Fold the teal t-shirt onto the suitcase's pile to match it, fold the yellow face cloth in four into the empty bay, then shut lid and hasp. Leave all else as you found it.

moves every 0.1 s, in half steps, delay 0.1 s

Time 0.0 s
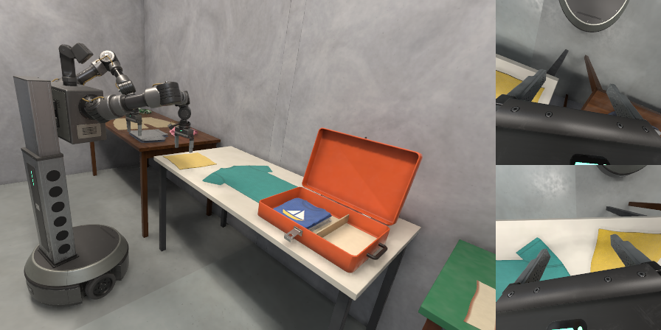C520 R421622621500600500419500558110e415537562 L327620674500600500419500558110e282512699

hold
E490497
E464489
E431479
E402471
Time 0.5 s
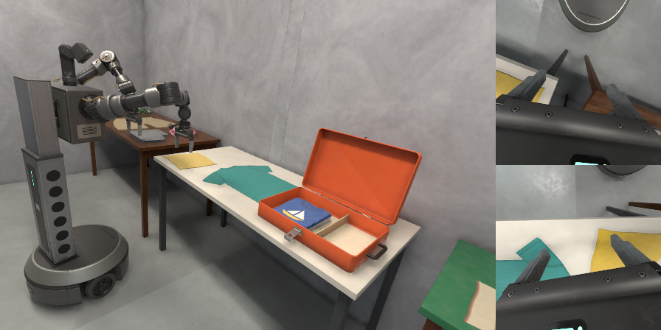C520 R421622621500600500419500558110e415537562 L327620674500600500419500558110e282512699

E389467
E397469
E425477
hold
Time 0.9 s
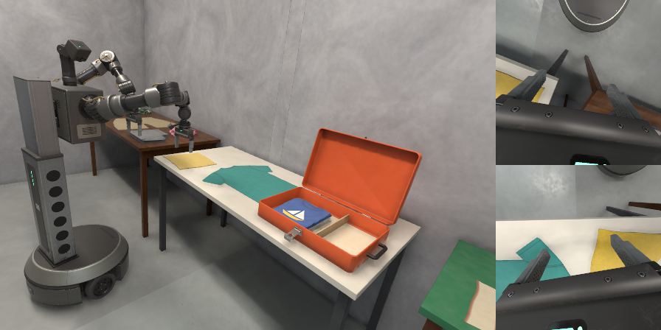C520 R421622621500600500419500558110e415537562 L327620674500600500419500558110e282512699

hold
hold
hold
hold
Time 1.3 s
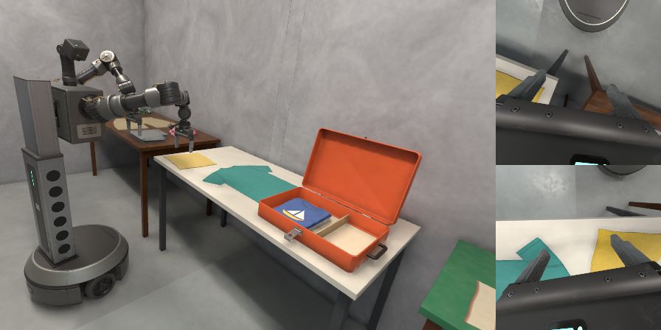C520 R421622621500600500419500558110e415537562 L327620674500600500419500558110e282512699

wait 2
R496498501500496500500 L494500507500484500500
R493498505500490500500 L488498513500470500500
R491498505500488500500 L483498517500462500500
R490498506500486500500 L481498518500460500500
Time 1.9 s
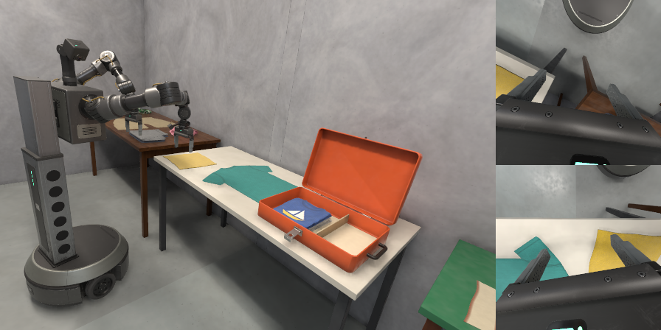C520 R420621621500600500416500555110e415537563 L326620676500600500412500547110e281512701

R490496506500484500500 L479498519500460500500
R490496506500484500500 L478496521500460500500
R490496506500484500500 L477496524500460500500
R488496507500482500500 L476498526500460500500
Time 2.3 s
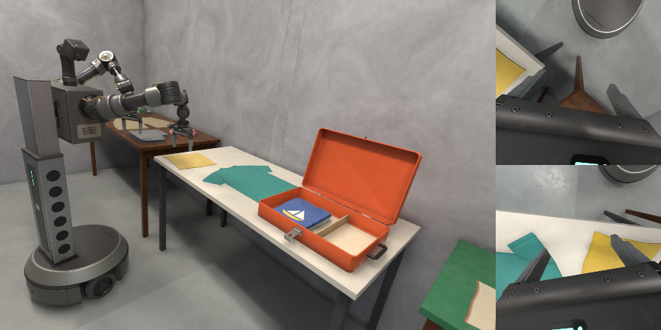C520 R418621622500600500411500546110e415536564 L322619680500600500402500521110e278512705

R488496509500480500500 L474498527500460500500
R488496509500480500500 L472496528500460500500
R487496509500480500500 L470496529500460500500e471494520
R484496508500478500500 L470496529500460500500
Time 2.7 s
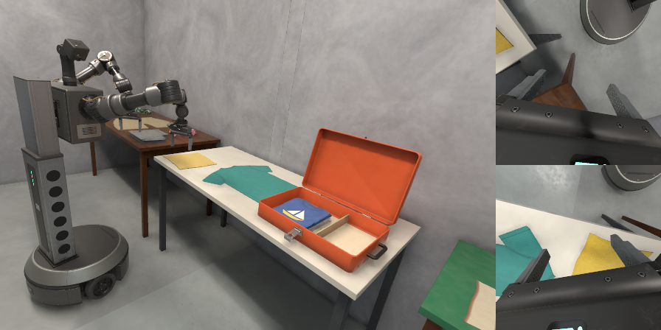C520 R416620624500600500406500533110e415535565 L316619685500600500400500493110e272512711

R484496508500478500500 L470496529500460500500
R486496508500478500500 L469496531500460500500
R485494510500476500500 L467498532500460500500
R485494510500476500500e496486512 L468498534500460500500
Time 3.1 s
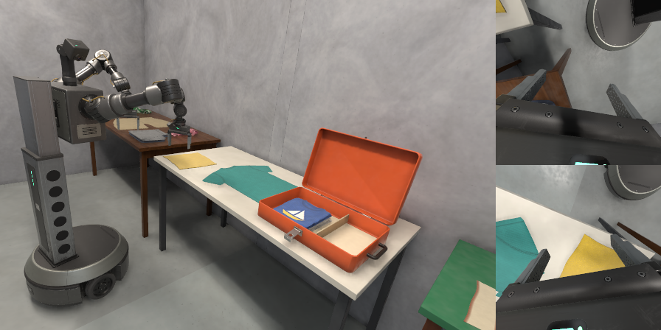C520 R413619626500600500402500519110e415534567 L310618691500600500406500466110e266511715

R485494510500476500500 L468496534500460500500
R485496510500476500500 L468496534501462502500
R485496510500474500500 L467496532501462502500
R485496510500474500500 L465496533500460500500
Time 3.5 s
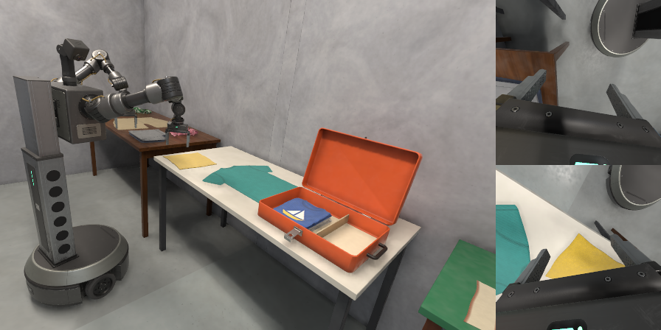C520 R409618628500600500400500502110e414532569 L304617698500600500419500442110e258511720

R485494510500474500500 L466496534500460500500e456496519
R483494511500476500500 L466496534500460500500e457496517
R483494511500474500500 L466494534500460500500e458496514
R483494511500474500500 L466496534500460500500
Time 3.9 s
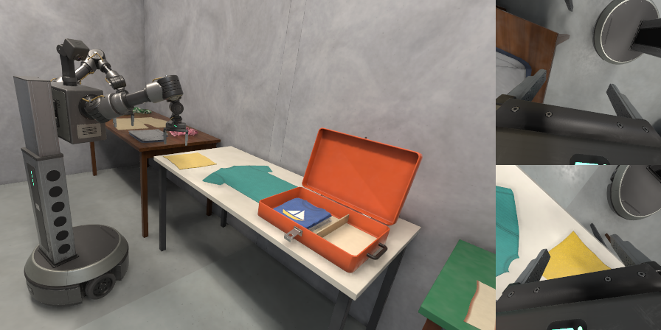C520 R406617630500600500401500484110e414531572 L297616704500600500438500421110e250511724

R483494511500474500500 L466496534500460500500
R483496511501476502500 L464496535500460500500
R485496510501476502500 L466496534500462500500
R485496510500476500500 L468496534501462502500
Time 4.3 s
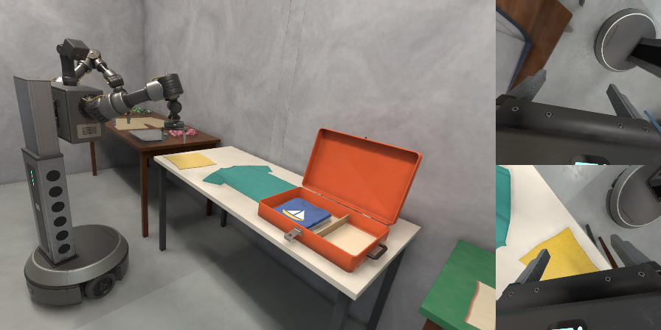C520 R403616632500600500406500467110e413529574 L290616711501600500462500407110e241512728

R484494508500476500500 L467496532501460502500e459510516
R484496508500476500500 L467496532500460500500e453522522
R485496510500476500500 L467496532500460500500
R485496510500476500500e493486516 L469496531500460500500
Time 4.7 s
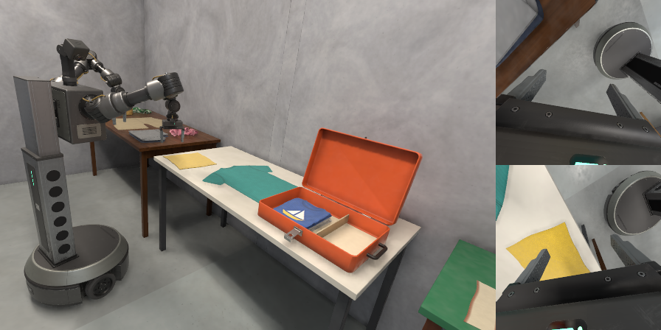C520 R400615634500600500413500451110e413528576 L283615718500600500489500401110e232514731

R487494509500478500500 L471496530500460500500
R488494507500478500500 L470496529500462500500
R487496509500478500500 L472496528501460502500e464516512
R487496509500480500500 L472498528501460502500e463522514
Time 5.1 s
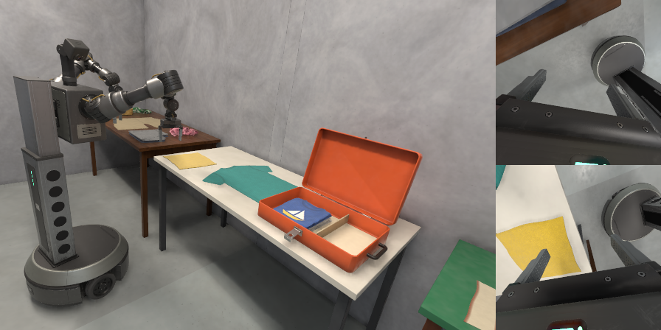C520 R397614636500600500421500438110e412526579 L277614724500600500516500401110e223516733

R487496509500482500500 L474498527500460500500e466522511
R488496507500482500500 L474498527500460500500
R488496507500482500500 L475496525500460500500
R490496506500482500500 L478496521500462500500
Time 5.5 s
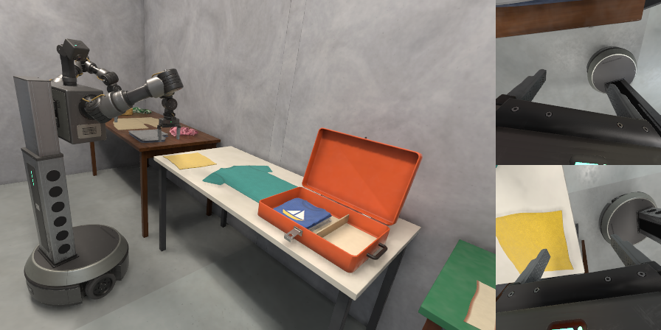C520 R394614637500600500430500428110e411524581 L272613729500600500543500410110e216520735

R490496506500484500500 L480498521501460502500
R491498505500486500500 L482498520501460502500
R491498505500488500500 L484498519500460500500
R493498505500488500500 L484498515502464499500
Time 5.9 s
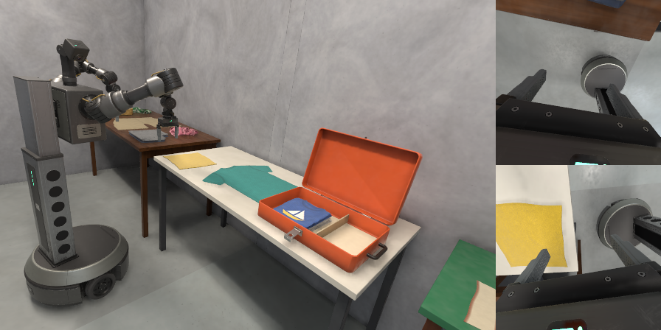C520 R393613638500600500438500422110e411523583 L268613733500600500564500423110e211521736

L488500509502476499500
R498500501
hold
hold
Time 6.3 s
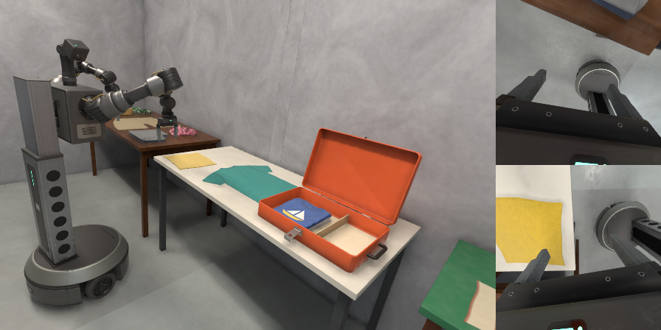C520 R392613639500600500442500419110e410523584 L266613735500600500576500435110e208522736

hold
hold
B500500497
B500500491
B500500483
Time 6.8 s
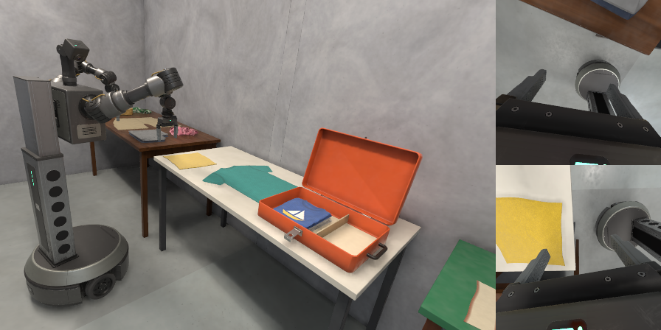C520 R392613639500600500442500419110e410523584 L267613735500600500576500435110e209522736

L502498499 B500500476
R501500497 B500500470
L502498499 B500500464
L502500499 B500500458
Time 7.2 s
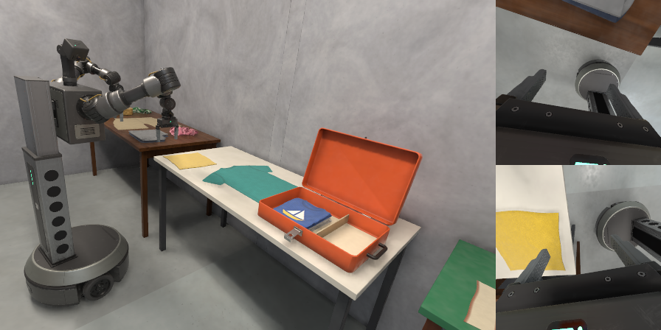C520 R394613632500600500437500422110e409523574 L274613734500600500572500431110e217522739

B500500452
R501500497 B500500447
B500500441
L502500499 B500500436
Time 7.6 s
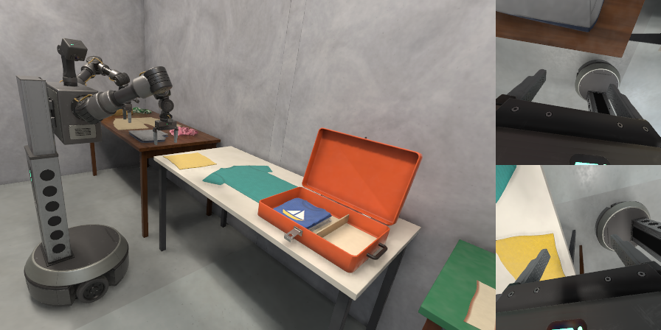C520 R397613611500600500426500433110e403523554 L294613731500600500561500421110e238522744

B500500432
B500500428
B500500424
B500500422
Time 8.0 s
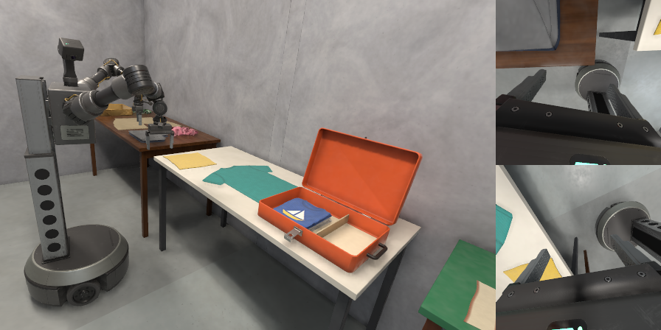C520 R396613584500600500414500449110e391523526 L320613722500600500543500410110e267522747

B500500420
B500500418
B500500415
R499500497 B500500416
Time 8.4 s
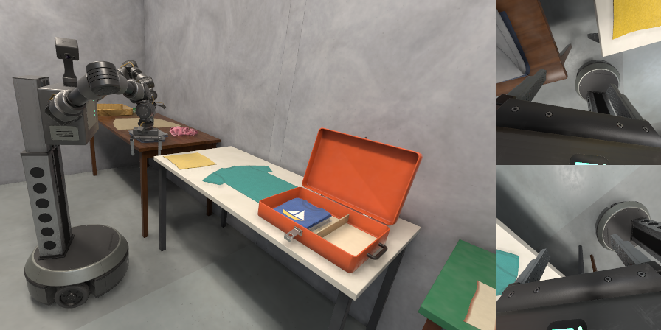C520 R388613553500600500404500471110e369523498 L347613705500600500520500402110e302522741

B500500414
B500500415
B500500415
B500500417
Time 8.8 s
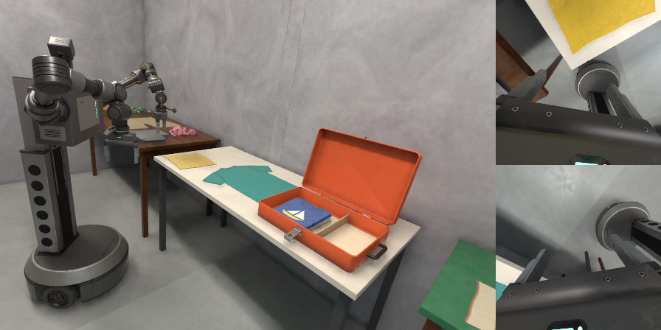C520 R371613523500600500400500496110e339523474 L371613680500600500495500400110e336522727

B500500419
B500500421
B500500424
B500500426
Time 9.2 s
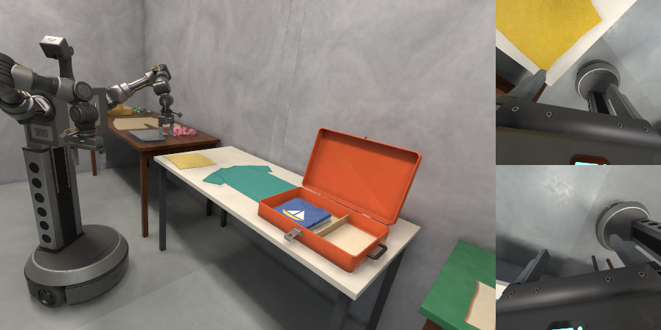C520 R349613499500600500402500521110e306523460 L387613652500600500471500404110e365522706

B500500432
R500500502 B500500435
B500500440
B500500445
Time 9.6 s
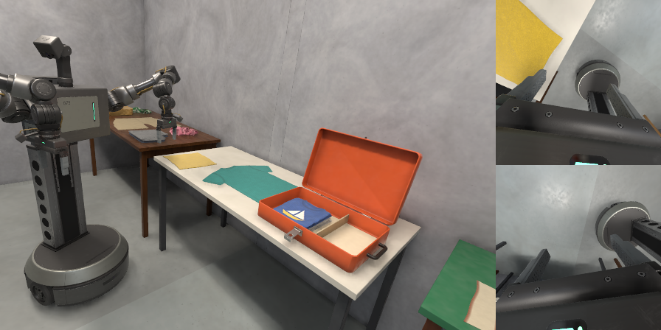C520 R325613483500600500409500541110e275523454 L395613625500600500451500413110e384522682

B500500450
R502500501 B500500456
L501500502 B500500463
B500500469
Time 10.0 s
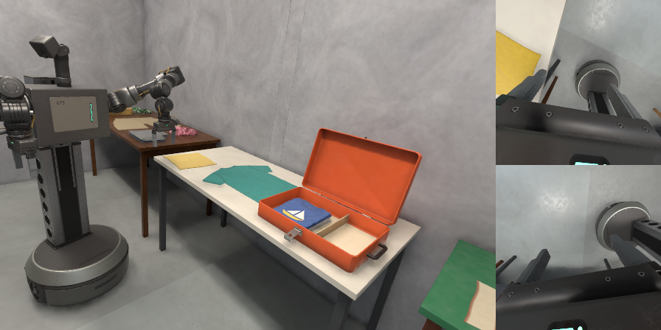C520 R307613475500600500416500554110e253523454 L397613604500600500439500421110e395522663

B500500475
B500500481
L501500502 B500500488
R503498501
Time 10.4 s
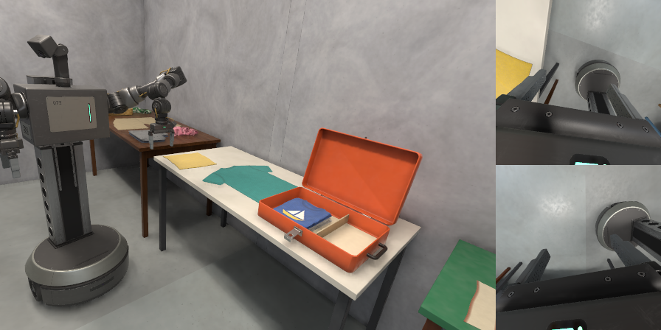C520 R297613472500600500421500561110e241523455 L397613594500600500432500426110e400522652

R503498501 B504500499
L501500502 B511500500
B519500500
L503502497 B527500501
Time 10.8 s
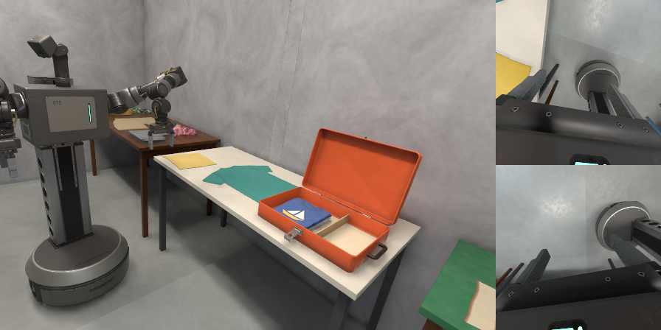C520 R297612471500600500421501562110e242523454 L398613592501600499432500427110e402522650

B536500500
B544500500
B550500500
B555500500
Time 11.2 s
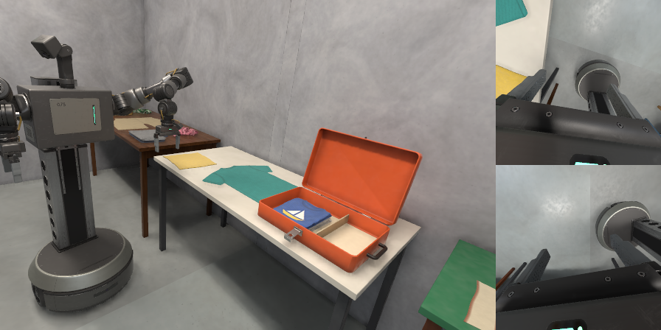C520 R309612462500600500421500562110e253523445 L409613583501600500432500427110e413522641

B560500499
B563500499
B568500500
B570500500
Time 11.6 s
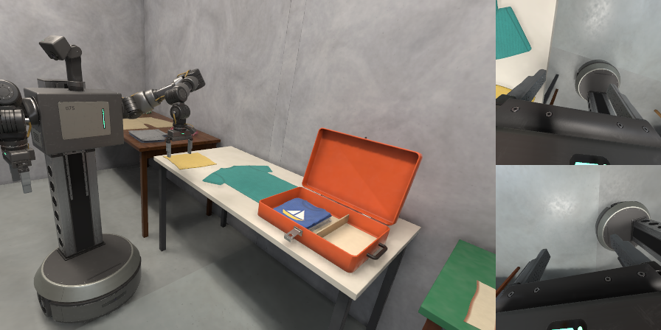C520 R326613448500600500421500562110e273523430 L427613569501600500432500427110e434522625

B570500499
B572500499
B570500500
B567500500
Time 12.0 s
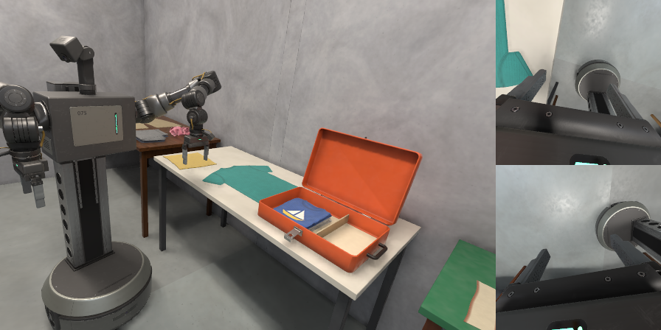C520 R353613427500600500421500562110e297523411 L454613548500600500432500427110e458522606

B565500499
B562500499
B556500499
B550500500
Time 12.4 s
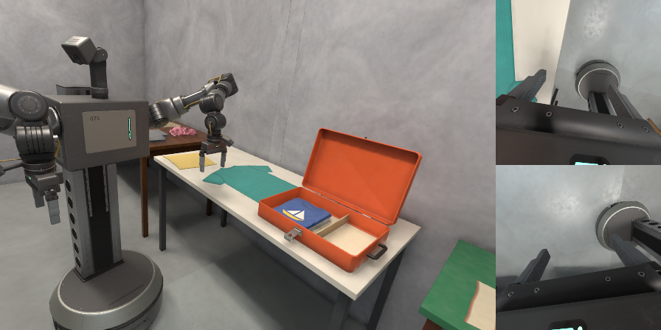C520 R375613409500600500421500562110e319523393 L476613530500600500431500427110e480522588

L496498502500500500500 B544500500
B538500500
B529500500
B522500500
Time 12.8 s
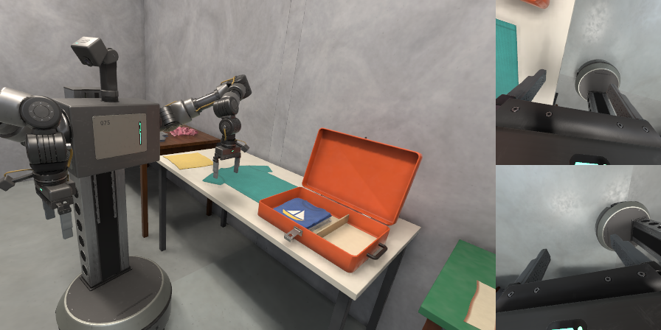C520 R391613397500600500422500562110e334523381 L492613518500600500431500427110e496522576

B513500500
hold
B502500504
B503500511
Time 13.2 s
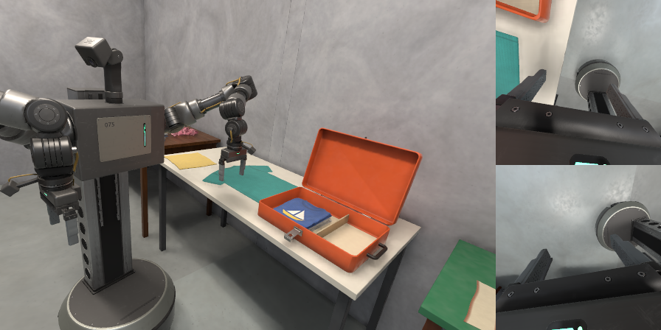C520 R396613393500600500422500562110e340523377 L497613514500600500431500427110e501522572

B505500519
B508500526
L503502503 B510500533
R503500501 B512500540
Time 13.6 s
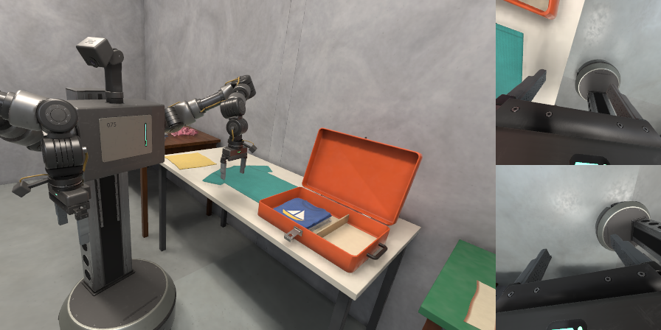C520 R404613394500600500419500558110e349523375 L499613519500600500435500424110e500522577

B514501546
B517501552
B519501558
B520501562
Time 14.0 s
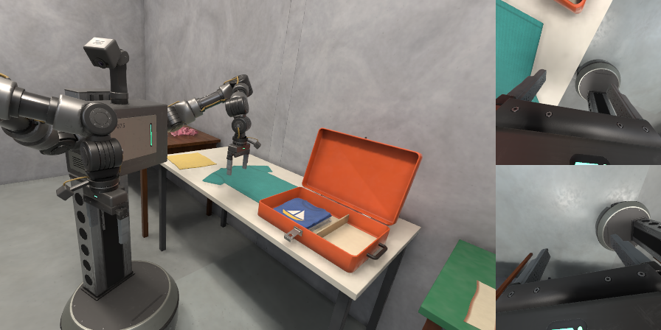C520 R426613397500600500411500546110e374523371 L503613535500600500446500416110e496522592

L500500502 B521501568
R500498502500498500500 B522502572
B524502576
R502500504 B525502577
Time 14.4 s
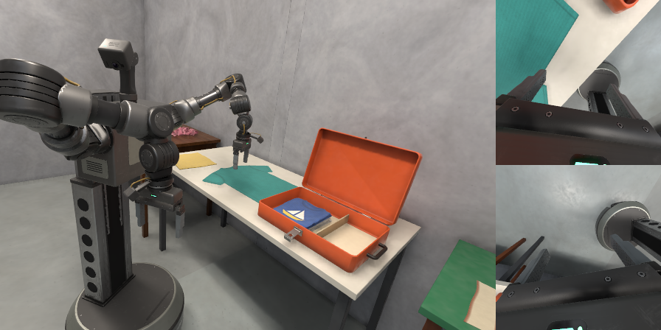C520 R458613407500600500404500527110e412523371 L505613557500600500464500407110e487522613

B526502580
B526502583
L498500502500498500500 B526502583
B527502585
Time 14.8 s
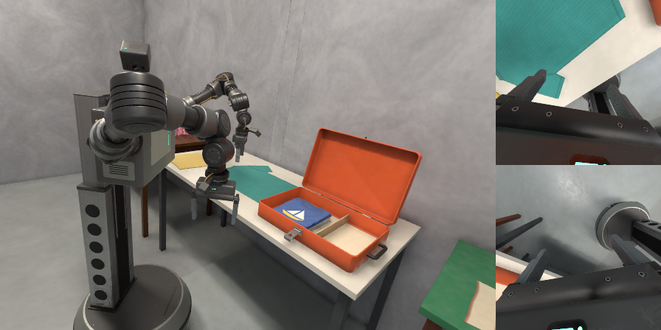C520 R493613427500600500400500503110e457523382 L503613585500600500487500401110e472522634

B527502585
B526502582
B526502582
B525502579
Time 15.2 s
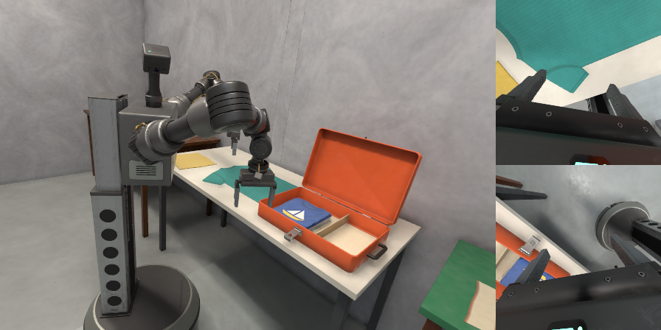C520 R523613458500600500403500477110e500523404 L492613612500600500514500401110e450522652

B524502577
B523502574
B522502570
B520502564
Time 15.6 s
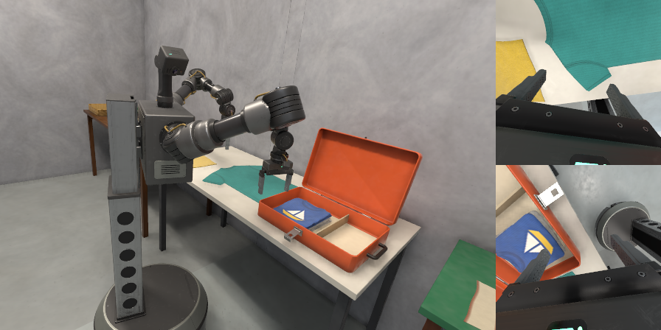C520 R543613491500600500411500455110e533523434 L477613634500600500537500407110e426522663

B519502560
L500498500 B518502555
B516502549
B513501542
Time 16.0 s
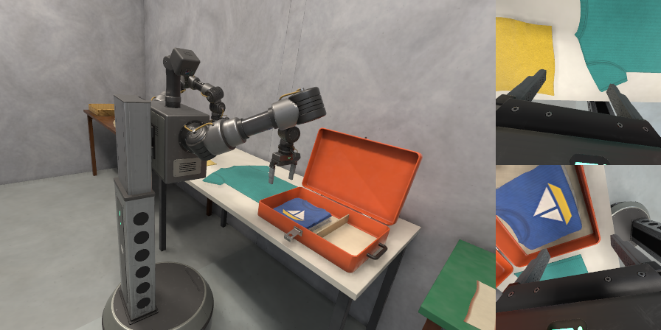C520 R552613520500600500421500439110e554523462 L461613649500600500554500416110e406522667

R499498496 L500500497 B511501536
L499498496500502500500 B510501530
L501498497 B507501523
B505501516
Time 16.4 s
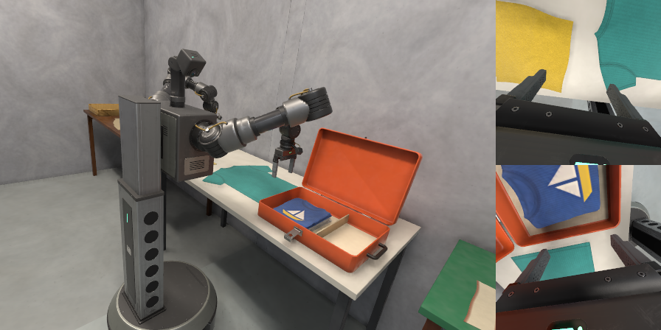C520 R556613538500600500428500431110e564523480 L451613656500600500562500422110e394522668

R501500497500502500500 L502500499 B502501509
hold
hold
R499500498
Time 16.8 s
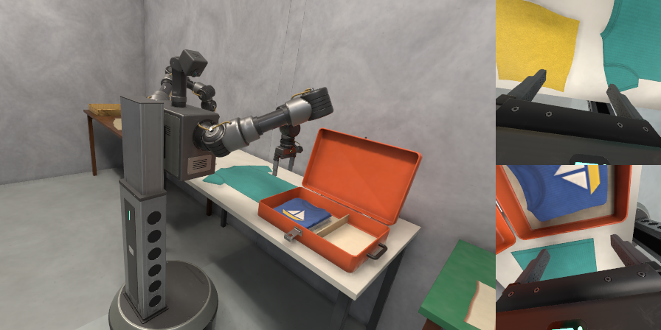C520 R557613543500600500429500429110e566523485 L449613658500600500564500423110e391522668

hold
hold
B500500500 E506501
E526505
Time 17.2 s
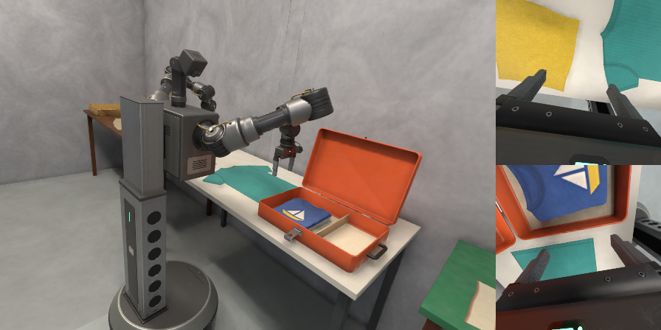C520 R556613543500600500429500429110e566523485 L448613658500600500564500423110e391522668

E556510
E589516
E618520
E640524
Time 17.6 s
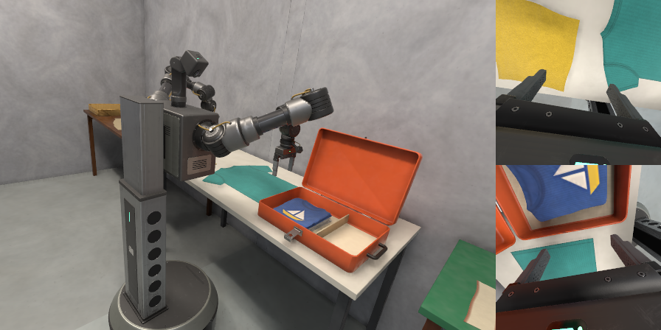C520 R556613543500600500429500429110e566523485 L448613657500600500564500423110e391522668

E652526
E652526
E641525
E622521
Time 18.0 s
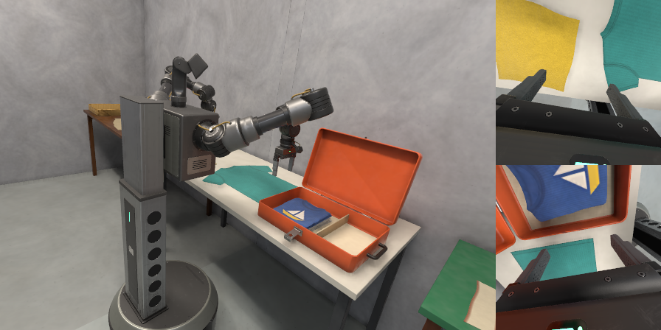C520 R556613543500600500429500429110e566523485 L448613657500600500564500423110e391522668

E593516
E558510
hold
hold
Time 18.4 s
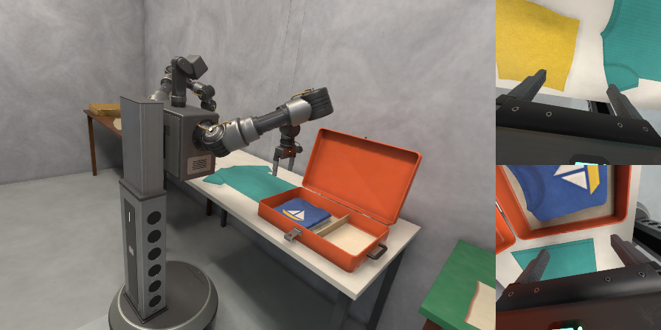C520 R556613543500600500429500429110e566523485 L448613657500600500564500423110e391522668

hold
hold
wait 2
R497506503500500500497 L503506491500492500497
R493514504500500500493 L503514483500486500493
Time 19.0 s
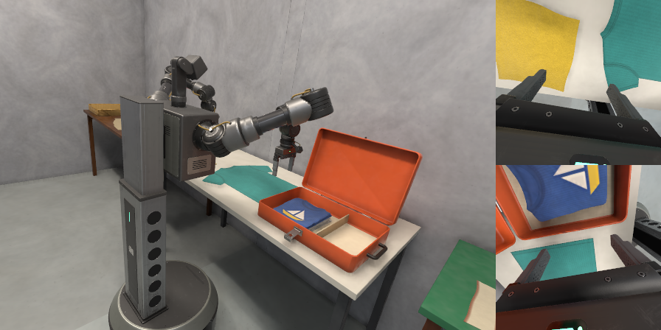C520 R556613543500600500429500429110e566523485 L448613657500600500564500423110e391522668

R492520506 L505520477500480500500
R492520506500500500496 L505522474500478500496
R490522507 L505524472500474500500
R487526507500502500495 L505526469500472500495
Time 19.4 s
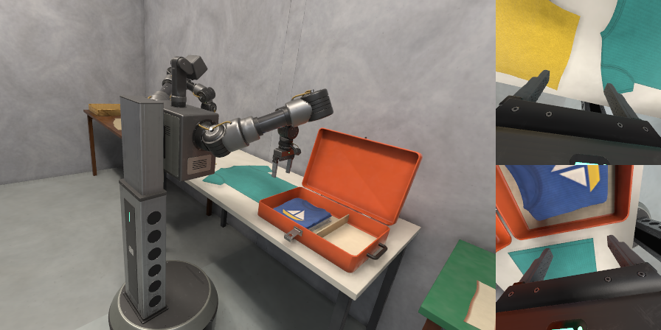C520 R555616543500600500429500429099e567525488 L449616654500600500572500430099e394524669

R486528509 L507528467500470500500
R486530509500500500494 L508528466500468500494
R486530509500500500500 L510530465500466500500
R485532510500500500494 L508532463500466500494
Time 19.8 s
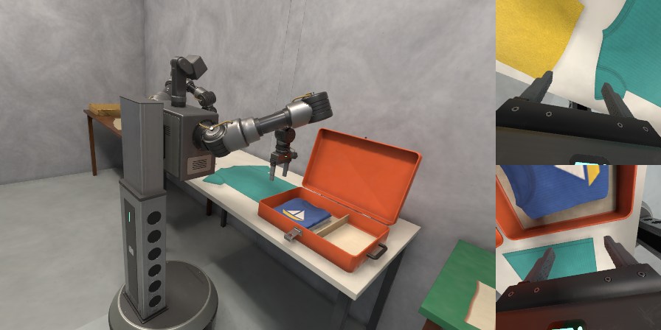C520 R552622545500600500429500430088e568527492 L451622647500600500586500448088e400526670

R485534510 L508534460499464499500e541512498
R485534510501502501494e514536520 L510534459499464499494
R485536510e514538520 L508534458500464500500
R485536510500502500494e510532527 L508536458500462500494
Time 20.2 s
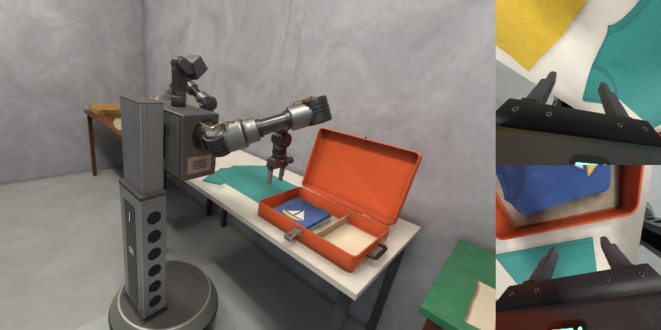C520 R549628547500600500429500430076e570532497 L453628640500600500596500471076e409529670

R483536511 L510536459500462500500
R482536510500500500494 L508536458500462500494
R482536510 L508536458500462500500
R483536509500500500494 L511534457499462499494
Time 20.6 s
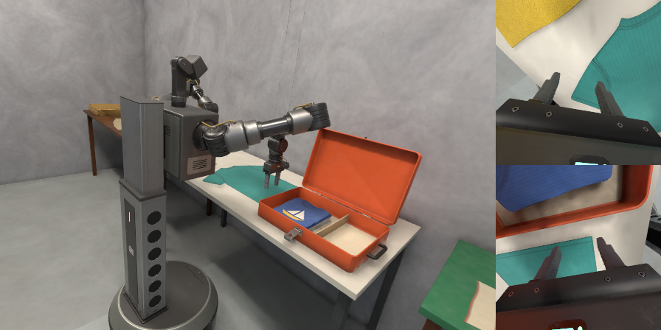C520 R546636549500600500428500431064e572538502 L455636631500600500600500496064e420533668

R485536510 L511536457499462499500
R483534511500502500494 L508536458500462500494
R483532511 L508534460500464500500
R485532510503500500495 L508532460500464500495
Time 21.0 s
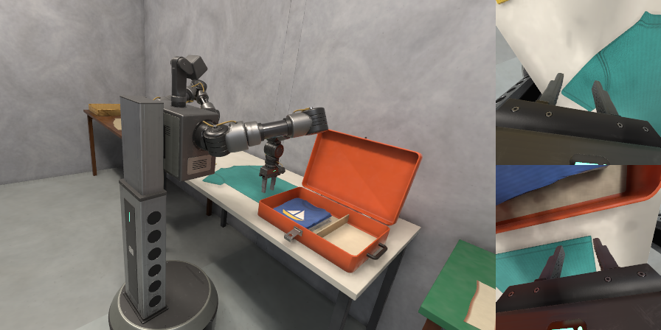C520 R543642551500600499428500431053e573543508 L457642624500600500598500520052e431539666

R486532509 L508530463500466500500e549524478
R486530509500500500496 L507530465500468500496e548522477
R486528509 L508528466500470500500
R486528509500502500496 L507528467500470500496
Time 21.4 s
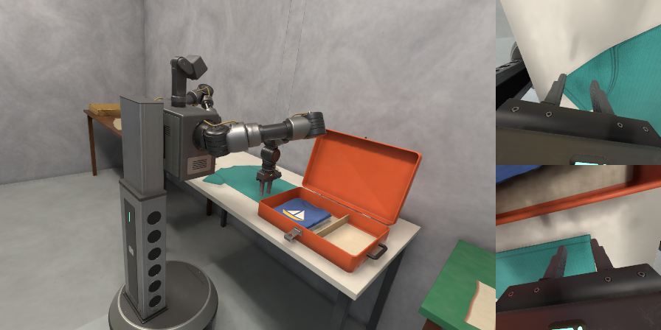C520 R540649553500600500428500431043e573548513 L458649615500600500589500545043e441544661

R487526507 L505526472500472500500
R490522507500500500497 L507522473499476499497
R492520506e497510517 L504520476499478499500
R492516506 L504516479500482500500
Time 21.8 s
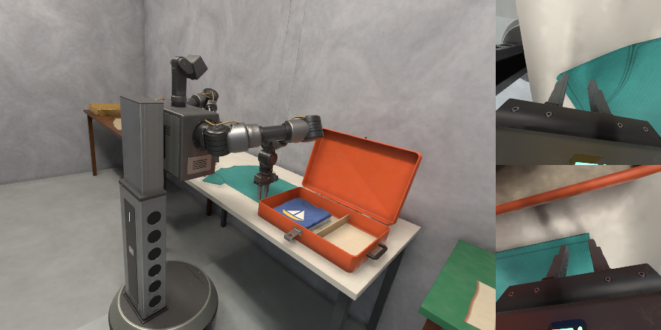C520 R537654555500600500427500432036e573552518 L460654609500600500579500561036e449549657

R494510503 L501510487500490500500
L503502494500496500500
L500500500
hold
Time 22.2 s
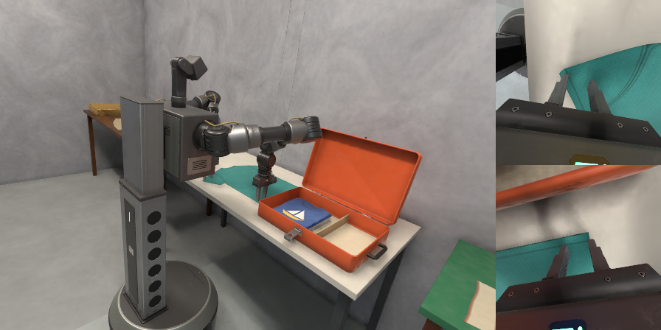C520 R536657555500600500427500431036e572553520 L461657606500600500573500568036e452551655

hold
R500504503 L499504499
R501512504 L499512499
R501514504500502500500 L499516501
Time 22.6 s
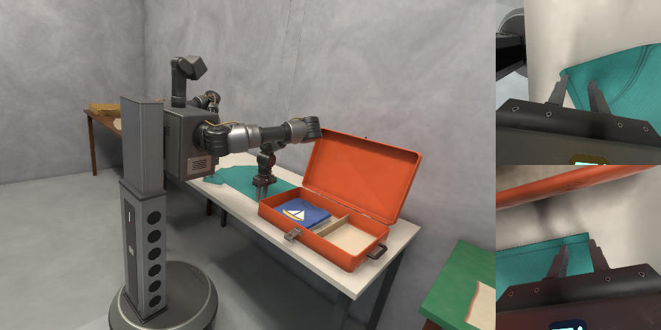C520 R536657555500600500427500432036e572553520 L461657607500600500573500568036e452552655

R501510501 L499512501
R501506501 L499508501
R500506500 L499506499
hold
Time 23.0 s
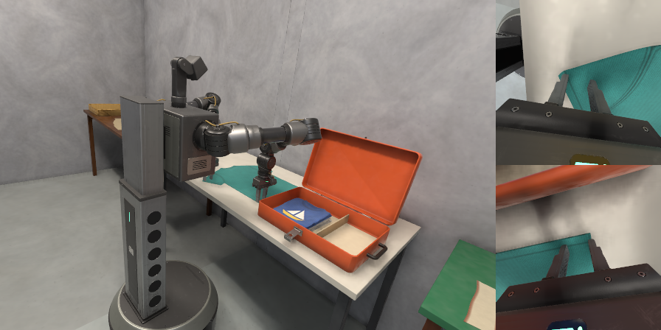C520 R537659556500600500427500432036e572555521 L460659607500600500573500568036e452554656

R500502500 L500502500
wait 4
R500502500
R500504500 L500504500
hold
R500504500500500500493 L500504500500500500493
R501504501 L501504501
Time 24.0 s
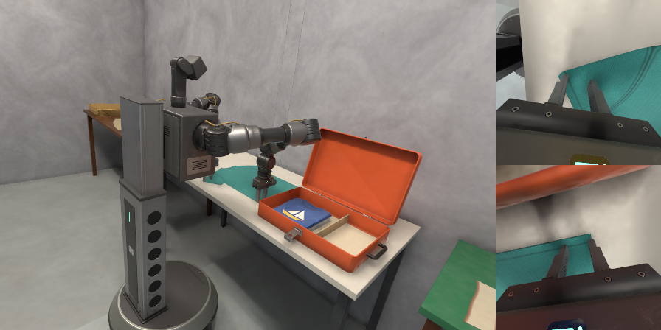C520 R537660556500600500426500432036e572556521 L460660607500600500573500568036e452555656

R503504503500500500490 L503504503500500500492
R503506503 L504504504
R503506503499500501496 L504504504500500500497
R504504504 L504504504
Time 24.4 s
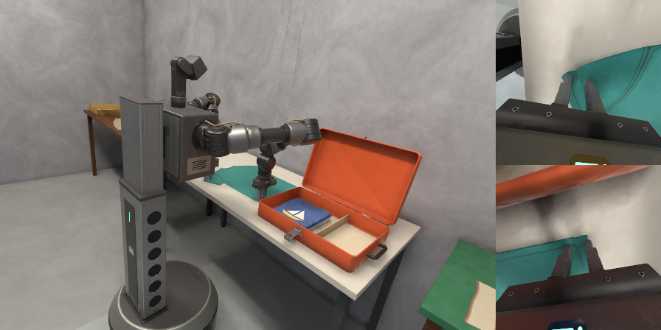C520 R537660557501600500426501432025e572556521 L461660607500600500573500568024e452555656

R503504503501500501495 L506504506500500500494
R504506504
R503506503500500500496 L506504506500500500496
R504504504 L506506506
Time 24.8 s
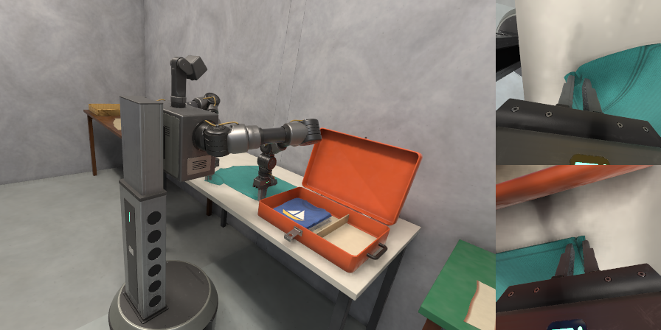C520 R538660557500600501426501432013e572556520 L461660607500600500573500568012e451555656

R504504504499500501496 L506504506500500500497
R507506504 L504504507
R506506503500500500497 L504504507500500500497
R504506504 L506506506
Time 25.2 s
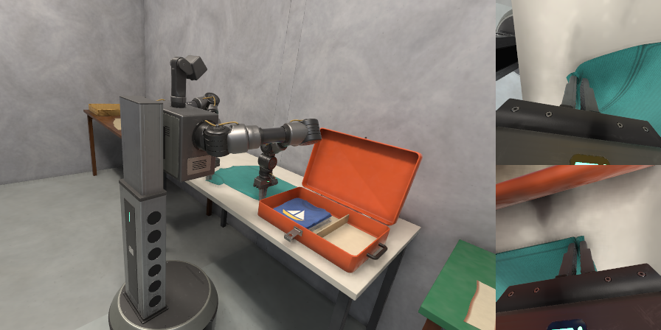C520 R538660558500600500426500432005e572556520 L462660608500600500574500568005e451555657

R504506504 L506506506
R506504506 L506504506
R507506504 L506504506
R506506503500500500490
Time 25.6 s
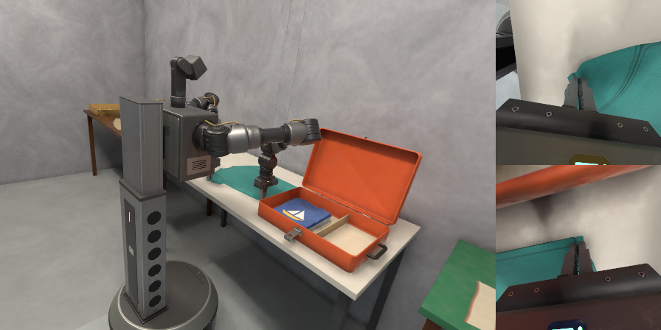C520 R539660558500600500427500432005e572556521 L462660609500600499574500568005e450555657

hold
L503506503
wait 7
R503498503497500503500 L506488506501498501500
R504490501496498504500 L507472507
R506484503496498504500 L510462507
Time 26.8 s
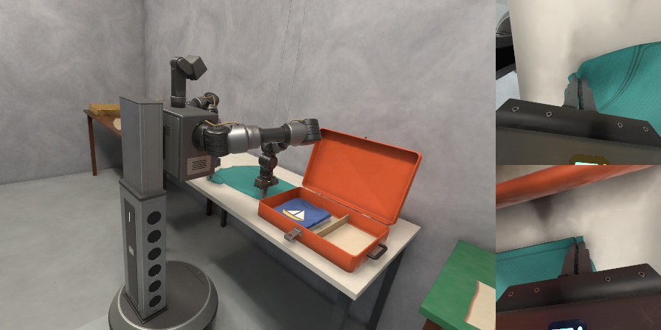C520 R539659559500600500427500432004e572556520 L463659609500600500573501568005e450554657

R503484503496500504500 L509460508
R503484503496500504500 L510462510499500501500
R503486503496500504500 L513462513
R506486506496500504500 L519466515499500501500
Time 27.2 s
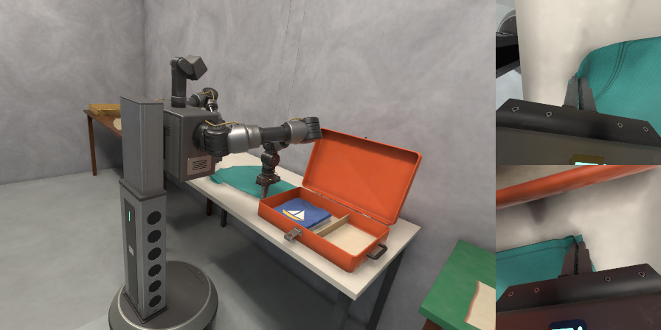C520 R540657559497600497427496432004e572554520 L465652611499600500573501568005e447547658

R507486507496500504500 L520466517499500501500
R507486507496500504500 L523468520
R507488507496500504500 L524470521499500501500
R507488507496500504500 L527472524e487474502
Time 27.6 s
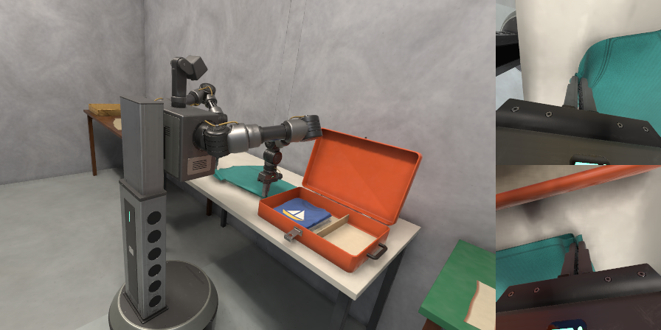C520 R541654560494600495427492432004e572552520 L468645614498600499573502568004e444541659

R509490508496500504500 L530474527499500501500e489476500
R511490508496500504500 L531476528e490480499
R511492508496500504500 L531480528499500501500e493486499
R510492510496500504500 L534480531499500501500
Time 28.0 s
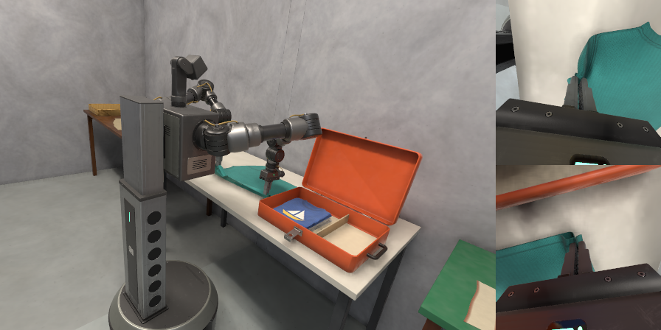C520 R543652562491599491428488432004e571550521 L474639619497600498573504568004e441536659

R510492510 L536484532
R511494511496500504500 L537486534499500501500
R511494511496500504500 L537490534
R513496510496500504500 L537492534500500503500
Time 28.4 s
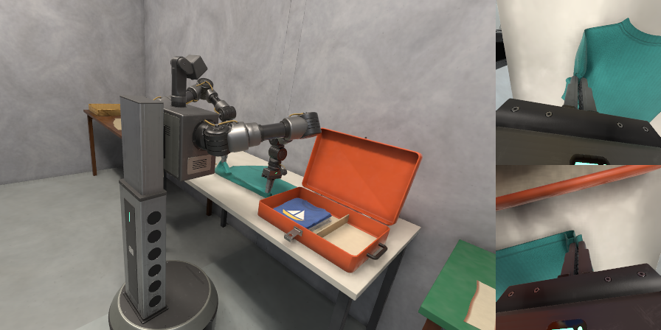C520 R545650564488599489428484433004e571549522 L481636626496600496573505568004e440535658

R513498510497500503500 L534494531
L524496521
R503500503499500501500
hold
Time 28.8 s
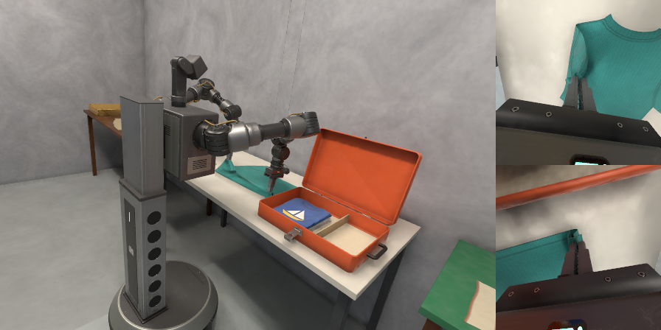C520 R548649566486598487428481433004e570549524 L488634632495600496573507568004e442535657

hold
R499500499
hold
hold
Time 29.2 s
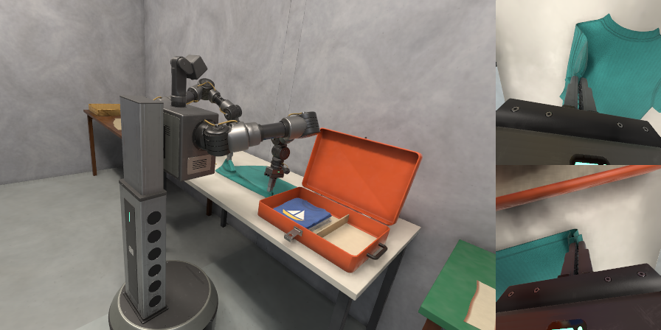C520 R548649566486598487428481433004e570549524 L488634632495600496573506568004e442535657

R500500497
hold
hold
R500500500
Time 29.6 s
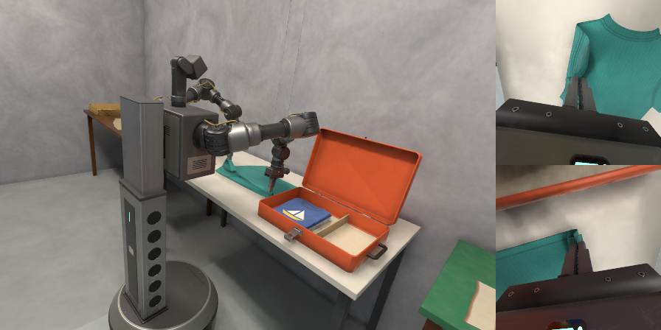C520 R548649566486598487428481433004e570549524 L488634632495600496573506568004e442535657

hold
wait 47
R503496506499500501500 L513498513497500500500
R507494510497500503500 L527496524496500501500
R510496513496500504500 L536500532
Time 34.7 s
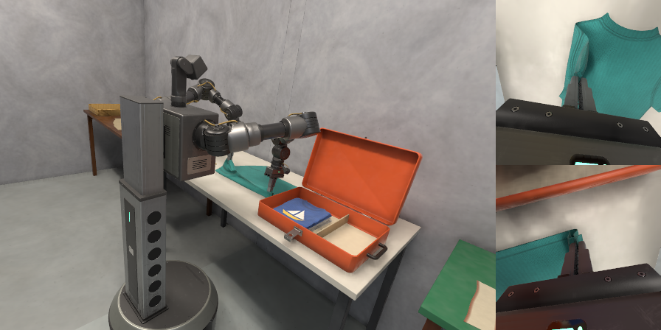C520 R548649566485598486428480433004e570549524 L489634633495600495573507568004e442535657

R511500511496500504500 L537506534499500501500e518504487
R513502510496500504500 L537510534499500501500
R513502510 L538510532
R511504508497500503500 L534514531499500501500
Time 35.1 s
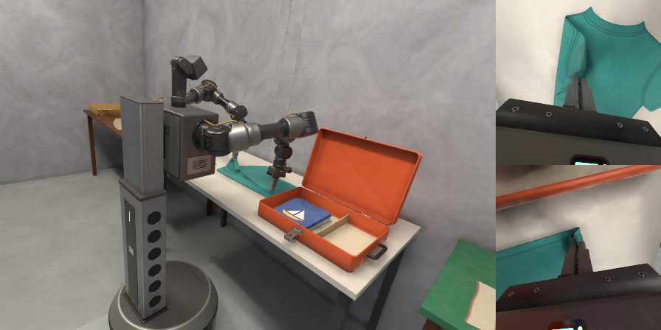C520 R550649568483597484429476434004e569550527 L496635639494600494573509568004e446536655

R510506510496500504500 L533516529
R510508510496500504500 L531520528
R509508508496500504500 L530522527500500500500
R510508507496500504500 L528524525499500501500
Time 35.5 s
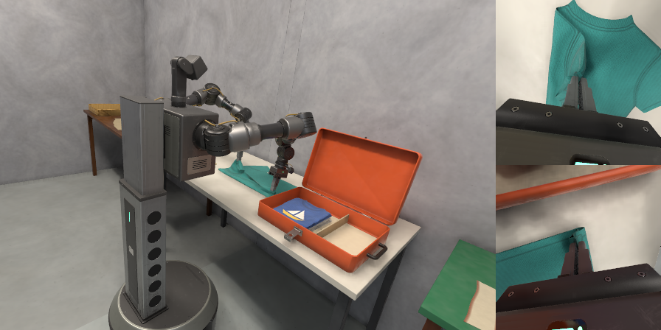C520 R552650571480596482430473434004e568551530 L503638645493599493573510568004e451541653

R509508506496500504500 L526526522
R507508507496500504500 L524528521e525540488
R506510506496500504500 L520530520500500500500
R506510506 L517530517499500501500
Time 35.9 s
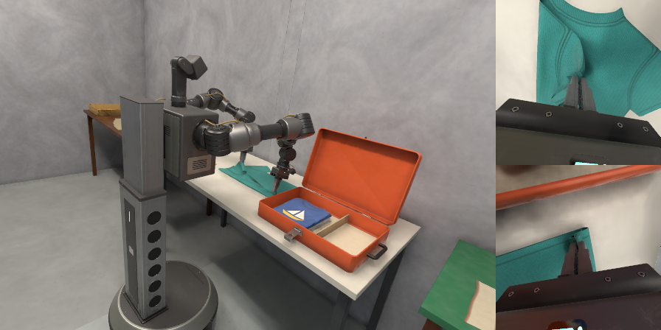C520 R554652572477595479431469435004e567553533 L509644650492599492573512568004e456547650

R504512504497500503500 L516532515
R504512504497500506500 L514532511499500501500e518546490
R503512503497500506500 L511534508
R503512503496500504500 L506536506499500501500
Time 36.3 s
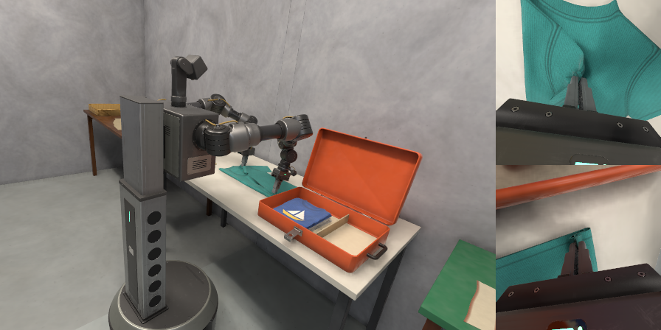C520 R555654573474594477432465436004e566555536 L511650653491599491572513568004e461555647

R501510501496500504500 L503534503
R500508500 L501520501
L500508500
R499500499
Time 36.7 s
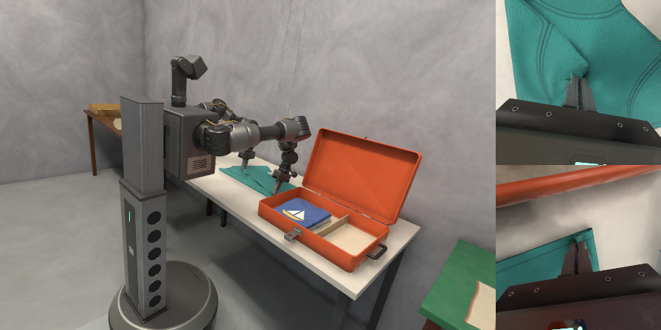C520 R556656573472593475432462437004e565557539 L512656654490599490572514567004e463561646

hold
hold
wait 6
R499498499497500500500 L499492499500500503500
R499496499 L497486497499500504500
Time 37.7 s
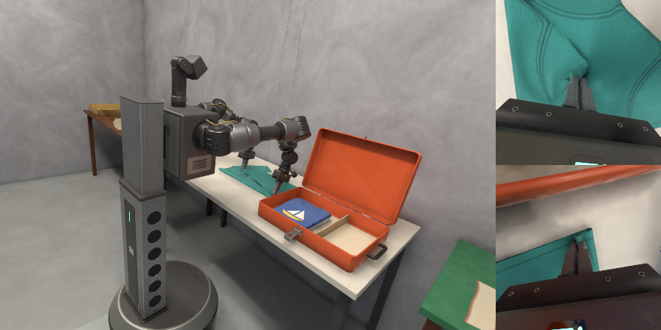C520 R555656573472593475432463437004e565557539 L512656654490599490572514568004e463561646

R499494499 L496484496
R499496496499500501500 L493486496499500501500
R496496496497500503500 L490490493497500503500
R496498496 L487494490
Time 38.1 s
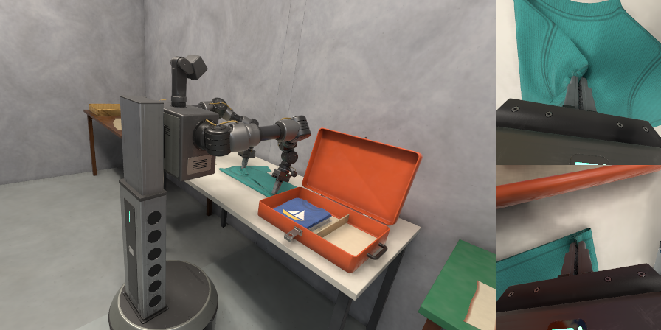C520 R555655573472592474432462437004e565557539 L511653653488599490572516567004e463559645

R496500496497500503500 L487500487497500503500
R496500496 L487502490497500503500
R496500496 L489508492497500503500
R497502497499500501500 L490512493497500503500
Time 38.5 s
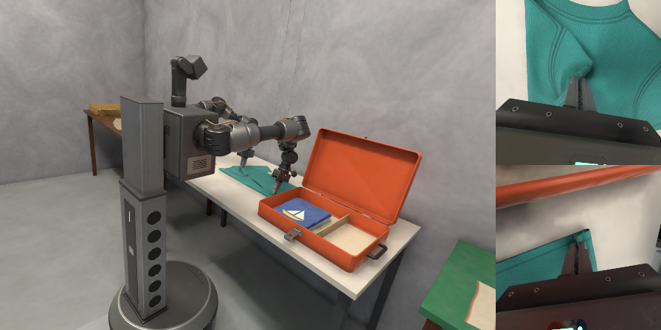C520 R554655572471591472433459438004e564557539 L509653651486598488572518567004e462559647

R497504497497500503500 L493514493497500503500
L496516496
R499502499 L499512499499500501500
hold
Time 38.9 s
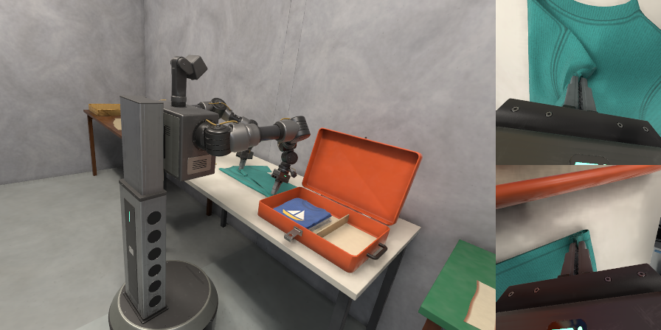C520 R554656572469591471433458438004e564558540 L508656650485598486572521567004e462561647

hold
R500500500
hold
R501500501 L503498503
R503500503 L507498507501500499500
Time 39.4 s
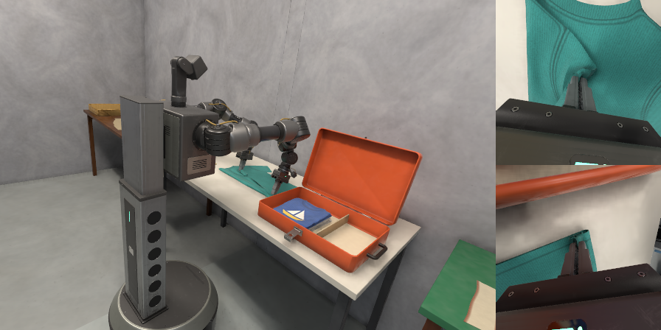C520 R554656572469591471433458438004e564558540 L508656650484598486572521567004e462561646

R504500504 L513498510503500497500
R506500506501498499500 L514500511503500497500
R507500507 L514500511503500497500
R507500507503500500500 L514500511503500497500
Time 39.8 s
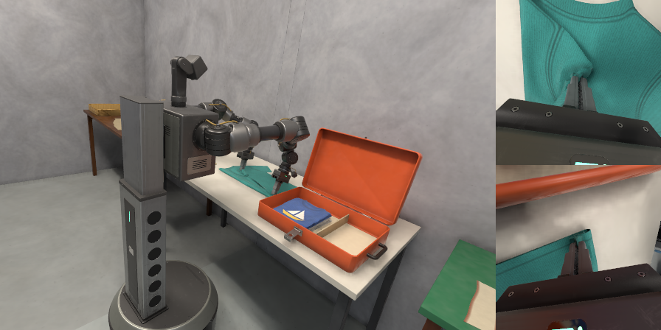C520 R555656572470591471433458438004e564558541 L510656651486598487572519567004e463562645

R506500506503500500510 L511498511503500497506
R506498506503500497506 L510498510503500497500
R506496506503500497514e497488503 L507498507503500497514
R506496506503500497500e500486497 L507498507
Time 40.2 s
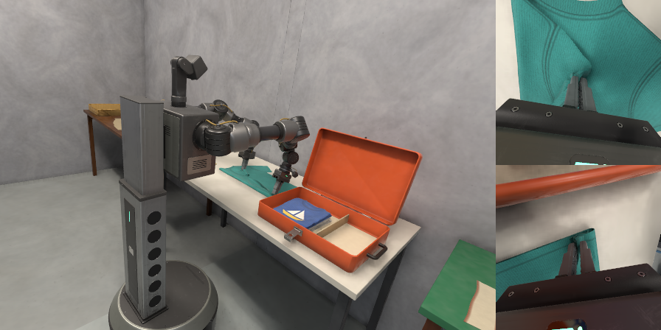C520 R556656574471592473433460437014e564558541 L512656654488599489572517567005e465562644

R506496506504500496514e499492499 L507498507501500499509
R507498507504500496500 L509498506501500499500
R509494508504500496509 L509494506503500497509
R506496506503500497500 L507496507
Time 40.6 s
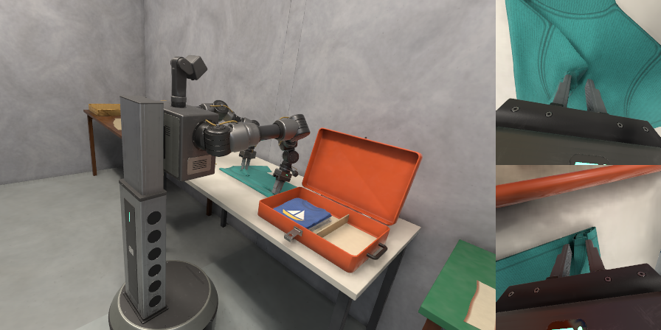C520 R557655575473593475432463436027e564556540 L514655655489599490572515567027e465563643

R507494507504500496500 L507494510503500497500
R511494511506500491500 L510492510504500496500
R516492515508500489500 L511490511506500494500
R516492515510500490500 L513488513506500494500
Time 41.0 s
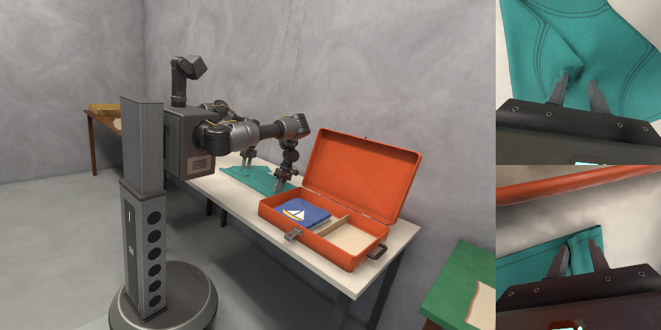C520 R559654577476595478431467435036e564555540 L515654657491599492573512568036e465562642

R517492514510500490500e510498482 L511488514506500494500
R517492514510500490500e508506486 L510488513506500494500
R519486515510500490500 L509484511506500494500
R520478520511500489500 L507478510504500493500
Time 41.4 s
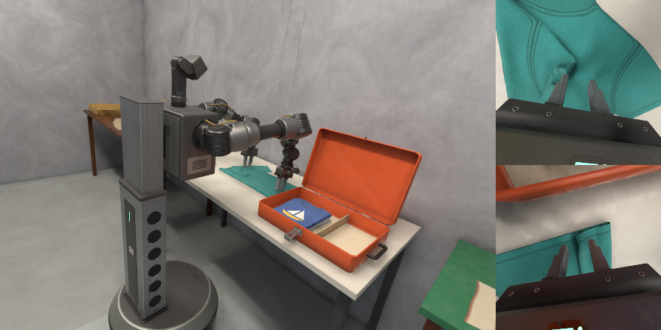C520 R562653579482597484429476433036e565554537 L517652659494600495573508568036e465560643

R523470522514500486500 L506472508503500494500
R523468522513500484500 L503470508504500496500
R526466522513500484500 L504470507
R526468522514500486500 L506472506503500497500
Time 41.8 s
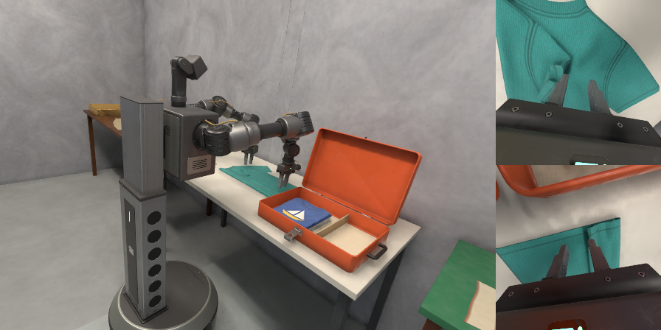C520 R567648584492599493428489432036e566551534 L519647661498600499573502568036e463556645

R521474518513500487500 L506476506503500497500
L500486503
hold
R499498501
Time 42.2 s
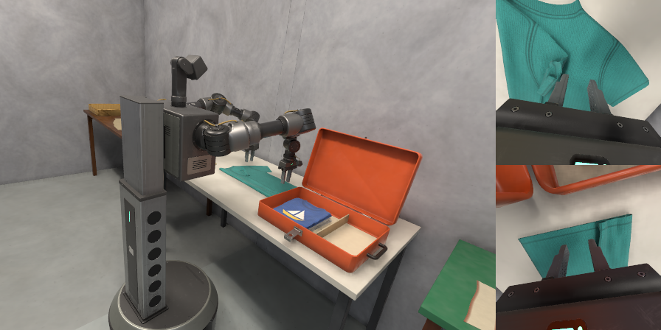C520 R571643587500600500427500431036e567547532 L520643662500600500573500568036e462553645

hold
R500500500
hold
L497500494500492500504
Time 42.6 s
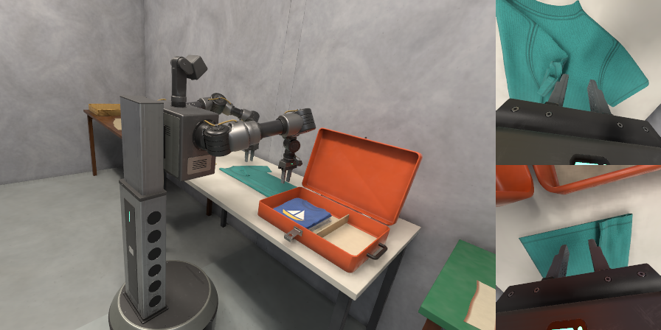C520 R571643587500600500427500431036e567547532 L519643662500600500573500568036e462553646

L490502487500478500500
R499500501499500499500 L484502482500466500508
R499500501497500497500 L481502479500462500500
R499500501497500497500 L480502478499462499504
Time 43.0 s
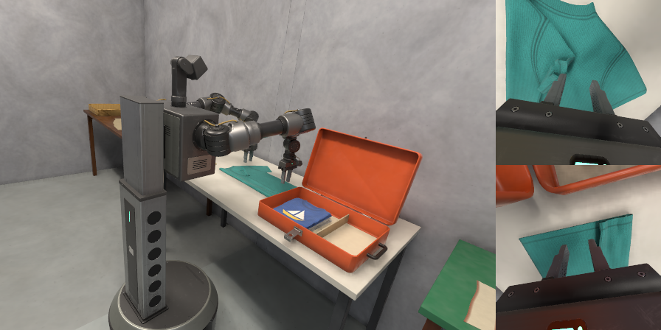C520 R571643588500600499427500431036e566547532 L517643660500600500561500579044e460553648

R499500501497500497500 L480502478499462499500
R499502501497500497500 L483502478500462500504
R499502501497500497500 L483502478499462501500
R499502499497502497500 L481504479499464501500
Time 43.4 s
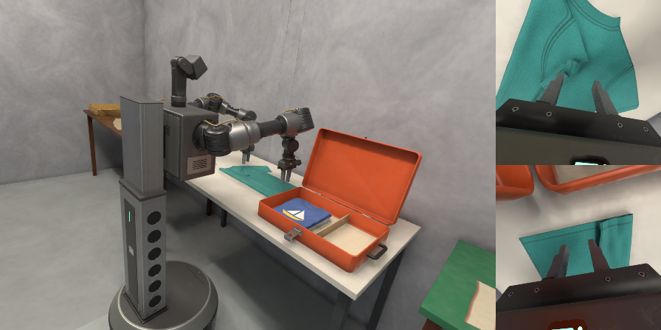C520 R570643588502600497427500431036e565547534 L514644655500600500539500592052e456554652

R497500500497502497500 L483510480500466500500
R496500501497500497500 L486514480500468500500
R497502503497500497500 L484516482500468500500e490506510
R499502501496500496500 L484514482500470500500e490494507
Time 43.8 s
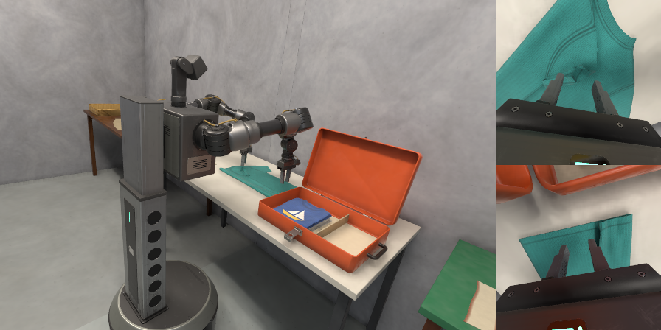C520 R570643588504600495427500432036e565547536 L511646651500600500516500599052e453556655

R499502501496500496500 L484514482500470500500e490494507
R499500501496500496500 L486514480500468500500
R499500501 L486514480500468500500
R499502501497500497500 L486518483499472501500
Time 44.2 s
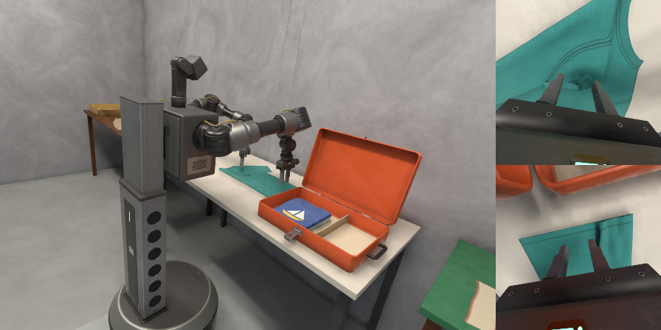C520 R570644588507600493427500432036e563547538 L508649647500600501494499600052e452556656

R499502501496500496500 L490522487499478499500
R499502501496500496500 L491526489500482500500
R499502501496500496500 L493528490500482500500
R499502501496500496500 L499526493500486500500
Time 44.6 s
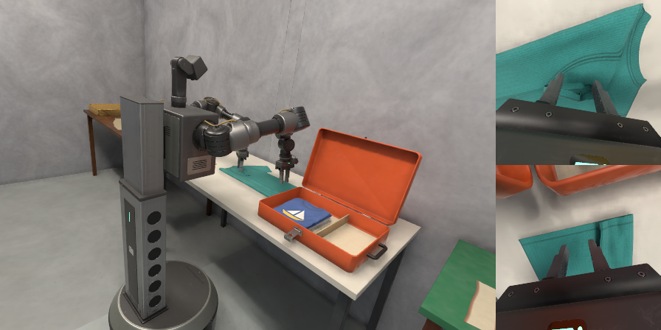C520 R569644589509599490427500432036e562547541 L506653645500600500479500598052e451560658

R499502501496500496500 L504524499
R497502503496500496500 L511516503
R497502503496500496500 L518508504
R497502503496500496500 L523502505
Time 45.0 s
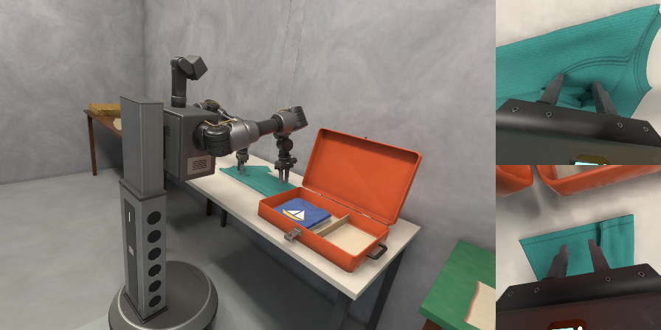C520 R569645589512598487427500432036e560548543 L507657645500600500474500597052e452564657

R499502501494500497500 L526500508
R497502500494500497500 L526500508500500500500
R497502500496500496500 L524500507
R499502501496500496500 L523498508
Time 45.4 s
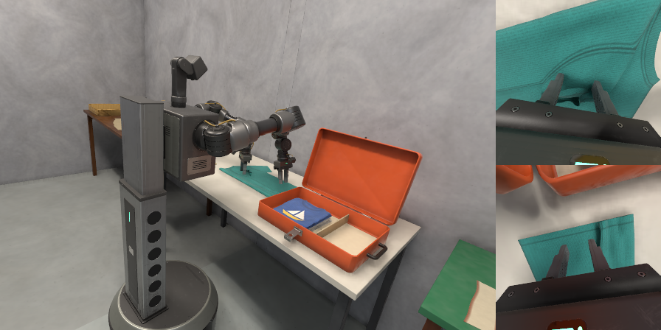C520 R569645589514598484427500432036e558548547 L512657646500600500474500597052e455565654

R499500501496500496500 L524498507
R497500503496500496500 L526500508
R497502503496500496500 L526500508
L524500507
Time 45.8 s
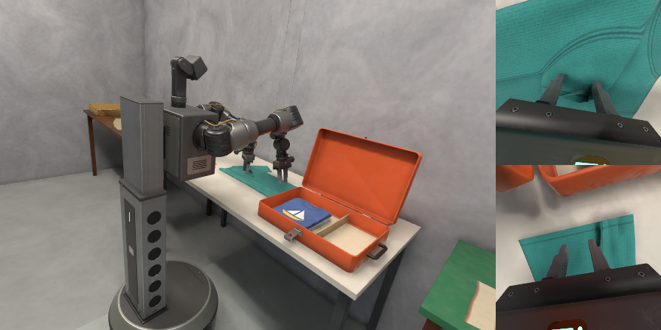C520 R568645590517597481427500432036e556548549 L517657648500600500474500597052e459566650

R497502500497500497500 L524500507
R497500500496500496500 L524500507
R497502503496500496500 L526500508
R497502503496500496500 L524502510
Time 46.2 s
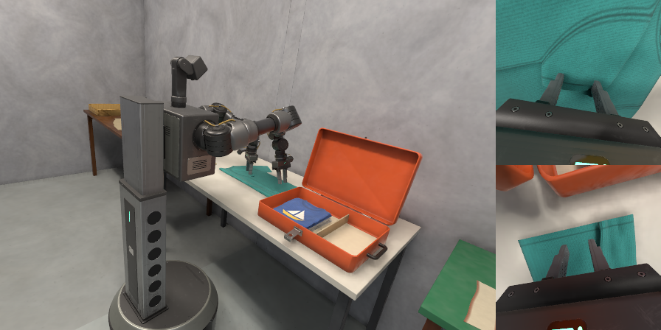C520 R568646590519596479427500432036e555549552 L522657649500600500474500597052e464567645

L526502508
R500500500497500497500 L524500507500500500500
R500500500497500497500 L524500507
R499500501496500496500 L521494507500502500500
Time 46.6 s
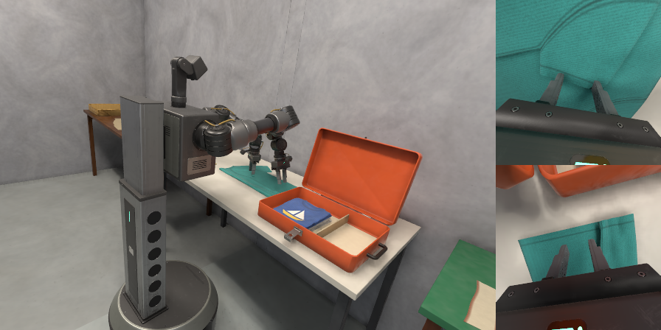C520 R568646590521595477427500432036e553550554 L526658651500600500474500596052e469569638

L517484506500508500500
R497500503497500497500 L513476507500514500500
R499500501497500497500 L511472506501516499500
R499502501497500497500 L509470506501518499500
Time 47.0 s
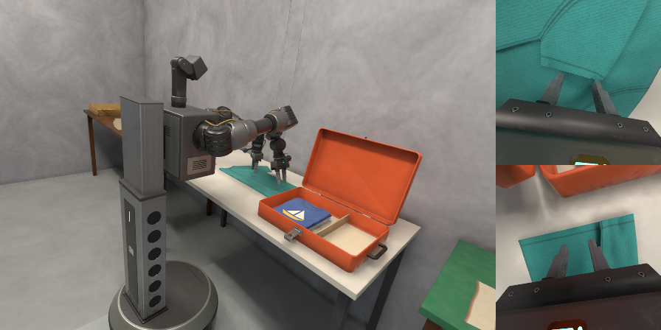C520 R568646591523594475427500432036e551550556 L530655652500600499479501598052e473569632

R499502501497500497500 L503464508500522500500
L499460510500526500500
R497500500499500499500 L496458510500528500500
R499500499499500499500 L496466507500522500500
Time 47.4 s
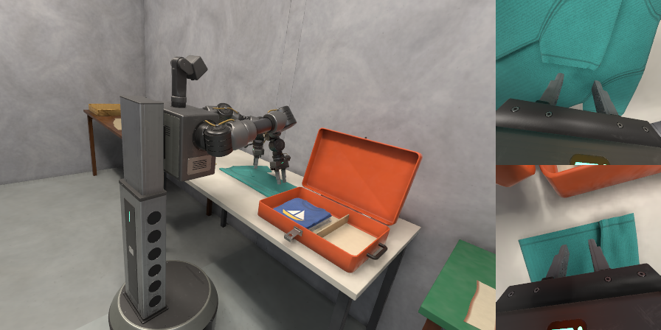C520 R567647591525593473427500432036e550551558 L530647654500600500496500600052e473565631

hold
L499496501
hold
hold
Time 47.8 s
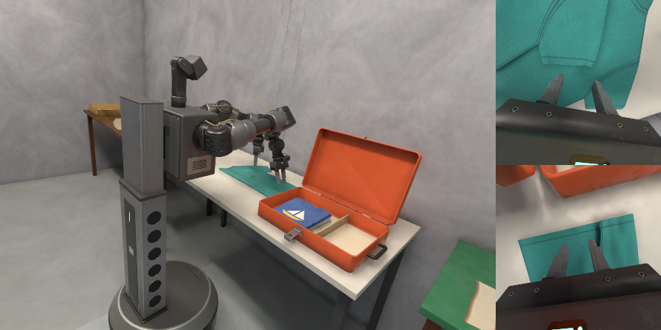C520 R567647591525593473427500432036e549551558 L530644655500600500503500600052e472561632

hold
R497498500 L496498499 B501500499
R494498497 L494498497 B503500499
R493500496 L491500494 B505500498
R489502494 L487502493 B506500497
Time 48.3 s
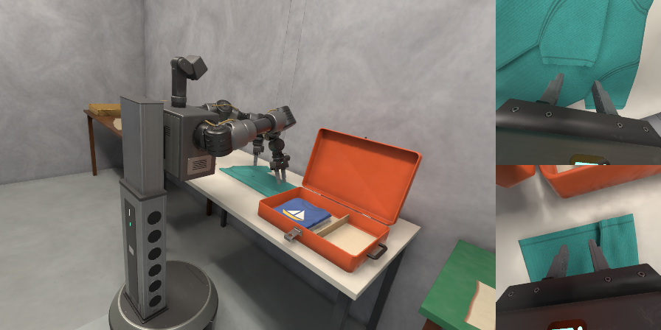C520 R567646591525593473427500432036e550551558 L530644655500600500503500600052e472561634

R487500493 L483500492 B508500495
R481498490500498500500 L480498489e478482531 B510500495
R479498490 L477500489500498500500e476478530 B511500494
R476502493500498500500 L473500491e474480533 B512500494
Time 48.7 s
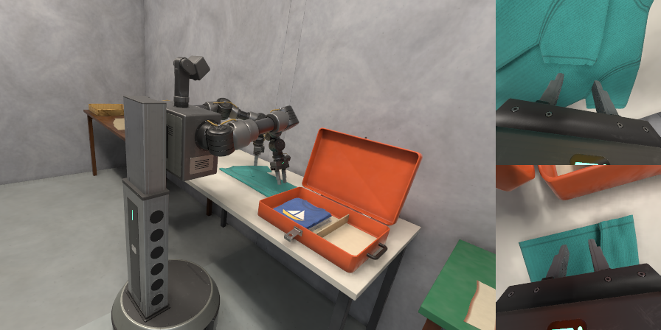C520 R568646590525593473426500433036e553550558 L531644654500600500504500600052e472558641

R473500491500498500500 L467500488500498500500e470486538 B514500493
R471498492500498500500 L464498488500496500500 B515500493
R470500491500498500500e496488502 L463500487 B516500492
R470500491500496500500e496488502 L461500489 B516500492
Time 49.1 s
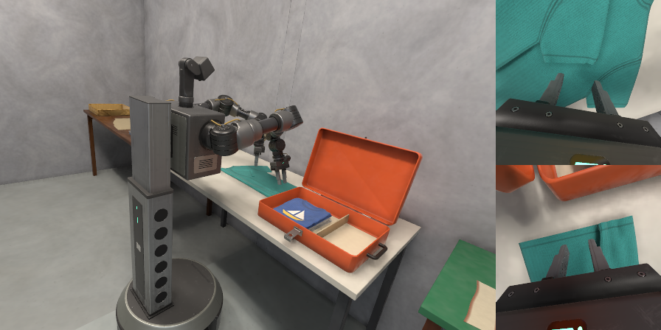C520 R568646590525593473426500433036e558549559 L531644654500600500504500600052e472555651

R468500490 L461500486499498501500 B516500492
R467500492499496501500 L460500488499496501500 B516500492
R467500492 L460498488500496500500 B516500492
R466500494500496500500 L460500491500496500500 B516500492
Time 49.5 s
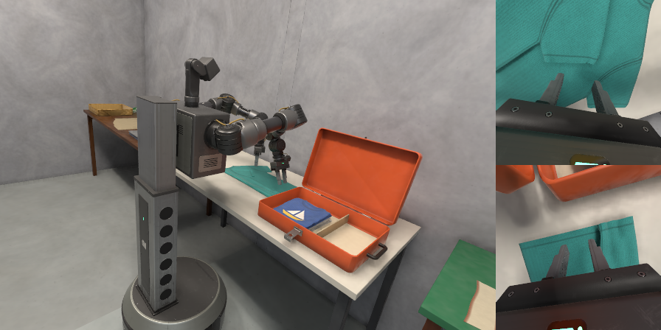C520 R568646589525593473426500433036e563548561 L532644654500600500505500600052e475553662

R467500495 L461500490 B515500492
R470500495500496500500 L464500490499496502500 B514500493
R473500495 L465500492500496500500 B513500493
R477500496 L468500491 B512500494
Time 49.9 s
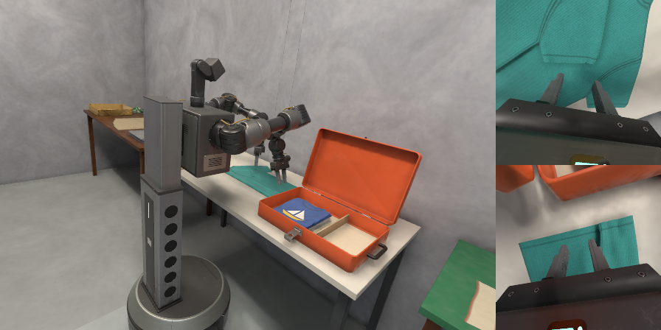C520 R568647590525593473426500433036e568547563 L531644654500600500504500600052e477553671

R478500498500498500500 L470500493500498500500 B511500495
R480500499500496500500 L474500497499496502500 B509500496
R483498499 L478498498 B508500496
R487498500 L481498498500498500500 B506500497
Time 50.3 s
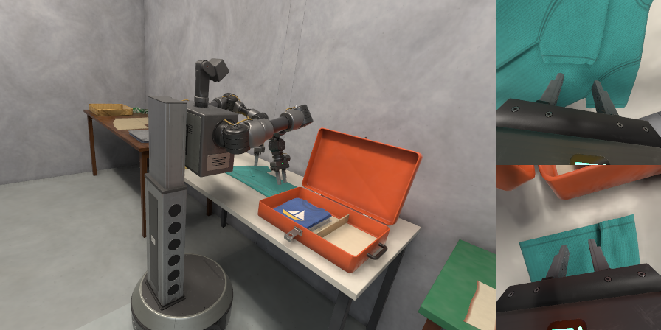C520 R568647590525593473426500433036e571547565 L531644655500600500504500600052e479553677

R492500501499498502500 L487498500
R493500502 L492500501 B501500499
R495498503 L494500501
L494500501500498500500
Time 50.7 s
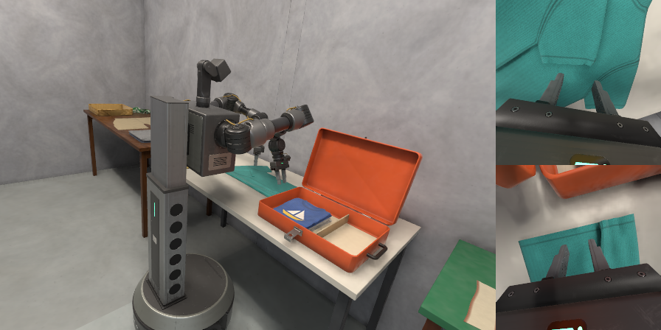C520 R567647591525593472426500432036e572547566 L530644655500600500504500600052e479553679

R500500503
hold
R499500502
hold
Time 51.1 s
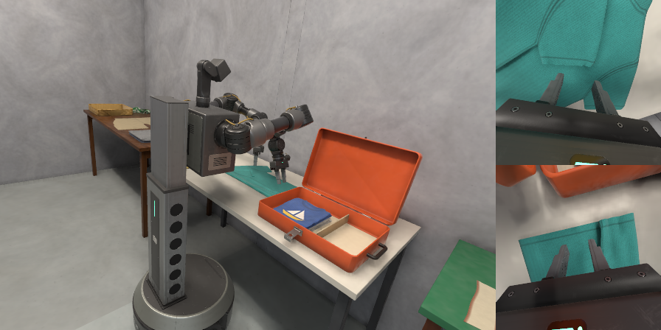C520 R567646591525593472426500432036e572547567 L530644655500600500503500600052e479553680

hold
hold
R508502506 L508502509500512500500e505490494
R516502512e492492507 L515502520500524500497e507478488
R522504517e488488508 L520502526500532500500e510480488
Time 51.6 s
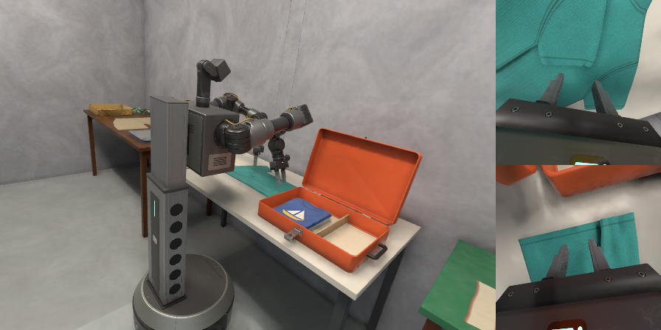C520 R567647592525593472427500432036e571548567 L530644656500600500505500600052e479552679

R522502517502500501500e489488507 L520504526500532500496e510492490
R521502519 L520504526500532500500e510498490
R521502519 L520504526500532500500
R522504517 L520504526501532498500
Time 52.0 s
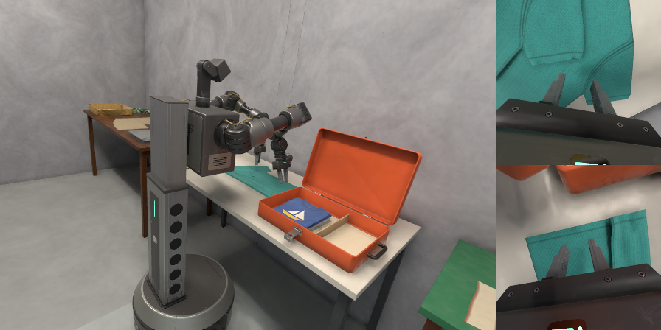C520 R572647596524593473426499432036e569546569 L534645661500600500527500596047e481550677

R522504517 L518504525501532498496
R521504519503500500500 L518504525500532500500
R521502519 L521502525500532500500
R522502517 L521504525500532500500
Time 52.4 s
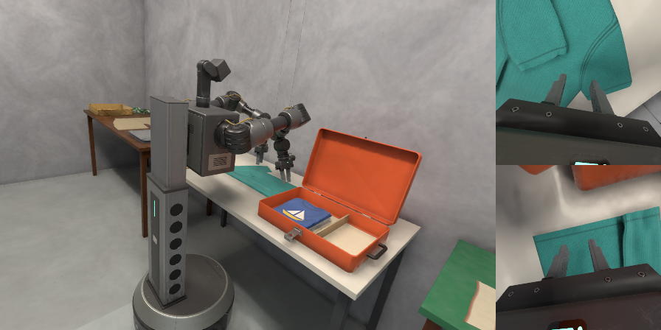C520 R576648599524593473426500432036e569547570 L538646666500600500548500588043e483550675

R520504516502498501500 L520504523500532500497
R519504518 L518504525500532500500
R519504518 L520504526501532498500
R519502518 L520504526501532498500
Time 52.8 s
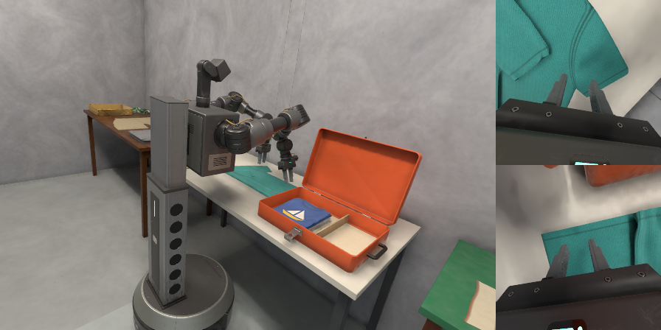C520 R580649603524594474427500432036e568549571 L542647671500600500566500575040e486550673

R522502517 L520504526501532498496e516514487
R522502517 L520504523500532500500e516518487
R520504516502500501500 L520504523500530500500e514522488
R517508514 L517510521500528500500e516522487
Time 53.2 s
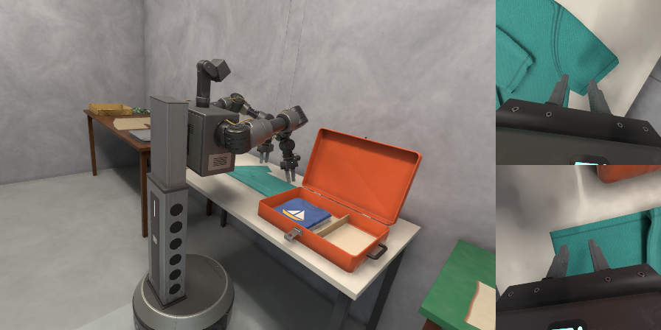C520 R584649606524594474427500432036e567551573 L545647676500600500580500561036e488553670

R514512511 L513518516500526500500e514528488
R511514509 L512520514502524501500e514526488
R511514509 L512520514501524498500e512524489
R511514509 L510520513501524498500e510528488
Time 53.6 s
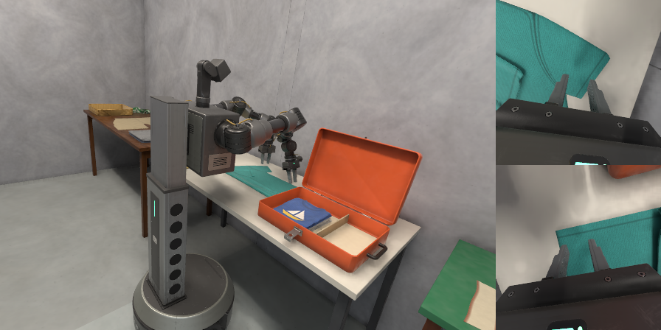C520 R587652609523594475427500432036e566554575 L549650680500600500591500542036e492558667

R509514507 L510520513500524500500e514532486
R509514507 L510522513500522500500e515536484
R511512509 L513520513500522500500e517530478
R508508506 Le513518487
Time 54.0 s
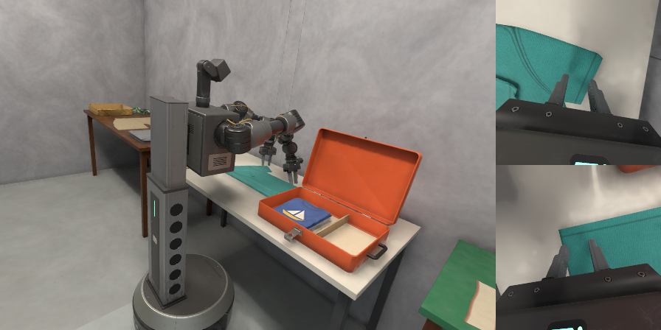C520 R589654611523594475427500432036e564557576 L551654683500600500596500527036e494564665

R502504501 L503504502501506498500
hold
hold
hold
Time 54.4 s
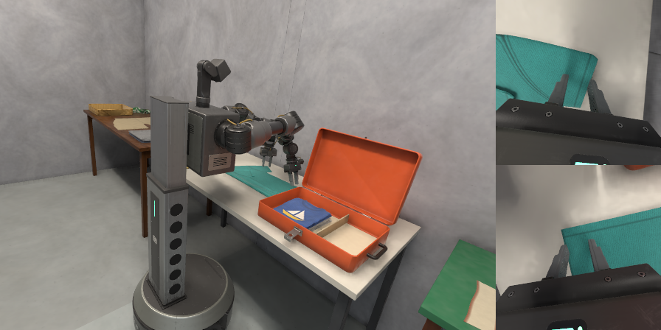C520 R590655611523594475427500432036e564558577 L552656684501600500598499521036e495566663

R504506498 L501508498
R507518495 L501520498500500503500
R507522495 L500524500
R505516497 L500516500
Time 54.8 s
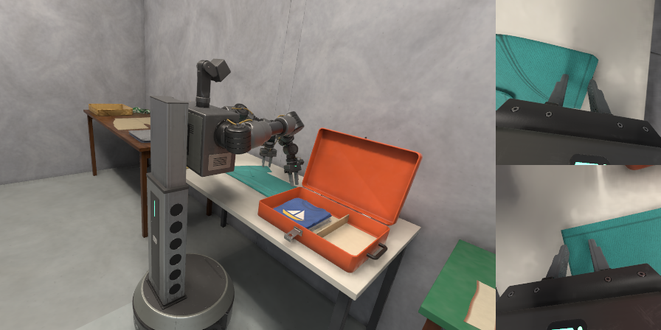C520 R591657611523594475427500432036e564559577 L552658684500600500598500521036e496568662

R502508497 L500508500
R500506497 L498508499
hold
hold
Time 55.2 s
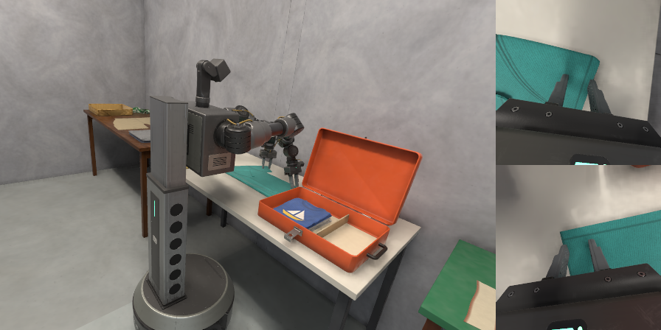C520 R591659610523594475427500432036e564561577 L552660684500600500598500521036e497569661

hold
R501506498
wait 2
R501506498500500500493 L498508499499500502494
R500506497 L496508499
R498506496500500500490 L496506499500500500490
R498506496 L493508499
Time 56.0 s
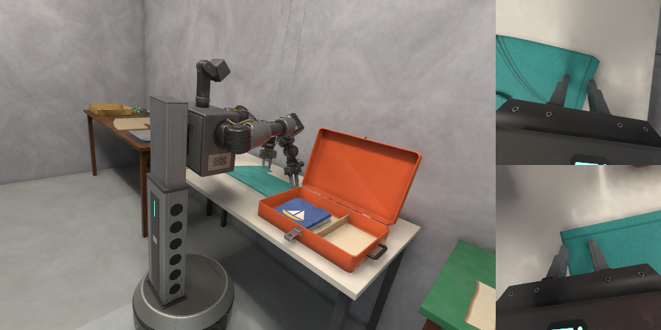C520 R591659610523594475427500432036e565561577 L552660684500600500598500521033e497569662

R498506496500500500495 L493508499499500502495
R497506495 L493506499
R497506495500500500495 L494508498499500502496
R497506495 L493508499
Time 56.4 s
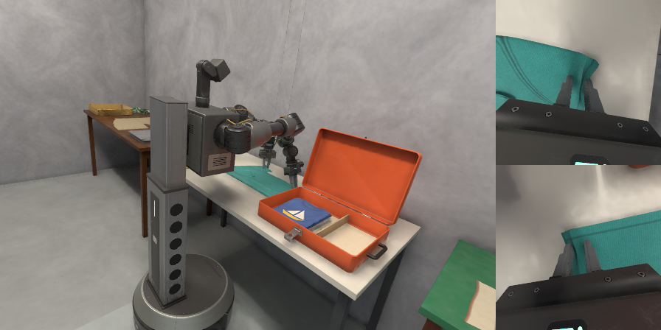C520 R590659609523594476427500432021e565560576 L551660683500600500598500521021e495569663

R498506496500500500496 L493508499500500500494
R495506496 L493508499
R497506498500500500497 L493508499499500502497
R495506496 L491506498
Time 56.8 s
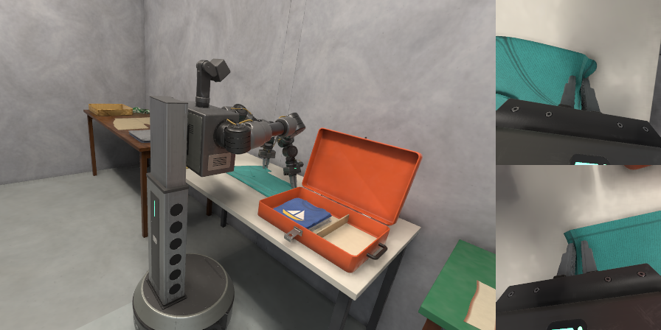C520 R590659609524594476427501432012e566560575 L550660683501600500598499521012e494568665

R495506496500500500497 L493508499499500502497
R495506496 L493508499
R495506496 L493508499
R497506495 L493506499
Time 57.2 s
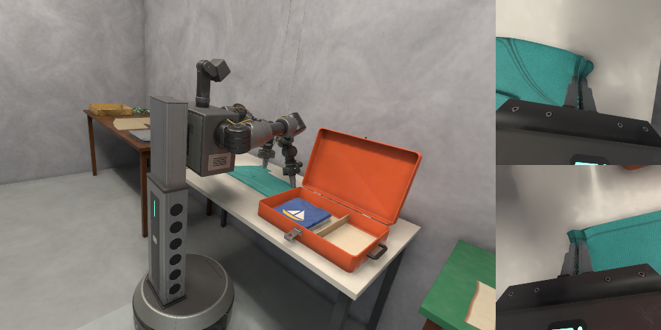C520 R589659608524594476427501432004e566559575 L549660683500600500598500520004e493567666

L493506499
hold
R498506499 L497508500
hold
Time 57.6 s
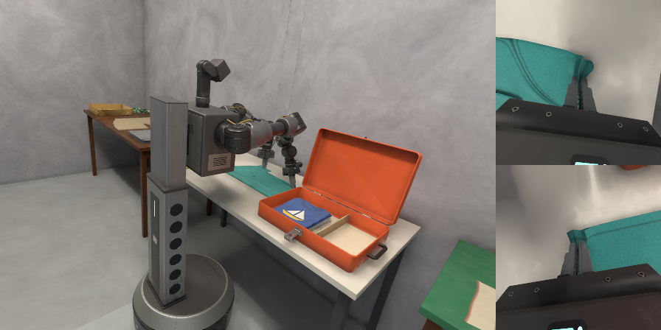C520 R589659608524594476427501432004e567559574 L548660683500600500598500521004e492567667

hold
hold
R500500497 L496492499502494501500
R498494496 L494478498503486500500
R498490496501498498500 L494466495504482498500
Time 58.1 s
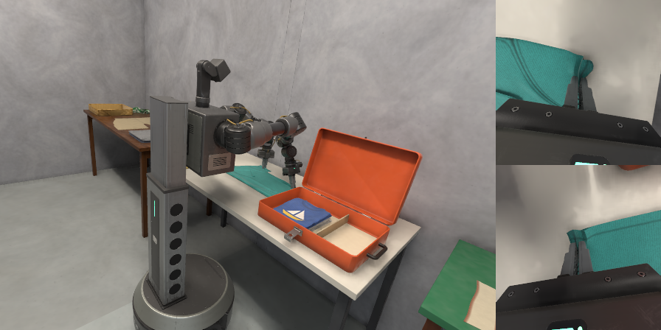C520 R588659608524594476427501432004e567559574 L548659683500600500598500522004e492567668

R495486496504498495500 L492464494502482497500
R495488496504498495500 L489464491502482497500
R495488496504498495500 L486468489502482497500
R495488496504498495500 L484470488502482497500
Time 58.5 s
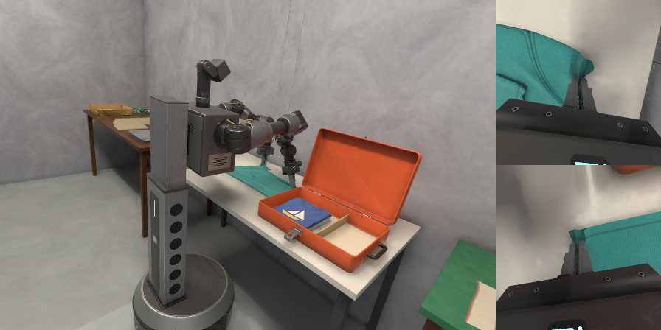C520 R588657607526594478428504431004e568556573 L547653681502600502594498534004e488561672

R495488496504498495500 L483470486502484497500
R492490494504498495500 L479472481501484496500
R492492494504498495500 L478474480501482496500
R492492494502498497500 L475476480501482496500
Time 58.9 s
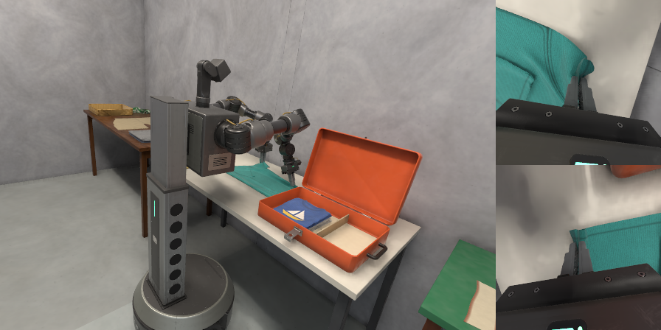C520 R587654606530594481429508430004e570554571 L543647678504600504590494544004e483557677

R492492494502498497500 L475478477502482497500
R492492491504498495500 L472482478502484497500e479474514
R492492491505498497500 L472482475501484496500e478466511
R490494490505498497500 L469484475500482497500e477472512
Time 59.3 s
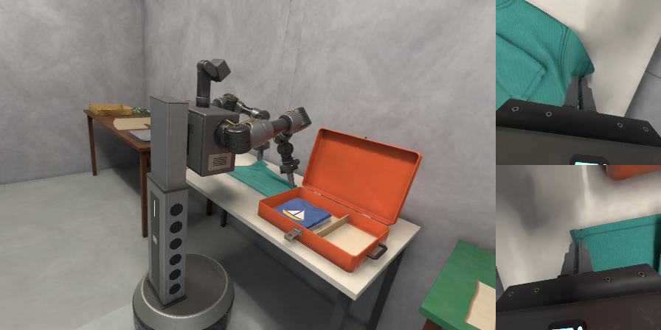C520 R585653605532593483430511429004e571551569 L538642674506600507583491555004e478553680

R489496491504498495500 L467488471500482497500
R489496491504498495500 L468492472501482496500
R491496493504498495500 L467496474501484496500
R491498493504498495500 L468496472501484496500
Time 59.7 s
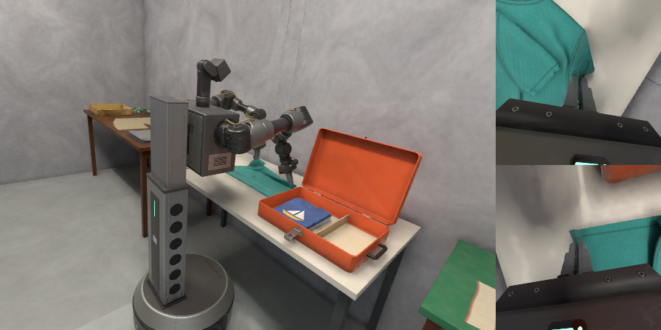C520 R583652603535593487432516429004e572550567 L532640669508599508576488564004e473550683

R489498491502498497500 L468498472500484497500e489486504
R489500491504498495500 L468502472501482496500e493478499
R489500491504498495500 L468506472501482496500e492482501
R490502490504498495500 L468508472501482496500
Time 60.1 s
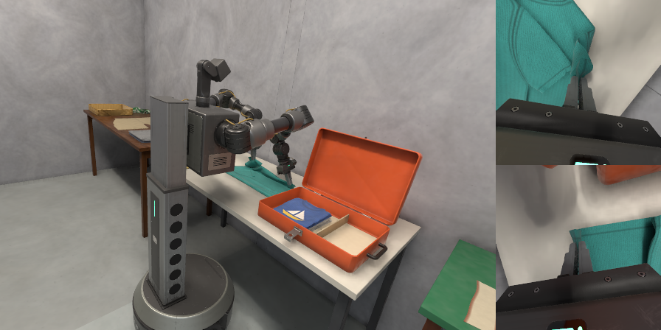C520 R581651601538592490433519428004e572549566 L526640663510599510567485573004e471547684

R492502491502498497500 L470510473498484496500
R491504493504498495500 L472512475499484494500
R491504493504498495500 L472516478501484496500
R491504493504498495500 L473518479501482496500
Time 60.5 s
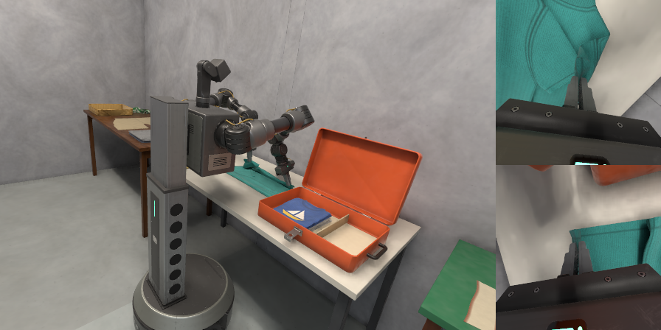C520 R580652600541591492435523428004e573549566 L520641658513598512558483580004e469547685

R493504492505498497500 L476520478500482497500
R495506493505498497500 L479522481499484494500
R494508495504498495500 L481524482499484494500
R494508495502498497500 L481526485499482494500
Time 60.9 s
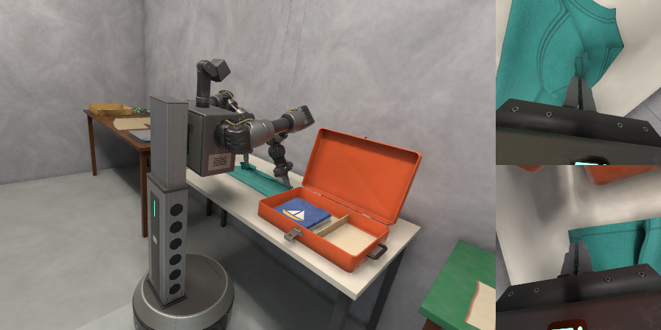C520 R578653598544590496437528428004e573549565 L515645654514598514547481586004e470550685

R495506496504498495500 L484526488499482494500
R497506498504498495500 L488526490499484494500
R497508498504496495500 L492528491499484494500
R498508499504498495500 L494528495499484494500
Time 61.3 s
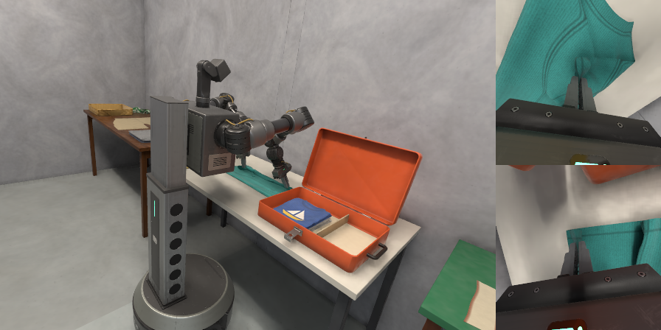C520 R577654598546589499439531427004e573550566 L512651651517597515536480591004e472555685

R498508499504498495500 L495528496499484494500
R498506499
L498506499501496498500
hold
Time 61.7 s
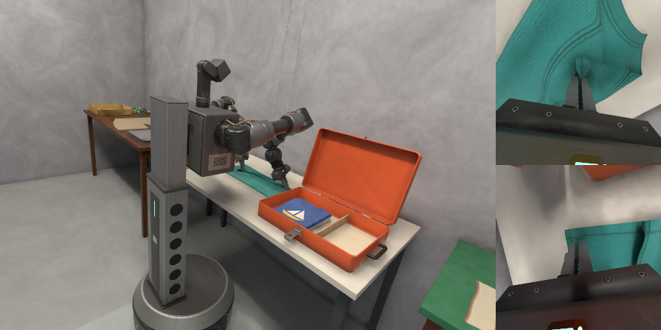C520 R577656597549587502441534427004e572552567 L511656651518597517526479594004e473560685

hold
L500500500
hold
R498498499 L501498498
R497496495 L501496496499500502500
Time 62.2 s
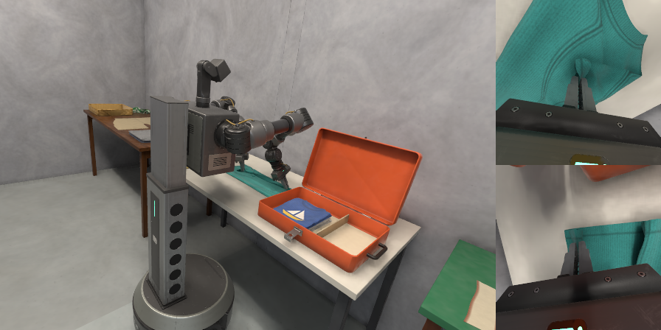C520 R577656597549587502441534427004e572552567 L511656650518597517526478594004e473560685

R495494493502500501505 L499496494498500503506
R494496495499502502500 L498496493496500505500
R494496495496502505514 L499498492495500506514
R494498495495502506500 L499498492495500506500
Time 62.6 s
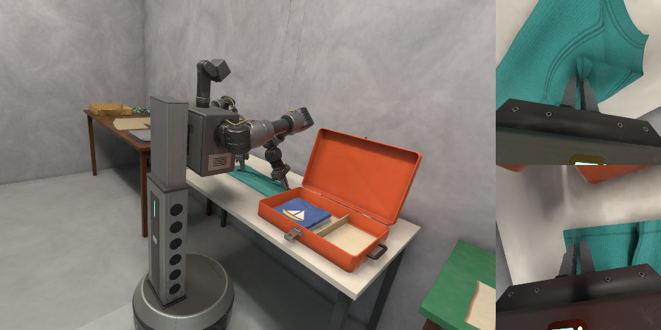C520 R576655596548588501440534428015e573551566 L511655649516597515526481595016e473559685

R494496495496502505509e496488502 L499500492493500505509
R492496494496502505500e495490503 L498498490493500505500
R492496494495502503509 L496498492495500506509
R492496494495504506500 L498498490496500505500
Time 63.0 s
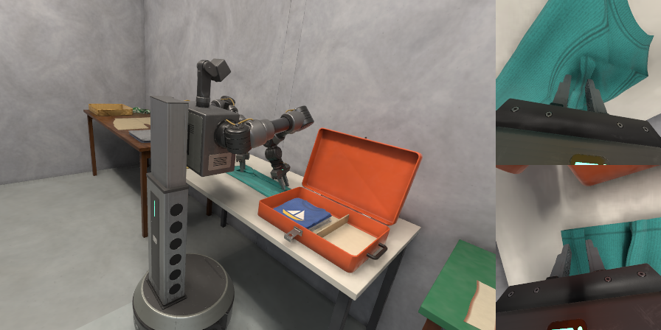C520 R575654595545589498438530427027e572549567 L511655648513598512527485595027e473559685

R492498491495504509500 L500500487495500506500
R487500487494506513500 L498502480491500508500
R484500485492506517500 L496504476490500510500
R483500483492506519500 L496504476490500512500e511500493
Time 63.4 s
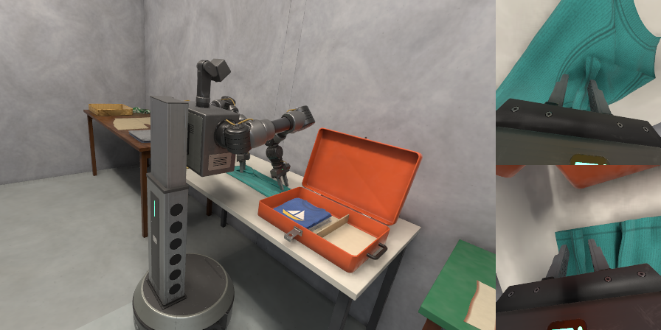C520 R572654593538592493434522428036e573549565 L511655645508599507527491596036e474559684

R483500483493504518500 L496504476493500509500e513498490
R484502485498504516500 L494502475495500506500
R486500486498502512500 L492502475
R484498488500502510500 L492500475499500502500
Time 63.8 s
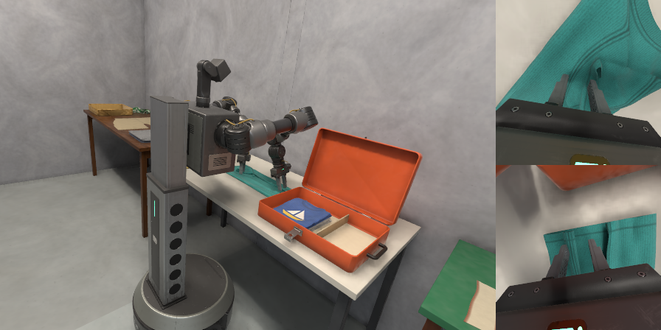C520 R569654590527596488430511430036e576549561 L510656640502600502528498596036e476559682

R484498488500502510500 L492500475499500502500
R486498486501502511500 L492500475
R486500486501502511500 L492500475499500502500
R487500487500502510500 L492500475499500502500
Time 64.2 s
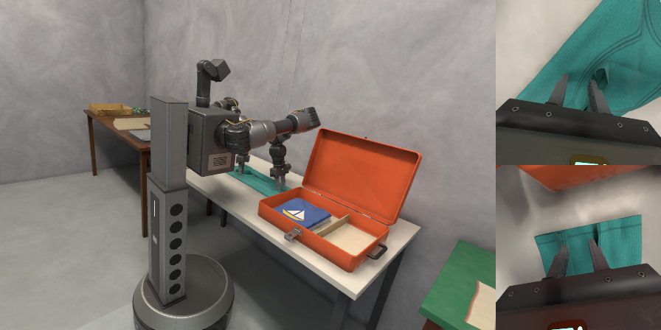C520 R566654587520597488428506431036e579549558 L508656635501600501528498596036e479560681

R486500489498502512500 L492500475
R484498488498502512500 L492500475499500502500
R486490486502502510500 L487492482499504502500
R486478486505500509500 L478478493499508502500
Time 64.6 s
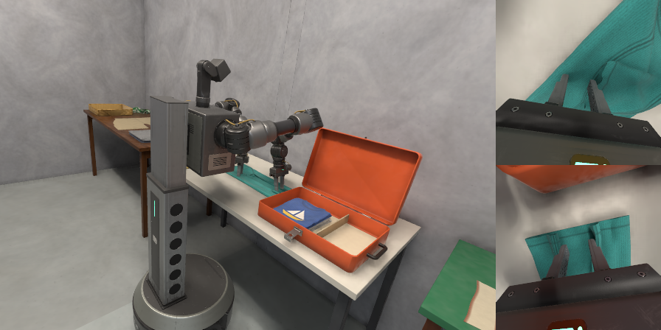C520 R563654585513598487427501432036e581549554 L506656630500600501528499596036e481560678

R487468487508500509500 L470464502500512500500
R484464488508500509500 L468460505500514500500
R486462486509500507500 L467460512500518500500
R487462484508500506500 L467462522499522502500
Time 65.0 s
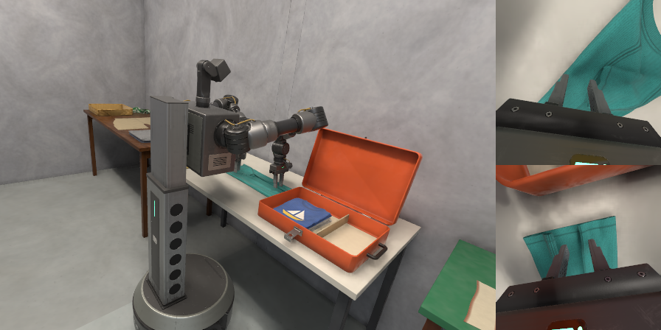C520 R561648582507599493427500432036e584545547 L501649630500600500536500593036e479556680

R488462483505500507500e506468464 L465462531499524502500
R487462484505500507500 L463462534500524500500
R486462486505500507500 L461462536500526500500e446452526
R485464483506500505500 L463462534500526500500e445438517
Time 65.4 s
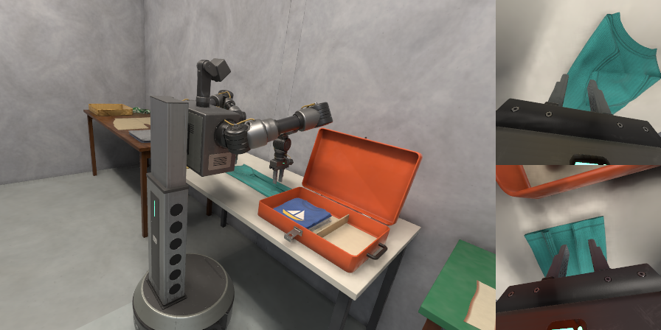C520 R558640579503600497427500432036e585540539 L494641636500600500551500586036e470549685

R490470484506500505500 L472470526500520500500e456450511
R495484491 L484484513
hold
hold
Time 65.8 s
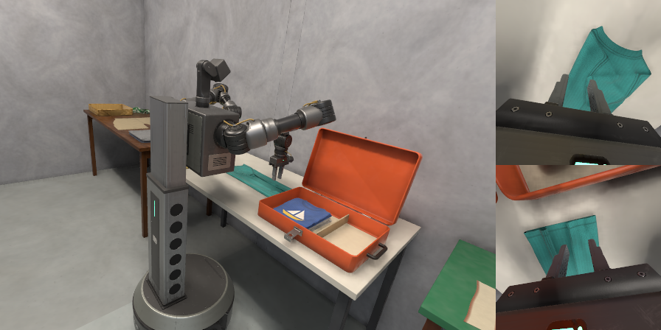C520 R556635577500600501427500432036e586536532 L489636640501600500560500580036e462541688

hold
hold
hold
B500500495
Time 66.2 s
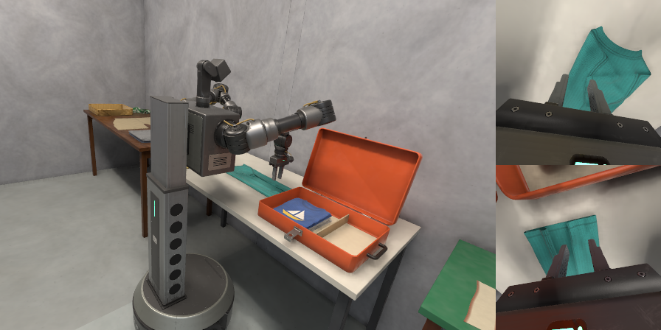C520 R556635577500600500427500432036e586536532 L489637640500600500560500580036e462541688

B500500482
B500500464
L502498497 B500500449
R502500494 L503498495502502501500 B500500440
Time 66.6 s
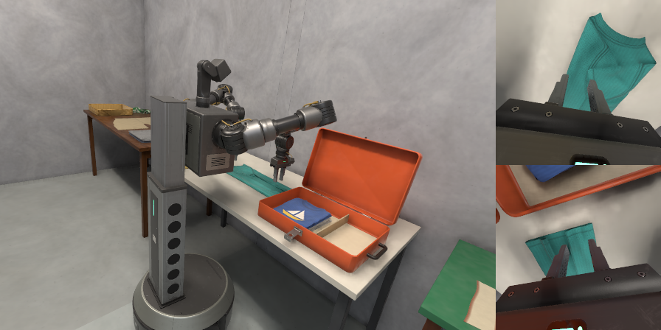C520 R558635569500600500422500437036e585536525 L495637637500600500566500576036e469541687

B500500439
B500500447
L499500502 B500500461
B500500478
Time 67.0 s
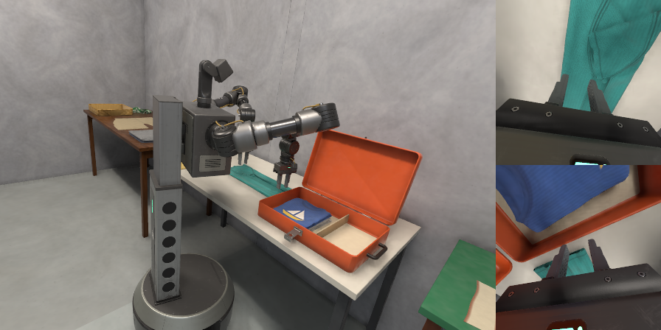C520 R561635549500600501413500451036e580536501 L510636627500600501578500563036e493540680

R498500504 L498500504
R500500504 L497500503
hold
L500500500
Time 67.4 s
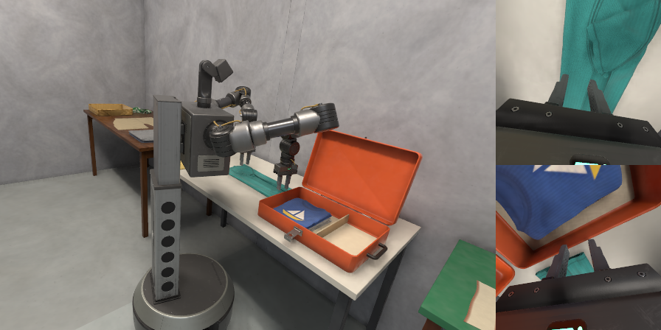C520 R561635547500600500412500453036e578536496 L512637626500600500579500561036e499540678

hold
hold
hold
R499500502500498500500 L503500499500502500500
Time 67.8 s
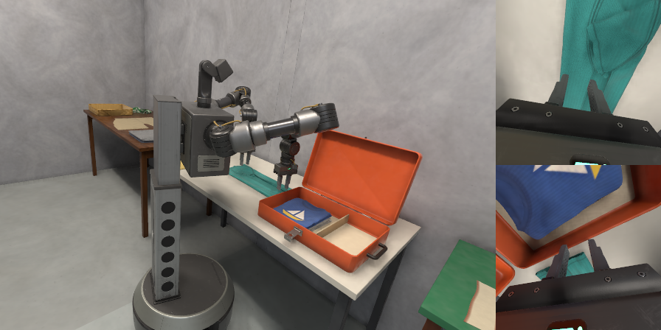C520 R561635547500600500412500453036e578536496 L512637626500600500579500561036e498540678

R497500507501484498500 L519500497500512500500
R493500512502468496500 L538500493500524500500
R491500516501458494500 L550502491500530500500
R490500518501456494500 L550502489500532500500
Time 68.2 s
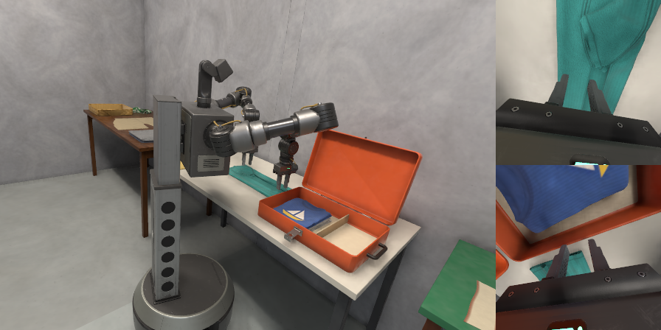C520 R560635549502600501419502441036e578536498 L517637625500600500585500552036e500541677

R490500518501456494500 L550502491500532500500
R490498518501456494500 L550502491500532500500
R490498518501458494500 L550502491500532500500
R492500518502458495500e496494518 L550502489500532500500
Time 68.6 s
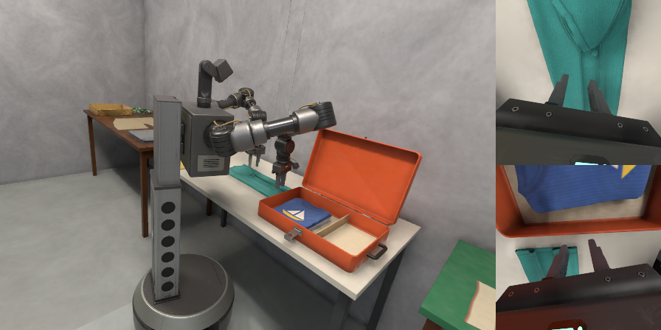C520 R558635552505600502441505420036e577536503 L527637623499600500595501532036e503542674

R490500518502458495500e497496516 L550500491499532497500
R490500518502458495500e495492517 L550500491499532497500
R489500519501456494500e498500519 L550500491501532498500
R489498519501456494500e496498518 L550502489500532500500
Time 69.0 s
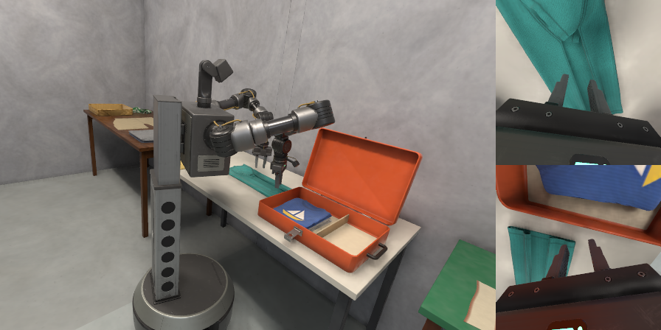C520 R556635555508600505463508407036e577535506 L536637622500600500599500513036e507542670

R490500518501458494500 L550502489500532500500
R490500518502458495500 L550502489500532500500
R492506518501462492500 L549506482501530498500
R495510517500464491500 L546510474501530498500
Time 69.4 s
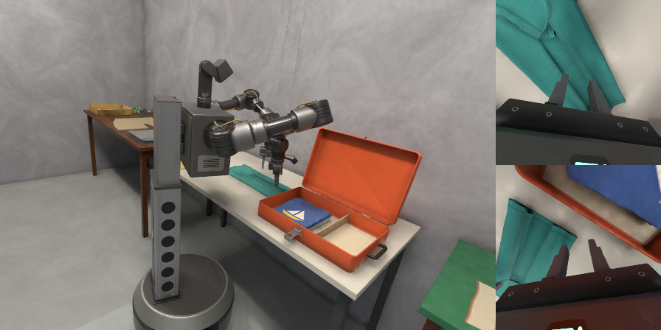C520 R554635559510599509496510401036e576535510 L547638620499600500599501488036e512543663

R495514515500468491500 L544514469500530500500e527502453
R495514517500468489500 L545514467500530500500
R495516517500468489500 L545514467500528500500
R495514517500468489500 L543514466499528497500
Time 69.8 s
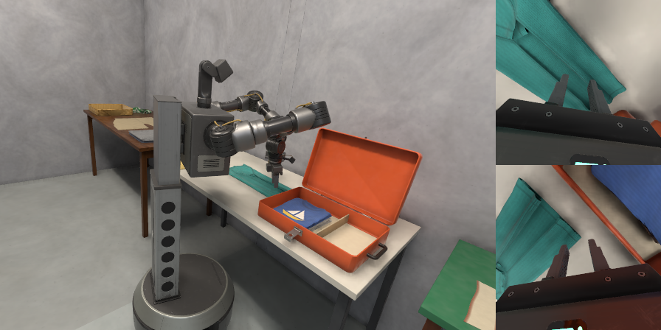C520 R553638563515598512520509402036e576537515 L556641614499600500595501468036e517544654

R495514517500468491500 L545514467499528497500
R495514517500468489500 L547514468501530498500
R495514517500466489500e495508526 L545514467500530500500
R495514515500468489500 L545514467500528500500
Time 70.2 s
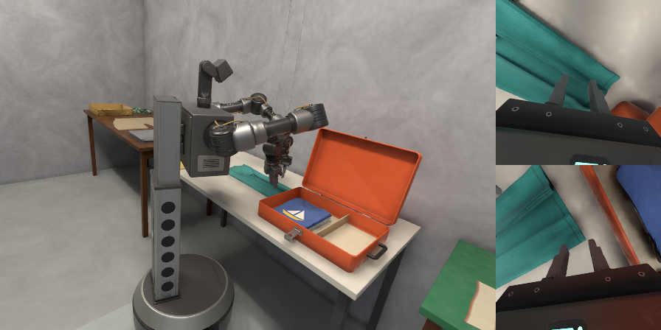C520 R552641566519597516542507409036e575540520 L565643607500600500586500449036e522546644

R495514517500468491500 L544514469500528500500
R495516517500470491500 L541516470501528498500
R498520514499476493500 L532518477501522498500
R498526510500486496500 L521522483501514498500
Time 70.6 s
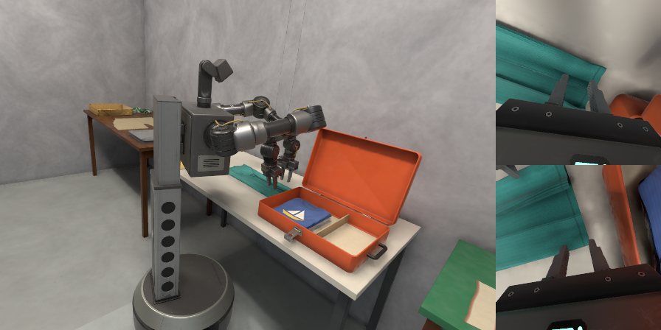C520 R551644570521596520561503421036e575542524 L574647601500600500575500434036e526549633

R499530508500490496500 L516524489500508500500
R500530509500492496500 L513524490498508499500
R501530507499492497500 L514522489498508499500
R501528507499494497500 L511522490501508498500
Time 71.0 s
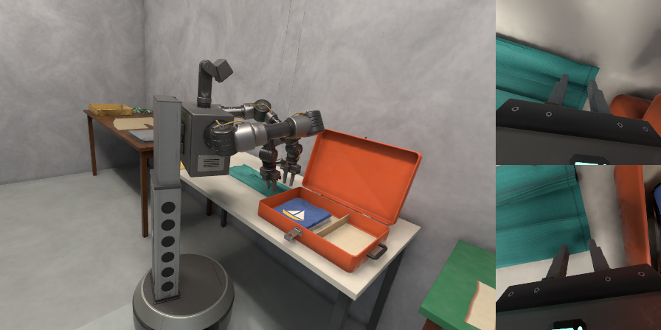C520 R551650572522595521566501425036e575548527 L577651599500600500570500429036e528553627

R500518504501496498500 L508514492
R499508502 L503506497
hold
hold
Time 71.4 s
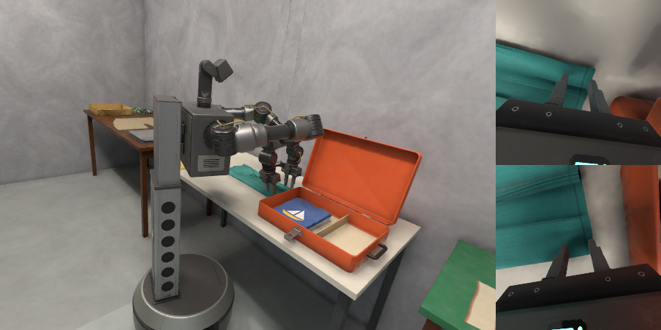C520 R551653572523595521568500427036e576552528 L579654598500600500568500427036e529556624

hold
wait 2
R501498503
hold
hold
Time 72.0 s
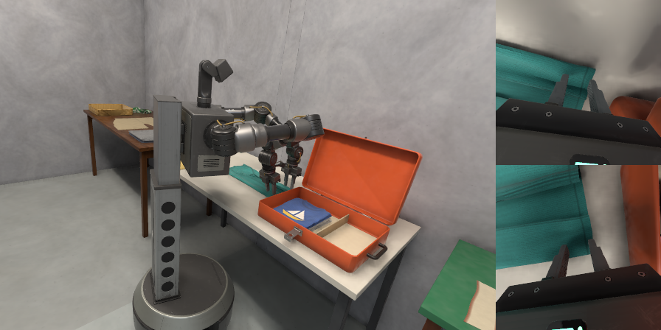C520 R551653572523595521568500427036e576552528 L578654598500600500568500427036e529556625

hold
R500504500500500500504 L499504502499500502504
R501512503 L497512503
R500518504498500499508 L497520503500500500508
R502520505 L497524503500500500500
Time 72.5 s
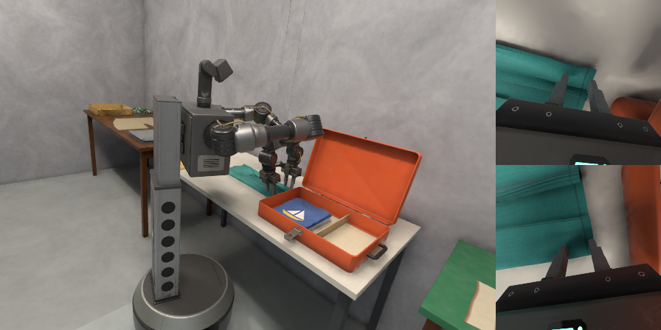C520 R551654573523595521568500427040e576553528 L578655598500600500568500427037e529557625

R502518505 L497520503
R501514503 L497516501
R500510500 L500510500
R500508500 L500510500
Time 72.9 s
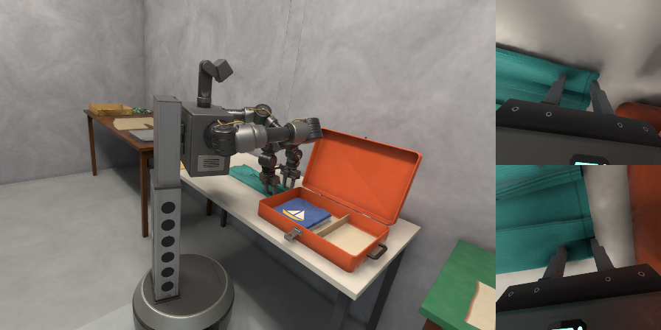C520 R552658574523595521568499427044e576556529 L578659598500600500568500427044e529560625

R502506501 L500510500
R502504501
hold
hold
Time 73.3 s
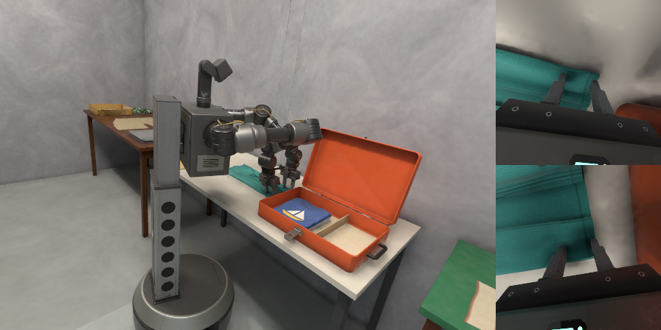C520 R552658574523595521568499427044e576557529 L578659598500600500568500427044e529560625

hold
R502504501
R502506501 L500506500
hold
R502504501499498502492 L497508501499500502492
R499506502
R498506504500500500490 L497508503500500500490
R496504505500500500495 L496506505500500500491
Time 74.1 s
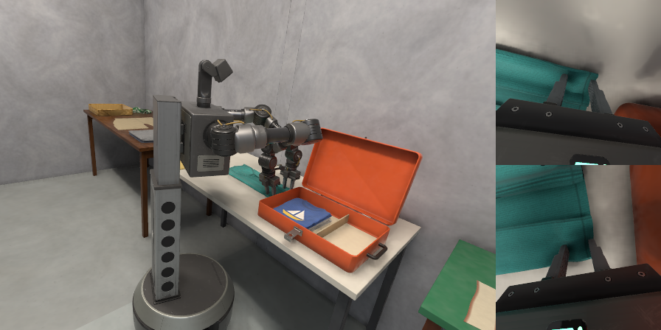C520 R552659574523595521569499427035e576557529 L578659598500600500568500427035e529560625

R496506505500500500490 L495508507500500500490
R498506505 L495508507499500502496
R498506505500500500496 L496506505501500503496
R496506505 L495508507
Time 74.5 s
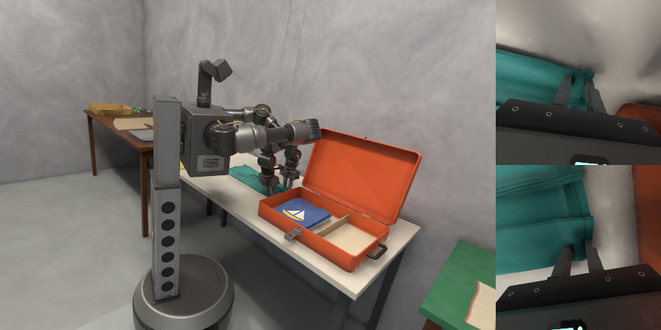C520 R551658575523595521568499427022e575557530 L577659599500600499568499427026e529560627

R496504505499500502493 L493508506502500501490
R495506507 L493508506
R497506507501500503495 L495508507499500502493
R495506507502500501500 L495508507
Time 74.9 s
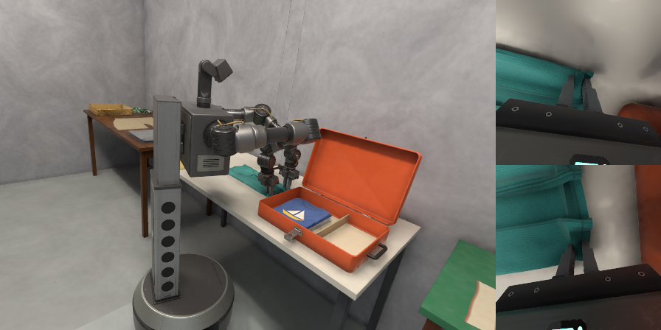C520 R550659575523595520568499427015e575557532 L576659600500600500568500427017e529560628

R496506505500500500496 L495508507499500502496
R495506507 L493508506
R495506507 L492508508
R495506507
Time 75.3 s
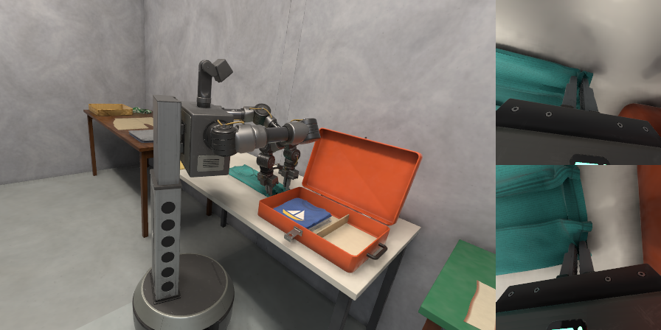C520 R550658576523595520568499427006e574557533 L576659601500600499568499427008e528559629

L495506507
R496504505501500503490
L498508505
R498506504
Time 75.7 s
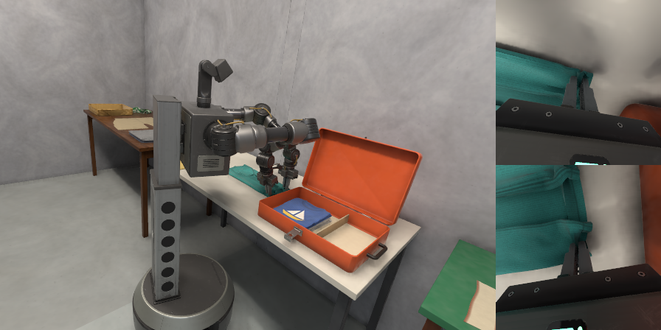C520 R549658577523595521568499427004e574557533 L575659601500600499568499427008e528559630

hold
hold
R498496504 L498498505502500501500
R497488503 L498488505
R497480503 L498480505
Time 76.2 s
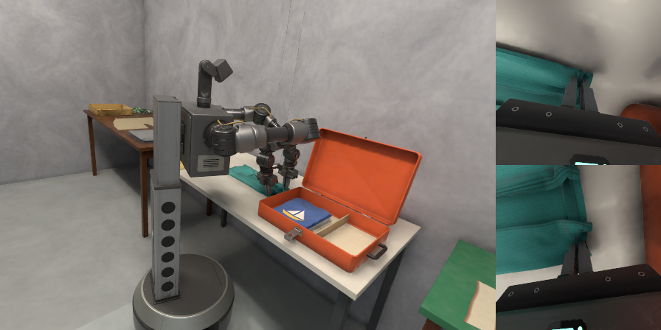C520 R549658577522595521568500427004e574557533 L575659601500600499568500427008e528559630

R497474503 L498474504503500499500
R497474501 L497472501
R497472501 L498472499
R497464501 L499464502
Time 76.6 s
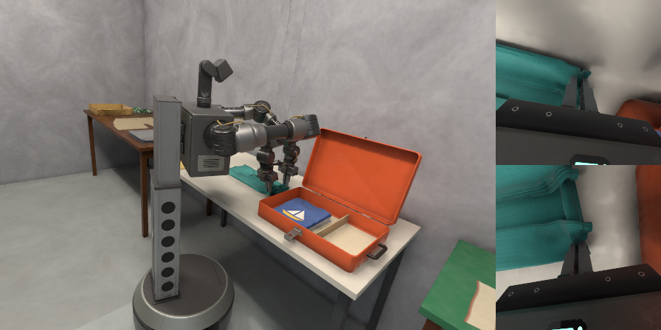C520 R548653577522595521568500427004e574553533 L574654602500600501568500427008e528555631

R499454502 L499454502
R499448502 L497448501
R497446501 L497446501
R498448499 L499446502
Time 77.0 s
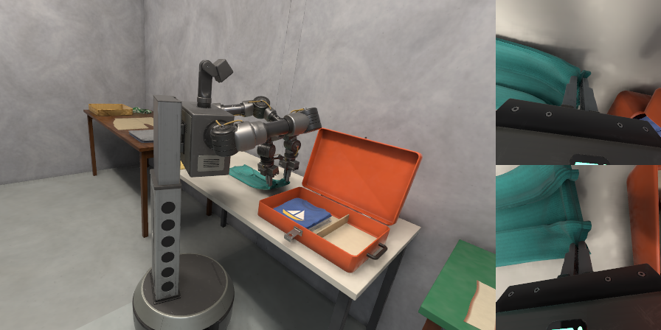C520 R548644578522595521568500427004e573546532 L574645602500600501568500427008e526549632

R499448502 L499448502
R499446502e486446487 L499446502
R497448501 L497448501
R497456503 L497454503
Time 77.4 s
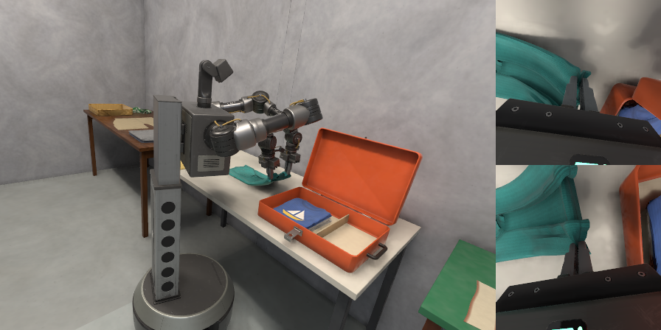C520 R548633578522595521568500427004e571536529 L574634603500600501568501427007e525542633

R496464505 L496464505
R497468507 L495470507
R497470507 L495470507
R495468507 L495468507
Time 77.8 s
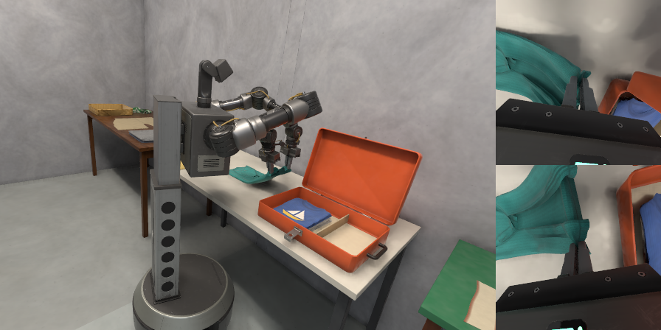C520 R547626579522595521568500427004e568529528 L573627604500600501568501427007e523537633

R493468506 L495468507
R493468506 L495468507
R495472507 L495472507
R498482504 L497482503
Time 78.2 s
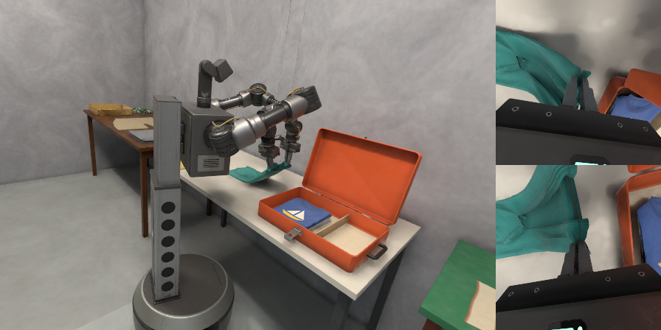C520 R546620580522595521568500427004e566524527 L572620605500600501568501427007e521533635

R499492502
hold
L500500500
hold
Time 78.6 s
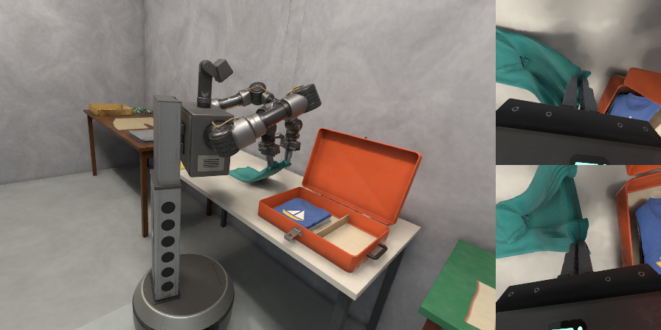C520 R546618580522595521568500427004e565522526 L572619605500600501568501427007e520531635

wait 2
R497488501 L500486500e495486496
R497474503501502498500 L498472499e491478496
R494466504 L495464502498500499500e489474500
R491470507 L491468507
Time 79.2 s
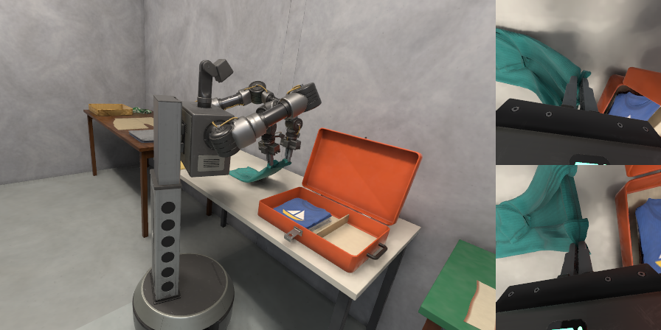C520 R546616581523595521568500427004e565521526 L572616605500600501568501427007e519529635

R487476514502500501500 L487476514
R481484522503500503500 L484484521
R474494530503500503500 L476494531498500499500
R469502537505500504500e486500531 L471502537
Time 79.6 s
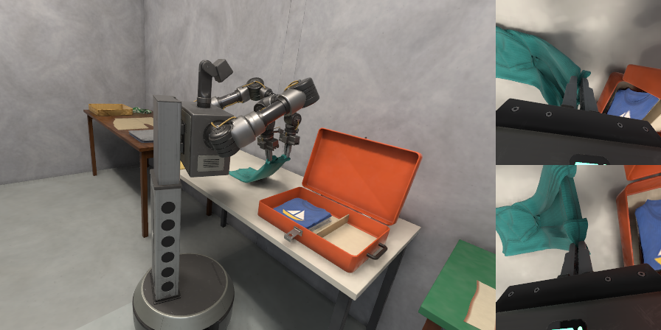C520 R543611583522595522568501426004e562517526 L570611608500600500568500427007e516525638

R466508544507500505500e487506536 L464508543496500498500
R464512543507500505500 L463512545
R464514543508500508500 L464514543496500498500
R464516543508500508500 L465516541
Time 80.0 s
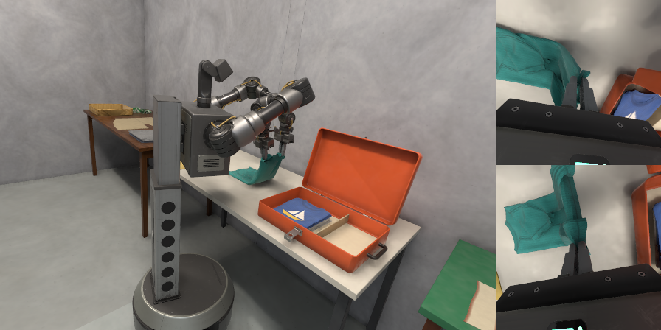C520 R538612590520595525568505427004e559518533 L564612614501600498568498427007e512525649

R465516541509500508500 L465514541497500497500
R465514539509500508500 L465514541497500497500
R465514539509500508500 L465514541497500497500
R465516541510500507500 L467518540496500498500
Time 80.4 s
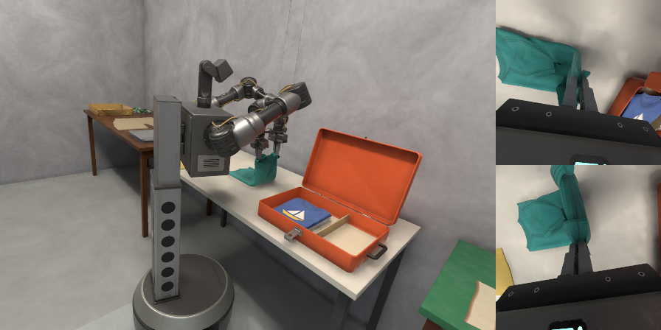C520 R530615599514594530567513427004e558523540 L556615624503600496568495427007e506526661

R465520539508500506500 L467520540496500498500
R465522539508500508500 L465522541497500497500e466512548
R465524541509500508500 L465522541497500497500e462508547
R465524541509500508500 L465524541497500497500
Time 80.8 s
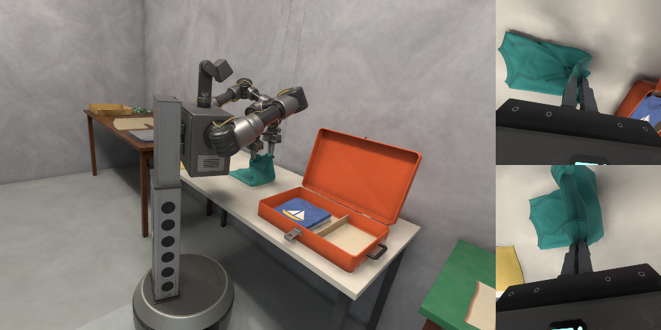C520 R524618606510593535567519428004e557528546 L550619631505600494568492427007e499529671

R465526539510500507500 L465526541496500498500
R465528539508500506500e487530534 L465528539496500498500
R467530540508500508500e489532530 L468530538497500497500
R468530538508498508500 L469532537497500497500
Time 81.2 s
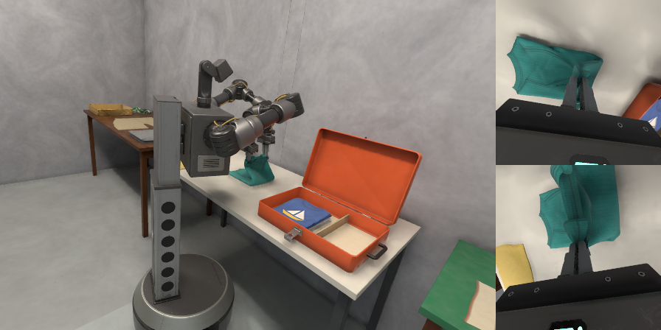C520 R516624615505591541565528429004e555535553 L542625640507599492568489427007e491532681

R470532535508500508500 L470532535
R471532531508500506500 L470532533496500498500
R474532530508500506500 L474534530497500497500
R475534528507500505500 L475534528
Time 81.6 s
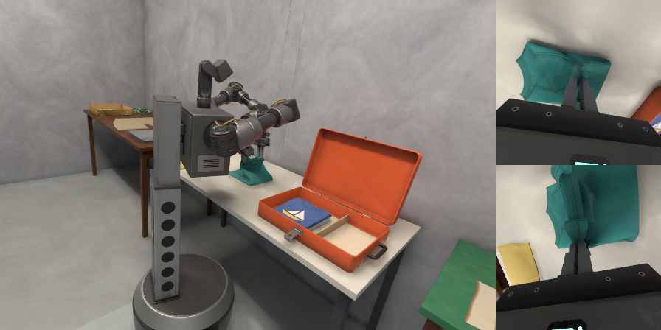C520 R509631623501589545564534431004e553542558 L536631647509599490568486428007e484537688

R477534527507500505500 L477534527499500497500
R479534523507500505500 L479534523
R483532519505500504500 L482534521498500499500
R484532517505500504500 L486534518498500499500
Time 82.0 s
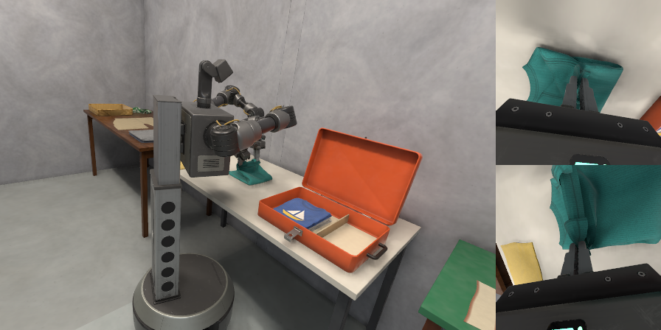C520 R505638628498587549563539433004e552550562 L531638652511599488568484428007e479543693

R487532516505500504500 L487532516e485520515
R487530514 L487528514499500497500e486514511
R491528511503500503500 L490526513
R492524509 L491524511
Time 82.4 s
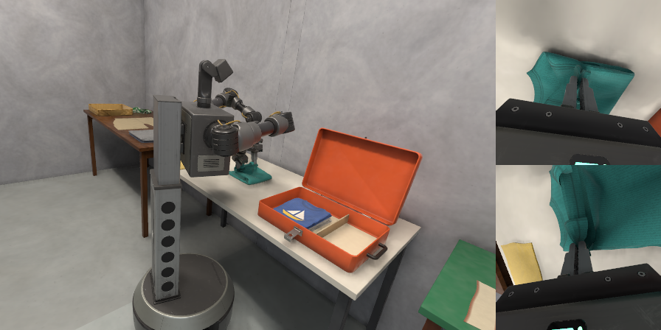C520 R502643631495586551562542434004e551557564 L528644655511599488567483428007e476547696

L495514507
R497506501 L499506502
hold
hold
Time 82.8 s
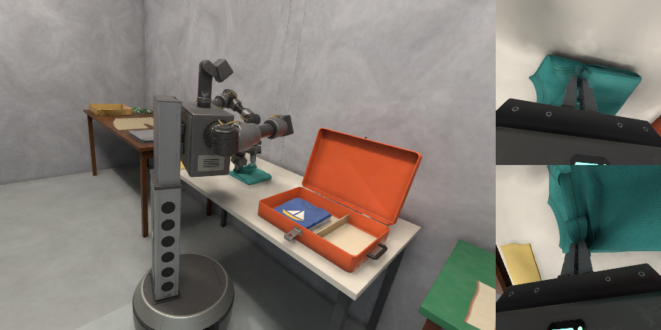C520 R501647633495585552561544434004e551561565 L527648657512598487567483428007e475549697

hold
R497504501502500501500 L497504501498500499500
R496508505504500502500 L497510503496500498500
R495512507503500503500 L495514507497500497500
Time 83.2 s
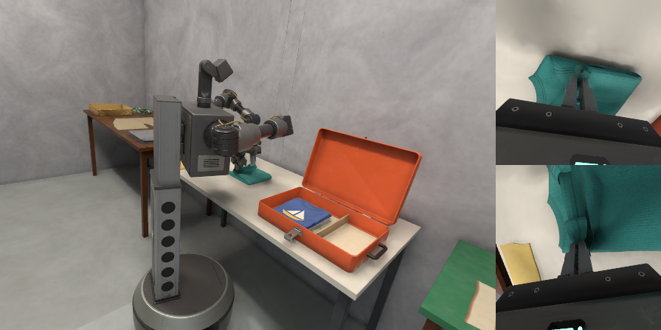C520 R501648633494585552561544434004e551561565 L527648657512598487567482428007e475549697

R495512507503500503500e506526496 L495514507e484524512
R496512505503500503500e507534494 L493514506497500497500e484526511
R496510505504500502510e509534495 L496512505498500499504e487524510
R495504507503500503507e506522496 L495506507500500500500
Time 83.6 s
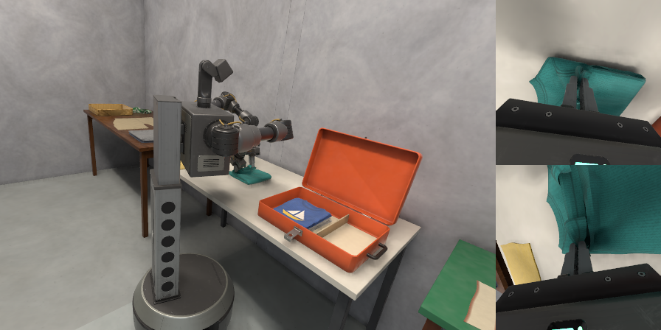C520 R500650634493584554560547435004e552566565 L526651659514598485567479429007e472553699

R495498507503500503516e505510498 L493502506503500503515
R495494507e500504500 L492498508505500504500
R493492506504500502519e500502500 L495498507507500505511
R493494506 L493498506507500505500
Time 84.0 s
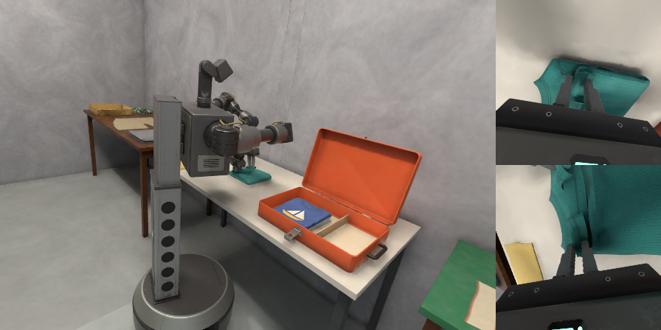C520 R499650635491583555559549436014e552569564 L525652660512598487567482428029e471554700

R493494506503500503530 L493498506507500505511
R494494508503500503500 L492498508507500505500
R492494508503500503500 L492498508506500507500
R492494508505500504500 L488498512504500506500
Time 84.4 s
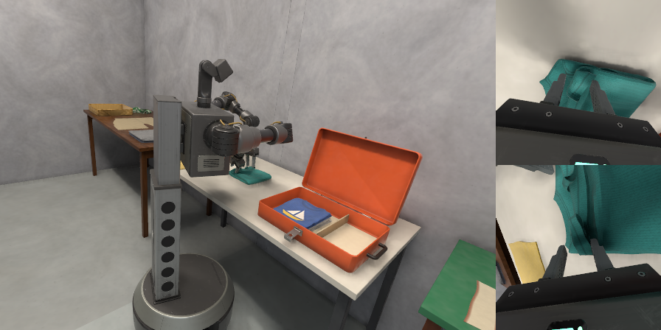C520 R497649637490582557558551437044e552569564 L523651662509599491568488428044e473553699

R489496510505500504500 L484500517505500504500
R488498512507500505500 L482502521507500505500
R488498512507500505500 L482502521507500505500
R491496511507500505500 L482502521507500505500
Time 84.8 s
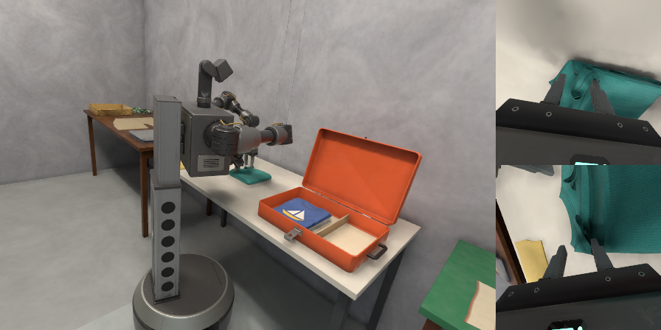C520 R495648639487579559557555439044e552571564 L520652665505600495568493427044e473552699

R491496511505500504500 L480502520507500505500
R488498512505500504500 L480502520507500505500
R488496512505500504500 L480500520504500506500
R496486505 L489486510503500503500e489506506
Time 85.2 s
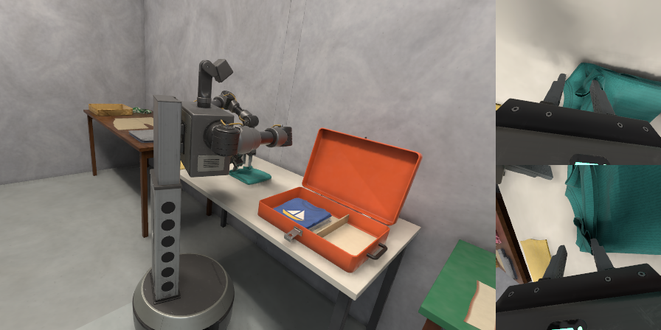C520 R493648641485577562555559441044e552573564 L516652669501600499568498427044e472552699

R504474495500500500500 L499470502
R509468489497500497500 L504460495
R510468487495500496500 L508458492
R519472478492500492500 L516464479
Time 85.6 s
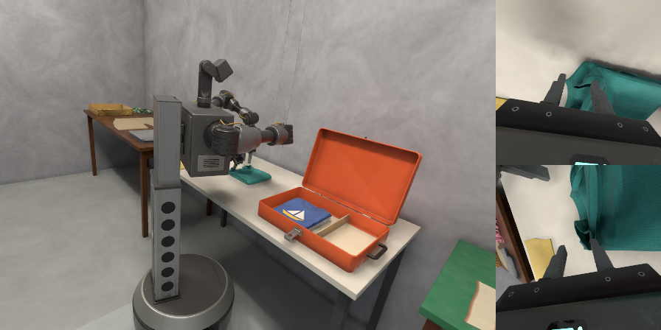C520 R494643641485577562555558441044e553570564 L516646670500600500568499427044e470551700

R527476468489500491500 L529468463
R535478461488500488500 L535470454e549470469
R536478457486500487500 L538470453e547464466
R536476457486500487500 L538470453
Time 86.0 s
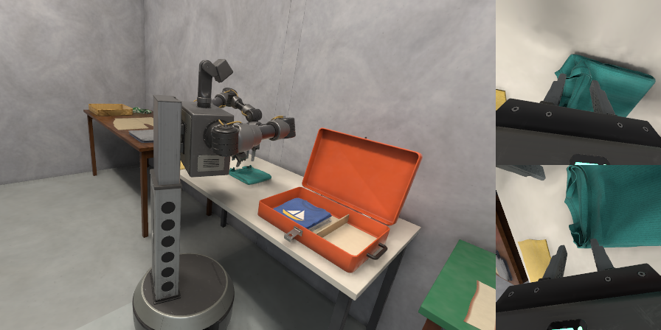C520 R499638634491582556559550437044e554562562 L522640663500600500568500427044e475546696

R535478459484500487500e500444491 L538472453
R536490457484500487500e500452491 L539484456
R539500456484500487500 L541496457
R540506454484500487500 L541504457
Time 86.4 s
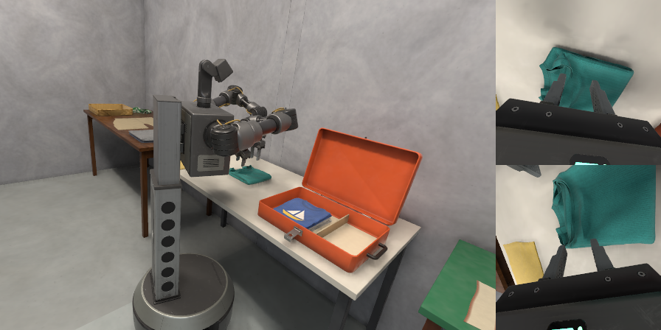C520 R506635627497587549563540433044e554552560 L528635655500600500568500427044e485541690

R542504455484500486500 L543504456
R540504454484500486500 L543506456
R540504454484500487500 L543506457
R540506454485500485500 L543504457
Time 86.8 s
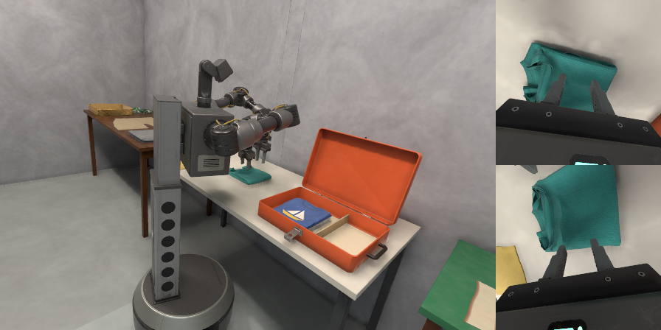C520 R515636617507592538566525429044e555547558 L538637645500600500568500427044e494542683

R538506453485500485500 L543504457
R537504455486500487500 L541504457
R535504459486500487500 L537504460
R525502472 L527502473
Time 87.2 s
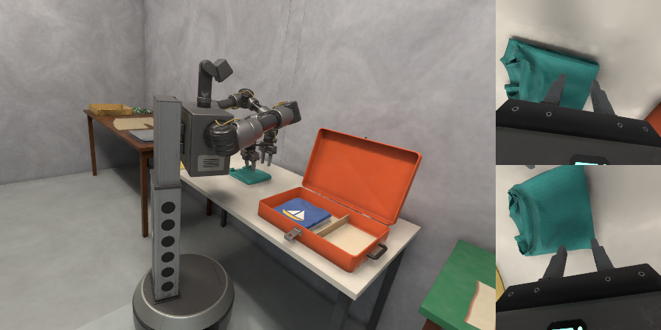C520 R522637608515594529568512427044e555543557 L546637637500600500568500427044e503543675

R509500489495500496500
R501500498
hold
hold
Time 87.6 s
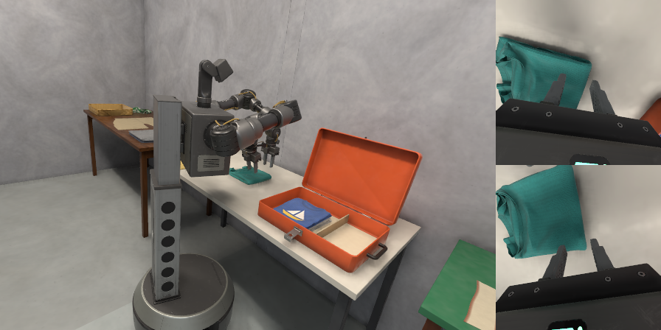C520 R525637605518595526568507427044e555542557 L549638635500600500568500427044e506544671

L479508504e488496512
L457516509
L442522514
L442520512
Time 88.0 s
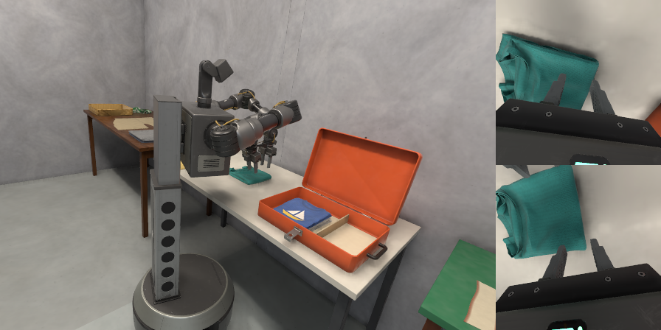C520 R525637605518595526568507427044e555542557 L543640636500600500568500427044e504544674

L443522510
L445522511
L453526508
L459530504
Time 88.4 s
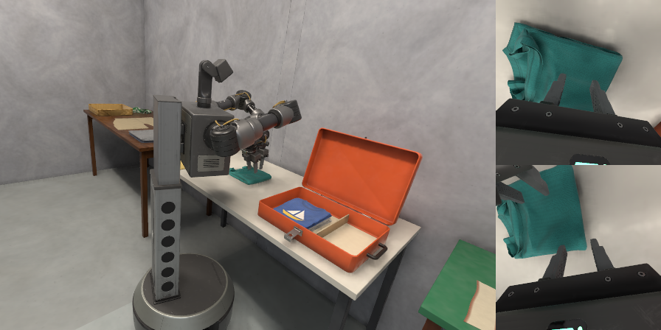C520 R525637605518595526568507427044e555542557 L532644638501600500568499427044e499547680

L463534499
L465534500
L469530506
L472526514
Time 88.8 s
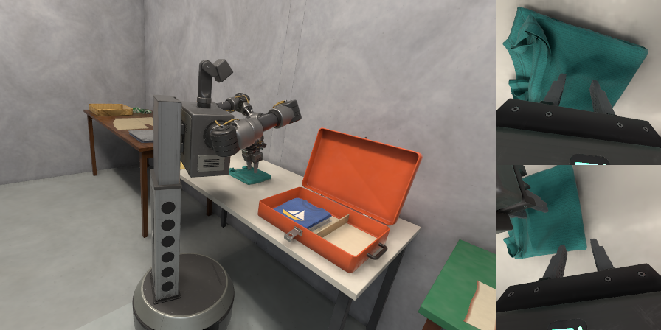C520 R525637605518595526568507427044e555542557 L525651638500600500568499427044e497552683

L473518521
L475508526
L475500528
L474500526e472492520
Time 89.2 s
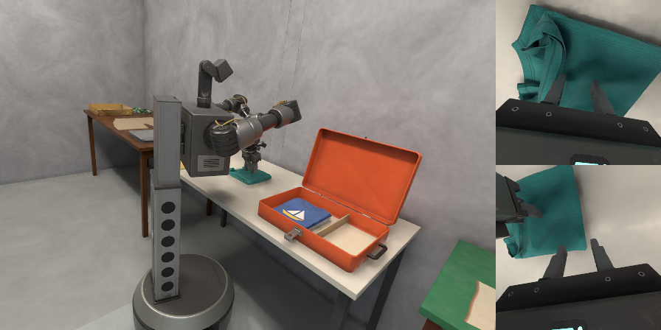C520 R525637606518595526568507427044e555542557 L520654642500600500568499427044e493555687

L474500526e473492517
L475500526e473496517
L475500526e470502519
L473500527
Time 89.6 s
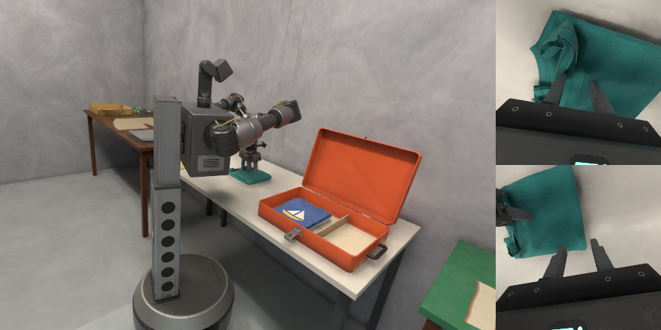C520 R525637605518595526568507427044e555542557 L515654648500600500568499427044e487554691

R500500500 L473500527
L474500526
L475500526
L475500526
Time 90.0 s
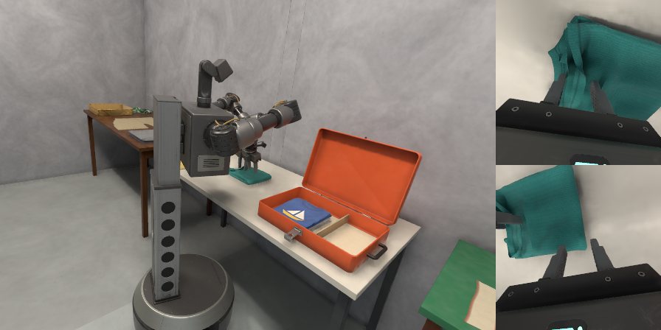C520 R525637606518595526568507427044e555542557 L510654652500600500568499427044e480554696

L475500526
L475502526
L475502526
L475500526
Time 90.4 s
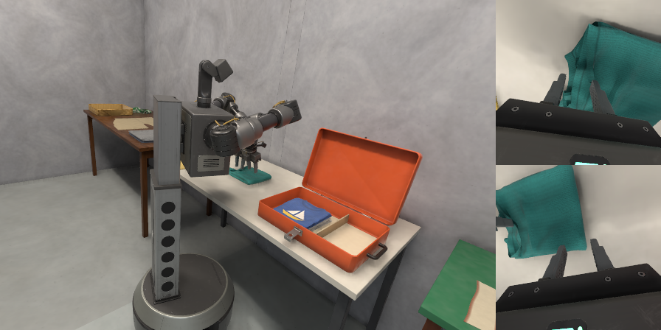C520 R525637605518595526568507427044e555542557 L504654658500600500568499427044e472555699

L475500526
L478498525
L486486518
L495472511
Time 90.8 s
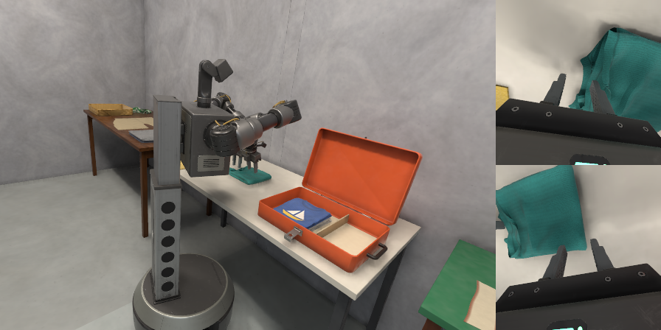C520 R525637606518595526568507427044e555542557 L500654663500600500568499427044e464556703

L502462505
L508460501
L526466490e523468486
L546470474
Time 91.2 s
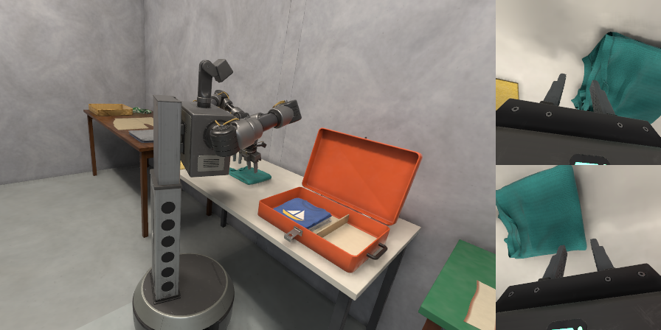C520 R525637605518595526568507427044e555542557 L501647664501600500568499427044e461552703

L560472467502502501500
L562472464
L562472464
L561474461
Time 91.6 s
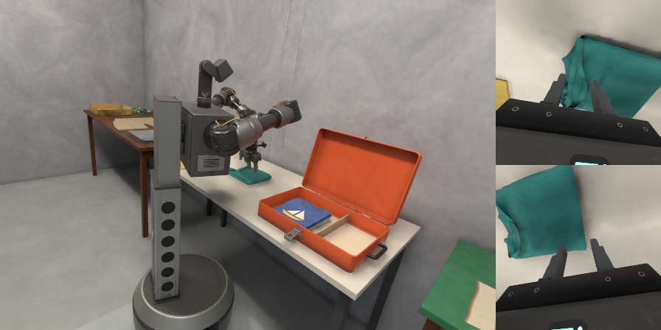C520 R525637605518595526568507427044e555542557 L510642659500600500568500426044e472546698

L565486456
L572498451
L575508448e575500448
L576508446e572500444
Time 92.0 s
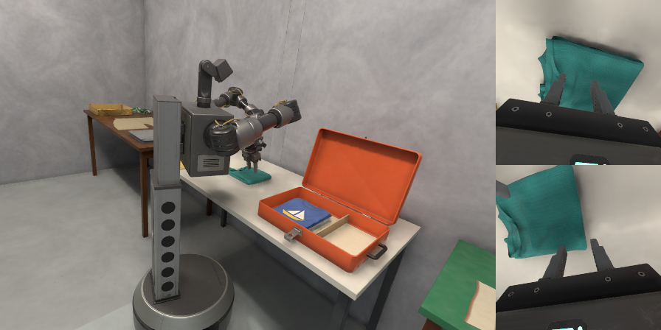C520 R525637605518595526568507427044e555542557 L525639649500600500568500426044e485544690

L576508446e568502445
L576508446
L575508448
L572508451
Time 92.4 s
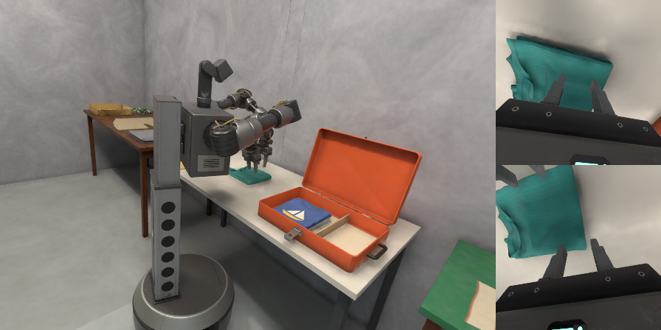C520 R525637605518595526568507427044e555542557 L541641639500600500568500426044e500544678

L546504465
hold
hold
hold
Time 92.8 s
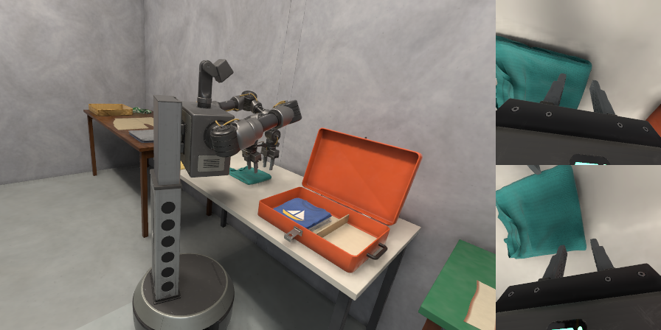C520 R525637605518595526568507427044e555542557 L549642633500600500568501426044e508546670

hold
R499518502501502503500e500510504 L505512498501500503500
R498534505503502503500 L507526494504502506500
R496544509503502503500 L508534492508502508500
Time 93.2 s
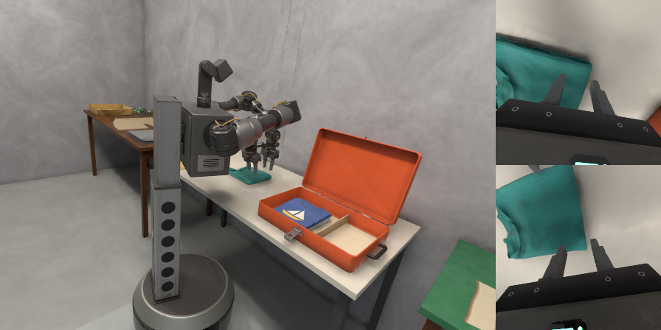C520 R524639606518595526567508427044e555543557 L549643633499600501568501426044e508546670

R497544507503504503500 L505534493508502506500
R497544507503504503500 L505532493508502506500
R495542507 L505532493507504505500
R496534505504502502500 L504528495505502504500
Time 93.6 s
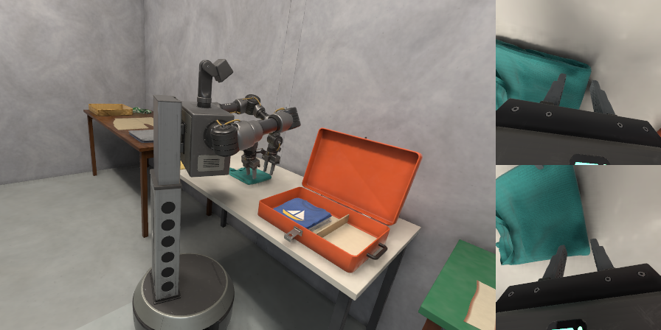C520 R524648608516595528566511425044e556550559 L550650632494600506566508426044e513551664

R499526502 L503522499
R501520503 L500518500502500501500
R501518503502500501500 L501518498502500501500
R499520502 L501518498
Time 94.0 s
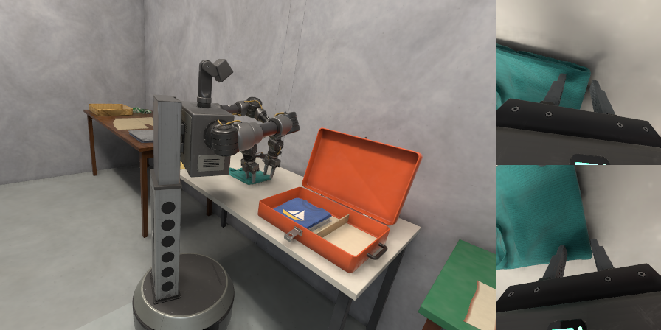C520 R524653608516594529565512425044e556556559 L551654632493599508565511425044e516554661

R500518500501500503500 L501516498
R500512500 L500510500
hold
hold
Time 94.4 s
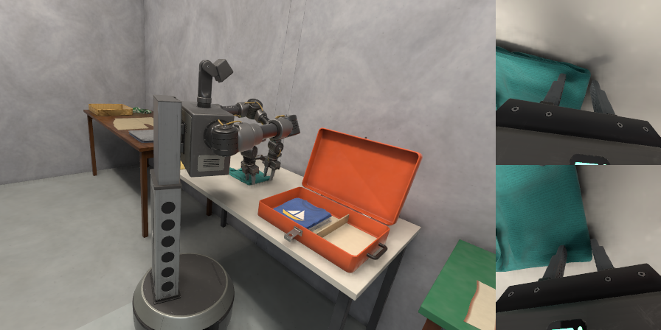C520 R524656608514594529565513425044e557559559 L551657631492599508566511425044e517556660

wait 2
L500502500
R500502500 L498504499
R500504500 L498506499
R499504502 L500506500
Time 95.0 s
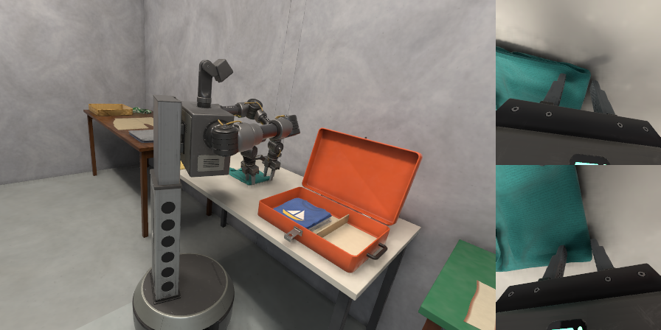C520 R524656608514594530565513425044e557559559 L551657631492599508566511425044e517557660

R501504503 L500506500
R501504503 L499506502
R502506501 L499506502
hold
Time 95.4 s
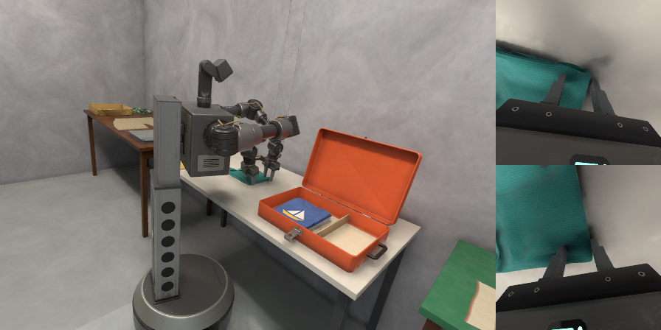C520 R524657609514594529565513425044e557560559 L551658631492599508566511425044e517558660

R500504500 L500504500
R499504502
R499504502500500500492 L499504502499500502494
R498502504 L497504503
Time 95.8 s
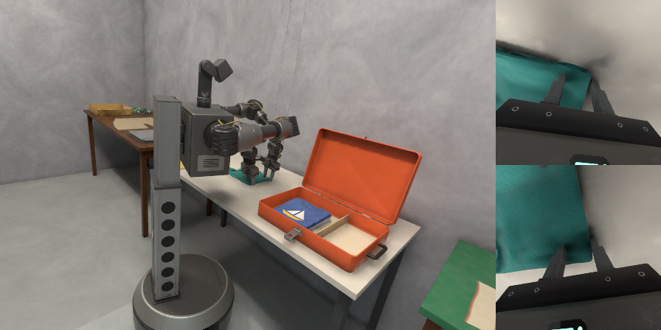C520 R524658609514594530565513425044e557561559 L551659631492599508566511425044e517558660

R498502504500500500490 L496506505500500500489
R498504505500500500496 L497504503500500500491
R498504505500500500490 L498504504500500500490
L498506504500500500495
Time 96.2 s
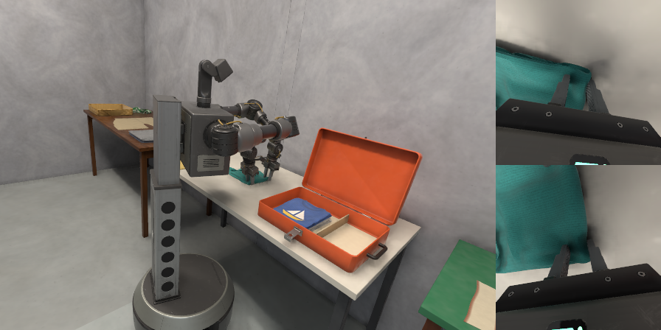C520 R523658609515594530565514425032e557561560 L550659632492599509565512425031e517558660

R498504504500500500497 L496506505500500500496
R497504503 L496506505
R496504505498500499492 L496506505498500499490
L496506505
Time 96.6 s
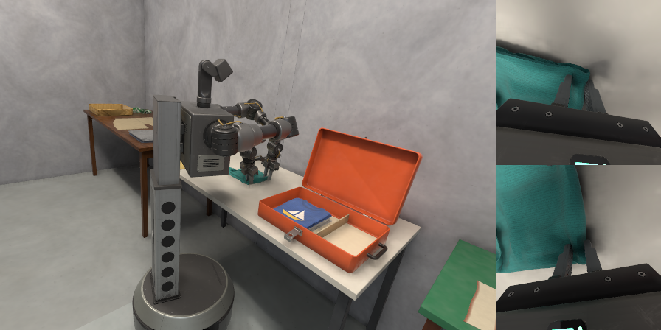C520 R523658610514594530565514425022e556561560 L549659633491599509565512425022e517558661

R498506505498500499494 L496506505500500500491
R498506505 L498506505500500500491
R497506503499500502496 L498506505500500500496
R496504505 L497506507
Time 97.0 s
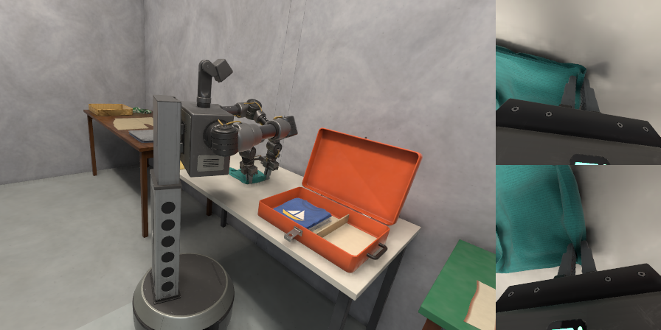C520 R522658611515594530565513425011e555561561 L549658633492599509565512425011e516558662

R496506505 L496506509500500500495
R496506505 L496506509500500500495
R496506505
hold
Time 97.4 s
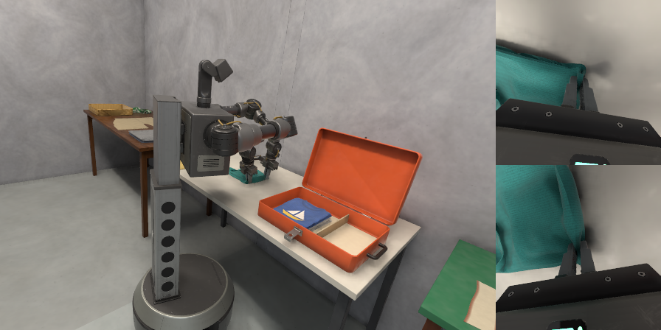C520 R522658611515594530565514425009e555561562 L548658634492599508565511425007e515557663

R497504503
R497504501500500500500
hold
R499506502
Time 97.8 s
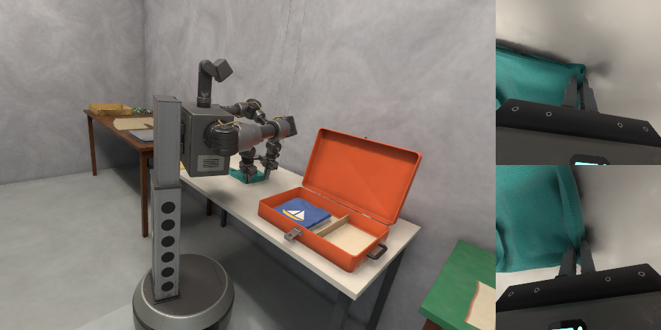C520 R521658612515594530565513425009e555561562 L548658634492599508565511425007e515557663

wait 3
R497498501 L498498505
R497486501e500486500 L498486505e500484500
R499472502e500470500 L500472504e501468498
R499456502e500456500 L501456503e501458498
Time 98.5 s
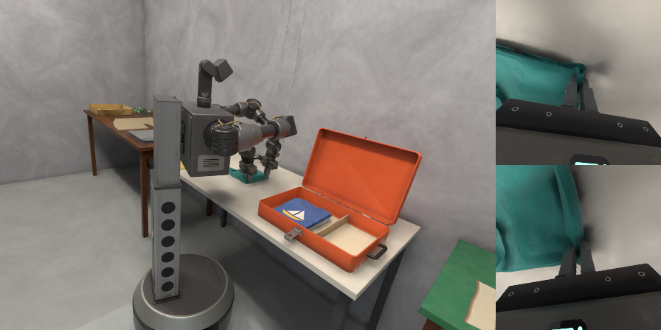C520 R521657612515594530565513425009e554560562 L548657634492599508565511425007e515556664

R498448499e500450500 L500448500e500452500
R498446499e501448498 L501446498e500450500
R500452500e500452500 L498452499e501454498
R500456500e500456500 L500456500e501456498
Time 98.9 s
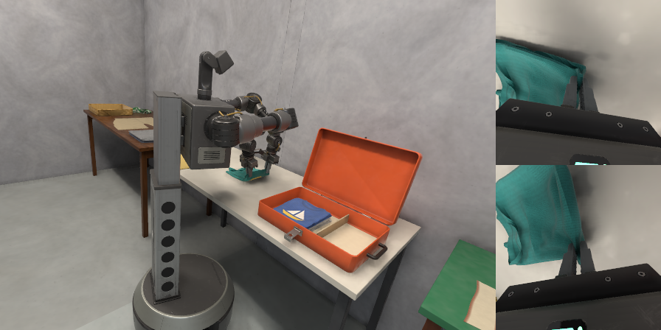C520 R521648612515594530565514425009e554551562 L548649635492599508565512425007e515547664

R501456498e501456498 L500456500e500456500
R501458498e501460498 L500458500e501460498
R500464500e500464500 L498464499e501464498
R500466500e500466500 L500466500e501466498
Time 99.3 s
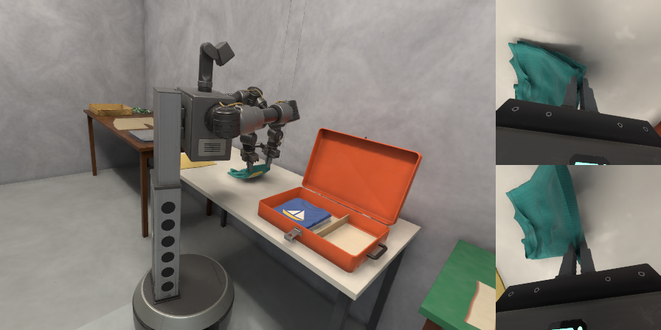C520 R521638612515594530565513425009e555542562 L548639635492599508565512425007e515538664

R498466499e500466500 L500466500e501466498
R500464500e500466500 L500466500e501468498
R500466500e500466500 L500466500e501468498
R500468500e500468500 L500468500e502468501
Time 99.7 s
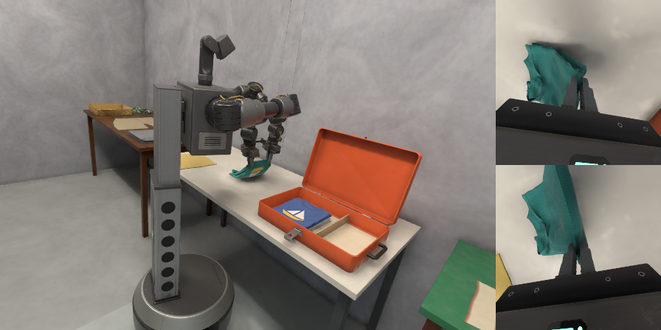C520 R521631612515594530565513425009e554535562 L548632634492599508565512425007e515531663

R498464499e500464500 L500464500e503464499
R498460499e500458500 L500460500e503458499
R500464500e499462502 L500464500e503460497
R500476500e500472500 L500476500
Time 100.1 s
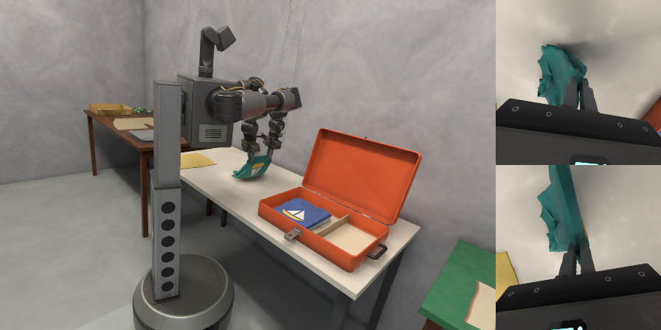C520 R521624612514594530565513425009e554527562 L548625635492599508565512425007e515524663

Re500488500
L500498500
hold
hold
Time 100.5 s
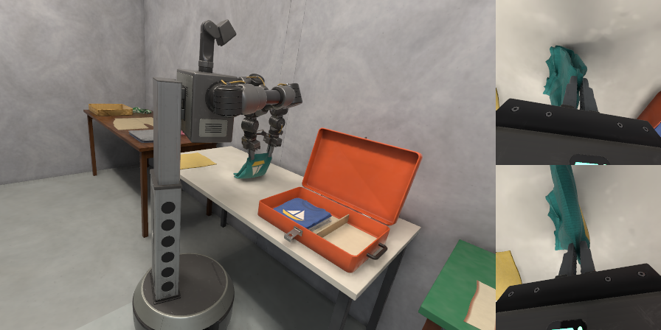C520 R521621612515594530565513425009e554524562 L548622634492599508565512425007e515520663

hold
hold
hold
hold
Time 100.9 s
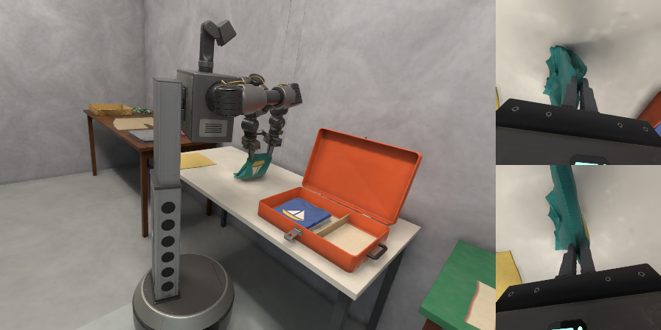C520 R521621612515594530565513425009e554524562 L548622634492599508565511425007e515520663

R501494498 L500494500
R499488497 L500486500
R499482497 L499482497
R498480499 L499480497
R500478500 L501480498
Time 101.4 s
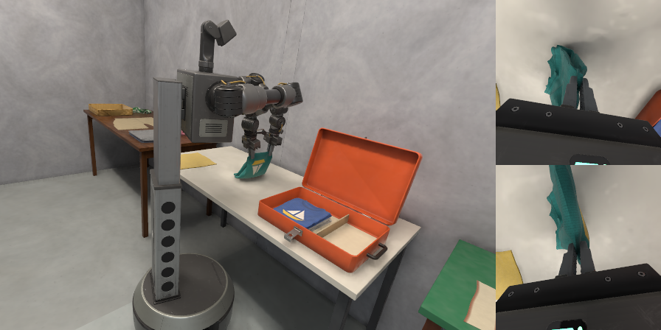C520 R521620612515594530565513425009e555523562 L548620635492599508565511425007e515519664

R500478500 L501478498
R501476498 L501476498
R499474497 L501474498
R499472497 L499474497
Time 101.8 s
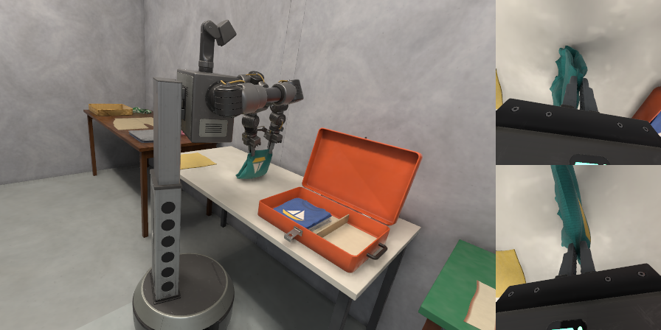C520 R521615612515594530565513425009e555519561 L548615634492599508565511425007e514516664

R499472497 L498472499
R499472497 L498470499
R499470497 L499470497
R500470496500498500500 L500470496502498501500
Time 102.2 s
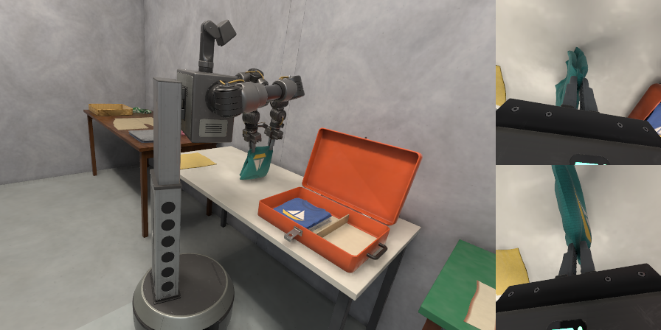C520 R521609611515594530565514425009e555515560 L548610634492599508565511425007e513512664

R501468494 L499468497
R501468492500496500500 L500468496500496500500
R504468491500496500500 L498468495500496500500e493466495
R504468491500492500500 L500468496500492500500e495458487
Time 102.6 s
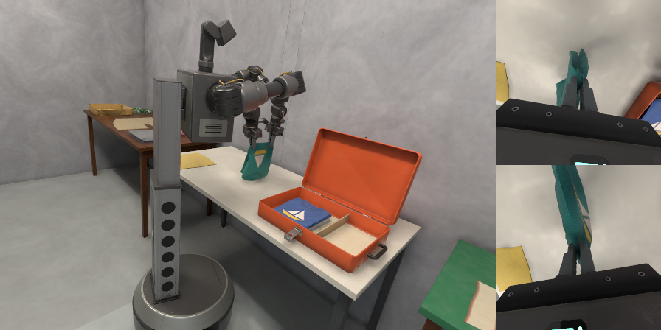C520 R521603610514594530566514426009e555510558 L548604633492599509566512426007e512508664

R506468487500490500500 L498466495500490500500e494462489
R508468482500488500500 L499468493500488500500e493474495
R511468479500486500500 L499468493500486500500
R515472476500482500500 L498472490499482502500
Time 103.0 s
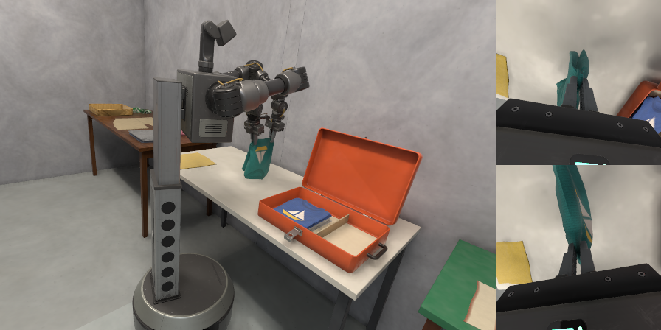C520 R522597608512594531571513431009e558505554 L547597632492599508571512431007e511501662

R516474472500478500500 L499474488500478500500
R520474469499476502500 L499474488500476500500e496476489
R523474467499474502500 L497474486500474500500e495468487
R527476464500470500500 L496476485500470500500e497474488
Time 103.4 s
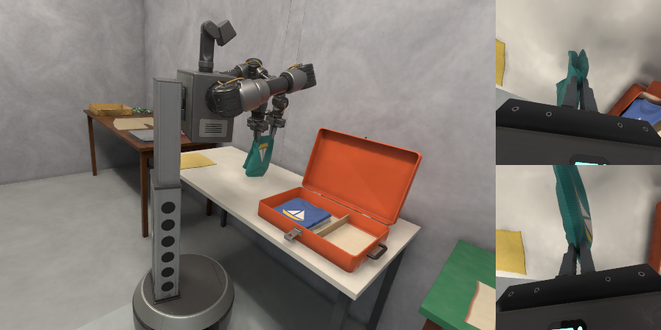C520 R526592603508594532580513441008e563502545 L547592630490599506580511441007e510498661

R528478462500468500500 L496478483500468500500
R529482464500468500500 L496482483500468500500
R530482465500468500500 L496482483500468500500
R532484466500466500500 L495484482500466500500
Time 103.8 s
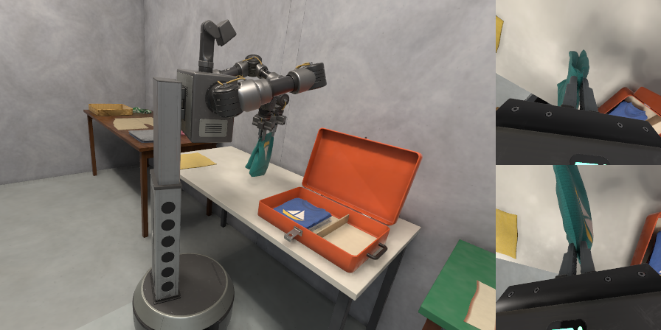C520 R531588596502594533589514457008e571501532 L546588627489599505589512456007e510494660

R532484466500466500500e522498429 L494484480500464500500e499488493
R534488467500466500500e518498434 L493486477499464502500e497480488
R534488467500466500500 L491488476499466502500e496480489
R532488471500466500500 L491490476500468500500e500494496
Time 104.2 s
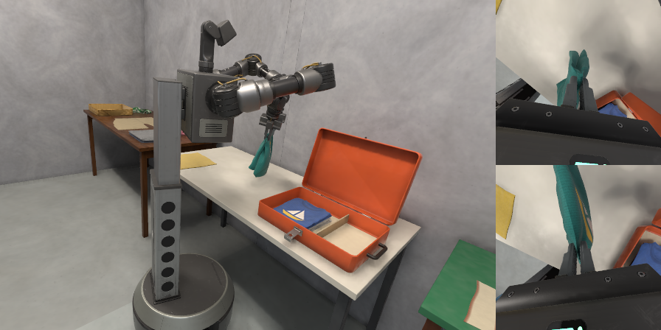C520 R538584589493594532597513481008e575501518 L546585623489599502598512482007e509492659

R532490472500466500500 L493490475500468500500
R530492476500468500500 L493492477500468500500
R532494477500468500500 L493494477500468500500
R529494478500470500500 L493494477500470500500
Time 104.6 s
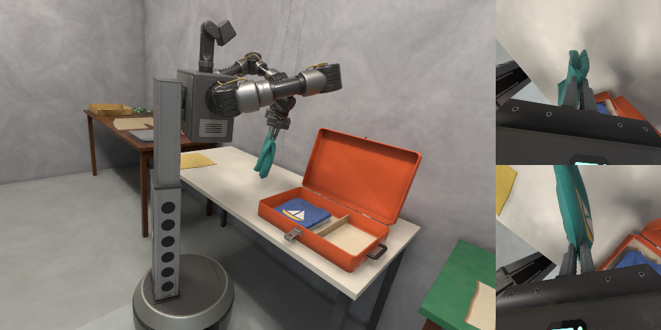C520 R544582583486594530599513504008e578501508 L544583618488599499599512504007e509491658

R528494480500472500500 L493494475500470500500
R526494481500474500500 L493494475500472500500
R525494483500474500500 L493496475499474502500
R523496486500474500500 L494496478499476502500
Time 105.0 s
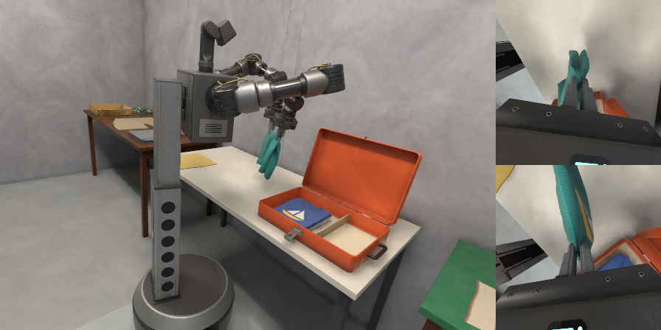C520 R550581579480594527596514523008e579501502 L543582613489599497596511524007e510492658

R521496487498476499500 L494496478500478500500
R520496489498480499500 L495496481500480500500
R516496489500482500500 L496496483500482500500
R509498493 L498498490500488500500
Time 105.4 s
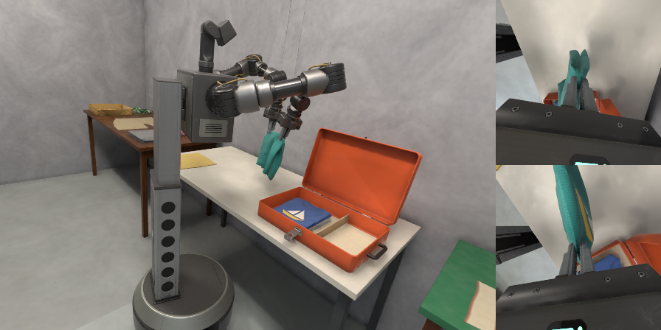C520 R555580577476594523591514538008e578501500 L542581609489599495592512538007e511493657

hold
L498500499
hold
hold
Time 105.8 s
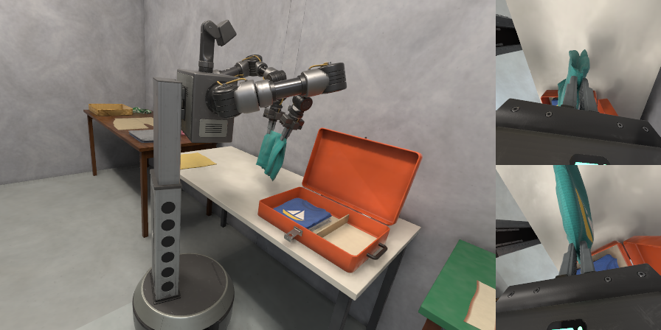C520 R556580576475594522589514543008e578501499 L542581608490599494589512543007e511494657

hold
hold
hold
hold
hold
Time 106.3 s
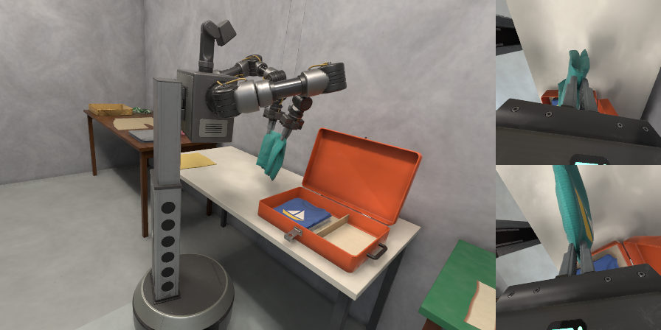C520 R556580576475594522589514543008e578501500 L542581608490599494590512543007e511494657

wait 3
B499500500
B491500500
B477500500
B463500500
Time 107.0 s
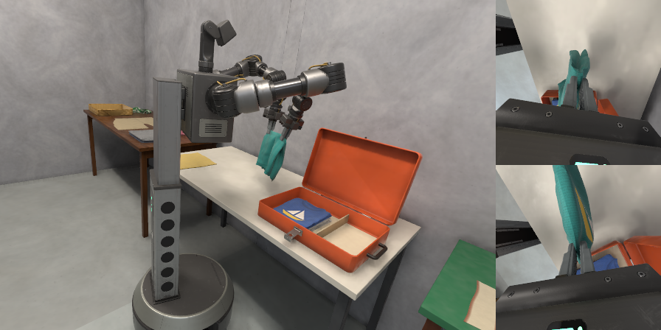C520 R556581576475594522589514542008e577501499 L541581607489599494590512543007e510494657

B452500500
B444500500
B441500501
B443500501
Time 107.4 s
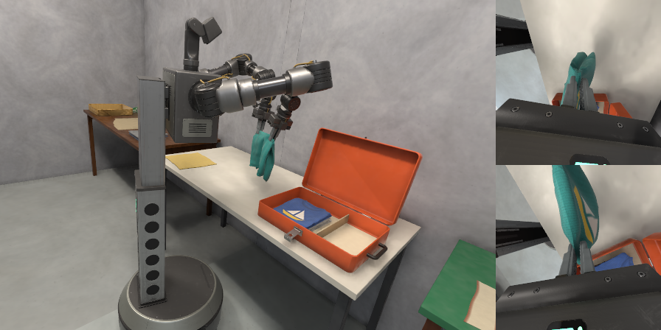C520 R537580567475594522589514543008e559501491 L523581599489599494590512543007e492494649

B450500501
B459500500
B473500500
B487500500
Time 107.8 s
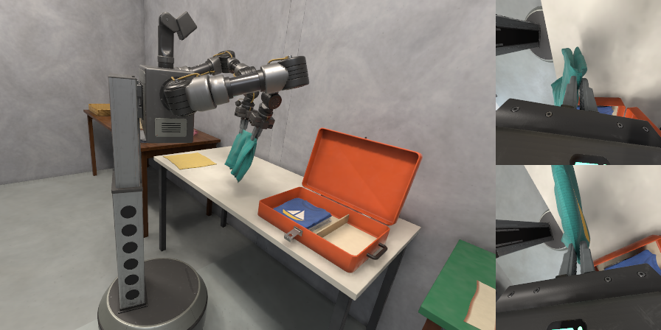C520 R518580559475594522589513543008e540501482 L503581591490599495590512543007e472494640

B497500496
B501500489
B501500481
B501500473
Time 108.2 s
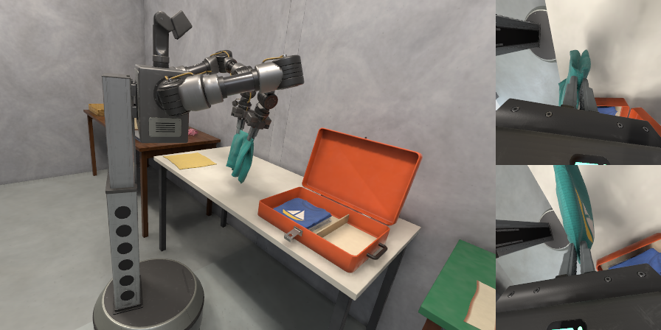C520 R514580556476594522590514541008e536501479 L500581588490599494590512542007e470494638

R496496494 L496496494 B500500465
B500500457
B500500451
R503502499 B500500445
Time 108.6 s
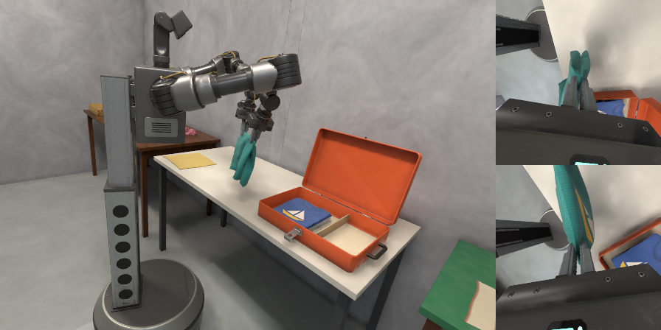C520 R517580544478594525594513532008e531501466 L506581578489599496594512533007e481494630

B500500438
L498500498 B500500432
R497498495 L497498495 B500500428
L498498496 B500500425
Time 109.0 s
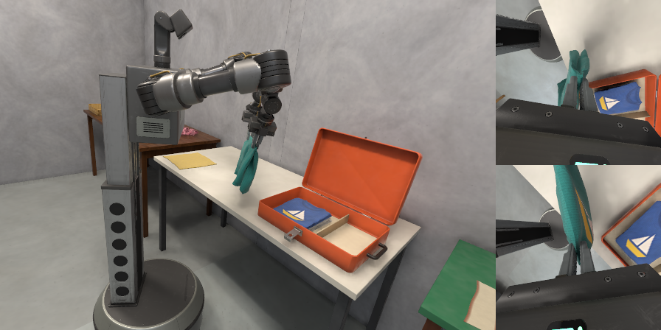C520 R518581524483594528598514515008e517501444 L514581559488599498598512515007e499494615

B500500422
B500500418
B500500417
B500500417
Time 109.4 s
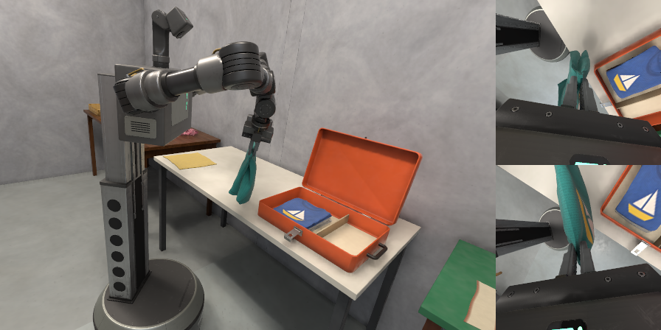C520 R514580497490594532599514492008e495501420 L518581532488599500599512492007e516494590

B500500416
B500500417
B500500419
B500500421
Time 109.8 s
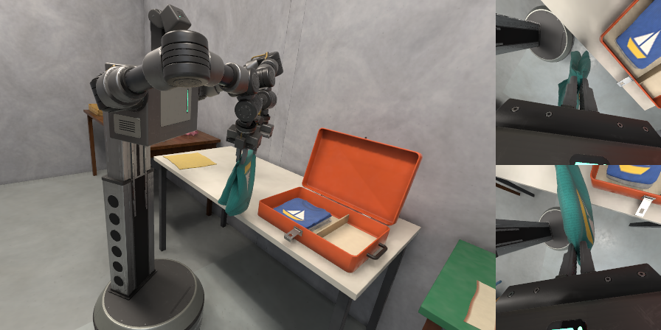C520 R503580470498594533594514467008e465501401 L515581503489599504594512468007e528494560

B500500424
B500500429
B500500434
B500500440
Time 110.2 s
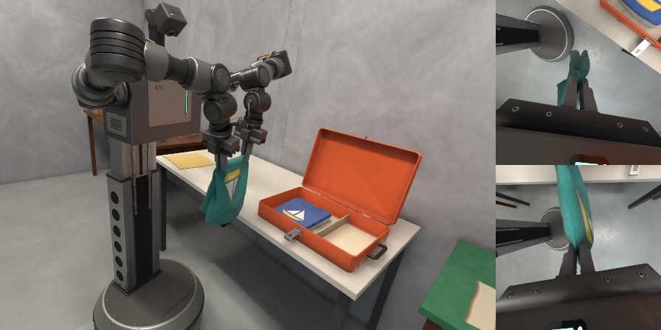C520 R489580452505594533585514449008e434501390 L508581481490599506585512449007e532494531

B500500445
B500500451
R501498501 B500500459
B500500466
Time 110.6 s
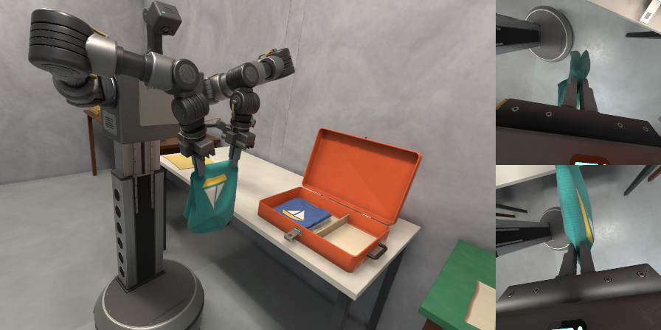C520 R473580437511594531574514434008e411501387 L497581462491599508574512434007e531494509

L501500504 B500500473
B500500481
B500500490
R503500503 L503500503 B502500497
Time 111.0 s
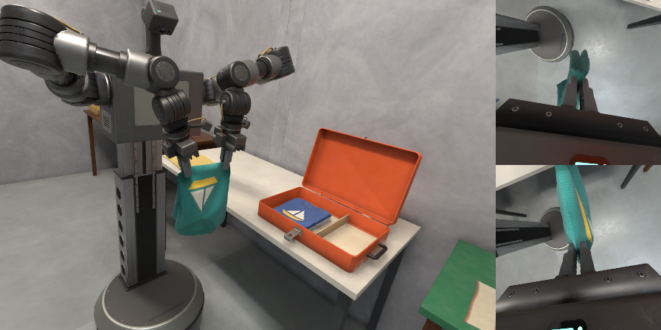C520 R465580431514594530568514428008e399501387 L491581455492599508568512428007e529494499

B507500500
B514500501
B523500501
L502502494 B531500500
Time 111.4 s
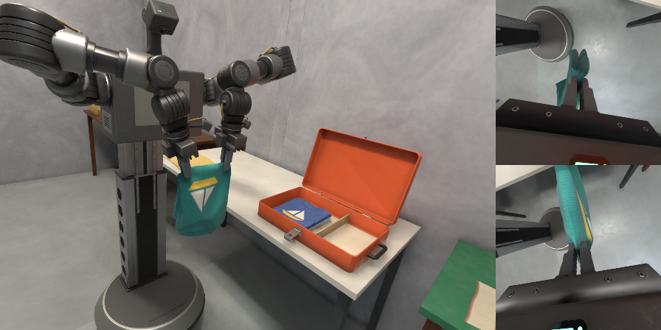C520 R466580429514594530567513427008e400501385 L492580453492599508568512427007e531494496

B538500500
B545500500
B551500500
B557500499
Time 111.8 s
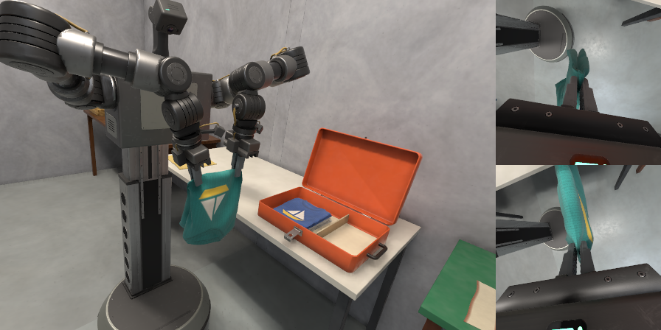C520 R477580417514594530567513427008e411501373 L503581440492599508568512427007e542494484

B561500499
B564500500
B567500500
B569500500
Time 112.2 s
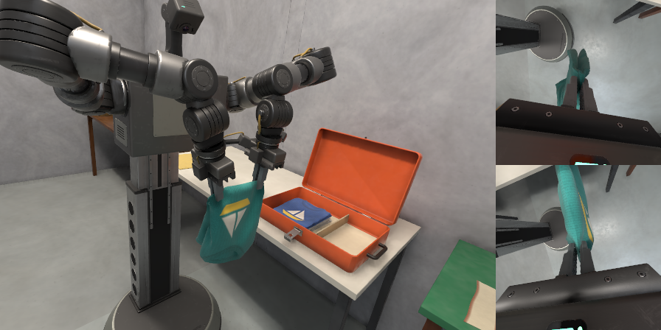C520 R494580397514594530567514427008e428501353 L520581420492599508568512427007e559494464

B569500499
B568500499
B566500500
B565500500
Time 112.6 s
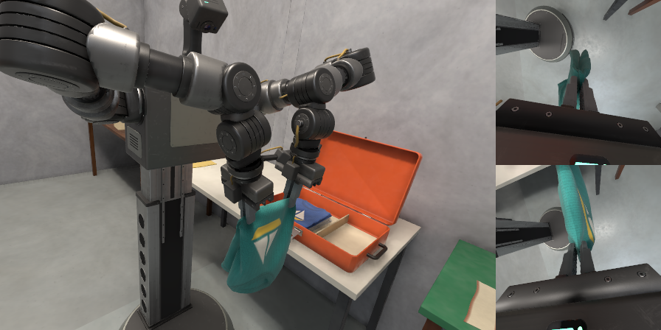C520 R514580374514594530567514427008e447501331 L540581398491599508567512427007e578494442

B561500499
B555500499
B551500500
B545500500
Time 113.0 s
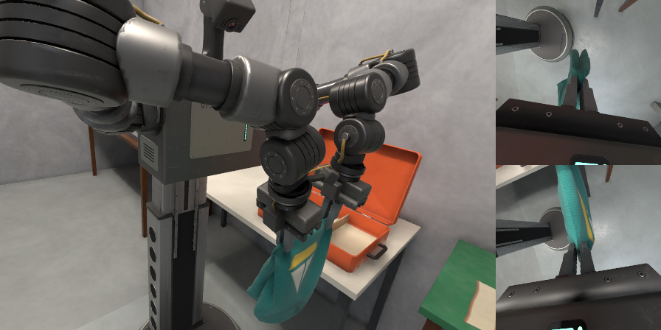C520 R531581354514594530567514427008e464501311 L558581377491599509567512427007e596494421

B538500500
B530500500
B523500500
B514500500
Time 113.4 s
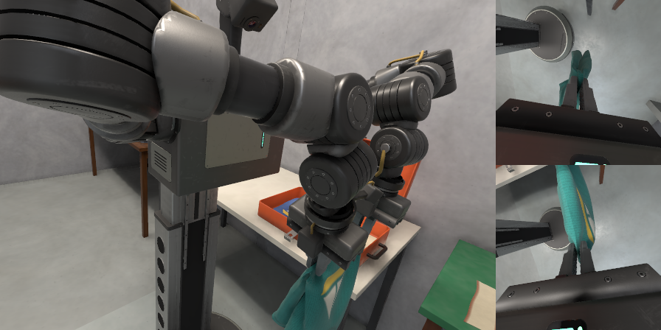C520 R543581341514594530567514427008e476501298 L569581364491599509567512427007e607494409

B506500500
B501500503
B500500509
B500500516
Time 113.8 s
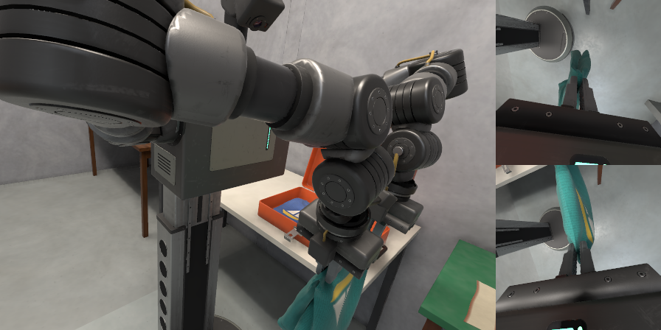C520 R545580339514594530567514427008e478501295 L571581362491599509568512427007e609494406

B500500523
B500500529
L503500503 B500500536
R500498503 B499500542
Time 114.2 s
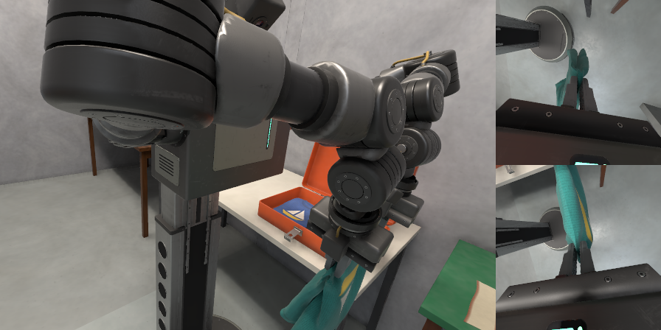C520 R551580343512594531572514432008e487501295 L576581368491599508572512432007e611494414

B499500548
B500500553
R501500502 B500500559
B500500563
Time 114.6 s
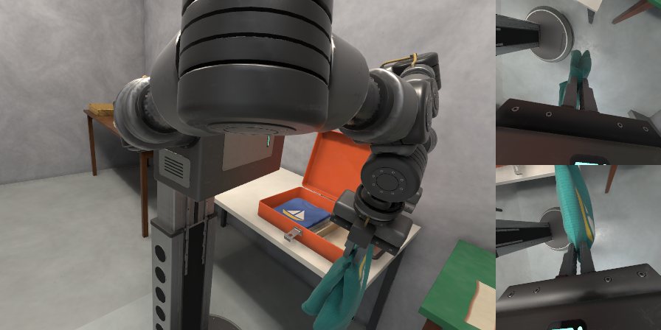C520 R561580352508594532579514440008e507501297 L583581379490599507580512441007e613494432

R501500502500498500500 L501500502 B500500567
B500500571
B500500575
R499498503 L499498503 B500500578
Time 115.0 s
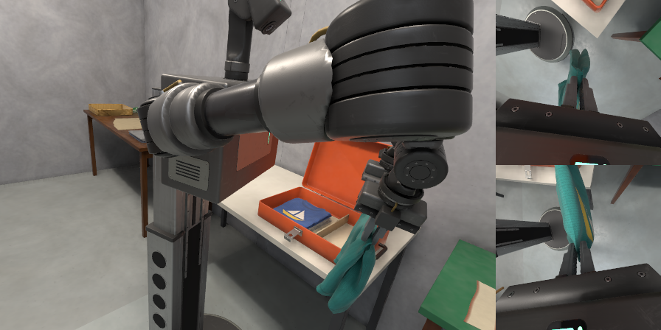C520 R578580371501594533591514460008e535501305 L593581403489599504591512460007e611494458

L499500503500498500500 B500500581
B500500583
B500500584
B500500585
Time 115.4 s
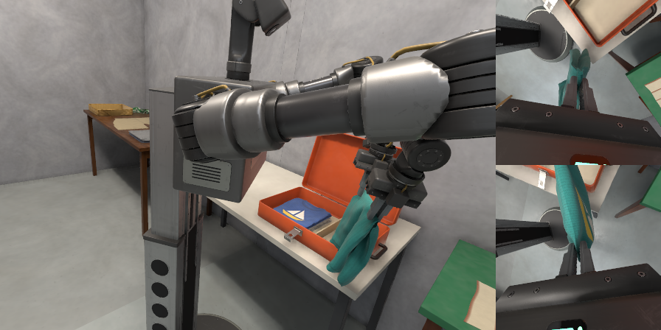C520 R591580396492594532598514483008e565501321 L598581430488599502598512483007e602494488

L498498500 B500500586
B500500584
B500500585
B500500583
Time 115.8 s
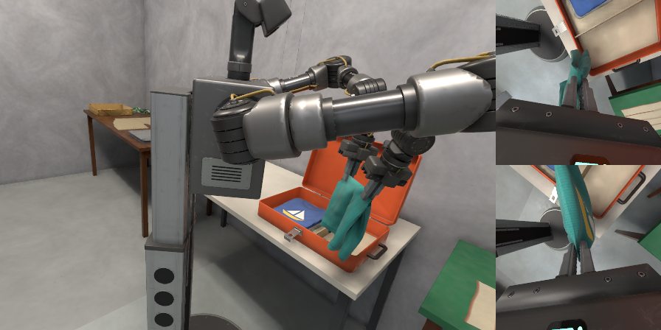C520 R598580424484594529599514508008e591501345 L596581459488599498599512509007e585494516

B500500581
B500500579
B500500576
B500500572
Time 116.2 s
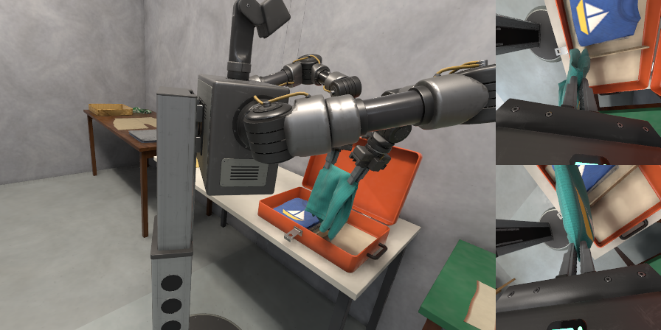C520 R597580452478594525594514532008e610501374 L587581485489599495594512532007e562494538

B500500567
B500500563
R499500497 B500500559
B500500554
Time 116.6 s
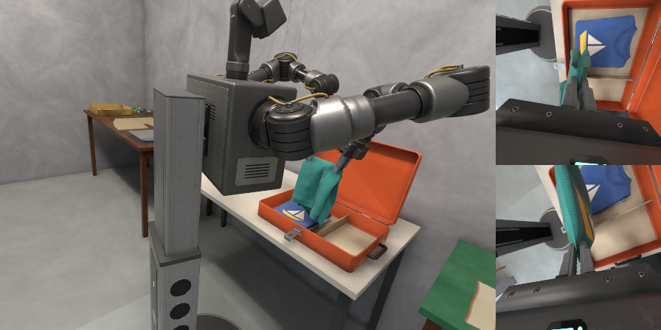C520 R592580475473594520585514551008e620501401 L574581505490599493585512551007e540494552

B500500547
L501500498 B500500542
B500500535
B500500529
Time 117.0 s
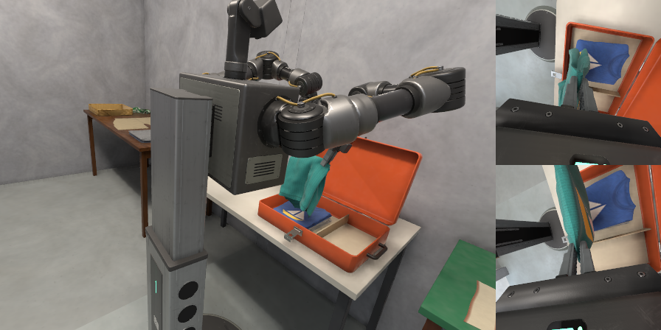C520 R584580490471594515577514563008e624501421 L563581518491599492577512563007e522494559

R502498497 B500500522
L501498498 B500500516
L503498497 B500500509
R500500497
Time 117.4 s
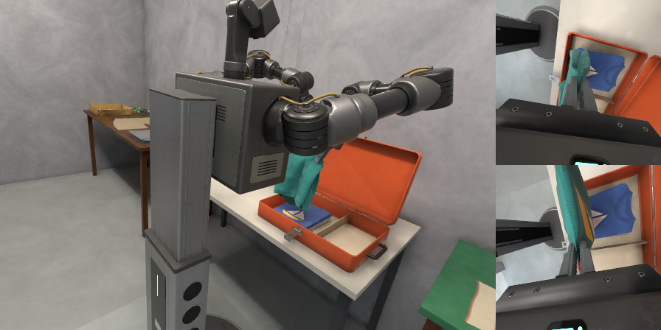C520 R581580497470594513572514568008e625501431 L557581523492599491572512568007e513494561

hold
hold
L499500502500500500500
L499500502
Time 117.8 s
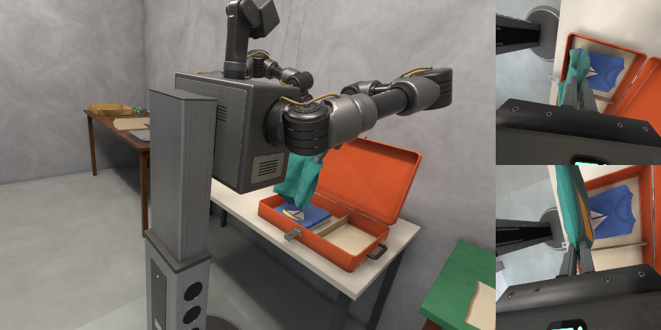C520 R580580497470594513572514568008e625501432 L557581523492599491572512569007e512494561

hold
hold
hold
hold
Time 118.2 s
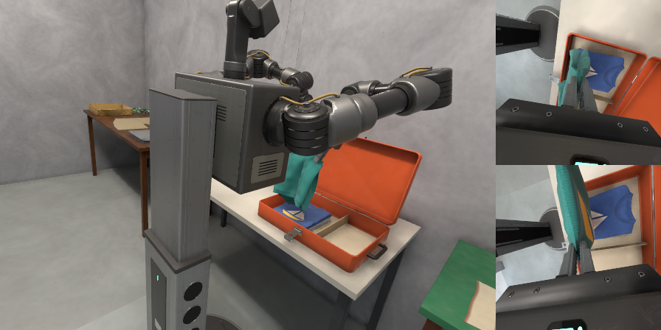C520 R580580497470594513572514568008e625501432 L557581523492599491572512568007e513494561

hold
hold
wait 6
R517500515503500497500 L515500516503500497500e502488491
R533500529505502491500 L532500531505500494500e503478484
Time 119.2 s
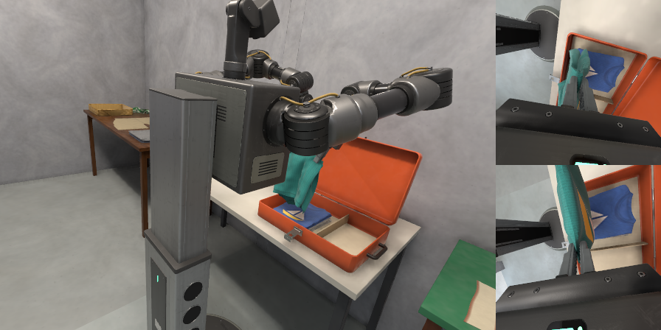C520 R580580498470594513572513568008e625501432 L557581524492599491572512568007e513494561

R544502538506502490500 L542500537508500491500e506480481
R545502540506502490500 L544500538509500492500
R544500541506500490500 L542500540509500492500
R544500538506500490500 L541500541508500491500
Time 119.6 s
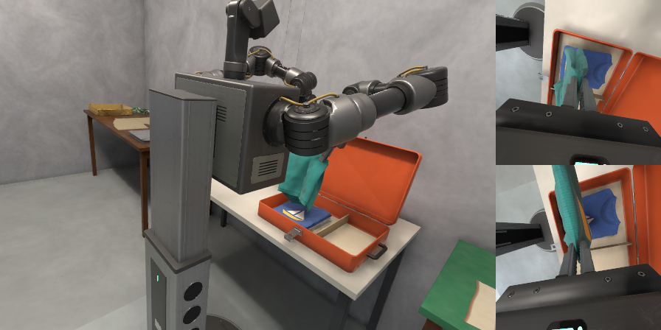C520 R589581505476595518573506568008e624500434 L565581531497600497573505569007e514491558

R542500537506502490500 L541500538508500491500
R541500538508502488500 L541500538508500491500
R542500540508502488500 L541500538509500492500
R542502537506502490500 L539502537508500491500
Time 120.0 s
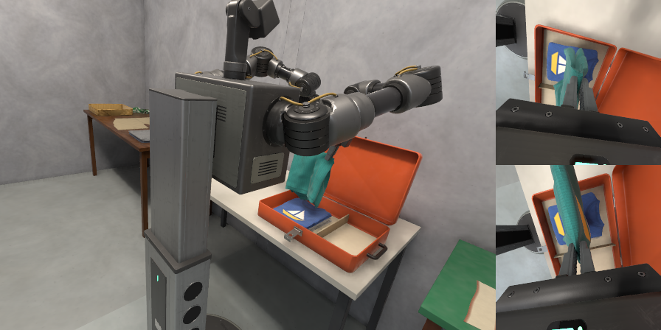C520 R597581513483596522574498567008e622500438 L573581539502600502573497568007e516491557

R535506530507502492500 L533504532507500492500
R527508524507502492500 L527508524505500494500
R521510518504502493500 L521510518507500495500
R521510516504502493500 L520510517507498495500
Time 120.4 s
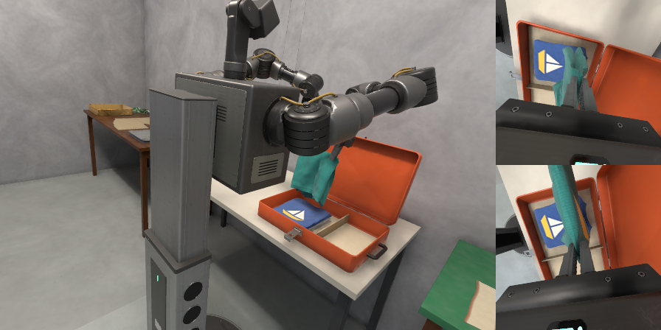C520 R604582519488596526575491566008e621501441 L580582545506600506573491568007e518493555

R521510516504502493500 L520510520508498494500
R522510517504502493500 L520510520507500492500
R521510518504502493500 L518510519505500494500
R521510518505502494500 L518510519505500494500
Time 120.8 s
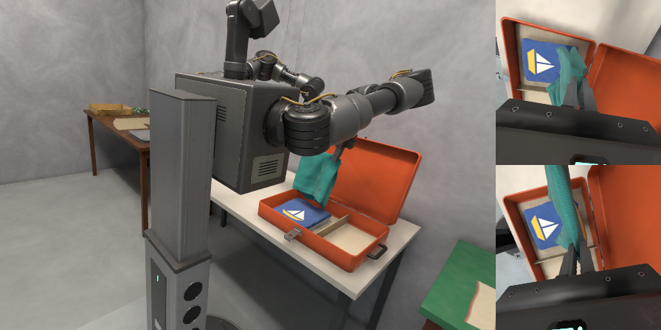C520 R608584522493596528575486565008e620502443 L584584549510599510572486567007e520495555

R521510518505502494500 L520512517507500495500
R520510517504502493500 L521510518507500495500
R520510517504502493500 L521510518507500495500
R520512517502502494500 L520510520505500494500
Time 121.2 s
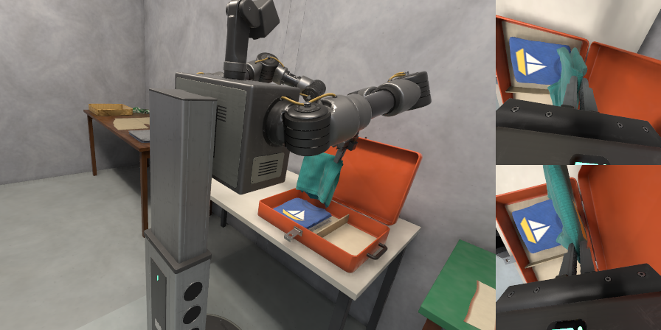C520 R612586526498595531575481563008e620504445 L588587552513598514572481567007e522497554

R521512518502502494500 L520510520505500494500
R520510517504502493500 L518510519505500494500
R514504512 L511506512
L505502504
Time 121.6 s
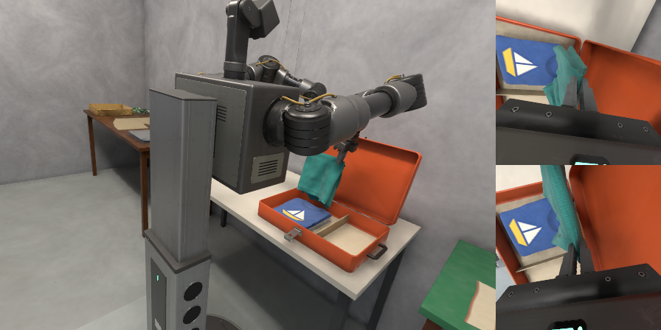C520 R616589530501595533575478562008e619506447 L591589556516597517571477566007e523500553

hold
hold
hold
hold
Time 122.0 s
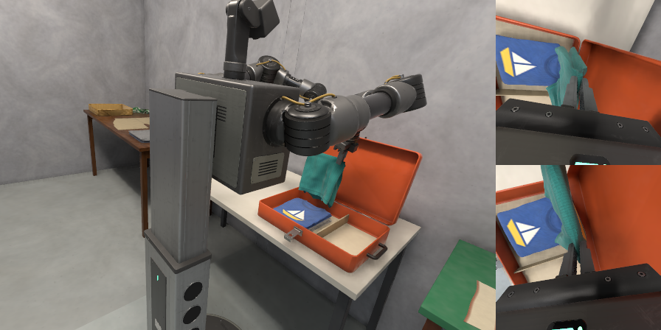C520 R616589530502594533575477562008e619506448 L592589556516597517571476566007e523500553

hold
hold
hold
hold
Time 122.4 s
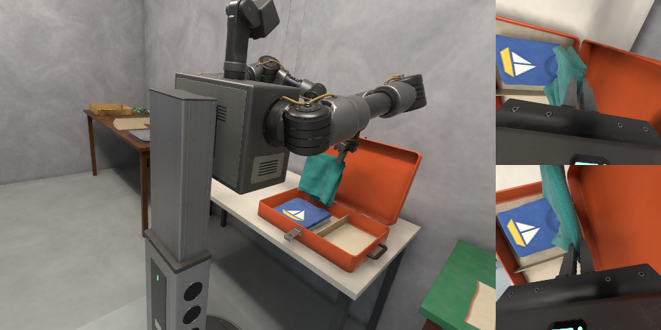C520 R617589530502594533575477562008e619506448 L592589556516597517571476566007e523500553

hold
hold
hold
hold
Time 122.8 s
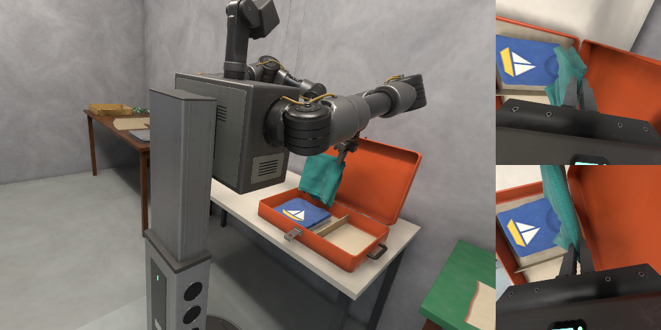C520 R617589530502594533575477562008e619506447 L592589556516597517571476566007e523500553

hold
hold
hold
hold
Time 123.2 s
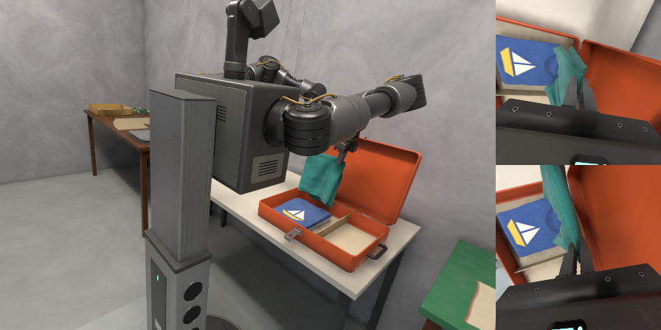C520 R616589530502594533575477562008e619506447 L592589556516597517571476566007e523500553

hold
R503502503503500500500 L503502505500500497500
R508506507 L508506509501500496500
R512510511503500497500 L511510512501498496500
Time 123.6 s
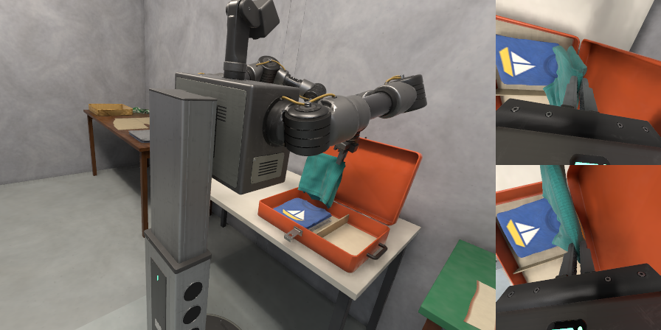C520 R617589530502594534575476562008e619506447 L592589557517597517571475566007e523500554

R514514512503500497500 L511514512503500497500
R512518511503502497500 L511516512503500497500
R511520509504502495500 L511518509504500495500
R508522507504502495500 L508522507504500495500
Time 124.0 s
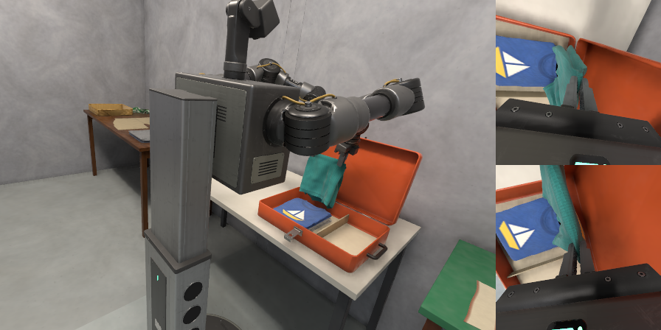C520 R619592533504593536575474561008e619509449 L595592559519596519570473566007e524503554

R505526504504502495500 L503528503504500495500
R498528499504502495500 L498530499505500494500
R494528495505502494500 L494530495505500494500
R489526488 L488526489505500494500
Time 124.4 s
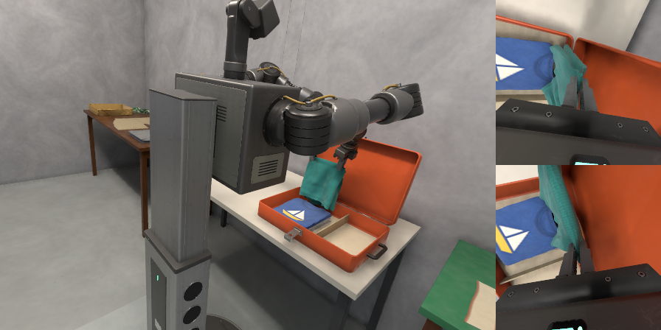C520 R620597533506592538575471559008e619512449 L595597560522595521570470565007e524506555

R483524483504500495500 L482524484504500495500
R477522480505502494500e509506487 L477520480504500495500
R476520479505502494500e508504488 L476520479505500494500
R477520477504502495500 L476520479505500494500
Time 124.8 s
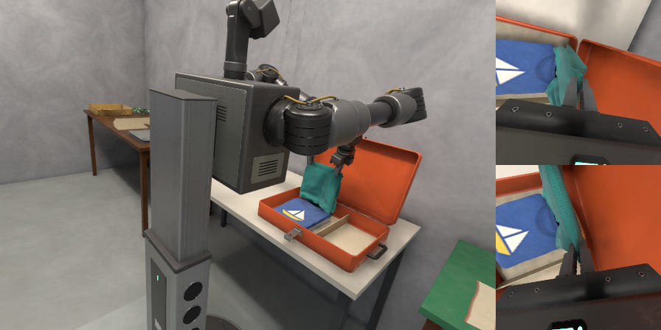C520 R616602530511591541574465557008e621515447 L592603557526594524568465564007e523508557

R477520477504502495500 L476520479504500495500
R476520479504502495500 L476518479504498495500e499500502
R476520479 L476520479504498495500
R477520477503500497500 L477520480504500495500
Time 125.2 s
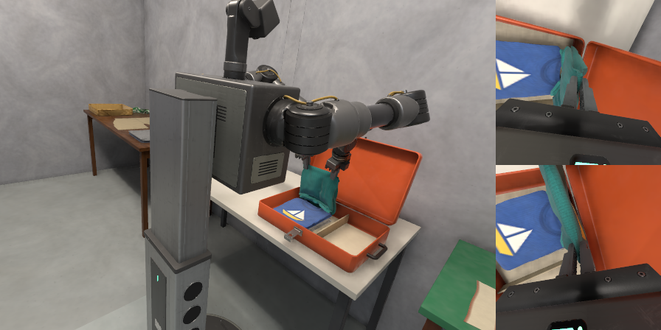C520 R612606526514589543574462556008e623516445 L587607552529592527567460563007e522510559

R479520479504500495500 L477520480
R479520482504502495500 L479520482503500497500
R480520483503502497500 L479520482503500497500
R482520481503502497500 L480520483504500498500
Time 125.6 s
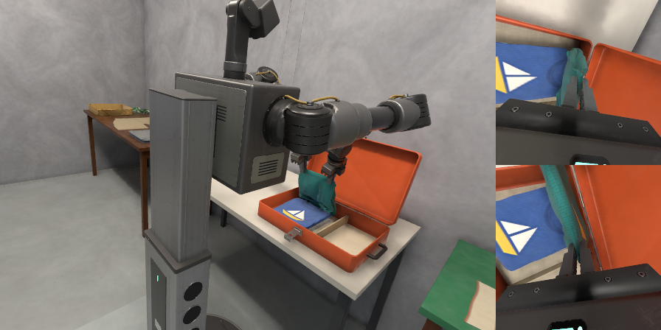C520 R608611522516588545573459554008e624519444 L583611548531591529566458562007e523511559

R482520481 L480520483504500498500
R482518481503500497500 L480520483503500497500
R482518484 L482518484503500497500
R483518485501500498500 L483518485503500497500
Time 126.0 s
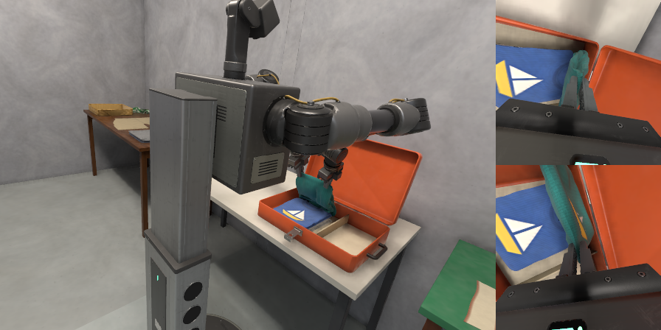C520 R604614518518587547573456553008e624522443 L579615545532590530565456561007e524514558

R485518487501502498500 L485516487503500497500
R485516487 L485516487
R486514488503500497500 L486516488501500498500
R488514489 L488514489
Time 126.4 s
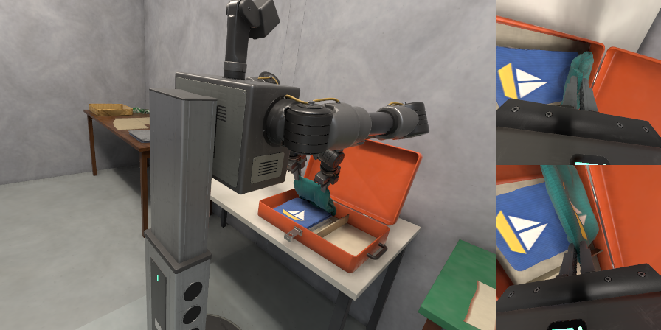C520 R601618516519586547573456552008e624525444 L576618542534589532565454561007e525517558

R489512491 L488512492501500498500e507502492
R494506495 Le505500494
hold
hold
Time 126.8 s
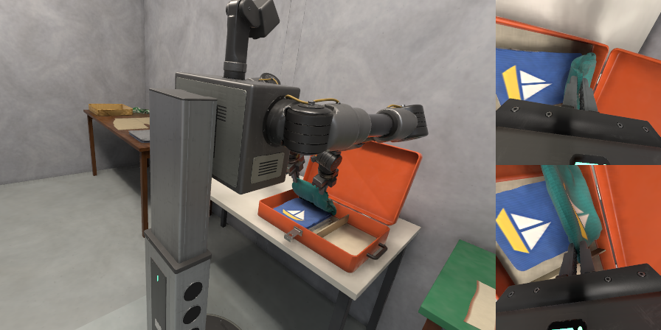C520 R599620514519586548572455552008e624527444 L575620541534588532564453560007e526518557

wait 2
R497504495503502503500 L497504495
R492508491506502502500 L492508491
R489512488 L489512488503500500500
R488514487 L488512487
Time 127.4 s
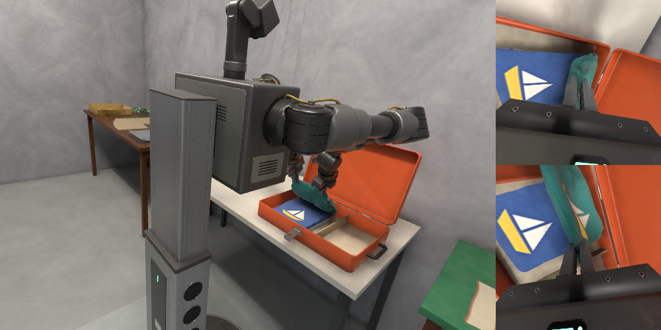C520 R598621513519585550573454551008e625528443 L574621540534588532564453560007e526518557

R486514488 L485514487
R485514487 L484516488
R483516485e498508506 L482518487
R482518484503502500500 L482518484501500498500
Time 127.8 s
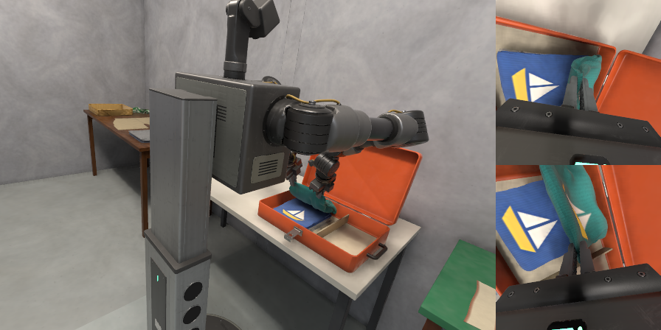C520 R596624511519585550573454550008e625531442 L571624537534588533564452560007e528521555

R482518484 L482518481
R482520481 L482518481501500498500
R482520481 L480520483501500498500
R479520482500500497500 L482520484
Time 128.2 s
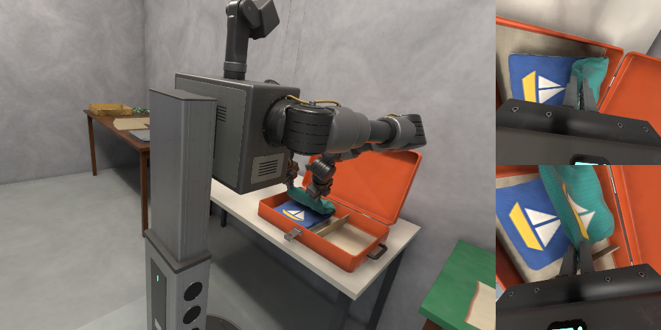C520 R592628507519584551574454549008e625534443 L567628534535588533564452560007e529524553

R479520482 L480522483501500498500
R480522483501500498500 L480522483
R482522481 L479522482501500498500e513518479
R482522481501502498500 L480520483
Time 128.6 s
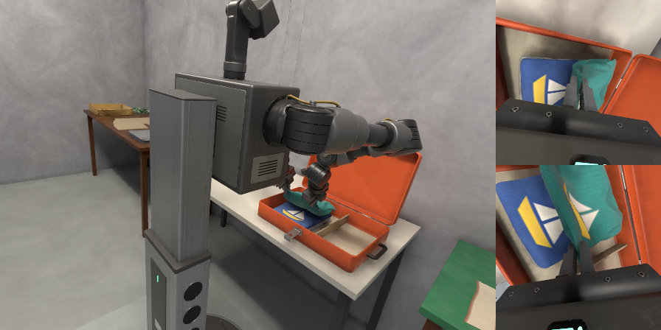C520 R588632504520584551573453549008e624538444 L564632530536587534564451559007e531529551

R480520483 L480520483501500498500
R480520483 L482520484
R482518484 L482520484
R482520484 L482518484
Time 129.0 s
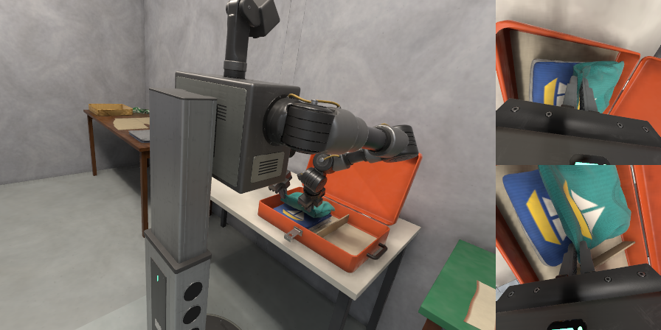C520 R585636500521583551573452548008e623543445 L560636527537587534563450559007e533533548

R485518484 L482518484
R485516484 L483516485
R485514487 L485516487
R486514488 L485514487
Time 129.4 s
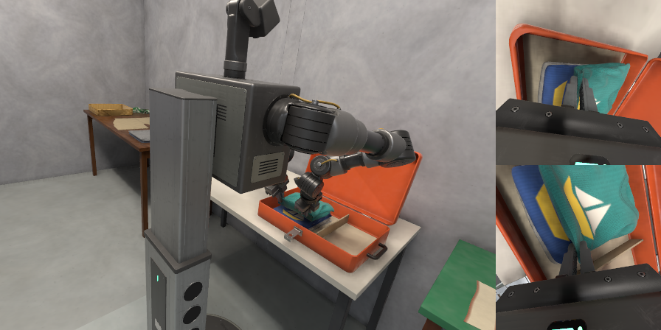C520 R582640497521583551573452548008e622547445 L557640524537587534563450559007e535537545

R488512489 L488512489
R489510491 L491510492
R494506495
hold
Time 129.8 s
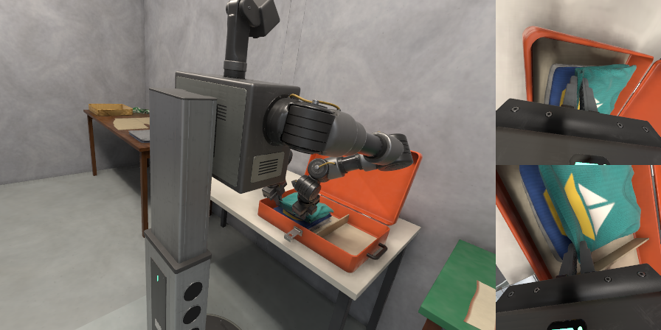C520 R579642495521583551573452548008e621550445 L555642522537587534563450559007e536540543

hold
L498500499
hold
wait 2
R497504497501500498500 L498504499501500498500
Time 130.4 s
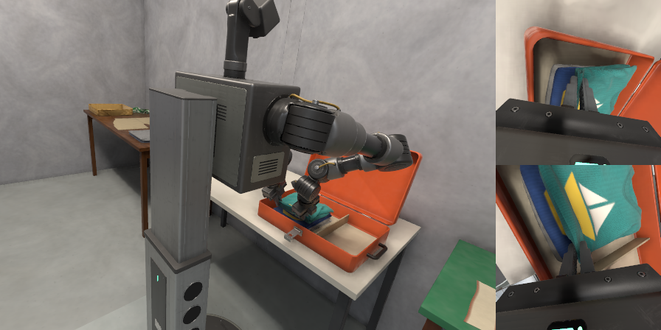C520 R579642495521583551573452548008e621550445 L555642522537587534563450559007e536540542

R497508495e502520489 L495510496
R495512493501500498500e506530481 L494512495501500498500
R497510495501500498500e504530480 L495510496501500498505
R498506496 L497506497
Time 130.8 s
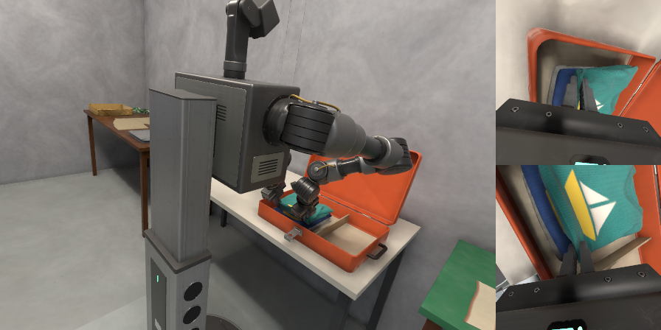C520 R579644495521583552573451548008e621554443 L554644521537586535563449559007e537542541

R498504496501500498506 L498504499
R498500499 L498500499
R498500499500500500500
hold
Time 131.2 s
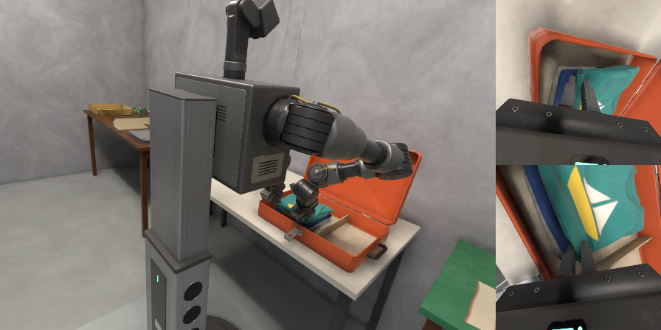C520 R578645494522582553572450548014e621556442 L554645521538586535563448558012e537543540

R500500500500500500507 L500500500500500500509
hold
L497500500
hold
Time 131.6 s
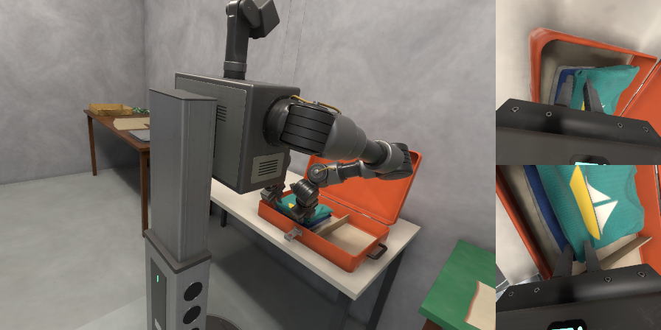C520 R578644494522582553572450548021e621556442 L554645520538586535563448558021e537543540

R498498499500500500507 L498500499500500500507
hold
R498498499 L498498499
R495494496499500502500 L495492496
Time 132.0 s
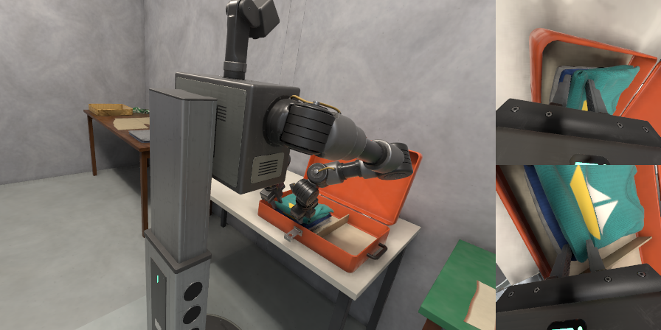C520 R578644494522582553572450548028e621556442 L553645520538586535563449558028e537543540

R492488491 L491488492499500502500e509482492
R492484488497498503500 L489484491497500503500e507480492
R492484488497498503500 L488484489497500503500
R491484486497500503500 L489484491497500503500
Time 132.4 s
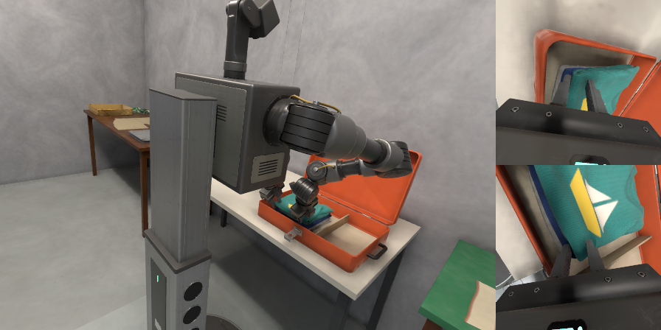C520 R577643493521583552573451548028e621555443 L552643519537586534563449559028e538541539

R491486486497500503500 L488484489497500503500
R491486486497498503500 L489484491497500503500
R492482488497498503500 L488482489497500503500
R496472486495502506500 L488472492495500506500
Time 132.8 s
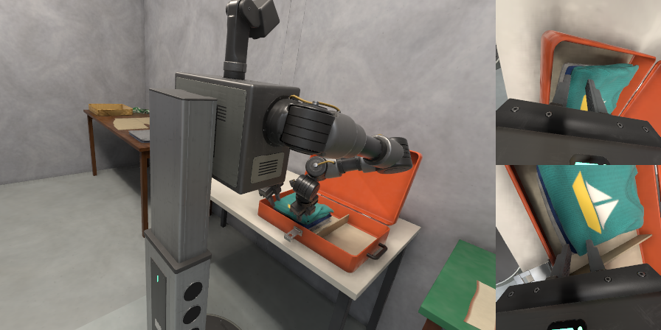C520 R575639490518584551573454550028e621552444 L550640517535588533564452560028e539538538

R500462484489504509500 L487462497492500509500
R502456483487504512500 L487456502491500511500
R505456483487506512500 L485456505489500512500
R517462478488514511500 L478462516489502512500
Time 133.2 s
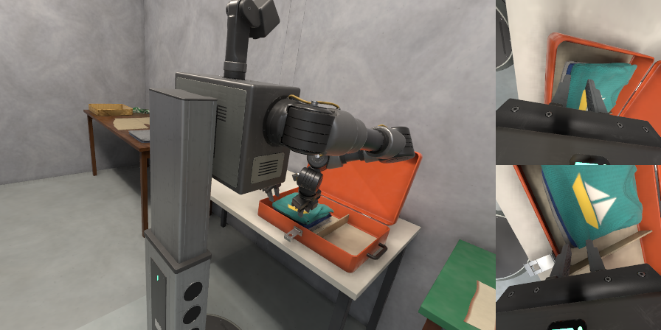C520 R575632486514588546576461551028e622543446 L547633516531591528567458562028e537531542

R528470471486522509500 L475470529491504511500
R535474469486526509500 L471476539492506512500
R536476468485526511500 L469476542492506512500
R536476468485526511500 L470476540491506511500
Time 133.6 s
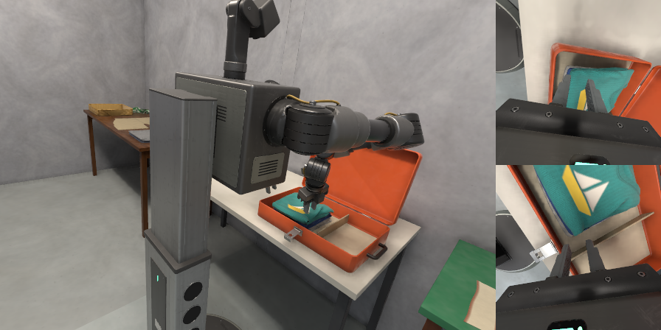C520 R579626482513592537584470546028e624532444 L543627520525594523570466563028e529524554

R536476468486528509500 L470474540491506511500
R535476469488528511500e512456465 L469476539491506511500e433470558
R535476469488526511500 L469476539492506512500
R535476469486526509500 L469476539492506512500
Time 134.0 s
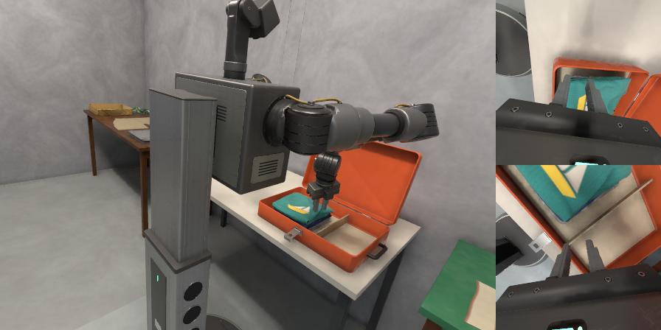C520 R587621475512596525594481529028e628524437 L536621529518597515576477561028e515519568

R536474468486526509500 L471474539491506511500
R535474467485528511500 L469474542491506511500
R533474468485528511500 L469474542492506512500
R533476468486526509500 L470474540492506512500
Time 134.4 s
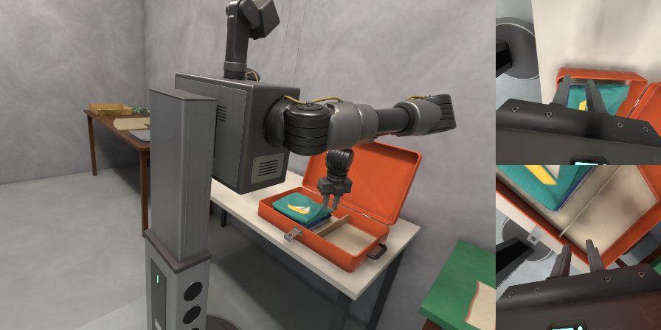C520 R594616469508599514599490513028e630517428 L530616537511599509580486559028e501514577

R535474469488526511500 L470474540492506512500
R536474468488526511500 L470476540491506511500
R534476471488526511500 L471476539491506511500
R520484480492516506500 L480484525
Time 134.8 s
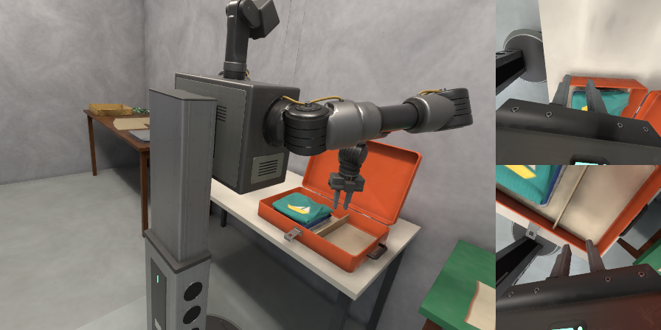C520 R601611463503600504600498495028e632512418 L524611545503600503583496556028e488510582

R507494492496506502500 L491494511499502504500
L499500502
hold
hold
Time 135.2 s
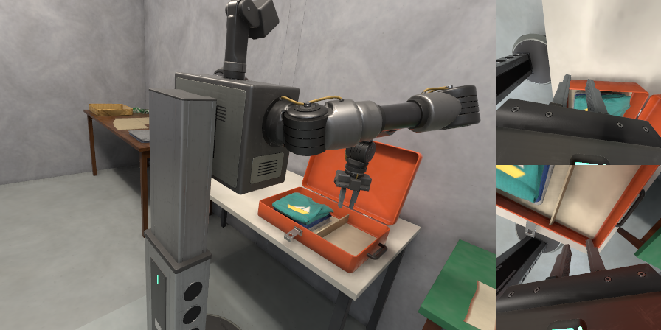C520 R603609460500600500599500488028e632511415 L521609548500600500584500554028e483508584

hold
hold
B500500504
B500500510
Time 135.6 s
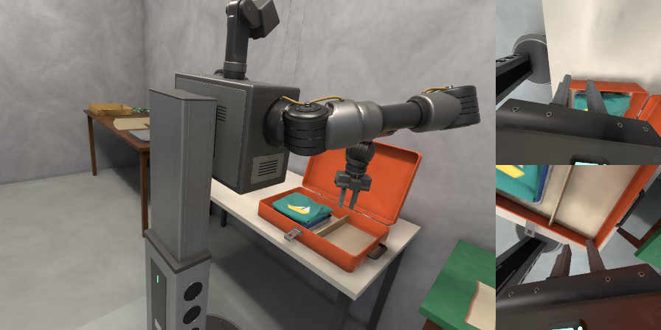C520 R604609460500600500599500488028e632511415 L522609548500600500584500554028e483508584

B500500517
B500500523
R497498503 L497500500 B500500530
B500500536
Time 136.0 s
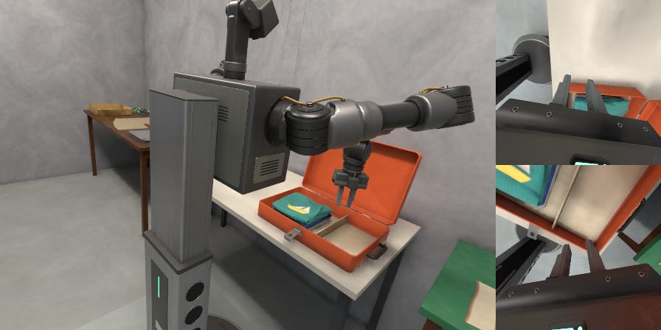C520 R602609465500600501600500492028e633511422 L517609550500600500581500558028e477508583

B500500543
L499500501 B500500548
B500500553
R498500501 B500500559
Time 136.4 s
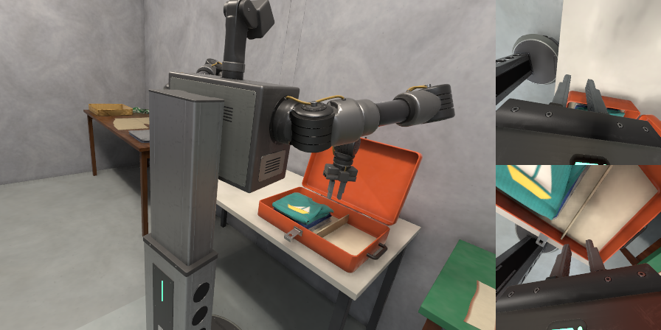C520 R598609478500600500600500503028e633511441 L504609552500600500575500566028e459508581

L497500500 B500500563
B500500568
B500500572
B500500575
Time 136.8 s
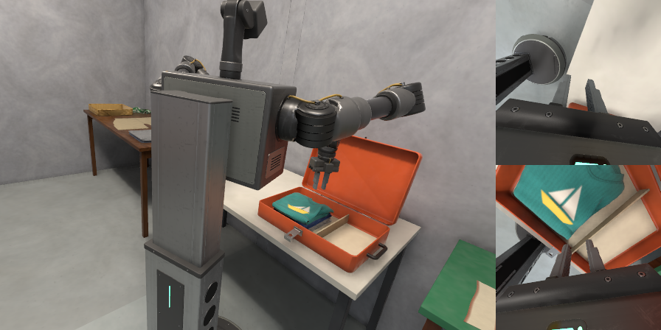C520 R587609501500600501597500524028e630511469 L480609554500600500560500580028e431508574

B500500579
B500500581
L497498499500498500500 B500500584
B500500584
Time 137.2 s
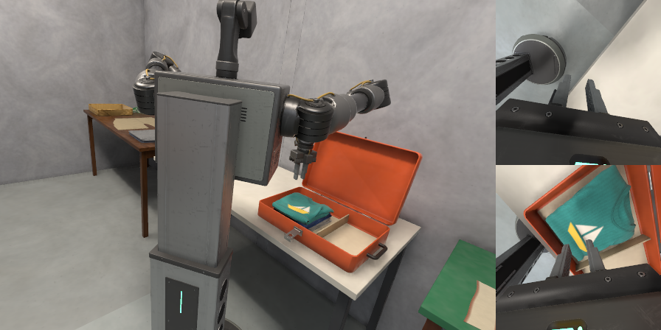C520 R569609523500600500589500546028e618511502 L452609550500600500539500592028e401508558

B500500586
R498498500 L500500500 B500500584
B500500586
R500500500 B500500584
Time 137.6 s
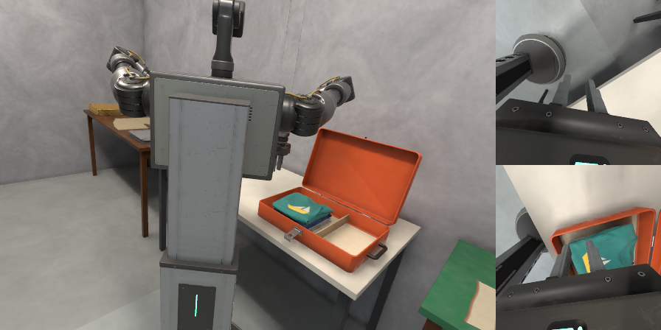C520 R544609542500600500574500567028e597511534 L424609538500600500514500599028e372508532

L500500498 B500500582
B500500580
B500500579
B500500576
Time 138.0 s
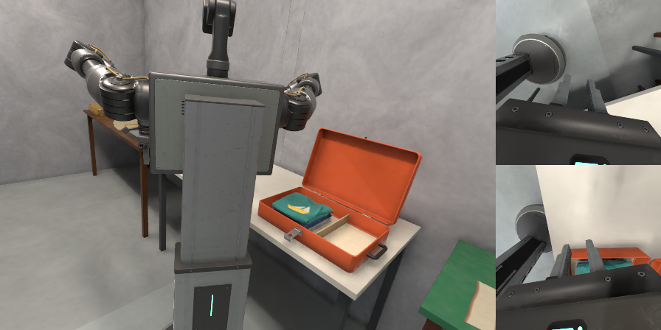C520 R520609552500600500558500581028e569511558 L403609522500600500492500600028e352508502

B500500572
B500500568
B500500564
L502500501 B500500558
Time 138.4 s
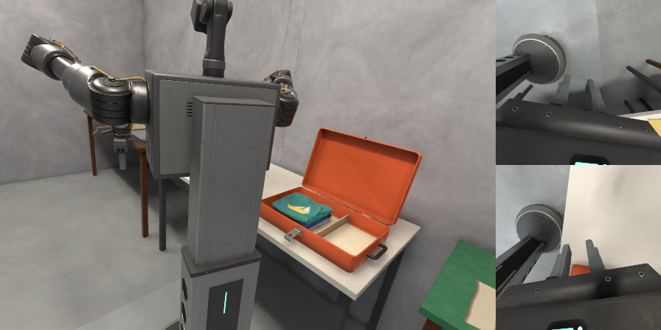C520 R492609557500600500539500592028e540511574 L386609502500600500470500595028e341508471

R503500499 B500500554
B500500548
B500500542
L502498501 B500500536
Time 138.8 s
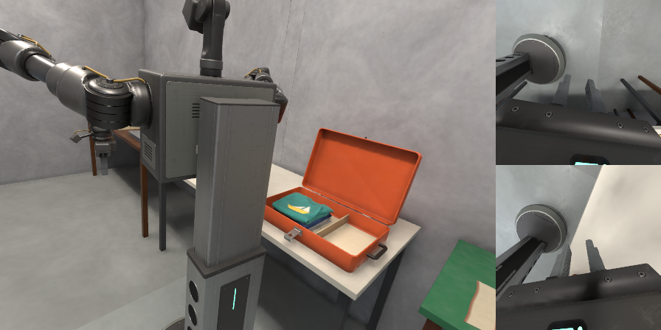C520 R470609557500600500520500598028e517511581 L375609482500600500452500588028e337509447

B500500530
L502498501500502500500 B500500523
R502500501 L502500501 B500500517
R504500501 B500500510
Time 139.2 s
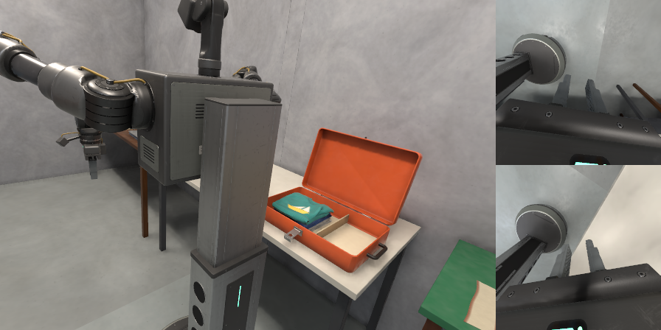C520 R459609555500600500512500599028e503511584 L372609473500600500445500583028e337508433

L501500501
B503500500
B508500499
R499500501 B514500499
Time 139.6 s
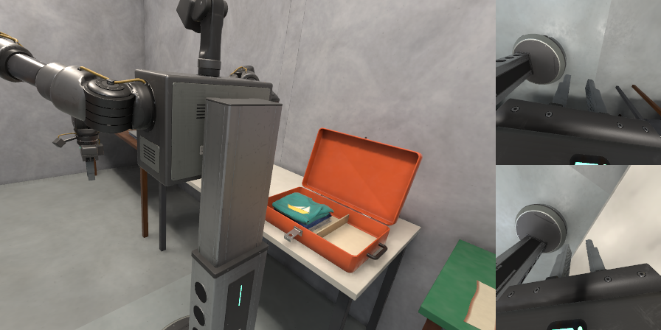C520 R457609554500600500509500600028e501511585 L371609470500600500443500582028e336508431

B519500499
B524500500
B529500500
B534500500
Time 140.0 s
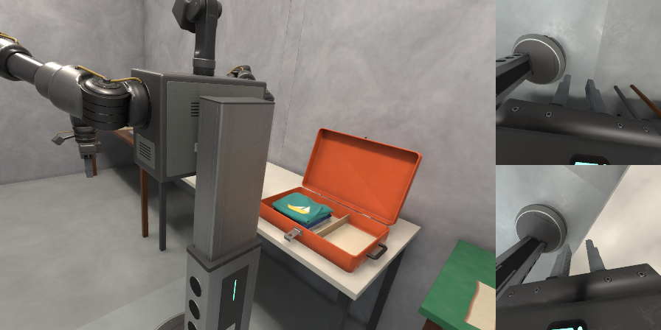C520 R451609560500600500509500600028e496511590 L366609476500600500444500583028e331508437

B538500500
B543500500
B547500500
B550500500
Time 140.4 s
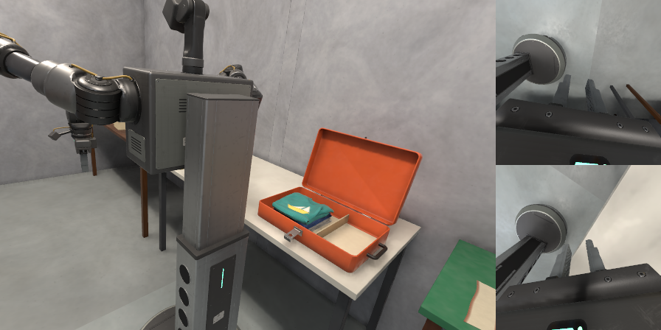C520 R440609572499600501509500600028e484511602 L355609488500600500444500583028e320508449

B555500500
B558500500
B561500500
B564500500
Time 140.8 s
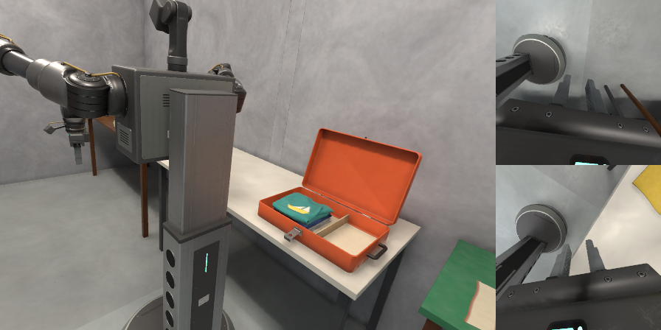C520 R426609587499600500509500600028e468511619 L341609502500600500444500583028e304508466

B567500500
B570500500
B571500500
B572500500
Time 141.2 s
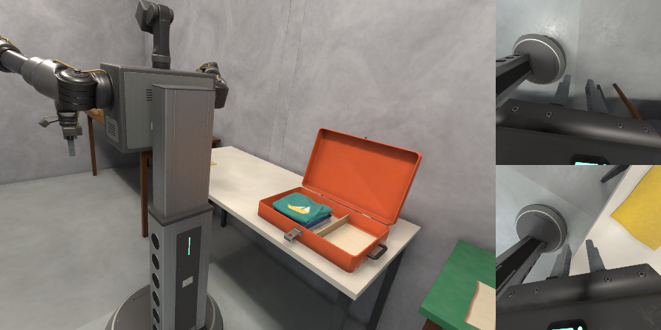C520 R404609610500600500509500600028e448511640 L319609526500600500444500583028e284508487

B574500500
B574500500
B575500500
B574500500
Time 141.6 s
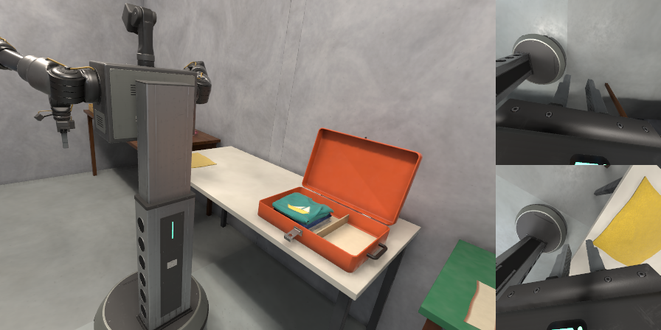C520 R382609633500600500509500600028e427511663 L297609549500600500444500583028e262508510

B574500500
B573500500
B573500500
B572500500
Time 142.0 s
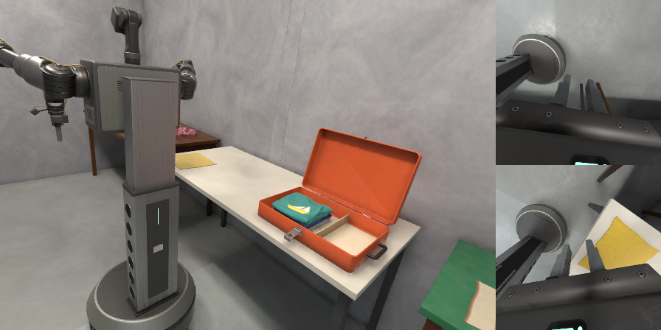C520 R360609657500600500509500600028e404511687 L274609572500600500444500583028e240508533

B570500500
B567500500
B566500500
B563500500
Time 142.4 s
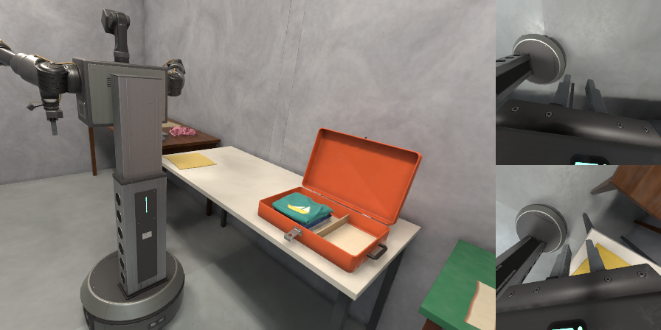C520 R342609676500600500509500600028e384511709 L256609592500600500444500583028e219508555

B559500500
B556500500
B552500500
B549500500
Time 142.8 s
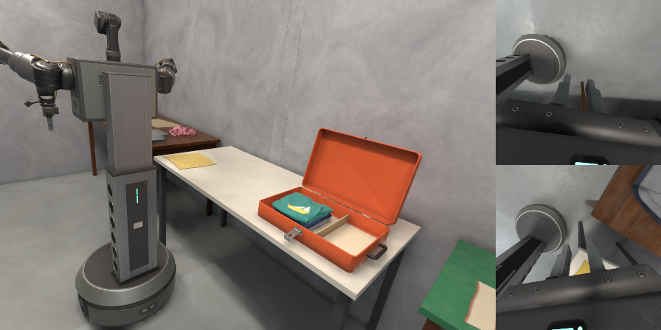C520 R321609698500600500509500600028e366511728 L236609614500600500444500583028e201508574

B544500500
B540500500
B535500500
B531500500
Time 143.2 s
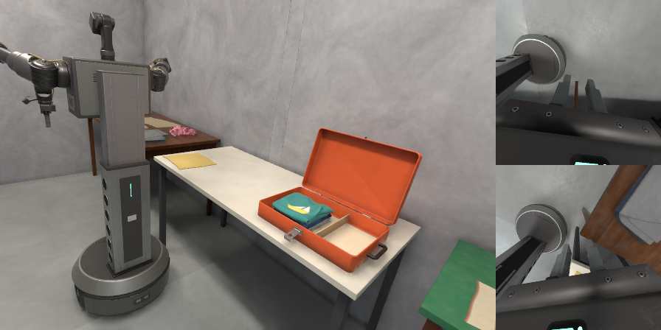C520 R309609711500600500509500600028e352511742 L223609627500600500444500583028e188508589

B526500500
B521500500
B515500500
B511500500
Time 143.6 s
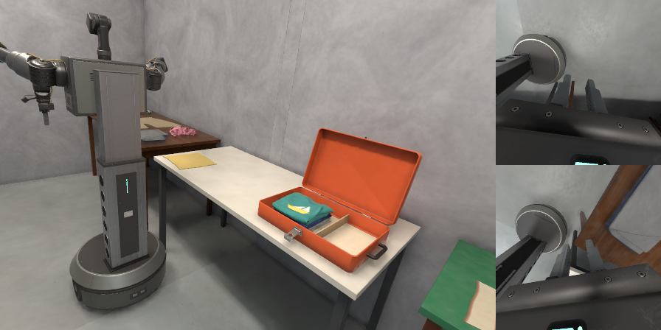C520 R300609721500600500509500600028e344511751 L214609637500600500444500583028e180508597

hold
B501500499
B500500494
B500500487
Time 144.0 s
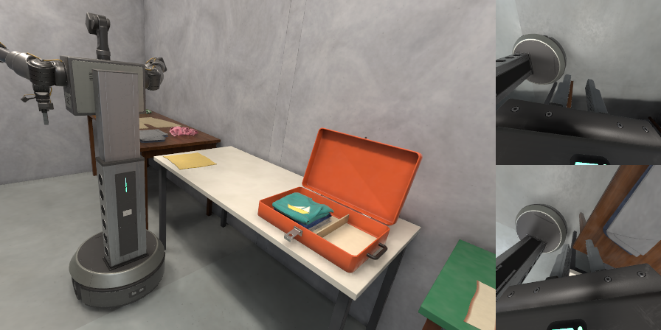C520 R298609723500600500509500600028e342511753 L212609639500600500444500583028e178508599

B500500479
B500500473
L502500504 B500500467
B500500461
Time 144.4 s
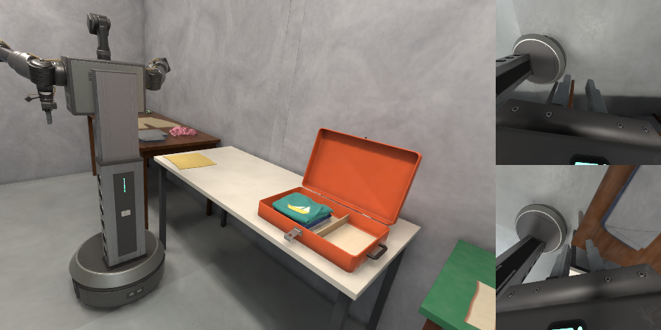C520 R305609724500600500515500599028e351511751 L214609645500600500448500586028e178508608

B500500455
R503500500 B500500449
B500500444
B500500440
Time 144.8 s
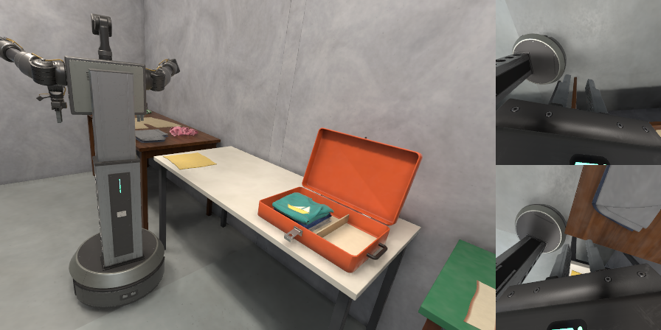C520 R321609726500600500528500596028e370511747 L221609659500600500460500592028e180508628

B500500435
B500500431
B500500427
B500500424
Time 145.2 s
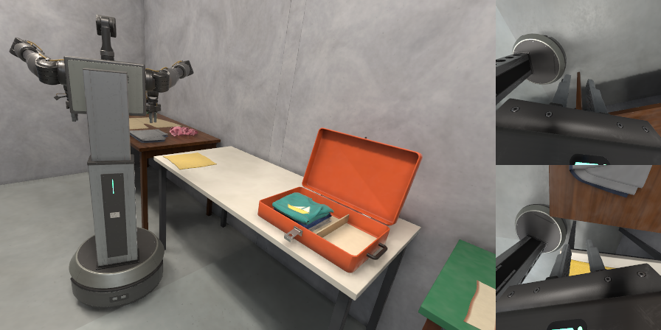C520 R344609724500600500546500589028e397511736 L233609679500600500479500598028e187508655

L502500501 B500500421
R502500499500502500500 B500500420
B500500417
B500500415
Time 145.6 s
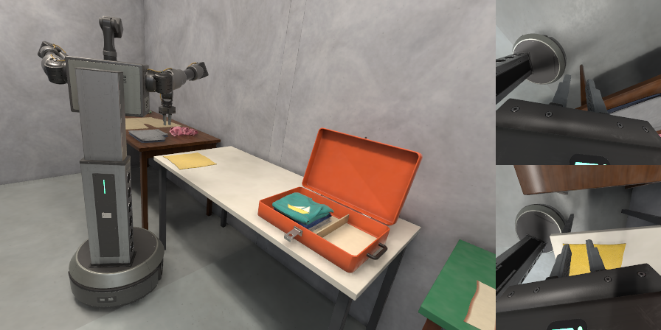C520 R372609717500600500566500575028e425511715 L253609698500600500502500600028e203509686

B500500415
B500500414
B500500415
R500498500 B500500416
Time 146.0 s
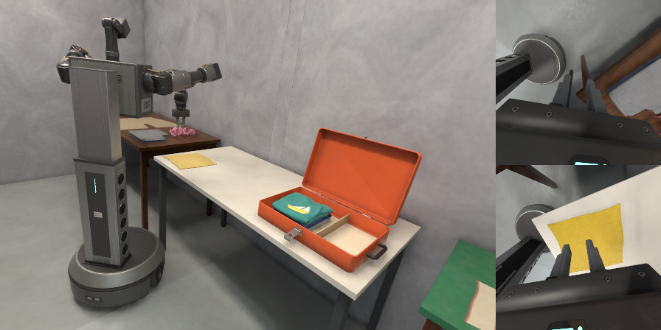C520 R399609701500600500583500556028e451511686 L280609713500600500527500596028e228509715

B500500418
B500500418
B500500422
B500500424
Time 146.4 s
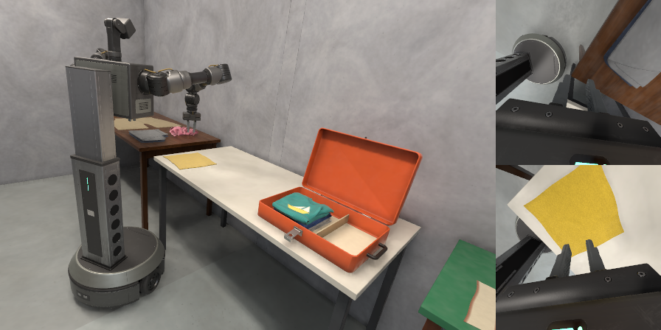C520 R421609680500600500594500533028e467511652 L308609721500600500550500586028e258509736

B500500428
B500500431
B500500435
B500500441
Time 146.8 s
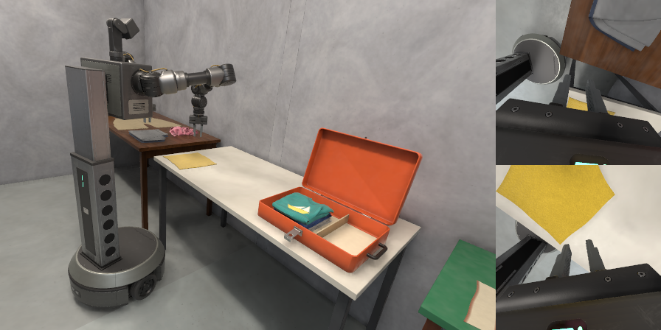C520 R435609657500600500599500512028e474511620 L334609722500600500568500573028e289509747

R498500501 B500500445
L498500501 B500500451
B500500457
B500500463
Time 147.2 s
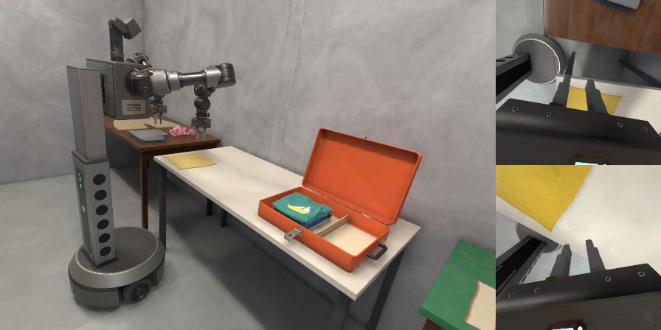C520 R442609638500600500600500495028e474511595 L354609719500600500580500561028e313509751

L497500500 B500500468
B500500475
R499500502500498500500 B500500481
L499500502 B500500488
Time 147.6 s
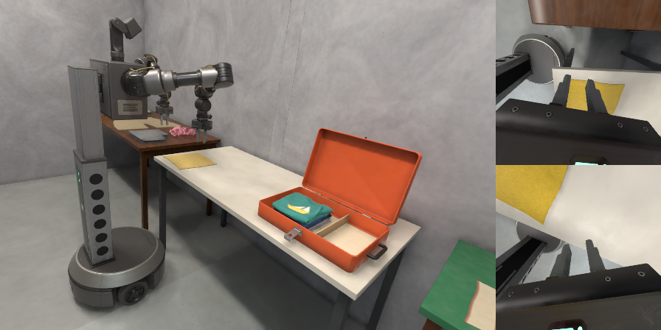C520 R445609626500600500599500485028e473511580 L365609715500600500585500553028e327509752

L497500503e497490500 B500500494
R500500503 Le497492500
hold
R500500500
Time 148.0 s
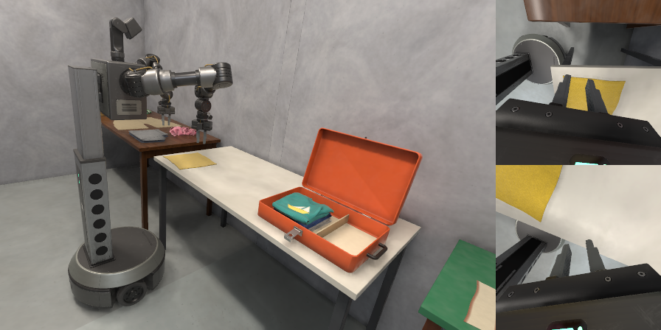C520 R445609624500600500599500484028e472511577 L367609715500600500586500551028e331508752

hold
hold
R500502500 L500502500
R500512500e500512500 L500512500e500512500
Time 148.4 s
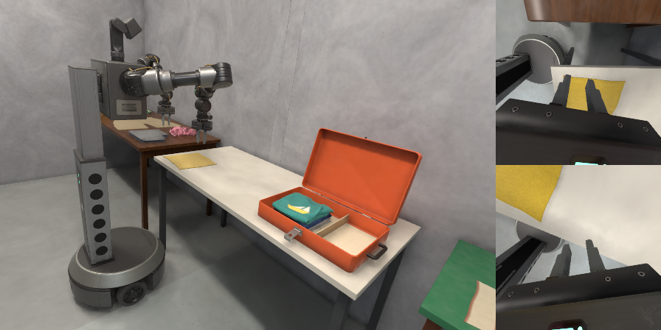C520 R445609624500600500599500484028e472511577 L367609715500600500586500551028e331508752

R500526500e500526500 L500526500e500526500
R500542500e500542500 L500542500e500542500
R500554500e502552501 L500554500e502552501
R500558500e500556503 L500558500e502556501
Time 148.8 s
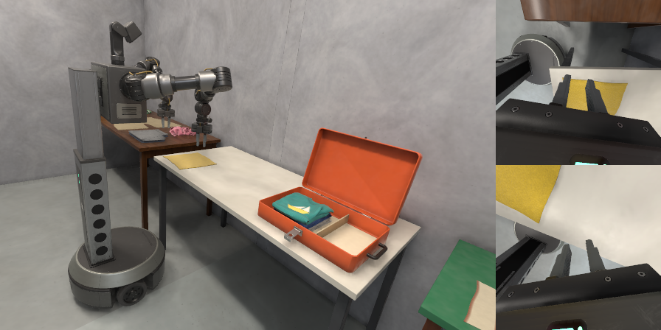C520 R445615624500600500599500484028e472516577 L367615715500600500586500551028e331512752

R500552500e502552501 L500552500e502552501
R500542500e500544500 L500542500e500544500
R500538500e500540500 L500538500e498540499
R500544500e500542500 L500544500e500542500
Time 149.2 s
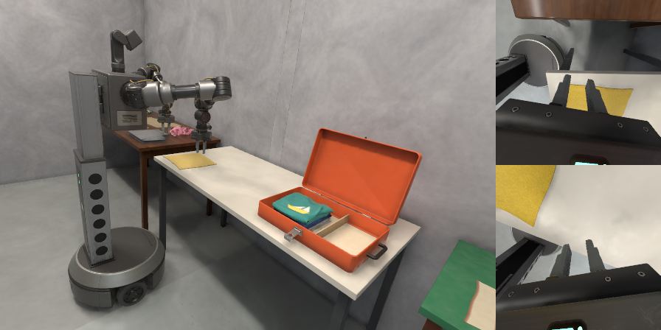C520 R445625624500600500599500484028e473526578 L367625715500600500586500551028e331523752

R500544500e500544500 L500544500e500544500
R500542500e500544500 L500542500e500542500
R500538500e498538499 L500538500e498538499
R500528500e497530497 L500528500e496530499
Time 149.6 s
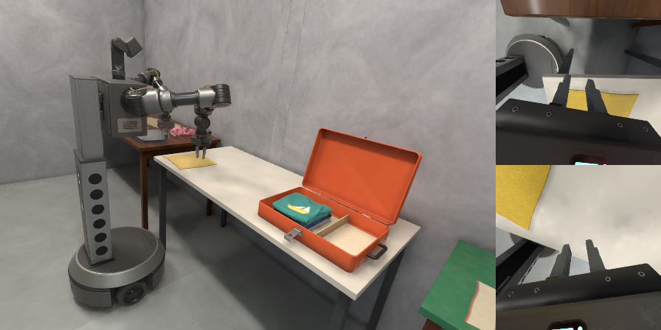C520 R445633624500600500599500484028e472534578 L367633715500600500586500551028e331531752

R500512500
hold
hold
hold
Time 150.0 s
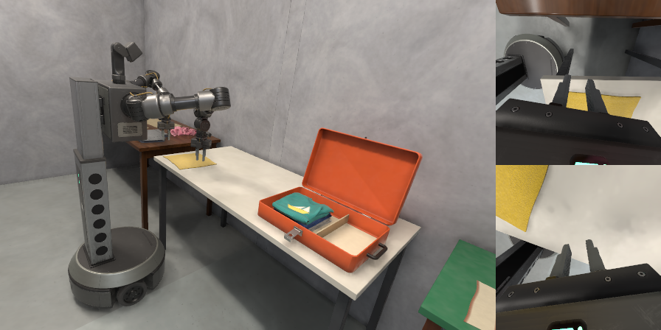C520 R445636624500600500599500484028e472538577 L367636715500600500586500551028e331535752

hold
R499502502500502500506 L500502500500500500506
R495500503500516500500 L501502496
R491500505499530502500 L503500493
R487502507499538502500 L505500491500498500500
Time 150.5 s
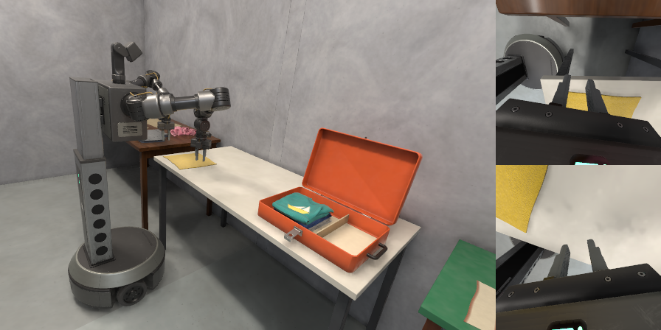C520 R445637624500600500598500480034e472538578 L367637715500600500586500551034e331535752

R487502510500538500500 L504502488
R484502510500538500500 L506504487
R483502512500540500500 L506504487500498500500
R482504513500540500500 L506504487
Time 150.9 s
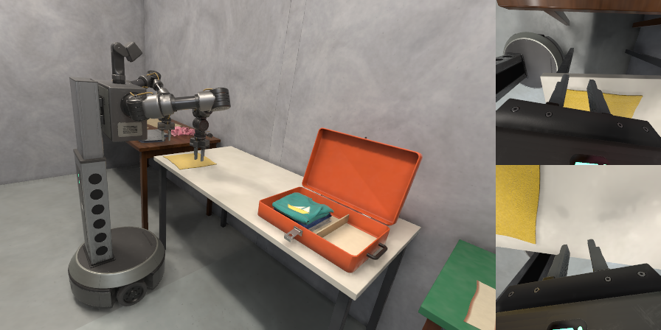C520 R442637626500600500589500455034e472539581 L368637712500600500586500552034e333535751

R482504513500538500500 L507504485500498500500
R479506514500538500500 L508506483500498500500
R479508514500540500500e493502531 L508506483
R477508515500540500500 L508508481500498500500
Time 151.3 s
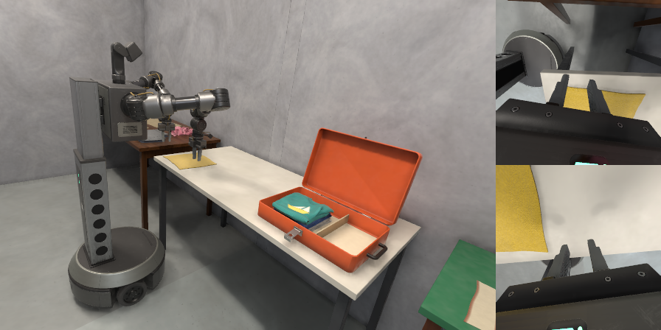C520 R439638628500600500574500433034e471540585 L370638710500600500585500553034e337536749

R477508515500538500500 L508508481498496499500
R477510515500538500500 L508510481
R477512515500538500500 L509510482500498500500
R476512517500540500500 L509512482500498500500
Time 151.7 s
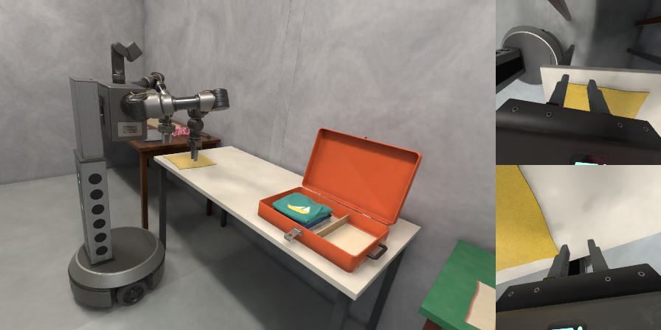C520 R434639631500600500553500415034e470541592 L371639706500600500584500554034e341538748

R476514517500540500500 L509514482500496500500
R476514517500538500500 L509514479
R473514517500538500500 L509516479500498500500
R473516517500538500500e488510534 L509516479500498500500
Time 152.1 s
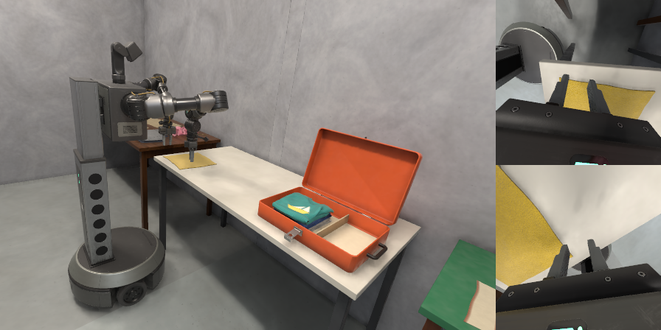C520 R429642634500600500528500404034e468544598 L373642702500600500583500556034e346540746

R476516517500540500500 L508516481
R476518517500540500500 L508516481500496500500
R476516517500540500500 L509518482
R477520515500538500500 L509520482e525512484
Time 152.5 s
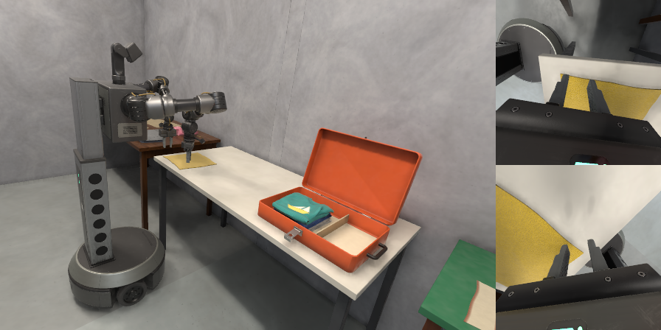C520 R424645638500600500501500400034e466547605 L375645698500600500582500557034e350543743

R477520515502538501500 L509520482500498500500
R479518514502538501500 L508518481
R477518515500540500500 L508518481500496500500
R480518515500540500500 L508518483
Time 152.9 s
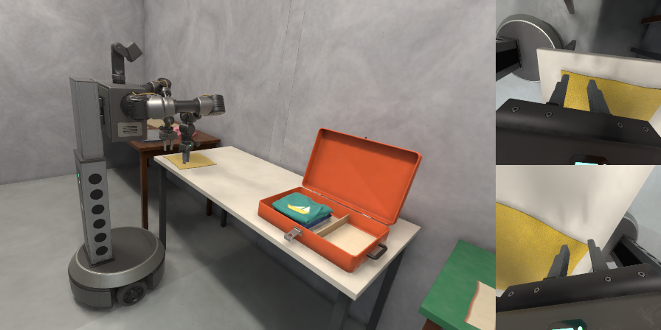C520 R420649640500600500478500402034e464551610 L377649695500600500581500559034e355546740

R479520514500538500500 L507518485
R481518511500538500500 L507518485500498500500
R483516512500538500500 L507516485
R484516510500540500500e488514521 L506516487500498500500
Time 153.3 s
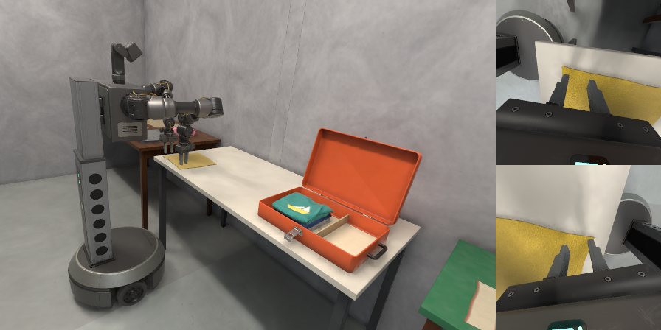C520 R416653643500600500449500414034e461555615 L379653691500600500580500560034e359550738

R486516511500538500500e489512520 L504516488
R487514510500538500500 L506514489
R488512508500536500500 L503514490500498500500
R492506504500524500500
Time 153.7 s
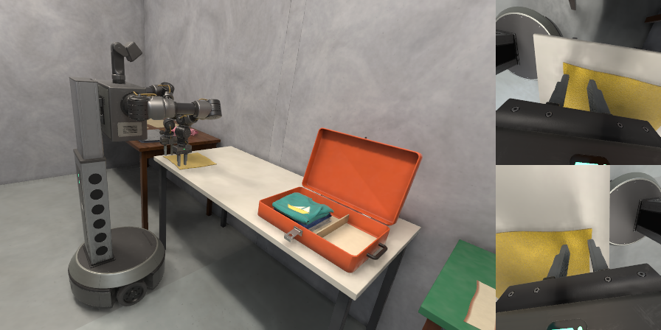C520 R413656645500600500431500428034e459558618 L380656689500600500579500561034e361553736

R497504500
L500500500
hold
hold
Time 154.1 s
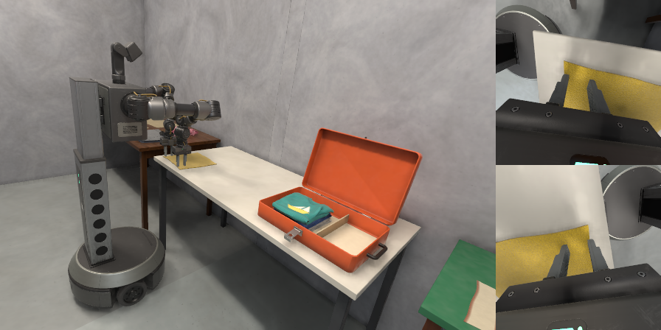C520 R412657646500600500421500438034e458560619 L380657688500600500579500562034e362554735

R500504500 L500504500
R502512501 L498512496498500499500
R503516503 L498518496
R503514503 L498514499
R502508501 L498508499
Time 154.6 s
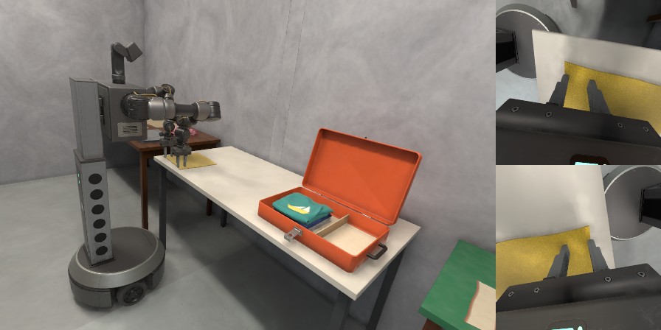C520 R412659646500600500421500438034e458561619 L380659688500600500579500562034e362556735

R500506500 L498506499
hold
R500506500
R500506500500500500500
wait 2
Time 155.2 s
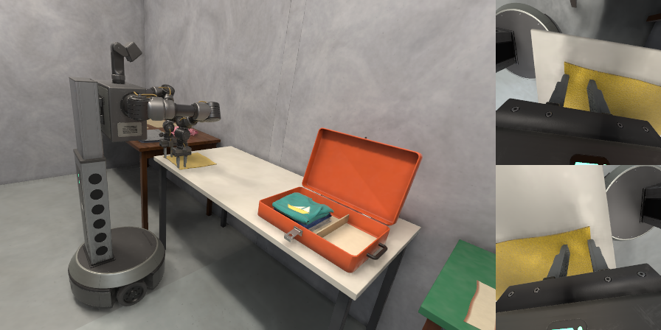C520 R412659646500600500421500438034e458562619 L380659687501600500579500562034e362556735

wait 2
R500504500
hold
R502504501500500500494 L499506502500500500494
L502504501
R503504503500500500490 L503504503499500502490
R505506504 L505506504499500502490
R505504504500500500497 L505506507500500500490
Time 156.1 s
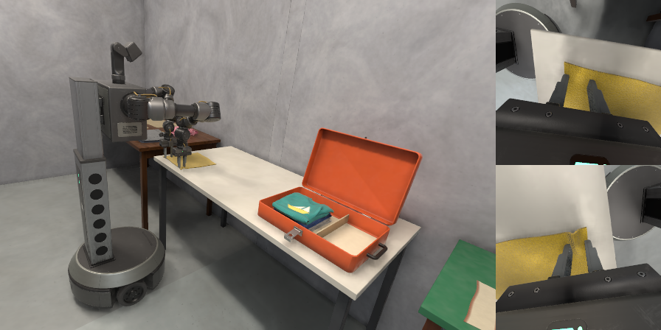C520 R413659647500600500421501438024e458562619 L380659688500600500579500561034e362556735

R505504504 L503504505500500500495
R505506504500500500495 L503506505500500500490
R507506503 L503506505
R506504502499500502495 L502506504500500500497
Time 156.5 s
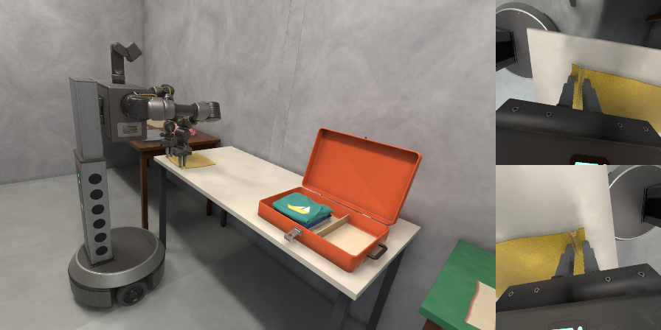C520 R413659647500600501421501438016e458562619 L381659688501600500579500562015e361556736

R507504503 L505506504
R507506503500500500497 L505506504500500503496
L503504505
R506506502500500500497 L503506505502500501497
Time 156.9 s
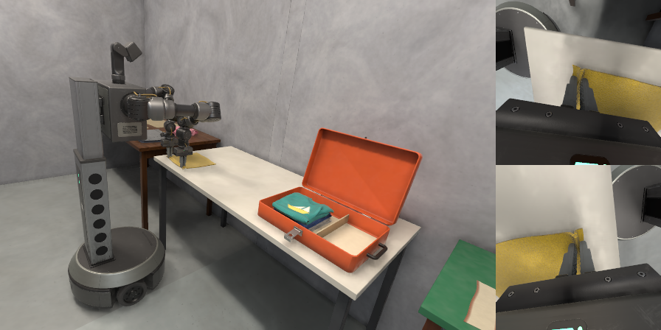C520 R414659648500600501421500438008e459562618 L382659689501600499579500562007e361556736

R507506503 L505506507
R507504503 L505504507
R507506503 L505506507500500500500
R507506503 L505506507
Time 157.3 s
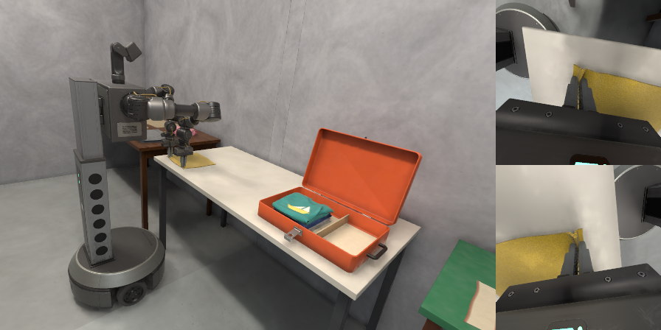C520 R415659648500600501421500438004e459562618 L382659689500600500579500562004e361556736

R505506504498500499490
R503506503
hold
hold
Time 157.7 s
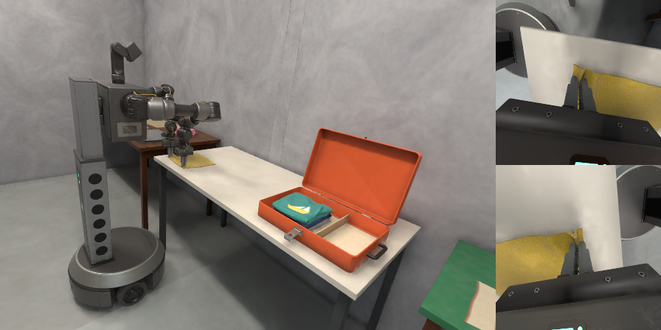C520 R415659649500600500422500438004e459562618 L383659690500600499579500561004e361556736

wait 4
R506492502499502502500 L502492504500500503500
R507478503 L505478507
R509468505497502503500 L508468506499500504500
R509464508497500503500 L508466506497500503500
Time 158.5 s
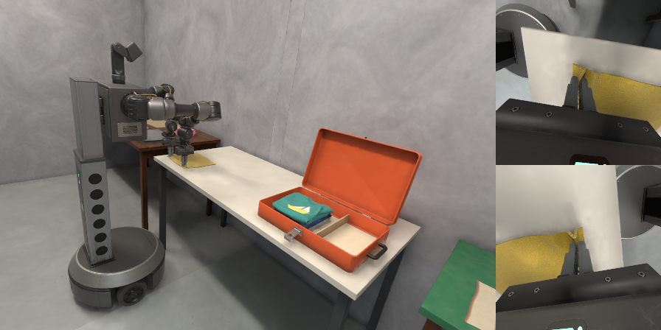C520 R416658649499600500421499439004e459560618 L383658690499600499579501562004e361554736

R512464510497500503500 L511468509497500503500
R514468511496500502500 L514470511497500503500
R520472514495500503500 L519470515496500505500
R521474515 L520472516496500505500
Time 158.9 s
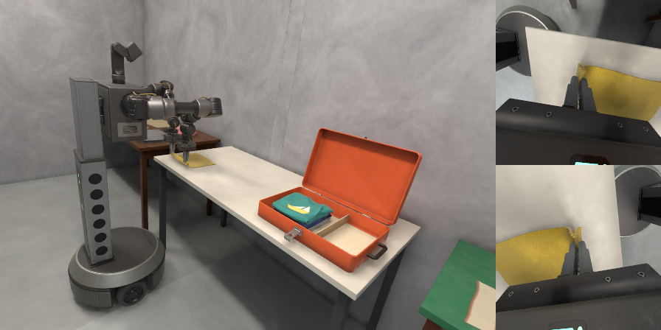C520 R418651651497600498421497439004e460555616 L385652692498600498579503561004e360549737

R525474517497500503500 L523476519497500503500
R526476519497500503500 L525478520497500503500
R529478521496500505500 L526480521497500503500
R530482524 L529482521497500503500
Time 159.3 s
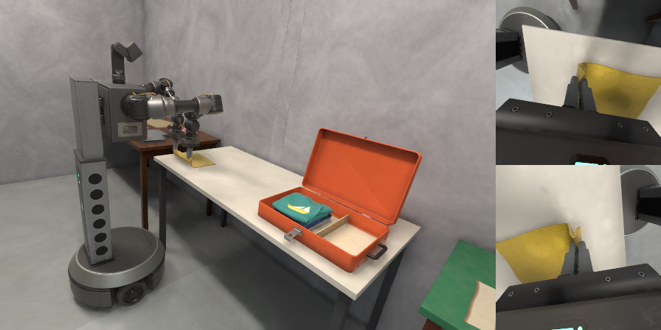C520 R422646654495600496421494439004e461550615 L389646695495600496579506561004e358545738

R533484526497500503500 L532484524497500503500e503482493
R534488525497500503500e496486505 L532488524497500503500
R534490525497500503500e494488508 L533490526497500503500
R534494525497500503500e490488512 L533494526497500503500
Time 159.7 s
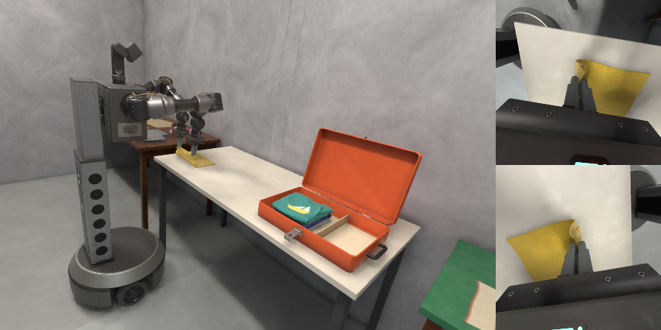C520 R428642659493600494421490439004e460548615 L395643700493600494579509561004e359542737

R536500526496500502500e492500514 L533500526496500505500
R537500527496500502500e489500517 L533500526
R536504526497500503500 L533504526497500503500
R534506525497500503500 L534506525497500503500
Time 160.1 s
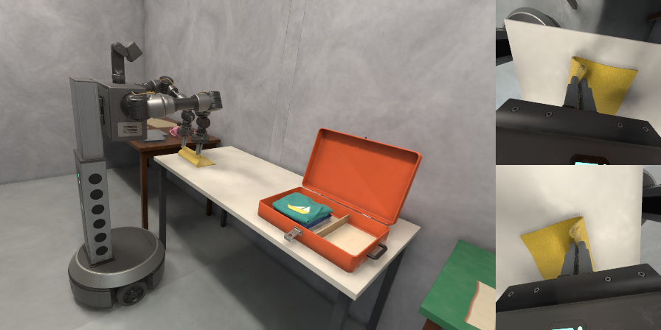C520 R436641665491599491421487440004e458547618 L402642705490599491578513561004e361542735

R532508524497500503500 L532508524497500503500
R531512522496500502500 L530512524497500503500
R529516521497500503500 L528516523497500503500
R526520521496500505500 L526518521497500503500
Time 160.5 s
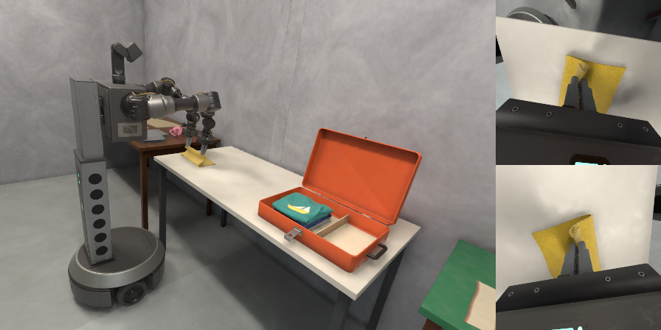C520 R442643670488599490422484440004e456548621 L409643710488599489578516560004e364544732

R526522519 L523522519497500503500
R525524517496500502500 L523524516497500503500
R521524515496500502500 L519526515497500503500
R516526513 L517524514497500503500
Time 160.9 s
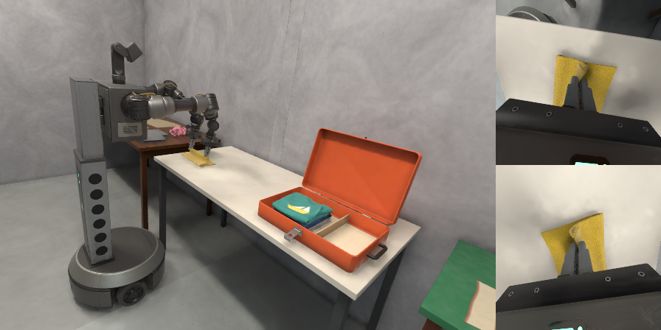C520 R448647674486598488422481440004e452552627 L414648714486598487578519560004e369549728

R514528511497500503500 L512526510497500503500
R511530509497500503500 L511528509497500503500
R506532505496500505500 L508530506497500503500
R505528504 L505528504497500503500
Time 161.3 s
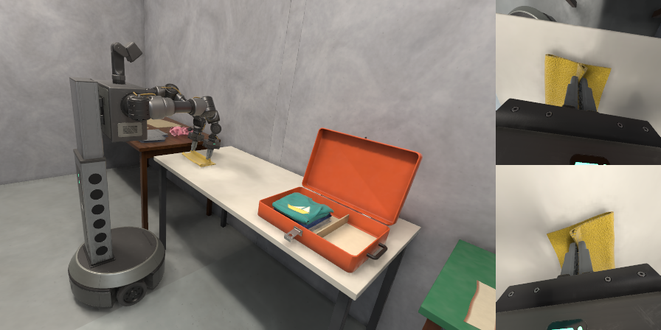C520 R450653676484598485423478441004e448558632 L417653716484598485577522559004e372554724

R503518503 L502518501
hold
hold
R498502499
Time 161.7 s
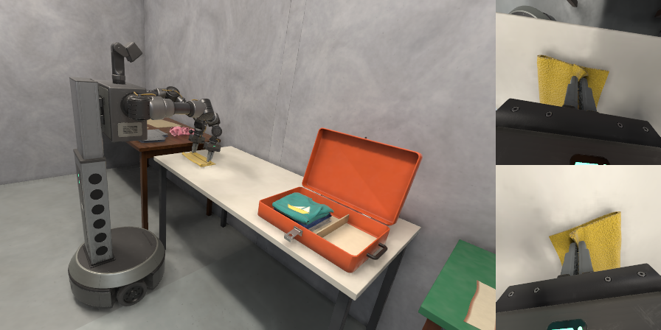C520 R451656677483597484423477441004e445561634 L417656717483597484577523559004e374557722

hold
R502502501500500500510 L500502500500500500510
R504498501501500498505 L503500503503500500505
R505498504503500497513 L505500504504500498513
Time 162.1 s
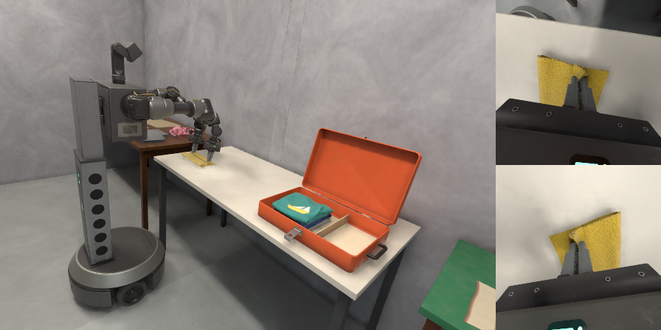C520 R451656677483597485423477441004e446561634 L417656717483597484577523559004e374557722

R505496504503500497500 L505498504504500498500
R505496504503498497514 L507496503504500495511
R505494504504498495500 L506494505504498495500
R506494505504500495508 L506494505504498495509
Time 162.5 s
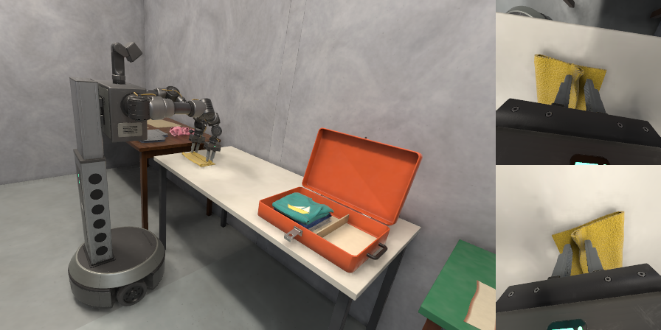C520 R452656677485598486423479440024e446560633 L418656718484598486577521560024e374557722

R506494505504500495500 L506494505504500495500
R506498505505500494500 L509498505505500494500
R509502508506500492500 L511502509508500491500
R514504511510500490500 L512504510510500490500
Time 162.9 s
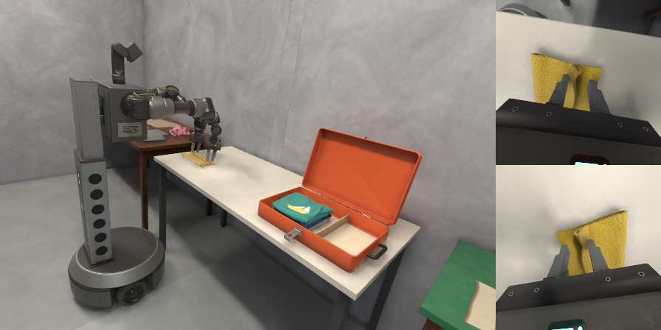C520 R453655678488599488422483439034e448559632 L420655719487599489578517561034e373556723

R516504513512500489500 L514502511510500490500
R517502511510500490500 L517502511508500491500
R517502511505500494500 L518502512506500492500
R516500513503500497500 L517502514
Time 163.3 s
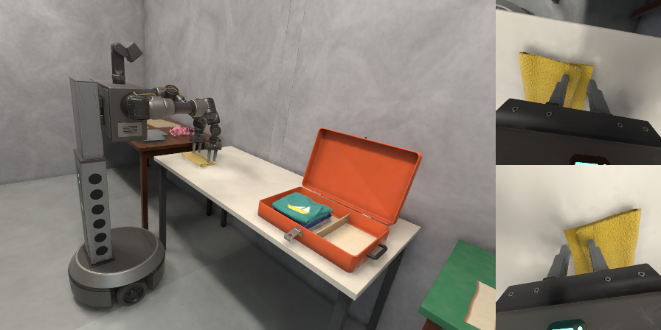C520 R456656681495600496421494438034e450559629 L423656721495600496578507562034e372555724

R513502513503500497500 L517502514503500497500
R516502513503500497500 L517500514503500497500
R517502511503500497500 L517502514503500497500
R517500511503500497500 L517502514503500497500e508512493
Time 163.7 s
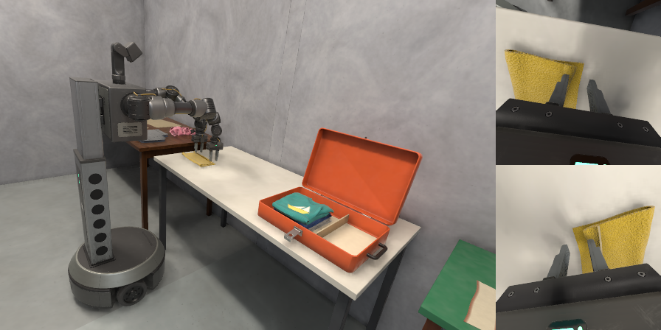C520 R459656683498600497421496438034e449559630 L426656724497600498579504562034e373556723

R516500513503500497500 L519502515503500497500e506520492
R512496510503498497500 L516494513503502497500
R509486505501496498500 L509486508501504498500
R506474502501494498500 L506476502501506498500
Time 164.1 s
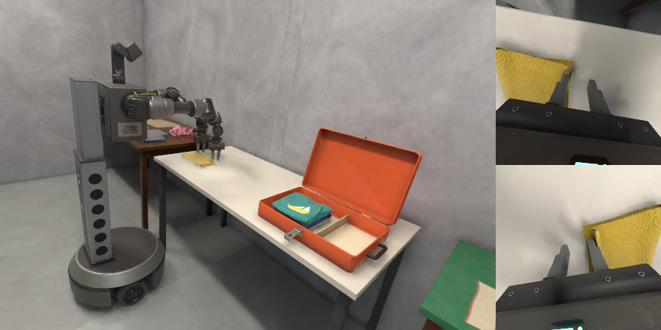C520 R462656685499600499422499438034e448560632 L430656727499600499579501562034e374559722

R503472500500492500500 L504472501500508500500
R500474490500488500500 L504472498500512500500
R496476476501480498500 L505476491500520500500
R492476462504474495500e538456453 L505478484502524501500
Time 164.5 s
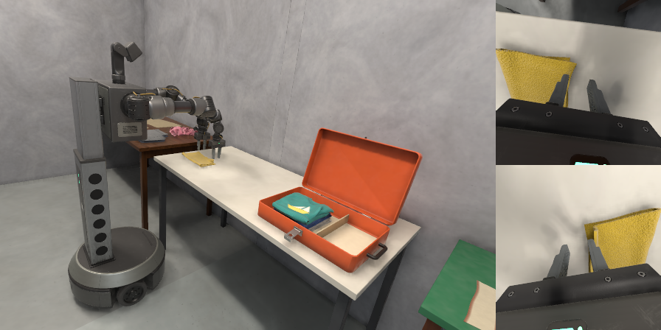C520 R463651685500600499425499434034e449556631 L431651727500600500582501557034e374555721

R488476457504470495500e537454450 L505476481502526501500
R488476454502470494500e532456451 L505476481500528500500
R487478456502470494500 L504478483498528499500
R488478457502470494500 L503478484500528500500
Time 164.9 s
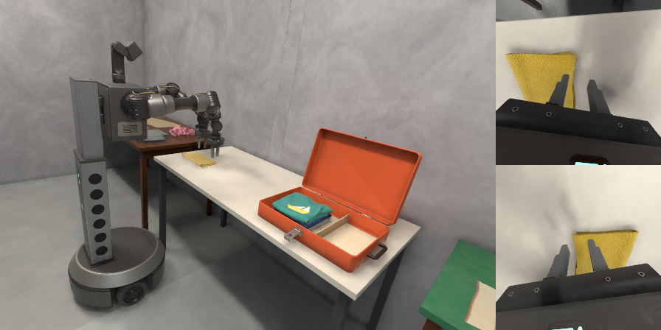C520 R461646677503600502439503421034e456548622 L432646724499600500591501542034e375551720

R489476460503470497500 L504476483500526500500
R488476457503470497500 L505476481500526500500
R488478457502470494500 L505476481500528500500
R489482466501476496500 L503482487500522500500
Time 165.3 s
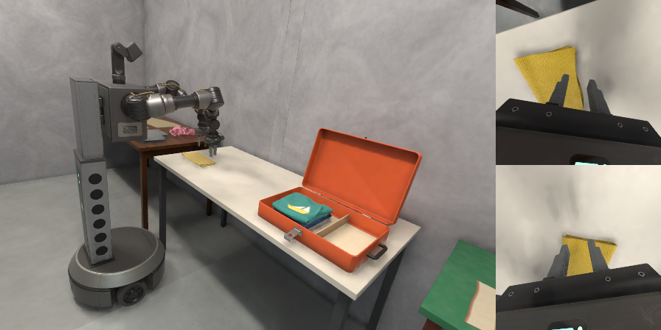C520 R459642669506600505457507410034e461541613 L433642720499600500597501524034e376546719

R494490482
R498498496500496500500
L500502500
hold
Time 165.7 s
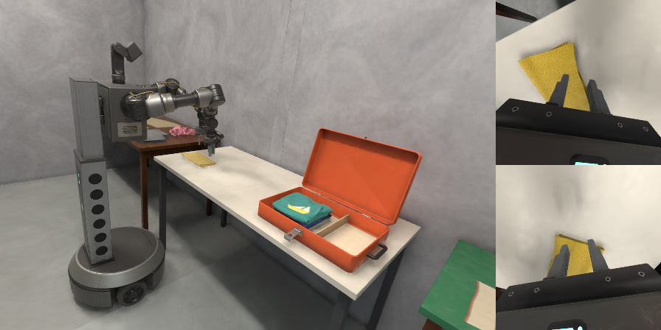C520 R458639664508599507468509406034e462538608 L433639718499600500599500514034e376544718

hold
hold
hold
R500500500 L500500500
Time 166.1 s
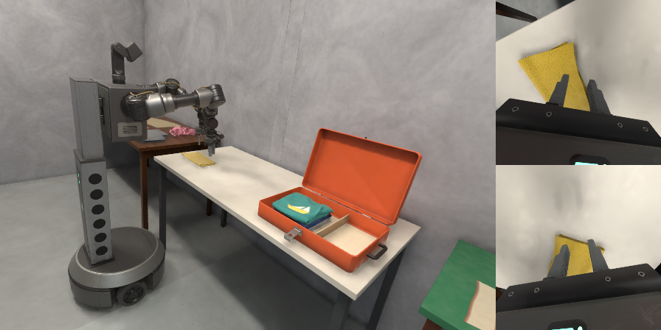C520 R458639664508599506468509406034e462538608 L433640718499600500599501515034e376544718

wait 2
R496504505497486500500 L484494500500502500500
R491510508497472500500 L468492502500504500500
R486514511497464500500 L452488505500506500500
R486514512497464500503 L445486507500506500500
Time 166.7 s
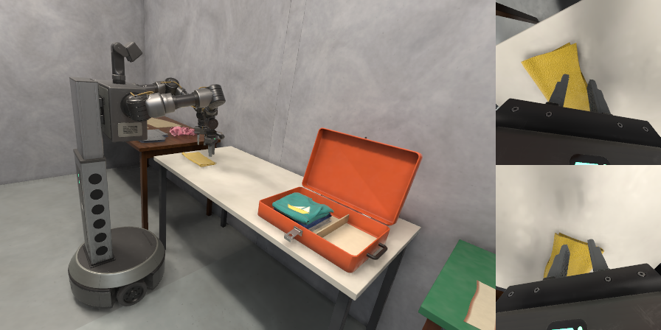C520 R457640665507600506476507403034e462538610 L430639718499600500599501513034e374542720

R487514510496466502500e487498523 L440484508500506500500
R487514510496466502500e487498523 L433486507499506502500
R487512513497466500500 L430484508499508502500
R487512513497466500500 L424484508500508500500e445468543
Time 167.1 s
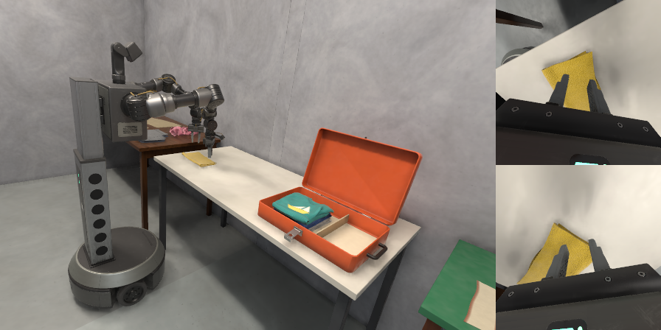C520 R454643667505600505500505400037e459539614 L418636720500600500600500509034e365537730

R488514511497464500500e493514515 L421480508500508500500
R487514510497464500500e496524515 L418480509499508502500
R487514510497466500500 L418480509499510502500
R488512511497466500500 L418482509499510502500
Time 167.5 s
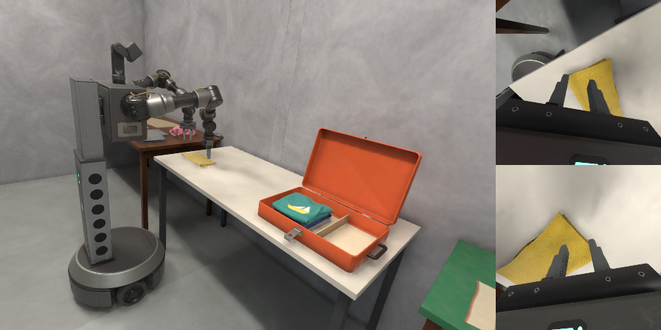C520 R452646669503600503525503403037e458541617 L403632721500600500600500503034e353531738

R491514508497472500500 L417482507500508500500
R492514507497478500500 L418482509500508500500
R495514503499482502500 L421482508500508500500
R496516502499482502500 L424482508499508502500
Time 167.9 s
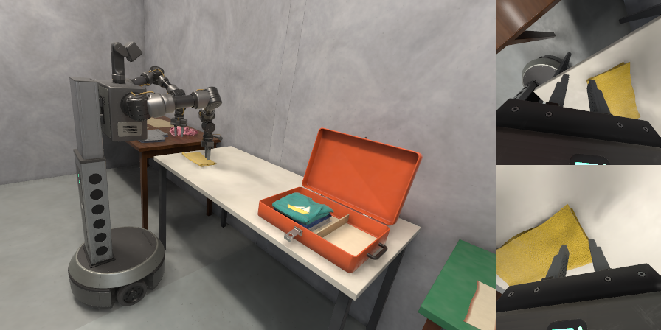C520 R450649671503600502543501410037e456543620 L387629723500600500600500497034e339527745

R497516503499484502500 L425482507499508502500
R496516505499484502500e498518506 L430484508499508502500e433502526
R496514505499484502500e500520503 L435486507500506500500e434506524
R495514503499484502500e500518503 L442488508500506500500
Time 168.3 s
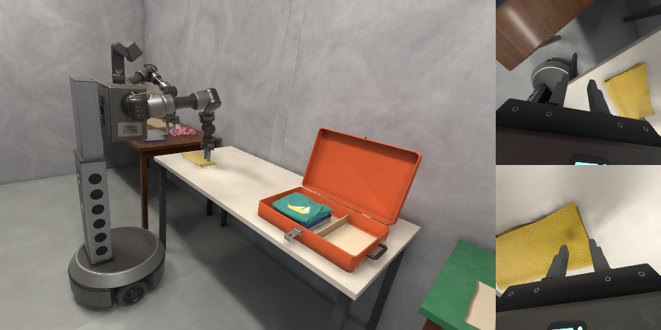C520 R449652672501600501553500415037e455546622 L372625724500600500600500492034e325525750

R496514502499484502500e498516506 L449488505499506502500
R496514502499484502500 L458490505499504502500
L473494501
R499504502500496500500
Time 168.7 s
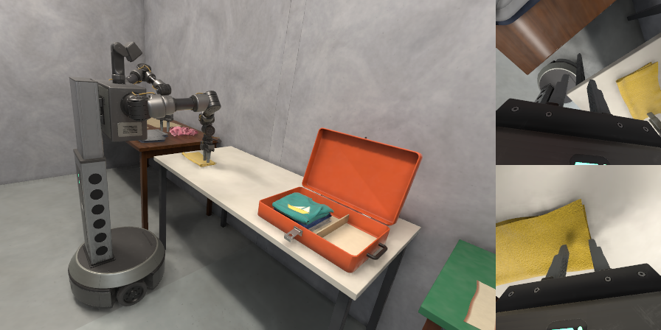C520 R448655672500600500563500422037e455549623 L361623725500600500599500488034e315525753

hold
hold
hold
hold
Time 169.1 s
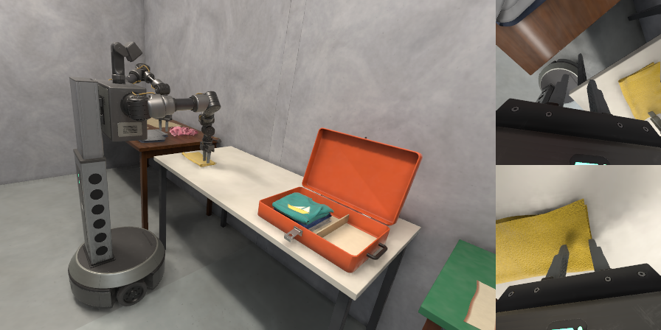C520 R448655673500600500564500423037e455549623 L360623725500600500599500488034e313525753

R500500500500500500504
R500506503
R499512504500500500505
R498516506
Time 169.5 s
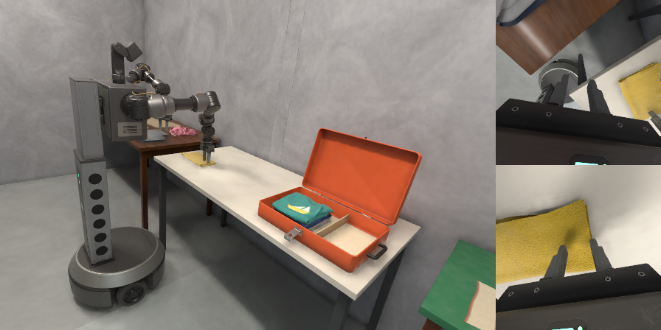C520 R448656673500600500564500423041e455549623 L360623725500600500599500488034e313525753

R498516506
R499514504
R499510502
R500508500
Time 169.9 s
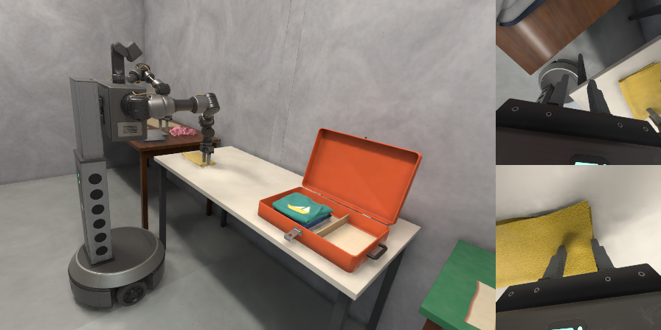C520 R448658674500600500564500423045e454552624 L360623725500600500599500488034e313525753

hold
hold
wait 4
R500506500500500500490
R499506502500500500490
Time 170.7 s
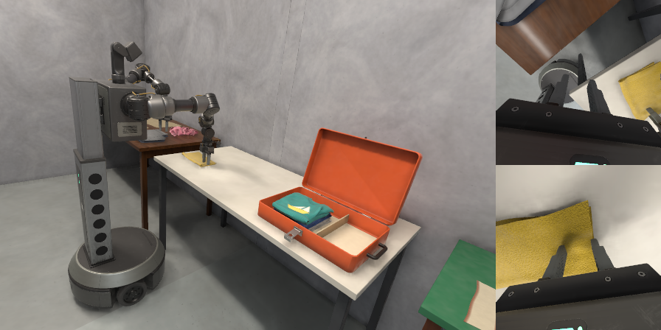C520 R448659674500600500564500423045e454552624 L360623725500600500599500488034e314525753

R497506503
R496506505498500499497
R496506505500500500490
R496506505500500500500
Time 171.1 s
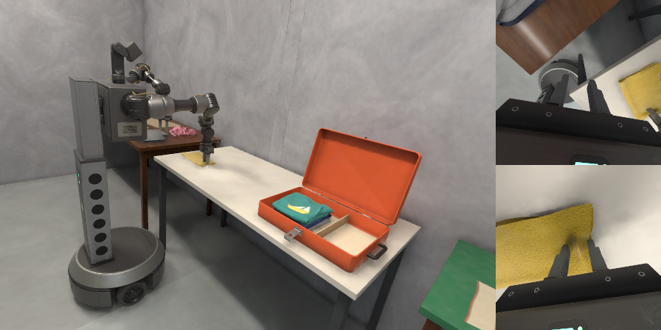C520 R447659675500600500564500423027e454552625 L360623725500600500599500488034e313525753

R496508505500500500495
R495506506
R496506505500500500494
R495508506
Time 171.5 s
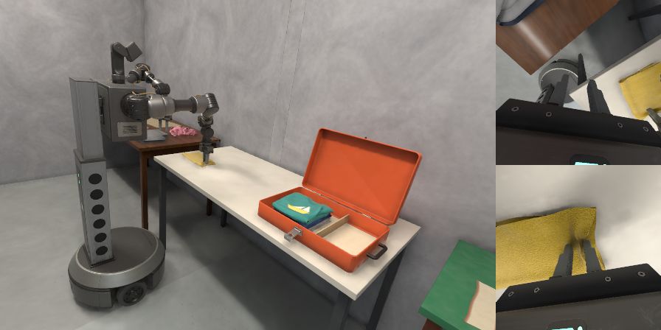C520 R446659676500600500564500423016e453552626 L360623725500600500599500488034e313525753

R495506503500500500494
R493506505
R495506506499500502496
R495508506
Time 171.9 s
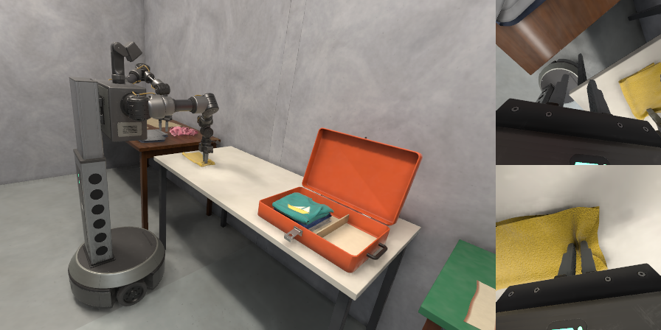C520 R446659676501600500564500423007e452553627 L360623725500600500599500488034e314525753

R495508506
R493506505
R492506507
hold
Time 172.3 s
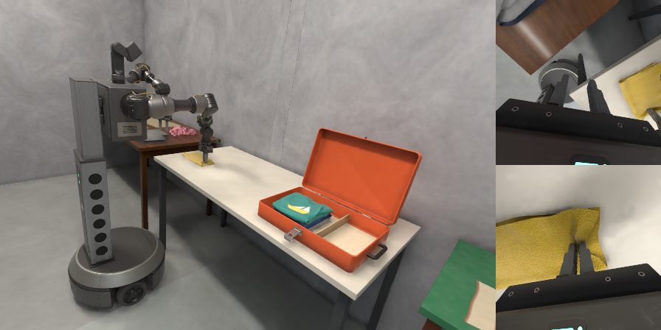C520 R445659677501600500564499423007e451553628 L360623725500600500599500488034e314525753

R495508503
hold
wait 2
R495492503503500503500
R493480505503502503500
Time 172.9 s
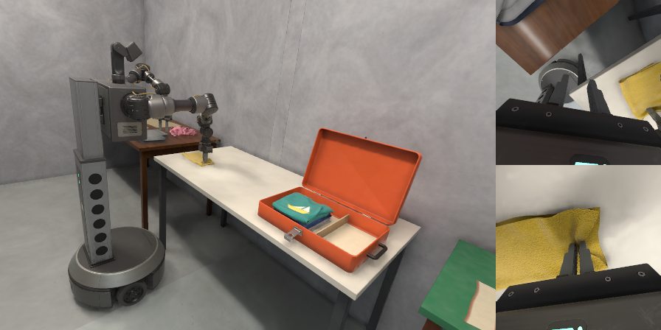C520 R445659677501600500564499423007e451553628 L360623725500600500599500488034e314525753

R494470508503502503490
R494468508503502503500
R491468511503500503500
R490472512
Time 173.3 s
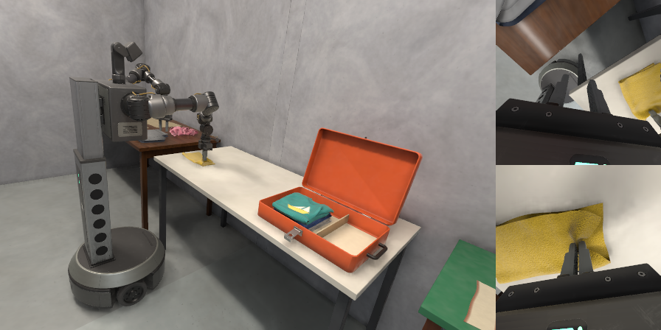C520 R444654679499600502563502423004e452550626 L360623725500600500599500488034e313525753

R494480508 L501500498500502500500
R497492503
L500500500
hold
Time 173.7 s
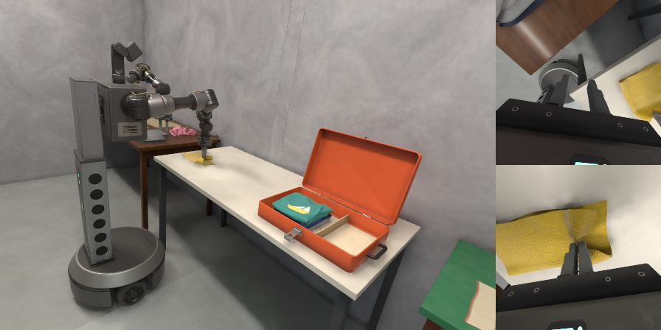C520 R442650680498600502563503423004e452547627 L360623725500600500599500487034e314525753

hold
hold
hold
hold
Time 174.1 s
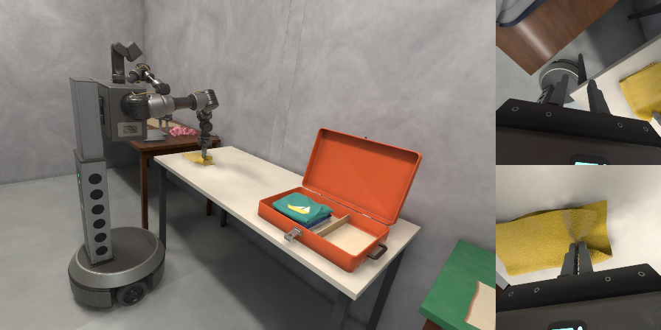C520 R442650680498600502563503423004e452547627 L360623725500600500599500487034e314525753

R504508495
R508518491499500502500
R512524489
R513524487498498499500
R510518488498498499500
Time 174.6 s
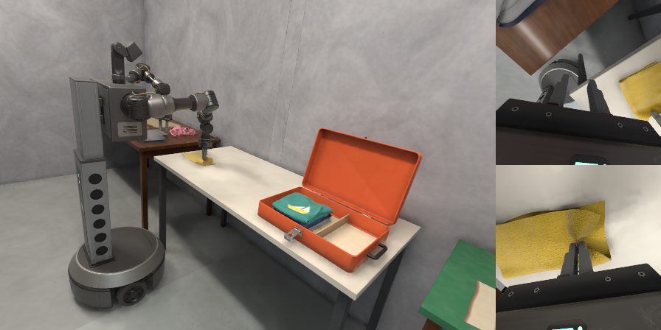C520 R444653679498600502563503423004e452549626 L360623725500600500599500487034e313525753

R506512489
R506510489498500499500
R508510491498500499510
R508506491498500499509
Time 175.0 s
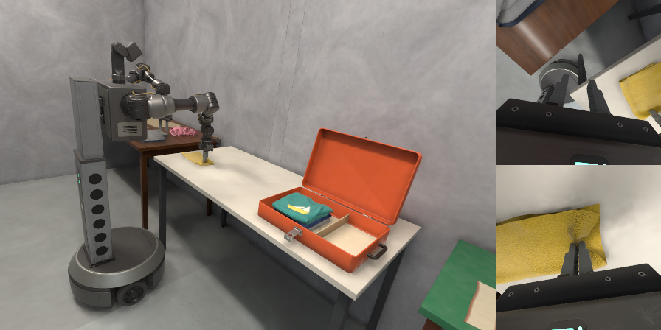C520 R445656677499600501564502423004e453551625 L360623725500600500599500487034e313525753

R508502491500500500522
R508500491500500500500
R508498491500500500526
R508498491
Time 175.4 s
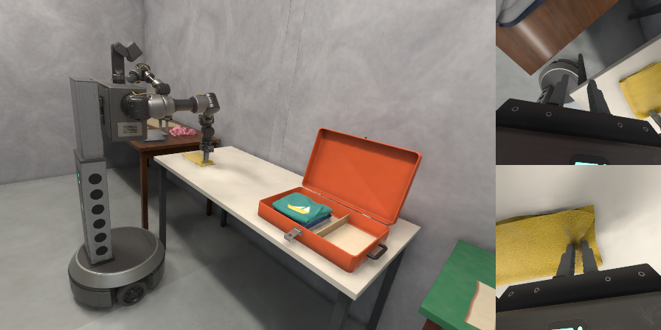C520 R447656675499600500564501423020e454551624 L360623725500600500599500487034e314525753

R508498491500500500517
R508498491
R508498491
R510500488
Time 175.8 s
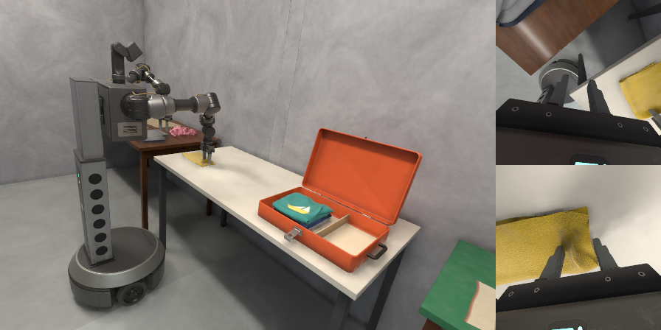C520 R448656673499600500564501423052e455551623 L360623725500600500599500487034e314525753

R514502483
R515502481
R514500483
R509490489
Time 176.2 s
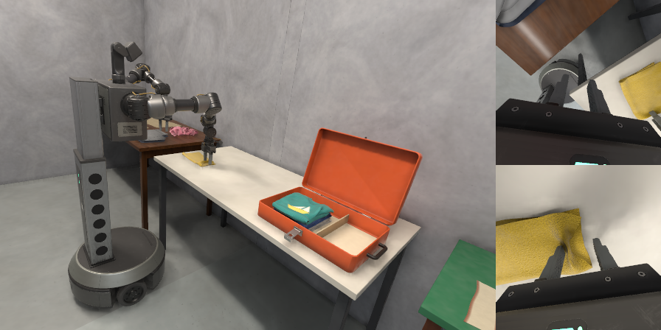C520 R451656670499600500564501423052e457551620 L360623725500600500599500487034e313525753

R503482497
R497476503
R495478506
R490486512
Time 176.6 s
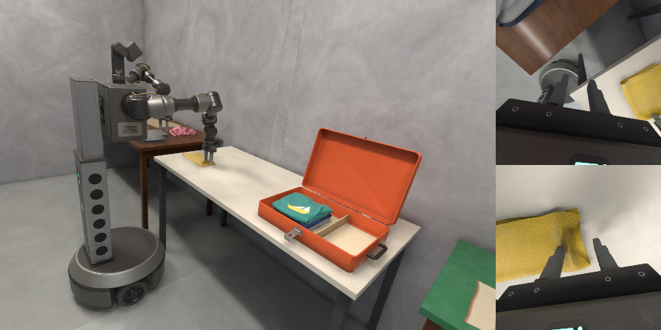C520 R452653669499600500564501423052e458548618 L360623725500600500599500487034e314525753

R484496520
R479502526502500501500e483502525
R479504526e484502523
R477502525
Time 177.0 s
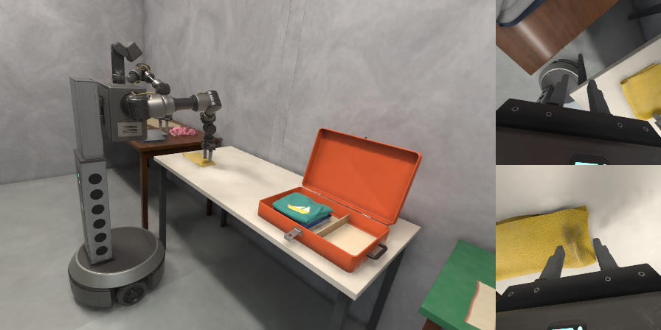C520 R449652673499600501564501423052e456548621 L360623725500600500599500487034e314525753

R480502522502500501500
R486502514
R495500506 L500500500
hold
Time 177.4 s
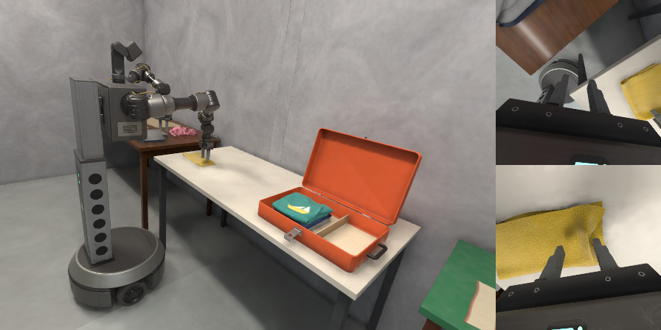C520 R445652677498600501564502423052e454548625 L360623725500600500599500487034e314525753

hold
R500502500
R503508497
R504518495502500501500
R507522495503500503500
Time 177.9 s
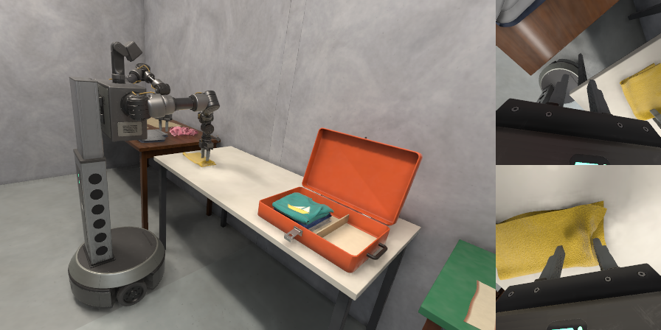C520 R445653677498600502564502423052e454549625 L360623725500600500599500487034e314525753

R505524494503500503500
R504520495
R501518498503500500500
R500518500
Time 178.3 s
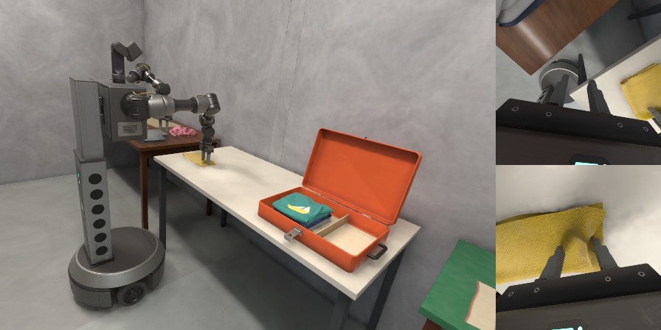C520 R446657676497600503564505423052e455552623 L360623725500600500599500487034e314525753

R500520500
R500520500500500500497
R500520500
hold
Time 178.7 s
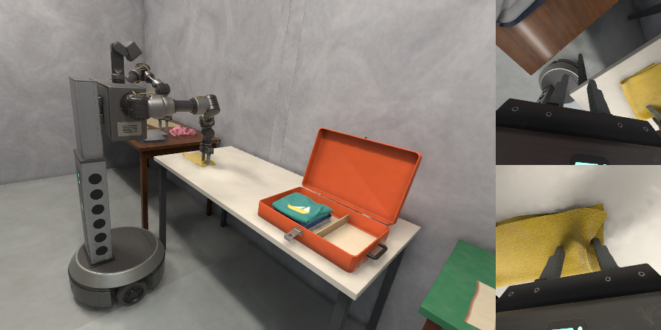C520 R446659676497600504564505423052e455554623 L360622725500600500599500487034e314525754

hold
hold
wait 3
R500516500500500503500
R500514500
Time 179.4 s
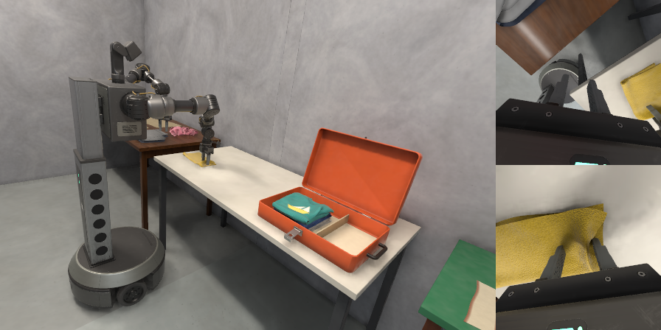C520 R446659676498600504564505423050e455554623 L360622725500600500599500487034e314525753

R500512500499500504500
R500510500
R499510502500500503492
R497508503
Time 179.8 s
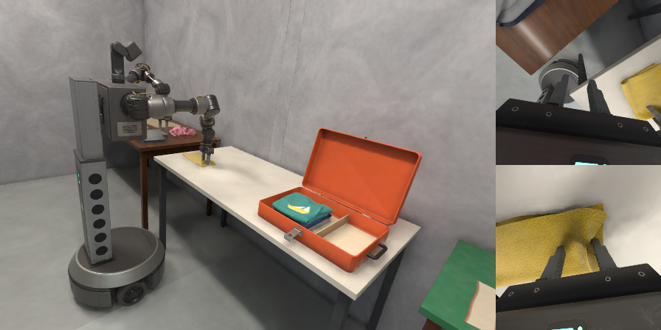C520 R446659676496600503564505423050e455554623 L360623725500600500599500487034e314525753

R496508505503500503490
R495508506503500503494
R493508505503500503490
R493508505
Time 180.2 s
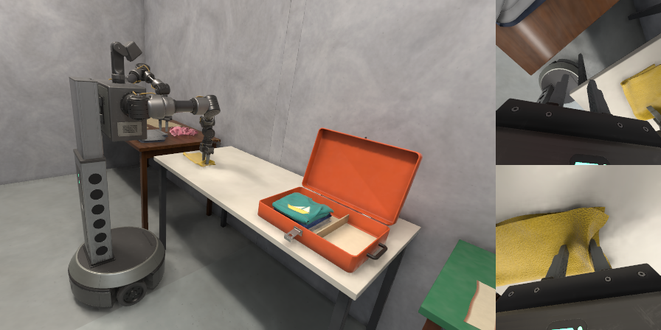C520 R446659676495600504564506423037e455554623 L360623725500600500599500487034e314525753

R495508503502500501497
R493508505502498504500
R493508505502498504492
R493508505
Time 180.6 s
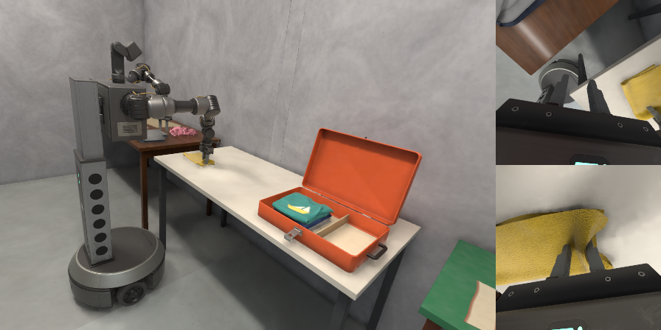C520 R445659677494600506564508424027e456554623 L360622725500600500599500487034e314525753

R495508506502500501494
R494508508503500503500
R492508507503500503493
R493508505
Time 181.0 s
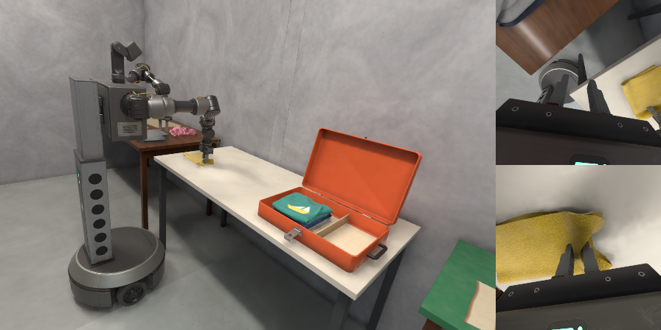C520 R444659678493600507564510424016e456555623 L360622725500600500599500487034e314525753

R493508505500500503500
R493508505
R492508507502500504494
R492508507503500503494
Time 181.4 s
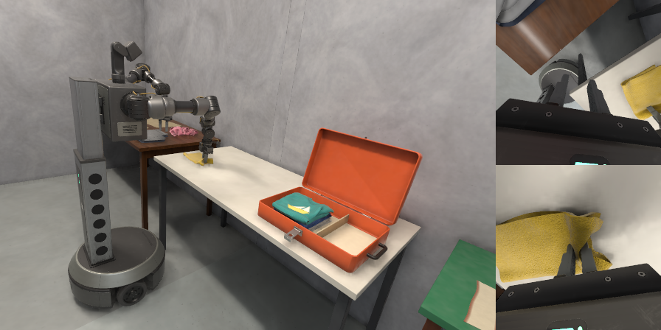C520 R444659679492599508564511424012e456555623 L360622725500600500599500487034e314525753

hold
hold
R496508502
hold
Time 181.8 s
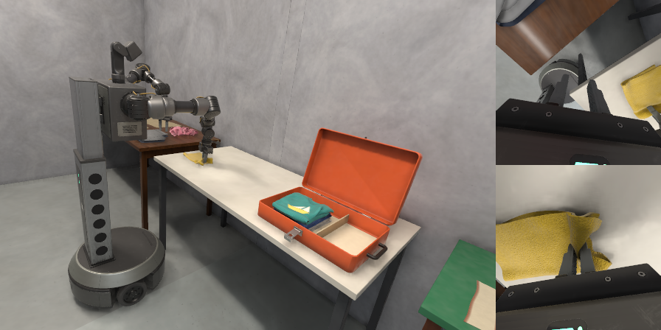C520 R443659680492599509564512424008e456555622 L360622725500600500599500487034e314525753

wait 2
R496496502499502502500
R495484503497504500500
R492478507496504499500
R494474508
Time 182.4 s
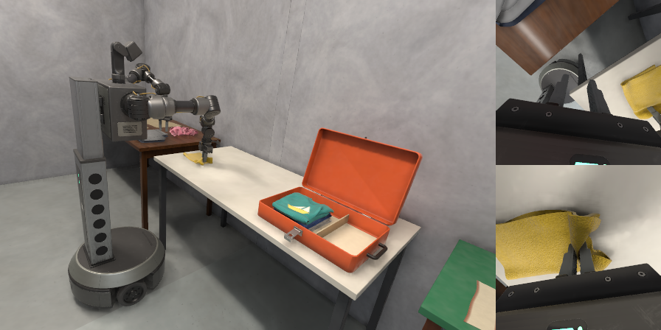C520 R443657680492599508563512423008e456554623 L360623725500600500599500487034e314525753

R491472511497502497500
R490472512
R489476514497500497500
R489476517497500497500
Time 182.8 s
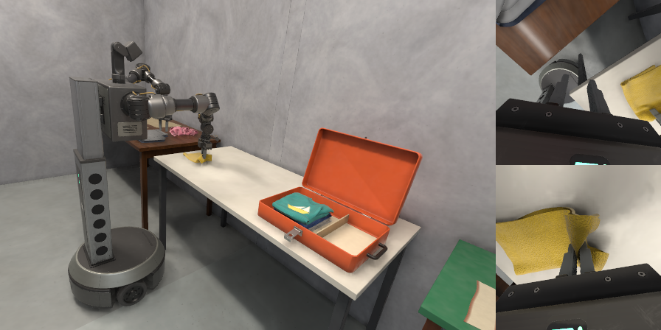C520 R441652682493600506562509422008e453551625 L360622725500600500599500487034e314525753

R485480519497500497500
R484482520497500497500
R481486523
R481486523497500497500
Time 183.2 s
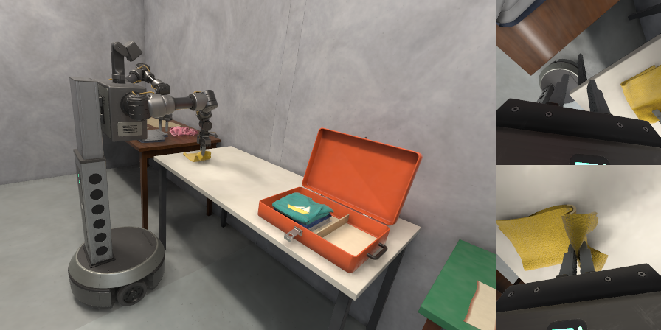C520 R438648685495600504562507422008e450548629 L360623725500600500599500487034e314525753

R481490523
R480492525497500497500
R480496525498500496500
R481498523498500496500
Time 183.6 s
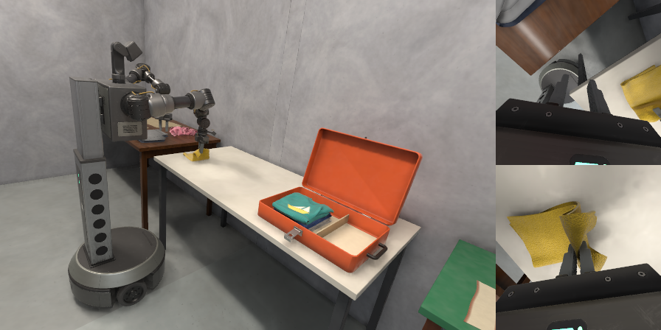C520 R434646690496600503563505422008e445547634 L360623725500600500599500487034e314525753

R483502525497500497500
R481506523497500497500
R481508523497500497500
R482508522497500497500
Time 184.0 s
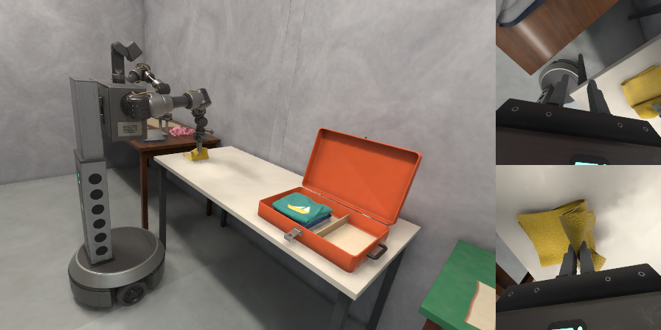C520 R431646695498600501563502422008e439548639 L360623725500600500599500487034e314525753

R484510520497500497500
R486514517498500496500
R487516516498500496500
R489518514498500496500
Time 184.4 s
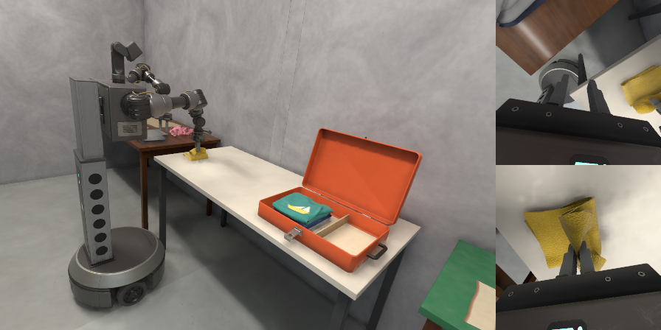C520 R427648699500600499563499422007e432551644 L360623725500600500599500487034e314525753

R493518512497500497500
R492520509497500497500e480532515
R495522506497500497500
R497520503
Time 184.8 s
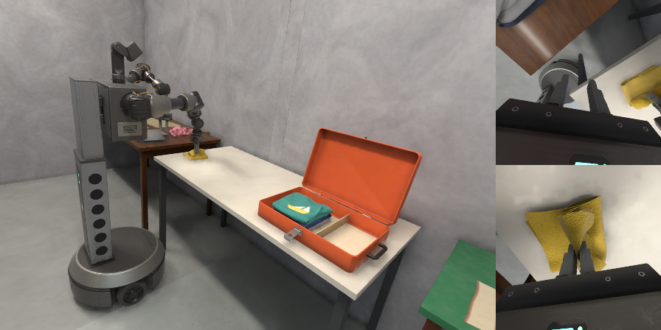C520 R425651702501600497563497422007e427555648 L360623725500600500599500487034e314525753

R500512500
R498506499498500499500
hold
hold
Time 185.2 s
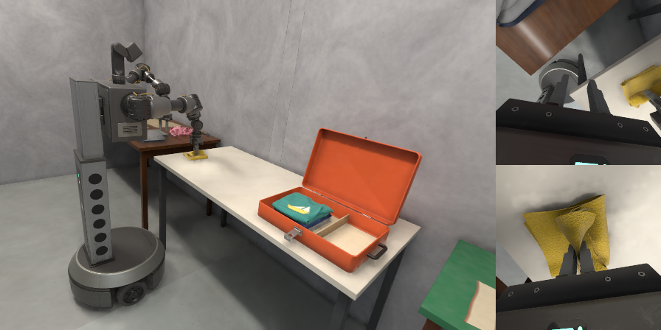C520 R425654702502600496563496422007e426558649 L360623725500600500599500487034e313525753

hold
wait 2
R503502500
hold
R501502498
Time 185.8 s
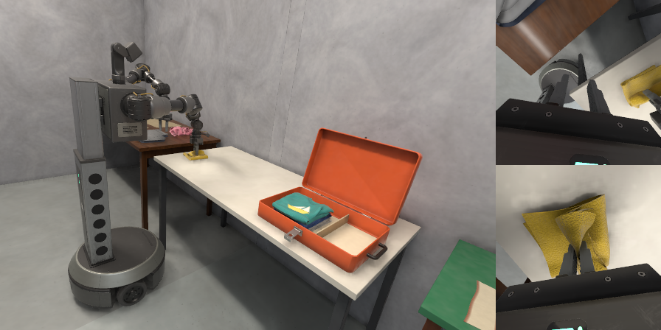C520 R425654702503600496563495422007e425558649 L360623725500600500599500487034e313525753

hold
hold
hold
R499500502502500501503
R496498505503500503513
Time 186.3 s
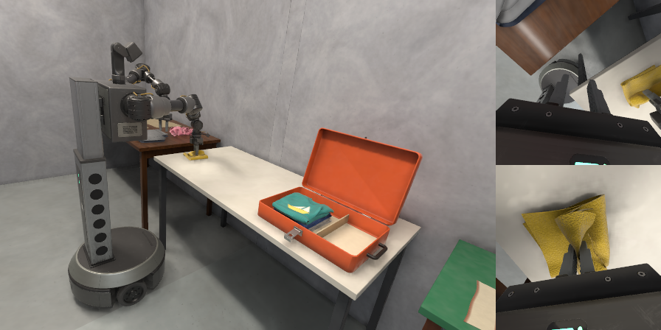C520 R425654702502600496563495422007e425558649 L360623725500600500599500487034e313525753

R494496508505500504500
R492496509505500504513
R492496509506500502500
R494496508506500502510
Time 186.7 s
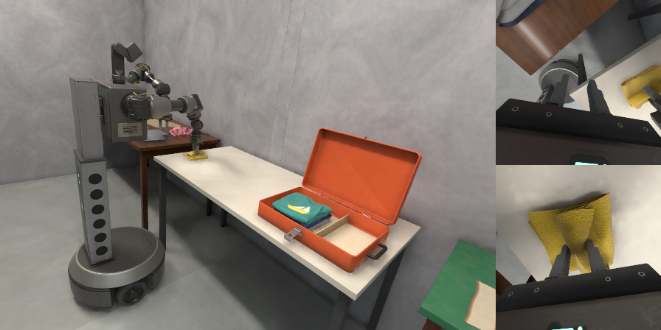C520 R424654703500600499563499422030e427558648 L360623725500600500599500487034e313525753

R495496509505500504500
R495496509505500504500
R490498512506500505500
R487498516509500508500
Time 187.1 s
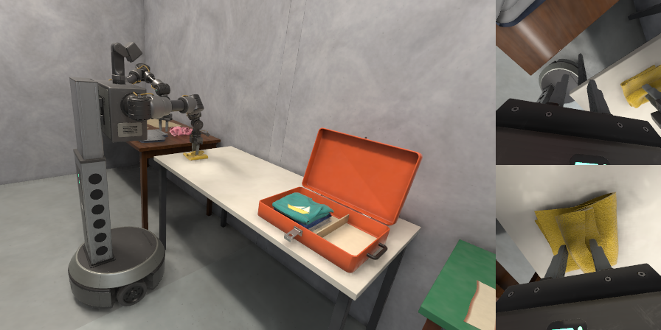C520 R423653705498600503563503422040e428558647 L360623725500600500599500487034e313525753

R485498516510500510500
R487498516510500510500
R486500517509500508500
R486500517509500508500
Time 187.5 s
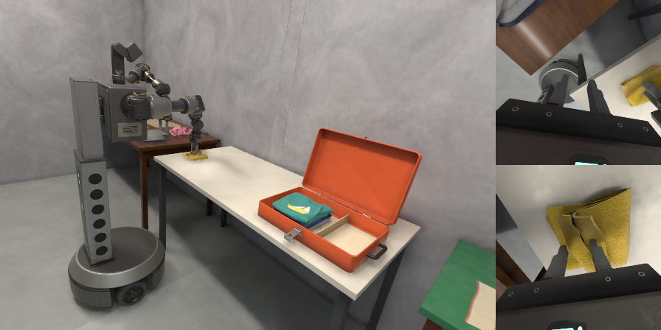C520 R420653708492599508562511423040e430558646 L360623725500600500599500487034e313525753

R485500516509500508500
R486498517510500510500
R487498516508500509500
R486498517508500506500
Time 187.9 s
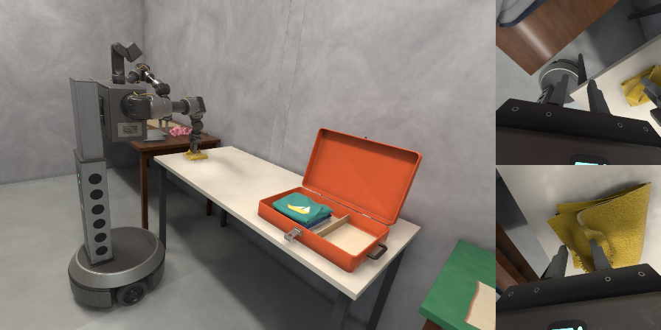C520 R417653712486598515561520424040e432560644 L360623725500600500599500487034e313525753

R485500519506500505500
R485500519506500505500
R486500517506500505500
R487498516508500506500
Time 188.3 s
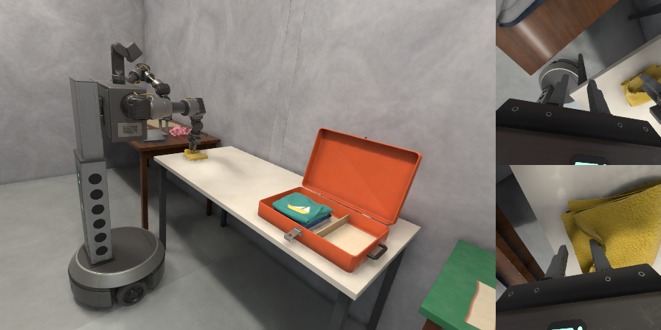C520 R415652715483597519561525425040e432561644 L360623725500600500599500487034e313525753

R486498517507500508500
R486498517505500507500
R485498519506500505500
R485498516506500505500
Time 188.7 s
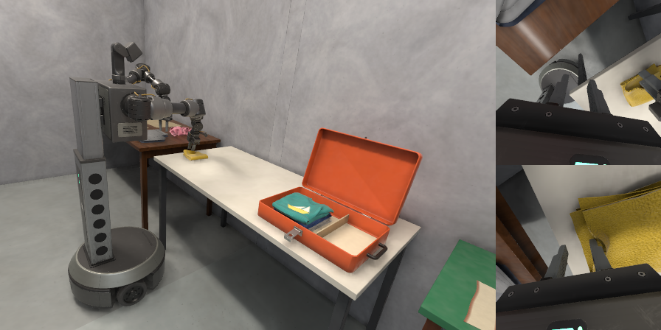C520 R412652718479595523559531426040e432563644 L360623725500600500599500487034e313525753

R487498516506500505500
R487496516506500505500
R491484511506500505500
R496472505
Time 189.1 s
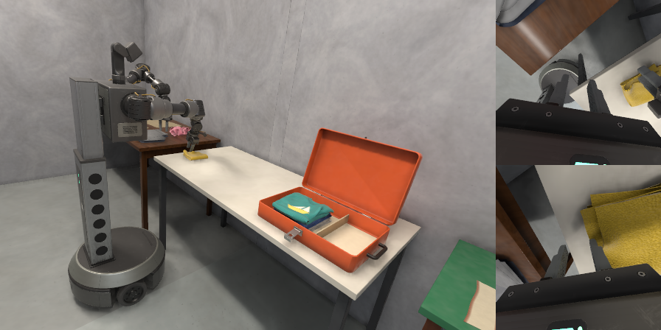C520 R409651722475593527558537427040e432564645 L360623725500600500599500487034e313525753

R502462501
R501462496502500501500
R514466483498500499500
R528474466494500495500
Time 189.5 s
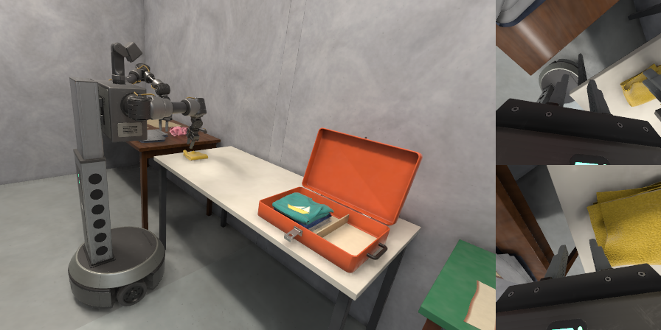C520 R409645722474592528558538428040e434561643 L360623725500600500599500487034e313525753

R535478456489500491500
R536478455489500491500
R535478456489500491500
R536478455489500491500
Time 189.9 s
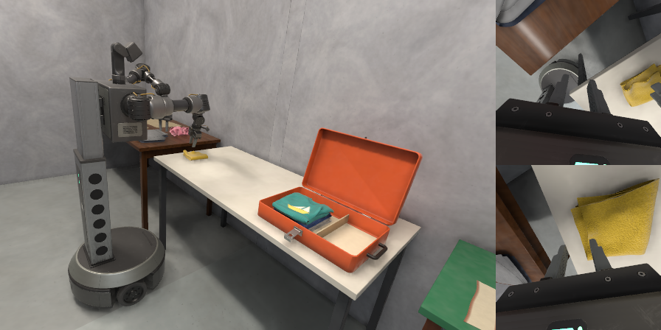C520 R416640714479595523560531426040e439555640 L360623725500600500599500487034e313525753

R537488450488500490500
R540500447488500490500
R540508447488500490500
R541508446489500491500
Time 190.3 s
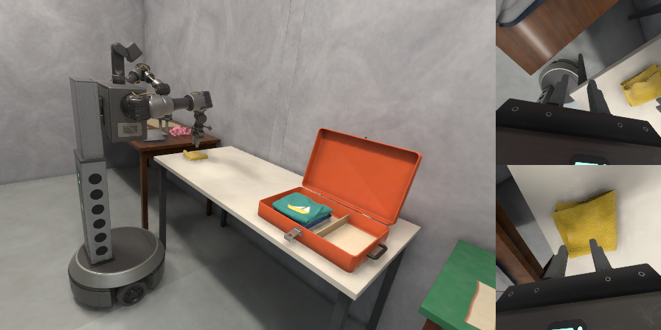C520 R423638704486598515561521424040e443550636 L360623725500600500599500487034e313525753

R538508446490500490500
R539508449490500490500
R525506466492500494500
hold
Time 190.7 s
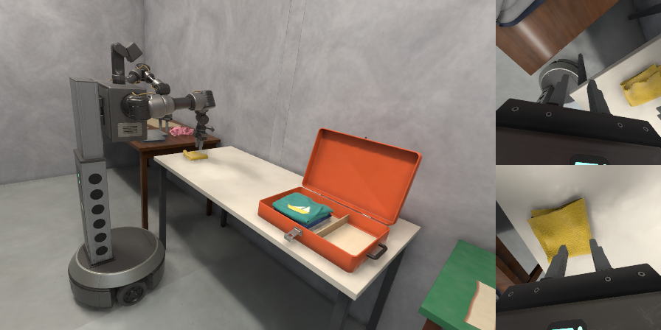C520 R431640694493599509562512423040e447548632 L360623725500600500599500487034e313525753

hold
hold
hold
hold
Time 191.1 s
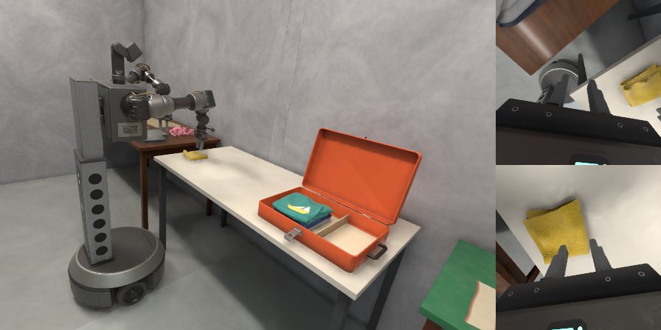C520 R432640693493599508562511422040e448548631 L360623725500600500599500487034e313525753

hold
R499498502
hold
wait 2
R502514501502500501500
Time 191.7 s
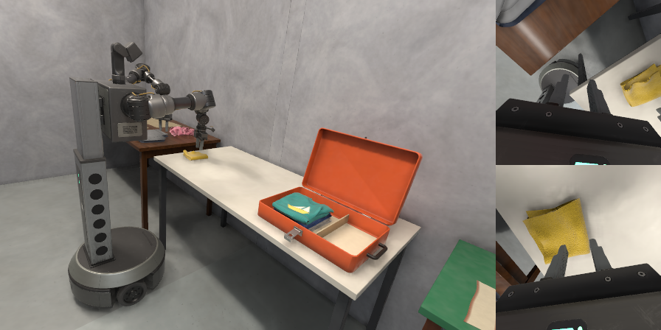C520 R432640693493599508562511422040e447548631 L360623725500600500599500487034e313525753

R502528501505500504503
R502536501506500505500
R502536501506498505500
R502534504506498505500
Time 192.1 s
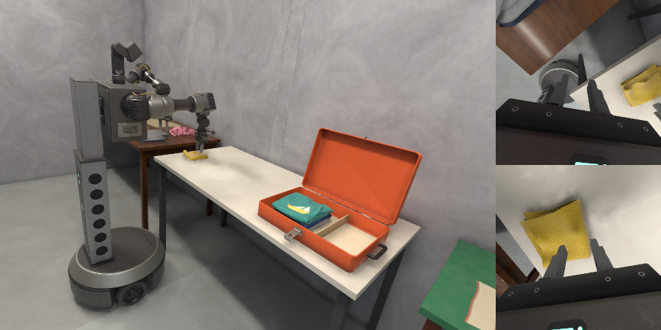C520 R432645694490599511562515423043e449551630 L360623725500600500599500487034e313525753

R500534503506500505500
R500530503
R499526502
R499520502
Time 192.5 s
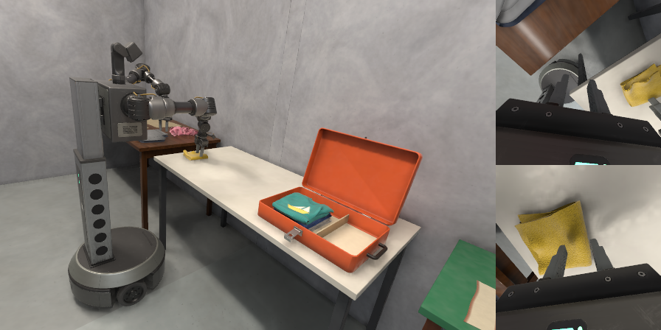C520 R432651694487598514562519424043e450557629 L360623725500600500599500487034e313525753

R497520500
R500520500
R500520500
R500512500
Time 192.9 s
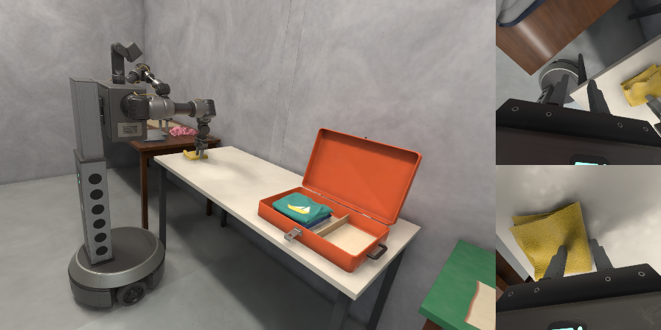C520 R432655694488598514562518424043e450560630 L360623725500600500599500487034e313525753

hold
R499500502
hold
hold
R500502500
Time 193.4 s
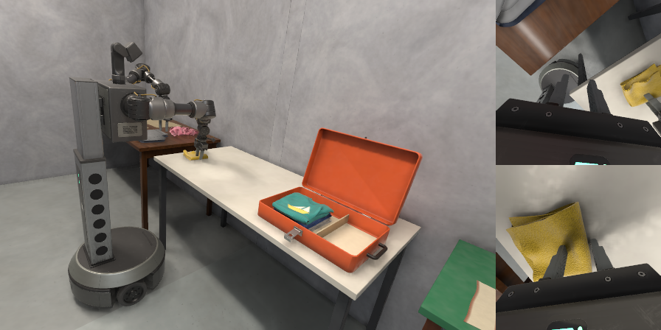C520 R432656694488598514562519424043e449561630 L360623725500600500599500487034e313525753

R500504500
R500504500
R499506502
R499506502
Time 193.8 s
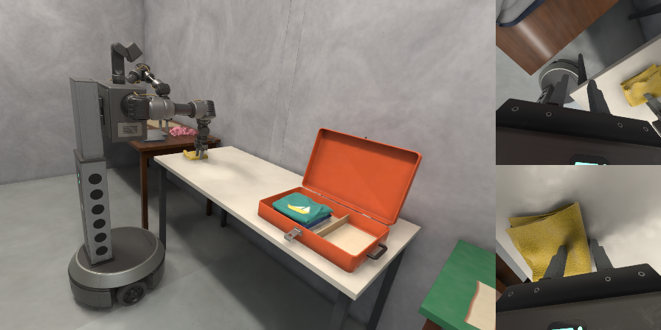C520 R432657694488598514562519424043e449562630 L360623725500600500599500487034e313525753

R499506502
R500506500
hold
hold
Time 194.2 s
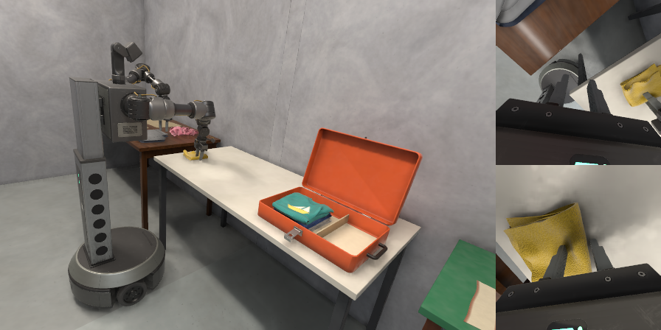C520 R431658695488598514562519424043e449562630 L360623725500600500599500487034e313525753

R499504502
R499504502500500500496
R497504503
R497504503500500500490
R496504505
R496504505500500500485
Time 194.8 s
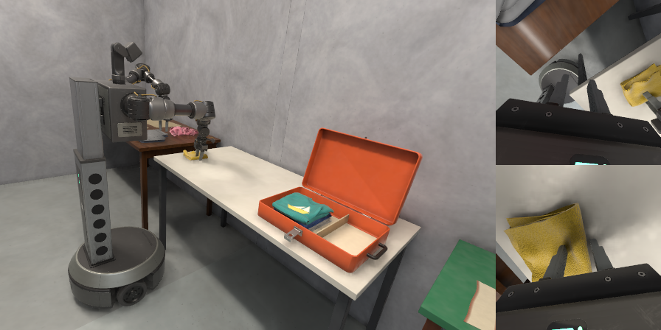C520 R431658695487598514562519424043e449563630 L360623725500600500599500487034e313525753

R495504503
R495504503500500500480
R499504502
R499506502497500500490
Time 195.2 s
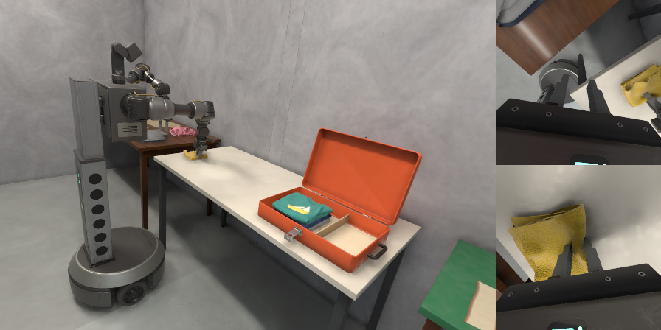C520 R430658696487598515562520424023e449563631 L360623725500600500599500487034e313525753

R499506502497500500490
R496508502498500499494
R496506502
R495506503500500500493
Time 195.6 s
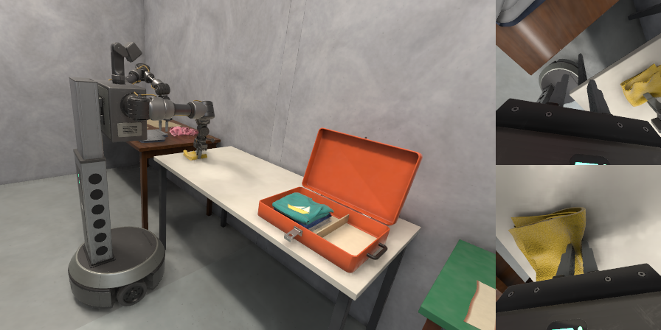C520 R430658696487598514562519424014e448563632 L360622725500600500599500487034e313525753

hold
R495508503499500502495
R495508503499500502495
R495506503499498502495
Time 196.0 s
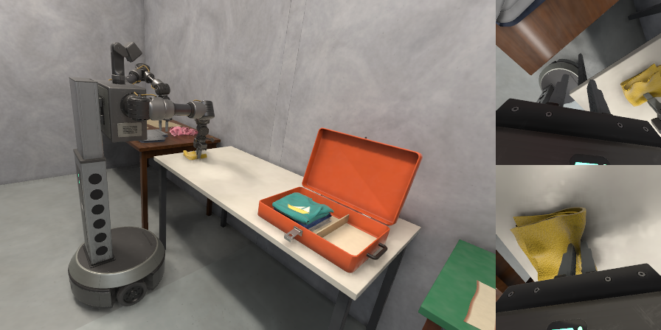C520 R430657697488598514562519424010e447562632 L360623725500600500599500487034e313525753

hold
R496506502500500500500
R497506500
hold
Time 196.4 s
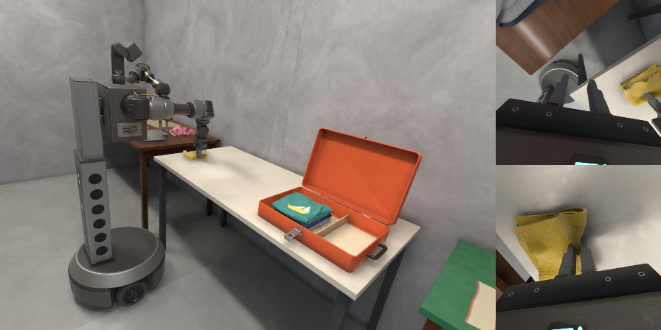C520 R430657697487598514562519424010e447562632 L360623725500600500599500487034e313525753

hold
R499500502
R497490503497498500500
R497484503
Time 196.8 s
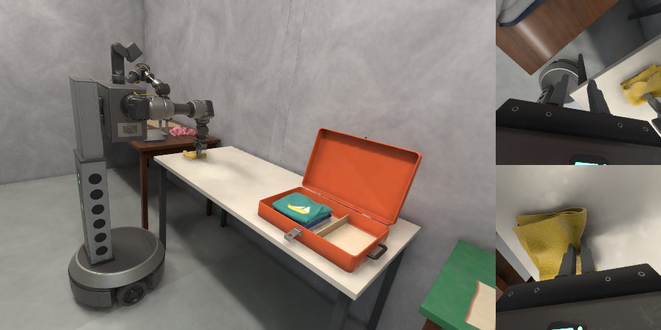C520 R429656697487598514562519424009e447562632 L360623725500600500599500487034e313525753

R499480502
R500476500498500499500
R500472500497500497500
R500470500
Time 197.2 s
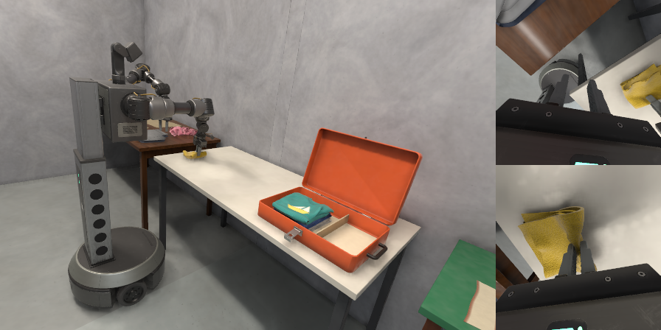C520 R429652698488598513563517424009e446559633 L360623725500600500599500487034e313525753

R498470499497500497500
R500468500
R499466502497500497500
R500464500496502499500
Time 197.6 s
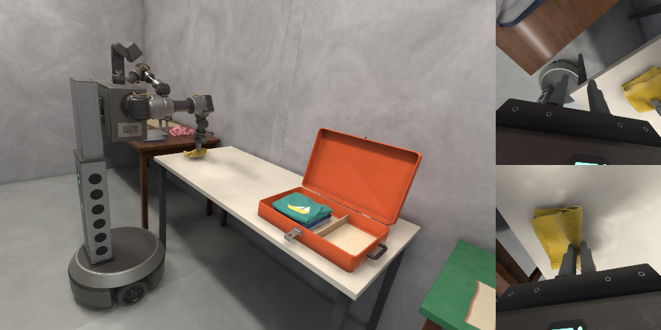C520 R429646698490599511563515424009e446555634 L360623725500600500599500487034e313525753

R498464499496504499500
R501462496497508497500
R499462494497508497500
R503460493494510498500
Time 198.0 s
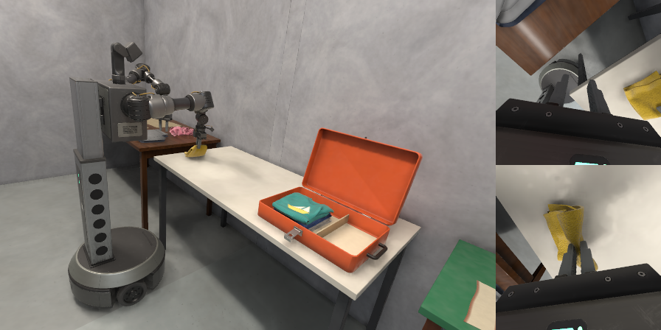C520 R429639697491599509560512421009e445550634 L360623725500600500599500487034e313525753

R502460491494512498500
R503460490494516498500
R503462487496518499500
R503462484496520499500
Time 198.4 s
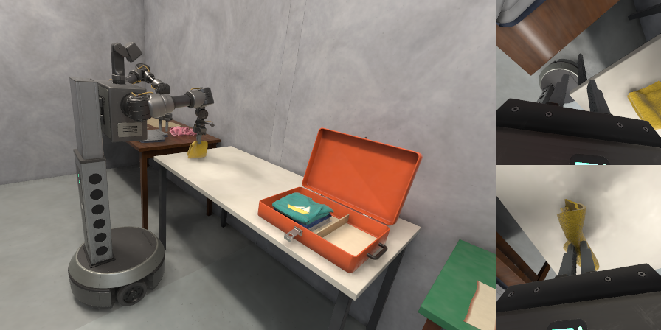C520 R429631696493600506553509416009e444544634 L360623725500600500599500487034e313525753

R505462481494522498500e502462488
R505464478494524498500e500456487
R504464475494528498500e503460484
R504468473496530499500e506462479
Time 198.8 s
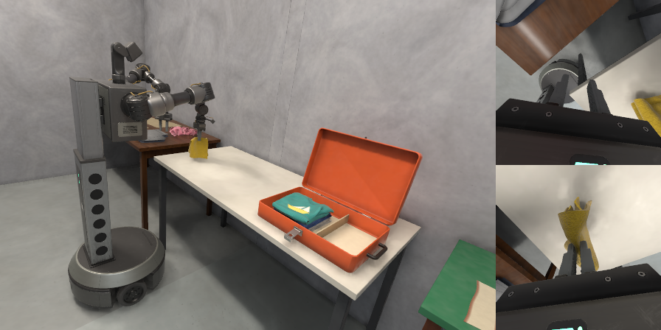C520 R430623692495600504539505408009e445538632 L360623725500600500599500487034e313525753

R504470470496530499500e506462479
R505470468497532497500e509466476
R506472467497534497500e510468475
R508474465496536499500e509468473
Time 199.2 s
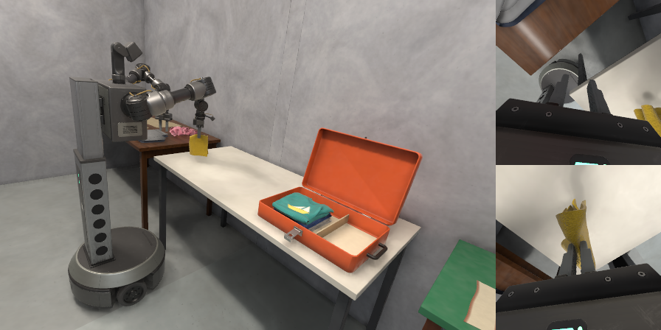C520 R431617686498600503519503402009e446530627 L360623725500600500599500487034e313525753

R507476462496536499500e511472473
R506478461496536499500e514482473
R506480461498536499500e514478470
R506484461498536499500e509474469
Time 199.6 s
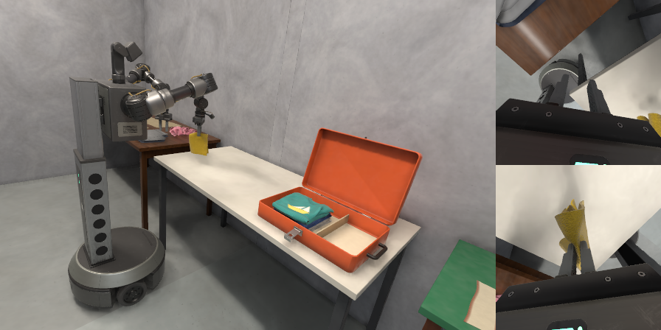C520 R433613678499600501494501400009e449525622 L360623725500600500599500487034e313525753

R506484461497536500500e511474468
R505484463497536500500
R506486464498536499500
R506490464500534500500
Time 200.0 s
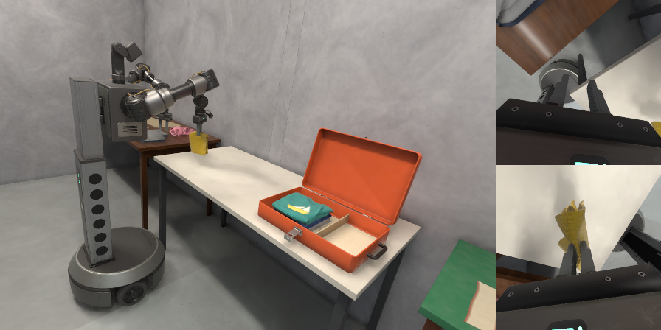C520 R434609671500600500470500405009e451521616 L360623725500600500599500487034e313525753

R506492464500532500500e514488467
R505492465500532500500e507478469
R504492467500530500500e505478471
R502494468499530502500e510488472
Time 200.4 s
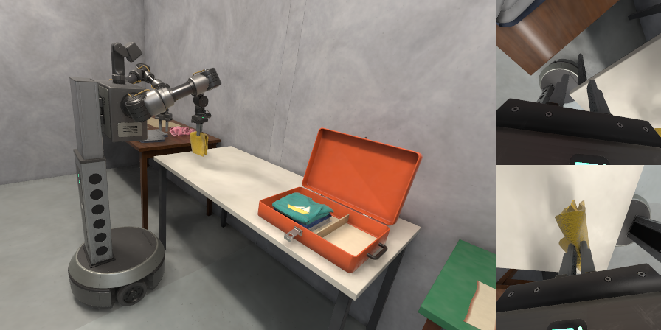C520 R435608664500600500450500413009e454518609 L360623725500600500599500487034e313525753

R504496470499528502500e513500474
R505496471500526500500
R504496473500524500500
R503496474500524500500
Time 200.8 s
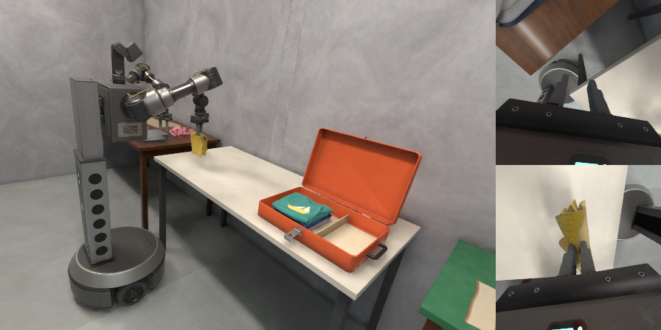C520 R436607658500600501435500424009e457517604 L360623725500600500599500487034e313525753

R503496477500522500500
R504496480500520500500
R502498481500518500500
R503498487
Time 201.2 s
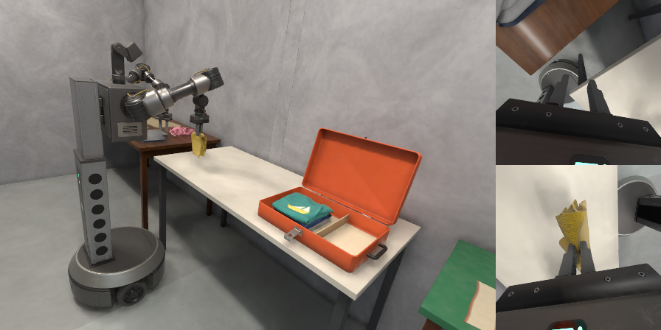C520 R437606653500600501425500434009e459517599 L360623725500600500599500487034e313525753

hold
R500498500499502502500
R499500502
hold
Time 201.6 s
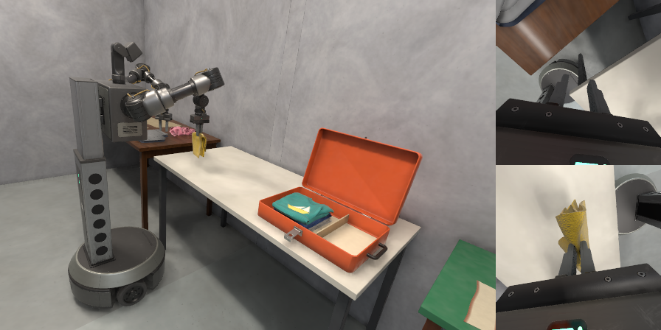C520 R437606652499600500422500437009e459517598 L360623725500600500599500487034e313525753

hold
hold
hold
hold
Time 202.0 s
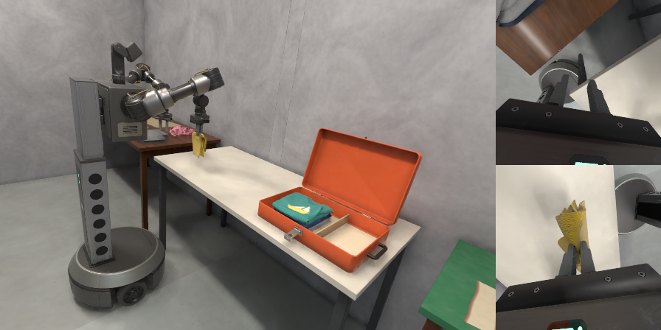C520 R437606652499600500422500437009e459517598 L360623725500600500599500487034e313525753

hold
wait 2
B500500498
B500500494
B500500488
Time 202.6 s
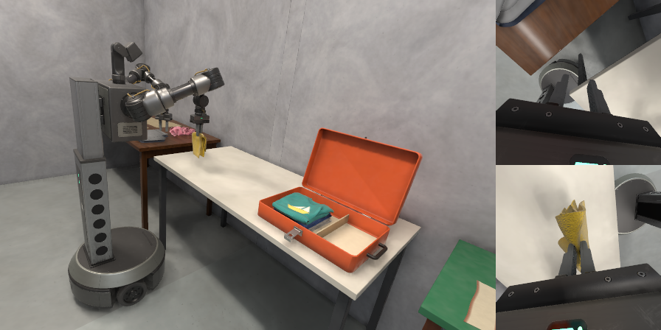C520 R437606652499600500422500437009e459517598 L360623725500600500599500487034e314525753

B500500480
B500500473
B500500466
R500500497 L501500498 B500500461
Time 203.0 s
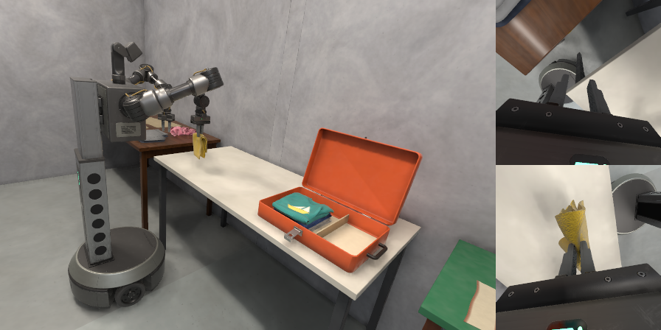C520 R439606646499600500419500441009e459517591 L367623723500600500598500481034e322525754

R499500497 L501500498 B500500455
R501500498501502498500 B500500449
B500500443
L503500499 B500500437
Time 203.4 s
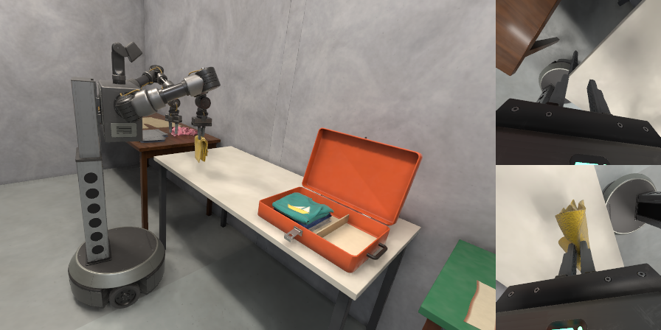C520 R443606633499600500413500451009e456517573 L380623718500600500596500471034e342525753

B500500434
R499498497 B500500430
B500500427
B500500423
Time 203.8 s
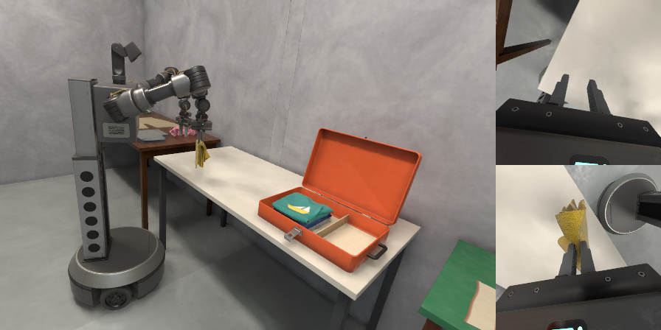C520 R447606606500600501404500471009e447517547 L404623703500600500587500450034e371525747

B500500420
R500500498 L500498498 B500500418
B500500416
B500500416
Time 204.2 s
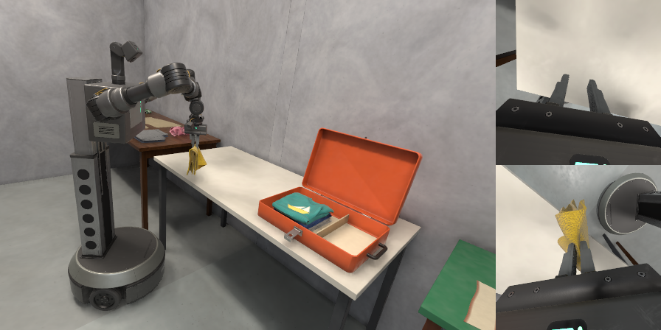C520 R443606577500600501400500495009e430517520 L425623681500600500573500431034e404525732

B500500415
L498500500 B500500415
B500500415
B500500417
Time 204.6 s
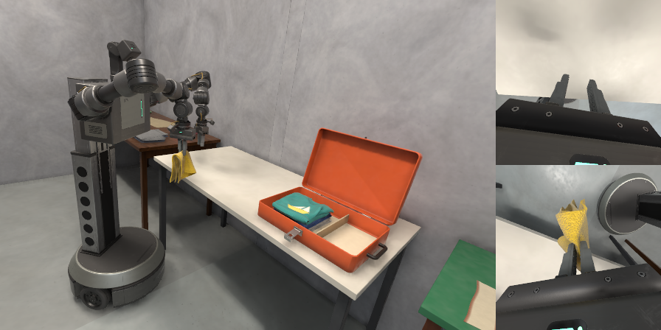C520 R433606548500600500402500520009e405517496 L441623654500600500553500415034e433525707

B500500418
B501500421
B501500424
B500500427
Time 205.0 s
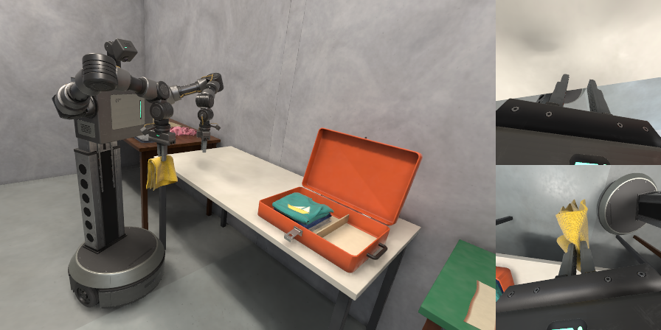C520 R418606526501600500409500541009e376517480 L449623628500600500533500406034e455525678

B499500432
B500500437
B500500442
R501500502 L501500502 B500500447
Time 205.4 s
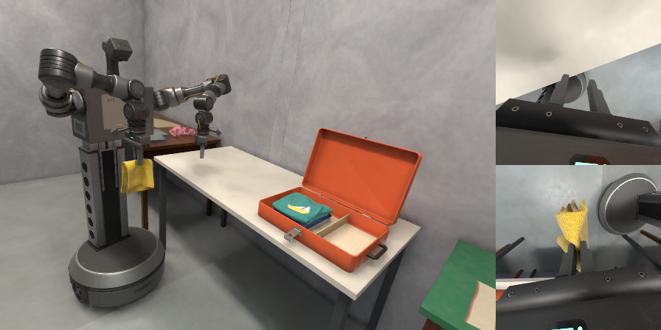C520 R399606508501600500420500560009e349517472 L451623600500600500512500401034e468525649

L501500502 B500500453
R501500501 B500500458
L500500503 B500500464
B500500471
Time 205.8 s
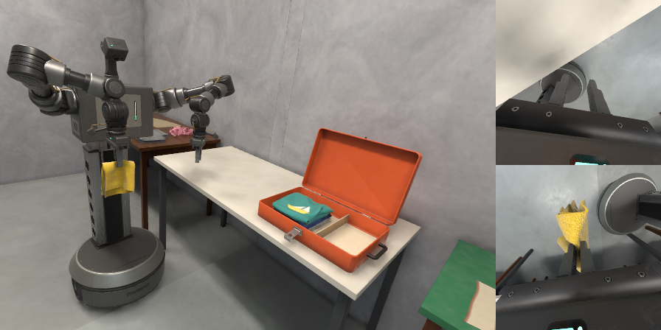C520 R382606497501600500431500572009e330517470 L449623579500600500495500400034e473525628

B500500478
R502500501 B500500485
R503500503 L500500503 B500500492
B501500497
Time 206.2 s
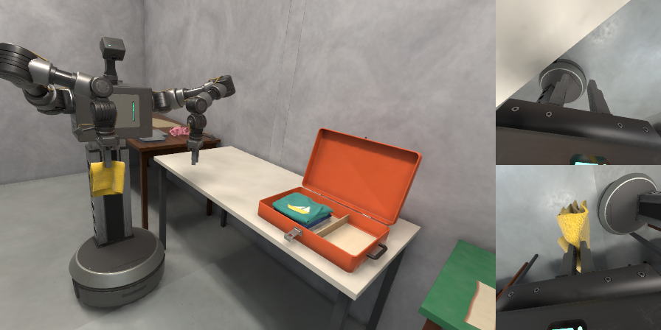C520 R374606493501600500436500577009e320517470 L446623571500600500488500401034e474525618

B505500500
B510500500
B515500500
L503502497 B521500500
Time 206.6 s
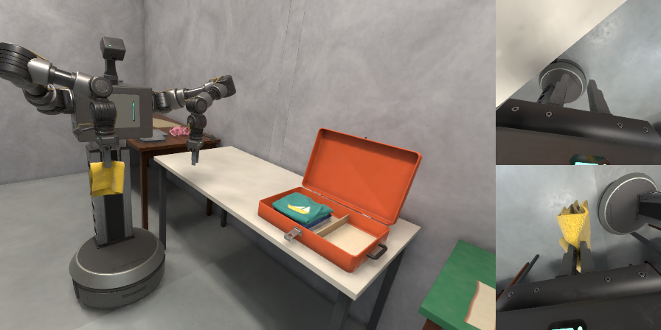C520 R375606492501600500437501577009e321517469 L447622569500600500488500401034e475525616

B526500500
R501500498 B531500500
B536500500
B541500500
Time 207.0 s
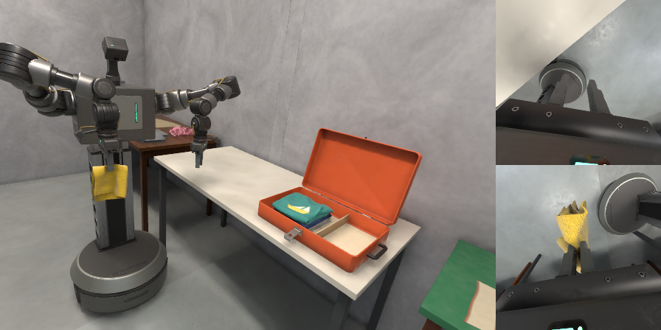C520 R382606484501600500437500577009e328517460 L454623561500600500488500401034e482525608

B545500500
B550500500
B554500500
B557500500
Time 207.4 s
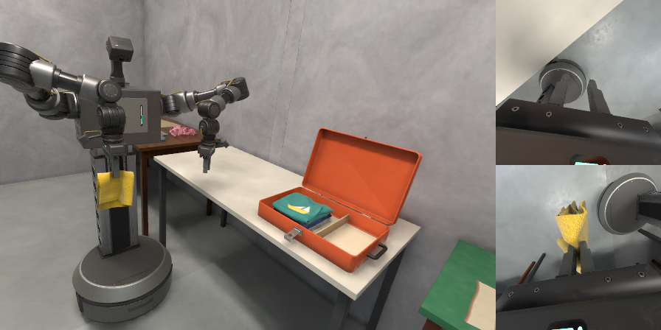C520 R394606469501600500437501577009e341517445 L467623546500600500488500401034e495525593

B562500500
B563500500
B566500500
R500498500500500500500 B570500500
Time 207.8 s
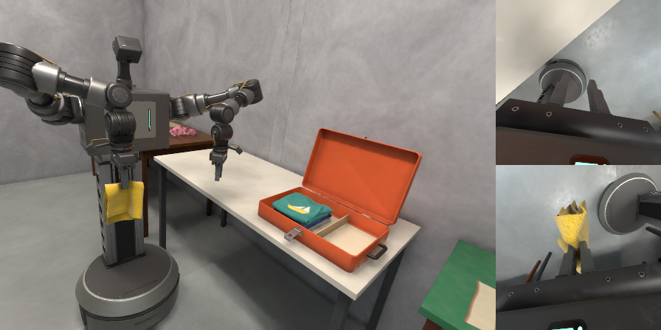C520 R411606449501600500437500577009e357517426 L484623526500600500488500401034e511525573

R501500498 B571500500
B572500500
B574500500
B574500500
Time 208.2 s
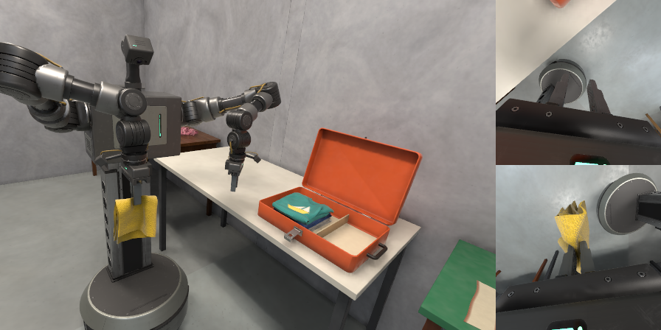C520 R431606425501600500436500577009e377517402 L503623502500600500488500401034e531525549

B574500500
B575500500
B574500500
B574500500
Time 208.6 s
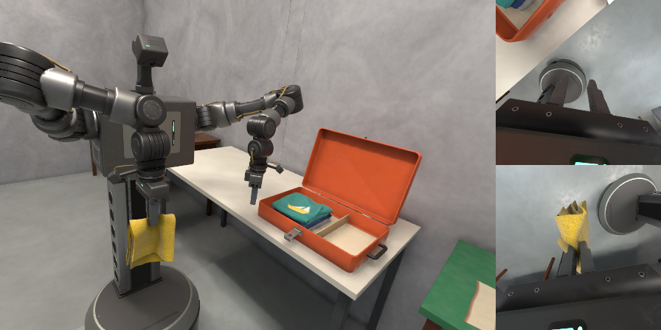C520 R452606400501600500436500577009e397517377 L524623478500600500488500401034e552525525

B572500500
B571500500
B568500500
B566500500
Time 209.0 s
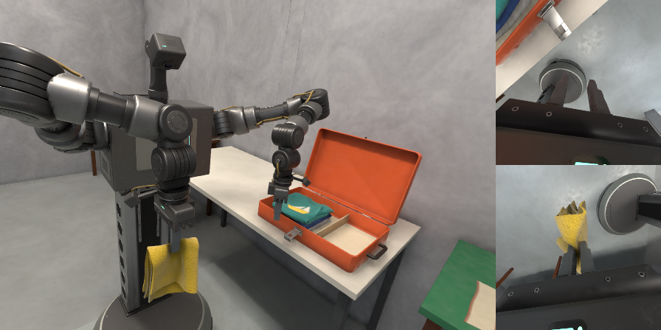C520 R469606379501600500436500577009e418517353 L542623456500600500488500401034e572525500

B563500500
B560500500
B556500500
B553500500
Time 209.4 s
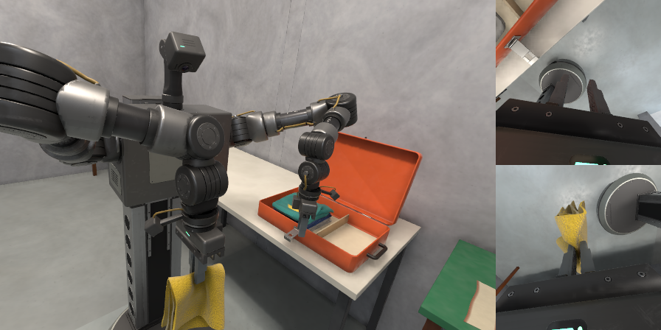C520 R488606357501600500436500577009e435517332 L560623435500600500488500401034e590525479

B549500500
B544500500
B540500500
B534500500
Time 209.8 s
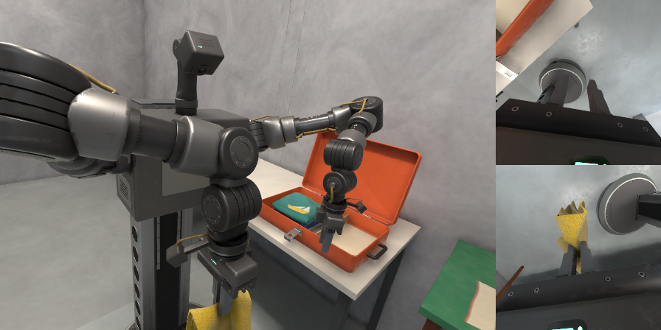C520 R502606340500600500436500577009e449517315 L574623417499600500488500401034e603525463

B530500500
B524500500
B519500500
B514500500
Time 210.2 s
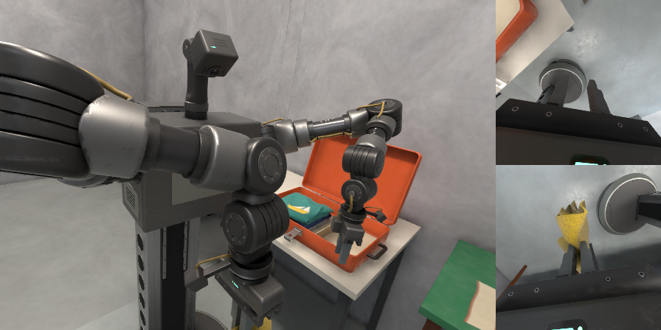C520 R511606329501600500436500577009e458517305 L584623406499600500488500401034e612525453

B509500500
hold
B500500504
B499500510
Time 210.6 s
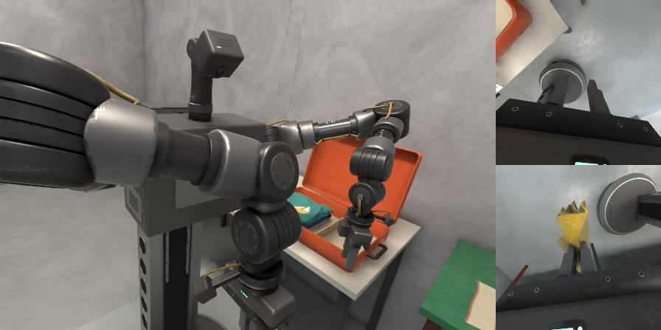C520 R515606325500600500436500577009e460517302 L587623402499600500488500401034e615525449

B500500517
B500500524
B500500530
R501500501 B500500536
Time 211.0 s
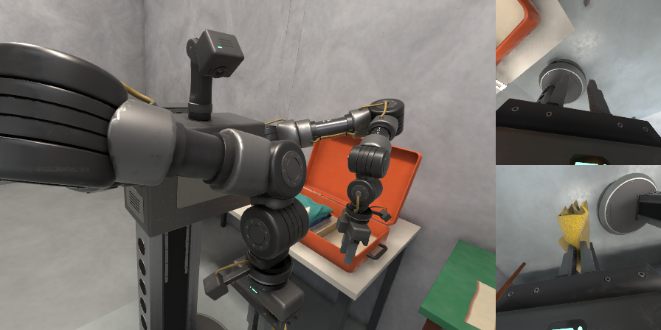C520 R519606327501600500433500574009e466517302 L588623408500600500492500400034e614525456

L500498503 B500500542
L500498503500498500500 B500500548
L500500503 B500500552
R501500502500498500500 B500500558
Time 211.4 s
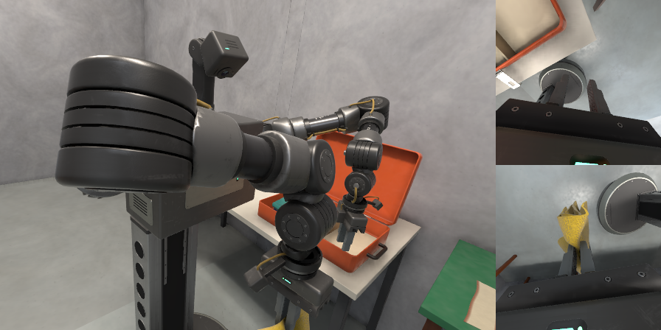C520 R532606335501600500425500566009e483517303 L591622424500600500505500400034e610525475

B500500563
B500500567
R499498503 L499500503 B500500571
B500500575
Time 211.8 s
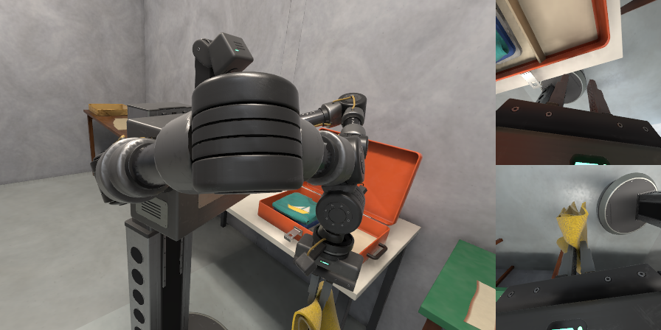C520 R550606349500600500414500550009e507518309 L591623447499600500524500403034e601525501

R501498502500498500500 B500500577
B500500580
B500500582
B500500583
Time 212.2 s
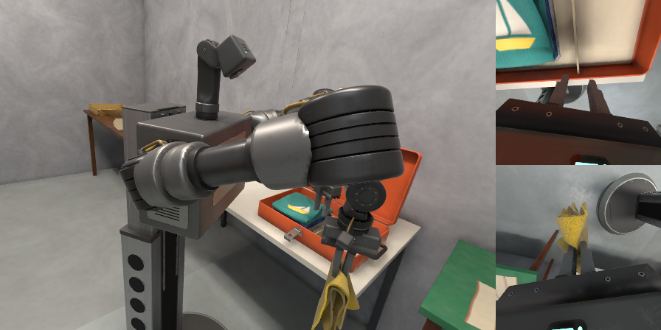C520 R568606371500600501404500528009e536517322 L585623476499600500546500411034e582525530

B500500586
B500500585
B500500585
B500500585
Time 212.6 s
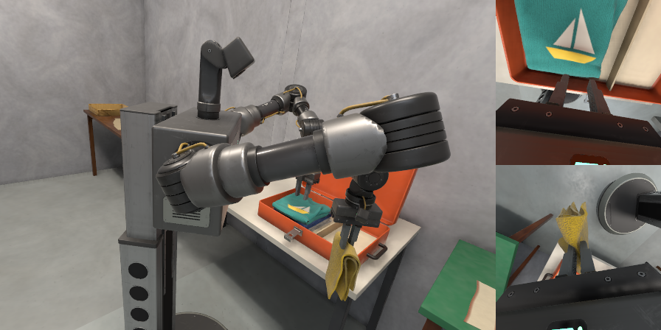C520 R581606399500600501400500503009e563517344 L571623505500600500567500426034e554525557

B500500583
B500500582
B500500581
B500500577
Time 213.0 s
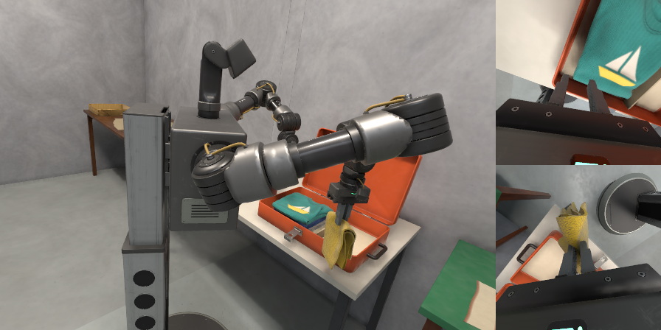C520 R587606430500600501402500478009e583517371 L550623529500600500583500445034e521525575

B500500574
B500500570
B500500566
B500500562
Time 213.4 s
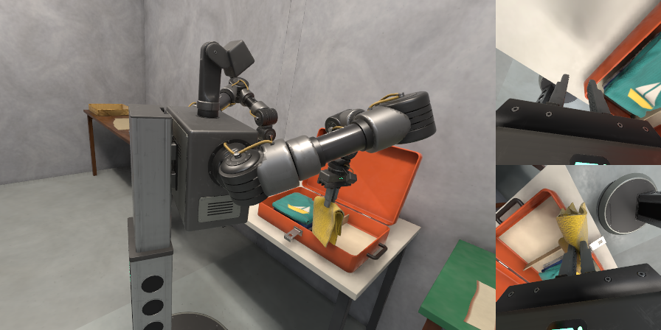C520 R585606457500600501410500457009e594517399 L527623546500600499594500465034e489525584

B500500558
R499500497 B500500552
L501498498 B500500547
B500500541
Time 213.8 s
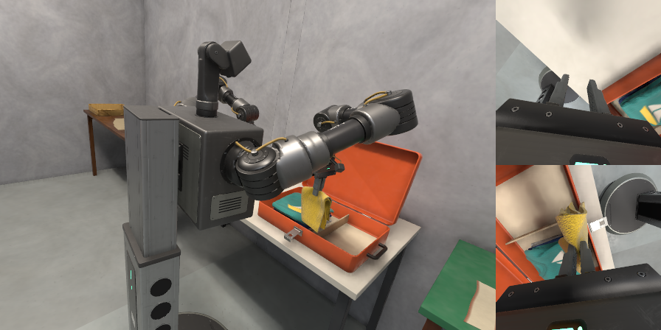C520 R580606478500600500419500442009e599517422 L507623555500600499598500482034e462525586

B500500535
L501500498 B500500529
B500500523
B500500516
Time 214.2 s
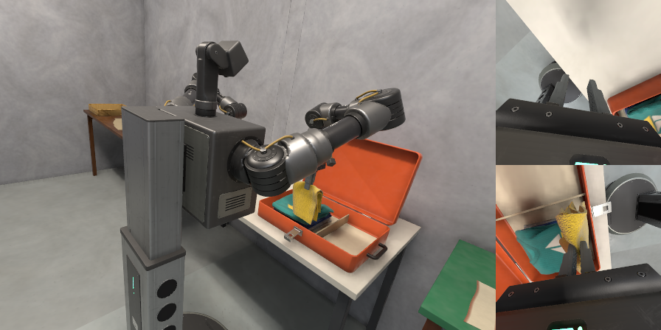C520 R574606490500600501426500433009e600517437 L494623559500600500600500493034e446525585

R503500497 L503500500 B500500509
hold
hold
hold
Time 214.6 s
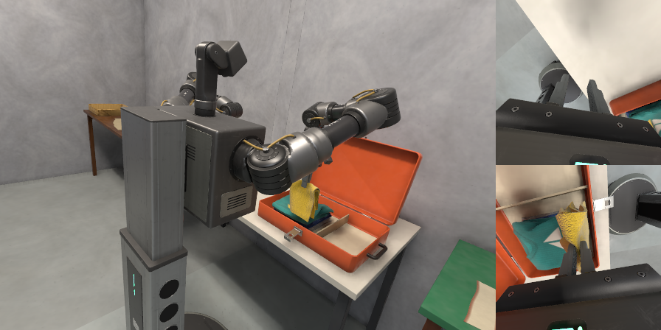C520 R573606493500600500428500431009e600518441 L490623560500600499600500496034e442525584

hold
hold
hold
hold
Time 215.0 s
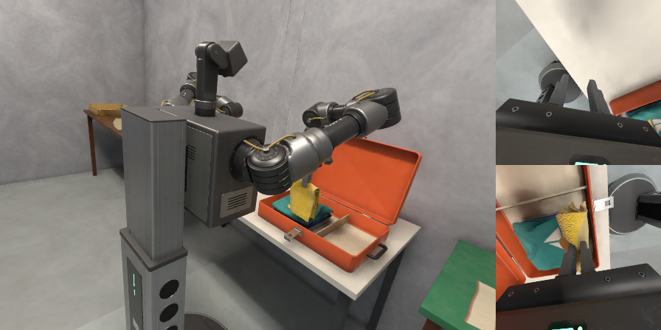C520 R573606493500600501428500431009e600518441 L490623560500600500600500496034e442525584

hold
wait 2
R514500494500500500500
R529500489499502499500
R542500485
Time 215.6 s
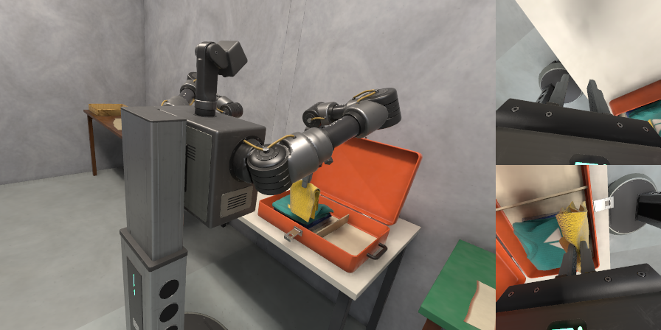C520 R574606493500600500428500431009e600518440 L490623560500600500600500496034e442525584

R548500485501502499500
R552500483
R556500484503500497500
R560500486501498496500
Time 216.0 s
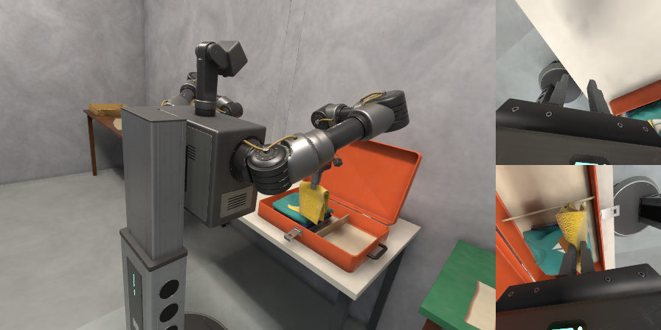C520 R583606490500600501427501432009e603519434 L491623560500600500600500496034e442525584

R563500486501498496500
R568500487503500497500
R569502488504500496500e511504471
R572504491504500496500e508502474
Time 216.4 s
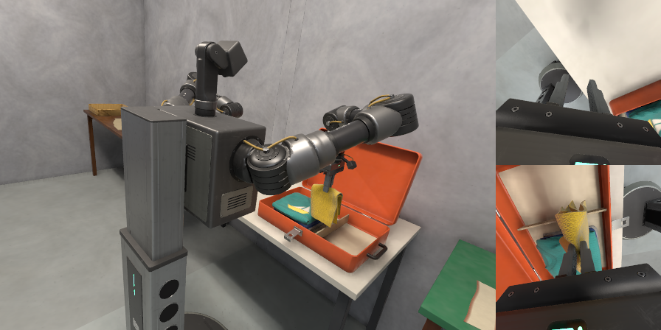C520 R595606487502600502427503432009e606520428 L490623560500600500600500496034e442525584

R572502494503498494500
R573502495504498493500
R576504495504500493500
R578510497507500493500
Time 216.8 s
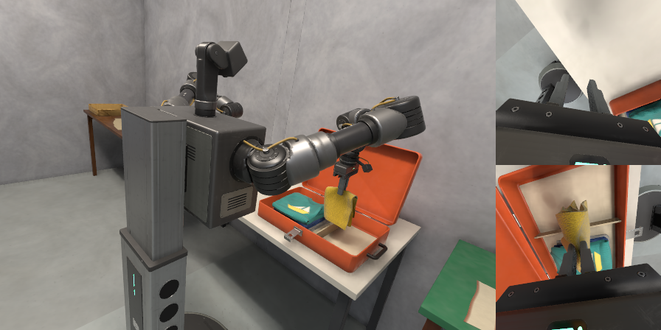C520 R610607486505600504427506432009e608521424 L490623560500600500600500496034e442525584

R582514498507500493500
R578518502508500491500
R571520507508500491500
R558524514507500493500
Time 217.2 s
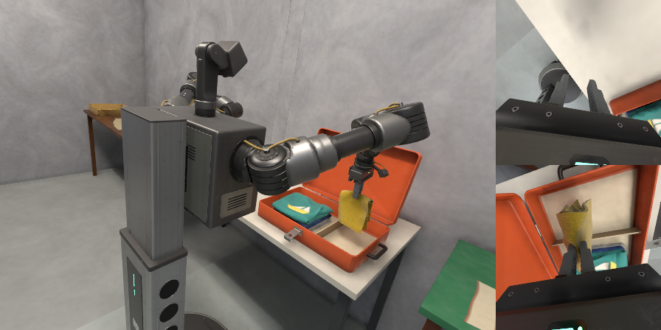C520 R626610486509599508427512432009e610524422 L491623560500600500600500496034e442525584

R547524517507500493500
R534532519505500491500
R529538519505500491500e503518511
R525544518506498494500
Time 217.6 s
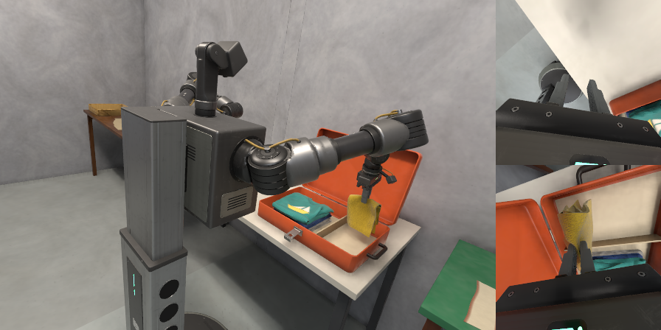C520 R636615489513598512428518433009e611529423 L491623560500600500600500496034e442525584

R520544516506498494500
R516546512506500494500
R512538511
R507524507503500497500
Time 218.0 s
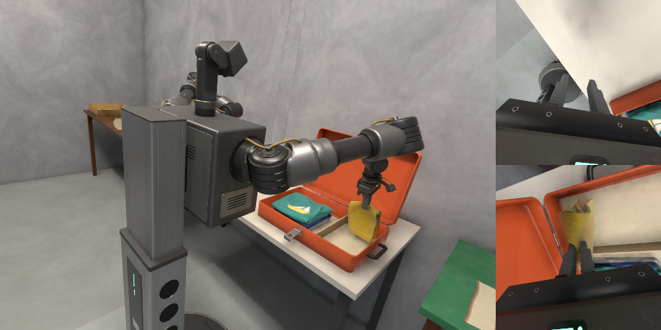C520 R640624492517597515429523433009e612535426 L491623560500600500600500496034e442525584

hold
R500500500
hold
hold
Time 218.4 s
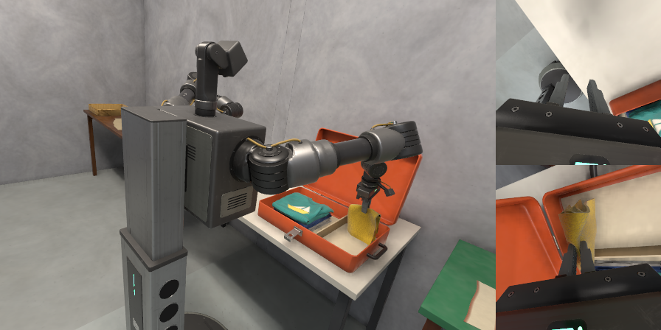C520 R641627493518597516429524433009e612537427 L491623560500600500600500496034e442525584

hold
hold
hold
hold
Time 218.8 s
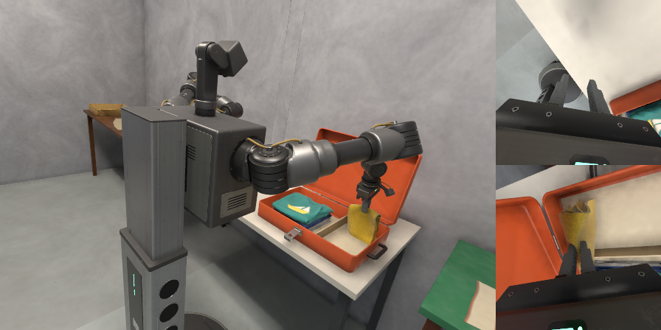C520 R641627493518597516429524433009e612537427 L491623560500600500600500496034e442525584

hold
hold
R500500500501500499500
hold
hold
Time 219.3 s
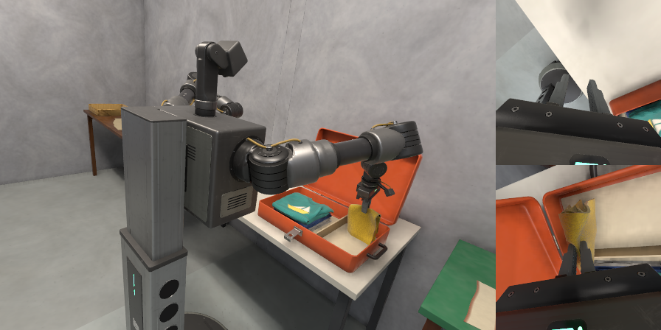C520 R641627493518597516429524434009e612537427 L491623560500600500600500496034e442525584

R497504497501502499500
R496510496504502498500
R493516493506500497500
R491518492504500496500
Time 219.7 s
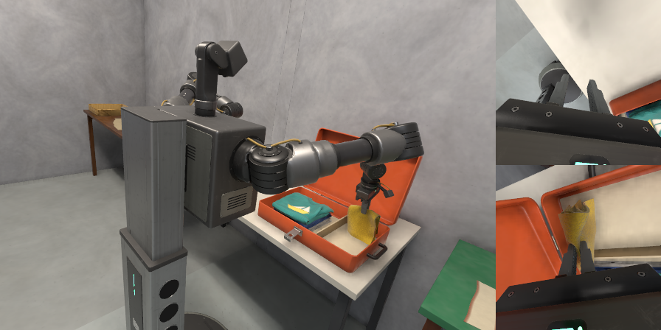C520 R640629492519597518429526435009e613537426 L490623560500600500600500496034e442525584

R490520490504500496500
R488522489504500496500
R487522488504500496500
R484520488506500494500
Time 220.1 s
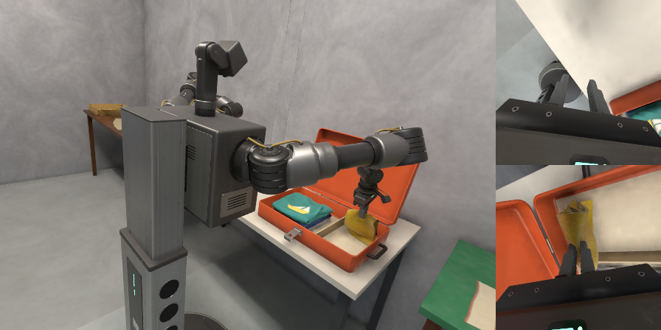C520 R638633490521596520430529435009e614540422 L490623560500600500600500496034e442525584

R483518483506500494500
R480518481506500494500
R478518479506500494500e509524467
R477518481506500494500e509530467
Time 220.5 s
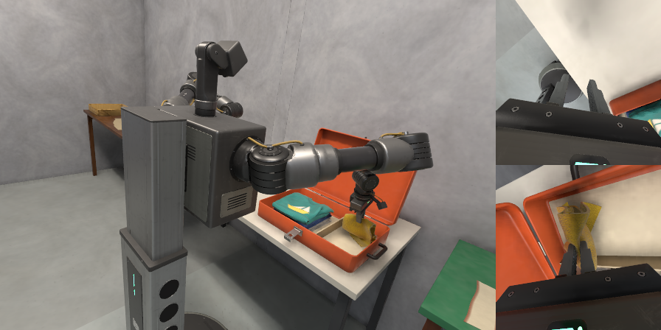C520 R635637487525594523431534436009e616542417 L491623560500600500600500496034e442525584

R478520479506500494500e506522473
R478520479506500494500e504512479
R478520479504500496500e504514479
R478520482504500496500
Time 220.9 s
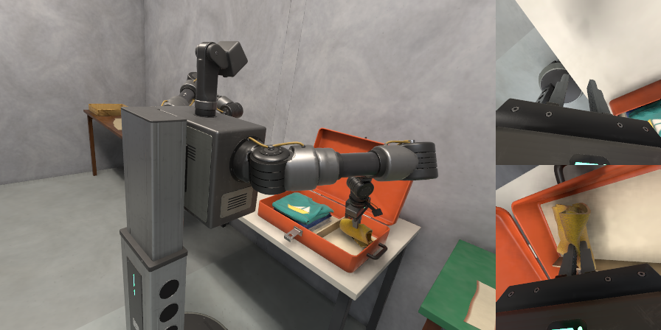C520 R630641483528592526432538438009e617546412 L491623560500600500600500496034e442525584

R478522482504500496500
R480524481506500494500
R481522482
R481522482504500496500
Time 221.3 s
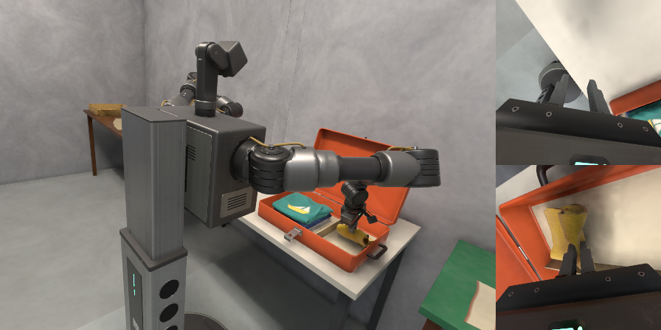C520 R626645479531591529433542439009e618550408 L491623560500600500600500496034e442525584

R480522484504498496500
R483520483
R484518485503500497500
R485518486503500497500
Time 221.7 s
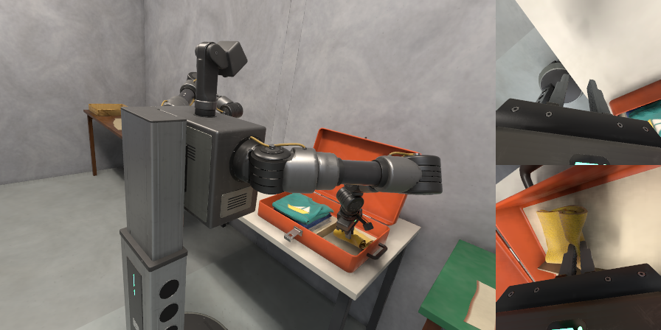C520 R623649476533589531434545439009e618553405 L491623560500600500600500496034e442525584

R485518486503500497500
R487516488503500497500
R487514490
R491510492
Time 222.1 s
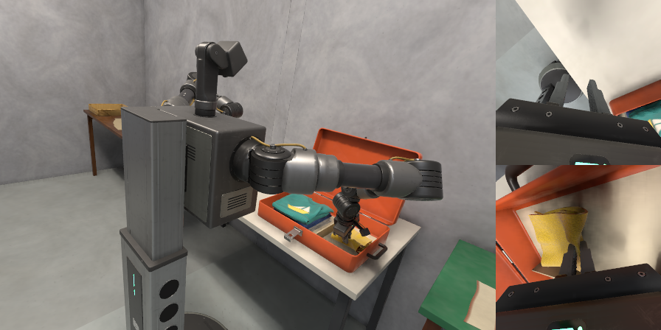C520 R620653473534588532435547440009e618556403 L491623560500600500600500496034e442525584

R494506494501500499500
hold
hold
hold
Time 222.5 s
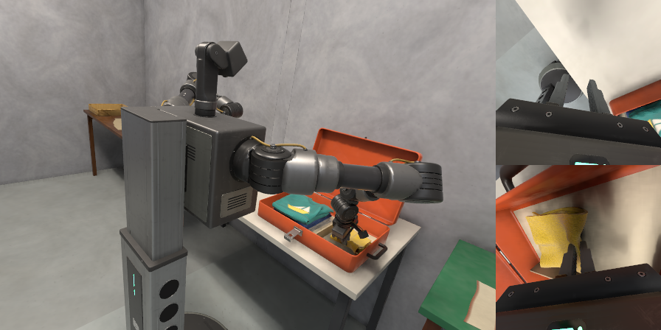C520 R619654472535588532435548440009e618558402 L490623560500600500600500496034e442525584

R499500499500500500510
R499500499499500501509
hold
R499498501500500500507
hold
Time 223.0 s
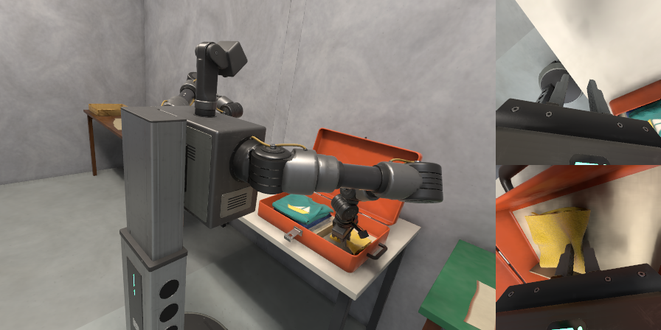C520 R619654472534588532435547440018e618558403 L491623560500600500600500496034e442525584

R499498499500500500512
R499500499
R497498497
R496494496499500501500e502488504
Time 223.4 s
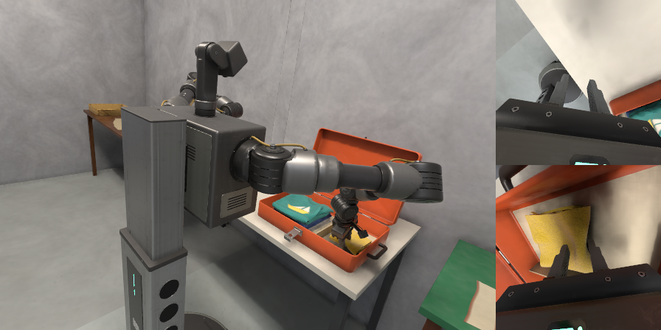C520 R618654472534588532435547440034e618558402 L491623560500600500600500496034e442525584

R494486494
R493482493499500501500
R491482492
R491482492497500503500
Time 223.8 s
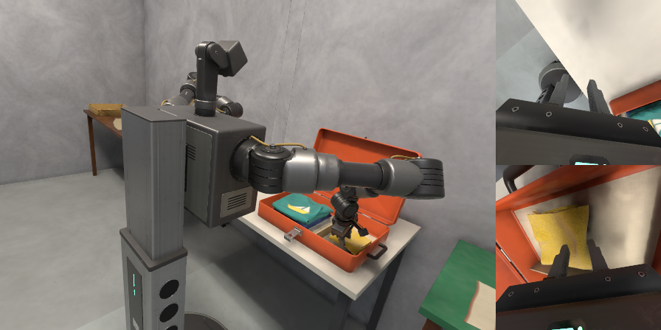C520 R617651471533589531435546440034e618555402 L490623560500600500600500496034e442525584

R493482493
R493482493
R493480493499500501506
R496468496497500503500
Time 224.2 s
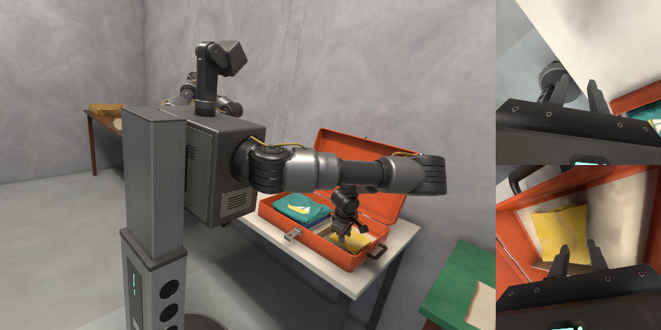C520 R616648470532590530434544439034e618552402 L491623560500600500600500496034e442525584

R499454499496500504511
R500444503496500504500
R503442503497500503506
R509444508e493456502
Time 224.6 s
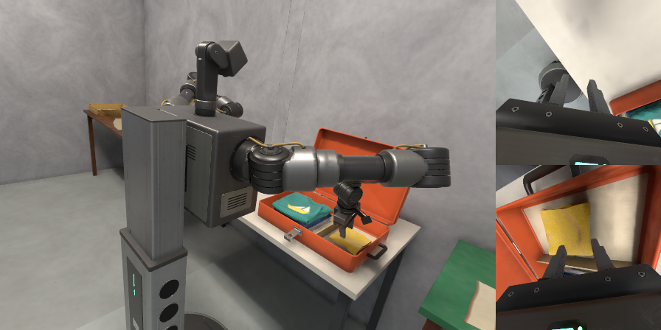C520 R615638469530591528433541438050e618547401 L491623560500600500600500496034e442525584

R515446514501500499507
R519444518
R519446518503500497506
R520444516
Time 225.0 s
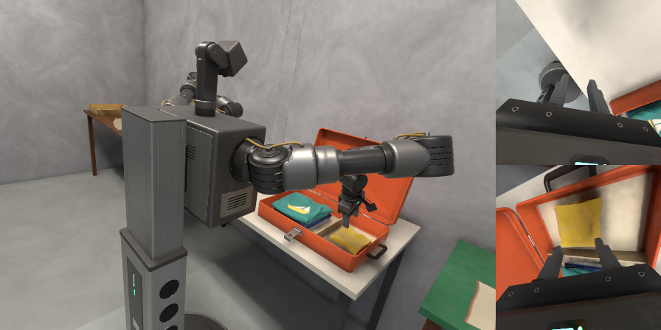C520 R618627472530591529433542438063e616539400 L491623560500600500600500496034e442525584

R517446517503500497506
R517444517501500496500
R517444517501500496506
R519444518503500497500e490466499
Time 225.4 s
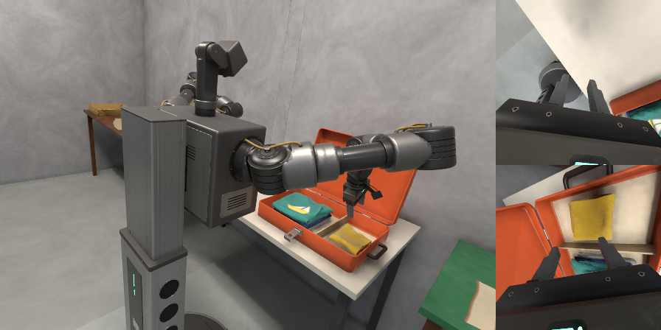C520 R622616475533590530434545439075e615533400 L491623560500600500600500496034e442525584

R517450517503500497500
R512466511
hold
hold
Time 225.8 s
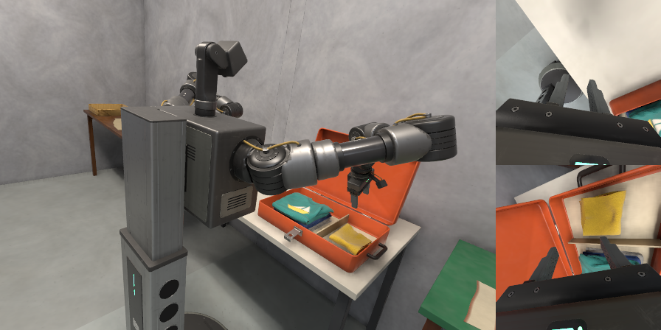C520 R625608478534589532435546440076e613528400 L490623560500600500600500496034e442525584

hold
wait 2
R500494500e500494497 L500494500e500494500
R500484500e500484497 L500484500e500484500
R500470500e500472497 L500470500e500470500
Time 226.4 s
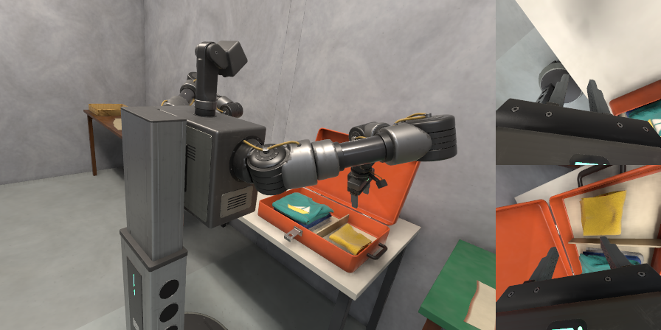C520 R625608478534589532435546440076e613527400 L491622560500600500600500496034e442525584

R499460499e500462497 L499460499e500460500
R499450499e500454497 L499450499e499454499
R499446499e499450499 L500446500e497452500
R500446500e499450499 L500446500e499450499
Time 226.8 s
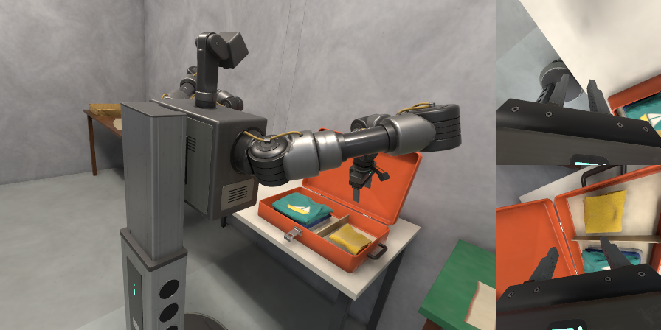C520 R625600478534589532435546440076e613520399 L490615559500600500600500496034e441518584

R500452500e499454499 L500452500e500452500
R500458500e500456500 L500458500e500456500
R500458500e500456500 L500458500e500458500
R500458500e500458500 L500458500e500458500
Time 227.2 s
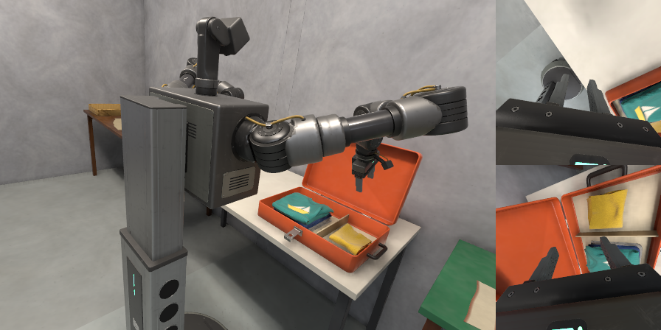C520 R625591478534589532435546440076e613511399 L490606559500600500600500496034e441508583

R500458500e501460499 L500460500e500458500
R500458500e501458499 L500458500e500458500
R500458500e500456500 L500458500e501458501
R500458500e500456500 L500456500e500456500
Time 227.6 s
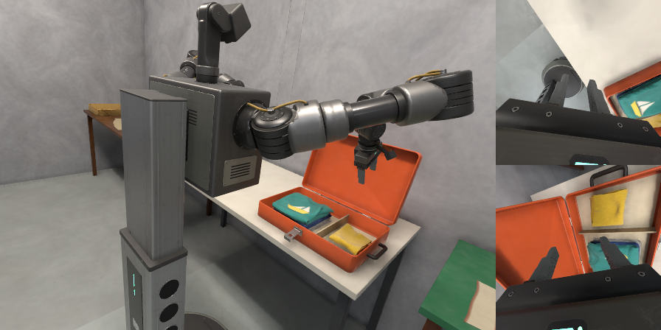C520 R625582478534589532435546440076e613502399 L491597560500600500600500496034e441500583

R499456499e500458500 L500456500e500456500
R500456500e501458499 L500456500e500456500
R500456500e501456499 L500456500e500456500
R500458500e500456500 L499458499e500458500
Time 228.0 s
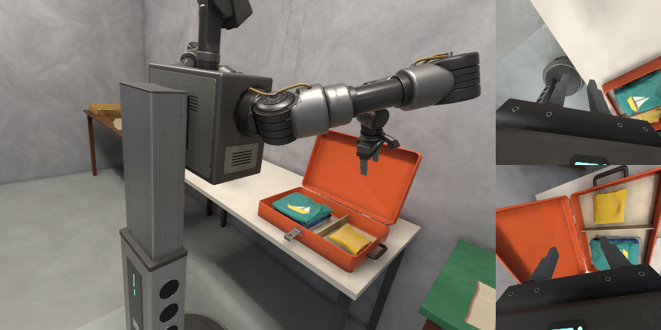C520 R625574478534589532435546440076e613494399 L491589560500600500600500496034e441491583

R500458500e500456500 L500458500e500458500
R500456500e500456500 L500456500e500456500
R500460500e501458499 L500460500e501458501
R499470499e503464500 L499470499e504466504
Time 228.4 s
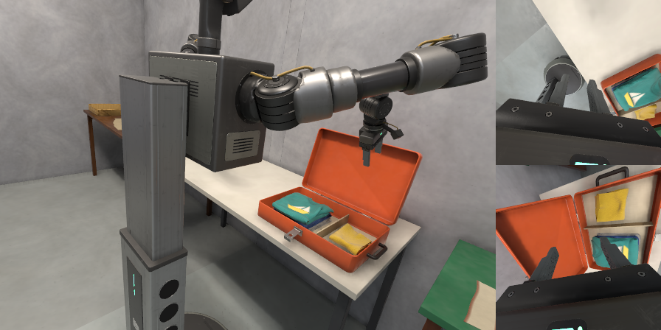C520 R625564478534589532435546440076e613485399 L491579560500600500600500496034e441482583

R499484499e501478501 L500484500e503480503
hold
L500500500
hold
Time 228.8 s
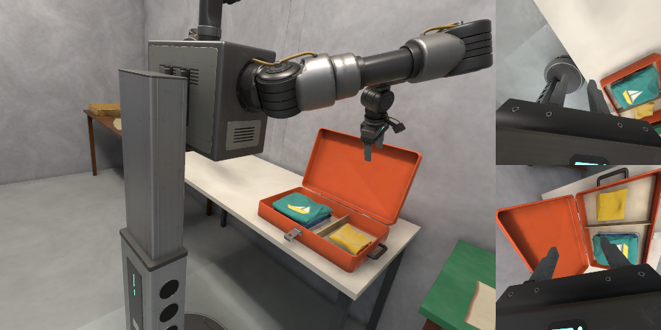C520 R624561478534589531435546440076e613480400 L491575560500600500600500496034e442478584

hold
hold
R510490510501500499500
R522482521503500497500
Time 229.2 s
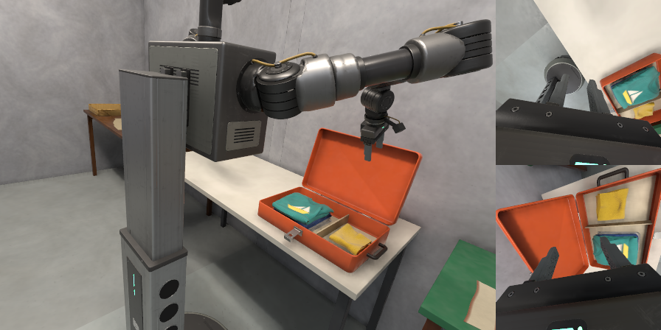C520 R625560478534589532435546440076e613480400 L491575560500600500600500496034e442478584

R532476530504500496500
R536474534
R542472540503500497500
R545470543503500497500
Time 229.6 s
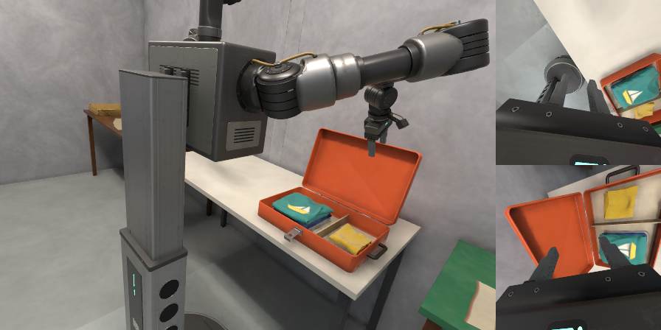C520 R629557482536587533436549440076e613479402 L491575560500600500600500496034e442478584

R548472545503500497500e495490534
R551476548503500497500e494488538
R555480552503500497500
R558484552503500497500
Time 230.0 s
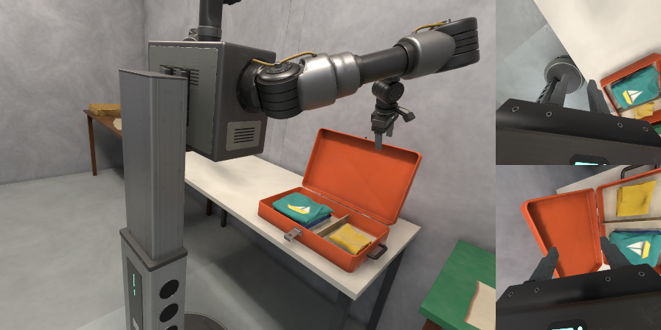C520 R638552491537586534437550441076e612478409 L491575559500600500600500496034e442478584

R559488554503500497500
R559492554503500497500
R559492554
R557496551
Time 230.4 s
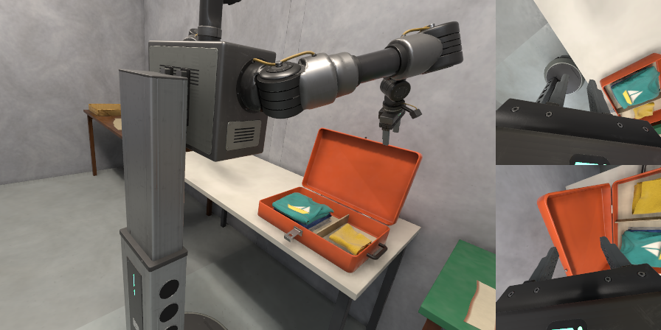C520 R651549503538585536438552442076e611479419 L491575560500600500600500496034e442478584

R552504547
R545516543
R542526537
R538534533
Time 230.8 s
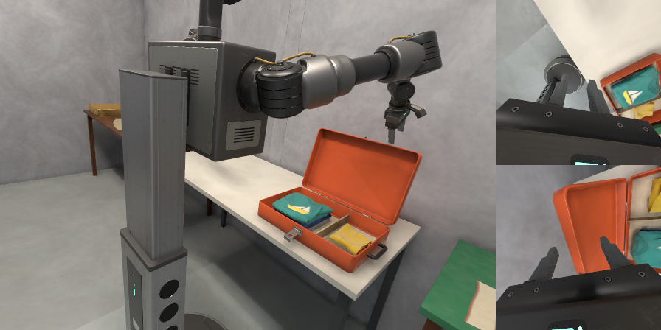C520 R662549513538585536438552442076e609483432 L491575560500600500600500496034e442478584

R532536527
R525532523
R515520514
R504508504501500499500
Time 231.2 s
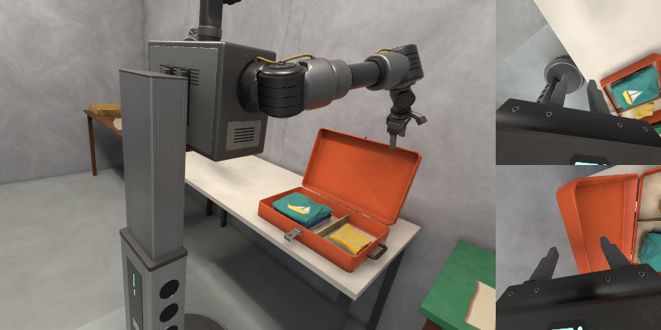C520 R668555518538585536438553442076e606490443 L491575560500600500600500496034e442478584

hold
hold
R500498500
hold
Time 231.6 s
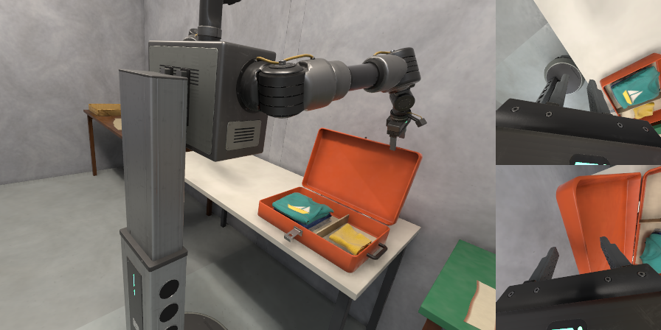C520 R669557519539585537438553442076e606491443 L491575560500600500600500496034e442478584

hold
R500502500500500500497
R501506501
R504508501
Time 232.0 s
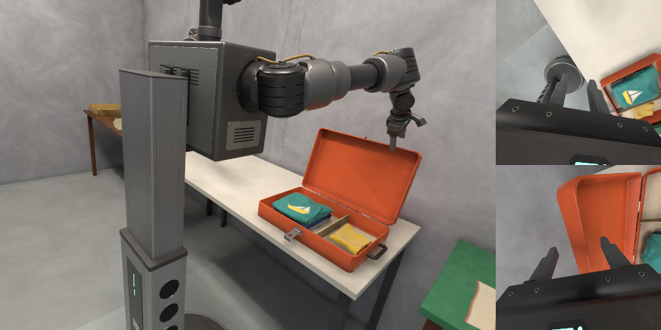C520 R669557520539585537438553442073e606491444 L491575560500600499600500496034e442478584

R504510504
R506510506500502500497
R506510506
R504510504
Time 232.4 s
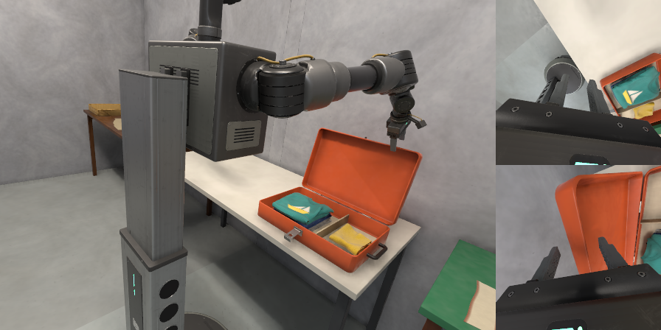C520 R670559520539585537438553443070e606493446 L491575559500600500600500496034e442478584

R504510504
R504510504499500499496
R506510503
R504510504
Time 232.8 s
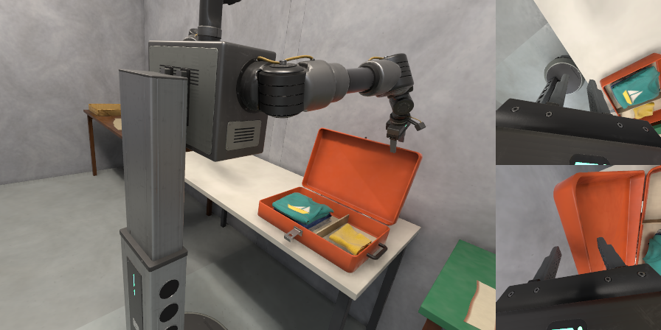C520 R671561521539585536438553443066e605495448 L491575560500600500600500496034e442478584

R506510506
R504510507500500500497
R504510504
R504510504
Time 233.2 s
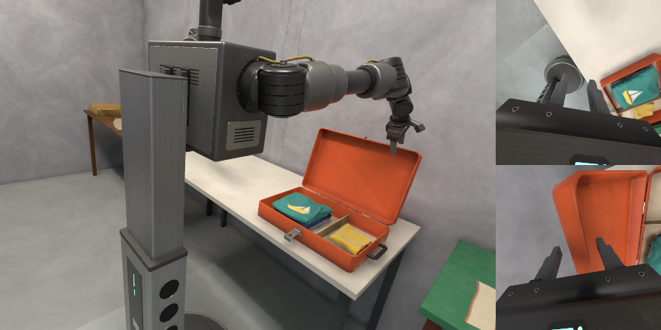C520 R672563522539585536438553442063e604497451 L491575560500600500600500496034e442478584

R504510504
R504510504500500500497
R506510503
R506510506
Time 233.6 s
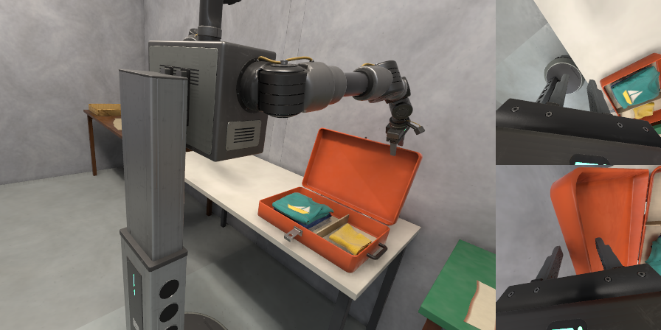C520 R673565523539585536438553442060e602500453 L491575560500600500600500496034e442478584

R506510506
R506510506500500500496
R506510503
R504510504
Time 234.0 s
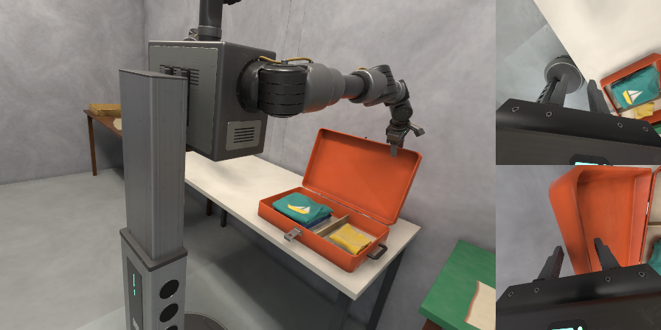C520 R674567524539585536438553442056e600503457 L491575560500600500600500496034e442478584

R504510504
hold
R501504501
hold
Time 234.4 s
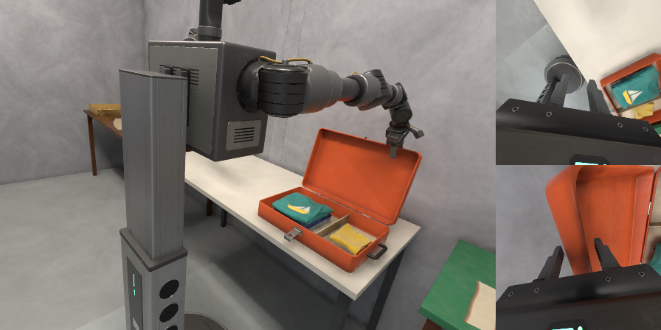C520 R675569525539585536438553442056e598506460 L491575560500600500600500496034e442478584

hold
hold
R496504493
R488506489
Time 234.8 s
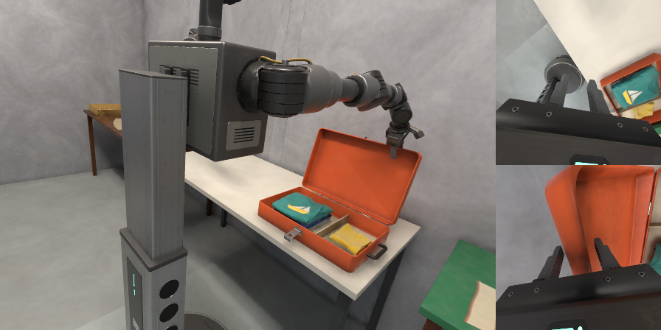C520 R675570525539585536438553442056e598507460 L491575560500600500600500496034e442478584

R483500483
R480494481
R474492478
R474492478
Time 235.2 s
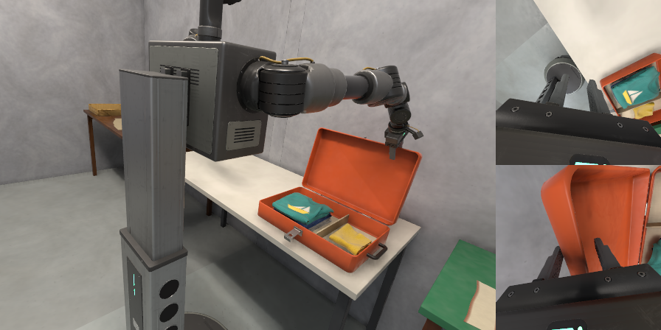C520 R672570523539585536438553443056e604502451 L491575560500600499600500496034e442478584

R474492478
R475494479
R477494478
R475494477e513482460
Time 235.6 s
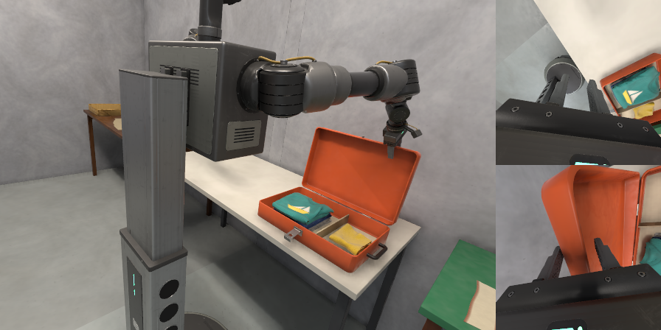C520 R668568518540585536438553443056e608498442 L491575560500600499600500496034e442478584

R475494477e510480463
R475496477e509482467
R477496478
R477496478
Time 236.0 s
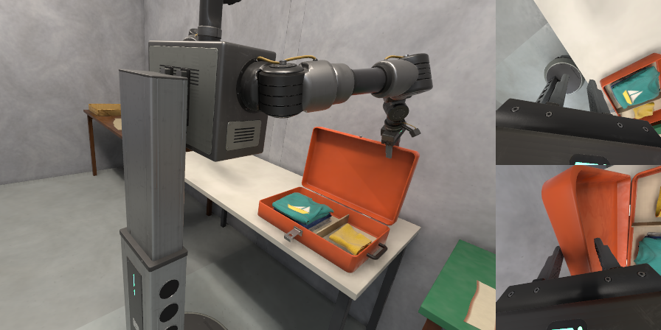C520 R663566514539585536438553443056e611494434 L491575560500600499600500496034e442478584

R477496478
R477498478
R477498478
R477498478
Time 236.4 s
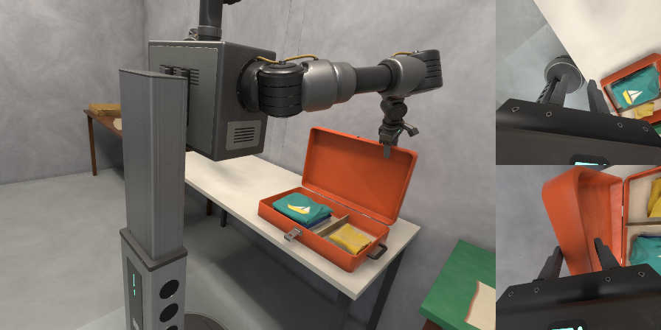C520 R658565510539585536438553443056e613492428 L491575560500600499600500496034e442478584

R477498478
R477498478
R477500478
R477500478
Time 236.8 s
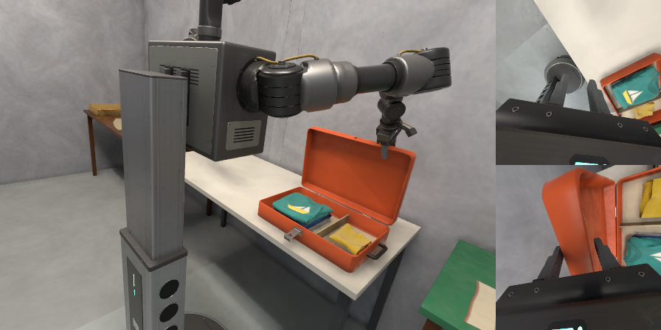C520 R654565506539585536438553443056e614491422 L491575560500600499600500496034e442478584

R477500478
R475500479
R475500479
R478502479
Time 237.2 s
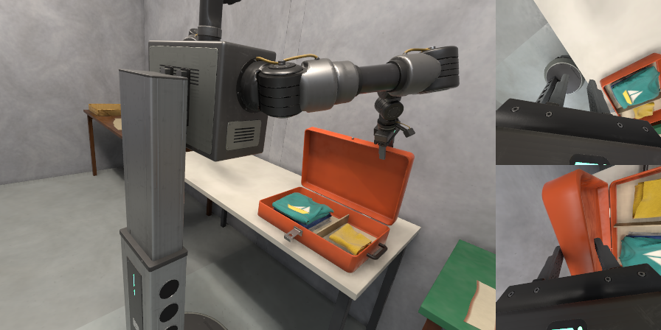C520 R649565501539585536438553443056e615490418 L491575560500600500600500496034e442478584

R480500481e501492479
R480500481e501494482
R478500482e501494482
R478502482e501496482
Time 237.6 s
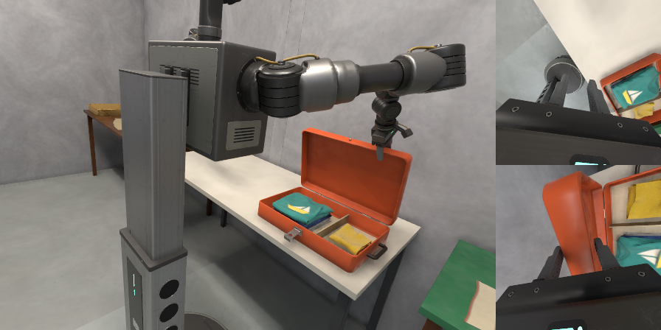C520 R645565497539585536438553443056e615489414 L491575560500600500600500496034e442478584

R481502482
R481504482
R480504481
R480504481
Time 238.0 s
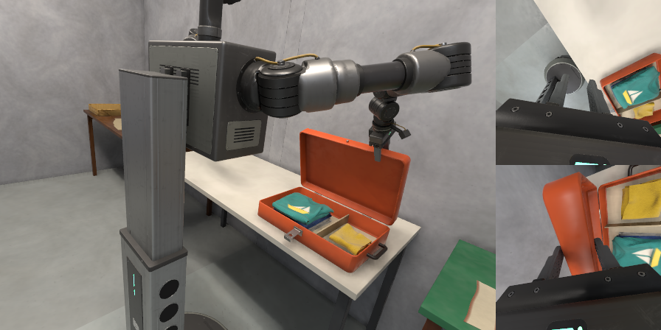C520 R641566494539585536438553443056e615489410 L491575560500600500600500496034e442478584

R480504481
R480504484
R478506482
R480508481
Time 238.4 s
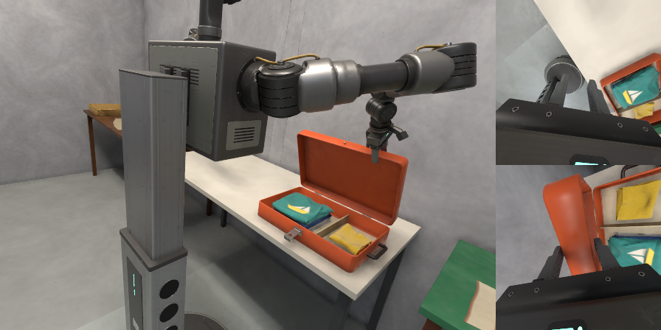C520 R637567490539585536438553442056e616489407 L491575560500600500600500496034e442478584

R485506486
hold
hold
hold
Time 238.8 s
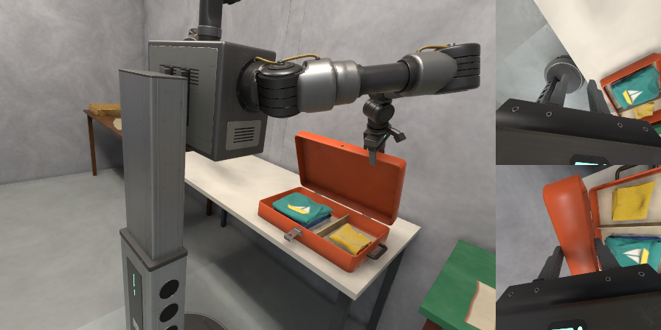C520 R634568487539585536438553442056e616490405 L491575559500600500600500496034e442478584

hold
hold
R499500501
hold
hold
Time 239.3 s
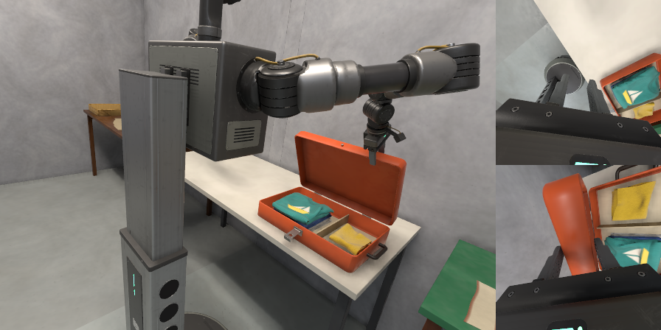C520 R634568488539585536438553442056e616490405 L491575560500600500600500496034e442478584

hold
R494502492
R488506486501498499500
R484508482
R480510481
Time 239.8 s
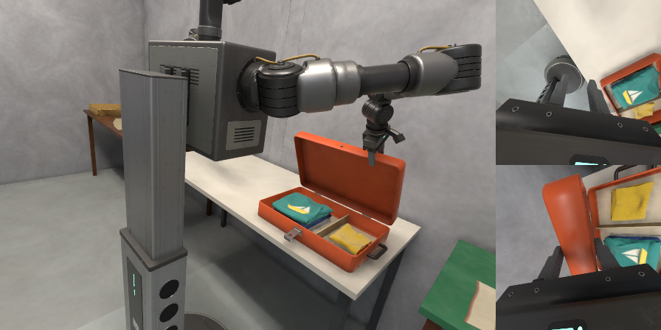C520 R633568486539584537438554442056e616490404 L491575560500600499600500496034e442478584

R478512479
R478512479e500500489
R477514478e500500489
R475514479e500500489
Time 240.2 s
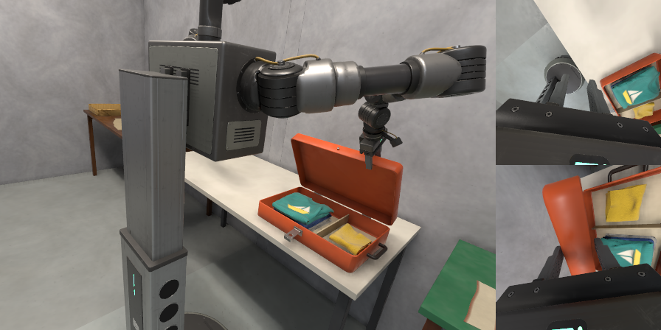C520 R629571482539584537439554442056e616491401 L491575560500600500600500496034e442478584

R475518477
R475520477
R475524477
R474528478
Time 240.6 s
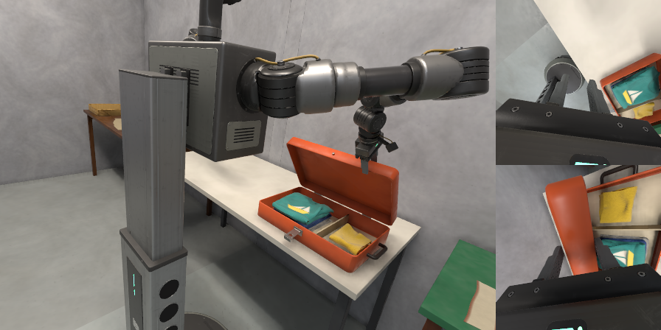C520 R624574477539584537439554442056e616492399 L491575560500600500600500496034e442478584

R474528478500500500500
R477528478501500499500
R477530478
R475532477
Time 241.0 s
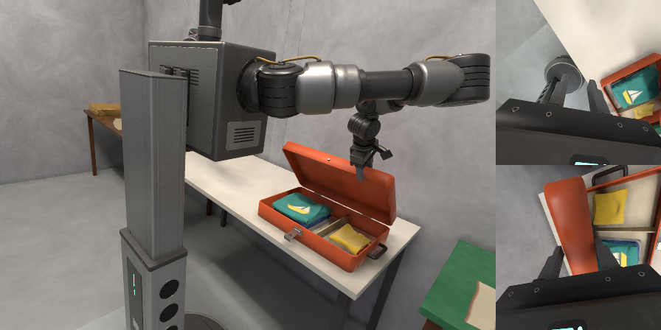C520 R619580473540584537439554443056e617496397 L491575560500600500600500496034e442478584

R477532478
R477534478
R477534481501500499500
R477536481503500497500
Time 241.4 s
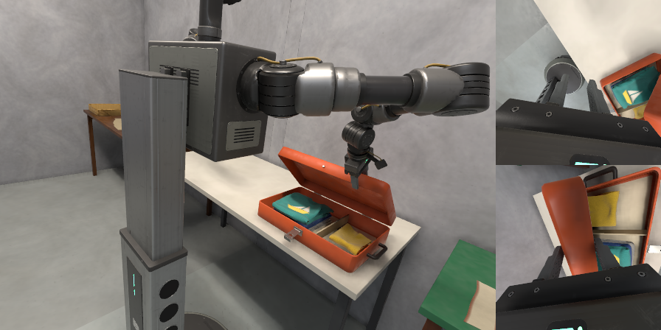C520 R614587469540584537439555443056e618500396 L491575559500600500600500496034e442478584

R480536481
R481536482501500499500
R483536483501500499500e501526496
R484538485501500499500e501526496
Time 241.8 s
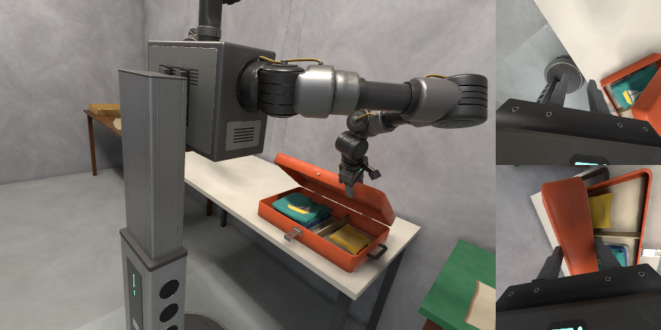C520 R610593465542582539440557444058e618506395 L490575559500600500600500496034e442478584

R485538486501500499500
R487540488500500497497
R488540489
R490538490500500500500
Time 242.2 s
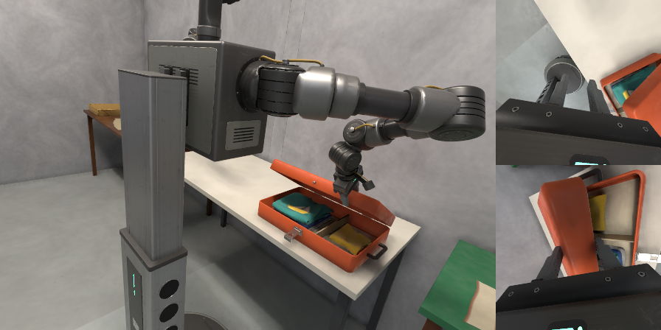C520 R607600462544580541442561446059e618513393 L490575559500600500600500496034e442478584

R491538492499498501505
R493536493499498501500
R494534494 L500500503
R493532496497500503500
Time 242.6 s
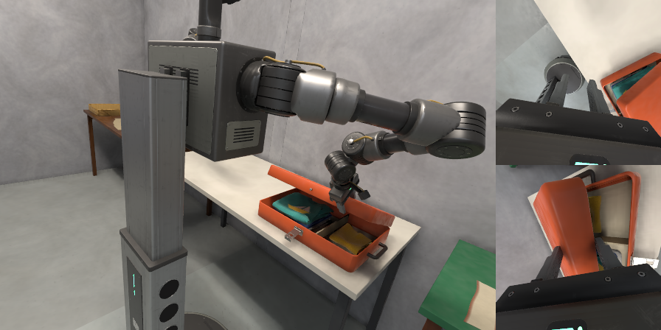C520 R604606459546578543443563447060e617521388 L490575559500600500600500496034e442478584

R494528497
R497526497499500501500
hold
L503500500
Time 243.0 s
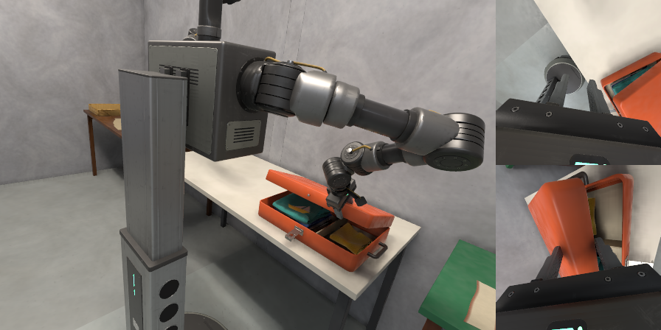C520 R603611458546578543443563447060e615526384 L490575560500600500600500496034e442478584

hold
hold
hold
hold
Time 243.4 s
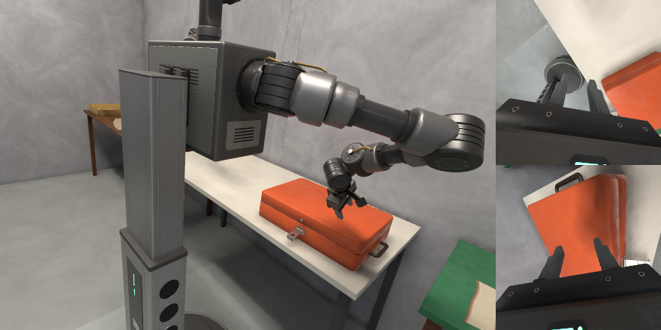C520 R603611459545579542443562446054e615527384 L491575560500600500600500496034e442478584

hold
R499500499 L499500499
R499500499500500500503
hold
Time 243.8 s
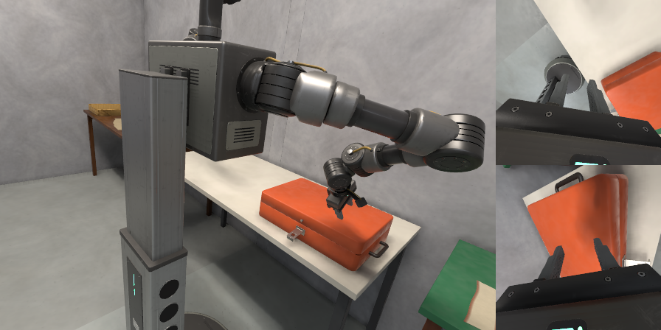C520 R603611458545579542443562446054e615527384 L490575560500600500600500496034e442478584

hold
Re495516487
Re489532476
Re485540472
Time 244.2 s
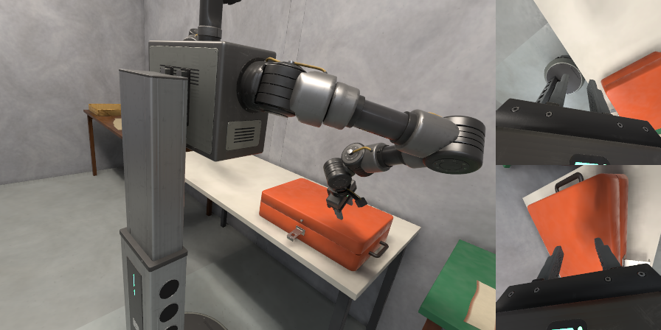C520 R603611459545579542442562446057e615528383 L491575560500600499600500496034e442478584

Re484538474
Re484538476
Re482538478
Re481540479
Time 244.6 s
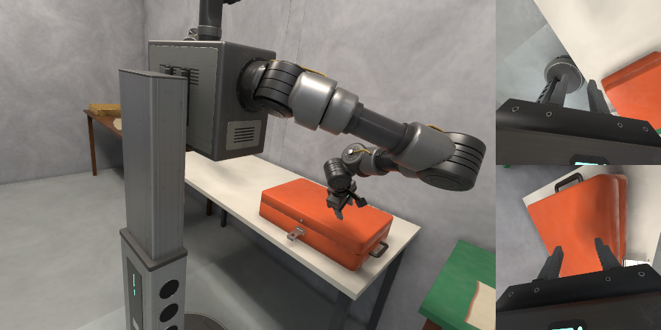C520 R603611458545579542442562446057e612535378 L491575559500600500600500496034e442478584

Re481538482
Re480540484
Re480540486
R494502500501498499509e478536485
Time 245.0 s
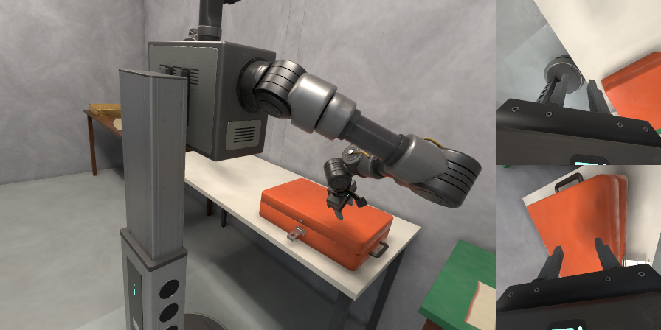C520 R603611458545579542442562446057e608543374 L491575560500600500600500496034e442478584

R484504499501498496500e480532486
R476508496501498493500e477534484
R467510497503498494500e467538468
R463512501504498496500e452548452
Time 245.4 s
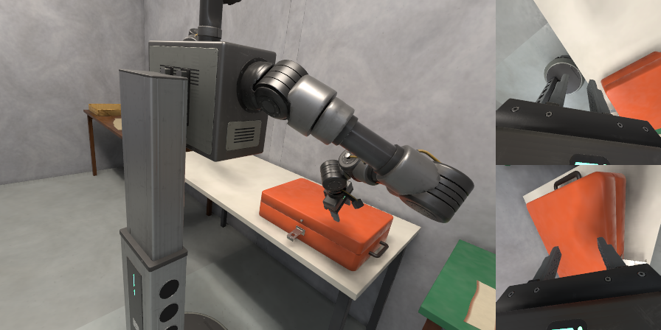C520 R600613458547577543445564446066e604550371 L491575560500600500600500496034e442478584

R470508502506500497500e439556445
R475502506506500497500e421572447
R479498510506498497500e390600451
R483500503504498496500e349622456
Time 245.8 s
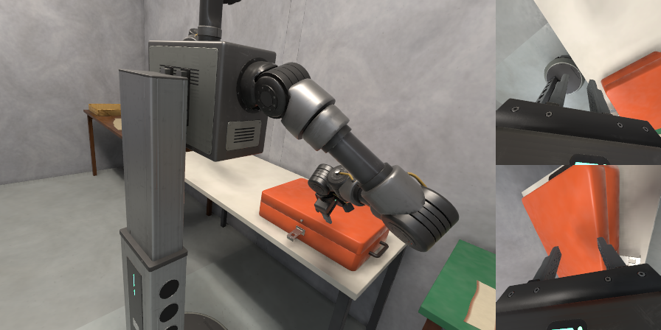C520 R594615459547575546446566447066e593561362 L491575559500600500600500496034e442478584

R486502500503500494500e301644477
R488506489503504494500e278634502
R488512486503504494500
R483518489504504493500
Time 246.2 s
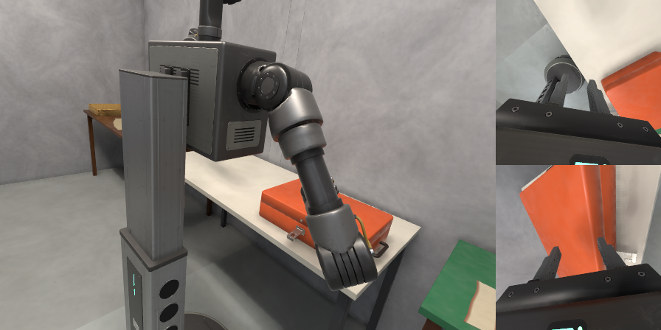C520 R589616458548574547447568449066e560585356 L491575559500600500600500496034e442478584

R474522498505502491500
R465526502505502491500
R459526505505502491500
R455528510504502493500
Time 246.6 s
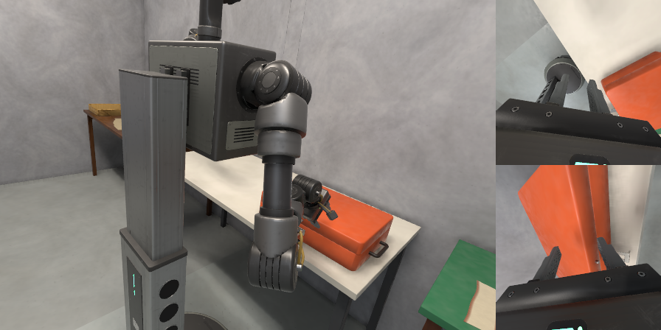C520 R583621458552570549450572451066e527597362 L491575560500600500600500496034e442478584

R454530511506500494500
R454532514506500494500
R455534515506500494500 L500500500
R459534517504500496500
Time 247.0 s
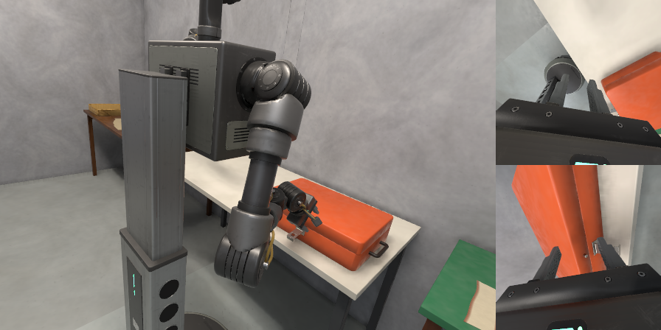C520 R574627460555566551453575454066e510597365 L491575560500600500600500496034e442478584

R461534515504500496500 L500500500
R465534516504500496500
R471536516504500496500
R478536518504500496500
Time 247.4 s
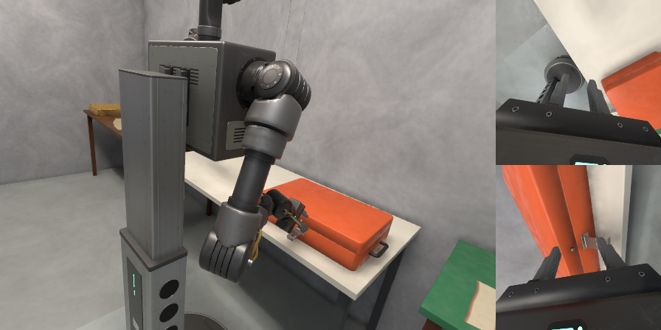C520 R567634463557563553456578456066e502596367 L490575560500600500600500496034e442478584

R482534516
R485532516503500497500
R488530513503500497500
R488530510503500497500
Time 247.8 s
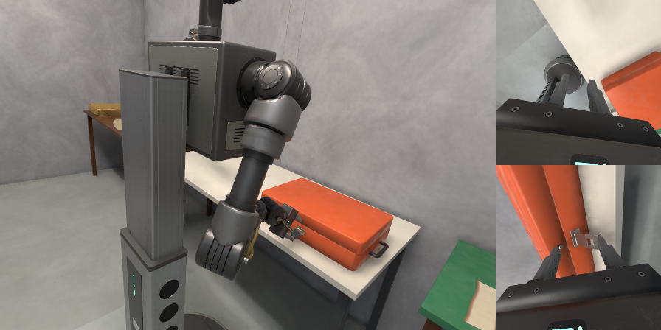C520 R563640466559560554457580458066e500596369 L491575560500600500600500496034e442478584

R490526507
R494518506
R497508503
hold
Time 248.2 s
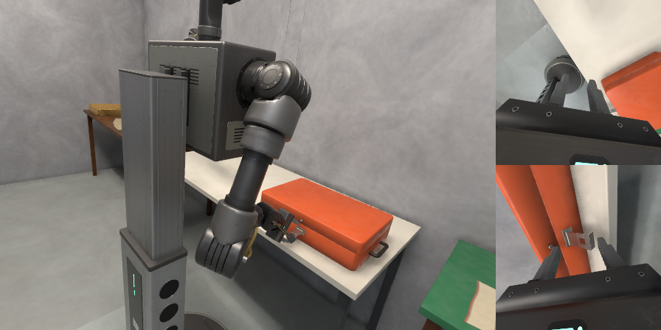C520 R562645468559559555458581458066e499597370 L491575560500600500600500496034e442478584

hold
R503504503
R507508507
R509508508
R509508508
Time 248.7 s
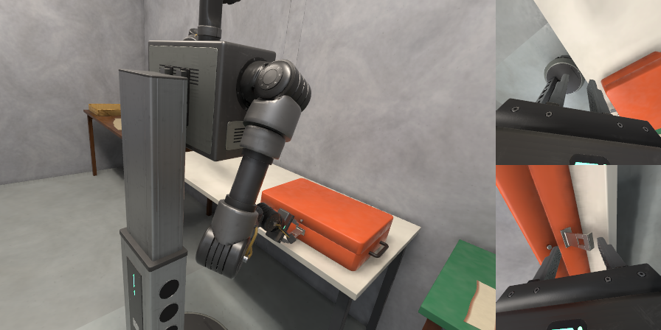C520 R562646469559559555458581458066e500597371 L490575560500600500600500496034e442478584

R509508508
R509508508
R509508508503500500500
R507508507
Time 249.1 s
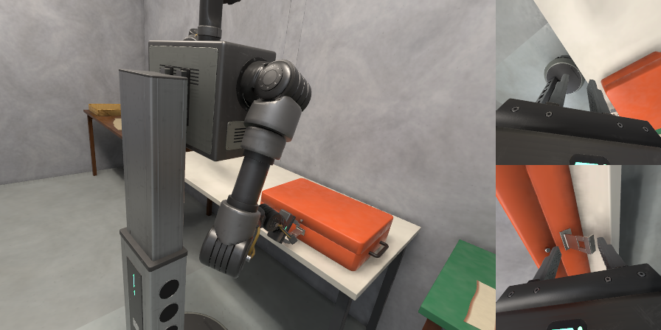C520 R564647470559559555458581458066e502598373 L491575560500600500600500496034e442478584

R507500504500500500500
R503492503
R500488500
R497488497
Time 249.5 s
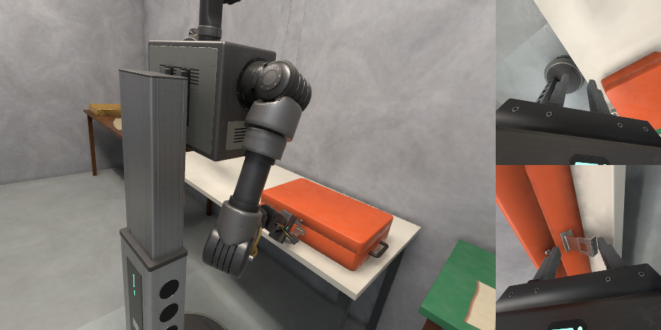C520 R565648471559559555458581459066e503599374 L491575560500600500600500496034e442478584

R497488497
R499488499
R499488499
R499486499
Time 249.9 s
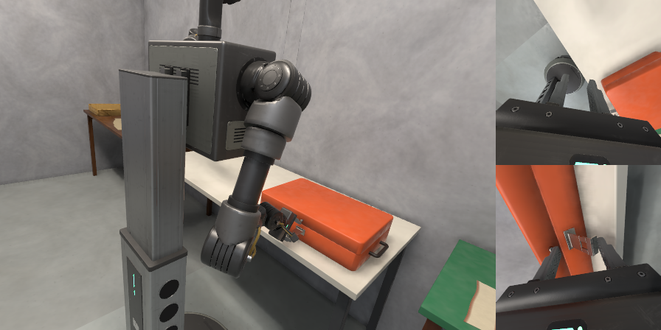C520 R565645471559559555458581459066e502598373 L491575560500600500600500496034e442478584

R499484499
R500484500
R500484500
R501484501
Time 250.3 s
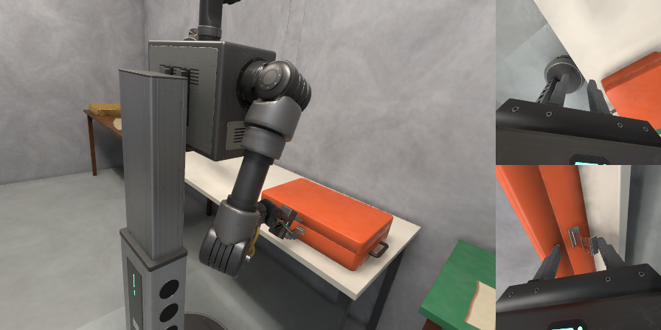C520 R564643471559559555458581459066e501598373 L491575560500600500600500496034e442478584

R501482501
R501482501
R503482503
R503484503
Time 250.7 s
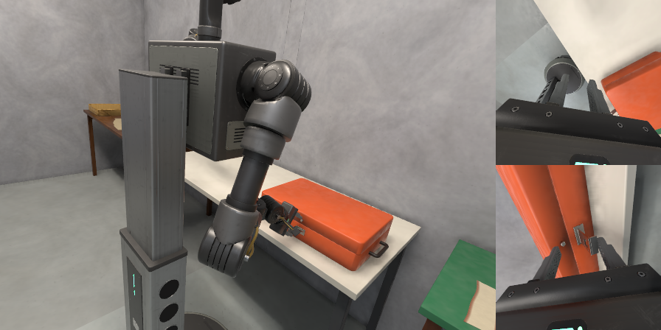C520 R565639471559559555458581459066e500598373 L491575560500600500600500496034e442478584

R504484504
R506484506
R506484506
R506484506
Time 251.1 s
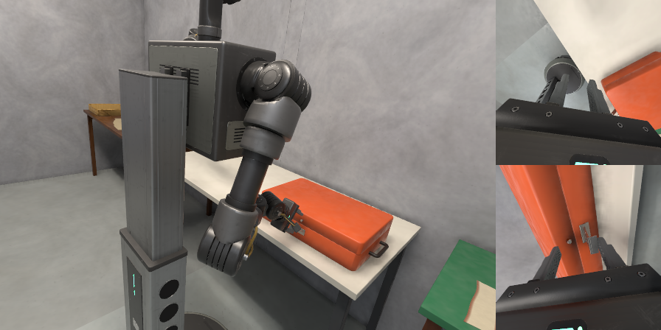C520 R565636471559559555458581459066e500598374 L491575560500600500600500496034e442478584

R506484506
R507486507
R507486507
R509486505
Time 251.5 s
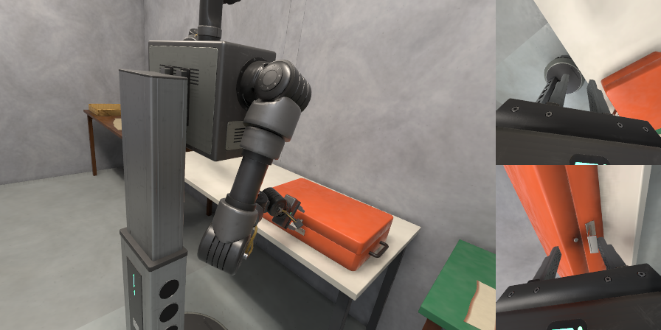C520 R566633473559559555458581459066e500599376 L491575560500600500600500496034e442478584

R509488505
R507490507
R507492507
R507492507
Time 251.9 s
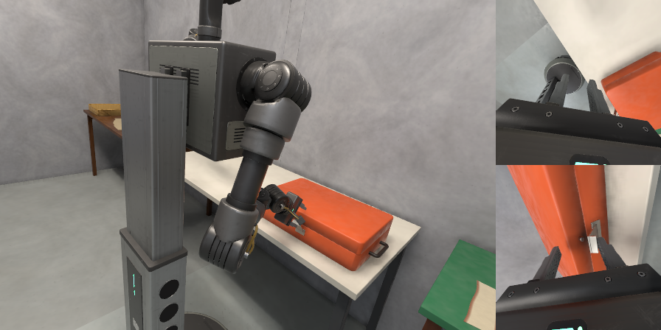C520 R568630474559559555458581459066e501599378 L491575560500600500600500496034e442478584

R507492507
R507492507
R507494504
R506496503
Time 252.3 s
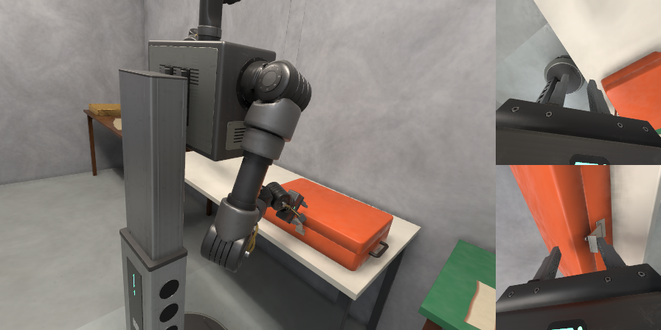C520 R569629475559559555458581459066e501600379 L491575560500600500600500496034e442478584

R503498503
hold
hold
hold
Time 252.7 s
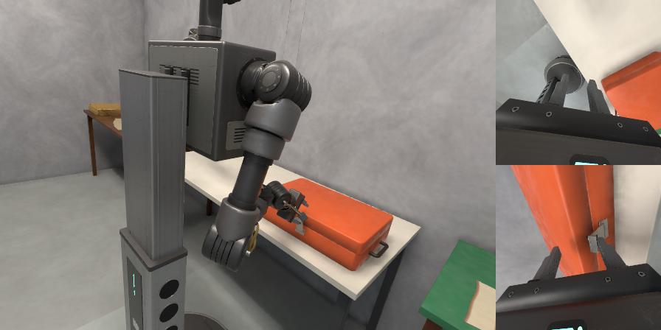C520 R570628476559559555458581459066e502600380 L491575560500600500600500496034e442478584

R501500499501500499500
R506498497503500497500
R508498497504500496500
R510498495506500494500
R510498495506500494500
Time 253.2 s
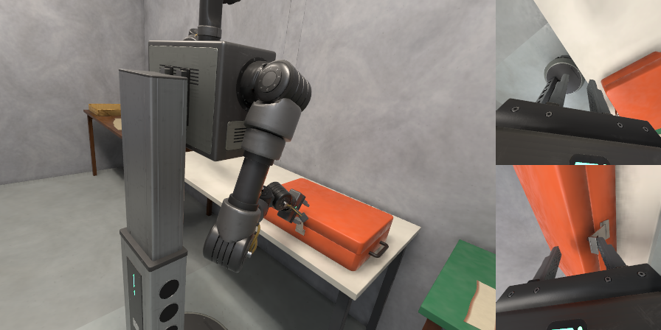C520 R571628476560557556459582460066e503600379 L491575560500600500600500496034e442478584

R510498495506500494500
R510498495506500494500
R507498496506500494500
R507498498504500496500
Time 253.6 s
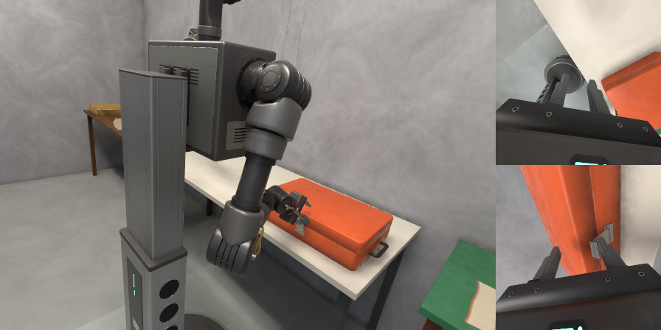C520 R573628475562552558463585463066e505600376 L491575560500600500600500496034e442478584

R506498500
R506498503501500499500
hold
R503500503
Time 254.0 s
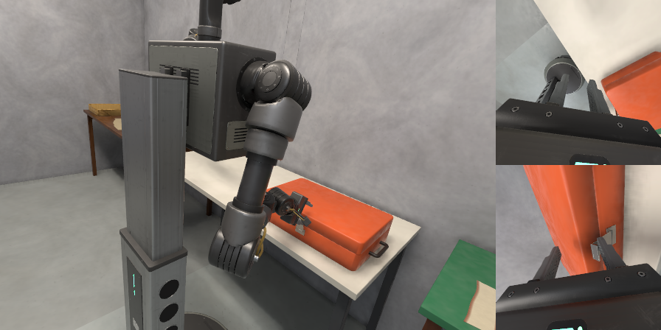C520 R574627475563550559465587465066e506600375 L491575560500600500600500496034e442478584

R504500501501500499500
R506500503
R504500504
R504498504
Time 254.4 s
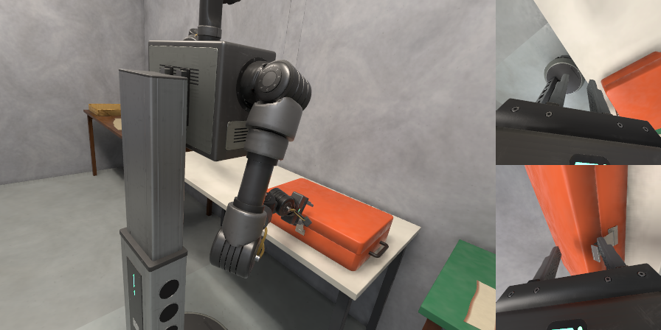C520 R575628475564549560465587466066e507600375 L491575560500600500600500496034e442478584

R503498503501500499500
R503498503
R503500503
R504500504
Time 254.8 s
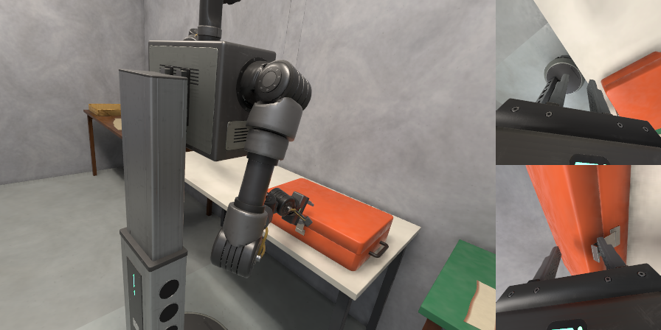C520 R576627476564548560466588466066e507600375 L491575560500600500600500496034e442478584

R506500503501500499500
R504500504
R503500503
R503498503
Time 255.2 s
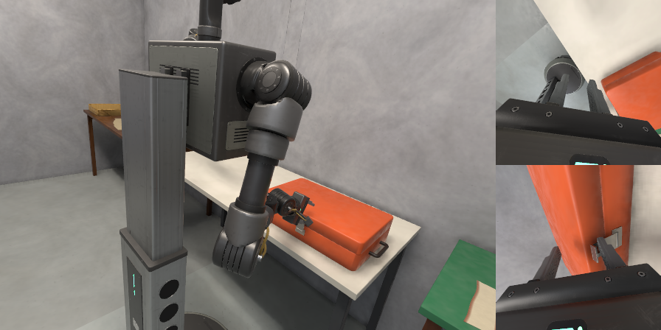C520 R577627477564547560466588467066e508600376 L491575560500600500600500496034e442478584

hold
hold
hold
R497502497 L501500501500500500507
R491502492 L500500500500500500515
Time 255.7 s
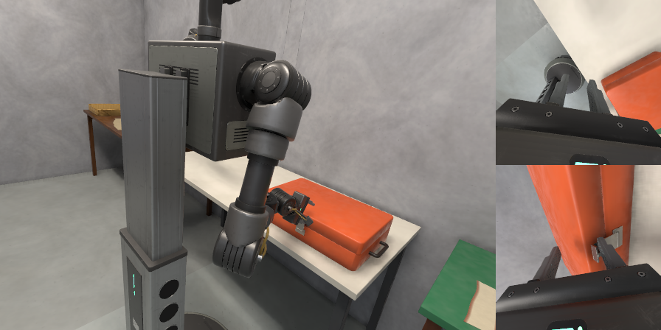C520 R577627477564548560466588466067e508601376 L490575559500600500600500496034e442478584

R485504486500500497500 L500500500
R484502485 L499500499500500500515
R483502481
R482500478 L500500500500500500508
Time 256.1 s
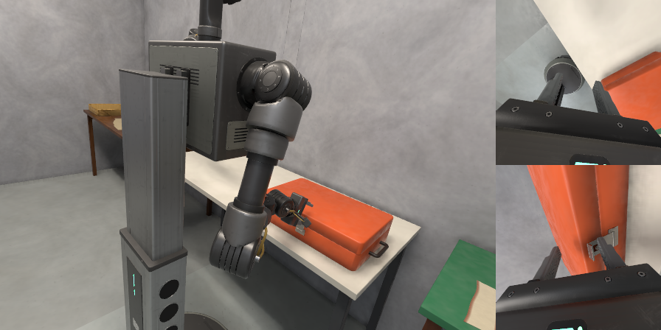C520 R574628475565547560467588466066e506599374 L491575560500600500600500496056e442478584

R481500476499500501500
R481502474497500503511 L500500500500500500508
R478500462496500504500
R475496451497500506519 L500500500500500500507
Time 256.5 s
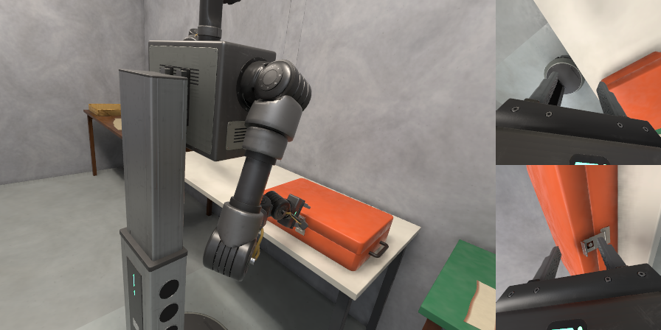C520 R571628470564548560467588466069e503597369 L491575560500600500600500496072e442478584

R473492444494500506500
R476492447496500504506 L501498499500500500508
R482492458497500503500
R492492470497500503505 L500500500500500500508
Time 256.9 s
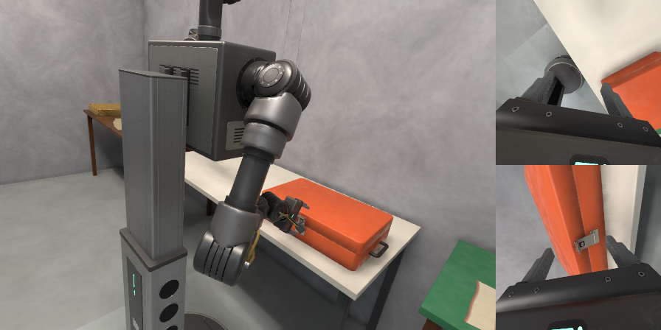C520 R566627460563552558464585463094e500592360 L491575560500600499600500496087e442478584

R497490477
R498490479499502501506 L499500501500500500507
R495492479499502501500
R495490479499500501505 L499500499500500500508
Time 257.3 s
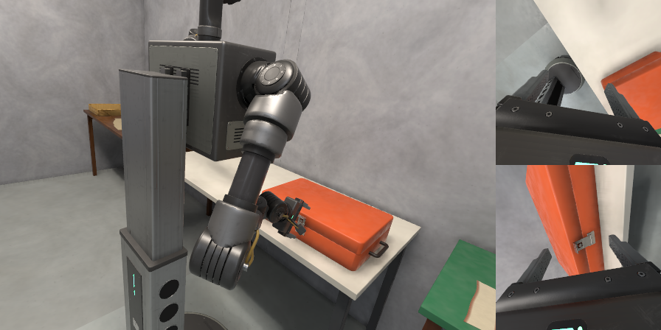C520 R564625455562554557462584462105e499589355 L491575560500600499600500496102e442478584

R497490477
R498490479499500501500 L501500499
R498494487499500501500
hold
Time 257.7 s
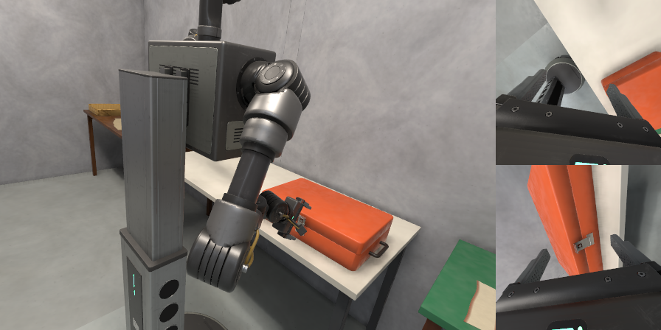C520 R564623450561555557461584461110e499587351 L490575559500600499600500496110e442478584

hold
hold
hold
hold
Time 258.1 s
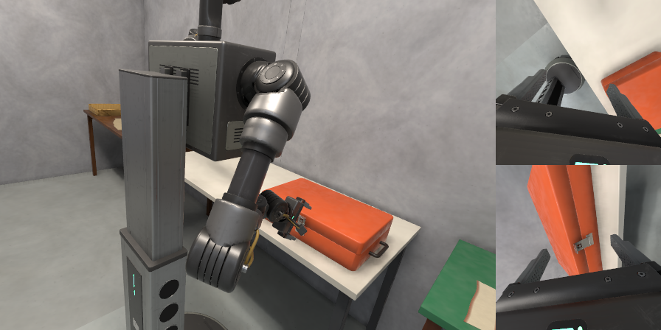C520 R563623450561555557461583461110e498586351 L491575560500600499600500496110e442478584

L499500501
hold
hold
hold
hold
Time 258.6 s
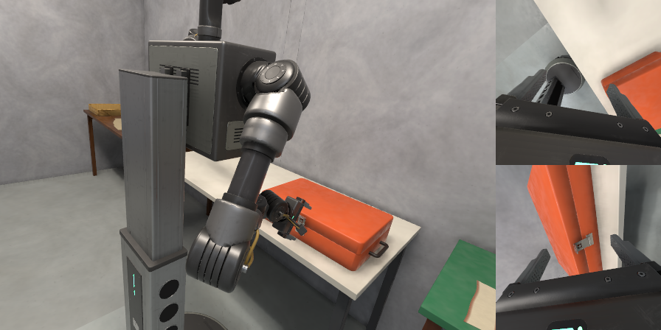C520 R563623450561555557461583461110e498586351 L490575560500600499600500496110e442478584

hold
hold
hold
hold
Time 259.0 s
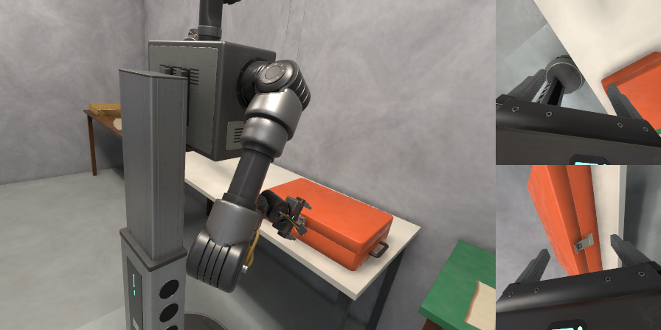C520 R564623450561555557461583461110e498586351 L490575560500600499600500496110e442478584

hold
hold
hold
hold
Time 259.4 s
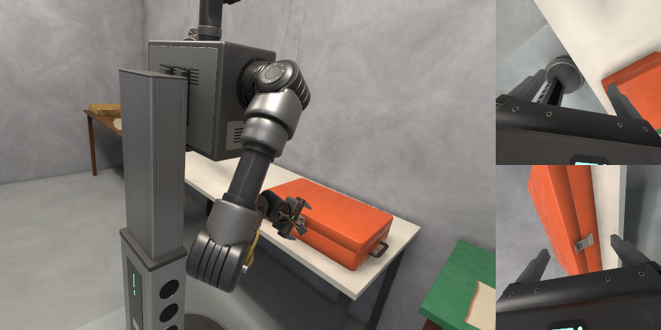C520 R564623450561555557461583461110e498586351 L490575560500600499600500496110e442478584

done
